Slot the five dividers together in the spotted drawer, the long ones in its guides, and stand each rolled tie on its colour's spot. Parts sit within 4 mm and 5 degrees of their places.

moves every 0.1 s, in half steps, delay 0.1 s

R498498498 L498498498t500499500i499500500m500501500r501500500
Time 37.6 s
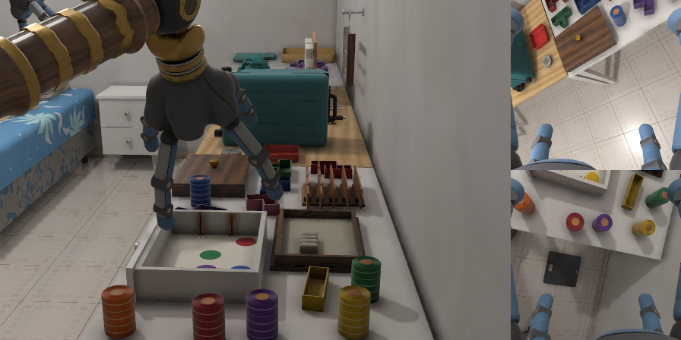C518 R486570474512586549584517449195t500390679i609500679m500609679r391500679e407539368 L380545684570572500511490401195t500610679i610500679m500390679r390500679e273580669

R504498485495500497500t500506500i494500500m500494500r506500500 L505506493503502504500t500494500i494500500m500506500r506500500
R510498464487500494500t500512500i489500500m500489500r511500500 L516516485510508509500t500488500i488500500m500512500r512500500
R518498440478500490500t500511500i489500500m500489500r511500500 L527528477515512514500t500489500i488500500m500512500r512500500
R525498421473500486500t500509500i489500500m500489500r511500500e486454488 L535536470519516519500t500491500i489500500m500511500r511500500
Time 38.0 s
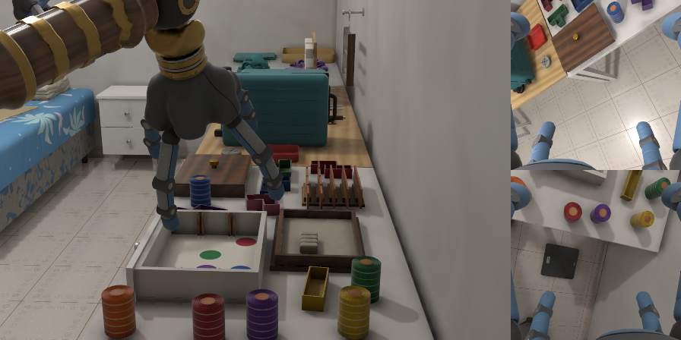C518 R488570469515589543585511448182t500399679i601500679m500601679r399500679e407537368 L382548682566575501508495400182t500601679i601500679m500399679r399500679e274579670

R529498410469500483500t500506500i489500500m500489500r511500500e482448487 L543540464522518521500t500494500i489500500m500511500r511500500e520464523
R529498410467500483500t500505500i489500500m500489500r511500500e484452489 L542542462524518522500t500495500i489500500m500511500r511500500e509446527
R527498410467500483500t500505500i489500500m500489500r511500500e484456491 L540542463524518522500t500495500i489500500m500511500r511500500e505436530
R527498410467498483500t500507500i489500500m500489500r511500500e482460491 L541542465522518523500t500493500i489500500m500511500r511500500e516428532
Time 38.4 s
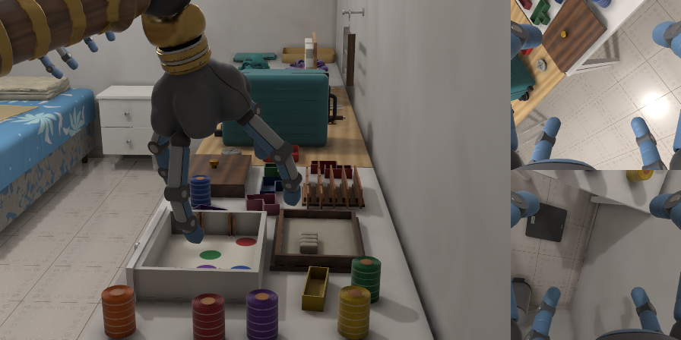C518 R495571449526594522585488449161t500407679i588500679m500588679r412500679e402527365 L391558674554584507494512401160t500592679i588500679m500412679r412500679e278572674

R527498410465498484500t500508500i489500500m500489500r511500500e483464493 L543544464522518521500t500492500i489500500m500512500r511500500e533438529
R529498410465500484500t500508500i489500500m500489500r511500500e483466493 L543544464522518521500t500491500i488500500m500512500r512500500e537432528
R525498423471500485500t500508500i489500500m500489500r511500500e487472494 L543544464522518521500t500491500i488500500m500512500r512500500e546422529
R518500440478500488500t500509500i489500500m500489500r511500500e489484494 L541542465522518521500t500491500i488500500m500512500r512500500e551410528
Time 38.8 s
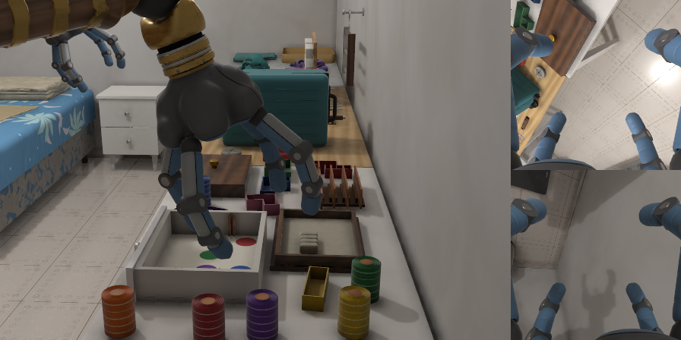C518 R502570428537593498583466456139t500417679i575500679m500575679r425500679e398519362 L401568667540590516477527406137t500583679i574500679m500426679r426500679e283556681

R510498462484500491500t500509500i488500500m500488500r512500500e495492497 L535536470519516519500t500491500i488500500m500512500r512500500e553420523
Rt500509500i488500500m500488500r512500500e500496500 L527526477515512514500t500491500i488500500m500512500r512500500
Rt500509500i488500500m500488500r512500500 L514518485508508509500t500491500i488500500m500512500r512500500
Rt500511500i487500500m500487500r513500500 L503506495t500489500i488500500m500512500r512500500
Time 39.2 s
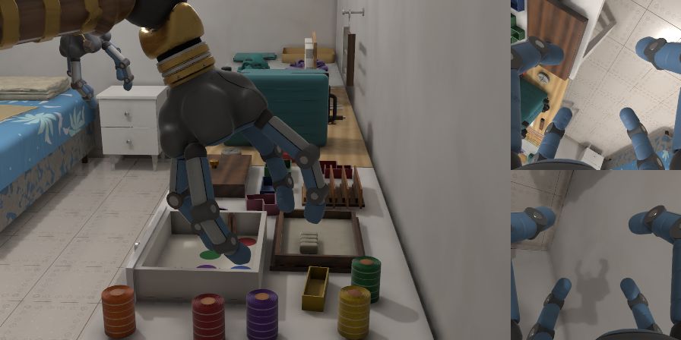C518 R505570421542590490581458459114t500428679i562500679m500562679r438500679e395517361 L408576661530592524463535414112t500571679i560500679m500440679r440500679e295541686

Rt500512500i487500500m500487500r513500500 Lt500488500i488500500m500512500r512500500
Rt500512500i488500500m500488500r512500500 Lt500488500i487500500m500513500r513500500
Rt500513500i494500500m500494500r506500500 Lt500487500i487500500m500513500r513500500
Rt500513500i496500500m500495500r505500500 Lt500487500i487500500m500513500r513500500
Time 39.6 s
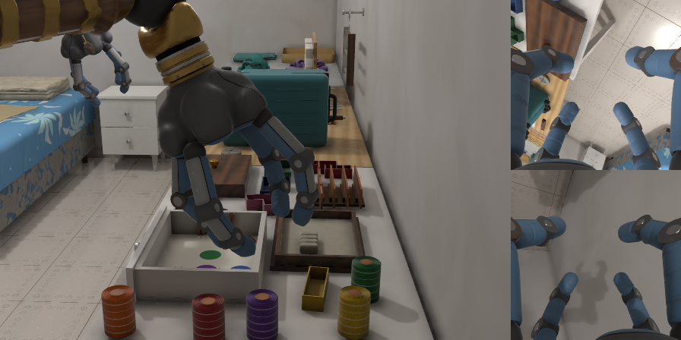C518 R505570421542590490581458459086t500442679i547500679m500547679r453500679e395517361 L408577661530592525462535414083t500557679i546500679m500454679r454500679e296540686

Rt500506499i497500499m500497499r503500499 Lt500487500i487500500m500513500r513500500
Rt500507498i487500496m500487496r513500496 Lt500487500i487500500m500513500r513500500
Rt500504500i499500500m500499500r501500500 Lt500487499i487500499m500513499r513500499
Rt500506499i494500498m500494498r506500498 Lt500487499i487500499m500513499r513500499
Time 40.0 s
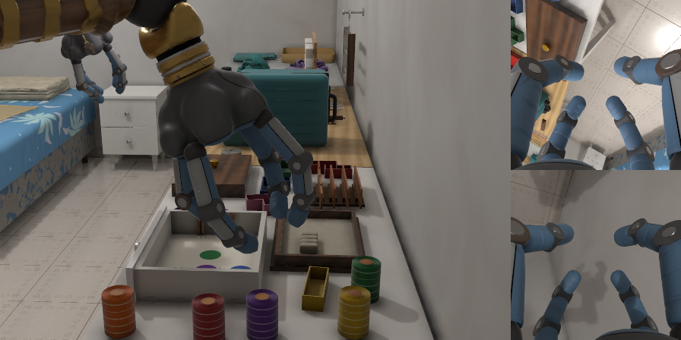C518 R505570421542590490581458459067t500453678i540500677m500540677r460500677e395517361 L408577661530592525462535414052t500541679i531500680m500469680r469500680e296540686

Rt500501501i506500502m500506502r494500502 Lt500487500i494500500m500506500r506500500 B500501500
Ri504500501 Lt500489500i495500500m500505500r505500500 B503505498
R498498500 L498500500t500491500i499500499m500501499r501500499 B507511494
Lt500494496i486500494m500513494r514500494 B511519490
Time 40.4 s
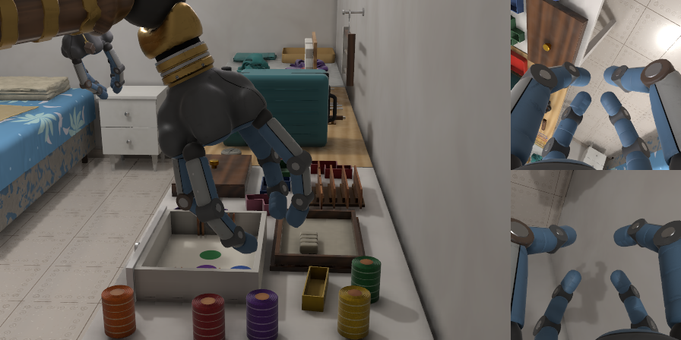C518 R504570421542590490581458459068t500455679i543500679m500543679r457500679e395517362 L409576661530592525462535415028t500525679i522500679m500478679r478500679e297540687

Rt500501500 Lt500498500i498500500m500501500r502500500 B514526486
Lt500497499i496500498m500504498r504500498 B518533483
Lt500491496i491500494m500510494r509500494 B522538480
Lt500500501i503500502m500497502r497500502 B525543478
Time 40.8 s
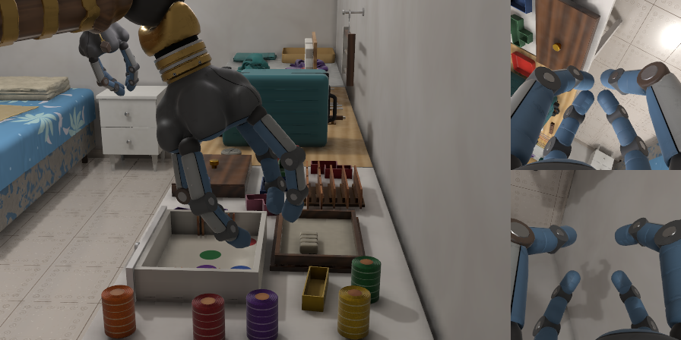C518 R503570426541590488579458455069t500456679i544500679m500544679r456500679e392517371 L419577671531592523458535416018t500521678i516500677m500484677r484500677e306540699

Lt500501501i500500501m500500501r500500501 B528548475
Lt500498499i494500497m500506497r506500497 B530552473
Lt500501502i505500502m500495502r495500502 B532555471
Lt500501502i506500503m500494503r494500503 B534557470
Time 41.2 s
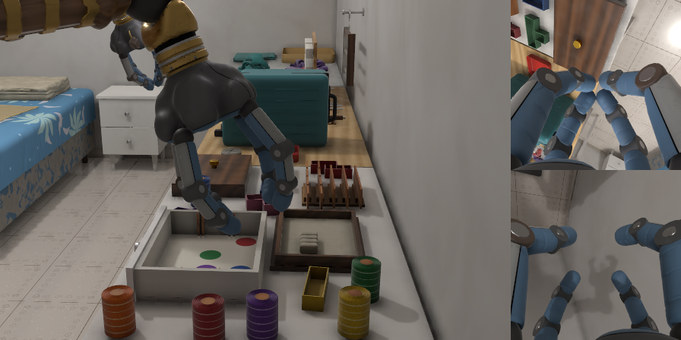C518 R501571436540590485575458449069t500456679i544500679m500544679r456500679e386517389 L437577686533592521451535420010t500517676i512500675m500488675r488500675e326540722

B535559469
B535559469
B534559469
B534558469
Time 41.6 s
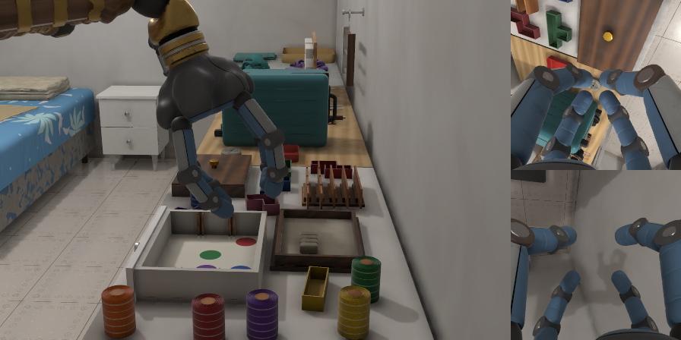C518 R500570447538590481570458442069t500456679i544500679m500544679r456500679e380517411 L460577702535592517444535425020t500520679i519500679m500480679r481500679e353540749

B533556470
B531554472
B529550474
B526546476
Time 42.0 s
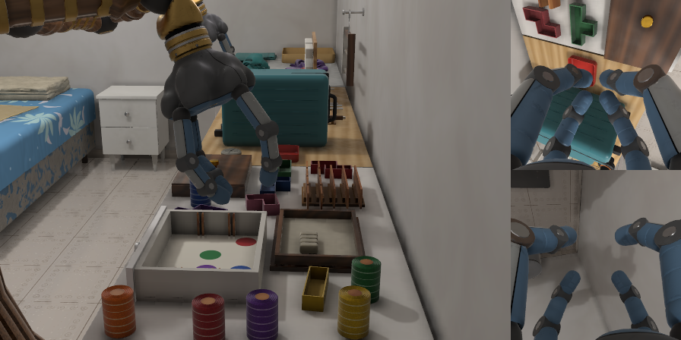C518 R499570458536590477564458436069t500456679i544500679m500544679r456500679e377517433 L482577716536592514437535431020t500520679i520500679m500480679r480500679e381540772

B523541479
B520535482
B517529485
B513522488
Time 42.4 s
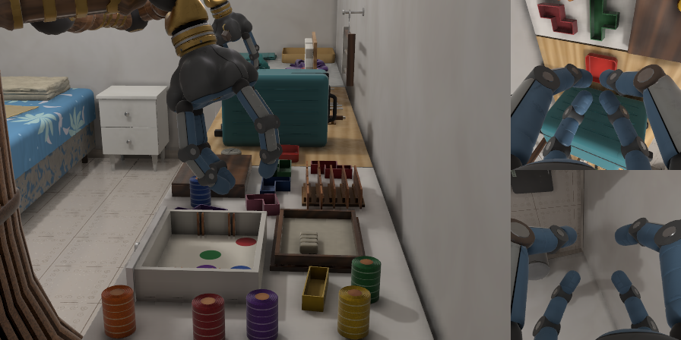C518 R499570466535590475560458432069t500456679i544500679m500544679r456500679e375517449 L499577724537592511433535435020t500520679i520500679m500480679r480500679e402540788

B509515491
B505508495
hold
hold
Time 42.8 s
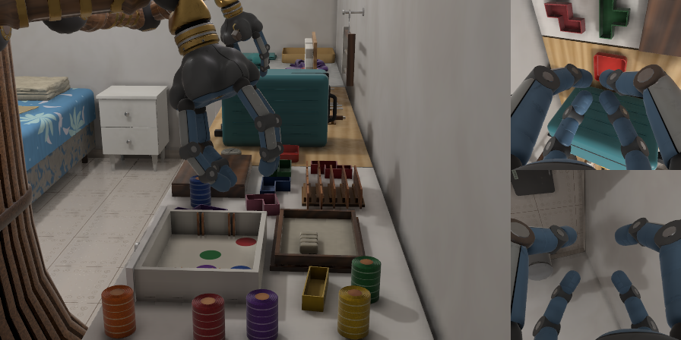C518 R500570468534590474559458431069t500456679i544500679m500544679r456500679e375517456 L505577726537592511431535436020t500520679i520500679m500480679r480500679e412540793

hold
hold
hold
hold
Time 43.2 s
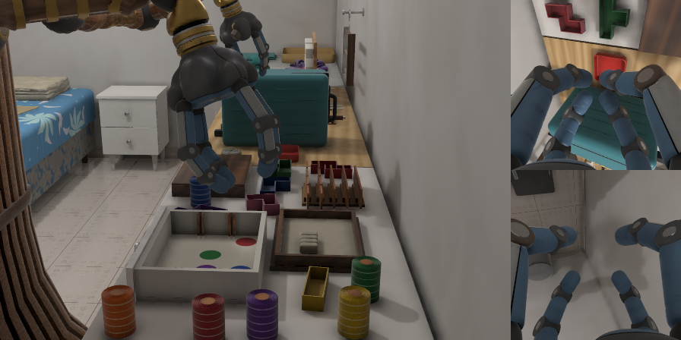C518 R499570467534590474559458431069t500456679i544500679m500544679r456500679e375517456 L505577726537592511431535436020t500520679i520500679m500480679r480500679e412540793

hold
hold
hold
L507516483
L518536462498500498500
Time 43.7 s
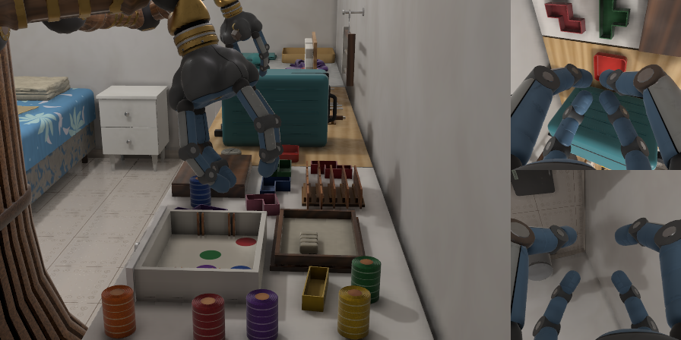C518 R499570468534590474559458431069t500456679i544500679m500544679r456500679e375517456 L505577726537592511431535436020t500520679i520500679m500480679r480500679e412540793

L529554444495502497500
L533562433493502497500
L534566427493502497500e557550466
L534566427493502497500e556550462
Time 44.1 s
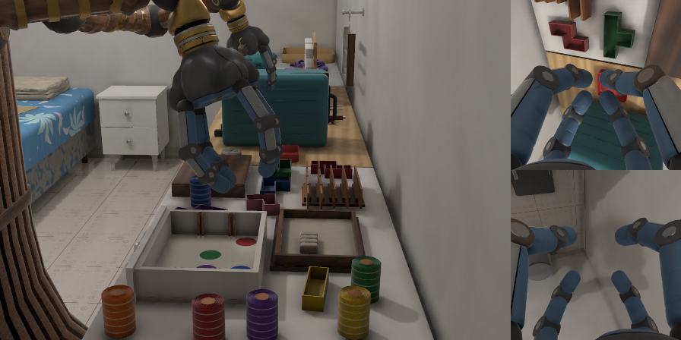C518 R499570467534590474559458431069t500456679i544500679m500544679r456500679e375517456 L511588714538592508431534436020t500520679i520500679m500480679r480500679e421546788

L534568427493502497500e552550461
L535568429493502495500e547552457
L537568429493500495500
L537568429493500497500
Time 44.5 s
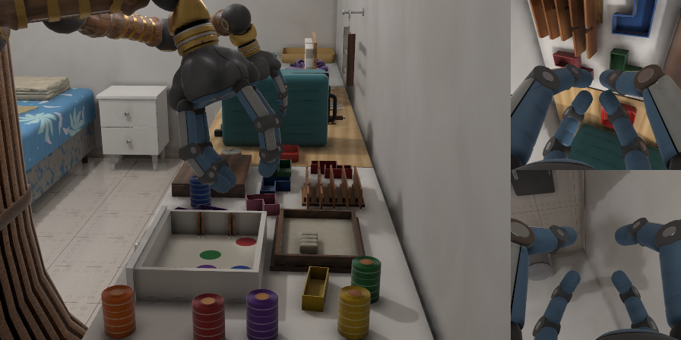C518 R499570467534590474559458431069t500456679i544500679m500544679r456500679e375517456 L519603698540592503431532435020t500520679i520500679m500480679r480500679e432557780

L535566429493502497500
L533564431493502495500
L529554442e531542456
L521538458495502497500
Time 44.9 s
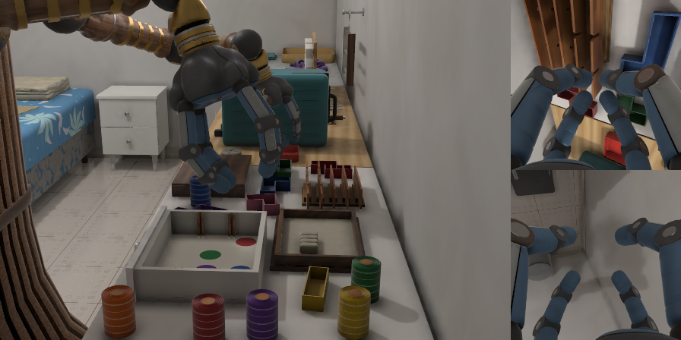C518 R499570467534590474559458431069t500456679i544500679m500544679r456500679e375517456 L527619681541591499432530434020t500520679i520500679m500480679r480500679e442566769

L508520478
hold
L498498502
hold
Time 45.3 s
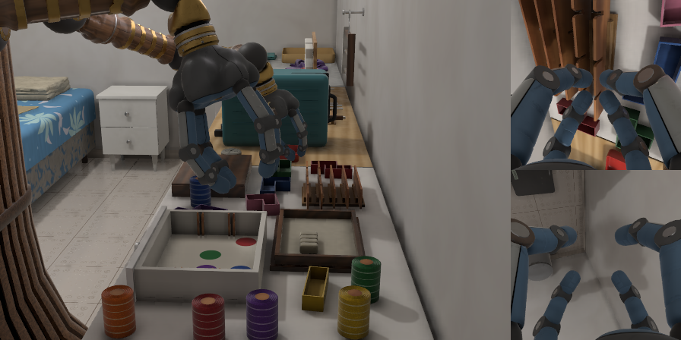C518 R499570467534590474559458431069t500456679i544500679m500544679r456500679e375517456 L530624675542591497431530434020t500520679i520500679m500480679r480500679e445570765

hold
hold
hold
L497498505
hold
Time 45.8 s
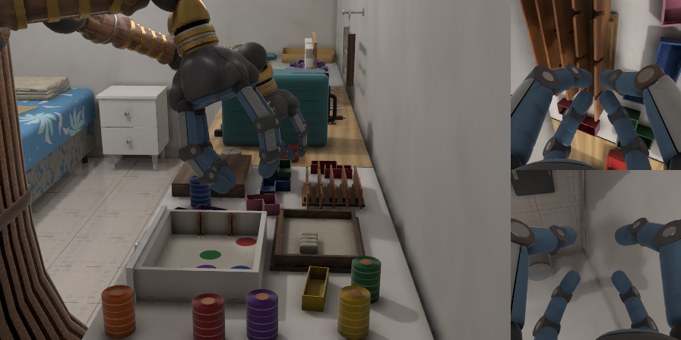C518 R499570467534590474559458431069t500456679i544500679m500544679r456500679e375517456 L531624675542591497431530434020t500520679i520500679m500480679r480500679e445570765

hold
hold
L506504501501500508500
L512512500501500516500
L520520499500500524500
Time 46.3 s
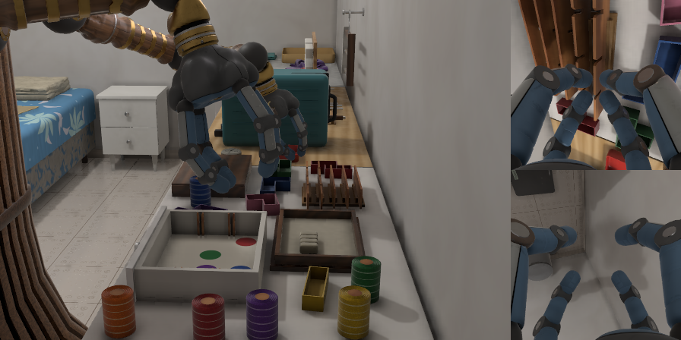C518 R499570467534590474559458431069t500456679i544500679m500544679r456500679e375517456 L531625676540592497431528434020t500520679i520500679m500480679r480500679e446570765

L524524498501500532500
L526524498502500534500
L526524498503500532500
L522522498503500528500e545496446
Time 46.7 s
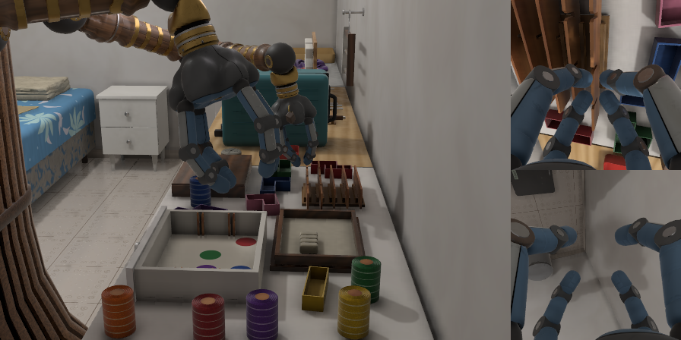C518 R499571467534590474559458431069t500456679i544500679m500544679r456500679e375517456 L536630675518598498426513434020t500520679i520500679m500480679r480500679e456566756

L516522499502500524500
L508526501500500514500
L502528502t500497500i497500500m500503500r503500500
L498530502t500494500i495500500m500505500r505500500
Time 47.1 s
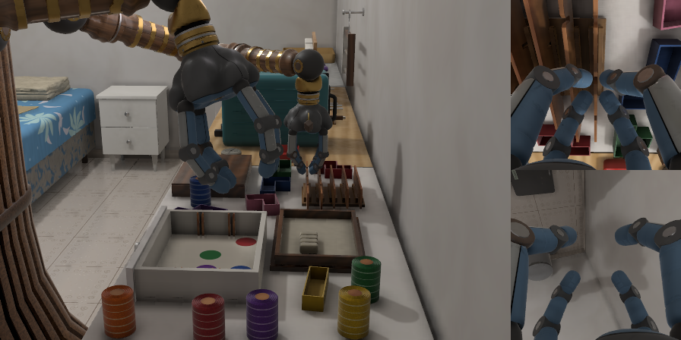C518 R499571467534590474559458431069t500456679i544500679m500544679r456500679e375517456 L539636674500600500425500434020t500520679i520500679m500480679r480500679e463565747

L496528503i495500500m500506500r505500500
R498498502 L498518502t500494500i494500500m500506500r506500500
Lt500500499i499500499m500501499r506500499
Lt500495497i493500496m499507496r506499496
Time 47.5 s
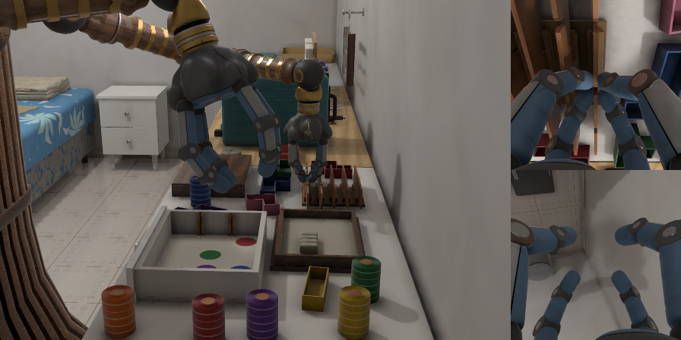C518 R499570467534590474559458431069t500456679i544500679m500544679r456500679e375517456 L539642674500600500425500434011t500515680i516500680m501485680r485500679e463568746

Lt500486491i480501487m499521487r519499488
L498494502t500477486i468501478m499532478r529499479
L498478502t500476484i466502475m498534475r532498476
L498456502
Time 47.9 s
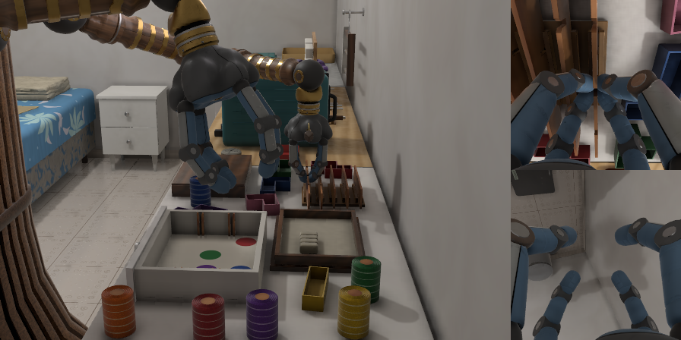C518 R499571467534590474559458431069t500456679i544500679m500544679r456500679e375517456 L539642674500600500425500434005t500512678i513498678m502488678r489501678e463568746

L498430500i468503476
L495414495500498502500e516464497
L485418472i468504476e520470486
L470438444e524478476
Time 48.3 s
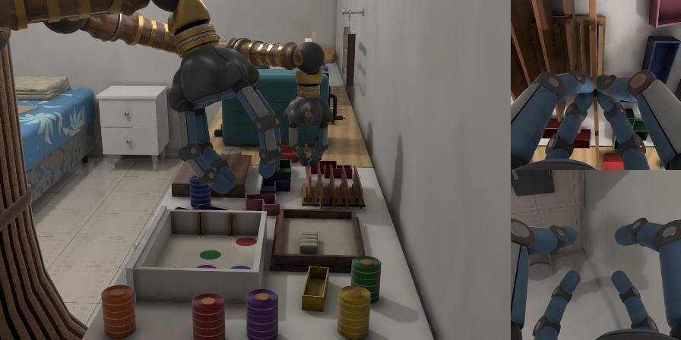C518 R499570467534590474559458431069t500456679i544500679m500544679r456500679e375517456 L539628674501600500425500434004t500512678i512498677m502488678r489501677e464561748

L460464422e526492463
L454488408i468505476m497532476r530497477
L451500403
L451502403502502500500
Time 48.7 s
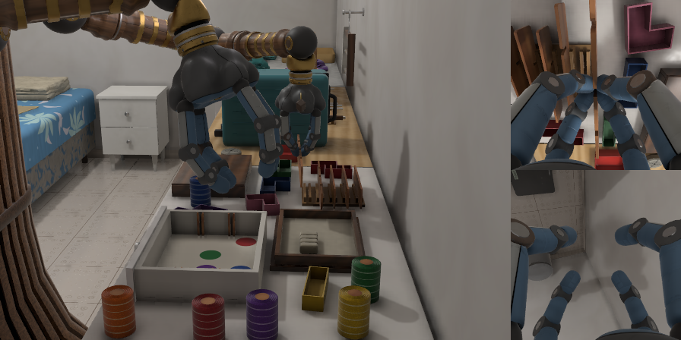C518 R499570467534590474559458431069t500456679i544500679m500544679r456500679e375517456 L531619657500600500425500433004t500512678i512498677m502488678r489502677e469559741

L451500405e528510438
L451498405r530496478e525512435
L449498405e525510431
L452498407
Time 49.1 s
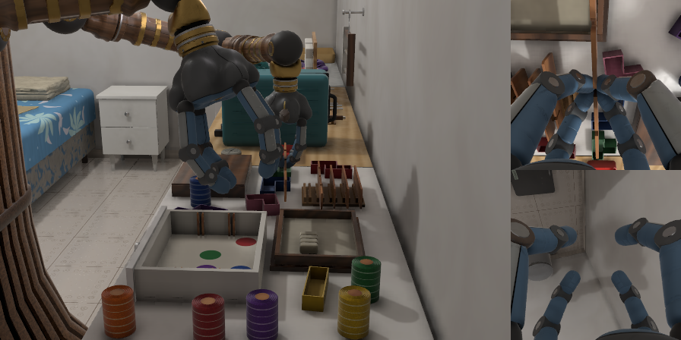C518 R499571467534590474559458431069t500456679i544500679m500544679r456500679e375517456 L520619636500600502425501434004t500512678i512498677m502488678r489501677e475560728

L451500405500500500500t501478485i468506476m496532476
L451498405
L451498405e523486421
L451498405500500500500t501478485i468507476r529495478e525470419
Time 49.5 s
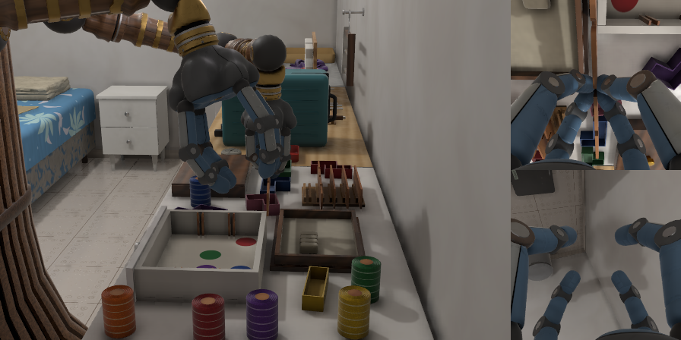C518 R499571467534590474559458431069t500456679i544500679m500544679r456500679e375517456 L510619614500600503425502434004t500512678i512498677m502488678r489501677e480560712

L452498407
L451498405
L451498405
L452498407500500500500
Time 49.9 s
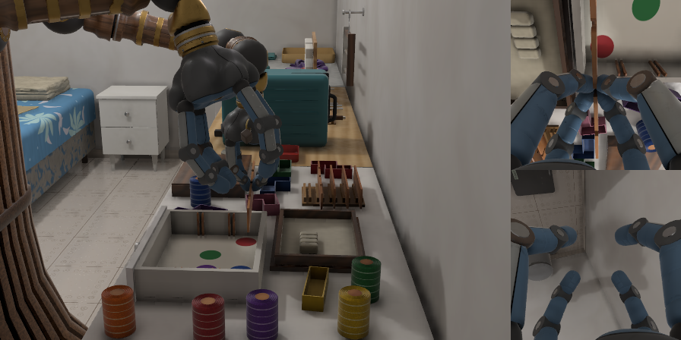C518 R499571467534590474559458431069t500456679i544500679m500544679r456500679e375517456 L499619592500600503425502434004t500512678i512498677m502488678r489501677e484556693

L452498409
L455500414e491504412
L467512439t501478485i468508476m495532476r529494478e489514437
L480526469
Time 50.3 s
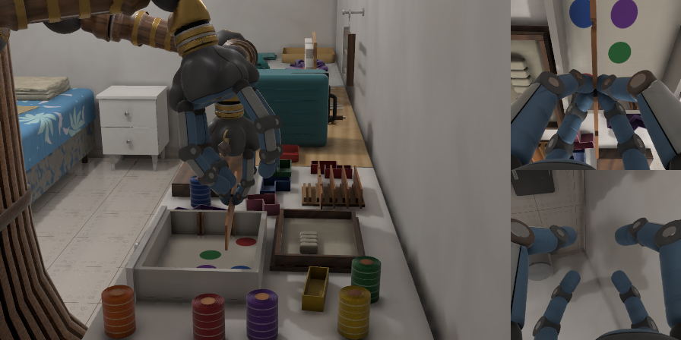C518 R499571467534590474559458431069t500456679i544500679m500544679r456500679e375517456 L489620571500600504425503434004t500512678i512498677m502488678r489501677e484555673

L492520491
L498504500t501477485i468509476r529493478
Lt501477485
Lt501477485
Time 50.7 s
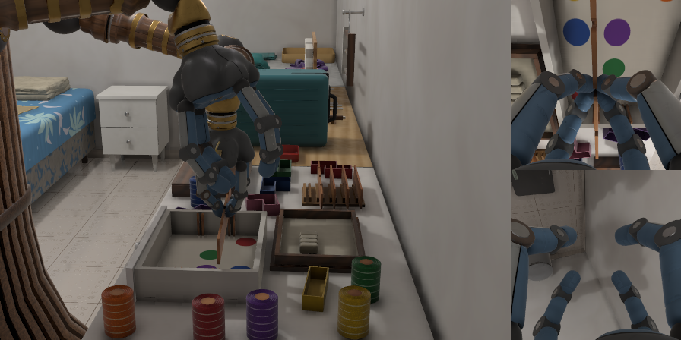C518 R500570467534590474559458431069t500456679i544500679m500544679r456500679e375517456 L486623567500600504425503434004t500512678i512499677m502488678r489501677e483557669

Lt501478484
Lt501478484i468510476
Lt501478484m494532476
L498496502498502500500t501478485
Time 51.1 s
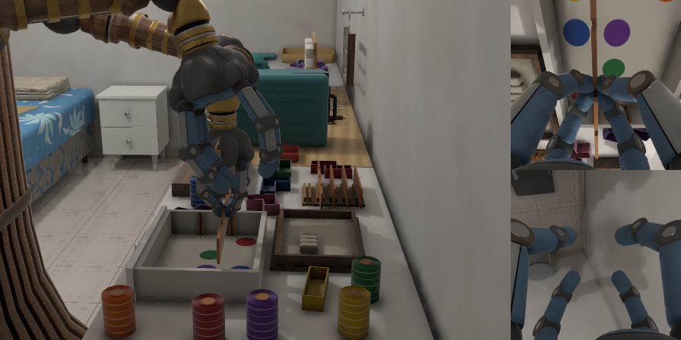C518 R499571467534590474559458431069t500456679i544500679m500544679r456500679e375517456 L486623567500600503425502434004t500511678i512499677m502488678r489501677e483557669

L496498501496504503500t501478485r529492478
L496500501t501478485
L498504502t502478485i468511476
L498506502t502478485
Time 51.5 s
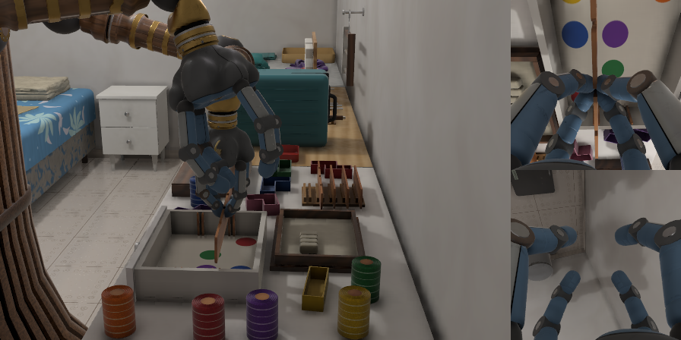C518 R499570467534590474559458431069t500456679i544500679m500544679r456500679e375517456 L486624566499600502424500435004t500512678i512499677m502488678r489501677e483558670

L498508502t502478485
L496510503t502478485
L496510503t502478485
L498508498t502478485
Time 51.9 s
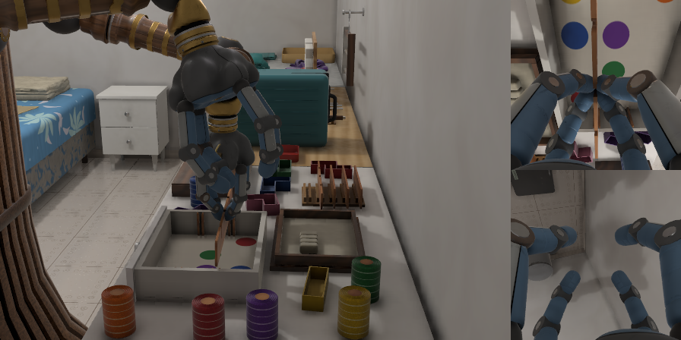C518 R499571467534590474559458431069t500456679i544500679m500544679r456500679e375517456 L486626566499600502424501435004t500512678i512499677m502488678r489501677e482559670

L497506496t502477485i468512476m493532476r529491478
L497508496t502478485
L498510498t502478485
L496510499t502478485
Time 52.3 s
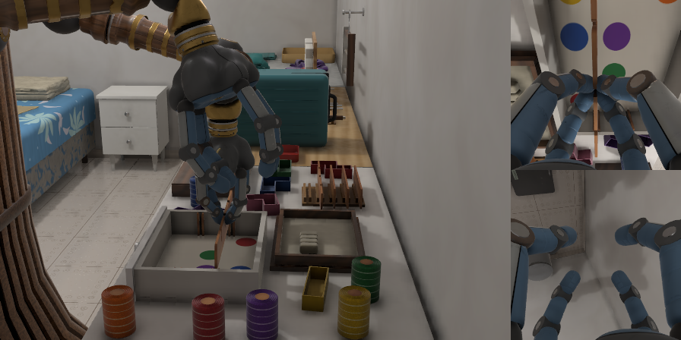C518 R499570467534590474559458431069t500456679i544500679m500544679r456500679e375517456 L486628566499600502424501435004t500511678i512499677m501488678r489501677e482559669

L496510501498500500500t502478485
L498512502t502478485i468513476
L498508502t502478485
Lt502478485
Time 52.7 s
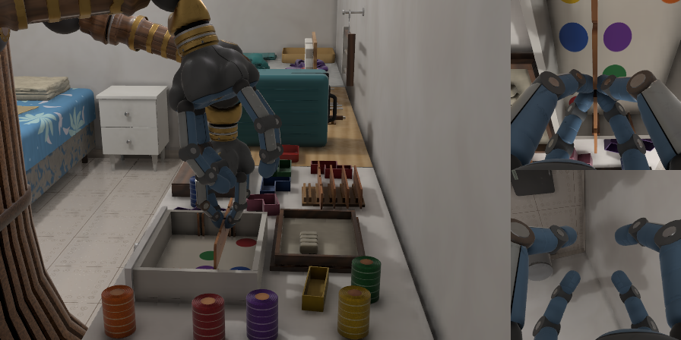C518 R499571467534590474559458431069t500456679i544500679m500544679r456500679e375517456 L486630566499600501424500435004t500511678i512499677m502488678r489501677e482561670

Lt502478485
Lt502478485r529491478
Lt502478485m492532476
L498502498508500497500t502478485i468514476
L497504494515500495500t502478485
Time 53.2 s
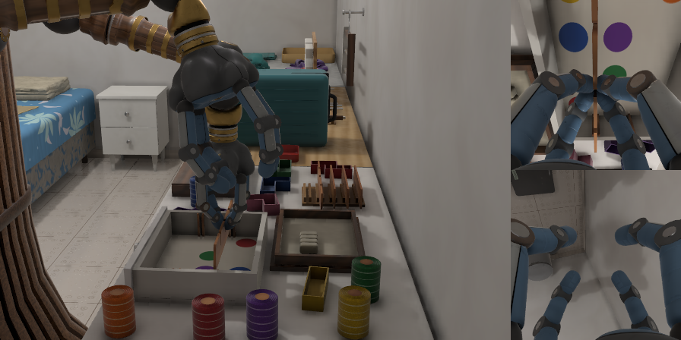C518 R499570467534590474559458431069t500456679i544500679m500544679r456500679e375517456 L486631566499600501424500435004t500512678i512499677m502488678r489501677e482561670

L497502494516500497500t502477485r529490478
L496504499t502477485
Lt502477485
Lt502477484
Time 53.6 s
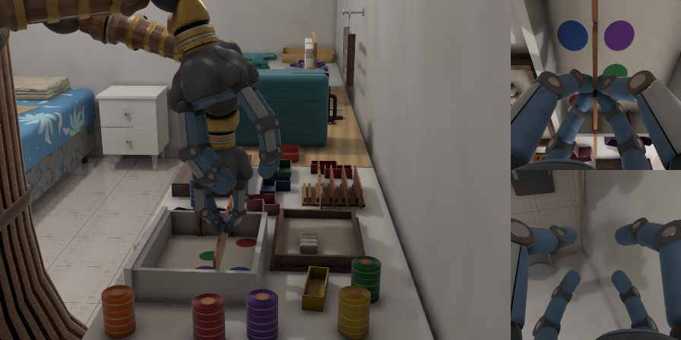C518 R499571467534590474559458431069t500456679i544500679m500544679r456500679e375517456 L486632565501600509424506436004t500512678i512499678m502488678r489501677e481559663

Lt502477484i468514475
Lt502477484
Lt502477484i468515475m491532476
L499492504t502477484
L499482504t502477484r529489478
L498478502t503477484
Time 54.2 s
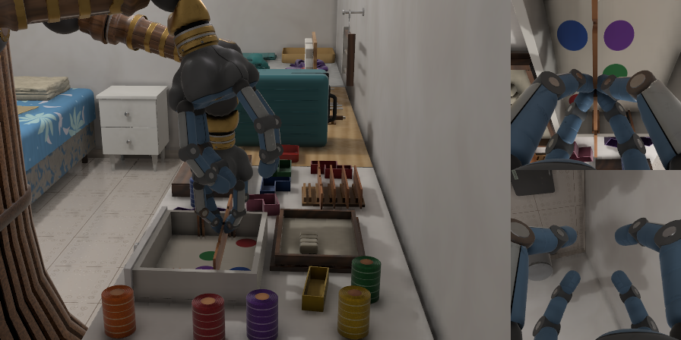C518 R499571467534590474559458431069t500456679i544500679m500544679r456500679e375517456 L486631565501600509424506436004t500512678i512499678m502488678r489501677e481559663

L498476500t503477484
L498476500t503477484
L498476502t503477484
L498476502t503477484i468516475
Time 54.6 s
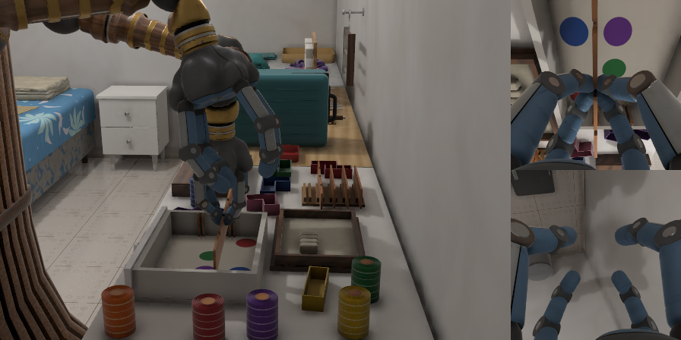C518 R499570467534590474559458431069t500456679i544500679m500544679r456500679e375517456 L486627565501600509424506436004t500512678i512499678m502488678r489501677e482556663

L498478502498498500500t503477484
L499488504494498499500t503477484
L499498506490500500500t503477484m490532476e499518520
L497502507t503477484
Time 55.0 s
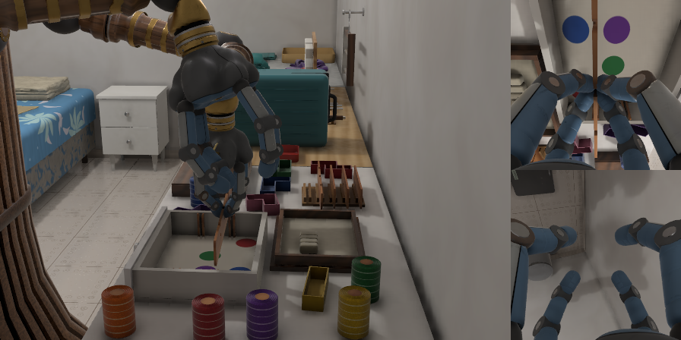C518 R499571467534590474559458431069t500456679i544500679m500544679r456500679e375517456 L486623565501600507424505435004t500512678i512499678m502488678r489501677e483555665

L497502505496500501500t503477484r529488478
L498498500t503477484
Lt503477484
Lt503477484i468517475
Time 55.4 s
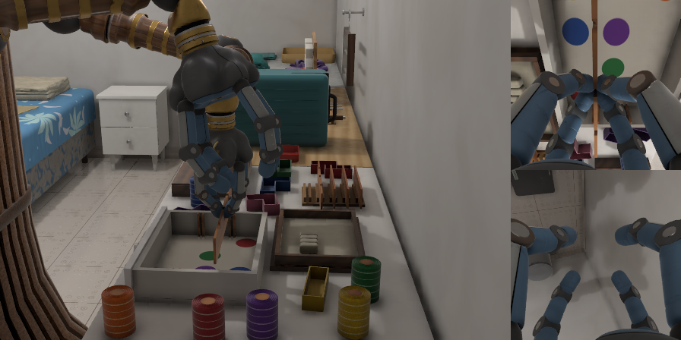C518 R499570467534590474559458431069t500456679i544500679m500544679r456500679e375517456 L486623566500600503424502435004t500512678i512499678m502488678r489501677e482557668

Lt503477484
Lt503477484
L498502502500502498500t503477484
L498506502t503477484
L498510502t503477484
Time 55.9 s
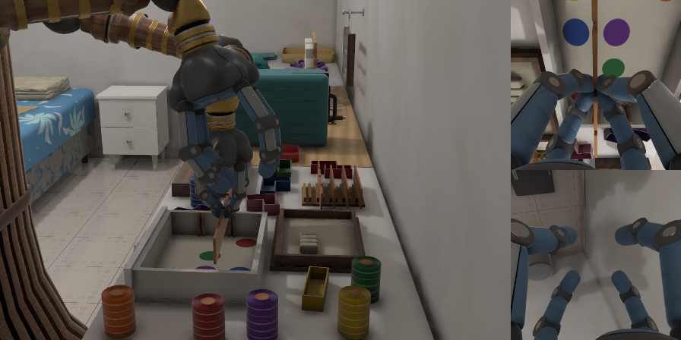C518 R499570467534590474559458431069t500456679i544500679m500544679r456500679e375517456 L486624566501600503424503436004t500512678i512499678m502488678r489501677e482557668

L498510502t503477484m489532476
L498510502502500500500t503477484
L496508503t503477484r529487478
L496508501500500500500t503477484
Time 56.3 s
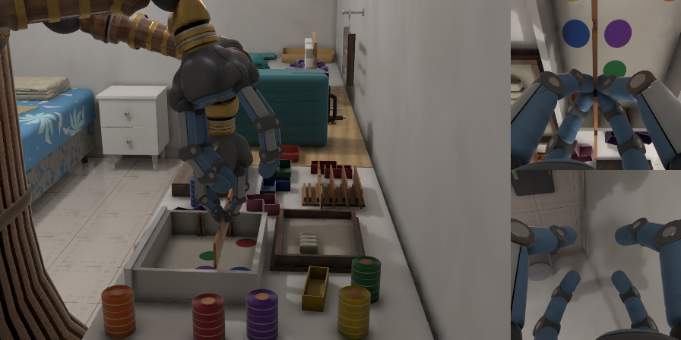C518 R499570467534590474559458431069t500456679i544500679m500544679r456500679e375517456 L486626566501600504423503436004t500512678i512499678m501488678r489501677e482558667

L497508496t503477484
L497508496t503477484
L498508500t503477484
L498508500498500500500t503477483
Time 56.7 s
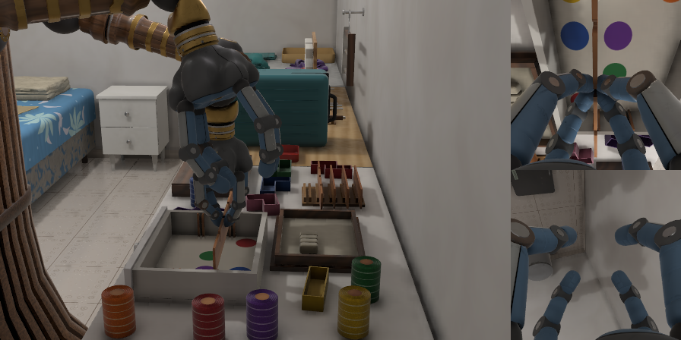C518 R499570467534590474559458431069t500456679i544500679m500544679r456500679e375517456 L486628565501600504423504436004t500511678i512499678m501488678r489501677e482559667

L498510502t503477483
L498510502498500500500t504477484
Lt504477484
L498500502498500498500t504477484
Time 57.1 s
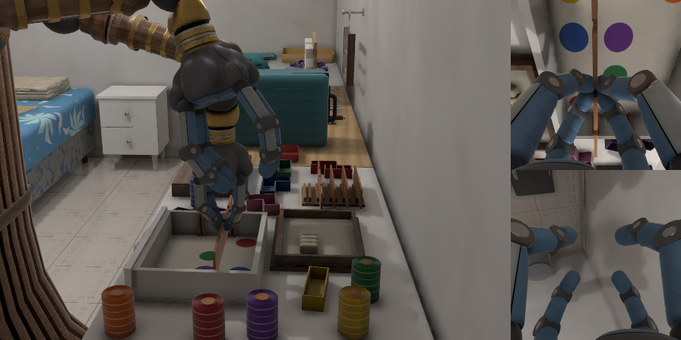C518 R499571467534590474559458431069t500456679i544500679m500544679r456500679e375517456 L486631565501600503423503436004t500511677i512499678m501488678r489501677e481560667

Lt504477484
Lt504477484m488532475
Lt504477484
L498508502498500500500t504477484
L499520504496500499500t504477484
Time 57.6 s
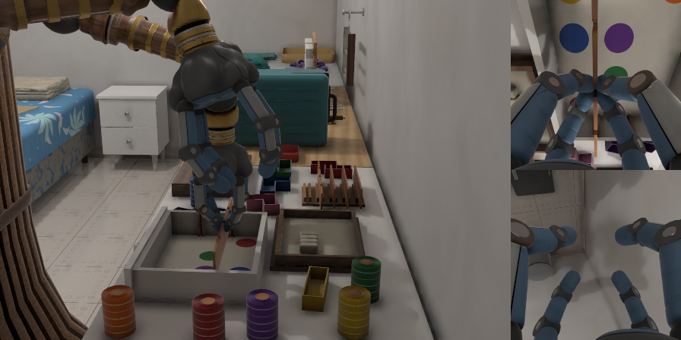C518 R499570467534590474559458431069t500456679i544500679m500544679r456500679e375517456 L486631565501600503423503436004t500511678i512499678m501488678r489501677e481561668

L497530505t504477484r528486478
L499534504t504477484
L498530502t504477484
L498524502t504477484
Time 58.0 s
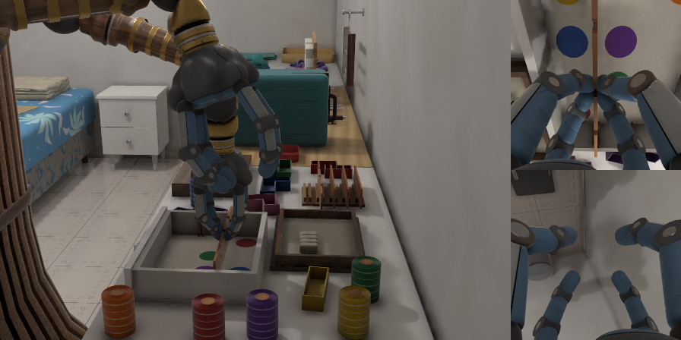C518 R499571467534590474559458431069t500456679i544500679m500544679r456500679e375517456 L486637566501600501423502436004t500512678i512499678m501488678r489501677e481564670

L498516502t504477484
L498510502t503480487i470510477m490529479r525488482
L498504502t501491495i487507493m496512493r511496494
Lt500501500i501500500m500499500r499500500
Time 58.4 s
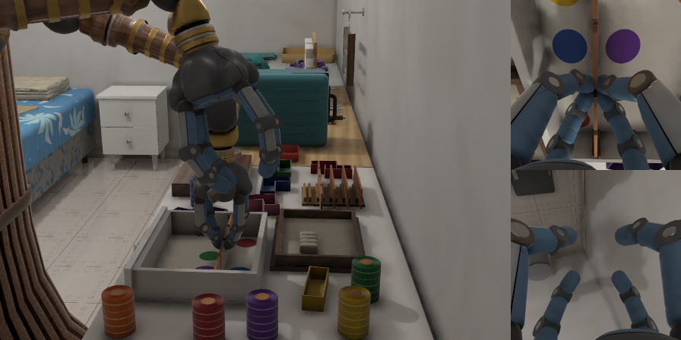C518 R499570467534590474559458431069t500456679i544500679m500544679r456500679e375517456 L486642566502600501423502436004t500512678i512499678m501488678r489501677e480566670

L498496502t500501500
Lt500501499i501501499m499499499r498499499
L498496502t500501499i501501499m499499499r498499499
L498494502t500504499i504501499m499496499r496499499
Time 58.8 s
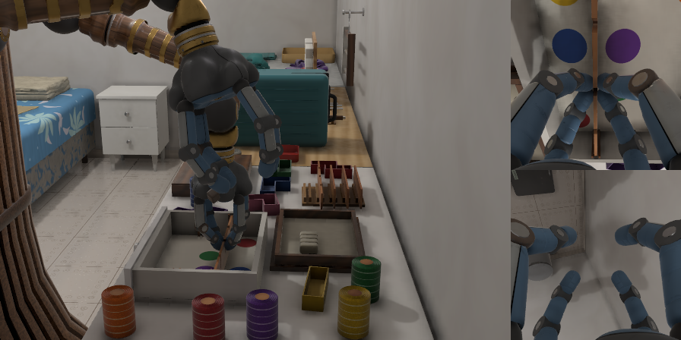C518 R499571467534590474559458431069t500456679i544500679m500544679r456500679e375517456 L486642566502600501423502436009t500514678i515498678m502486678r487502678e480566670

L498474502t500507500i507502500m498493500r492499501
L499448504t500505501i505502501m498495501r494499502e504486499
L508434521500500498500t500502501i502501501r497499501e509478517
L518432546499500494500i500500501m500500501r500499501
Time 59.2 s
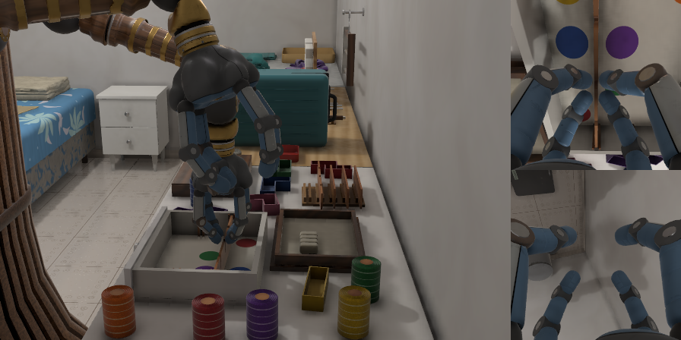C518 R499570467534590474559458431069t500456679i544500679m500544679r456500679e375517456 L486636566502600501423502436020t500520678i520500678m500480678r481501678e481564670

L531452572499498492500
L540480591499498492500
L543496598500500490500
L545498598500500490500e497500588
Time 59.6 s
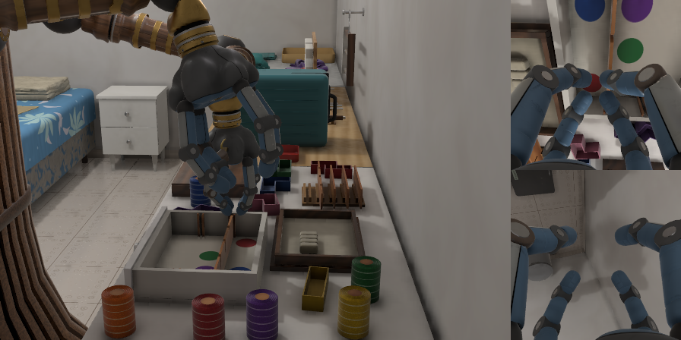C518 R499570467534590475559458431069t500456679i544500679m500544679r456500679e375517456 L493626580508600499424505435020t500520679i520500679m500480679r480500679e484559685

L545498598500500490500e491504589
L543498598500500490500
L543496598500500490500
L543496598500498488500
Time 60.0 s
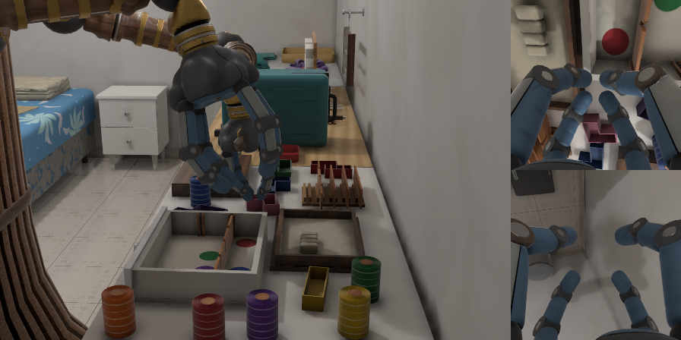C518 R499570467534590475559458431069t500456679i544500679m500544679r456500679e375517456 L504626602516599498425511435020t500520679i520500679m500480679r480500679e482558707

L543498598500498488500
L543498598500500490500e473496580
L543498598500500490500e469498578
L543498596500498490500e466496577
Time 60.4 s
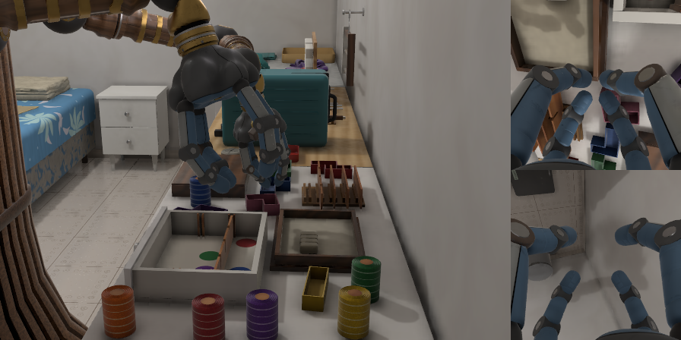C518 R499570467534590475559458431069t500456679i544500679m500544679r456500679e375517456 L514625623524597498426517435020t500520679i520500679m500480679r480500679e477556727

L543496598500498490500e464494573
L543496598500500488500e460492574
L545496598500500488500e457494570
L543498598498500490500
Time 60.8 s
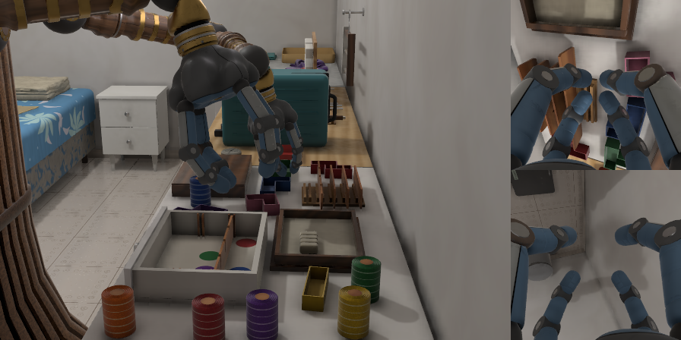C518 R499570467534590475559458431069t500456679i544500679m500544679r456500679e375517456 L525625645532595498428523434020t500520679i520500679m500480679r480500679e468555745

L543498598498498488500
L543498596500498488500
L536496581500500490500
L527496562499500492500e469502532
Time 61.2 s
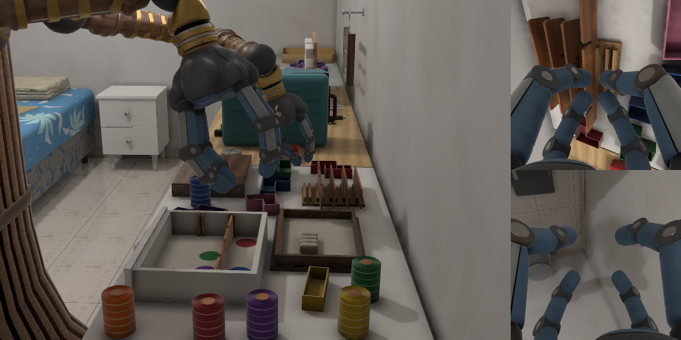C518 R499570467534590474559458431069t500456679i544500679m500544679r456500679e375517456 L535625666540592497431528434020t500520679i520500679m500480679r480500679e458553760

L515498538e482508515
hold
hold
L498498500
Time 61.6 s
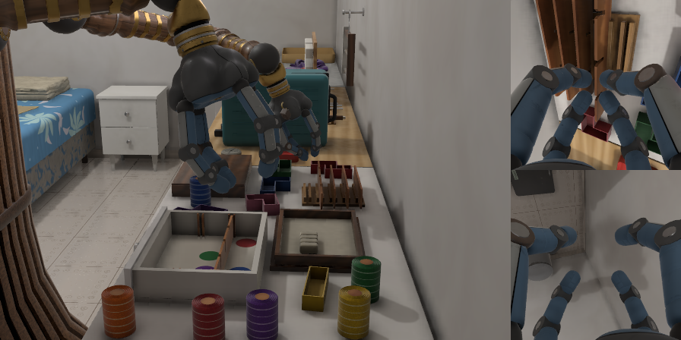C518 R499570467534590474559458431069t500456679i544500679m500544679r456500679e375517456 L540624675543590497432530434020t500520679i520500679m500480679r480500679e453554765

hold
L504504501501500506500
L510510500500500514500
L518518499502500524500
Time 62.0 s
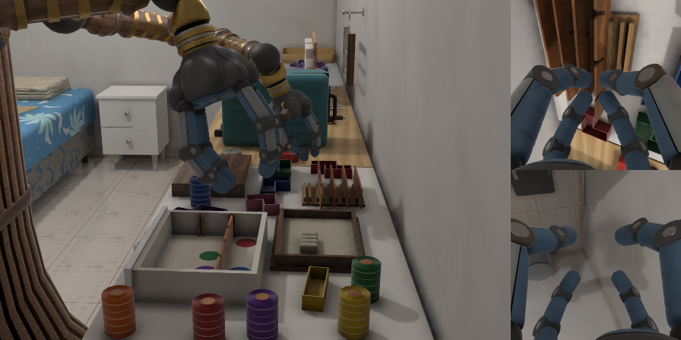C518 R499570467534590474559458431069t500456679i544500679m500544679r456500679e375517456 L540625675541591497431529434020t500520679i520500679m500480679r480500679e454553764

L522522500503500532500
L524524500502500534500
L524524500502500534500
L522522500501500530500
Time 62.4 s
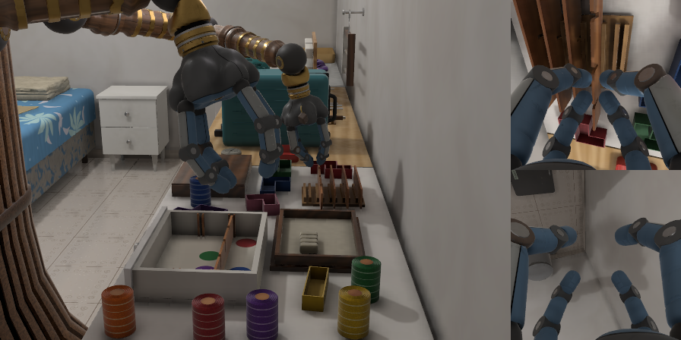C518 R500571467534590474559458431069t500456679i544500679m500544679r456500679e375517456 L544630674520598499426515434020t500520679i520500679m500480679r480500679e462551755

L518522501502500526500
L510526500503498516500
L502528500501498506500t500499500i499500500m500501500r501500500
L498530502t500496500i495500500m500505500r505500500
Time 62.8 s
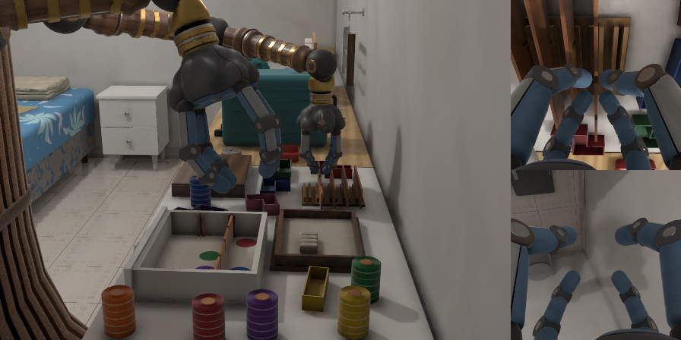C518 R500571467534590474559458431069t500456679i544500679m500544679r456500679e375517456 L548636674501600500425501434020t500520679i520500679m500480679r480500679e470551743

L499528504
L498520502t500496500i495500500m500505500r505500500
Lt500496500i495500500m500505500r505500500
Lt500499499i497500498m499503498r504500498
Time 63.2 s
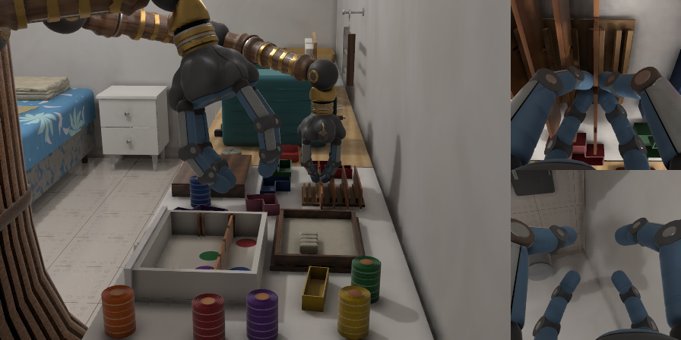C518 R499570467534590474559458431069t500456679i544500679m500544679r456500679e375517456 L548642674500600501425500434013t500516679i516500679m501484679r484500679e470554742

Lt500490494i484501490m499517490r517500490
L498498502t500482487i472501480m499529479r529499479
L498482502t500477485i468501476m499533476r533498475
L498460502498502500500t500479486i469502478m498531477r530497477
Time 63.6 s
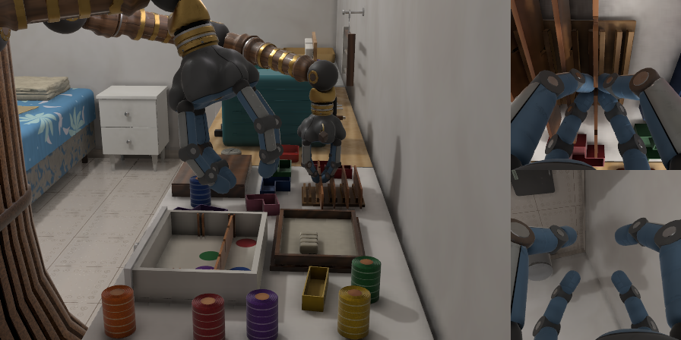C518 R499571467534590474559458431069t500456679i544500679m500544679r456500679e375517456 L548642674500600501425500434005t500513677i512499677m502488677r489502677e470554742

L498434502r529496478e505476503
L498414498i470503478e505468503
L482416479
L461432452
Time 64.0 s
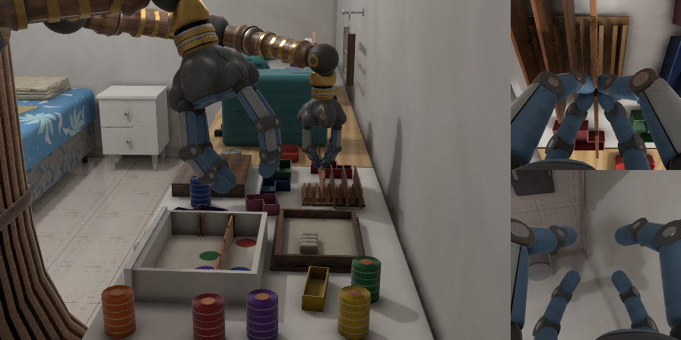C518 R499570467534590474559458431069t500456679i544500679m500544679r456500679e375517456 L548629674500600500425500434005t500512677i512498677m501488677r489502677e470549744

L445460430
L437486419i470504478r529495478
L435498416
L433500416502500502500
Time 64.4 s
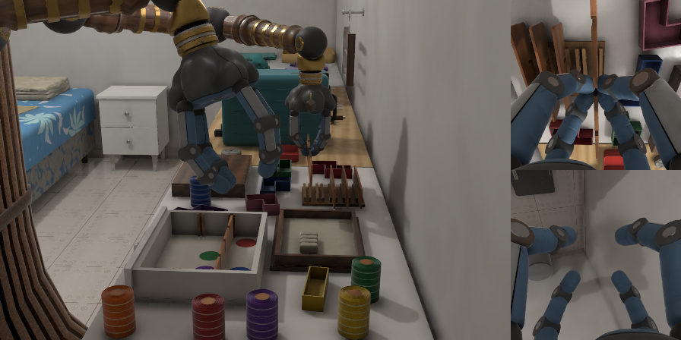C518 R499571467534590474559458431069t500456679i544500679m500544679r456500679e375517456 L537619659501600500425500434005t500512677i512498677m501488677r489502677e472544742

L433500414
L433498414i470505478m497530477r529494478e521512454
L433498414e520518450
L433498414500502500500
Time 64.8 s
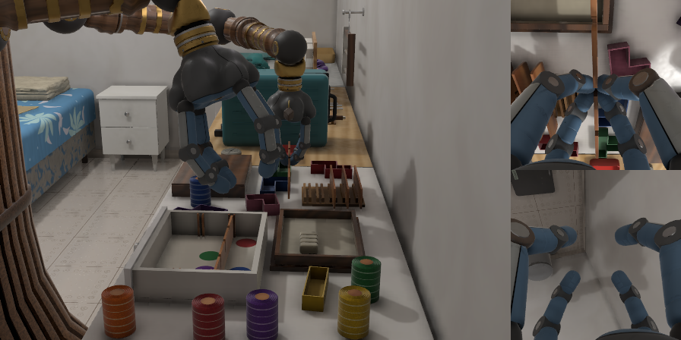C518 R499571467534590474559458431069t500456679i544500679m500544679r456500679e375517456 L523620640500600501425501434005t500512677i512498677m501488677r489502677e477545733

L433498416
L433500416i470506478r529493478
L433500414
L435498414
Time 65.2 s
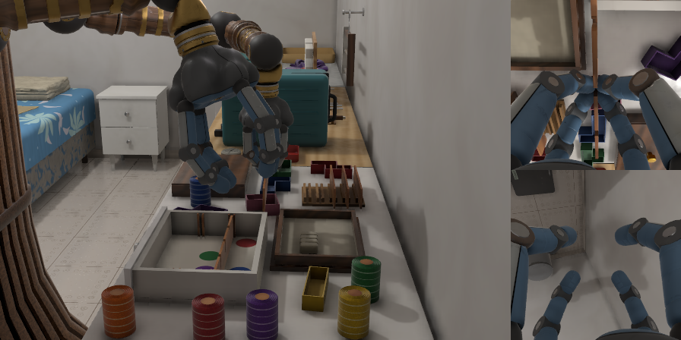C518 R499571467534590474559458431069t500456679i544500679m500544679r456500679e375517456 L508620621501600502424502435005t500512677i512499677m501488677r489502677e481546721

L435498414e517512420
L433498414500500500500i470507478r529492478e514514414
L433498416
L433498416500502500500
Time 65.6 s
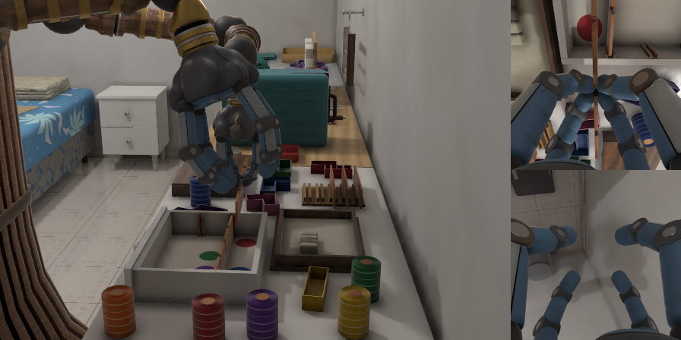C518 R499571467534590474559458431069t500456679i544500679m500544679r456500679e375517456 L493620601501600502424502435005t500512677i512499677m501488677r489502677e485548703

L433498416
L433498414i470508478m496530478r529491479
L435498416
L437500419e490512408
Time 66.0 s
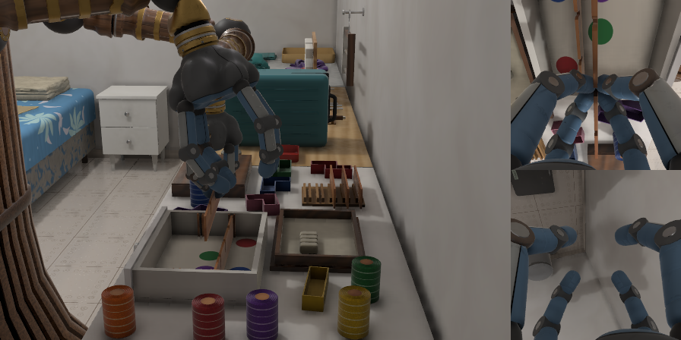C518 R499571467534590474559458431069t500456679i544500679m500544679r456500679e375517456 L478620581501600503424502435005t500512677i512499677m501488677r489502677e486548683

L451510441
L470524467500500500500t501480486r529490478
L488520488
L496508499
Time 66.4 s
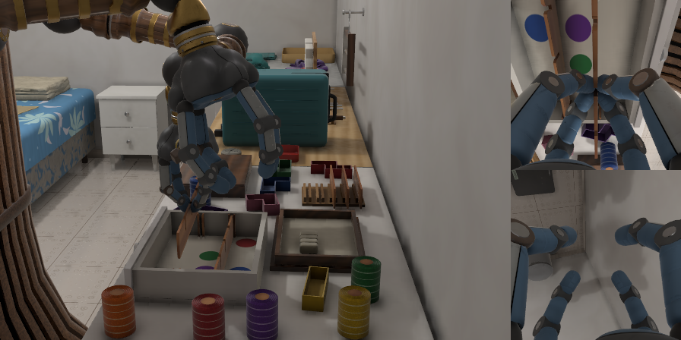C518 R499571467534590474559458431069t500456679i544500679m500544679r456500679e375517456 L468622568501600504424503435005t500512677i512499677m501488677r489502677e484550668

Lt501480486i470509477r529489478
hold
hold
hold
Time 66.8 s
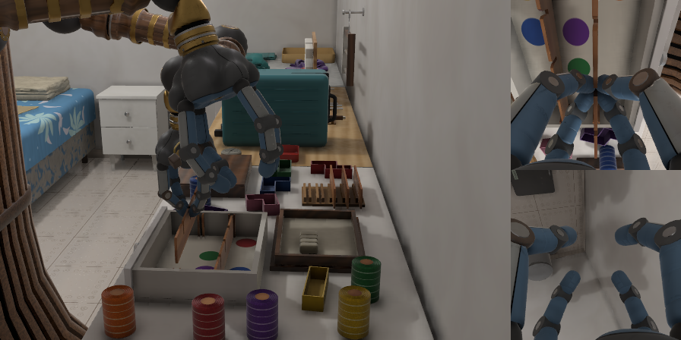C518 R499570467534590474559458431069t500456679i544500679m500544679r456500679e375517456 L468624567500600503424503435005t500512676i512499677m502488677r489502677e484551668

L499502504t501480486i470510477m495530477
L497506505500502500500
L497508505
L499508504500500498500t501480486r529488478
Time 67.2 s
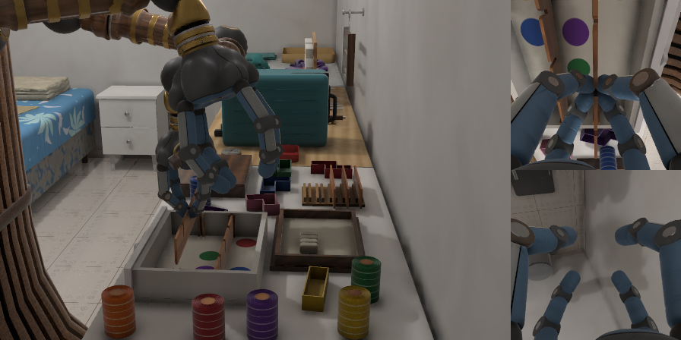C518 R499571467534590474559458431069t500456679i544500679m500544679r456500679e375517456 L467625567500600503423503436005t500512676i512499677m501488677r489502677e484551668

L498508502
L498508502
L498508500t501480486i470511477r529487478
L498508498
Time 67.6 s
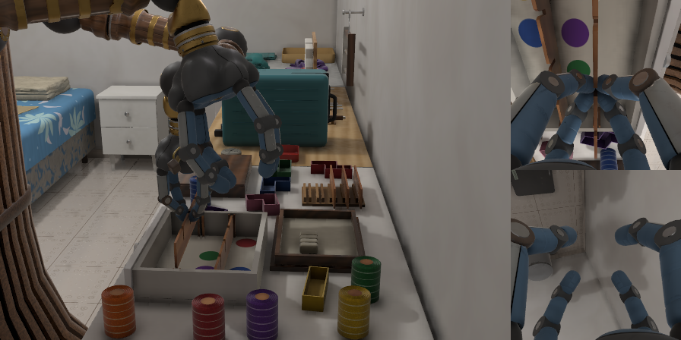C518 R499571467534590474559458431069t500456679i544500679m500544679r456500679e375517456 L468627568501600504423503436005t500512676i512499677m501488677r489501677e484552668

L497508496
L498508498
L498510500498500500500
L498510500t501480487i470512478m494531477
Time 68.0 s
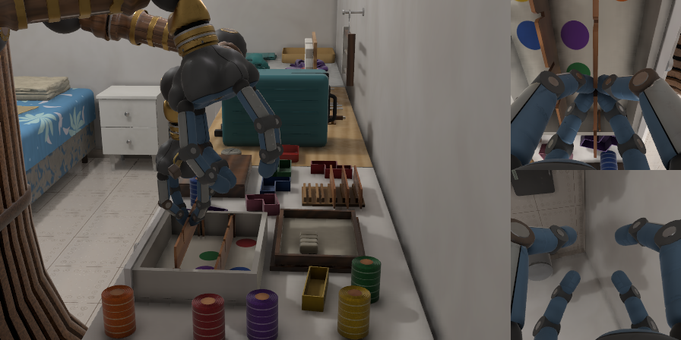C518 R499570467534590474559458431069t500456679i544500679m500544679r456500679e375517456 L468629567501600504423503436004t500512676i512499677m501488677r489501677e483553668

L496510501498500500500
L496508503
Lt501481487i470513478r529486478
L498500500t501480487
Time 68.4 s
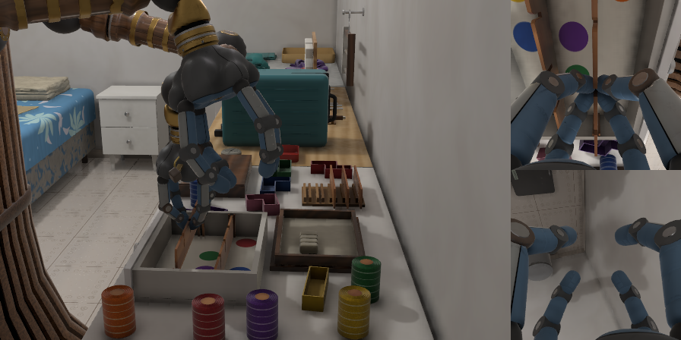C518 R499571467534590474559458431069t500456679i544500679m500544679r456500679e375517456 L467631567501600503423502436004t500512676i512499677m501488677r489501677e483555669

Lt501480486i470513477
Lt501480486
L498502502498500498500t501480486
L499514504494500499500t501480486r529485478
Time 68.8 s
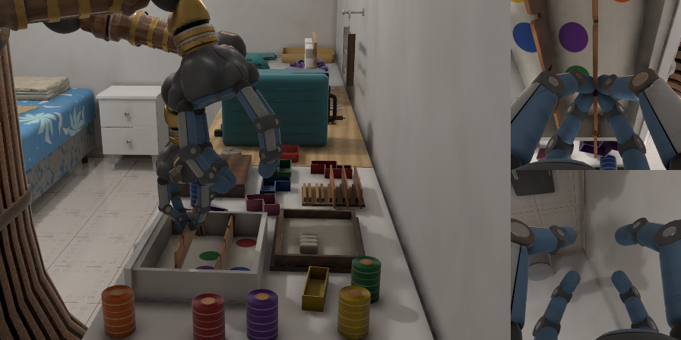C518 R499570467534590474559458431069t500456679i544500679m500544679r456500679e375517456 L467632567501600502423502436004t500512677i512499677m501488677r489501677e483555669

L499526504492500501500t501480487i470514477
L498532502t501480487m493531477
L498532502t501480487
L498528502t501480486
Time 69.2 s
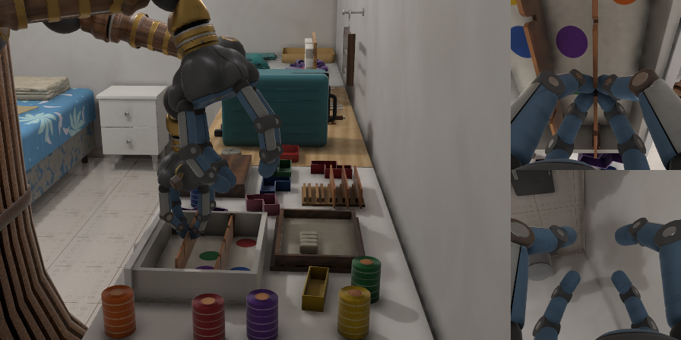C518 R499570467534590474559458431069t500456679i544500679m500544679r456500679e375517456 L467638568500600499423499436004t500512677i512499677m501488677r489501677e483558671

L498522502500500498500t501480486r529484478
L498514502t501480486
L498506502t501488492i480505487m496520487r519494487
Lt500498499i496502498m499504498r503498498
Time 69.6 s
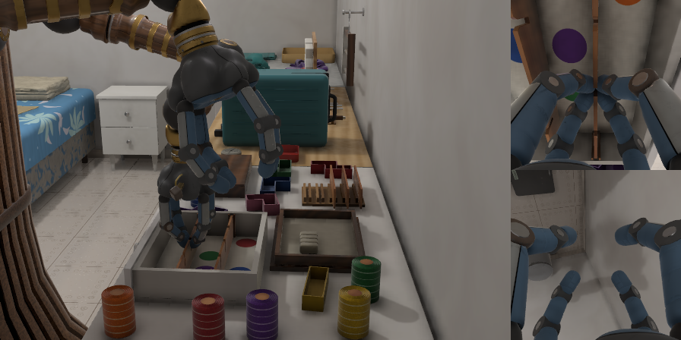C518 R499570467534590474559458431069t500456679i544500679m500544679r456500679e375517456 L467642568501600499424500436005t500512677i512499677m501488677r489501677e482561671

Lt500501500i501500500m500499500r499500500
L498496502t500501500i501500500m500499500r499499500
Lt500502499i502501499m499498499r498499499
L498496500t500502499i502501499m499498499r498499499
L498486500t500505500i505501500m499495500r493499500
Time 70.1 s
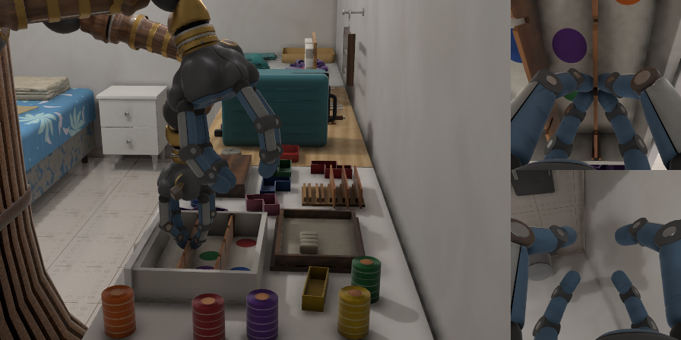C518 R499571467534590474559458431069t500456679i544500679m500544679r456500679e375517456 L467642568501600499423500436010t500515677i515498678m502485678r487502678e482561672

L498462502t500507501i507501501m499493501r492498501e504488497
L504440510t500503501i503501501m499497501r495499501e507478507
L521430527500500498500t500500501i501501501m499499501r499499501e512466524
L538438546499500494500r501500501e513464542
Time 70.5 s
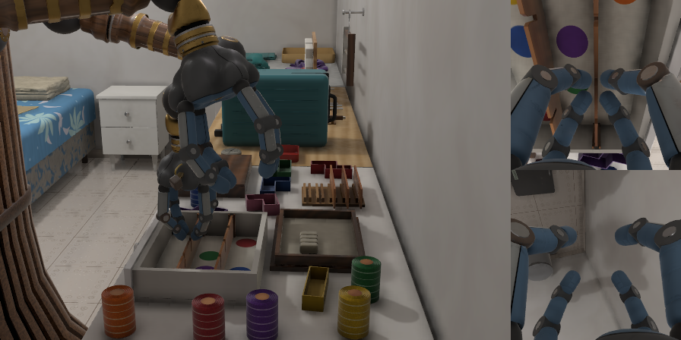C518 R499571467534590474559458431069t500456679i544500679m500544679r456500679e375517456 L468635568501600498423500436022t500521678i520499678m501480678r480500678e483558672

L556466566501500492500t500499501i500500501e510474559
L566490578500500490500e505488574
L569498582500498490500
L568498580500498490500
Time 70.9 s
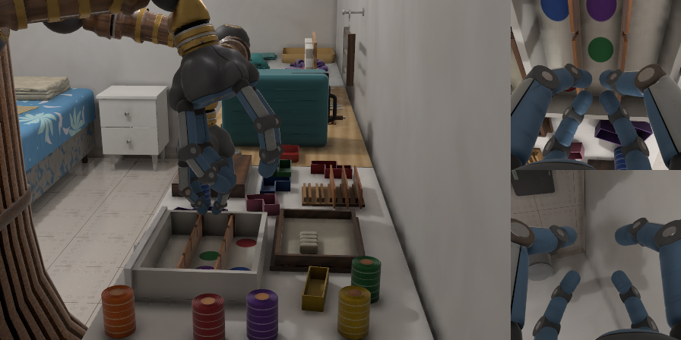C518 R499570467534590474559458431069t500456679i544500679m500544679r456500679e375517456 L480626581507600498424504436020t500520679i520500679m500480678r480500679e485552687

L568498578500500490500
L568498580500500490500
L568498580500500490500
L569496582500500490500
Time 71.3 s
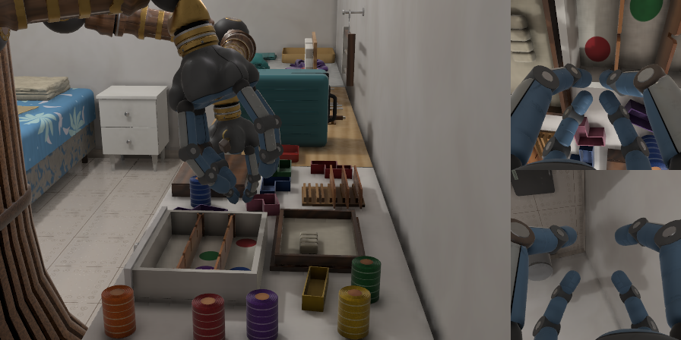C518 R499571467534590474559458431069t500456679i544500679m500544679r456500679e375517456 L496626599515599497424509435020t500520679i520500679m500480678r480500679e485549705

L568496580500498490500e485494567
L566498580500498490500e483498564
L568498580500500488500
L568496580500500488500
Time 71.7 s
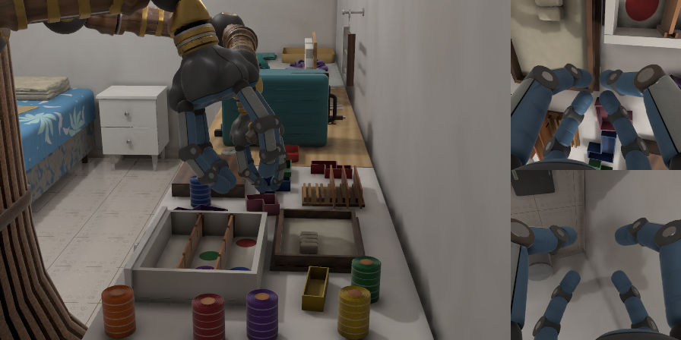C518 R499571467534590475559458431069t500456679i544500679m500544679r456500679e375517456 L512626616522598497426515435020t500520679i520500679m500480678r480500679e481546721

L568496580500498488500
L568498580500498490500
L568498580500500490500
L568498580498500488500e476502547
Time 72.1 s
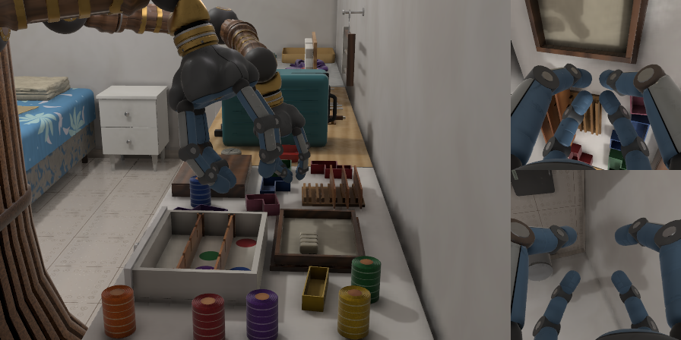C518 R499570467534590474559458431069t500456679i544500679m500544679r456500679e375517456 L529626633530595497428521434020t500520679i520500679m500480678r481500679e477544734

L568498580498500488500e474506547
L566498580500500488500e477500541
L568496580500498490500e479498534
L568496580500498490500e481502530
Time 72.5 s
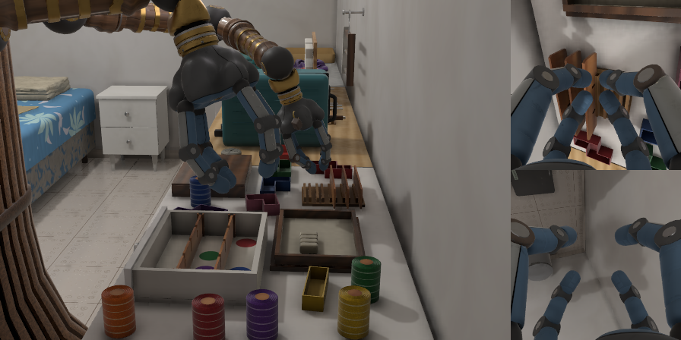C518 R499570467534590474559458431069t500456679i544500679m500544679r456500679e375517456 L545626651537593497429526434020t500520679i520500679m500480678r481500679e471543745

L568498580500500488500
L561498575498500488500
L549496561498500490500
L534498543
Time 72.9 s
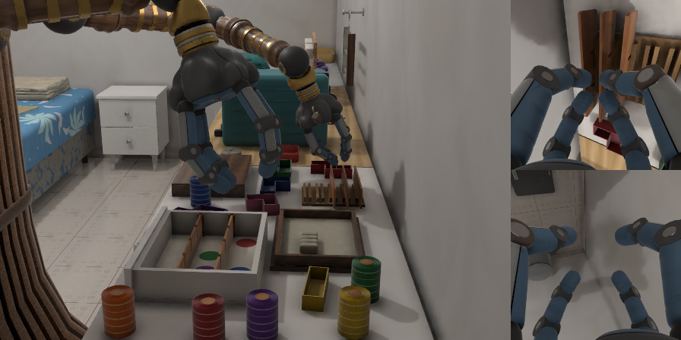C518 R499571467534590474559458431069t500456679i544500679m500544679r456500679e375517456 L561625668544590496432531434020t500520679i520500679m500480678r481500679e466543752

L516498520
hold
hold
hold
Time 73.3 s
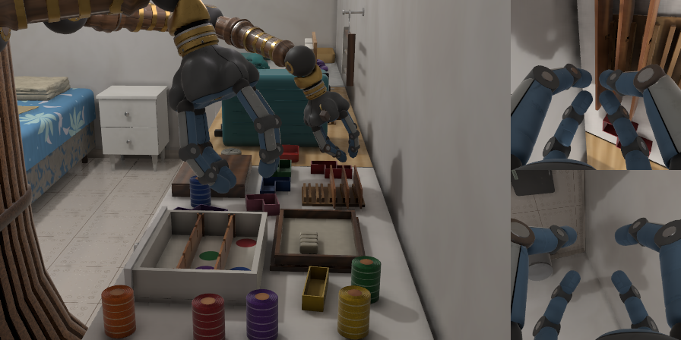C518 R499571467534590474559458431069t500456679i544500679m500544679r456500679e375517456 L565625673546589496432532434020t500520679i520500679m500480678r481500679e465543753

hold
L504504501501498508500
L513512502501498518500
L522518500502500526500
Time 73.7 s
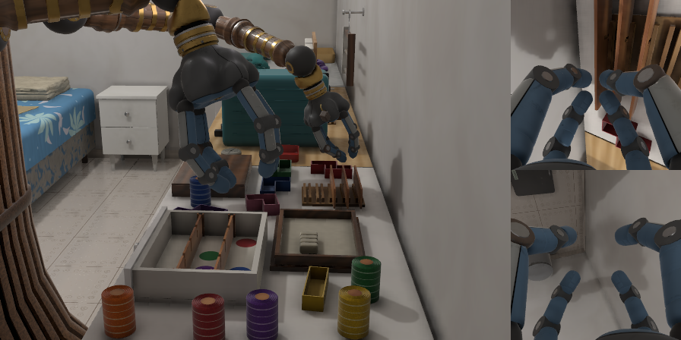C518 R499570467534590474559458431069t500456679i544500679m500544679r456500679e375517456 L566625673544590497432531433020t500520679i520500679m500480678r481500679e466543752

L526520500501500532500
L526522498502500536500
L526522500502500536500
L524520500503500532500
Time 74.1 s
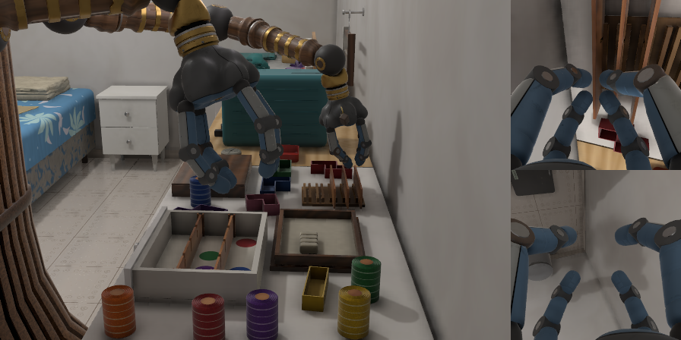C518 R500571467534590474559458431069t500456679i544500679m500544679r456500679e375517456 L571631673522598498427515434020t500520679i520500679m500480678r481500679e475543738

L518520501502498526500
L508526501503498516500
L503530504501500506500t500497500i497500500m500502500r502500500
L501532504t500495500i495500500m500504500r504500500
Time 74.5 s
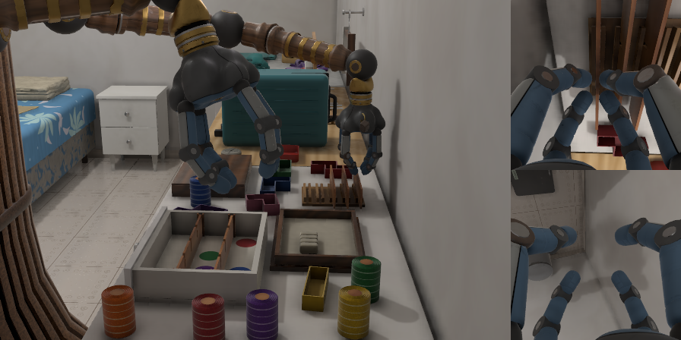C518 R500571467534590474559458431069t500456679i544500679m500544679r456500679e375517456 L575636672501600500425501434020t500520679i520500679m500480678r481500679e482546720

L498530502t500495500i495500500m500504500r505500500
L496518501t500495500i494500500m500505500r505500500
L498504502t500499500i494500500m500505500r505500500
Lt500501500i499501499m500499500r505500500
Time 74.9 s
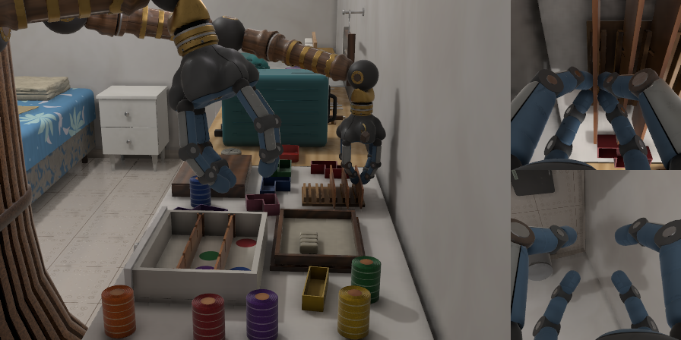C518 R499570467534590474559458431069t500456679i544500679m500544679r456500679e375517456 L575642672501600500425500434012t500515679i516499680m500484679r485500679e482549717

Lt500490494i486501491m499513492r512499492
L496496503t500481488i474501482m499525483r524499483
L496478503500500502500t500474483i465501474m499534475r533498474
L496456503t500477485i467503476r530498477
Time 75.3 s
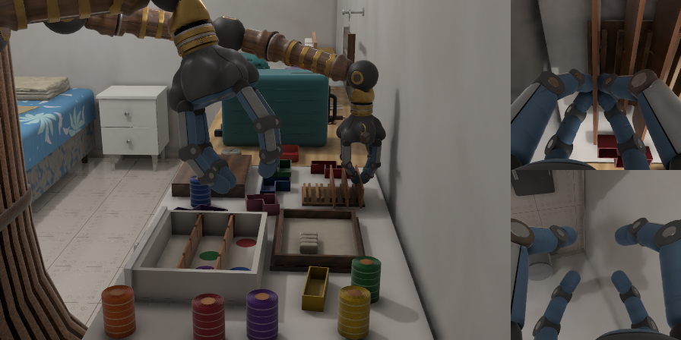C518 R499571467534590474559458431069t500456679i544500679m500544679r456500679e375517456 L575642672501600500425501434006t500513678i513498678m502487678r489501677e482549717

L496430501m498531477
L491414497i468504476
L476418478500490500500m497531477
L454438455500480502500
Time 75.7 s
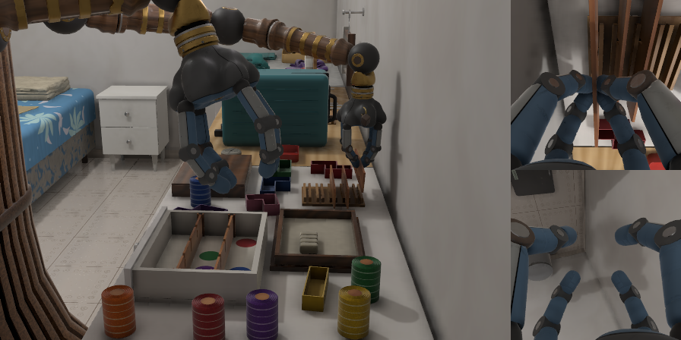C518 R499571467534590474559458431069t500456679i544500679m500544679r456500679e375517456 L574628672500600500425501434004t500511677i512498678m502488677r489501677e482541721

L438466436500472502500
L430488425500468502500e498502500
L426500421500468502500e503512491
L426502421498466502500i468505476r529497478
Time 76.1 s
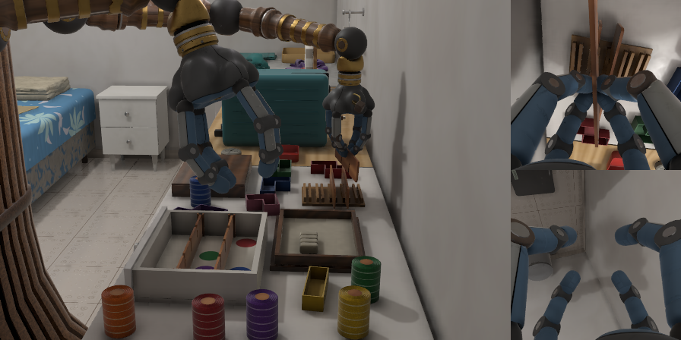C518 R499570467534590474559458431069t500456679i544500679m500544679r456500679e375517456 L562620658500600501440501420004t500511677i512498678m502488677r489501677e481537724

L426500423498466502500
L424498424500466502500
L424498422500466502500
L426500421500468502500i468506476r529496478
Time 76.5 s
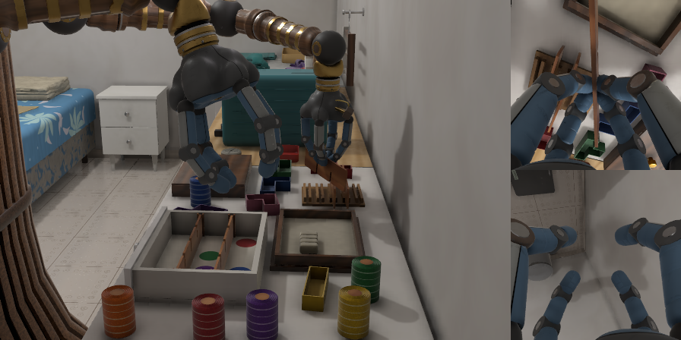C518 R499570467534590474559458431069t500456679i544500679m500544679r456500679e375517456 L545620641499600501462501407004t500511677i512498678m502488677r489501677e482537722

L426500421498468502500
L426498421498466502500
L426498421500466502500
L426498423500466500500e510514452
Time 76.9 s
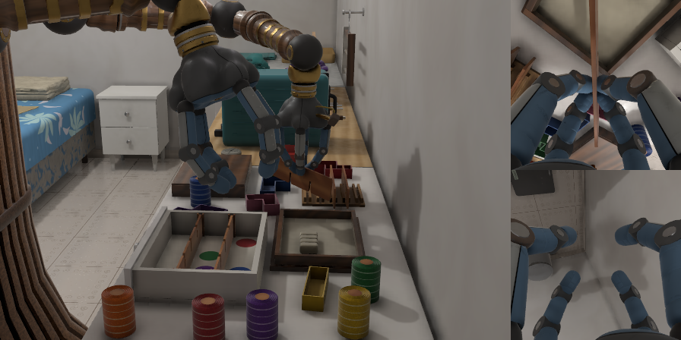C518 R499571467534590474559458431069t500456679i544500679m500544679r456500679e375517456 L529620623498600501487501401004t500511677i512498678m502488677r489501677e484538716

L424498424500468500500t501478485i468507476m496531477
L426498423500468502500
L426500421500466502500
L426500421500466500500
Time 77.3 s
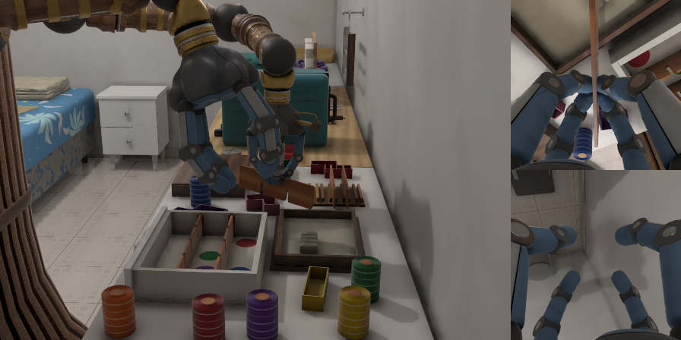C518 R499571467534590474559458431069t500456679i544500679m500544679r456500679e375517456 L512620605498600502513502401004t500511677i512498678m502488677r489501677e486539705

L426498423500466500500t501478485i468508476r529495478
L426498423498466500500
L426498423498468500500
L426498423500468502500
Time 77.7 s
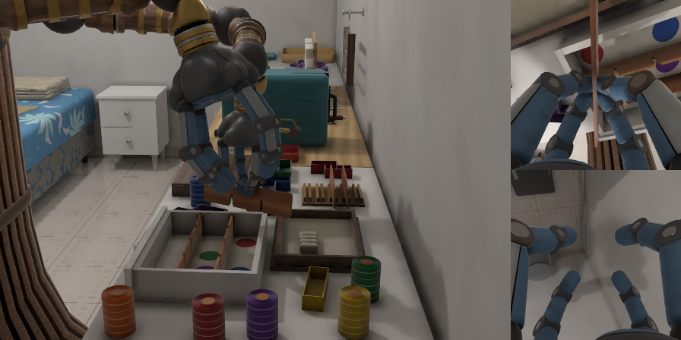C518 R499571467534590474559458431069t500456679i544500679m500544679r456500679e375517456 L496620587498600501539502408004t500511677i512498678m502488677r489501677e487541690

L426496423500468502500e495516422
L431500429498470500500t501478485i468509475m495531477r529494478
L451514452498478500500
L474526476500488500500
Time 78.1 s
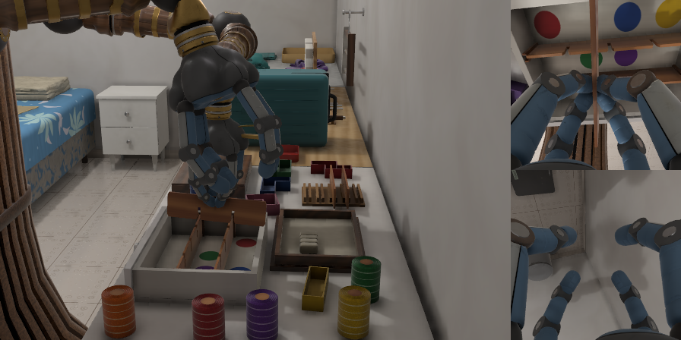C518 R499571467534590474559458431069t500456679i544500679m500544679r456500679e375517456 L480620570497600501560503420004t500511677i512498678m502488677r489501677e486543674

L489520494
L496504501
L498496502498500500500t501478485i468510476
hold
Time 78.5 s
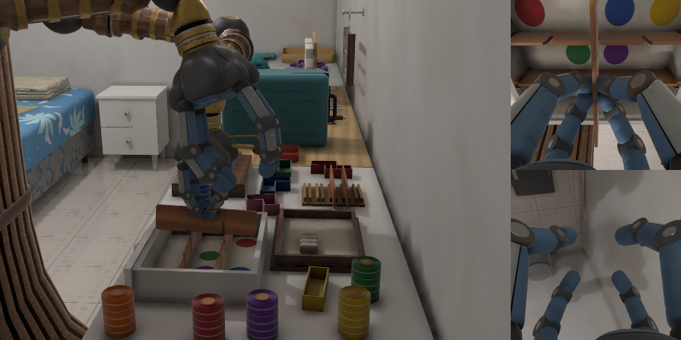C518 R500570467534590474559458431069t500456679i544500679m500544679r456500679e375517456 L477624567497600501564503423004t500511677i512498678m501488677r489501677e485545670

hold
hold
L498500500
L498504498498502502500
L498506498t501478485i468511475m494531477r529493478
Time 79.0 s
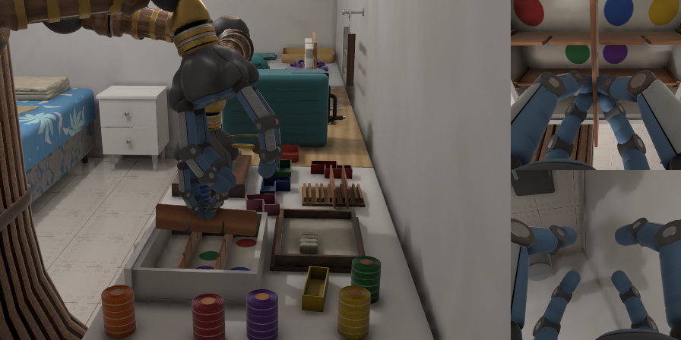C518 R499571467534590474559458431069t500456679i544500679m500544679r456500679e375517456 L477624566496600500564503423004t500511677i512498678m501488677r489501677e485545670

L500506500498500500500
L498506502t501478485
L498508502t501478485
L498508502t501478485i468512475
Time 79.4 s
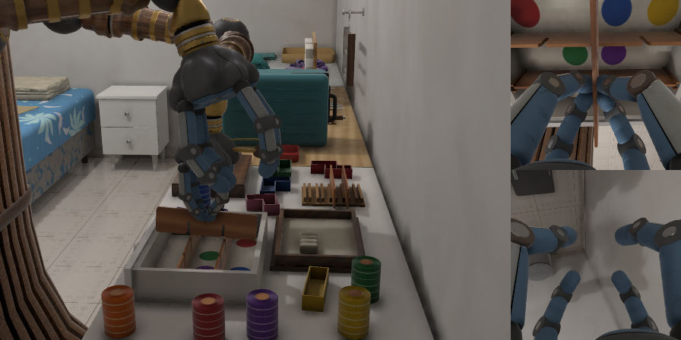C518 R499571467534590474559458431069t500456679i544500679m500544679r456500679e375517456 L477626566495600499564502423004t500511677i512498678m501488677r489501677e485547671

L498508502t501478485
L498508502t501478485r529492478
L500506502t501478485m493531477
L502506502t501478485
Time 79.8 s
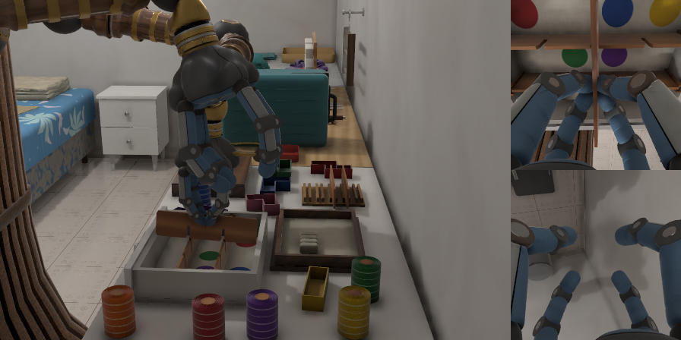C518 R499571467534590474559458431069t500456679i544500679m500544679r456500679e375517456 L477628566495600499564502423004t500512677i512498678m501488677r489501677e485548671

L500506502t502478485i468513475
L498508502500500498500t502478485
L496508503499500496500t502478485
L496510503499500496500t502478485
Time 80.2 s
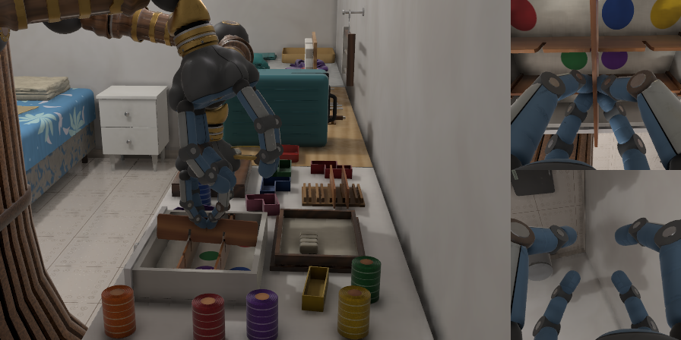C518 R499570467534590474559458431069t500456679i544500679m500544679r456500679e375517456 L477630566496600499564502423004t500511677i512498678m501488677r489501677e485549670

L496510503499500496500t502478485
Lt502478485
Lt502478485
Lt502478485i468514476
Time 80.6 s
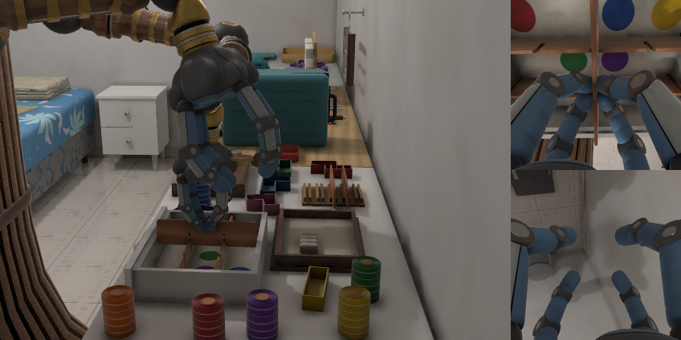C518 R499571467534590474559458431069t500456679i544500679m500544679r456500679e375517456 L477632566498600499564500423004t500511677i512498678m501488677r489501677e485549670

Lt502478485r529491478
L498508502t502478485i468514475
L496518503500500498500t502478485
L496530503t502478485m492531477
L496536503t502478485
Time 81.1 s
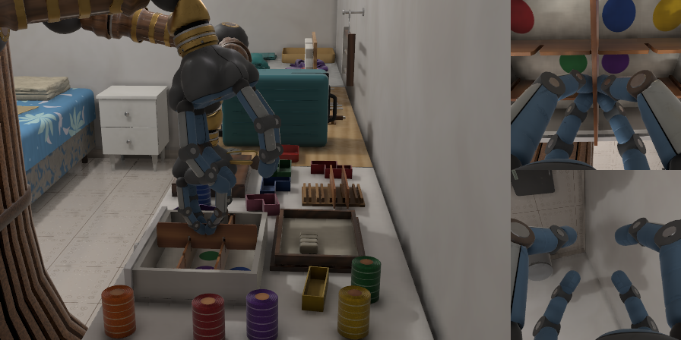C518 R499570467534590474559458431069t500456679i544500679m500544679r456500679e375517456 L476634566499600499564499423004t500511677i512498678m501488677r489501677e485550670

L496536503t502478485i468515475
L498532502t502478485
L496524501t502478485
L496518501t502478485r529490478
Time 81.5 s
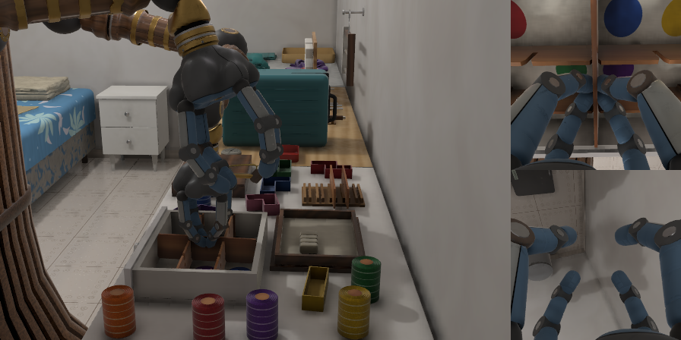C518 R499571467534590474559458431069t500456679i544500679m500544679r456500679e375517456 L476641566499600499564500423004t500512677i512499678m501488677r489501677e484553670

Lt502478484
L498506502t502478485
Lt502478485
Lt502478485
Lt502479486i469513476m494530478r528492479
L498504502t501489494i484504491m496515491r514496492
L498502502t500501500i499500500m500501500r501500500
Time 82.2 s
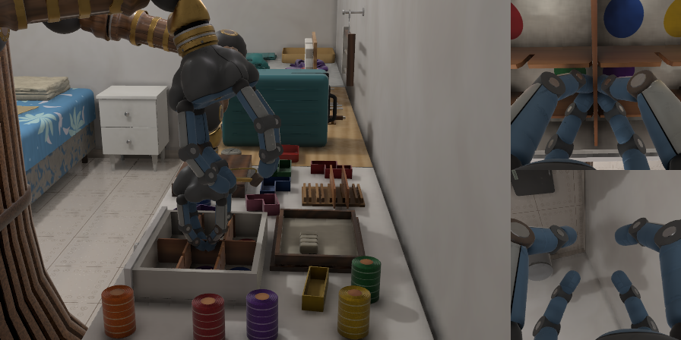C518 R499570467534590474559458431069t500456679i544500679m500544679r456500679e375517456 L476643566499600499564499423004t500512678i512498678m501488677r489501677e483554670

Li501500500m500499500r499500500
L498502502t500502499i501501499m500499499r498500499
L498500502t500502499i502501499m499499499r498499499
L498496502t500503499i503501499m499497499r496499499
Lt500506501i506502500m499495501r493499501
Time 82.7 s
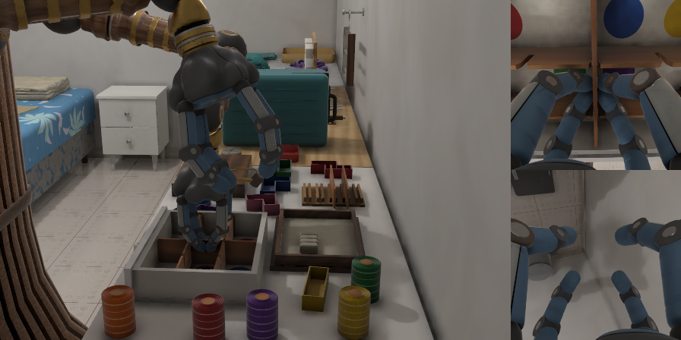C518 R500571467534590474559458431069t500456679i544500679m500544679r456500679e375517456 L476643566499600499564500423010t500515678i515498678m502485677r486502677e483554670

L496494503t500507501i507502501m498494501r492498502
L496478503t500504501i505501501r494499502
L498454502t500501501i502501501m499498501r498499501
L508434513502506498500t500498499i498500499m500502499r502500499
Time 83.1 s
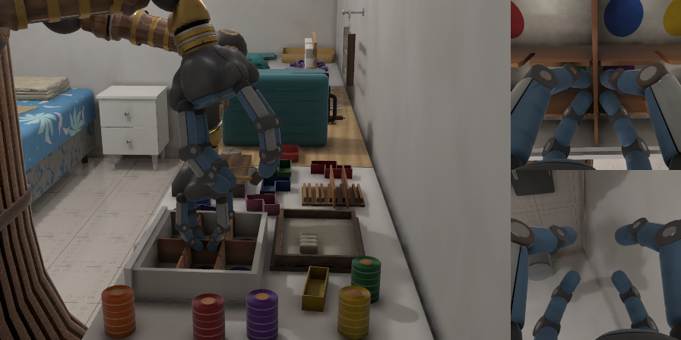C518 R499570467534590474559458431069t500456679i544500679m500544679r456500679e375517456 L476641566499600499564500423022t500522678i521500678m500480678r479500678e484553670

L522426531503512495500t500494497i491500496m500509496r509500496
L536444555505520495500t500499499i498500499m500502499r502500499e511462539
L552474576507530493500t500496498i494500497m500505497r506500497e509476551
L562492589509534490500t500494497i491500495m500508495r509500495e506480560
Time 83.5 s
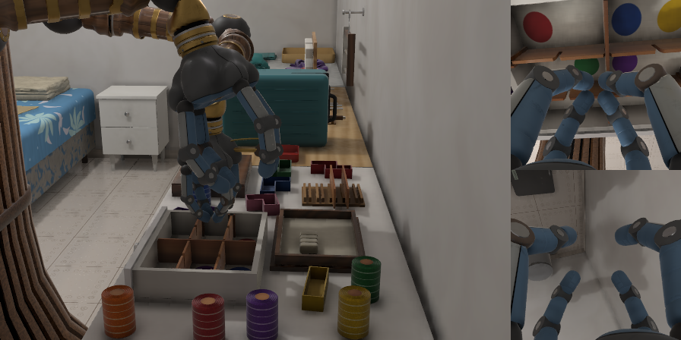C518 R499570467534590475559458431069t500456679i544500679m500544679r456500679e375517456 L481627572502600501556499417014t500518677i516500676m500484676r484500676e486544676

L562498591509534490500t500492496i489500494m500511494r511500494
L562498589509536490500i492500496m500508496r508500496
L560498587509536490500t500508504i510500505m500490505r491500505
L560496587509534490500t500505503i506500503m500494503r495499503
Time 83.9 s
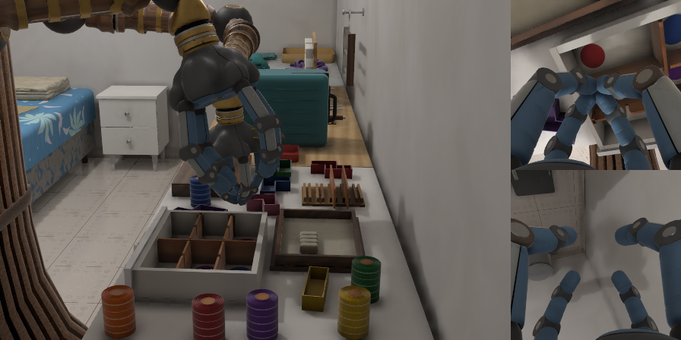C518 R500570467534590474559458431069t500456679i544500679m500544679r456500679e375517456 L496626592511599505532501405005t500513674i511500673m500489673r489501673e487539692

L560498589509534490500i504500503
L562498589509534490500t500501501i502500501m500498501r498500501
L562496589509534490500t500498499i497500499m500503499r503500499
L560496589508534488500t500502501i503500502m500497502r496500502
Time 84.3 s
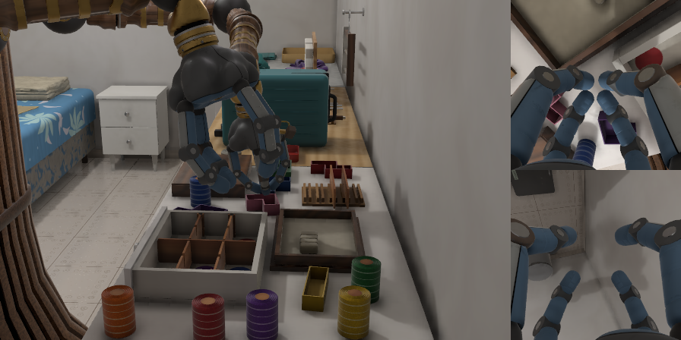C518 R499570467534590474559458431069t500456679i544500679m500544679r456500679e375517456 L510626611519598507505506400016t500518678i517500677m500483676r484500677e486533708

L560498589508534488500
L560498589509534490500
L562496589509534490500
L562496589509536490500
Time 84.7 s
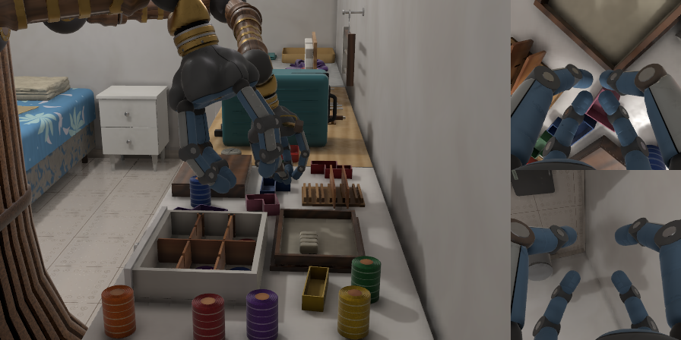C518 R499570467534590474559458431069t500456679i544500679m500544679r456500679e375517456 L525626631529596507479513403020t500520678i519500679m500481678r481500678e482527723

L560498589509536490500
L560498589508534488500
L560496589508534488500
L560496589507534491500
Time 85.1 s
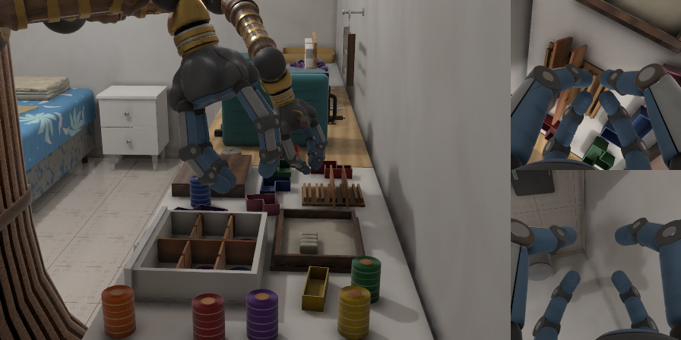C518 R499570467534590474559458431069t500456679i544500679m500544679r456500679e375517456 L539625650537593504455521413021t500520679i520500679m500480678r480500678e476522738

L560498589507534491500
L554498580507530491500
L541498562505524491500
L525498538503516493500
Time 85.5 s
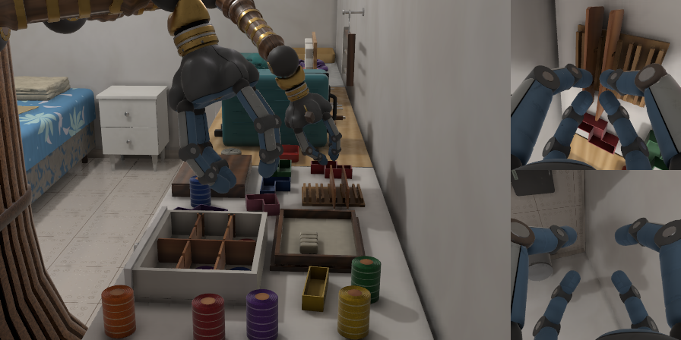C518 R499570467534590474559458431069t500456679i544500679m500544679r456500679e375517456 L553625669544590498437529429021t500520679i520500679m500480678r480500678e469519749

hold
hold
hold
L498498502
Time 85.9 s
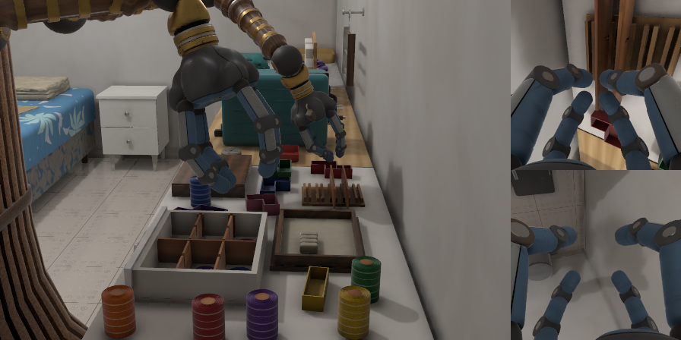C518 R499571467534590474559458431069t500456679i544500679m500544679r456500679e375517456 L557625673546589496432532434021t500520679i520500679m500480678r480500678e467518752

hold
L499500504500500502500
L504506501502500510500
L514512500501500520500
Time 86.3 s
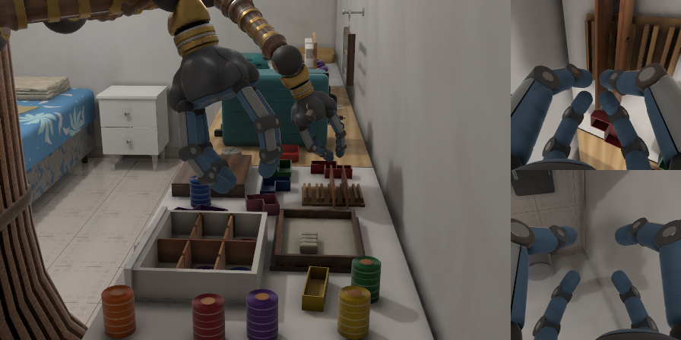C518 R499570467534590474559458431069t500456679i544500679m500544679r456500679e375517456 L557625673545589497432532434021t500520679i520500679m500480678r480500678e467518752

L522518500501498528500
L526522500501498532500
L526522500502500534500
L524522500502500536500
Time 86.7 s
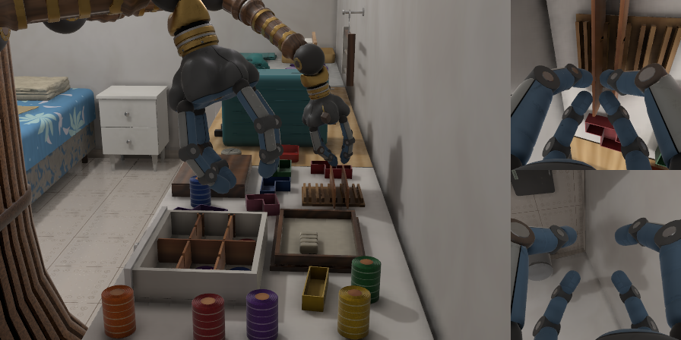C518 R499571467534590474559458431069t500456679i544500679m500544679r456500679e375517456 L561629673527596498428519433021t500520679i520500679m500480678r480500678e473521743

L522520500503500532500
L518520499502500526500
L510526500502500514500
L502532502501500506500t500497500i497500500m500502500r502500500
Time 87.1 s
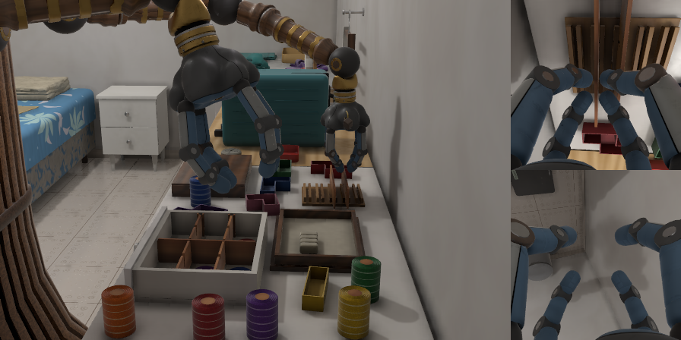C518 R500571467534590474559458431069t500456679i544500679m500544679r456500679e375517456 L565634673502600500425501434021t500520679i520500679m500480678r480500678e480531728

L498532502t500496500i495500500m500504500r504500500
L499528504t500496500
L498516502t500496500i494500499m500504500r505500500
Lt500496500i499500499m500504500r505500500
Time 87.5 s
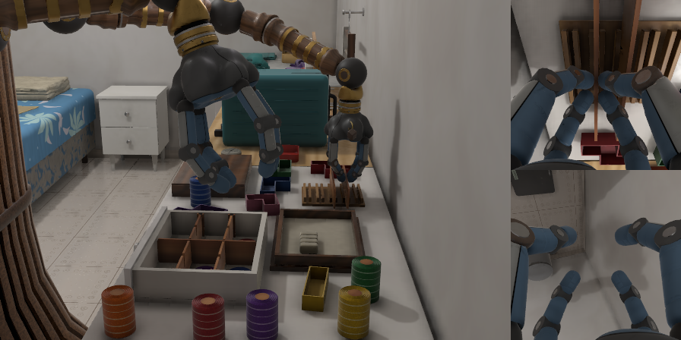C518 R499570467534590474559458431069t500456679i544500679m500544679r456500679e375517456 L566641673499600500425499434015t500517679i516500679m500483679r483500679e481536724

Lt500501500m500504500r499500500
Lt500495497i491501495m500508495r508500495
L496494503t500486491i477501487m499520487r520499487
L496476503500500498500t500477485i467501477m499530477r532499477
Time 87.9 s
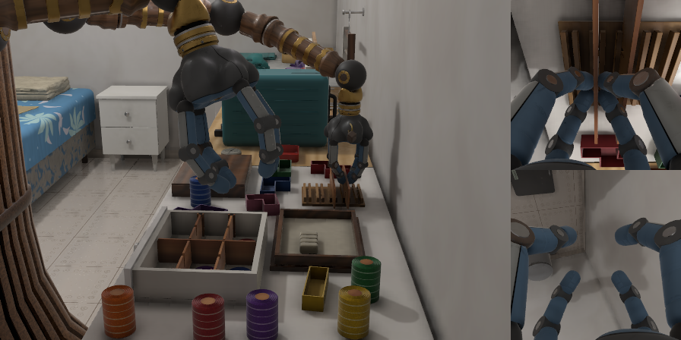C518 R499571467534590474559458431069t500456679i544500679m500544679r456500679e375517456 L566642672499600500425500434011t500516679i515500678m501486679r485501679e481536724

L496454503t500477484i467502476m499530477r531498477
L496428503t500478485m499529478r529497479
L493414495500498500500t500479486i469503477r528496480
L477420471500490500500i469504477
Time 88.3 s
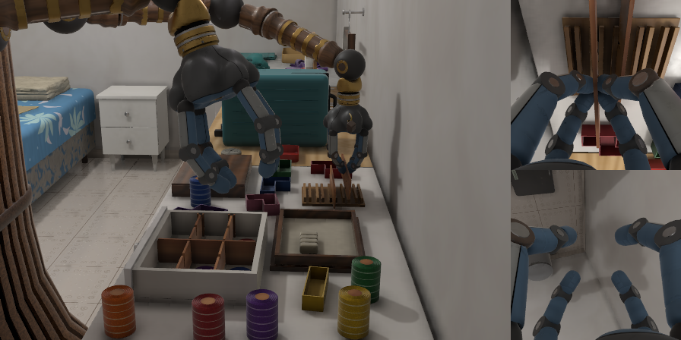C518 R499571467534590474559458431069t500456679i544500679m500544679r456500679e375517456 L566633673500600500425500434005t500513677i511498677m501488676r489502676e481530727

L461440450500482500500r528495480
L447468430500474500500
L439490419500470502500
L437500415500470502500
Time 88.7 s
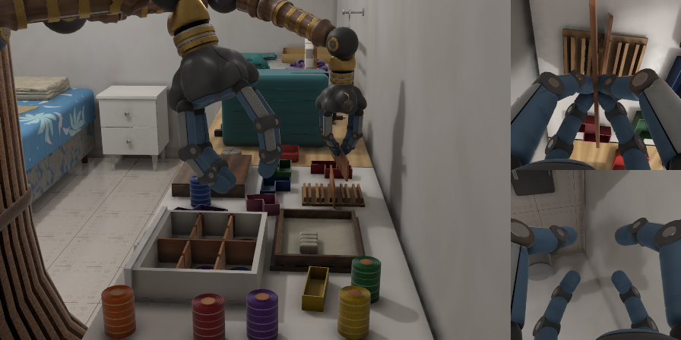C518 R499570467534590474559458431069t500456679i544500679m500544679r456500679e375517456 L558620662501600500434501425005t500512677i511498677m501488676r489502676e480520727

L437500415500470502500i469505477m498529479r528494480
L435498416498470502500
L435498414498470500500
L437498415500468500500i469506477
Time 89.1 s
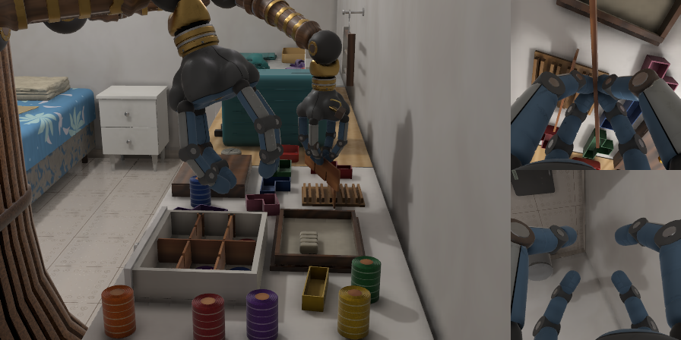C518 R499571467534590474559458431069t500456679i544500679m500544679r456500679e375517456 L544620643500600501454501411005t500512677i511498677m501488676r489502676e482517721

L437498415500468502500
L437498415498470502500i469507477r527493480
L435498416498470500500
L435498416500470500500
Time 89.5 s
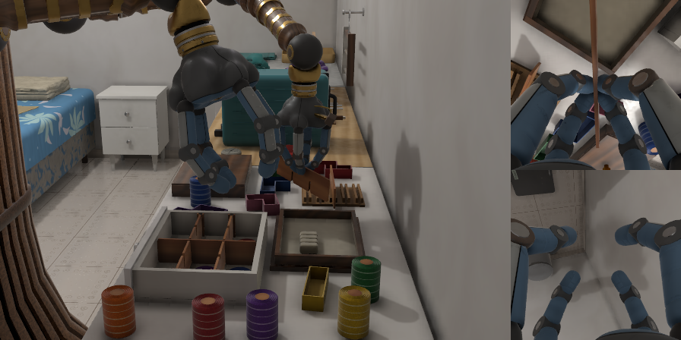C518 R499571467534590474559458431069t500456679i544500679m500544679r456500679e375517456 L530620623499600501476501403005t500512677i511498677m501488676r489502676e484514710

L437498415500468500500
L437498415500468500500
L437498415498470502500i469508477r527492481
L435498416498470502500
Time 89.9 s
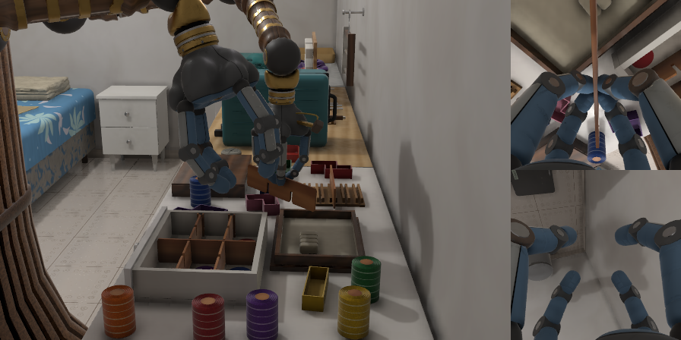C518 R499571467534590474559458431069t500456679i544500679m500544679r456500679e375517456 L516620604499600502501502400005t500512677i511498677m501488676r489502676e486513697

L435498416500470500500
L436498413500470500500t501479485i469509476r527491480
L437498415498470500500
L435498416498470500500
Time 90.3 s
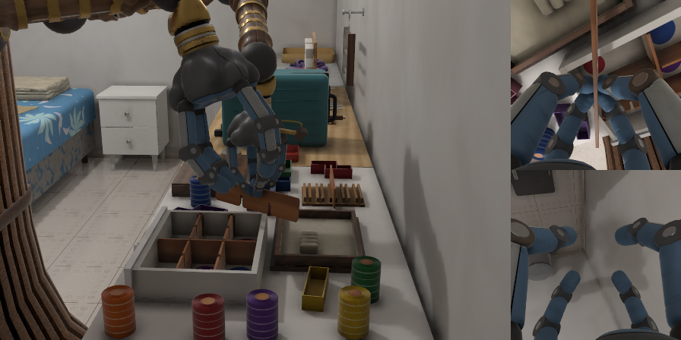C518 R499570467534590474559458431069t500456679i544500679m500544679r456500679e375517456 L502620585498600502524502403005t500513677i511498677m501488676r489502676e486513680

L435498416500468500500
L437498415500468500500t501479486i469510477r527490481
L437498417498470500500
L437498419498472500500
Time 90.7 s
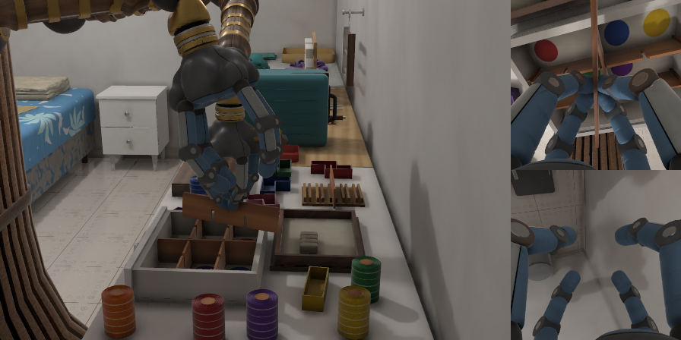C518 R499571467534590474559458431069t500456679i544500679m500544679r456500679e375517456 L488620565498600501547502412005t500512677i511498677m501488676r489502676e484513663

L443500427500474500500t501479485i469511476m497529478r527489480
L461514450500480500500
L477526473498490500500t501478485
L491518493498496500500t501478485i469512476
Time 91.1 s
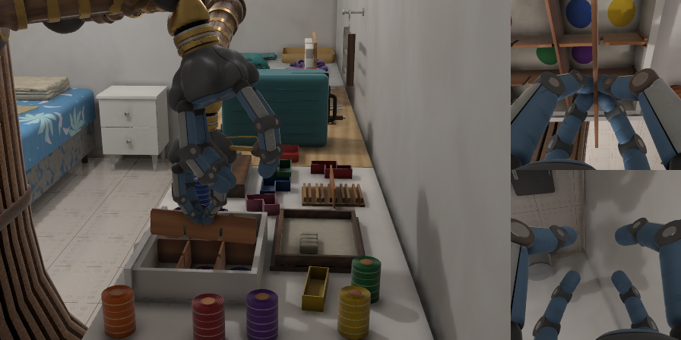C518 R499571467534590474559458431069t500456679i544500679m500544679r456500679e375516456 L476621549497600501563503422005t500512677i511499677m501488676r489502676e480515647

Lt501479485
Lt501479485r527488480
Lt501479485
L498498500t501479485
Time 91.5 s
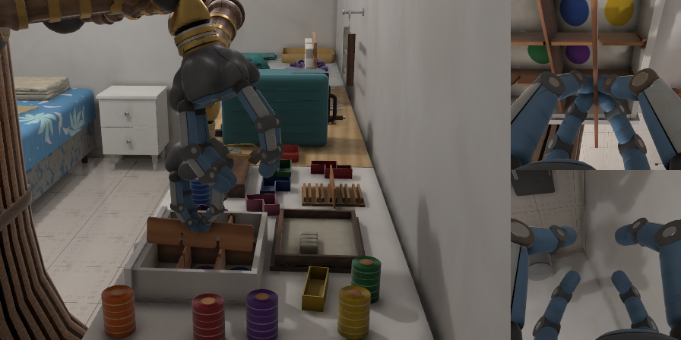C518 R500570467534590474559458431069t500456679i544500679m500544679r456500679e376516456 L475624548497600501565502424005t500512677i511499677m501488676r489502676e479517646

Lt501479485i469513476
Lt501479485
L498502502500502498500t502479485
L498508500t502479485r526487480
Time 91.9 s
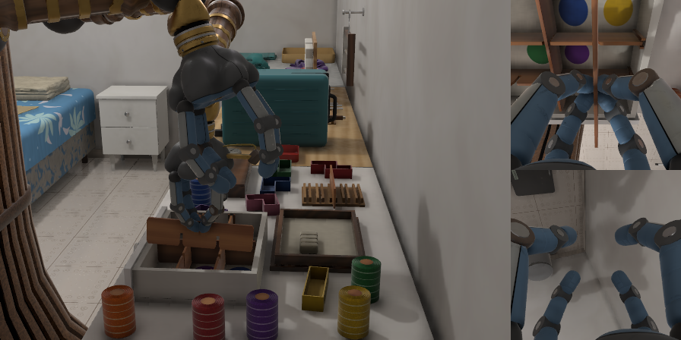C518 R499571467534590474559458431069t500456679i544500679m500544679r456500679e375517456 L475624548497600501564502424005t500512677i511499677m501488676r489502676e479517646

L498510500t502478485i469514476r526487481
L498510502500500498500t502478485m496529478
L498508502t502479485
L498508502t502478485r526486481
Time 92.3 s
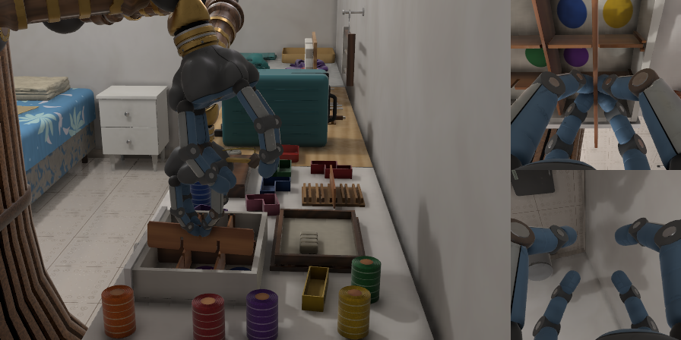C518 R499571467534590474559458431069t500456679i544500679m500544679r456500679e375517456 L475626548498600500564501423005t500512677i511499677m501488676r489502676e479518645

L500508502t502478485
L502506502t502478485i469515476
L502504502t502478485
L498506502t502478485
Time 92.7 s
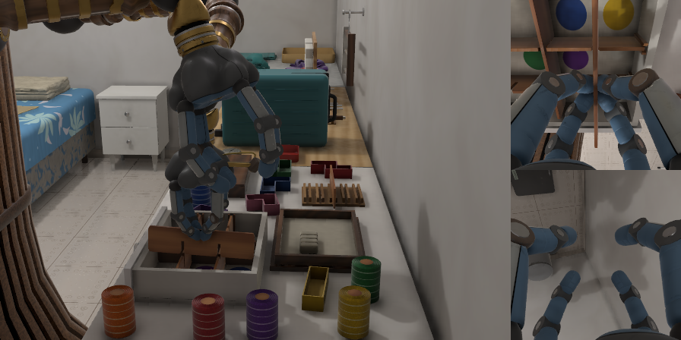C518 R499571467534590474559458431069t500456679i544500679m500544679r456500679e375517456 L476628548499600501564501423005t500512677i511499677m501488676r489502676e479519645

L498508502500500498500t502478485r526485481
L496510503499500496500t502478485
L496508503499500494500t502478485i469516476
L496504503t502478485
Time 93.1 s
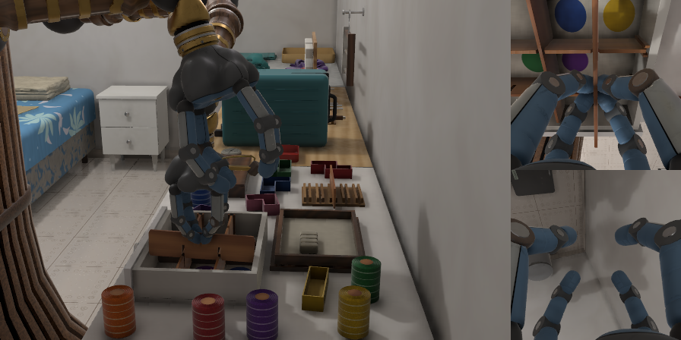C518 R499570467534590474559458431069t500456679i544500679m500544679r456500679e375517456 L475631548500600500564500423005t500512677i511499677m501488676r489501676e479520644

Lt502478485
Lt502478485
Lt502478485r526484481
L498502502t502478485i469517475m495529478
L496512503502498498500t502478485
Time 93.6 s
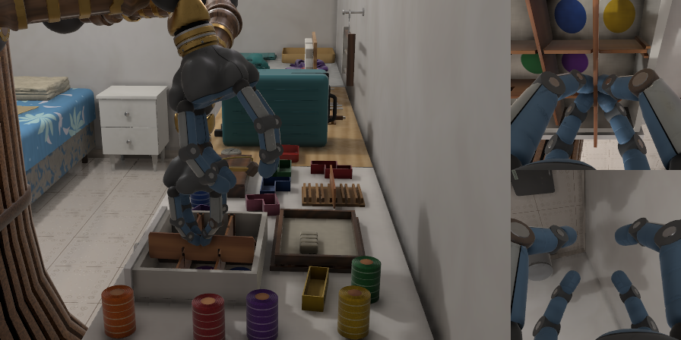C518 R499571467534590474559458431069t500456679i544500679m500544679r456500679e375517456 L475631548501600500564499423005t500512677i511499677m501488676r489501676e479520644

L496522503503498495500t502478485
L496532503t502478485
L496538503500500498500t502478485
L498536502t502478485
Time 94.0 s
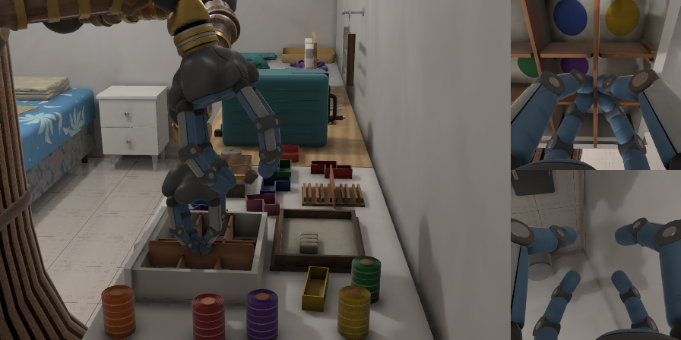C518 R499571467534590474559458431069t500456679i544500679m500544679r456500679e375517456 L475637548504600502564499423005t500512677i512499677m501488676r489501676e478522642

L498528502t503478485r525483481
L498520502t503478485
L496514503t503478485
L496508503t503478485
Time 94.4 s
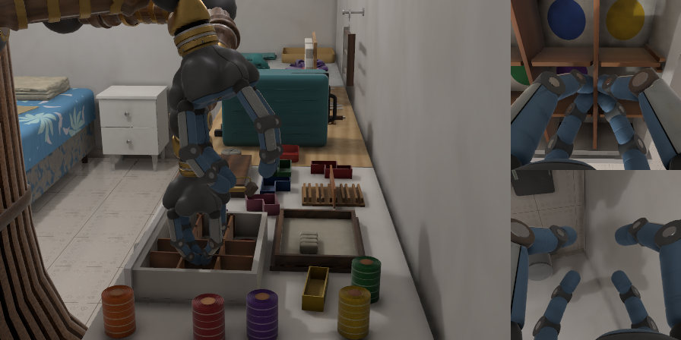C518 R499570467534590474559458431069t500456679i544500679m500544679r456500679e376517456 L475642548504600501564499424005t500512677i512499677m501488676r489501676e478526641

L498504502t503478485
Lt503478485
Lt503478485m494529478
Lt502483489i473510481m496523485r521490486
Lt501494496i491504495m498508495r507496496
L498502502t500501500i501500500m500499500r499500500
Lt500501500m500499500
L498502502t500502500i501501500m500499500r498499500
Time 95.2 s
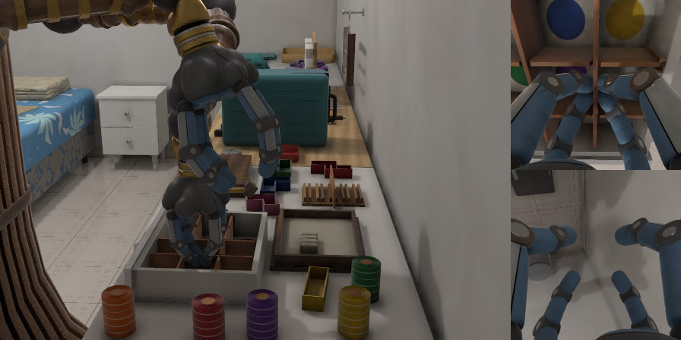C518 R499571467534590474559458431069t500456679i544500679m500544679r456500679e376517456 L475642548504600501564498423008t500514677i513498678m502486677r488502677e478526641

L498498502t500502499i501501499m500499499r498499499
Lt500504499i503501499m499498499r496499499
L496496503i503501499
L496490503r497499500
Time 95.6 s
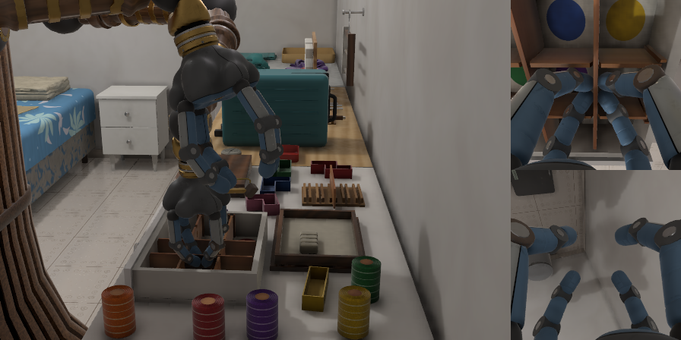C518 R500571467534590474559458431069t500456679i544500679m500544679r456500679e376517456 L475643548504600501564499423014t500517677i516499677m501484677r485501676e478526641

L498468502t500500501m500499500
L501444506t500502502i503501502m499496502r496499503
L510430523502506498500t500501501i499501500m499500500r499499501e505454519
L522430545504514497500t500501501i502501501m499497502r497499502e507446531
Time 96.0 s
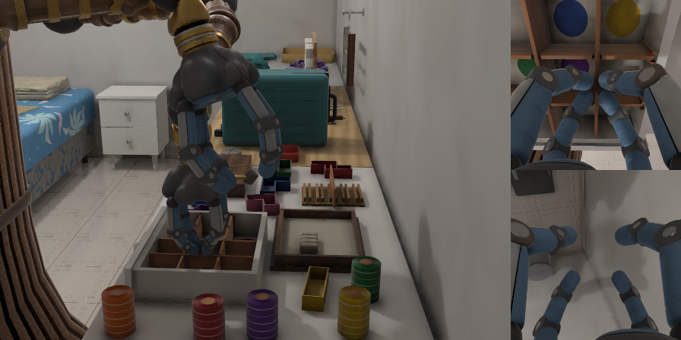C518 R499571467534590474559458431069t500456679i544500679m500544679r456500679e375516456 L475634549504600501564498423018t500519678i518499678m501482677r481501677e478522643

L536454569505524495500t500498499i497500499m500502499r502500499e512458549
L548484589507530495500t500494497i492500496m500507496r507500496
L553496596509532494500t500499500i499500500m500501500r501500500
L551498597509532492500t500499500i497500499m500503499r503500499
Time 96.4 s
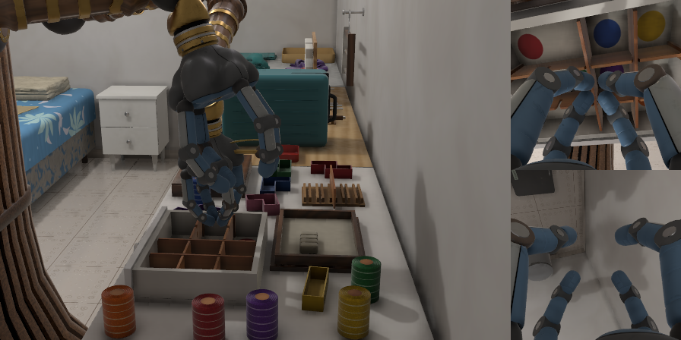C518 R499570467534590474559458431069t500456679i544500679m500544679r456500679e375517456 L485626565509600504548499412012t500516676i514500676m500485676r484500676e481511654

L551498595509532492500t500497499i496500498m500505498r505500498
L551498595509532492500t500503502i505500503m500496503r496500503
L550496593509532492500m500494503r495500503
L549498595509532492500i507500503
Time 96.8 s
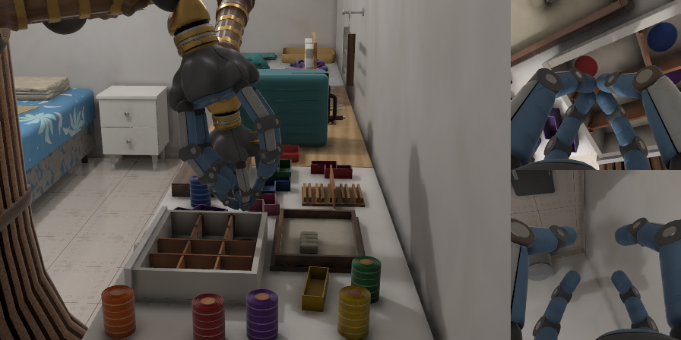C518 R499570467534590475559458431069t500456679i544500679m500544679r456500679e375517456 L497626586516598507524503403012t500517677i515500677m500485677r485500677e484506670

L551498597509532492500
L551496595507532493500
L549498595507532493500e499496577
L549498597509530492500e499508587
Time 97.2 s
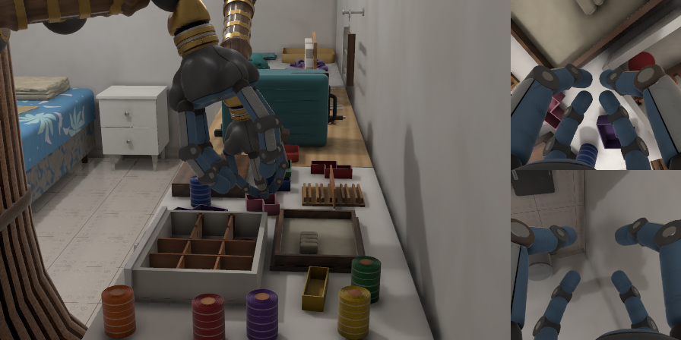C518 R499570467534590475559458431069t500456679i544500679m500544679r456500679e375517456 L509626607524597507499508400020t500520679i520500679m500480679r481500679e484501687

L551498597509530492500e494504582
L551498595507532491500e488498575
L551498595507532491500e486512586
L551496595507532493500e483514588
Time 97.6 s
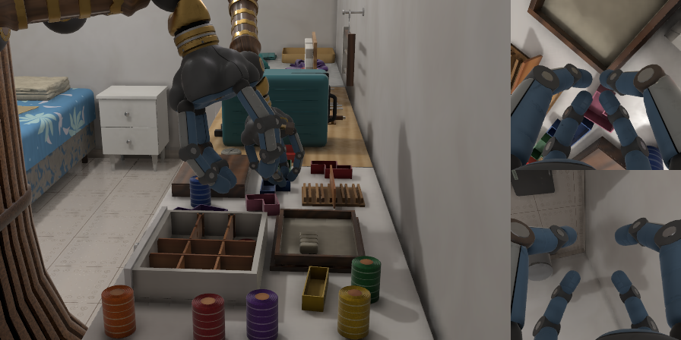C518 R500571467534590475559458431069t500456679i544500679m500544679r456500679e375517456 L521625627532595506476514404021t500520679i520500679m500480679r481500679e483500706

L551498597509532492500
L549498597509532492500e475508579
L549498595507532493500e470520588
L551498595507532491500e468510576
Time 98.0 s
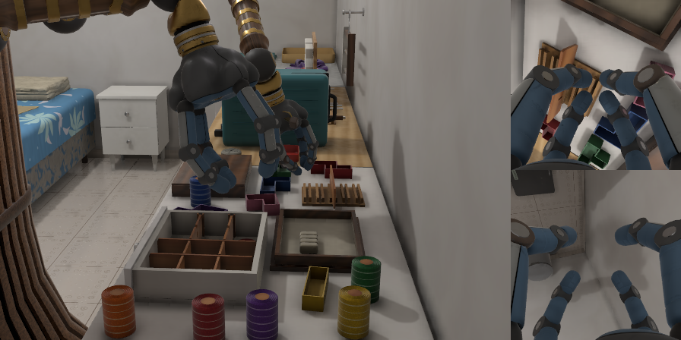C518 R499571467534590475559458431069t500456679i544500679m500544679r456500679e375517456 L533625648537593503453522414021t500520679i520500679m500480679r481500679e477502726

L551498597507532491500e468496562
L548496593507530493500e466504565
L539496576505524493500e470526562
L528498558505518493500e479522542
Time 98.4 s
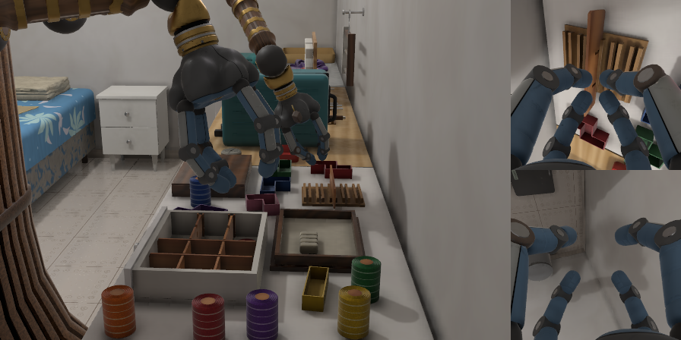C518 R499570467534590474559458431069t500456679i544500679m500544679r456500679e375517456 L545625669543590498436529429021t500520679i520500679m500480679r481500679e470502742

L515498530503510495500
L504498510
L498498502500500500500
hold
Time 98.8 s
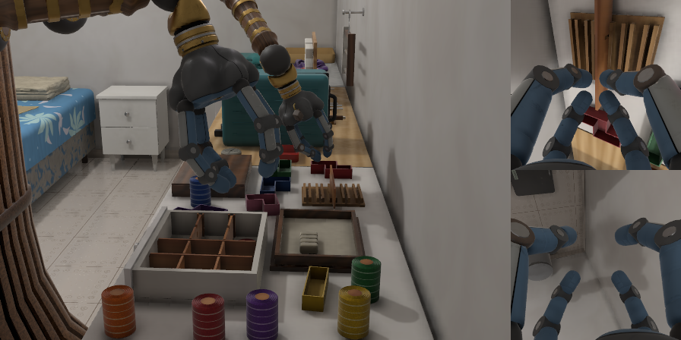C518 R499570467534590474559458431069t500456679i544500679m500544679r456500679e375517456 L548625674545589497432532434021t500520679i520500679m500480679r481500679e467504748

hold
L504506501499500508500
L513512502501500518500
L520518499502498526500
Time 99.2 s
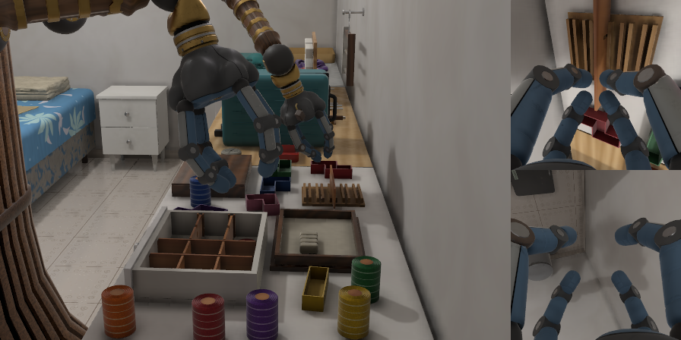C518 R499570467534590474559458431069t500456679i544500679m500544679r456500679e375517456 L549626674541591497431529434021t500520679i520500679m500480679r481500679e467504748

L526522498501498532500
L526524498502500536500
L524524500502500536500
L520524501501500530500
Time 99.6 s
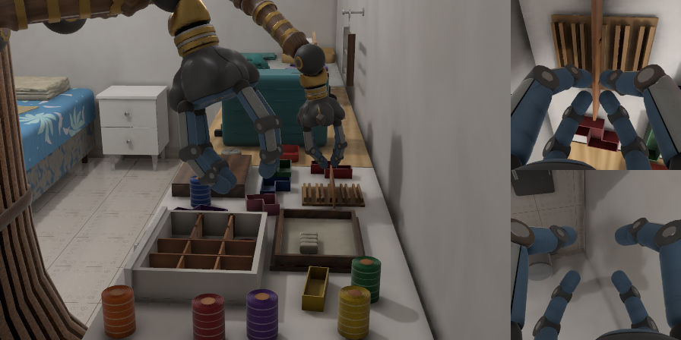C518 R500571467534590474559458431069t500456679i544500679m500544679r456500679e375517456 L554631673517599499426512434021t500520679i520500679m500480679r481500679e474511739

L516522499500500524500
L508524501501500516500
L502530502t500497500i498500500m500503500r503500500
L500532502t500494500i495500500m500505500r505500500
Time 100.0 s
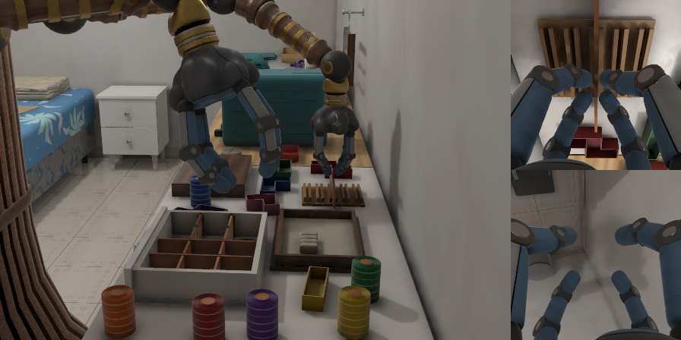C518 R500571467534590474559458431069t500456679i544500679m500544679r456500679e375517456 L557637673500600499425499434021t500520679i520500679m500480679r481500679e479522730

L498530500500500500500
L498516502t500494500i495500500m500505500r505500500
L498504502t500499500i499500500m500501500r505500500
Lt500495497i493500496m499507496r507500496
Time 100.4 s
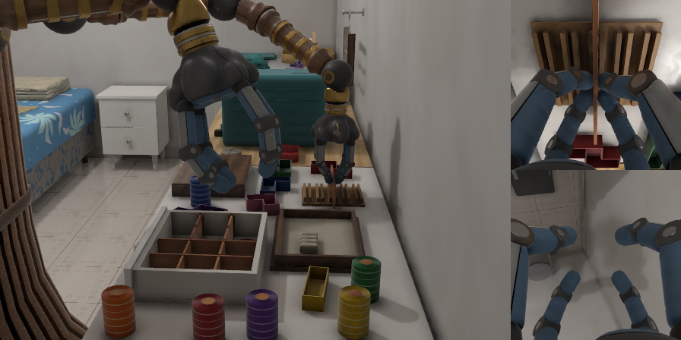C518 R499570467534590474559458431069t500456679i544500679m500544679r456500679e375517456 L557642673499600500425499434011t500514680i516500679m501484680r485500679e480526728

L496500503t500486491i480501487m499520487r519500487
Lt500477484i468501477m499532477r530499477
Lt500476484i468502476m498533476r531498476
L498486502i469503477m498531477r529498478
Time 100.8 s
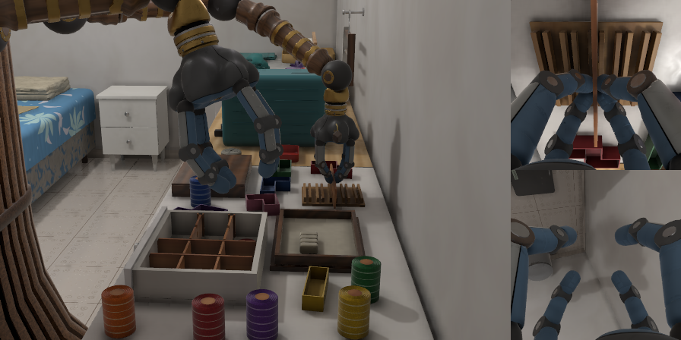C518 R499571467534590474559458431069t500456679i544500679m500544679r456500679e375517456 L557642673500600500425499434005t500512678i513498677m502487677r489501677e480526729

L498468502t500478485
L498444502i470504478
L498420502m497530478r529497479
L486416488502494500500
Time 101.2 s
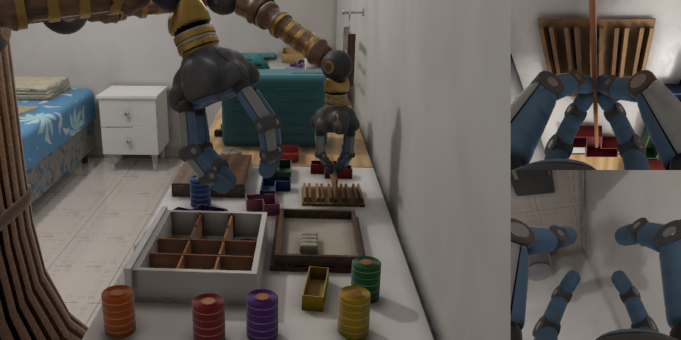C518 R500571467534590474559458431069t500456679i544500679m500544679r456500679e375517456 L557633673500600500425500434004t500511677i512498677m502488677r489501676e479522730

L470426469502484500500
L453450449500474500500
L441478437500468502500i470505478e504464475
L435496430500464502500
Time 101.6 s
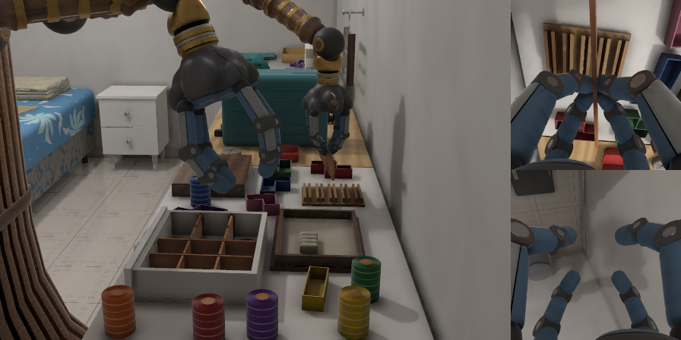C518 R499570467534590474559458431069t500456679i544500679m500544679r456500679e375517456 L549620665501600501436501423004t500511677i512498677m502488677r489501677e477510730

L435500428500464502500
L435498430498464500500i470506478m496530478r528496479
L435498430498464500500
L433498430500462502500
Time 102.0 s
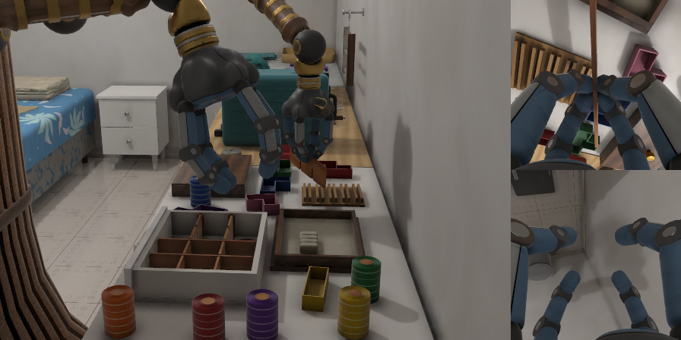C518 R500571467534590474559458431069t500456679i544500679m500544679r456500679e375517456 L535620648500600501459501409004t500511677i512498677m502488677r489501677e478503724

L433500428500462502500
L435498428500464502500t501478485i470507478r528495479
L435498428500464502500e514510461
L433498430500464500500e514516463
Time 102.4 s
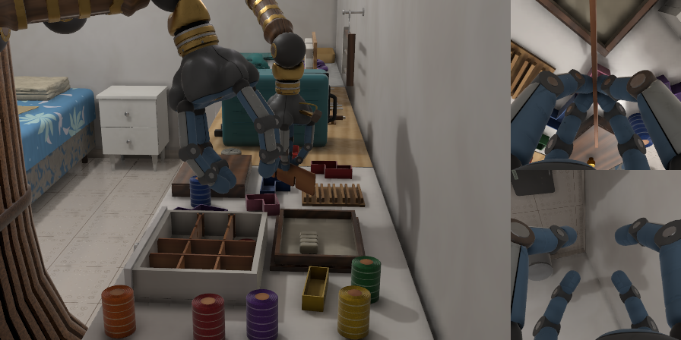C518 R499571467534590474559458431069t500456679i544500679m500544679r456500679e375517456 L520620632499600502487501401004t500511677i512498677m502488677r489501677e480498714

L435500430498464500500
L435498428498464502500t501478485i470508478m495530478r528494479
L433498428500464502500
L433498430500464500500
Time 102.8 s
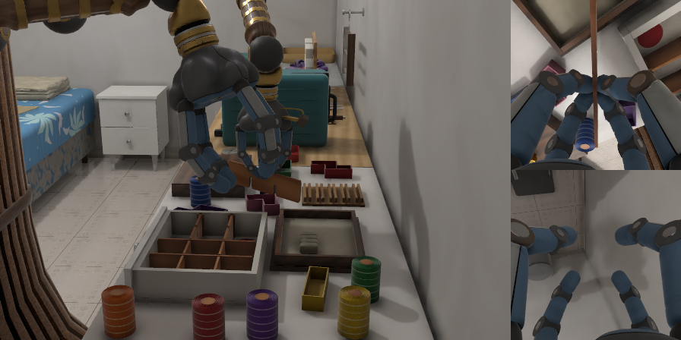C518 R499570467534590474559458431069t500456679i544500679m500544679r456500679e375517456 L506620616498600501515501401004t500511677i512498677m502488677r489501677e482499705

L433498430500464500500
L435498430500462502500t501478485i470509478e508514442
L435498430498462502500e510528450
L436498432498464500500e506522442
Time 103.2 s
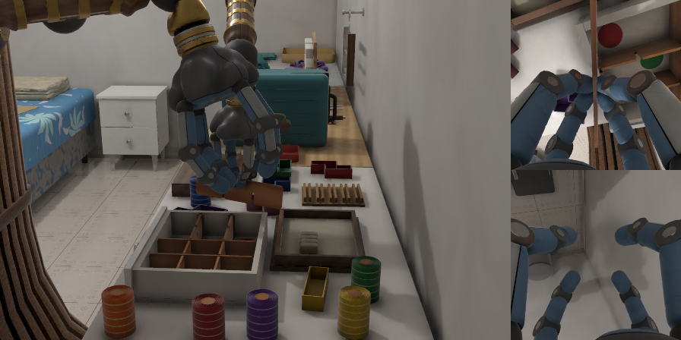C518 R499571467534590474559458431069t500456679i544500679m500544679r456500679e375517456 L491620600497600501543502410004t500511677i512498677m502488677r489501677e483498691

L438498432500466500500
L448506444500472500500
L466522465500482500500t501478485i470510478m494530478r528493479
L483524487498492500500
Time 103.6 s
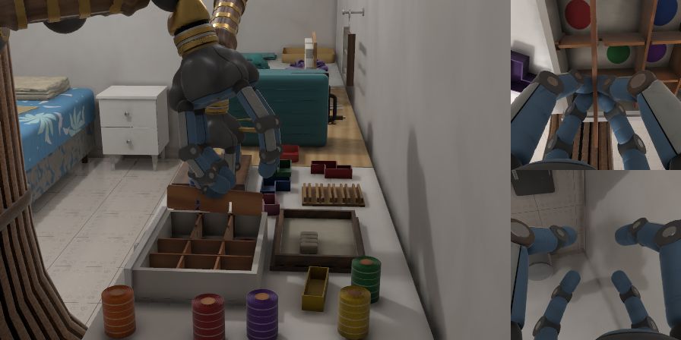C518 R499571467534590474559458431069t500456679i544500679m500544679r456500679e375517456 L479621586497600501562502422004t500511677i512498677m502488677r489501677e484500678

L494510499498498500500
Lt501478485i470511478r528492479
L498498502t501478484i470511477
L498498500500500500500t501478484
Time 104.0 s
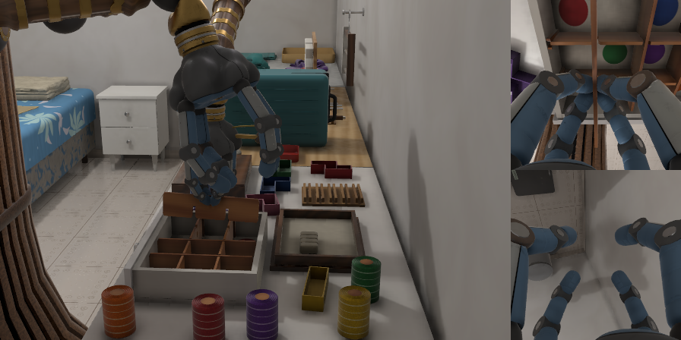C518 R500570468534590474559458431069t500456679i544500679m500544679r456500679e375517456 L478624585497600500564502423004t500511677i512498677m502488677r489501677e484502676

Lt501478484
Lt501478485i470512477m493530478
L498502502t501478485
L498506502500500498500t501478485
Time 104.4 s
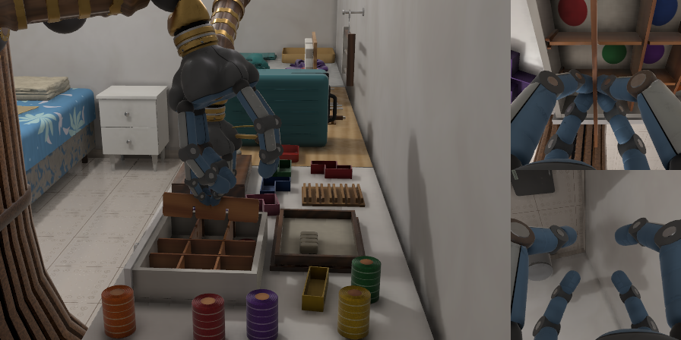C518 R499571467534590474559458431069t500456679i544500679m500544679r456500679e375517456 L478624584497600500564502423004t500511677i512498677m502488677r489501677e484502675

L498508500t502478485r528491479
L498508500t502478485
L498510500t502478485i470513477
L498510502t502478484
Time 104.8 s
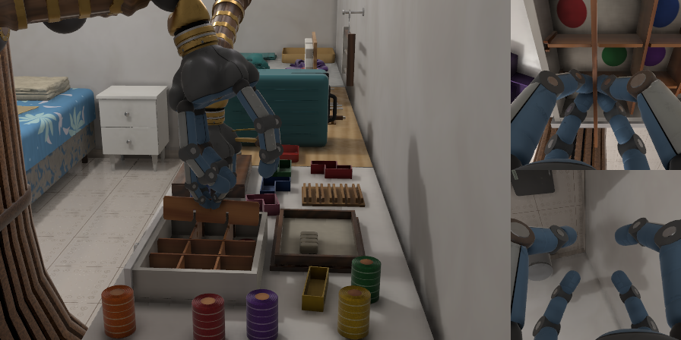C518 R499571467534590474559458431069t500456679i544500679m500544679r456500679e375517456 L478626584498600500564502423004t500511677i512498677m502488677r489501677e484503675

L498508502t502478484
L500506502t502478485
L502506502t502478485m492530478
L502506502500500498500t502478485i470514477
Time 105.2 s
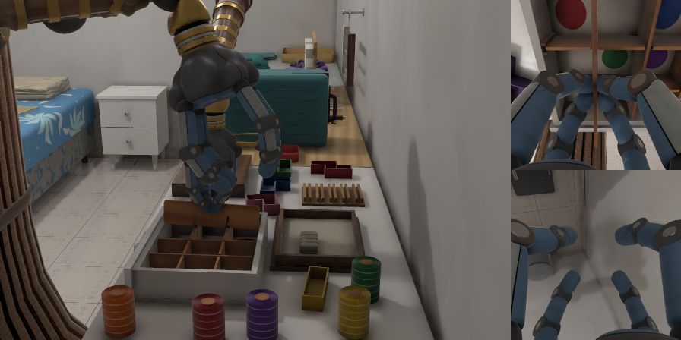C518 R499570467534590474559458431069t500456679i544500679m500544679r456500679e375517456 L479629584497600500564502423004t500511677i512499677m502488677r489501677e484504674

L500506502t502478485r528490479
L498508502500500498500t502478485
L496510503499500496500t502478485
L496510503499500496500t502478485
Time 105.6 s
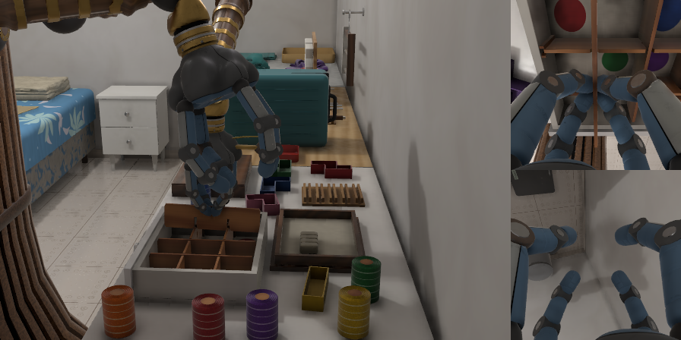C518 R499570467534590474559458431069t500456679i544500679m500544679r456500679e375517456 L479630584499600500564501423004t500511677i512499677m501488677r489501677e484505673

L496506503t502478484
Lt502478484i470515477
Lt502478485
Lt502478485
Lt502478485r528489479
L496510503500500498500t502478485m491530478
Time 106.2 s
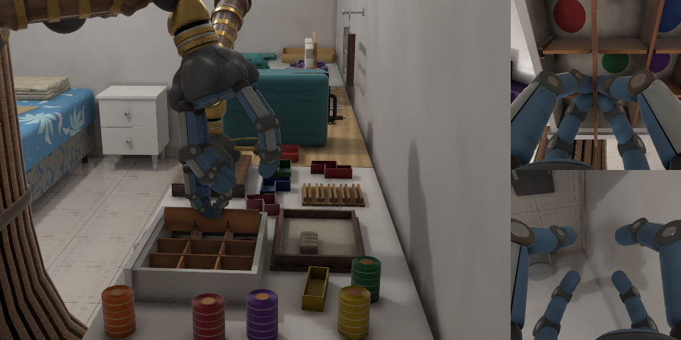C518 R499571467534590474559458431069t500456679i544500679m500544679r456500679e375517456 L478631584500600500564500423004t500511677i512499677m501488677r489501677e484505673

L497524505t502478485i470516477
L497532505500500498500t502478485
L496536503t502478485
L498534502t502477484
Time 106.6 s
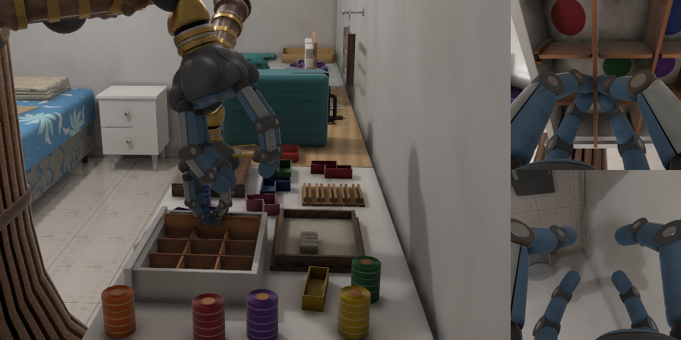C518 R499571467534590474559458431069t500456679i544500679m500544679r456500679e375517456 L478637584502600500564499423004t500512677i512499677m502488677r489501677e485507671

L498528502t502477484
L498522500t502477484
L498516500t502477484r528488479
L498508502t502477484
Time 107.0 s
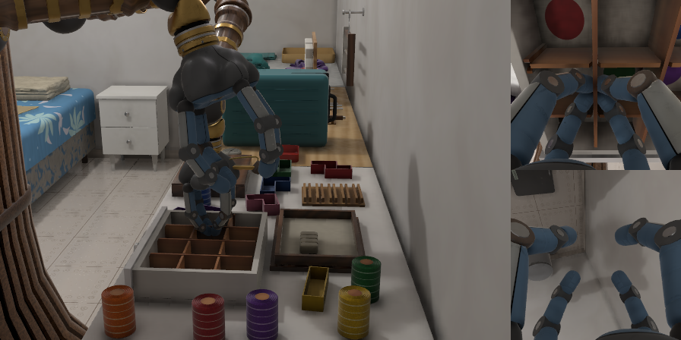C518 R499570467534590474559458431069t500456679i544500679m500544679r456500679e375517456 L478642584502600500564499423004t500511677i512499677m502488677r489501677e485512670

Lt502478485i470517477m490530478
Lt502477484
Lt503477484
Lt502482488i474512481m495525482r524493483
Lt501493496i490504495m497510495r509496495
L498504502t500501500i501500500m500499500r499500500
Lt500501500
L498502502t500502500i501501500m499499500r498499500
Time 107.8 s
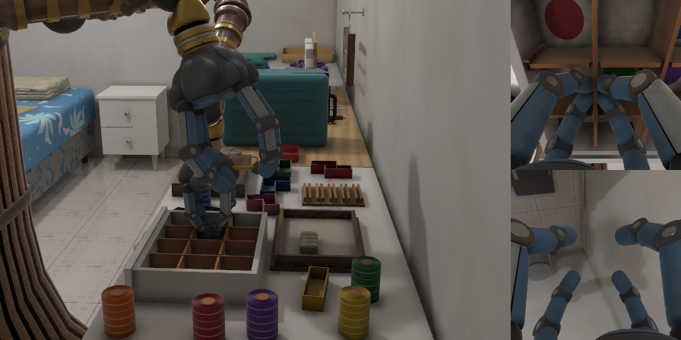C518 R499570467534590474559458431069t500456679i544500679m500544679r456500679e375517456 L478642584502600500564499423006t500513678i513498677m502487677r489501677e485512670

Lt500502499i501501499m499499499r498499499
L498496502t500505500i505501500m499495500r495499500
Lt500507500i507502500m498493500r493499501
L498492502t500506501i507502501m498492501r491499502
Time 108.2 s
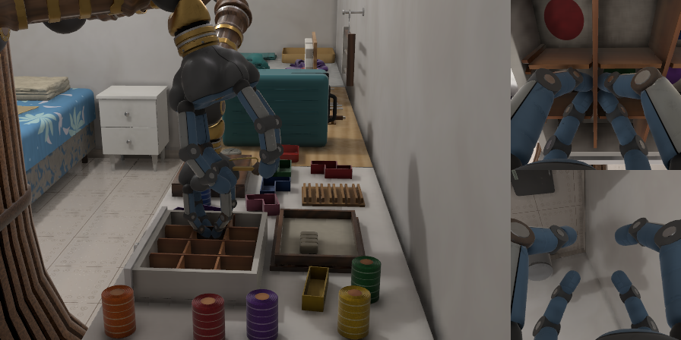C518 R500571467534590474559458431069t500456679i544500679m500544679r456500679e375517456 L478643584502600500564499423012t500516678i516498677m502484677r485501677e485512670

L498474502t500503501i505501502m498492502r491499503
L498452502t500503501i506501502m498490502r490498502
L497428507t500508501i509500501m499490501r490499501
L495414517t500514500i513500500m500488500r488500500
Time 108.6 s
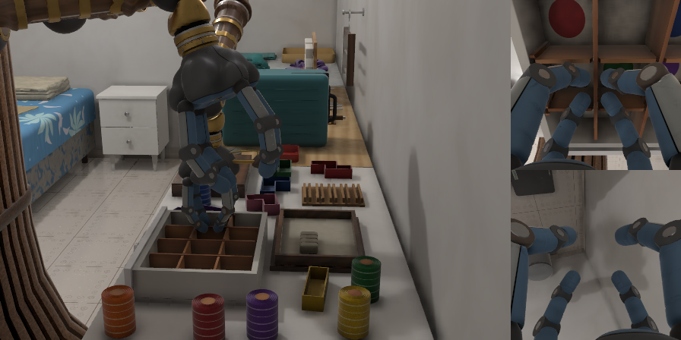C518 R499571467534590474559458431069t500456679i544500679m500544679r456500679e375517456 L478637584502600500564499423027t500522679i523500679m500475678r476500679e485508671

L492432546496500501500t500517500i517500500m501486500r486501500
L487462577490500502500t500515500i515500500m501487500r486501500
L486482598488500502500r490500500
L485492604489500504500e488478610
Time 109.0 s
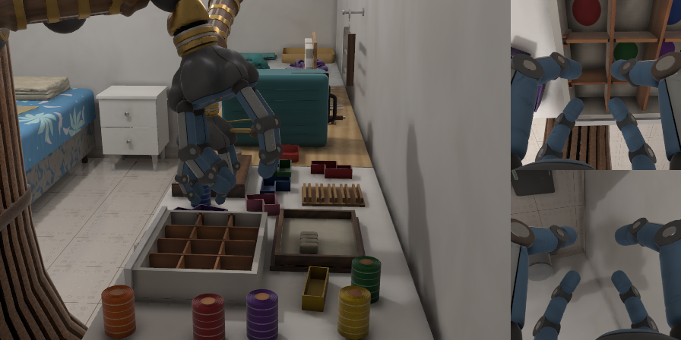C518 R499571467534590475559458431069t500456679i544500679m500544679r456500679e375517456 L477623594502600496564496423059t500540679i539500679m500461679r461500679e483497685

L483498602487500504500e482484611
L483498600486500502500
L483498600488500502500
L483498600489500504500
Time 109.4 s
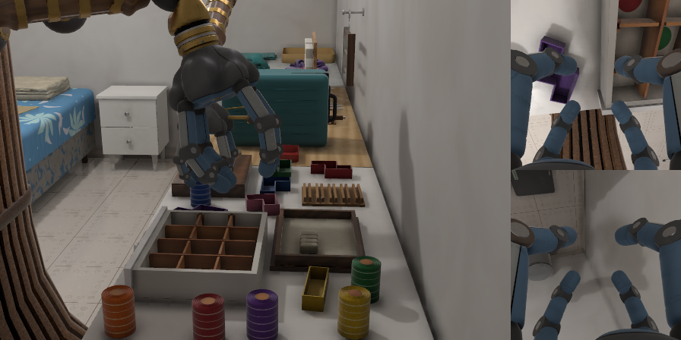C518 R499570467534590475559458431069t500456679i544500679m500544679r456500679e375517456 L474622616500599486564489424068t500544679i544500679m500456679r456500679e479491711

L483496602489500504500
L485496602488500502500
L485498600488500502500e437492606
L483498600488500502500e428492602
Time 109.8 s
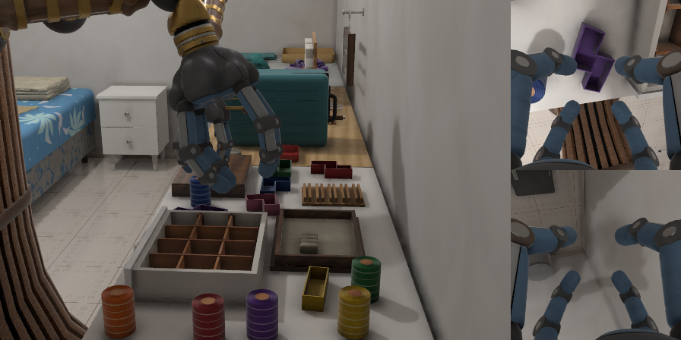C518 R499570467534590475559458431069t500456679i544500679m500544679r456500679e375517456 L470621638499597477564483425068t500544679i544500679m500456679r456500679e468489737

L483498600489500504500e420494603
L484498598489500504500
L488498581490500502500e422520588
L490500561492498501500e432538579
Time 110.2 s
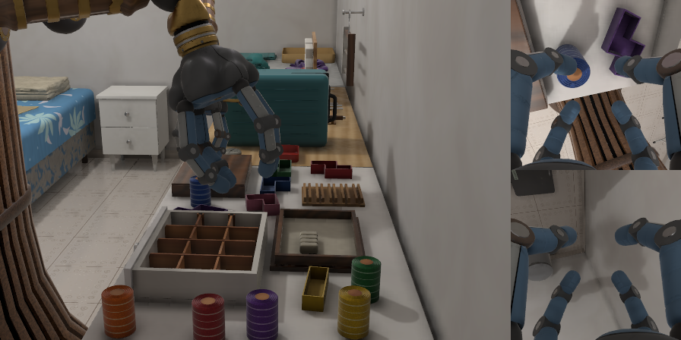C518 R499570467534590475559458431069t500456679i544500679m500544679r456500679e375517456 L467621659497595467565477427068t500544679i544500679m500456679r456500679e450488761

L494500534e461532547
hold
L498500500
hold
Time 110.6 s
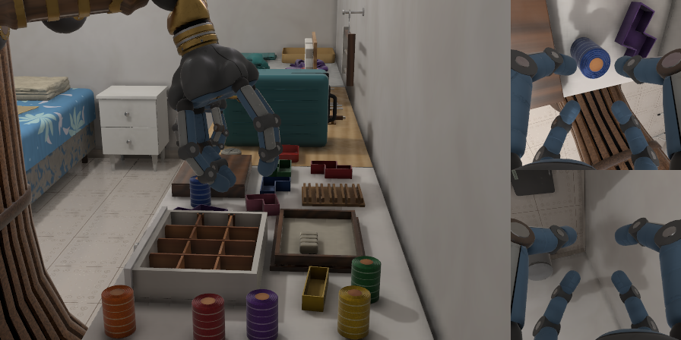C518 R499570468534590474559458431069t500456679i544500679m500544679r456500679e375517456 L466620668497593464565475429068t500544679i544500679m500456679r456500679e440493772

hold
hold
hold
L496500503
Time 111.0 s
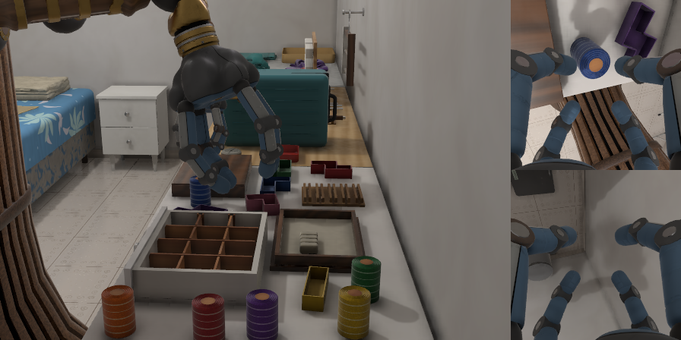C518 R499571467534590474559458431069t500456679i544500679m500544679r456500679e375517456 L466620668496593464565475429068t500544679i544500679m500456679r456500679e440493772

hold
hold
L497506496506502499500e520506486
L496514490514502500500e540512473
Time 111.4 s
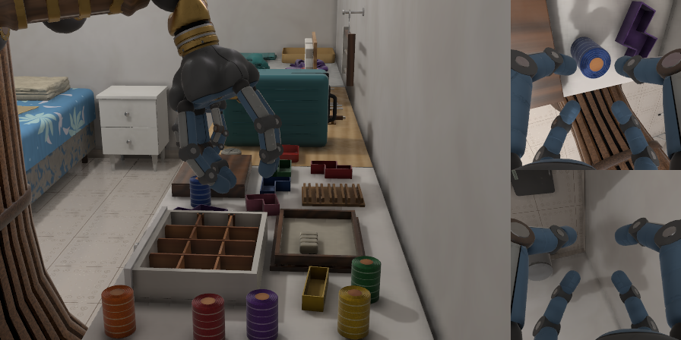C518 R499570467534590474559458431069t500456679i544500679m500544679r456500679e375517456 L466621668496594465565476428068t500544679i544500679m500456679r456500679e440493772

L497520482522500498500e558524460
L498526478528498497500e572536447
L496528476532500497500e581542437
L496528476532500495500e583534425
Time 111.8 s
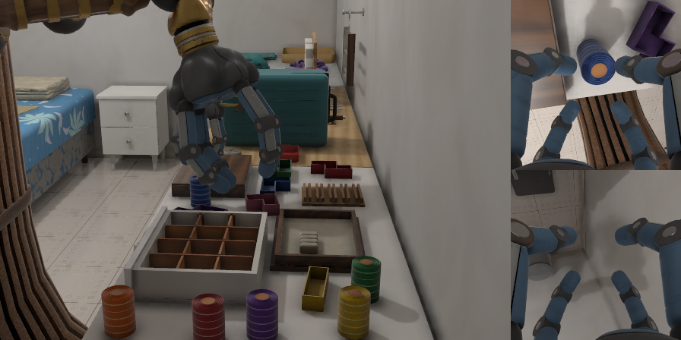C518 R499571467534590474559458431069t500456679i544500679m500544679r456500679e375517456 L465626664497598482565488425068t500544679i544500679m500456679r456500679e451498764

L497530480526500496500e572524423
L496532487520500497500e557520431
L495534495
L498534500t500496500i497500500m500502500r503500500
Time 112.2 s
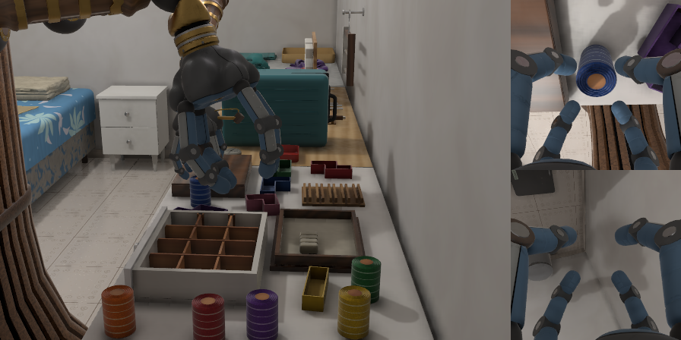C518 R500571467534590474559458431069t500456679i544500679m500544679r456500679e375517456 L465633660500600500565500424068t500544679i544500679m500456679r456500679e466504748

L499526504500500500500t500491500i492500500m500508500r509500500
L498514502t500487500i488500500m500511500r512500500
Lt500487500i488500500m500512500r513500500
Lt500499500i495500500m500505500r504500500
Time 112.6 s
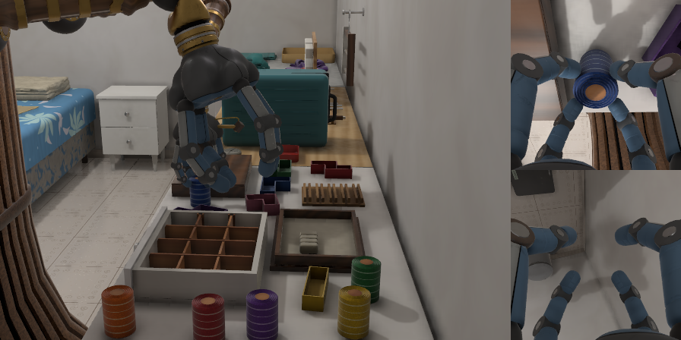C518 R499570468534590474559458431069t500456679i544500679m500544679r456500679e375517456 L465638661500600500565500424052t500535680i536500679m500463679r464500679e469509747

Lt500496496i495500496m500506496r506500496
L496502503t500491494i488500493m499513493r513500493
L498498502t500487493i484499491m499517491r517500491
L498472502t500488495i485499493m499516493
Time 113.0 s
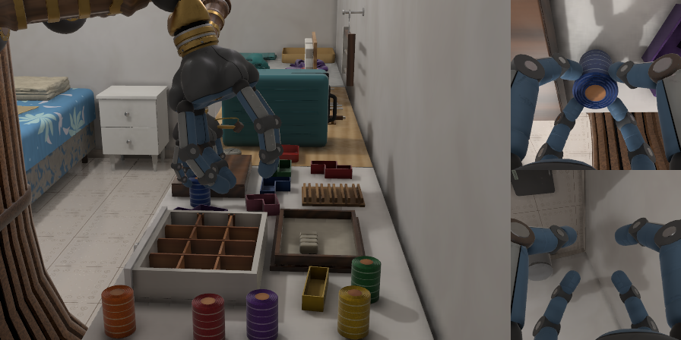C518 R499571467534590474559458431069t500456679i544500679m500544679r456500679e375517456 L465638661500600500565500424050t500534678i535500678m501464678r465500679e469509746

L498444502
L498418500i486500494
L499404492e473458521
L508416464e496484499
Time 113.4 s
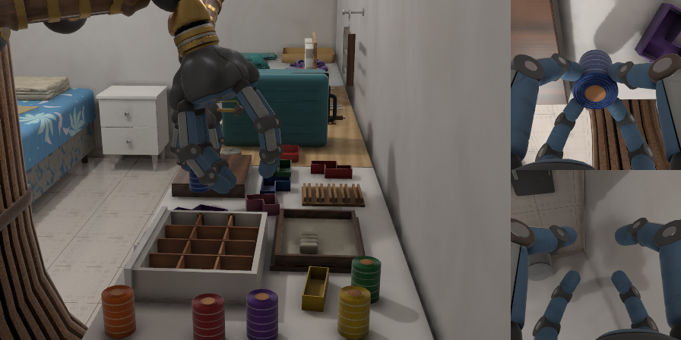C518 R499570467534590474559458431069t500456679i544500679m500544679r456500679e375517456 L465624660501600500565500424050t500534678i535500678m500464678r465500678e465500748

L519442434
L525470410
L528490400
L527498398
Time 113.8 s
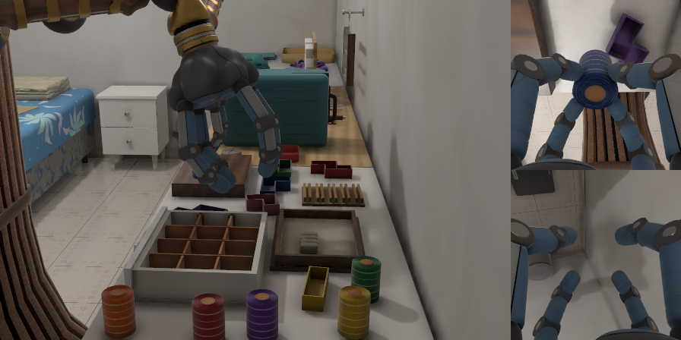C518 R499571467534590474559458431069t500456679i544500679m500544679r456500679e375517456 L470614644500600500565500424050t500534678i535500678m500464678r465500678e469497740

L525498398
L526498400
L526498400
L528498400
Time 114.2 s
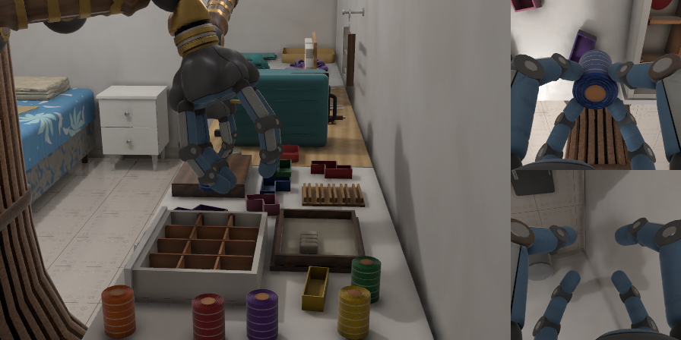C518 R499570467534590474559458431069t500456679i544500679m500544679r456500679e375517456 L476614621500600500565501424050t500534678i535500678m500464678r465500678e480501719

L528498400
L528498400
L528498402
L528498402
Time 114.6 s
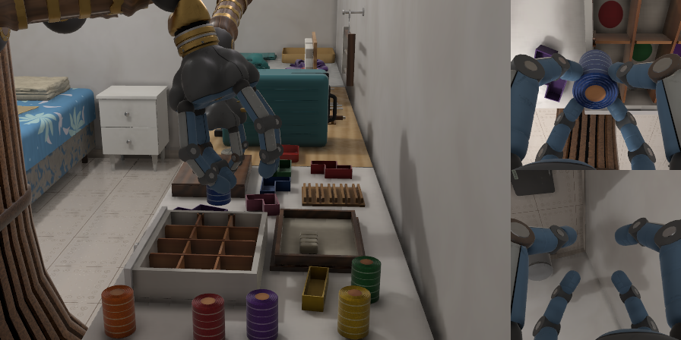C518 R499571467534590474559458431069t500456679i544500679m500544679r456500679e375517456 L482614598499600501565501424050t500534678i535500678m500464678r465500678e485506698

L526498400
L526498400
L528498400
L528498400
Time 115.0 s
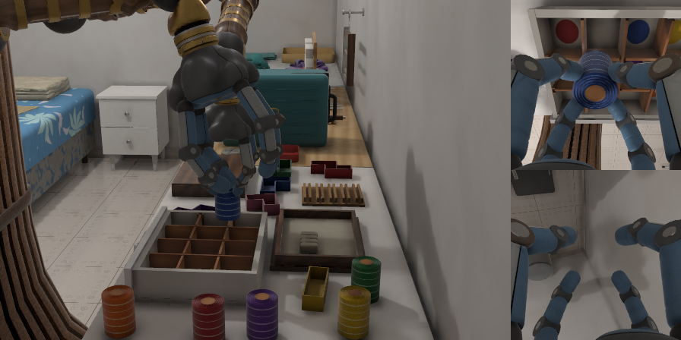C518 R499571467534590474559458431069t500456679i544500679m500544679r456500679e375517456 L489614575499600501565501424050t500534678i535500678m500464678r465500678e486511677

L525500407
L517514432
L512526461
L506518487
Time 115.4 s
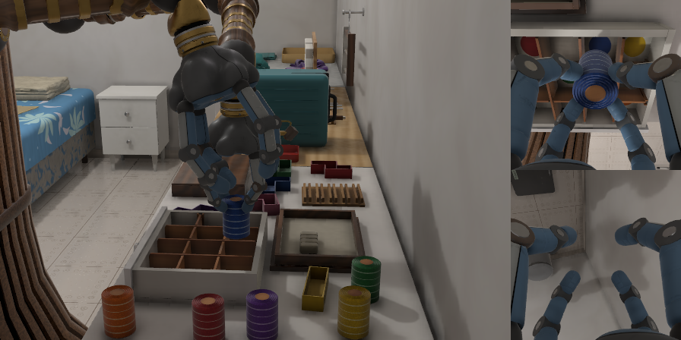C518 R499571467534590474559458431069t500456679i544500679m500544679r456500679e375516456 L493616557499600501565501424050t500534678i535500678m500464678r465500678e483517658

hold
L499498504
hold
L498502502
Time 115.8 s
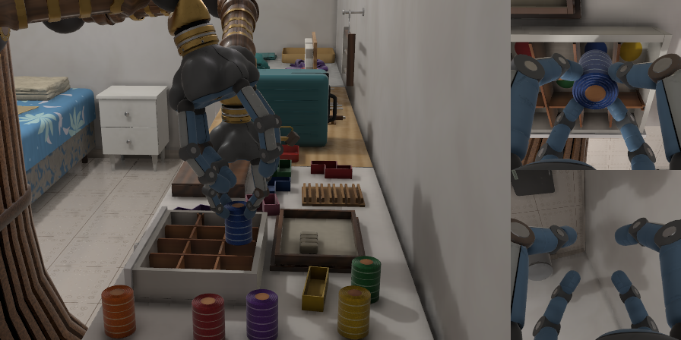C518 R499570468534590474559458431069t500456679i544500679m500544679r456500679e375516456 L494618556500600500565500424050t500534678i535500678m500464678r465500678e483519656

L498516502
L498536502
L498550502
L500554502
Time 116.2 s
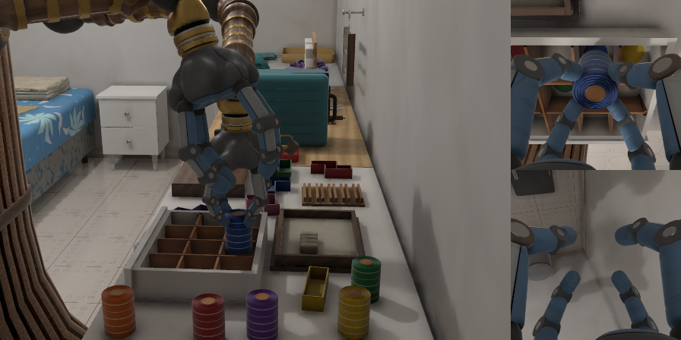C518 R499571467534590474559458431069t500456679i544500679m500544679r456500679e375517456 L494624555500600500565500424050t500534678i535500678m500464678r465500678e483521655

L500550502
L498542502
L498528500
L498516500t500492497i490500496m499512495r512501495
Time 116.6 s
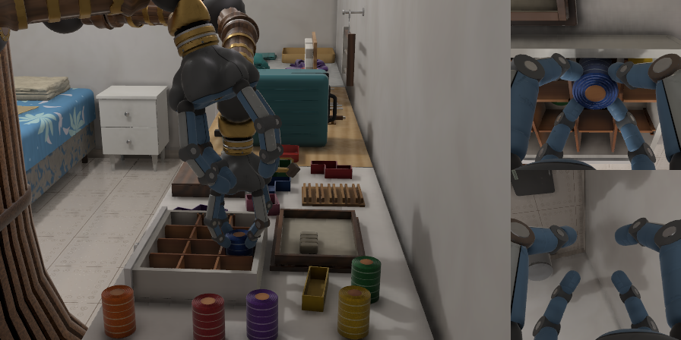C518 R499571467534590474559458431069t500456679i544500679m500544679r456500679e375516456 L495635555500600500565500424050t500534678i535500678m500464678r465500678e483528654

L496506503t500497499i496500499m500504499r504500499
Lt500501500i501500500m500499500r499500500
L496498503t500501500i501500500r499500500
L498496502t500502500i502500500m500498500r498500500
Lt500502500i502500500m500498500r498500500
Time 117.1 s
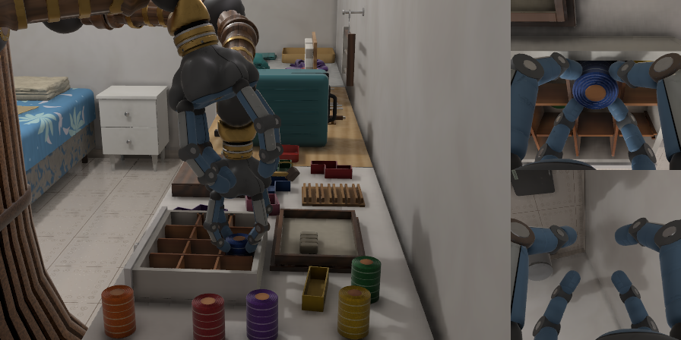C518 R499570467534590474559458431069t500456679i544500679m500544679r456500679e375516456 L494636555500600500565500424053t500536679i536500678m500463678r464500679e483530653

L498492502t500506500i506500500m500494500r494500500
L497470505t500507500i507500500m500494500r493500500
L498448511i505500500
L501438538500500498500t500503500
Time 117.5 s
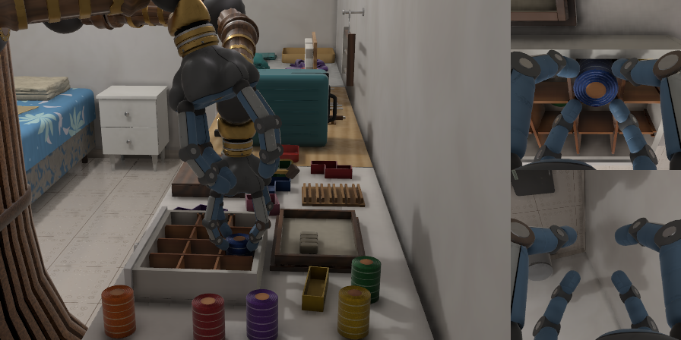C518 R500571467534590474559458431069t500456679i544500679m500544679r456500679e375517456 L494633556500600500565500424063t500541679i541500678m500458678r459500679e483528654

R497500505 L504440568501500494500
R491514516 L503454591501500492500i501500501
R480532528 L503470601501500492500
R470552538502500500500 L504478605501500494500
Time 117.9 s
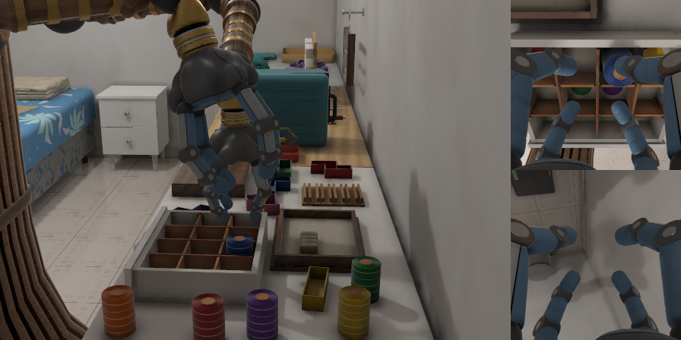C518 R499572468534590474559458431069t500456679i544500679m500544679r456500679e375517456 L495621568505600500565497424068t500544679i543500678m500456678r456500679e485517668

R465566543e485538496 L504480605501500494500
R463572547504502501500e489536498 L506480605501500492500
R462572549 L504478605501500492500
R462572549502500502500 L503478603501500492500
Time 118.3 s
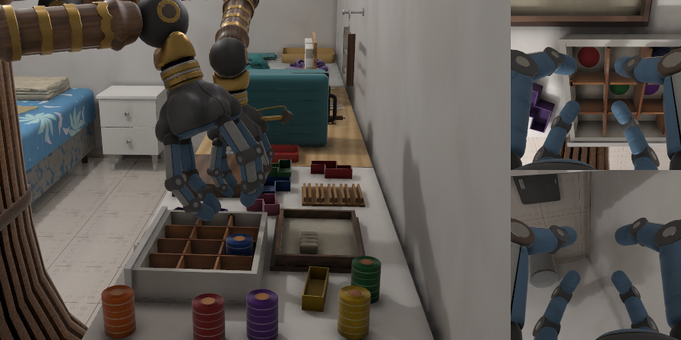C518 R492586477534591476558459430069t500456679i544500679m500544679r456500679e371525455 L497617591511599499564492424068t500544679i544500679m500456678r456500679e486508689

R462570549502500502500e494546501 L505478603501500492500
R464572549504500501500e492546501 L503478603503500493500
R464572551e492546501 L503478603503500493500
R462572549504500499500e493550505 L504480605501500492500
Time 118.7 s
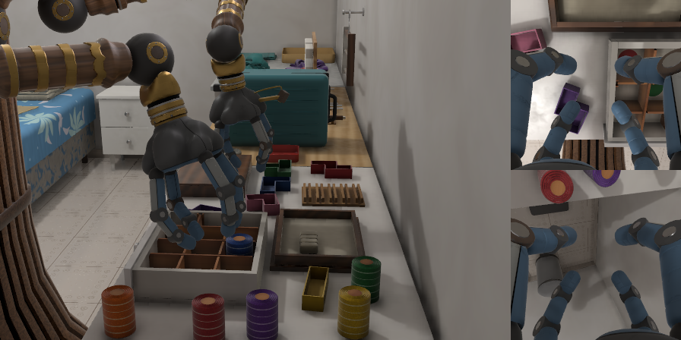C518 R484603488534592478558461429069t500456679i544500679m500544679r456500679e368535455 L499612614518598499563488424068t500544679i544500679m500456678r456500679e481498709

R463566547 L506480605501500492500e467500601
R470554540502500502500 L505480603501500492500e463510602
R479540530 L504480605501498492500e453498595
R489520516 L504480605501500492500e448514600
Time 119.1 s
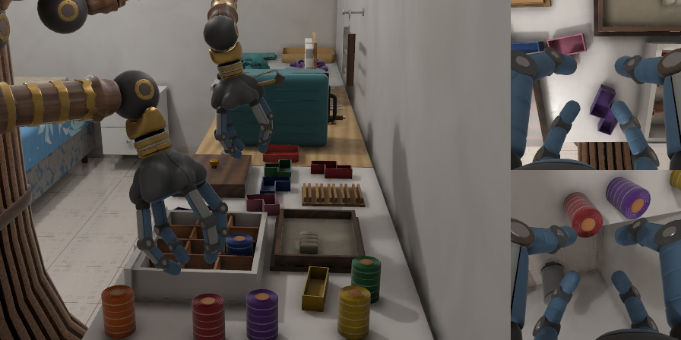C518 R477618498534592479558462428069t500456679i544500679m500544679r456500679e366545456 L500608637524597499562483423068t500544679i544500679m500456678r456500679e473496732

R495504505 L503478603501500492500e442514599
L503480603501500492500
R498498500 L503480603501500492500e427490584
L505480601501500492500e424520590
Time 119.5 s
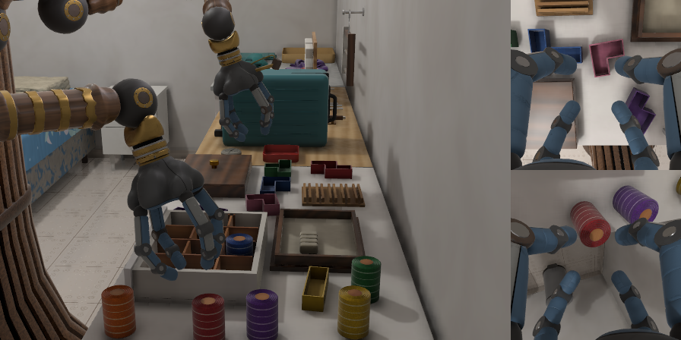C518 R476621500533592480558463428069t500456679i544500679m500544679r456500679e366547456 L502603660531595499561479423068t500544679i544500679m500456678r456500679e459495755

L505480599501498492500e421524585
L504484584501498492500
L503488562501500494500
L499492533
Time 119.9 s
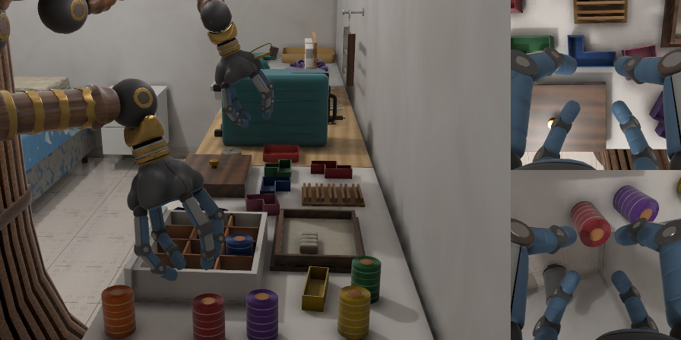C518 R475621500533592480558463428069t500456679i544500679m500544679r456500679e366547456 L503599681537593499560475424068t500544679i544500679m500456678r456500679e441498773

hold
hold
hold
hold
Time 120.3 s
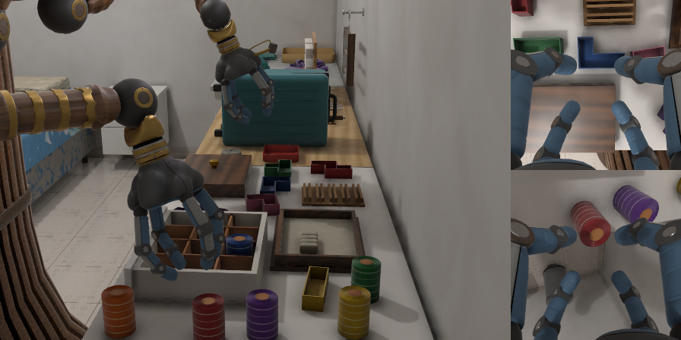C518 R476621500533592480558463428069t500456679i544500679m500544679r456500679e366547456 L504598685538593499559475423068t500544679i544500679m500456678r456500679e438497775

hold
R496496503
R496496503
hold
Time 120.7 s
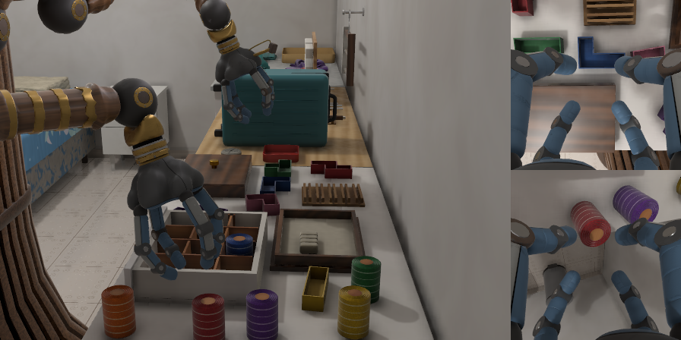C518 R475620500533592480558463428069t500456679i544500679m500544679r456500679e366547456 L504598685538593499559475424068t500544679i544500679m500456678r456500679e438497775

hold
R502506498505500505500
R509512494508500513500
R517518491512500520500
R520524488515500526500
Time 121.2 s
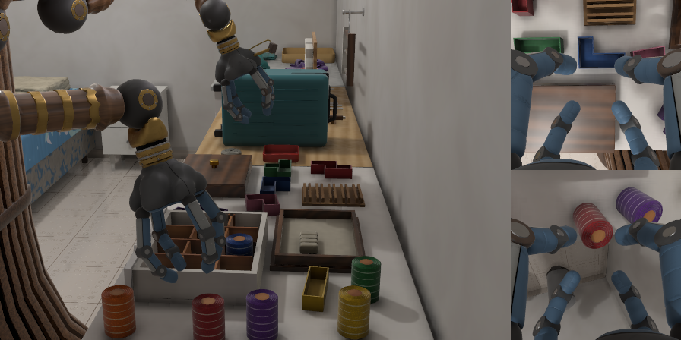C518 R476622499529594483560468427069t500456679i544500679m500544679r456500679e368547456 L504598685538593499559475424068t500544679i544500679m500456678r456500679e438497775

R520528486517502528500
R520526488517502528500
R517526491514500522500
R513530494511500516500e546506508
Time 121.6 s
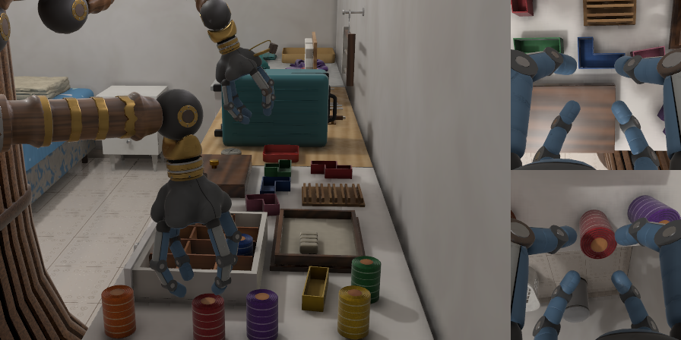C518 R480628497508600495564491423069t500456679i544500679m500544679r456500679e380547457 L504598685538593499559475423068t500544679i544500679m500456678r456500679e438497775

R506536497506500509500e530512507
R500534500t500503500i497500500m500497500r503500500
R496526501t500509500i492500500m500491500r509500500
R498514500t500512500i488500500m500487500r513500500
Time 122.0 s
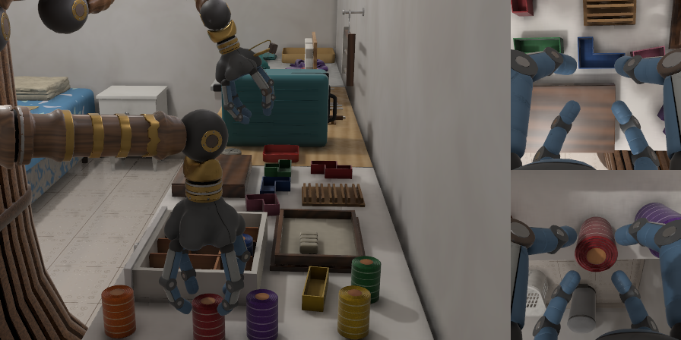C518 R482636496500600501564500423068t500457679i544500679m500544679r456500679e386550458 L504598685538593499559475424068t500544679i544500679m500456678r456500679e438497775

Rt500512500i488500500m500487500r513500500
R498498502500500500500t500501499i498500499m500498499r502500499
Rt500504497i494500496m500493496r506500496
Rt500509495i487499493m500486492r512500493
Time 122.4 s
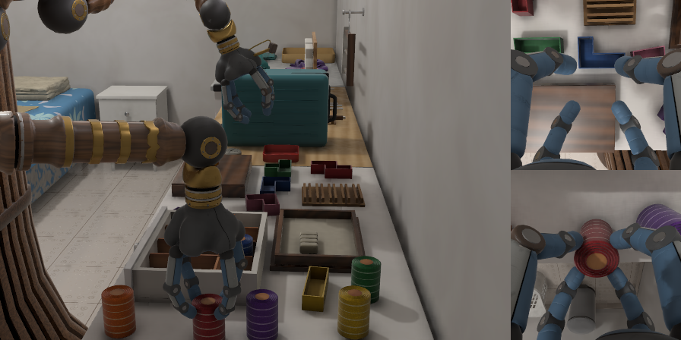C518 R482638496500600500564500423051t500465680i536500680m500536681r465500680e385551459 L504598685538593499559475424068t500544679i544500679m500456678r456500679e438497775

Rt500512494i483500492m500483491r516500492
Rm500484493
R498482500t500511495
R498458500r514500494
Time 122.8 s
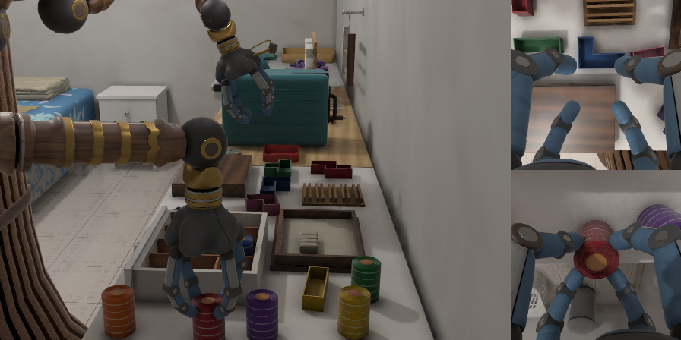C518 R482638496500600500564500423050t500466678i536500678m500535678r466500678e385551459 L504598685538593499559475424068t500544679i544500679m500456678r456500679e438497775

R498430502498500500500e509458494
R499406504e511448494
R502404526e518452497
R508426558e537468504
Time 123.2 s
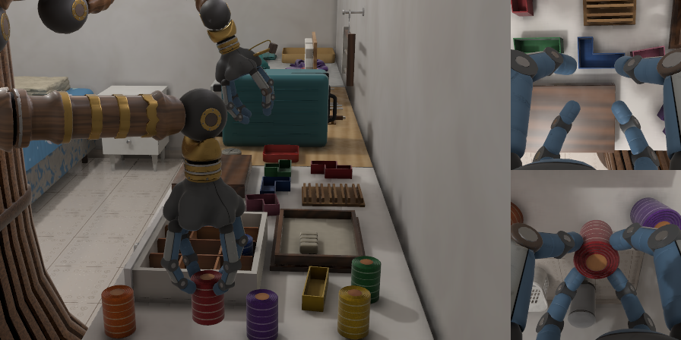C518 R482624496500600499564499423050t500466678i536500678m500535678r466500678e386543457 L504598685538593499559475424068t500544679i544500679m500456678r456500679e438497775

R513454585e557484511
R513482601e570494516
R514494607e575506522
R514498607e577508525
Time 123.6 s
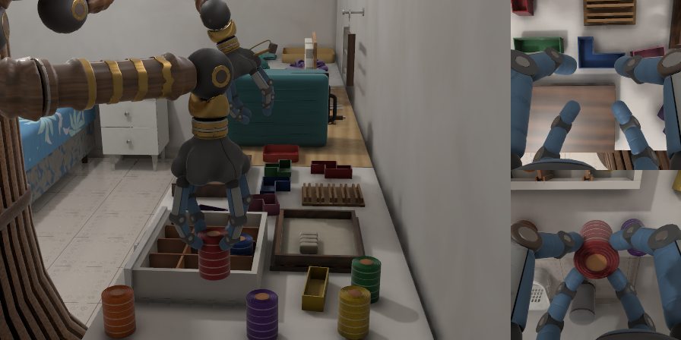C518 R485613513500600499564499423050t500466678i535500678m500535678r466500678e396538459 L504598685538593499559475424068t500544679i544500679m500456678r456500679e438497775

R514498607e580510531
R512500607e581512535
R512498607e584508540
R512500607i484499493m501484493e585510546
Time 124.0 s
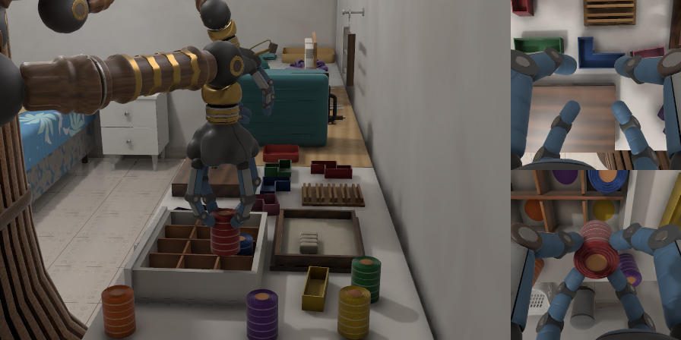C518 R489613537500600499564499423050t500466678i535500678m500535678r466500678e413540465 L504598685538593499559475424068t500544679i544500679m500456678r456500679e438496775

R514498607e584510551
R514498607e582508555
R514498607e581506559
R514498605e578508564
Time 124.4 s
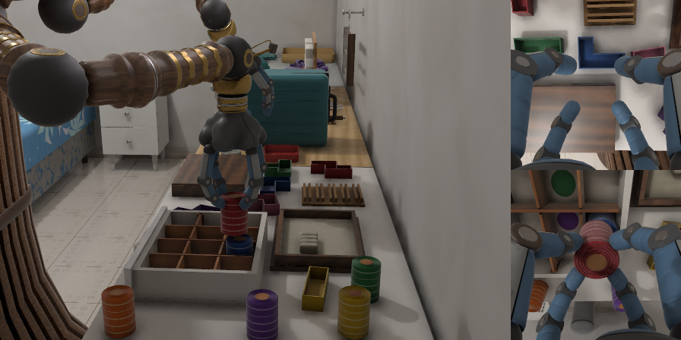C518 R492614561500600499564499423050t500466678i536500678m500535678r466500678e432541476 L504598685538593499559475424068t500544679i544500679m500456678r456500679e438497775

R514498605e575510568
R514498605e574508577
R511508587e558510565
R506524558e534518543
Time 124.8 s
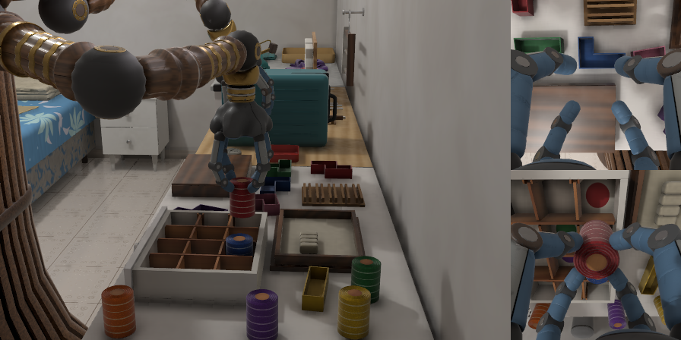C518 R496614584499600499564500423050t500466678i536500678m500535678r466500678e449542492 L504598685538593499559475424068t500544679i544500679m500456678r456500679e438496775

R503524528
R499512506
hold
hold
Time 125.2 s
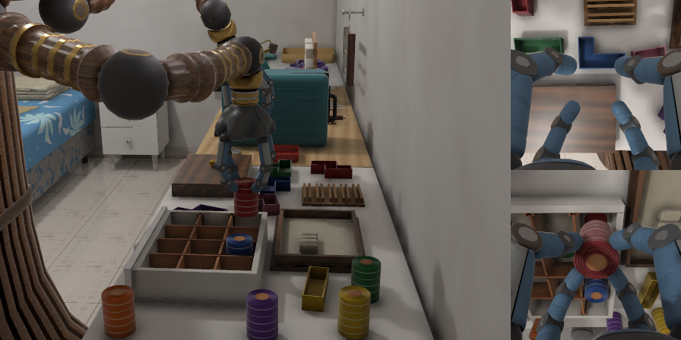C518 R497618593500600499564500423050t500466678i536500678m500535678r466500678e454545498 L504598685538593499559475424068t500544679i544500679m500456678r456500679e438496775

hold
R498498500
hold
R498498498
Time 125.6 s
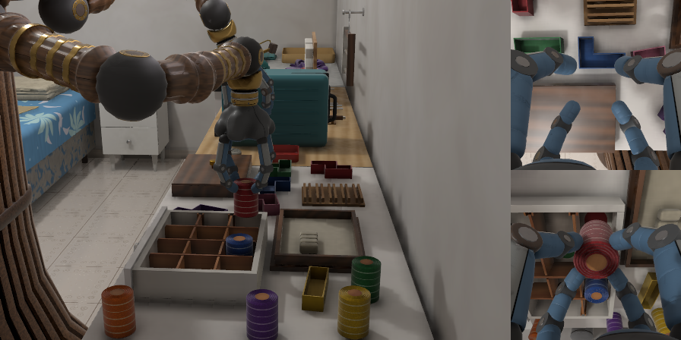C518 R497618593500600499564500423050t500466678i536500678m500535678r466500678e454545498 L504598685538593499559475424068t500544679i544500679m500456678r456500679e437496775

Rr513499494
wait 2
R498518498
R498540498
R498552498502498500500
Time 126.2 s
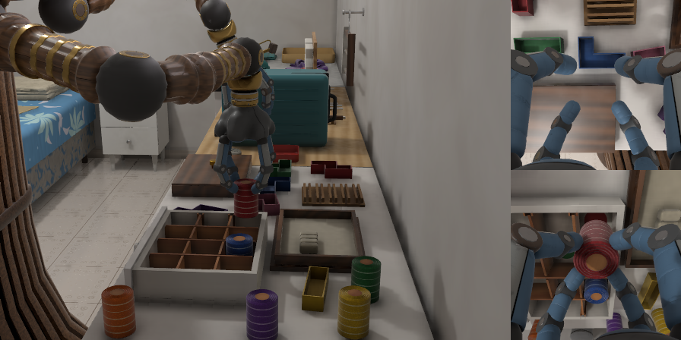C518 R497620593500600499564500423050t500466678i536500678m500535678r466500678e454546498 L504598685538593499559475424068t500544679i544500679m500456678r456500679e438496775

R498554500e497528505
R498550500e499524506
R498542500e499524508
R498530498e499518506
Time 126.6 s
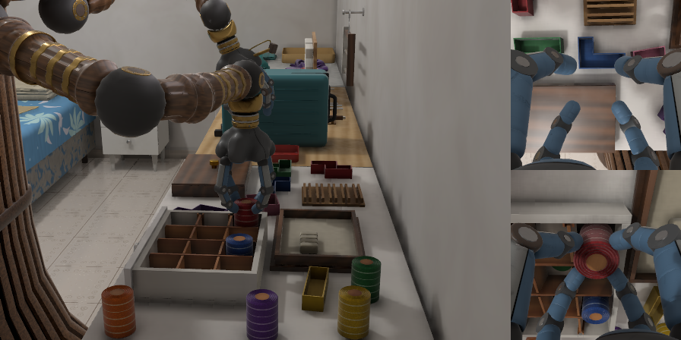C518 R497632593499600500565500424050t500466678i536500678m500535678r466500678e453552499 L504598685538593499559475424068t500544679i544500679m500456678r456500679e437497775

R498518498t500509496i488500495m501488495r510499496
Rt500503499i496500499m500496499r503500499
Rt500499500i501500500m500501500r499500500
Rt500499500i501500500m500501500r499500500
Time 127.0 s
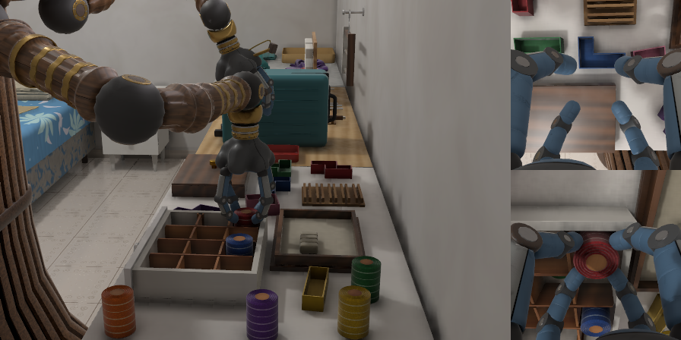C518 R497636593500600500565500424050t500465678i536500678m500535678r466500678e452555499 L504598685538593499559475424068t500544679i544500679m500456678r456500679e437496775

Rt500498500i502500500m500502500r499500500
Rt500498500i502500500m500502500r498500500
Rt500494500i506500500m500506500r494500500
Rt500493500m500506500r491500500
Rr493500500
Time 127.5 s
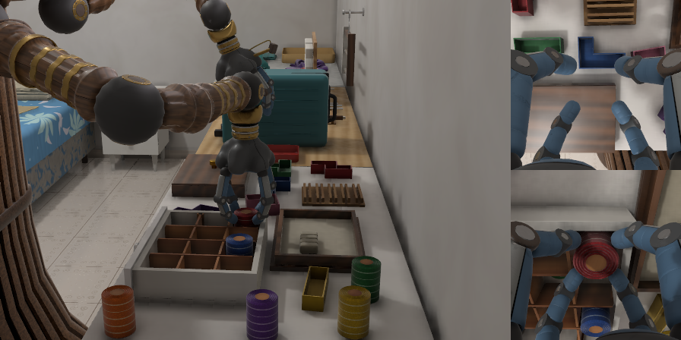C518 R497636593500600500565500424057t500461678i539500678m500538678r462500678e452555499 L504598685538593499559475424068t500544679i544500679m500456678r456500679e437497775

Rt500495501m500503500
Rt500495502i502500501r499500501
R498498498
R498498498
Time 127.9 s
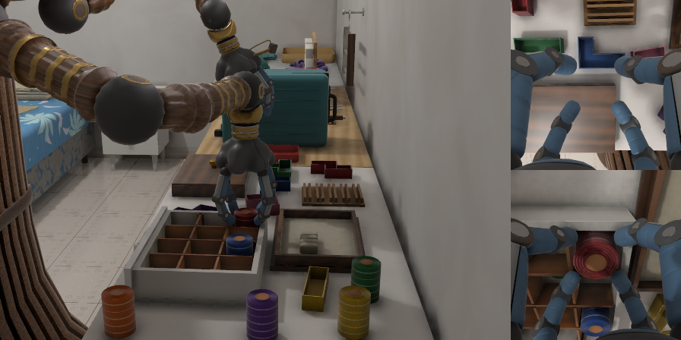C518 R497636593500600500565500424067t500457678i543500678m500543678r456500678e452555499 L504598685538593499559475424068t500544679i544500679m500456678r456500679e437497775

R498498498
R498492500
R498470498t500499500
R495448493t500501500
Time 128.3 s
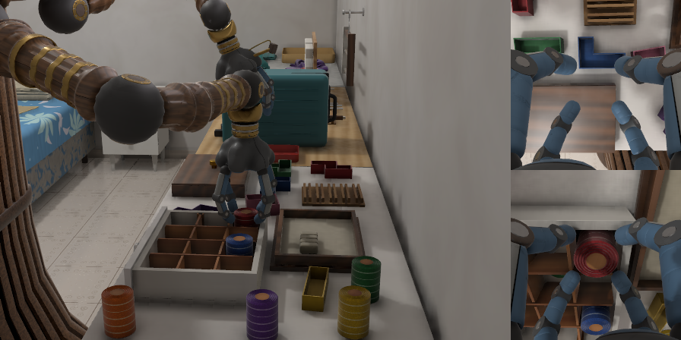C518 R497635593500600500565500424070t500454680i544500679m500544678r456500679e452555499 L504598685538593499559475424068t500544679i544500679m500456678r456500679e437497775

R478440469502500498500e480468465 L498498498
R460446442503500493500e453470437
R446468422505500493500e425486417
R438488411505500493500e406500413
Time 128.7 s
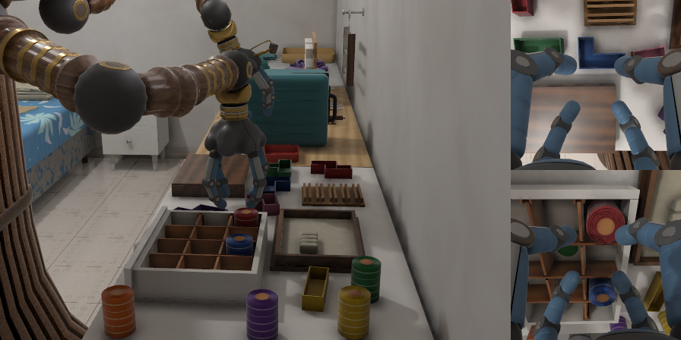C518 R492623584504600502565499424069t500455679i544500679m500544678r456500679e447548491 L504598685538593499559475424068t500544679i544500679m500456678r456500679e438497775

R438498409505500493500e394504415
R438498411505500493500e387502422
R440498411505500493500e378498428
R438498411505500493500e369496435
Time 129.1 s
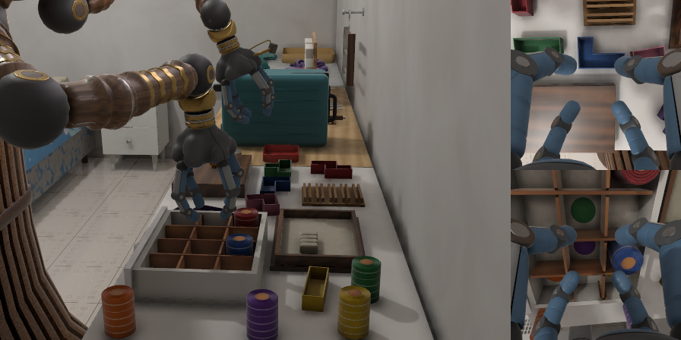C518 R478622564510599506565498424069t500455679i544500679m500544678r456500679e423548472 L504598685538593499559475424068t500544679i544500679m500456678r456500679e437497775

R438498411505502491500e361496445
R438496411505502491500e354494456
R438496409505500493500e346490466
R438496411505500493500e344486478
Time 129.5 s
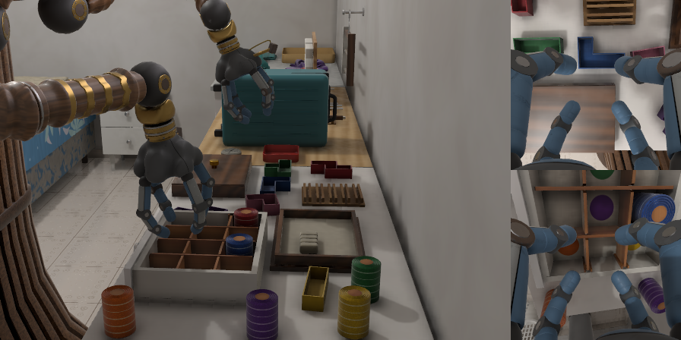C518 R465622545517598510564497424069t500455679i544500679m500544678r456500679e390547459 L504598685538593499559475424068t500544679i544500679m500456678r456500679e438497775

R438498411503500493500
R443498416503500493500
R457496438503500493500
R471498460501500496500
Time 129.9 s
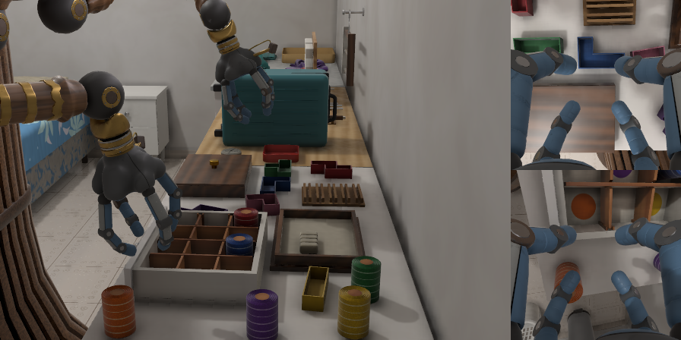C518 R452621526523596514564495423069t500455679i544500679m500544678r456500679e354545457 L504598685538593499559475424068t500544679i544500679m500456678r456500679e438497775

R479500471502500498500
R481498471
R479498471502500498500e466454504
R477498471e483396497
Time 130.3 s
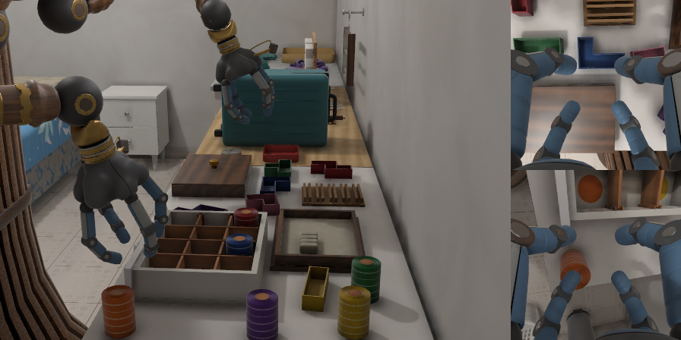C518 R448621519525596515564495424069t500455679i544500679m500544678r456500679e339544459 L504598685538593499559475424068t500544679i544500679m500456678r456500679e438497775

R477496471502500498500e498364498
R479496473e505366503
R479498473502500498500e506380509
R479498471501500496500e505396515
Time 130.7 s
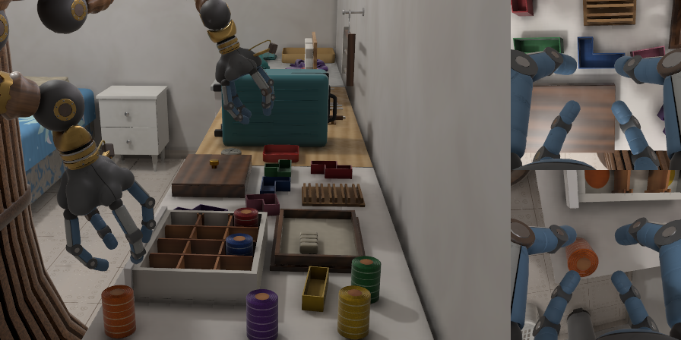C518 R443621512527595516564495424069t500455679i544500679m500544678r456500679e337518459 L504598685538593499559475424068t500544679i544500679m500456678r456500679e438497775

R479496471501500496500e505410517
R477496470502500498500e505420519
R473496462504500497500e508416525
R471498460503500495500e509418527
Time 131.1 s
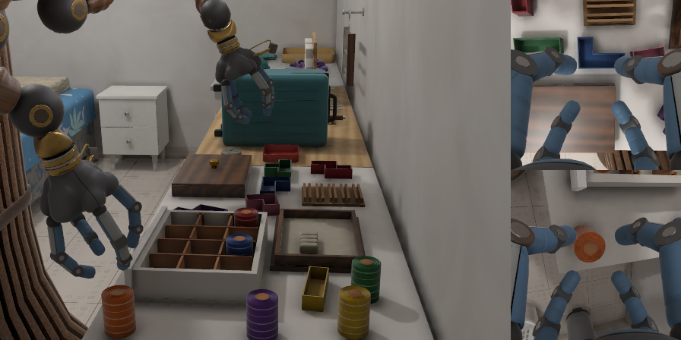C518 R438621505529594517564494423069t500455679i544500679m500544678r456500679e337497464 L504598685538593499559475424068t500544679i544500679m500456678r456500679e438497775

R479498473e507450517
Re505484505
R498498500
hold
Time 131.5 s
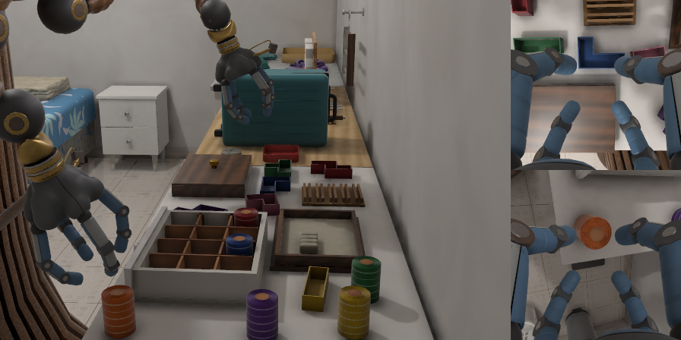C518 R435621500531593518564494423069t500455679i544500679m500544678r456500679e338485468 L504598685538593499559475424068t500544679i544500679m500456678r456500679e438497775

R498500502
R503506506497500505500
R508512509492500512500
R514520510489500520500e575514477
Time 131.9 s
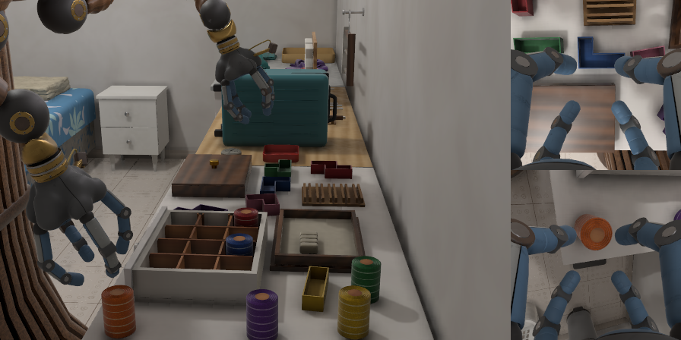C518 R436622501528594517564494423069t500455679i544500679m500544678r456500679e340485467 L504598685538593499559475424068t500544679i544500679m500456678r456500679e438497775

R518524513486500525500e582536472
R520528513484502525500e591548472
R520528513482502525500e597552475
R516528511486500523500e592544482
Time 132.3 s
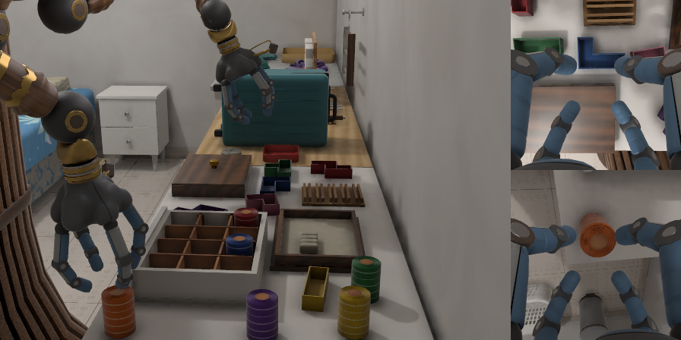C518 R439628503510599506564498423069t500455679i544500679m500544678r456500679e357491462 L504598685538593499559475424068t500544679i544500679m500456678r456500679e438497775

R510530510489500516500e580532490
R505534505493500509500e554530493
R501534504t500504500i497500500m500498501r504500500e529532493
R496524501t500510500i491500500m500493501r509500500e513524496
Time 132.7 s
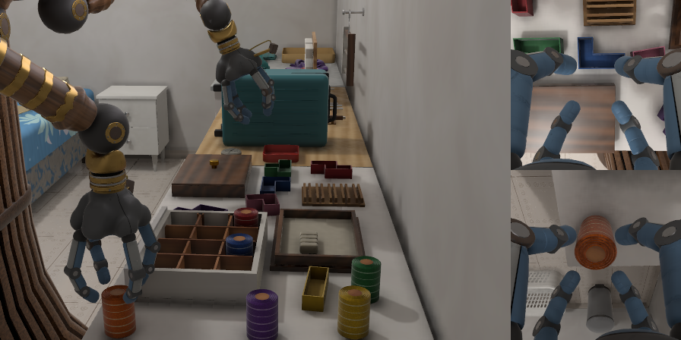C518 R442636504500600500564500423069t500455679i544500679m500544678r456500679e373500459 L504598685538593499559475424068t500544679i544500679m500456678r456500679e438497775

R496512501t500514499i488500500m500489500r513500500
R498504502t500514500i487500500m500487500r513500500
Rt500502499i497500499m500497499r503500499
Rt500506496i491499495m500492495r507500495
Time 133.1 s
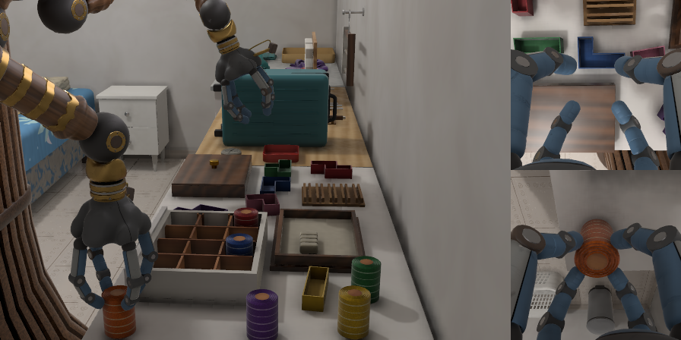C518 R441638504500600500564500423051t500466681i537501681m500537680r465500681e374503458 L504598685538593499559475424068t500544679i544500679m500456678r456500679e438497775

Rt500510493i484498491m500485491r514500491
Rt500512494i482498491m501483492r516500492
hold
R498484502m500485494r514500494
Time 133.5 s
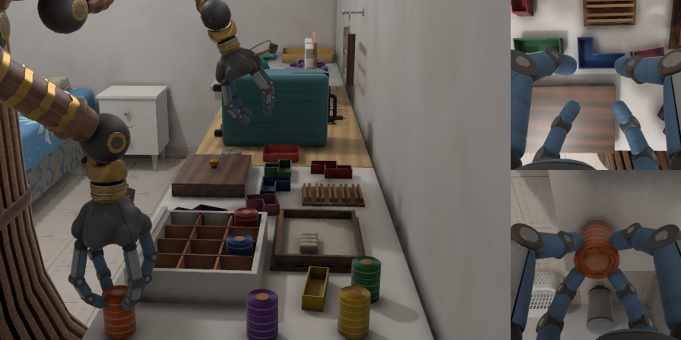C518 R442639504500600500564500423050t500466678i536500678m500535678r466500678e374503458 L504598685538593499559475424068t500544679i544500679m500456678r456500679e438497775

R498456502
R498428502e469460507
R499404504e455460510
R506406525e477462510
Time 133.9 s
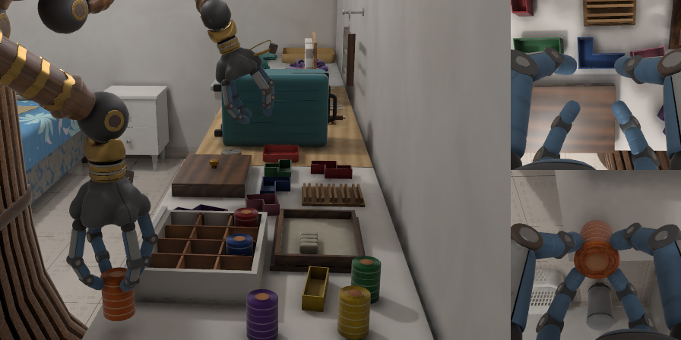C518 R442627504500600500564500423050t500466678i536500678m500535678r466500678e370497459 L504598685538593499559475423068t500544679i544500679m500456678r456500679e438497775

R520428557e510496498
R532456582e552522493
R539482597e593522498
R540498605e614518505
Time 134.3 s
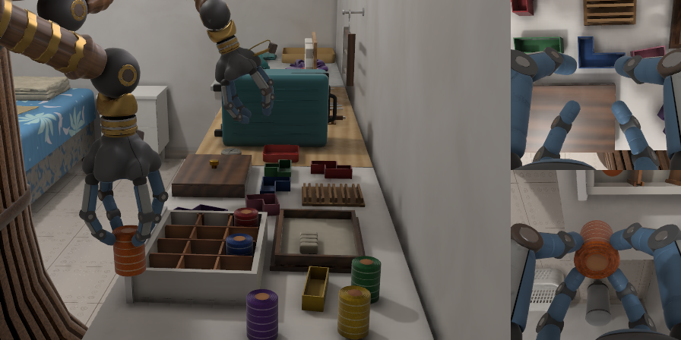C518 R447613518500600500564500423050t500466678i536500678m500535678r466500678e371495460 L504598685538593499559475424068t500544679i544500679m500456678r456500679e438497775

R538500603e616518513
R529506586e600524515
R518522560502498498500e573532512
R507526531e541528505
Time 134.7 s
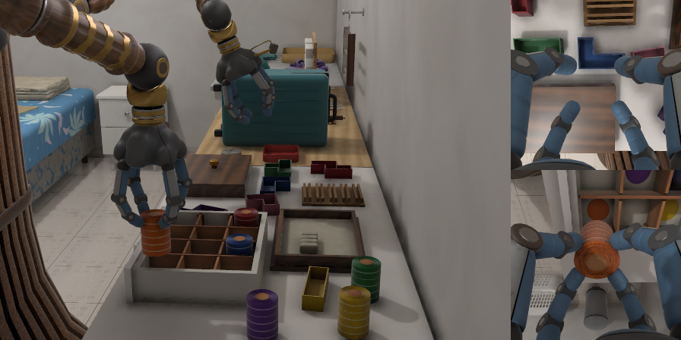C518 R455615538500600499564500424050t500466678i536500678m500535678r466500678e396499463 L504598685538593499559475424068t500544679i544500679m500456678r456500679e438497775

R502512510
R498502500
hold
hold
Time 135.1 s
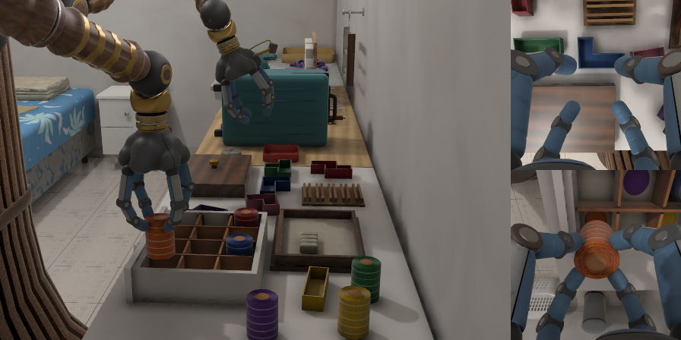C518 R456618540500600500565500424050t500466678i536500678m500535678r466500678e401503463 L504598685538593499559475423068t500544679i544500679m500456678r456500679e438496775

R500518502
R498538502
R498550500i483498492m501485494r514499494
R498554500500502500500e523544502
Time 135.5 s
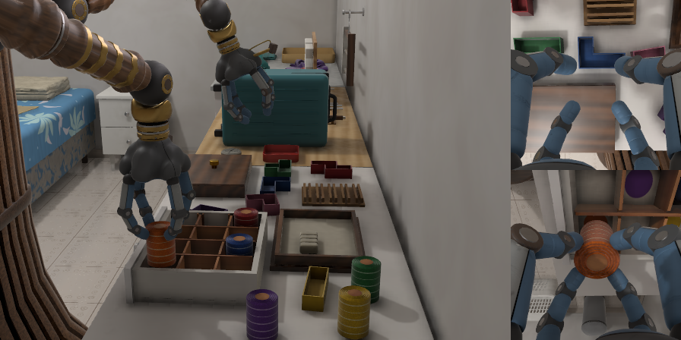C518 R456624540500600500565500424050t500466678i536500678m500535678r466500678e402506463 L504598685538593499559475424068t500544679i544500679m500456678r456500679e438497775

R496552503e520538501
R496542501500500500500
R496528501
R498516502t500509496i487498495m501489496r510499496
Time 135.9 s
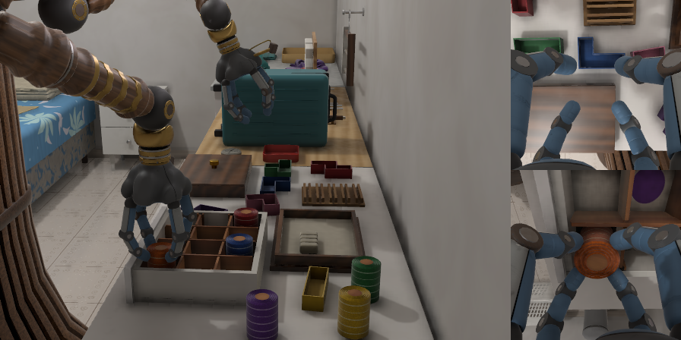C518 R456635540500600500564500423050t500466678i536500678m500535678r466500678e406515463 L504598685538593499559475424068t500544679i544500679m500456678r456500679e438496775

R498506502t500503499i495499499m500496499r504500499
Rt500499500i501500500m500501500r499500500
Rt500499500i501500500m500501500r499500500
Rt500498500i502500500m500502500r498500500
Rt500498500i502500500m500502500r498500500
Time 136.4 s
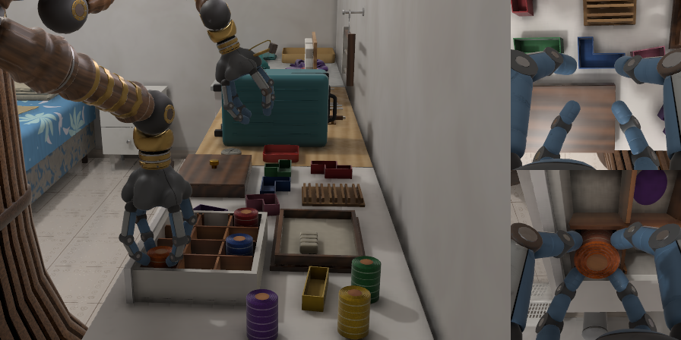C518 R456636541500600500564500423054t500464679i538500679m500538678r464500678e406517462 L504598685538593499559475424068t500544679i544500679m500456678r456500679e438497775

Rt500493500i506500500m500506500r494500500
R498498500t500493500m500507500r493500500
Rm500505500
Rt500496500
Rt500497501r498500501
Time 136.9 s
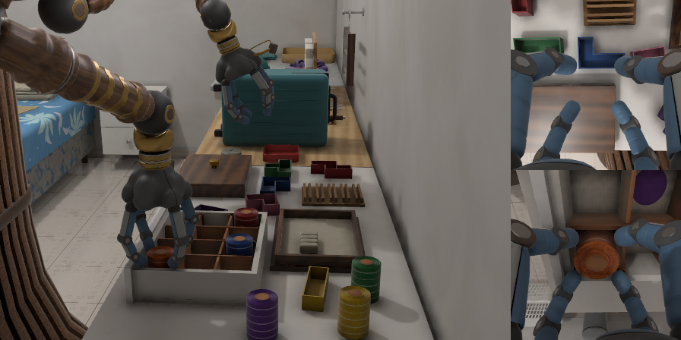C518 R456636541500600500564500423066t500458678i543500679m500544678r458500678e406517462 L504598685538593499559475424068t500544679i544500679m500456678r456500679e438497775

R498498500t500497501
Rt500499500
R498496500
R498492500
R498474500
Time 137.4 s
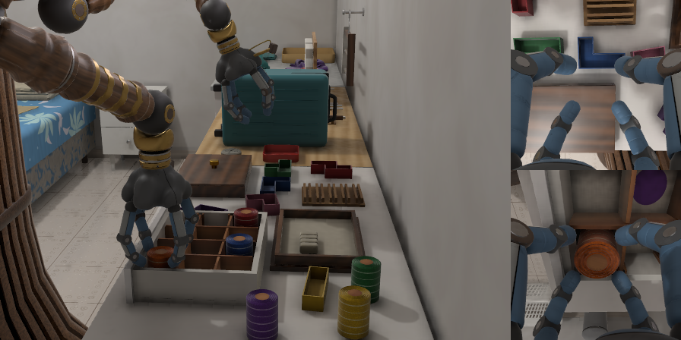C518 R456636541500600500564500423070t500455679i544500679m500544678r456500679e406517462 L504598685538593499559475424068t500544679i544500679m500456678r456500679e438497775

R502454498
R519444482497500494500e489450504
R538446463494500489500
R556464450491500485500
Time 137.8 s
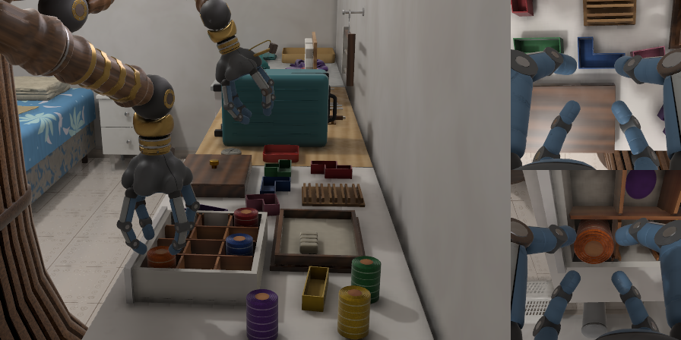C518 R458627539502600499564498424070t500455678i544500679m500544678r456500679e404510463 L504598685538593499559475424068t500544679i544500679m500456678r456500679e438497775

R567486440491500481500
R570496437491500481500e491496497
R570496435490500479500e494498499
R570494435490500479500e493504497
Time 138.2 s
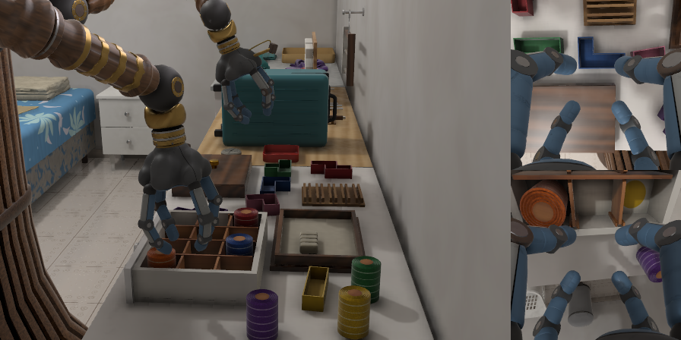C518 R472623526514599493563486424070t500455678i544500679m500544678r456500679e400505462 L504598685538593499559475424068t500544679i544500679m500456678r456500679e438497775

R568494438490500479500e493510495
R568496438490500479500e497514496
R565496440490500479500e497514496
R553496452491500483500
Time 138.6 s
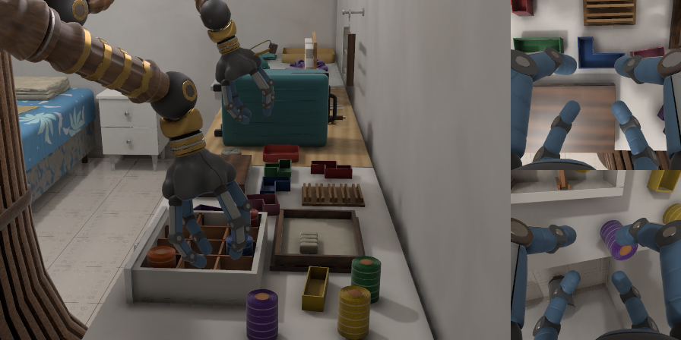C518 R489621511528595486560471426070t500455678i544500679m500544678r456500679e398506461 L504598685538593499559475424068t500544679i544500679m500456678r456500679e438497775

R539496465494500487500
R519496482
R503498495
hold
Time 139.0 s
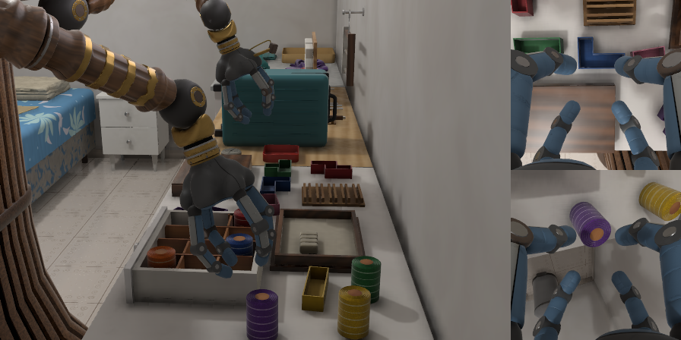C518 R498621503536591482557463427070t500455678i544500679m500544678r456500679e397508461 L504598685538593499559475424068t500544679i544500679m500456678r456500679e438497775

hold
R504506499503500506500
R510514496507500515500
R517520493510500523500
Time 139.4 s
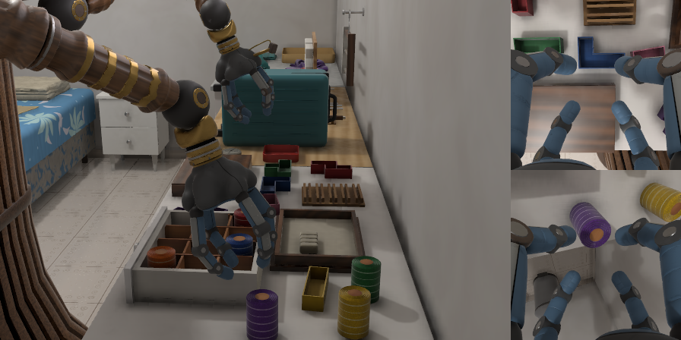C518 R499622502533593484558466426070t500455678i544500679m500544678r456500679e398509461 L504598685538593499559475424068t500544679i544500679m500456678r456500679e438497775

R521522490513500528500e554506517
R523524490515500530500e558516518
R523524490515500528500e558532518
R519526493512500524500e552536518
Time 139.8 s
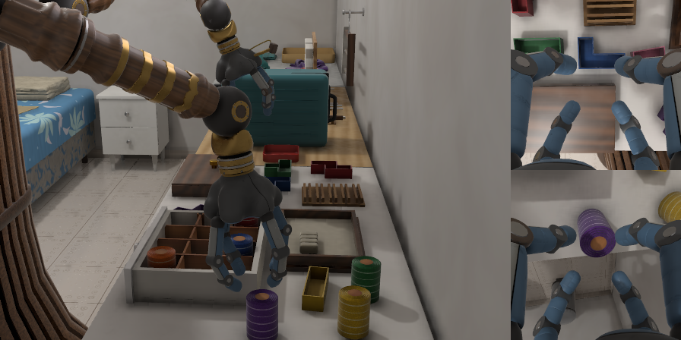C518 R503628500513599494564487424070t500455678i544500679m500544678r456500679e408510464 L504598685538593499559475424068t500544679i544500679m500456678r456500679e438496775

R513528494510500521500
R506534497504500511500
R500538500501500504500t500502500i498500500m500498500r503500499
R498526500t500507500i492500500m500493500r509500499
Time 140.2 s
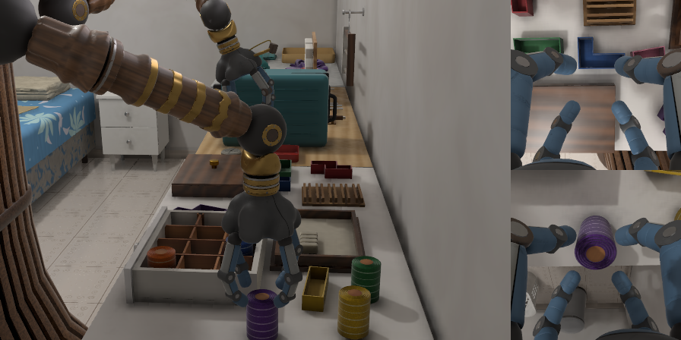C518 R506636499500600500565500424070t500455678i544500679m500544678r456500679e416518467 L504598685538593499559475423068t500544679i544500679m500456678r456500679e438496775

R498512500t500511501i489500501m500489501r512500500
R498504502t500511500i488500500m500489500r511500500
Rt500511500i489500500m500488500r510500500
Rt500502498i495499497m500497498r504499498
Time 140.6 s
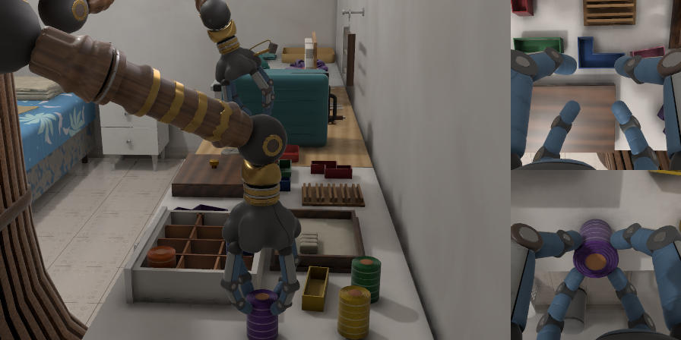C518 R506638499500600500565500424052t500464680i536501680m500536680r465501680e417521467 L504598685538593499559475424068t500544679i544500679m500456678r456500679e438496775

Rt500506496i488499494m500491495r511499494
R498498500t500511493i482498490m500484491r518499490
R498476500
R498448500e498468502
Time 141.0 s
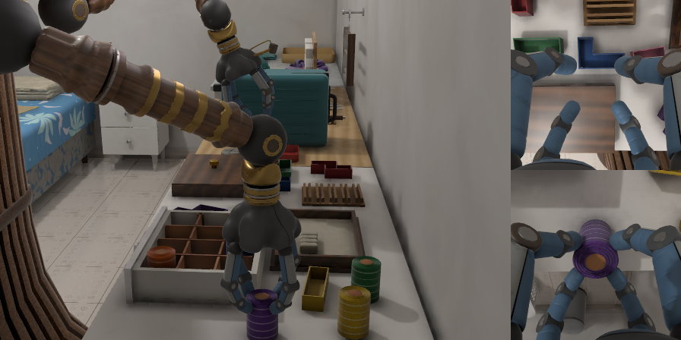C518 R506638499500600500565500424050t500465678i535501679m500534678r466500678e417521467 L504598685538593499559475424068t500544679i544500679m500456678r456500679e438497775

R496422501e494450503
R495408505e488446502
R486412527m500486494e490452504
R474430549e493456505
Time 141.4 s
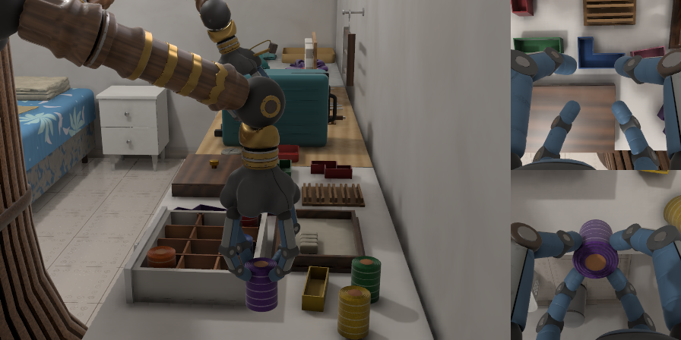C518 R505621500501600500565499424050t500465678i535501679m500534678r466500678e414511467 L504598685538593499559475424068t500544679i544500679m500456678r456500679e438496775

R463460569e501470508
R457484582e508480509
R452498589e516488511
R452498587e518486513
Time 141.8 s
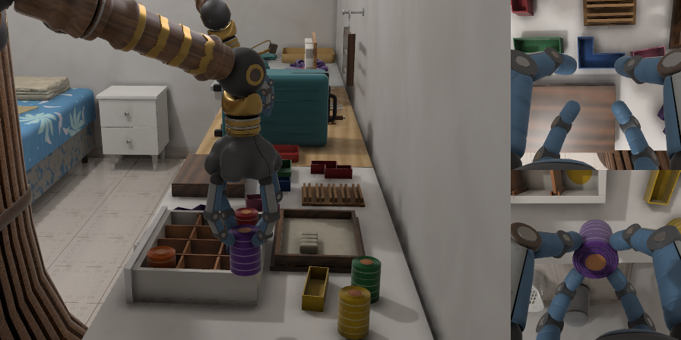C518 R497614516501600499565499424050t500465678i535501679m500534678r466500678e413502468 L504598685538593499559475424068t500544679i544500679m500456678r456500679e438497775

R452500587e523490514
R452498589e527494516
R452498589e532494519
R452498587e536498522
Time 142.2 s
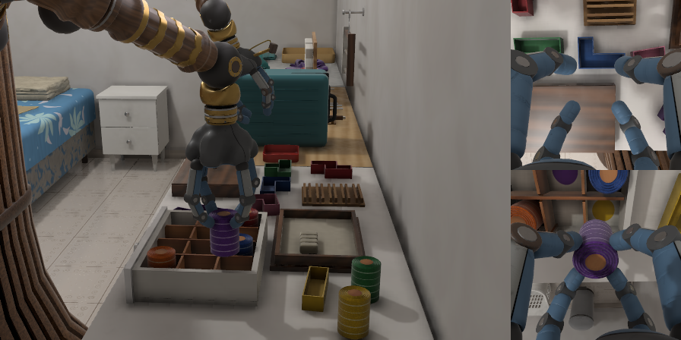C518 R487614536501600499565499424050t500465678i535501679m500534678r466500678e417499471 L504598685538593499559475424068t500544679i544500679m500456678r456500679e438496775

R452500587e538500522
R455502581e541504523
R467516558e536514518
R481528534
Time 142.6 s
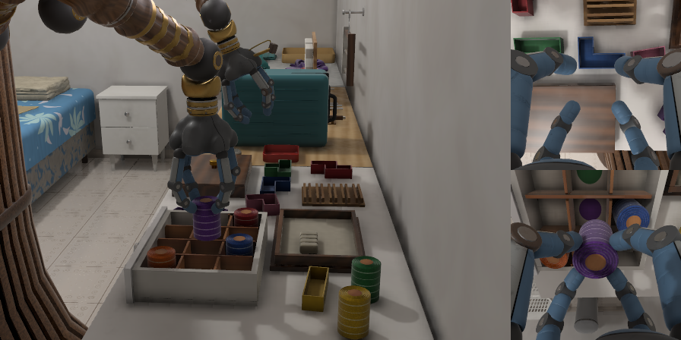C518 R477614554501600499565499424050t500465678i535501679m500534678r466500678e425497476 L504598685538593499559475424068t500544679i544500679m500456678r456500679e438496775

R492520514i482497492m501487494
hold
R498498498
hold
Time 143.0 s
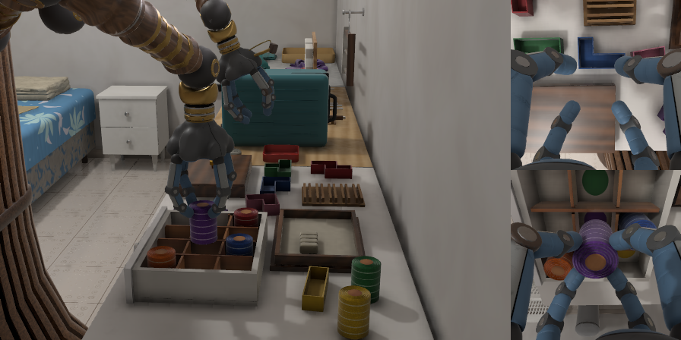C518 R476618557500600500565500424050t500464678i535500679m500534678r466500678e428500477 L504598685538593499559475424068t500544679i544500679m500456678r456500679e438497775

R498502500
R498518500
R498536500
R498550500e519536503
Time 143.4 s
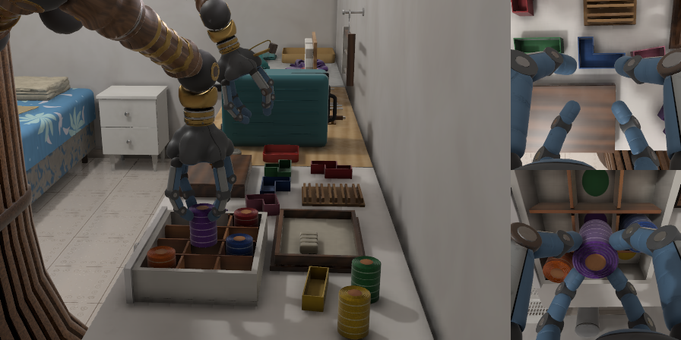C518 R476621557500600500565500424050t500464678i535500679m500534678r466500678e429502477 L504598685538593499559475424068t500544679i544500679m500456678r456500679e438497775

R500556500e518540501
R498550500e516540501
R498542498e513532502
R496528501502500500500e509524505
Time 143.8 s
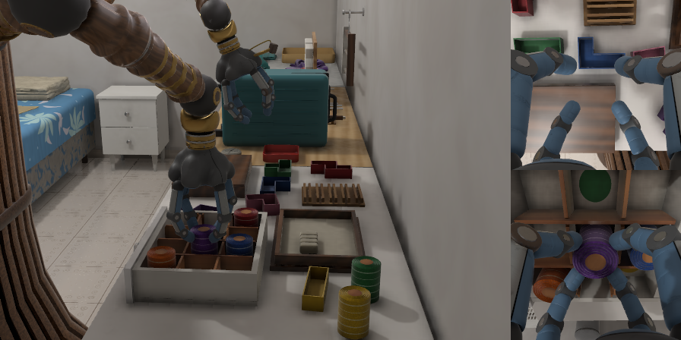C518 R476633557500600500565500424050t500464678i535500679m500534678r466500678e432510477 L504598685538593499559475424068t500544679i544500679m500456678r456500679e438496775

R496516501t500509496i486498494m500490496r513500494
R498506500t500503499i495499498m500497499r505500498
R498500500t500499500i501500500m500501500r499500500
R498496500t500499500i501500500m500501500r499500500
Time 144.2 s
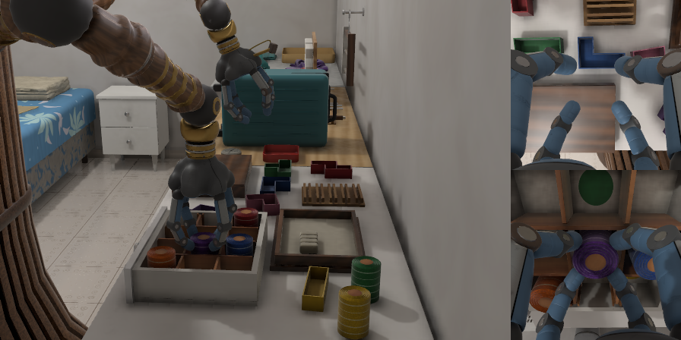C518 R476636557500600501565501424051t500464678i536500679m500535678r465500678e433514477 L504598685538593499559475424068t500544679i544500679m500456678r456500679e438497775

Rt500498500i502500500m500502500r498500500
Rt500498500i502500500m500502500r498500500
R498492498t500494500i506500500m500506500r494500500
R500470498t500494500i506500500m500506500r493500500
R506448497500500498500t500496500m500506500
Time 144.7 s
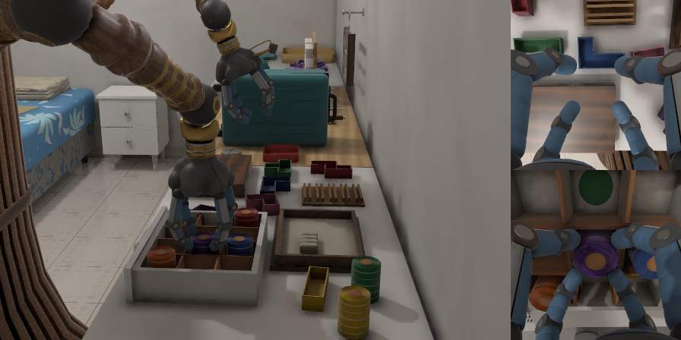C518 R476635557500600501565500424058t500460679i539500679m500538678r462500678e432513477 L504598685538593499559475424068t500544679i544500679m500456678r456500679e438497775

R533444490497500492500e494460503
R564452481498500488500e499470506
R587472473497500484500e505486507
R596490467497500482500e512502508
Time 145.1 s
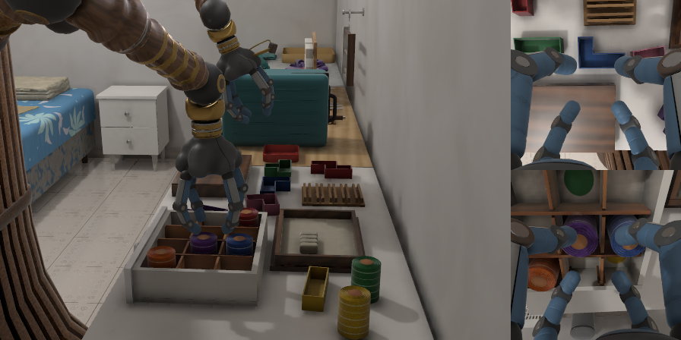C518 R484624555505600499565496424068t500456679i544500679m500544678r456500678e430505477 L504598685538593499559475424068t500544679i544500679m500456678r456500679e438496775

R596496467497500480500e514510508
R596496467496500478500e511512504
R596496467496500478500e515516507
R596496467496500478500e518518509
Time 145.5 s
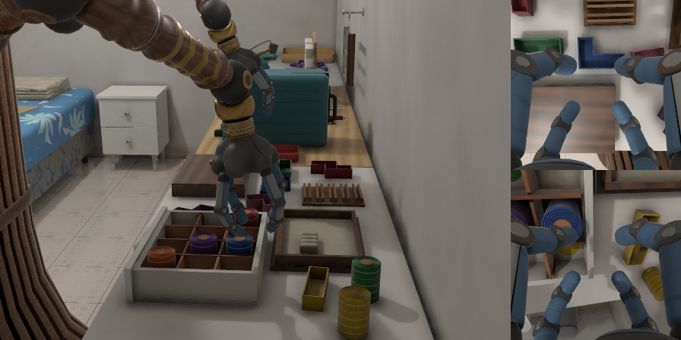C518 R506623548519598497563486424068t500456679i544500679m500544678r456500678e432506479 L504598685538593499559475424068t500544679i544500679m500456678r456500679e438497775

R596496469496500478500e518520509
R596496467496500478500e518524509
R598496467496500478500e520526511
R594498470497500480500e525524516
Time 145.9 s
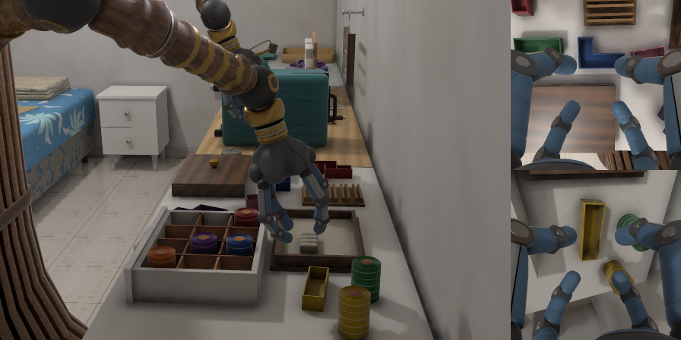C518 R529622540533594494560475424068t500456679i544500679m500544678r456500678e436510480 L504598685538593499559475424068t500544679i544500679m500456678r456500679e438496775

R577498475497500482500
R556496482497500484500
R527498491
R506498497
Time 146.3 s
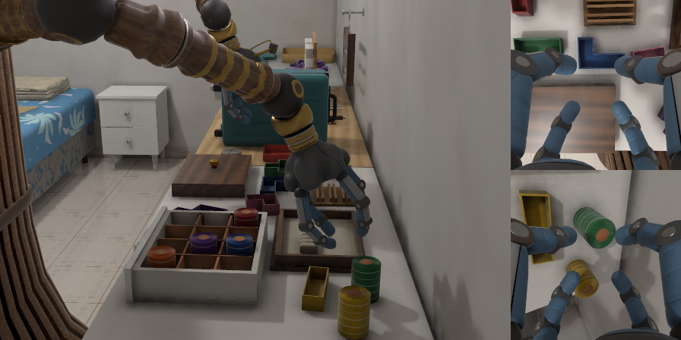C518 R547621534544590493557466425068t500456679i544500679m500544678r456500678e439514482 L504598685538593499559475424068t500544679i544500679m500456678r456500679e438496775

hold
hold
R504506499501500508500
R514512498501500518500
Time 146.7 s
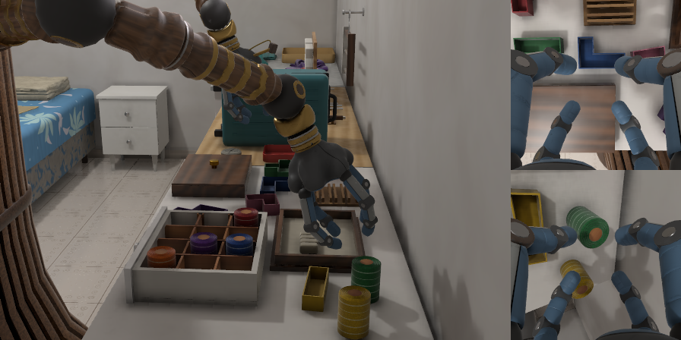C518 R548621534545589492556465425068t500456679i544500679m500544678r456500678e439514482 L504598685538593499559475424068t500544679i544500679m500456678r456500679e437496775

R522518496503500528500
R524522496506500534500
R526522496506502535500e558542557
R526522496506502535500e560544567
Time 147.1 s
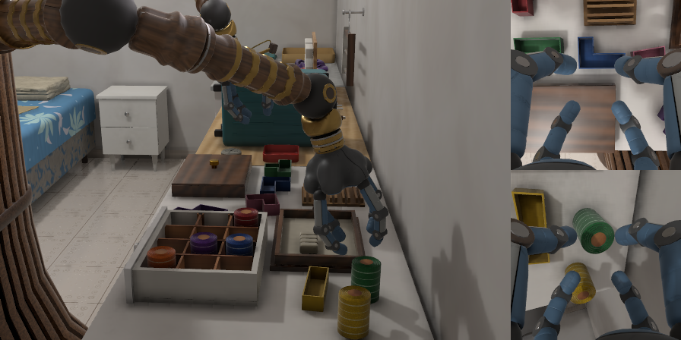C518 R551626533527596495562479424068t500456679i544500679m500544678r456500678e447519489 L504598685538593499559475424068t500544679i544500679m500456678r456500679e438496775

R524524498505500532500
R518528499502500526500
R510532498500500514500
R500540498t500502500i497500499m500498500r502500500
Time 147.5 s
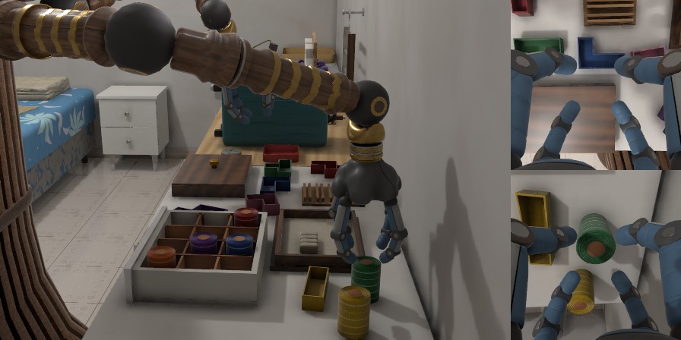C518 R556632532502600500564498423068t500456679i544500679m500544678r456500678e459529503 L504598685538593499559475424068t500544679i544500679m500456678r456500679e437497775

R495530497500500500500t500508500i491500499m500493500r507500500
R498514498t500512500i488500500m500489500r511500500
R498504500t500512500i489500500m500489500r511500500
Rt500502500m500489500r511500500
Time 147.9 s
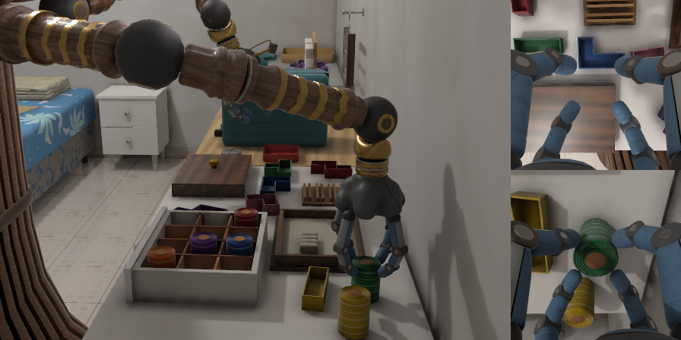C518 R556638532500600500564500424056t500463679i537500679m500539679r461500679e460534505 L504598685538593499559475424068t500544679i544500679m500456678r456500679e437497775

R498500500t500502498i496499498m500497498r503500498
Rt500507496i489499495m500490495r509500495
R498498500t500513494i483500491m500485491r515500491
R498474500i483500492m500484493r516500493e505486507
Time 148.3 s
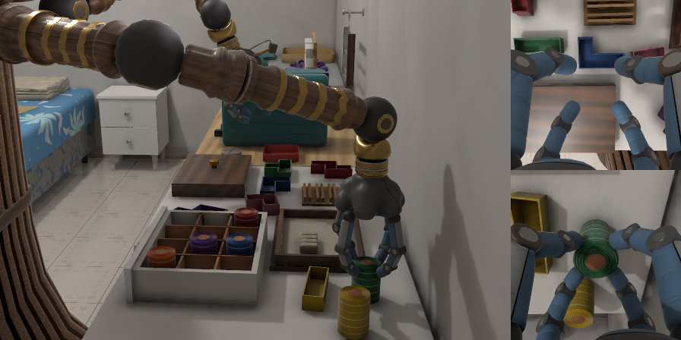C518 R557638532500600500564500424051t500465679i535500679m500536679r464500679e461534505 L504598685538593499559475424068t500544679i544500679m500456678r456500679e437497775

R498448498e505472503
R496420499e500458498
R490406504e497454494
R472410515e487450484
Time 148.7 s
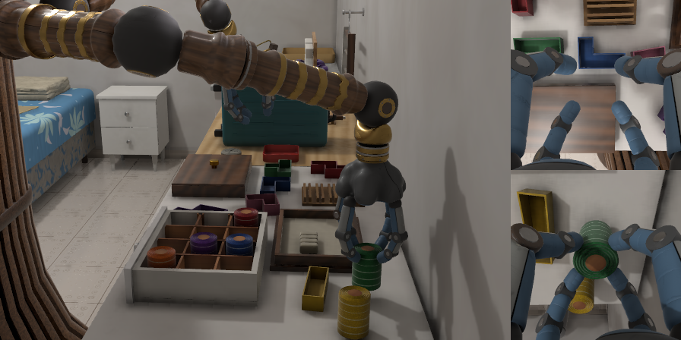C518 R556629532500600500564500424050t500466678i534500678m500535678r465500678e460527504 L504598685538593499559475424068t500544679i544500679m500456678r456500679e437496775

R446432528e477452473
R425462537e473456470
R412488545e473472470
R409498548e473478472
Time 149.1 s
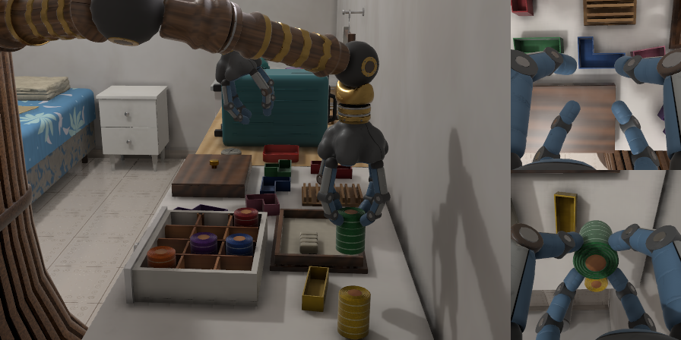C518 R546614538501600499564499424050t500466678i534500678m500535678r465500678e453514497 L504598685538593499559475424068t500544679i544500679m500456678r456500679e437496775

R409500548e476480478
R409498548e479480481
R407498548e481482485
R409500548e484482489
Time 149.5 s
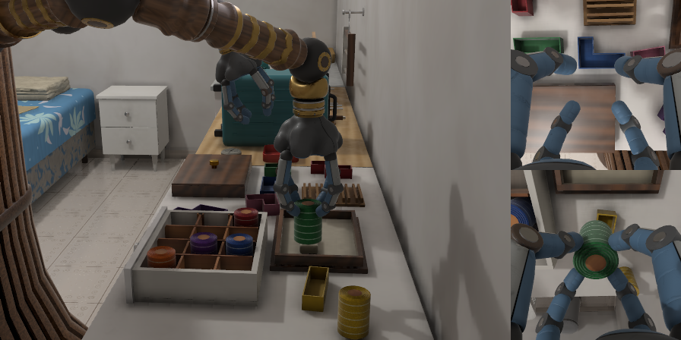C518 R526614549501600499564499424050t500466678i534500678m500535678r465500678e446508490 L504598685538593499559475424068t500544679i544500679m500456678r456500679e437496775

R409500550e489486494
R409498548e489484494
R409500548e493488497
R409500548e496490499
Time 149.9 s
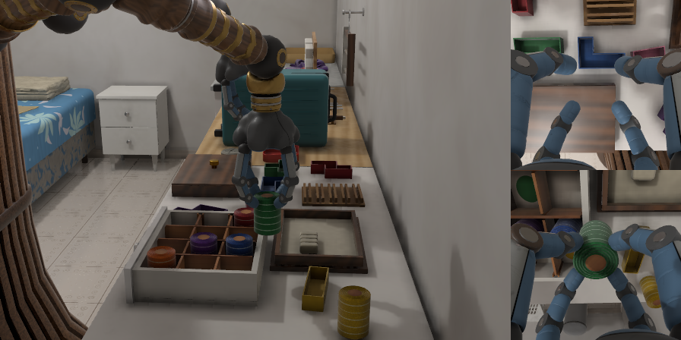C518 R506614560501600499564499424050t500466678i534500678m500535678r465500678e442502488 L504598685538593499559475424068t500544679i544500679m500456678r456500679e438496775

R409500548e498490502
R409500548e503492508
R414502545e508494509
R439514533
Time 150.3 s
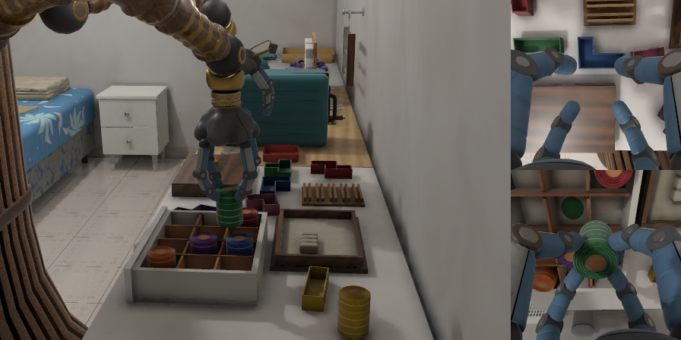C518 R486614571501600499564499424050t500466678i534500678m500535678r465500678e441499488 L504598685538593499559475424068t500544679i544500679m500456678r456500679e438496775

R465528518
R485522507
hold
hold
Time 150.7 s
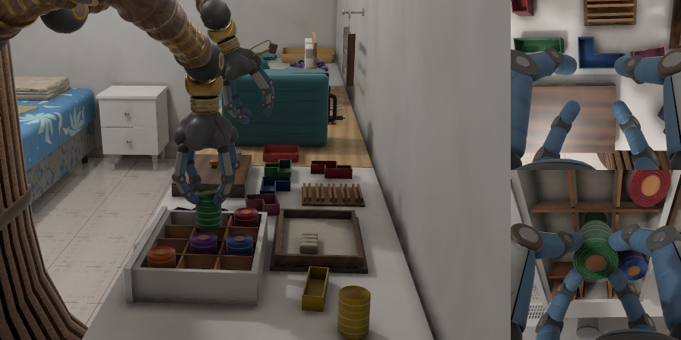C518 R477618576500600500564499423050t500466678i534500678m500535678r465500678e443501489 L504598685538593499559475424068t500544679i544500679m500456678r456500679e438496775

hold
R496518501
R498538500
R500552500e517536507
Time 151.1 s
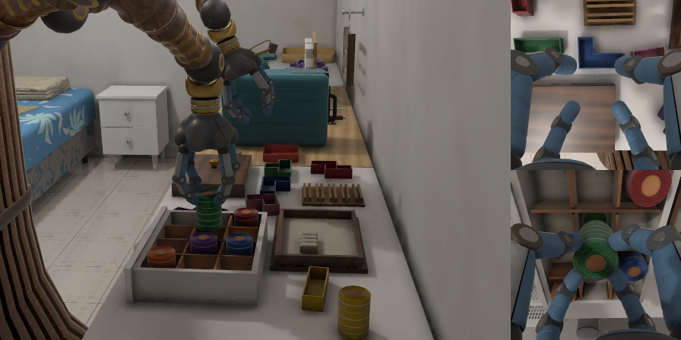C518 R477620576500600500564500424050t500466678i534500678m500535678r465500678e443502489 L504598685538593499559475424068t500544679i544500679m500456678r456500679e438496775

R500554500e517538507
R496550499e515538506
R496542499e513530506
R498530500e509526503
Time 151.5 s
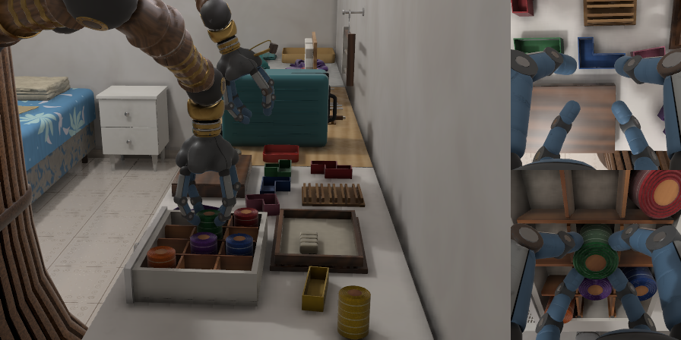C518 R477632576500600500564500424050t500466678i534500678m500535678r465500678e447510490 L504598685538593499559475424068t500544679i544500679m500456678r456500679e438496775

R498516500t500508496i487500494m500489495r512499495e504516499
Rt500503499i496500499m500496499r504500499
Rt500499500i501500500m500501500r499500500
Rt500499500i501500500m500501500r499500500
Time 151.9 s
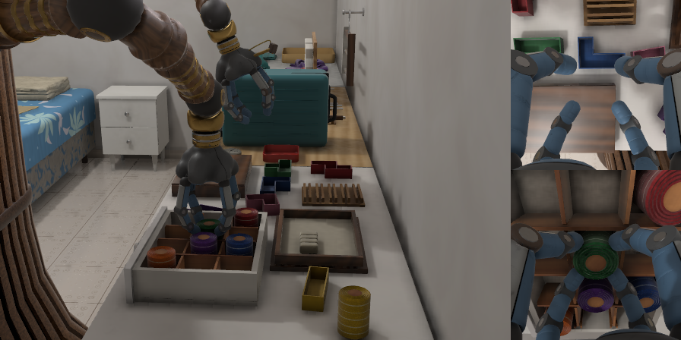C518 R477636576500600500564500424051t500466678i534500678m500536678r465500678e448513491 L504598685538593499559475424068t500544679i544500679m500456678r456500679e438496775

R498498498t500498500i502500500m500501500r498500500
Rt500498500i502500500m500502500r498500500
R498492500t500494500i507500500m500506500r494500500
R498472500t500493500i507500500m500507500r494500500
R503452493m500505500
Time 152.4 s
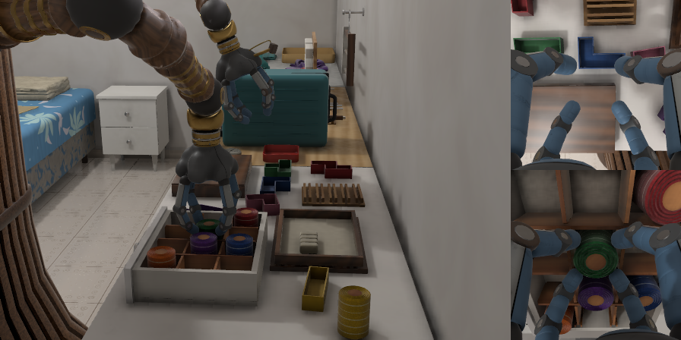C518 R477635576500600500564500424060t500460679i540500679m500540678r460500678e448513491 L504598685538593499559475424068t500544679i544500679m500456678r456500679e438496775

R520444474499500496500e478458490
R537450453497500492500e471456483
R552470436496500489500e468470477
R561488427496500487500e470486477
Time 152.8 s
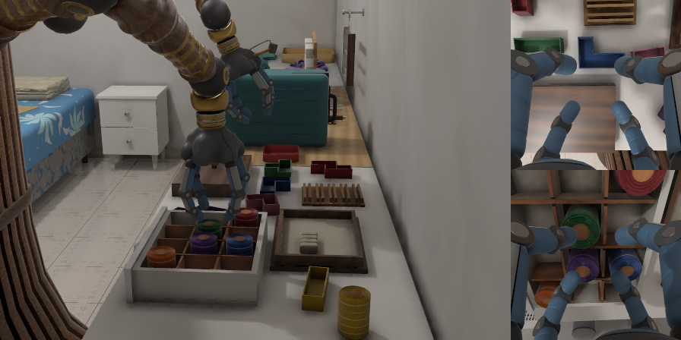C518 R483624569504600498565496424068t500456679i544500679m500544678r456500679e442504488 L504598685538593499559475424068t500544679i544500679m500456678r456500679e438496775

R562496422496500487500e472494476
R562496422495500485500e474496480
R562496424493500485500e476498480
R560496425493500485500e481502485
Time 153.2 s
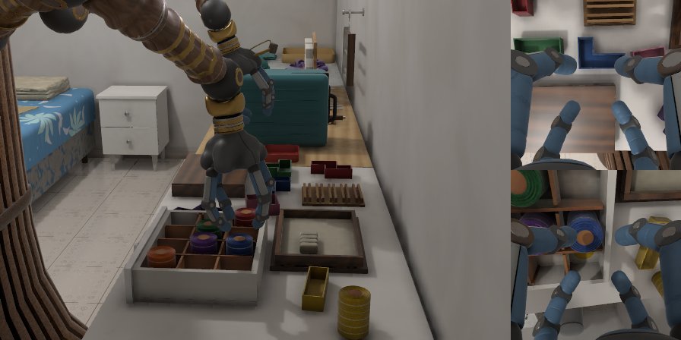C518 R498623551515599495564487424068t500456679i544500679m500544679r456500679e435501482 L504598685538593499559475424068t500544679i544500679m500456678r456500679e438496775

R560496425493500485500e481506483
R562496424495500485500e483506487
R562496424495500485500e488508490
R562496424495500485500e488510488
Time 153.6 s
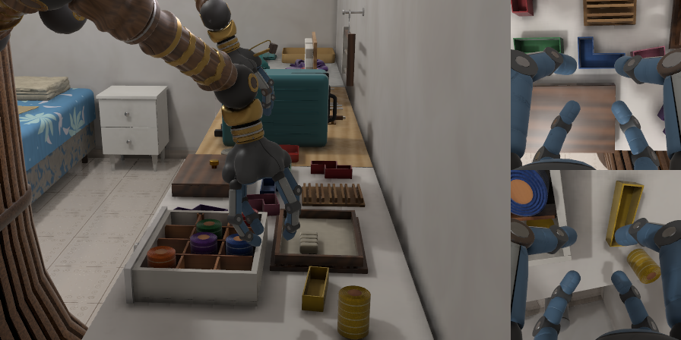C518 R513622534525596491562477425068t500456679i544500679m500544679r456500679e430501479 L504598685538593499559475424068t500544679i544500679m500456678r456500679e438497775

R560496425493500485500e492516489
R561496427493500485500e494518491
R561498427495500483500e494520491
R559496429495500485500e497520492
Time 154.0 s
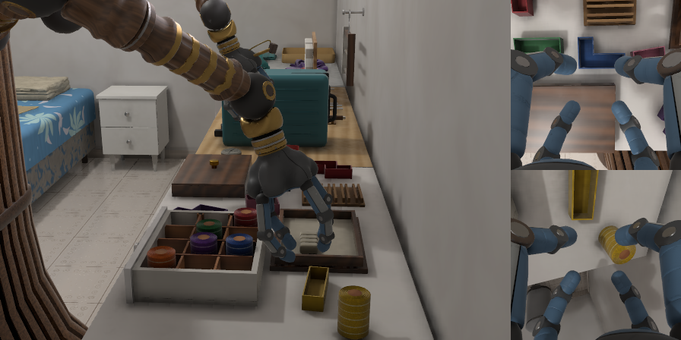C518 R527622517535593487559468426068t500456679i544500679m500544679r456500679e427504476 L504598685538593499559475424068t500544679i544500679m500456678r456500679e438496775

R549496441496500487500e501520496
R535496457496500490500e504514499
R517498479497500494500
hold
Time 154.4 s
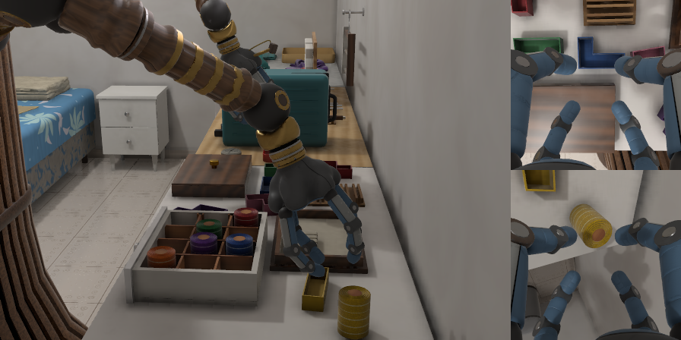C518 R537621505542590485556461427068t500456679i544500679m500544679r456500679e426507474 L504598685538593499559475424068t500544679i544500679m500456678r456500679e438496775

hold
hold
R504504499503500508500
R513510496507500517500
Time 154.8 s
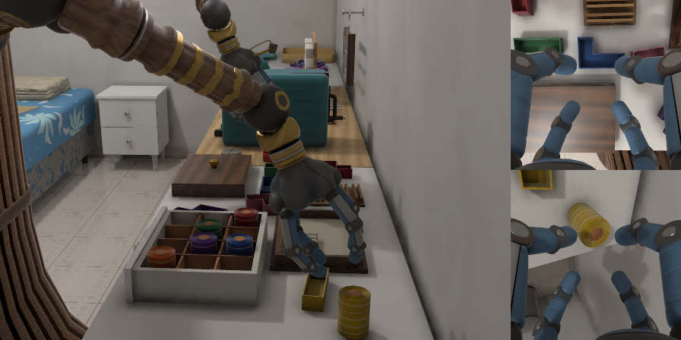C518 R538622505542590485556461427068t500456679i544500679m500544679r456500679e426507474 L504598685538593499559475424068t500544679i544500679m500456678r456500679e438496775

R521516494508500525500
R523520492509502531500
R525522494512500534500
R525522492512500534500
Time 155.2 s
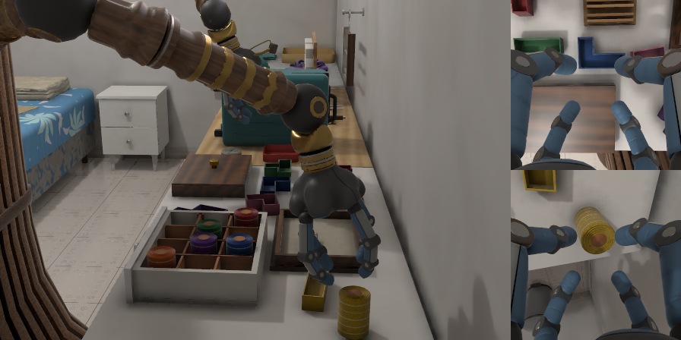C518 R542626503522597491562479424068t500456679i544500679m500544679r456500679e434512479 L504598685538593499559475424068t500544679i544500679m500456678r456500679e438496775

R521524492511500531500e561558550
R517528495508500525500e560554555
R510534498504500513500e541546540
R500538500t500502500i497500500m500498500r502500500
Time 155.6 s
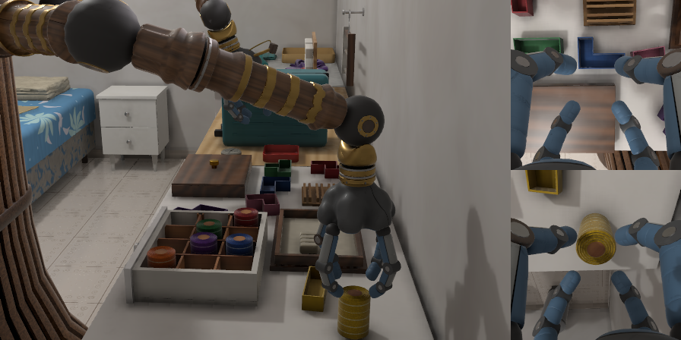C518 R546633502501600500565500424068t500456679i544500679m500544679r456500679e447524488 L504598685538593499559475424068t500544679i544500679m500456678r456500679e438496775

R496528499t500508500i492500500m500492500r508500500
R498514500t500511500i488500500m500489500r511500500
R500504500t500511500i488500500m500489500r511500500
R498500500t500505500i493500500m500492500r508500500
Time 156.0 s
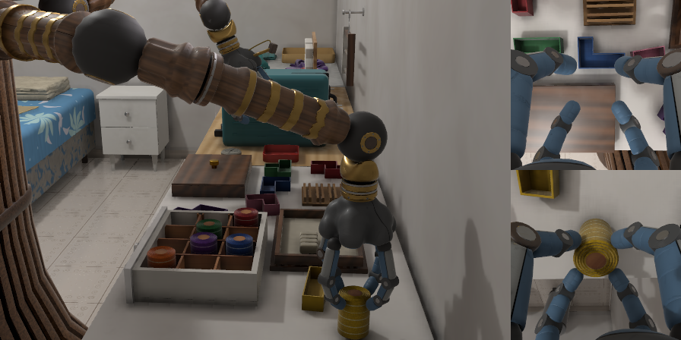C518 R546638502500600500565500424053t500464679i536500679m500536679r464500679e449529490 L504598685538593499559475424068t500544679i544500679m500456678r456500679e437496775

Rt500503498i494499497m500495497r505500497
Rt500507496i488499493m500489494r511500494
R498498500t500511493i483499490m500484491r516500491
R498476500t500511495i483499492m500485493r515500493
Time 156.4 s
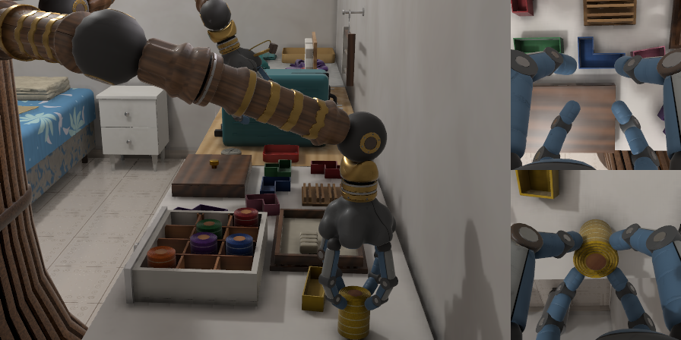C518 R546638502501600500565500424050t500465679i535500679m500535678r465500678e449529490 L504598685538593499559475424068t500544679i544500679m500456678r456500679e438496775

R498450500500502502500t500510495i484499493
R496424501m500486494e501458504
R492408503
R476410514
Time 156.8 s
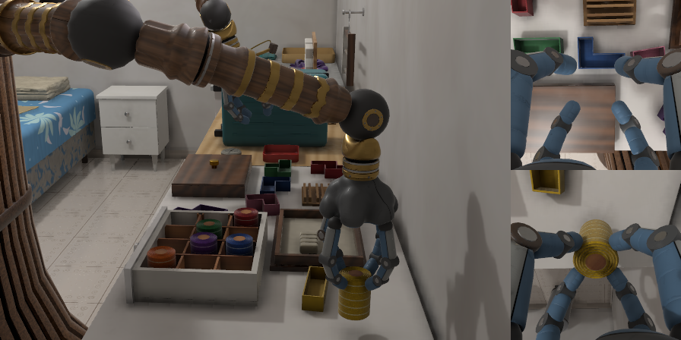C518 R546626502500600500564500423050t500465678i535500678m500534678r466500678e448523489 L504598685538593499559475424068t500544679i544500679m500456678r456500679e437496775

R454428530
R434458542e468454477
R421484550e466460477
R416498553e466468479
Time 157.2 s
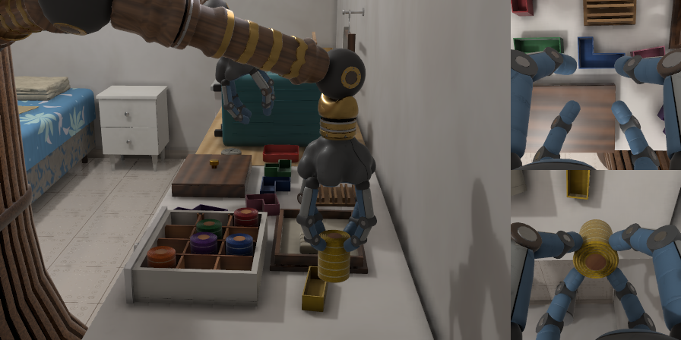C518 R535613509500600500564500423050t500465678i535500678m500534678r466500678e440510484 L504598685538593499559475424068t500544679i544500679m500456678r456500679e437496775

R416500555e469470483
R416500555
R416500553
R414500555e476478490
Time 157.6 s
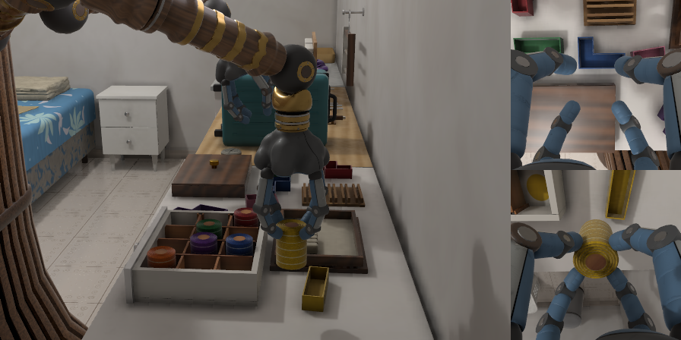C518 R517614521500600500564499423050t500465678i535500678m500534678r466500678e431501479 L504598685538593499559475424068t500544679i544500679m500456678r456500679e438496775

R416498553e481474495
R416498553e481482493
R421504550e481518481
R443516536e491538481
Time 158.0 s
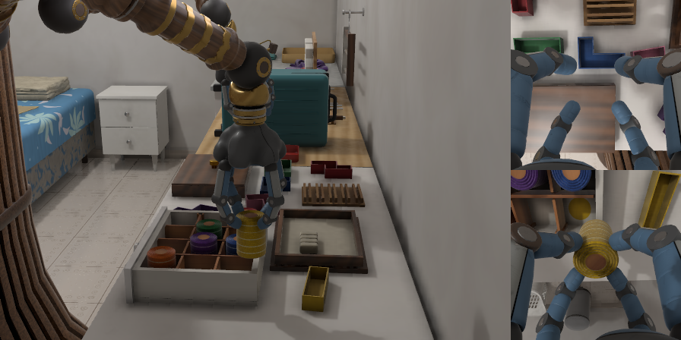C518 R498614533500600499564499423050t500465678i535500678m500534678r466500678e425495477 L504598685538593499559475424068t500544679i544500679m500456678r456500679e438496775

R469528520
R487522508
hold
hold
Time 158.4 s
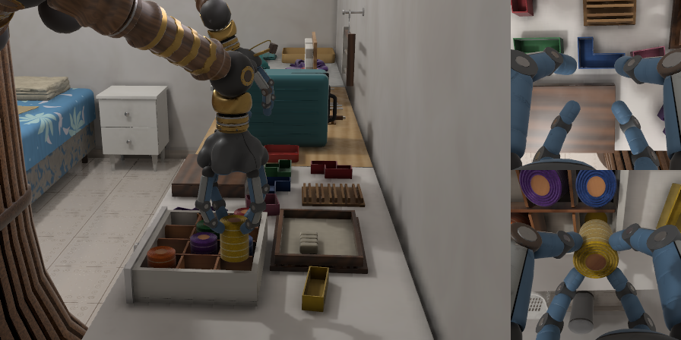C518 R493618537500600500564500423050t500465678i535500678m500534678r466500678e423500474 L504598685538593499559475424068t500544679i544500679m500456678r456500679e438496775

hold
R498518500
R498538500
R500552500500498500500
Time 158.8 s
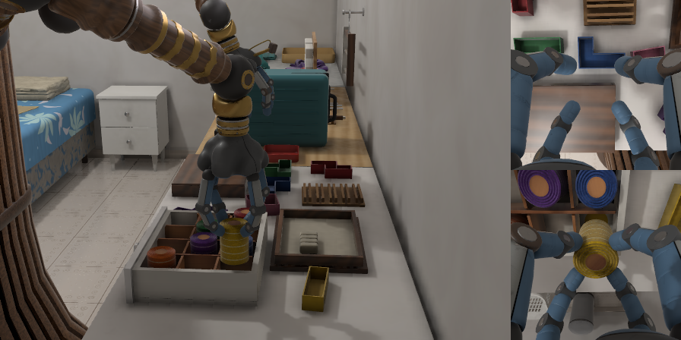C518 R492621537500600500564501423050t500465678i535500678m500534678r466500678e424502474 L504598685538593499559475424068t500544679i544500679m500456678r456500679e438496775

R500554500e524534508
R498550500
R496540501
R496528501
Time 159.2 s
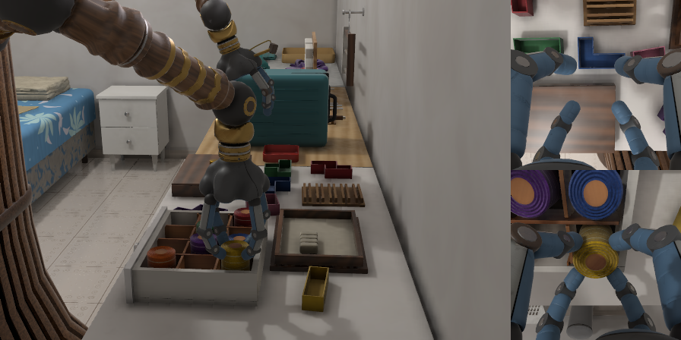C518 R493633537499600500565501424050t500465678i535500678m500534678r466500678e427509474 L504598685538593499559475424068t500544679i544500679m500456678r456500679e438496775

R498518500500500498500t500508497i488499495m501490496r511499495
Rt500503499i496500499m500496499r504500499
Rt500499500i501500500m500501500r499500500
Rt500499500i501500500m500501500r499500500
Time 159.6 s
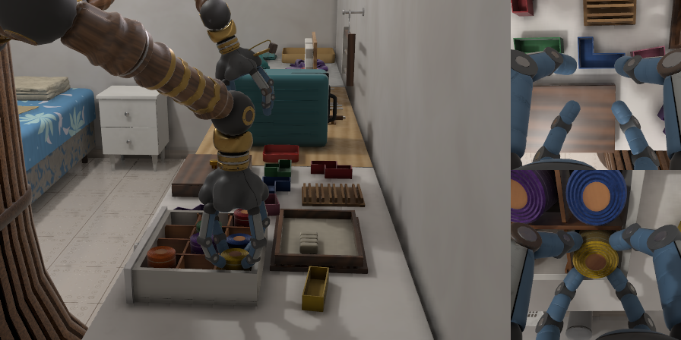C518 R493636537500600500565500424052t500464678i536500678m500536678r464500678e428512474 L504598685538593499559475424068t500544679i544500679m500456678r456500679e438496775

Rt500498500i502500500m500502500r498500500
Rt500498500i502500500m500502500r498500500
Rt500494500i507500500m500506500r494500500
Rt500494500m500506500r493500500
Rm500506500
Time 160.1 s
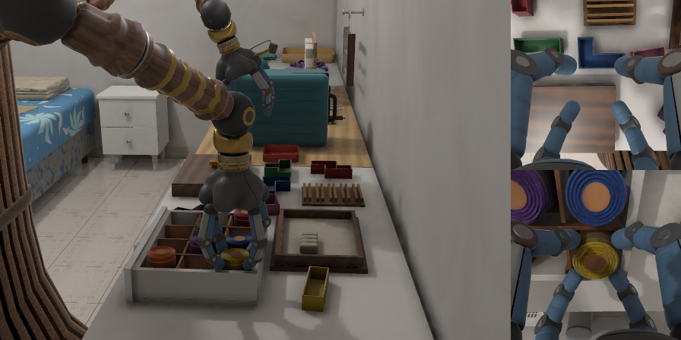C518 R493636537500600500565500424060t500460678i540500678m500539678r460500678e428513474 L504598685538593499559475424068t500544679i544500679m500456678r456500679e438496775

Rm500503501
Rt500499501m500502501
R498496500i501500501
hold
R498496500i501500500
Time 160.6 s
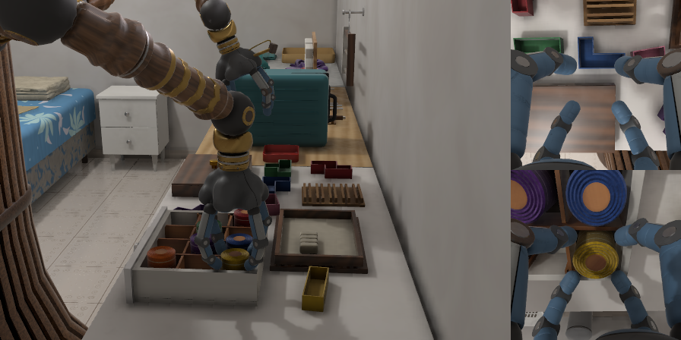C518 R493636537500600500565500424068t500456679i543500679m500544679r456500678e428513474 L504598685538593499559475424068t500544679i544500679m500456678r456500679e438496775

R498492500
R498470498
R497446492498500498500e490460502
R489432469495500493500
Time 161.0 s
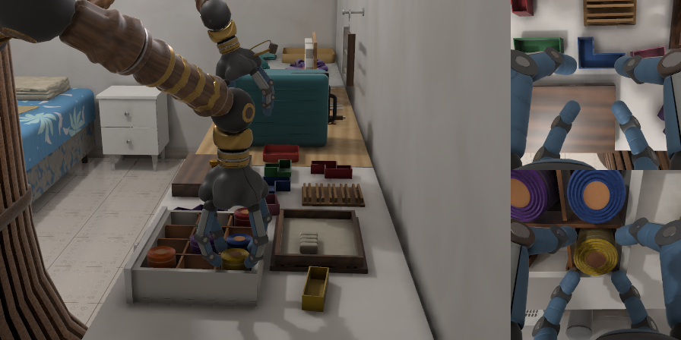C518 R493633537500600500565500424068t500456679i544500679m500544679r456500678e427511474 L504598685538593499559475424068t500544679i544500679m500456678r456500679e438496775

R478428445492500487500
R471438424489500484500
R469450412489500482500e406480461
R470456408487500482500e397498457
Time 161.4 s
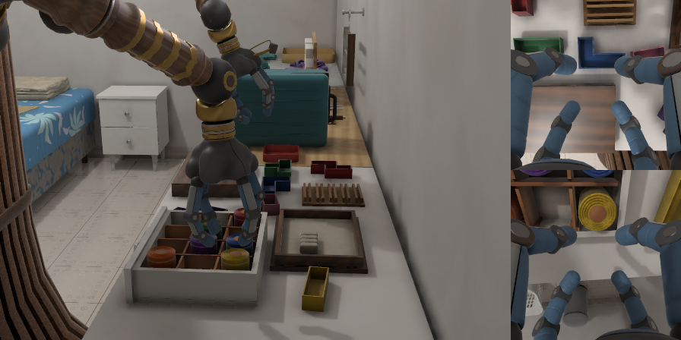C518 R489618526509599494564489424068t500456679i544500679m500544679r456500678e414497470 L504598685538593499559475424068t500544679i544500679m500456678r456500679e438496775

R472458405486500480500e392514460
R470458408486500480500e391506468
R471460412486500480500e402490482
R475466427489500484500e422482493
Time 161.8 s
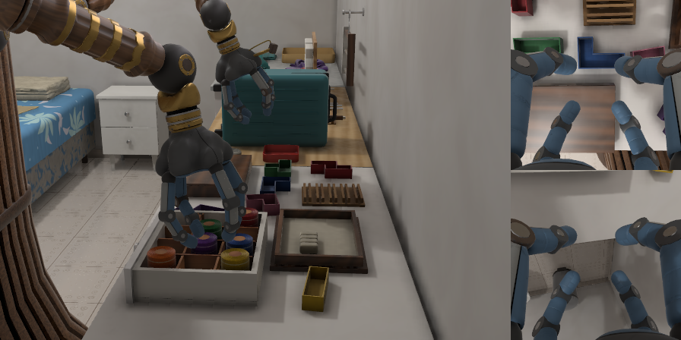C518 R483609505524596485562473426068t500456679i544500679m500544679r456500678e388497461 L504598685538593499559475424068t500544679i544500679m500456678r456500679e438497775

R481474448492500489500e445486497
R491484473495500493500e474492500
R497494492e496498501
Re506502501
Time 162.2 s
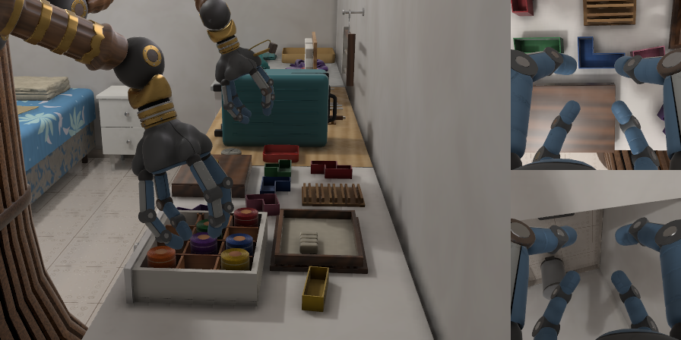C518 R480603492533592479559463428068t500456679i544500679m500544679r456500678e374494461 L504598685538593499559475424068t500544679i544500679m500456678r456500679e438497775

hold
hold
hold
hold
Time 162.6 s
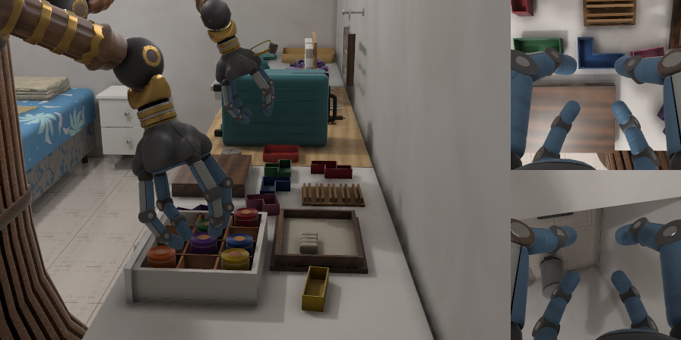C518 R480603492533592479559462428068t500456679i544500679m500544679r456500678e374494461 L504598685538593499559475424068t500544679i544500679m500456678r456500679e438497775

R496498503
hold
hold
hold
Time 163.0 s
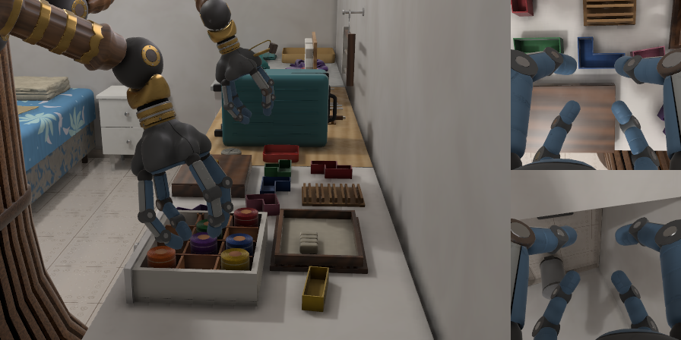C518 R479603492533592479559462428068t500456679i544500679m500544679r456500678e374494461 L504598685538593499559475424068t500544679i544500679m500456678r456500679e438496775

hold
hold
hold
hold
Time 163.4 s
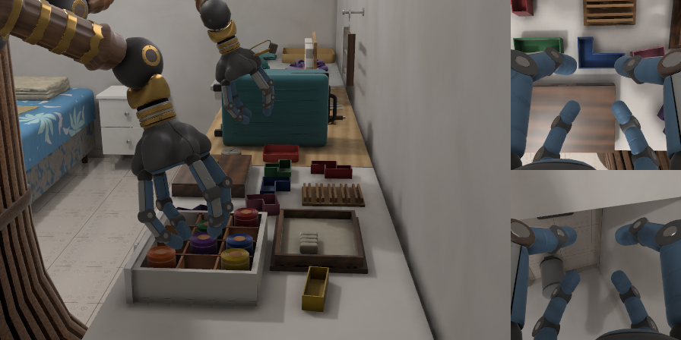C518 R479603492533592479559462428068t500456679i544500679m500544679r456500678e374494461 L504598685538593499559475424068t500544679i544500679m500456678r456500679e438497775

done
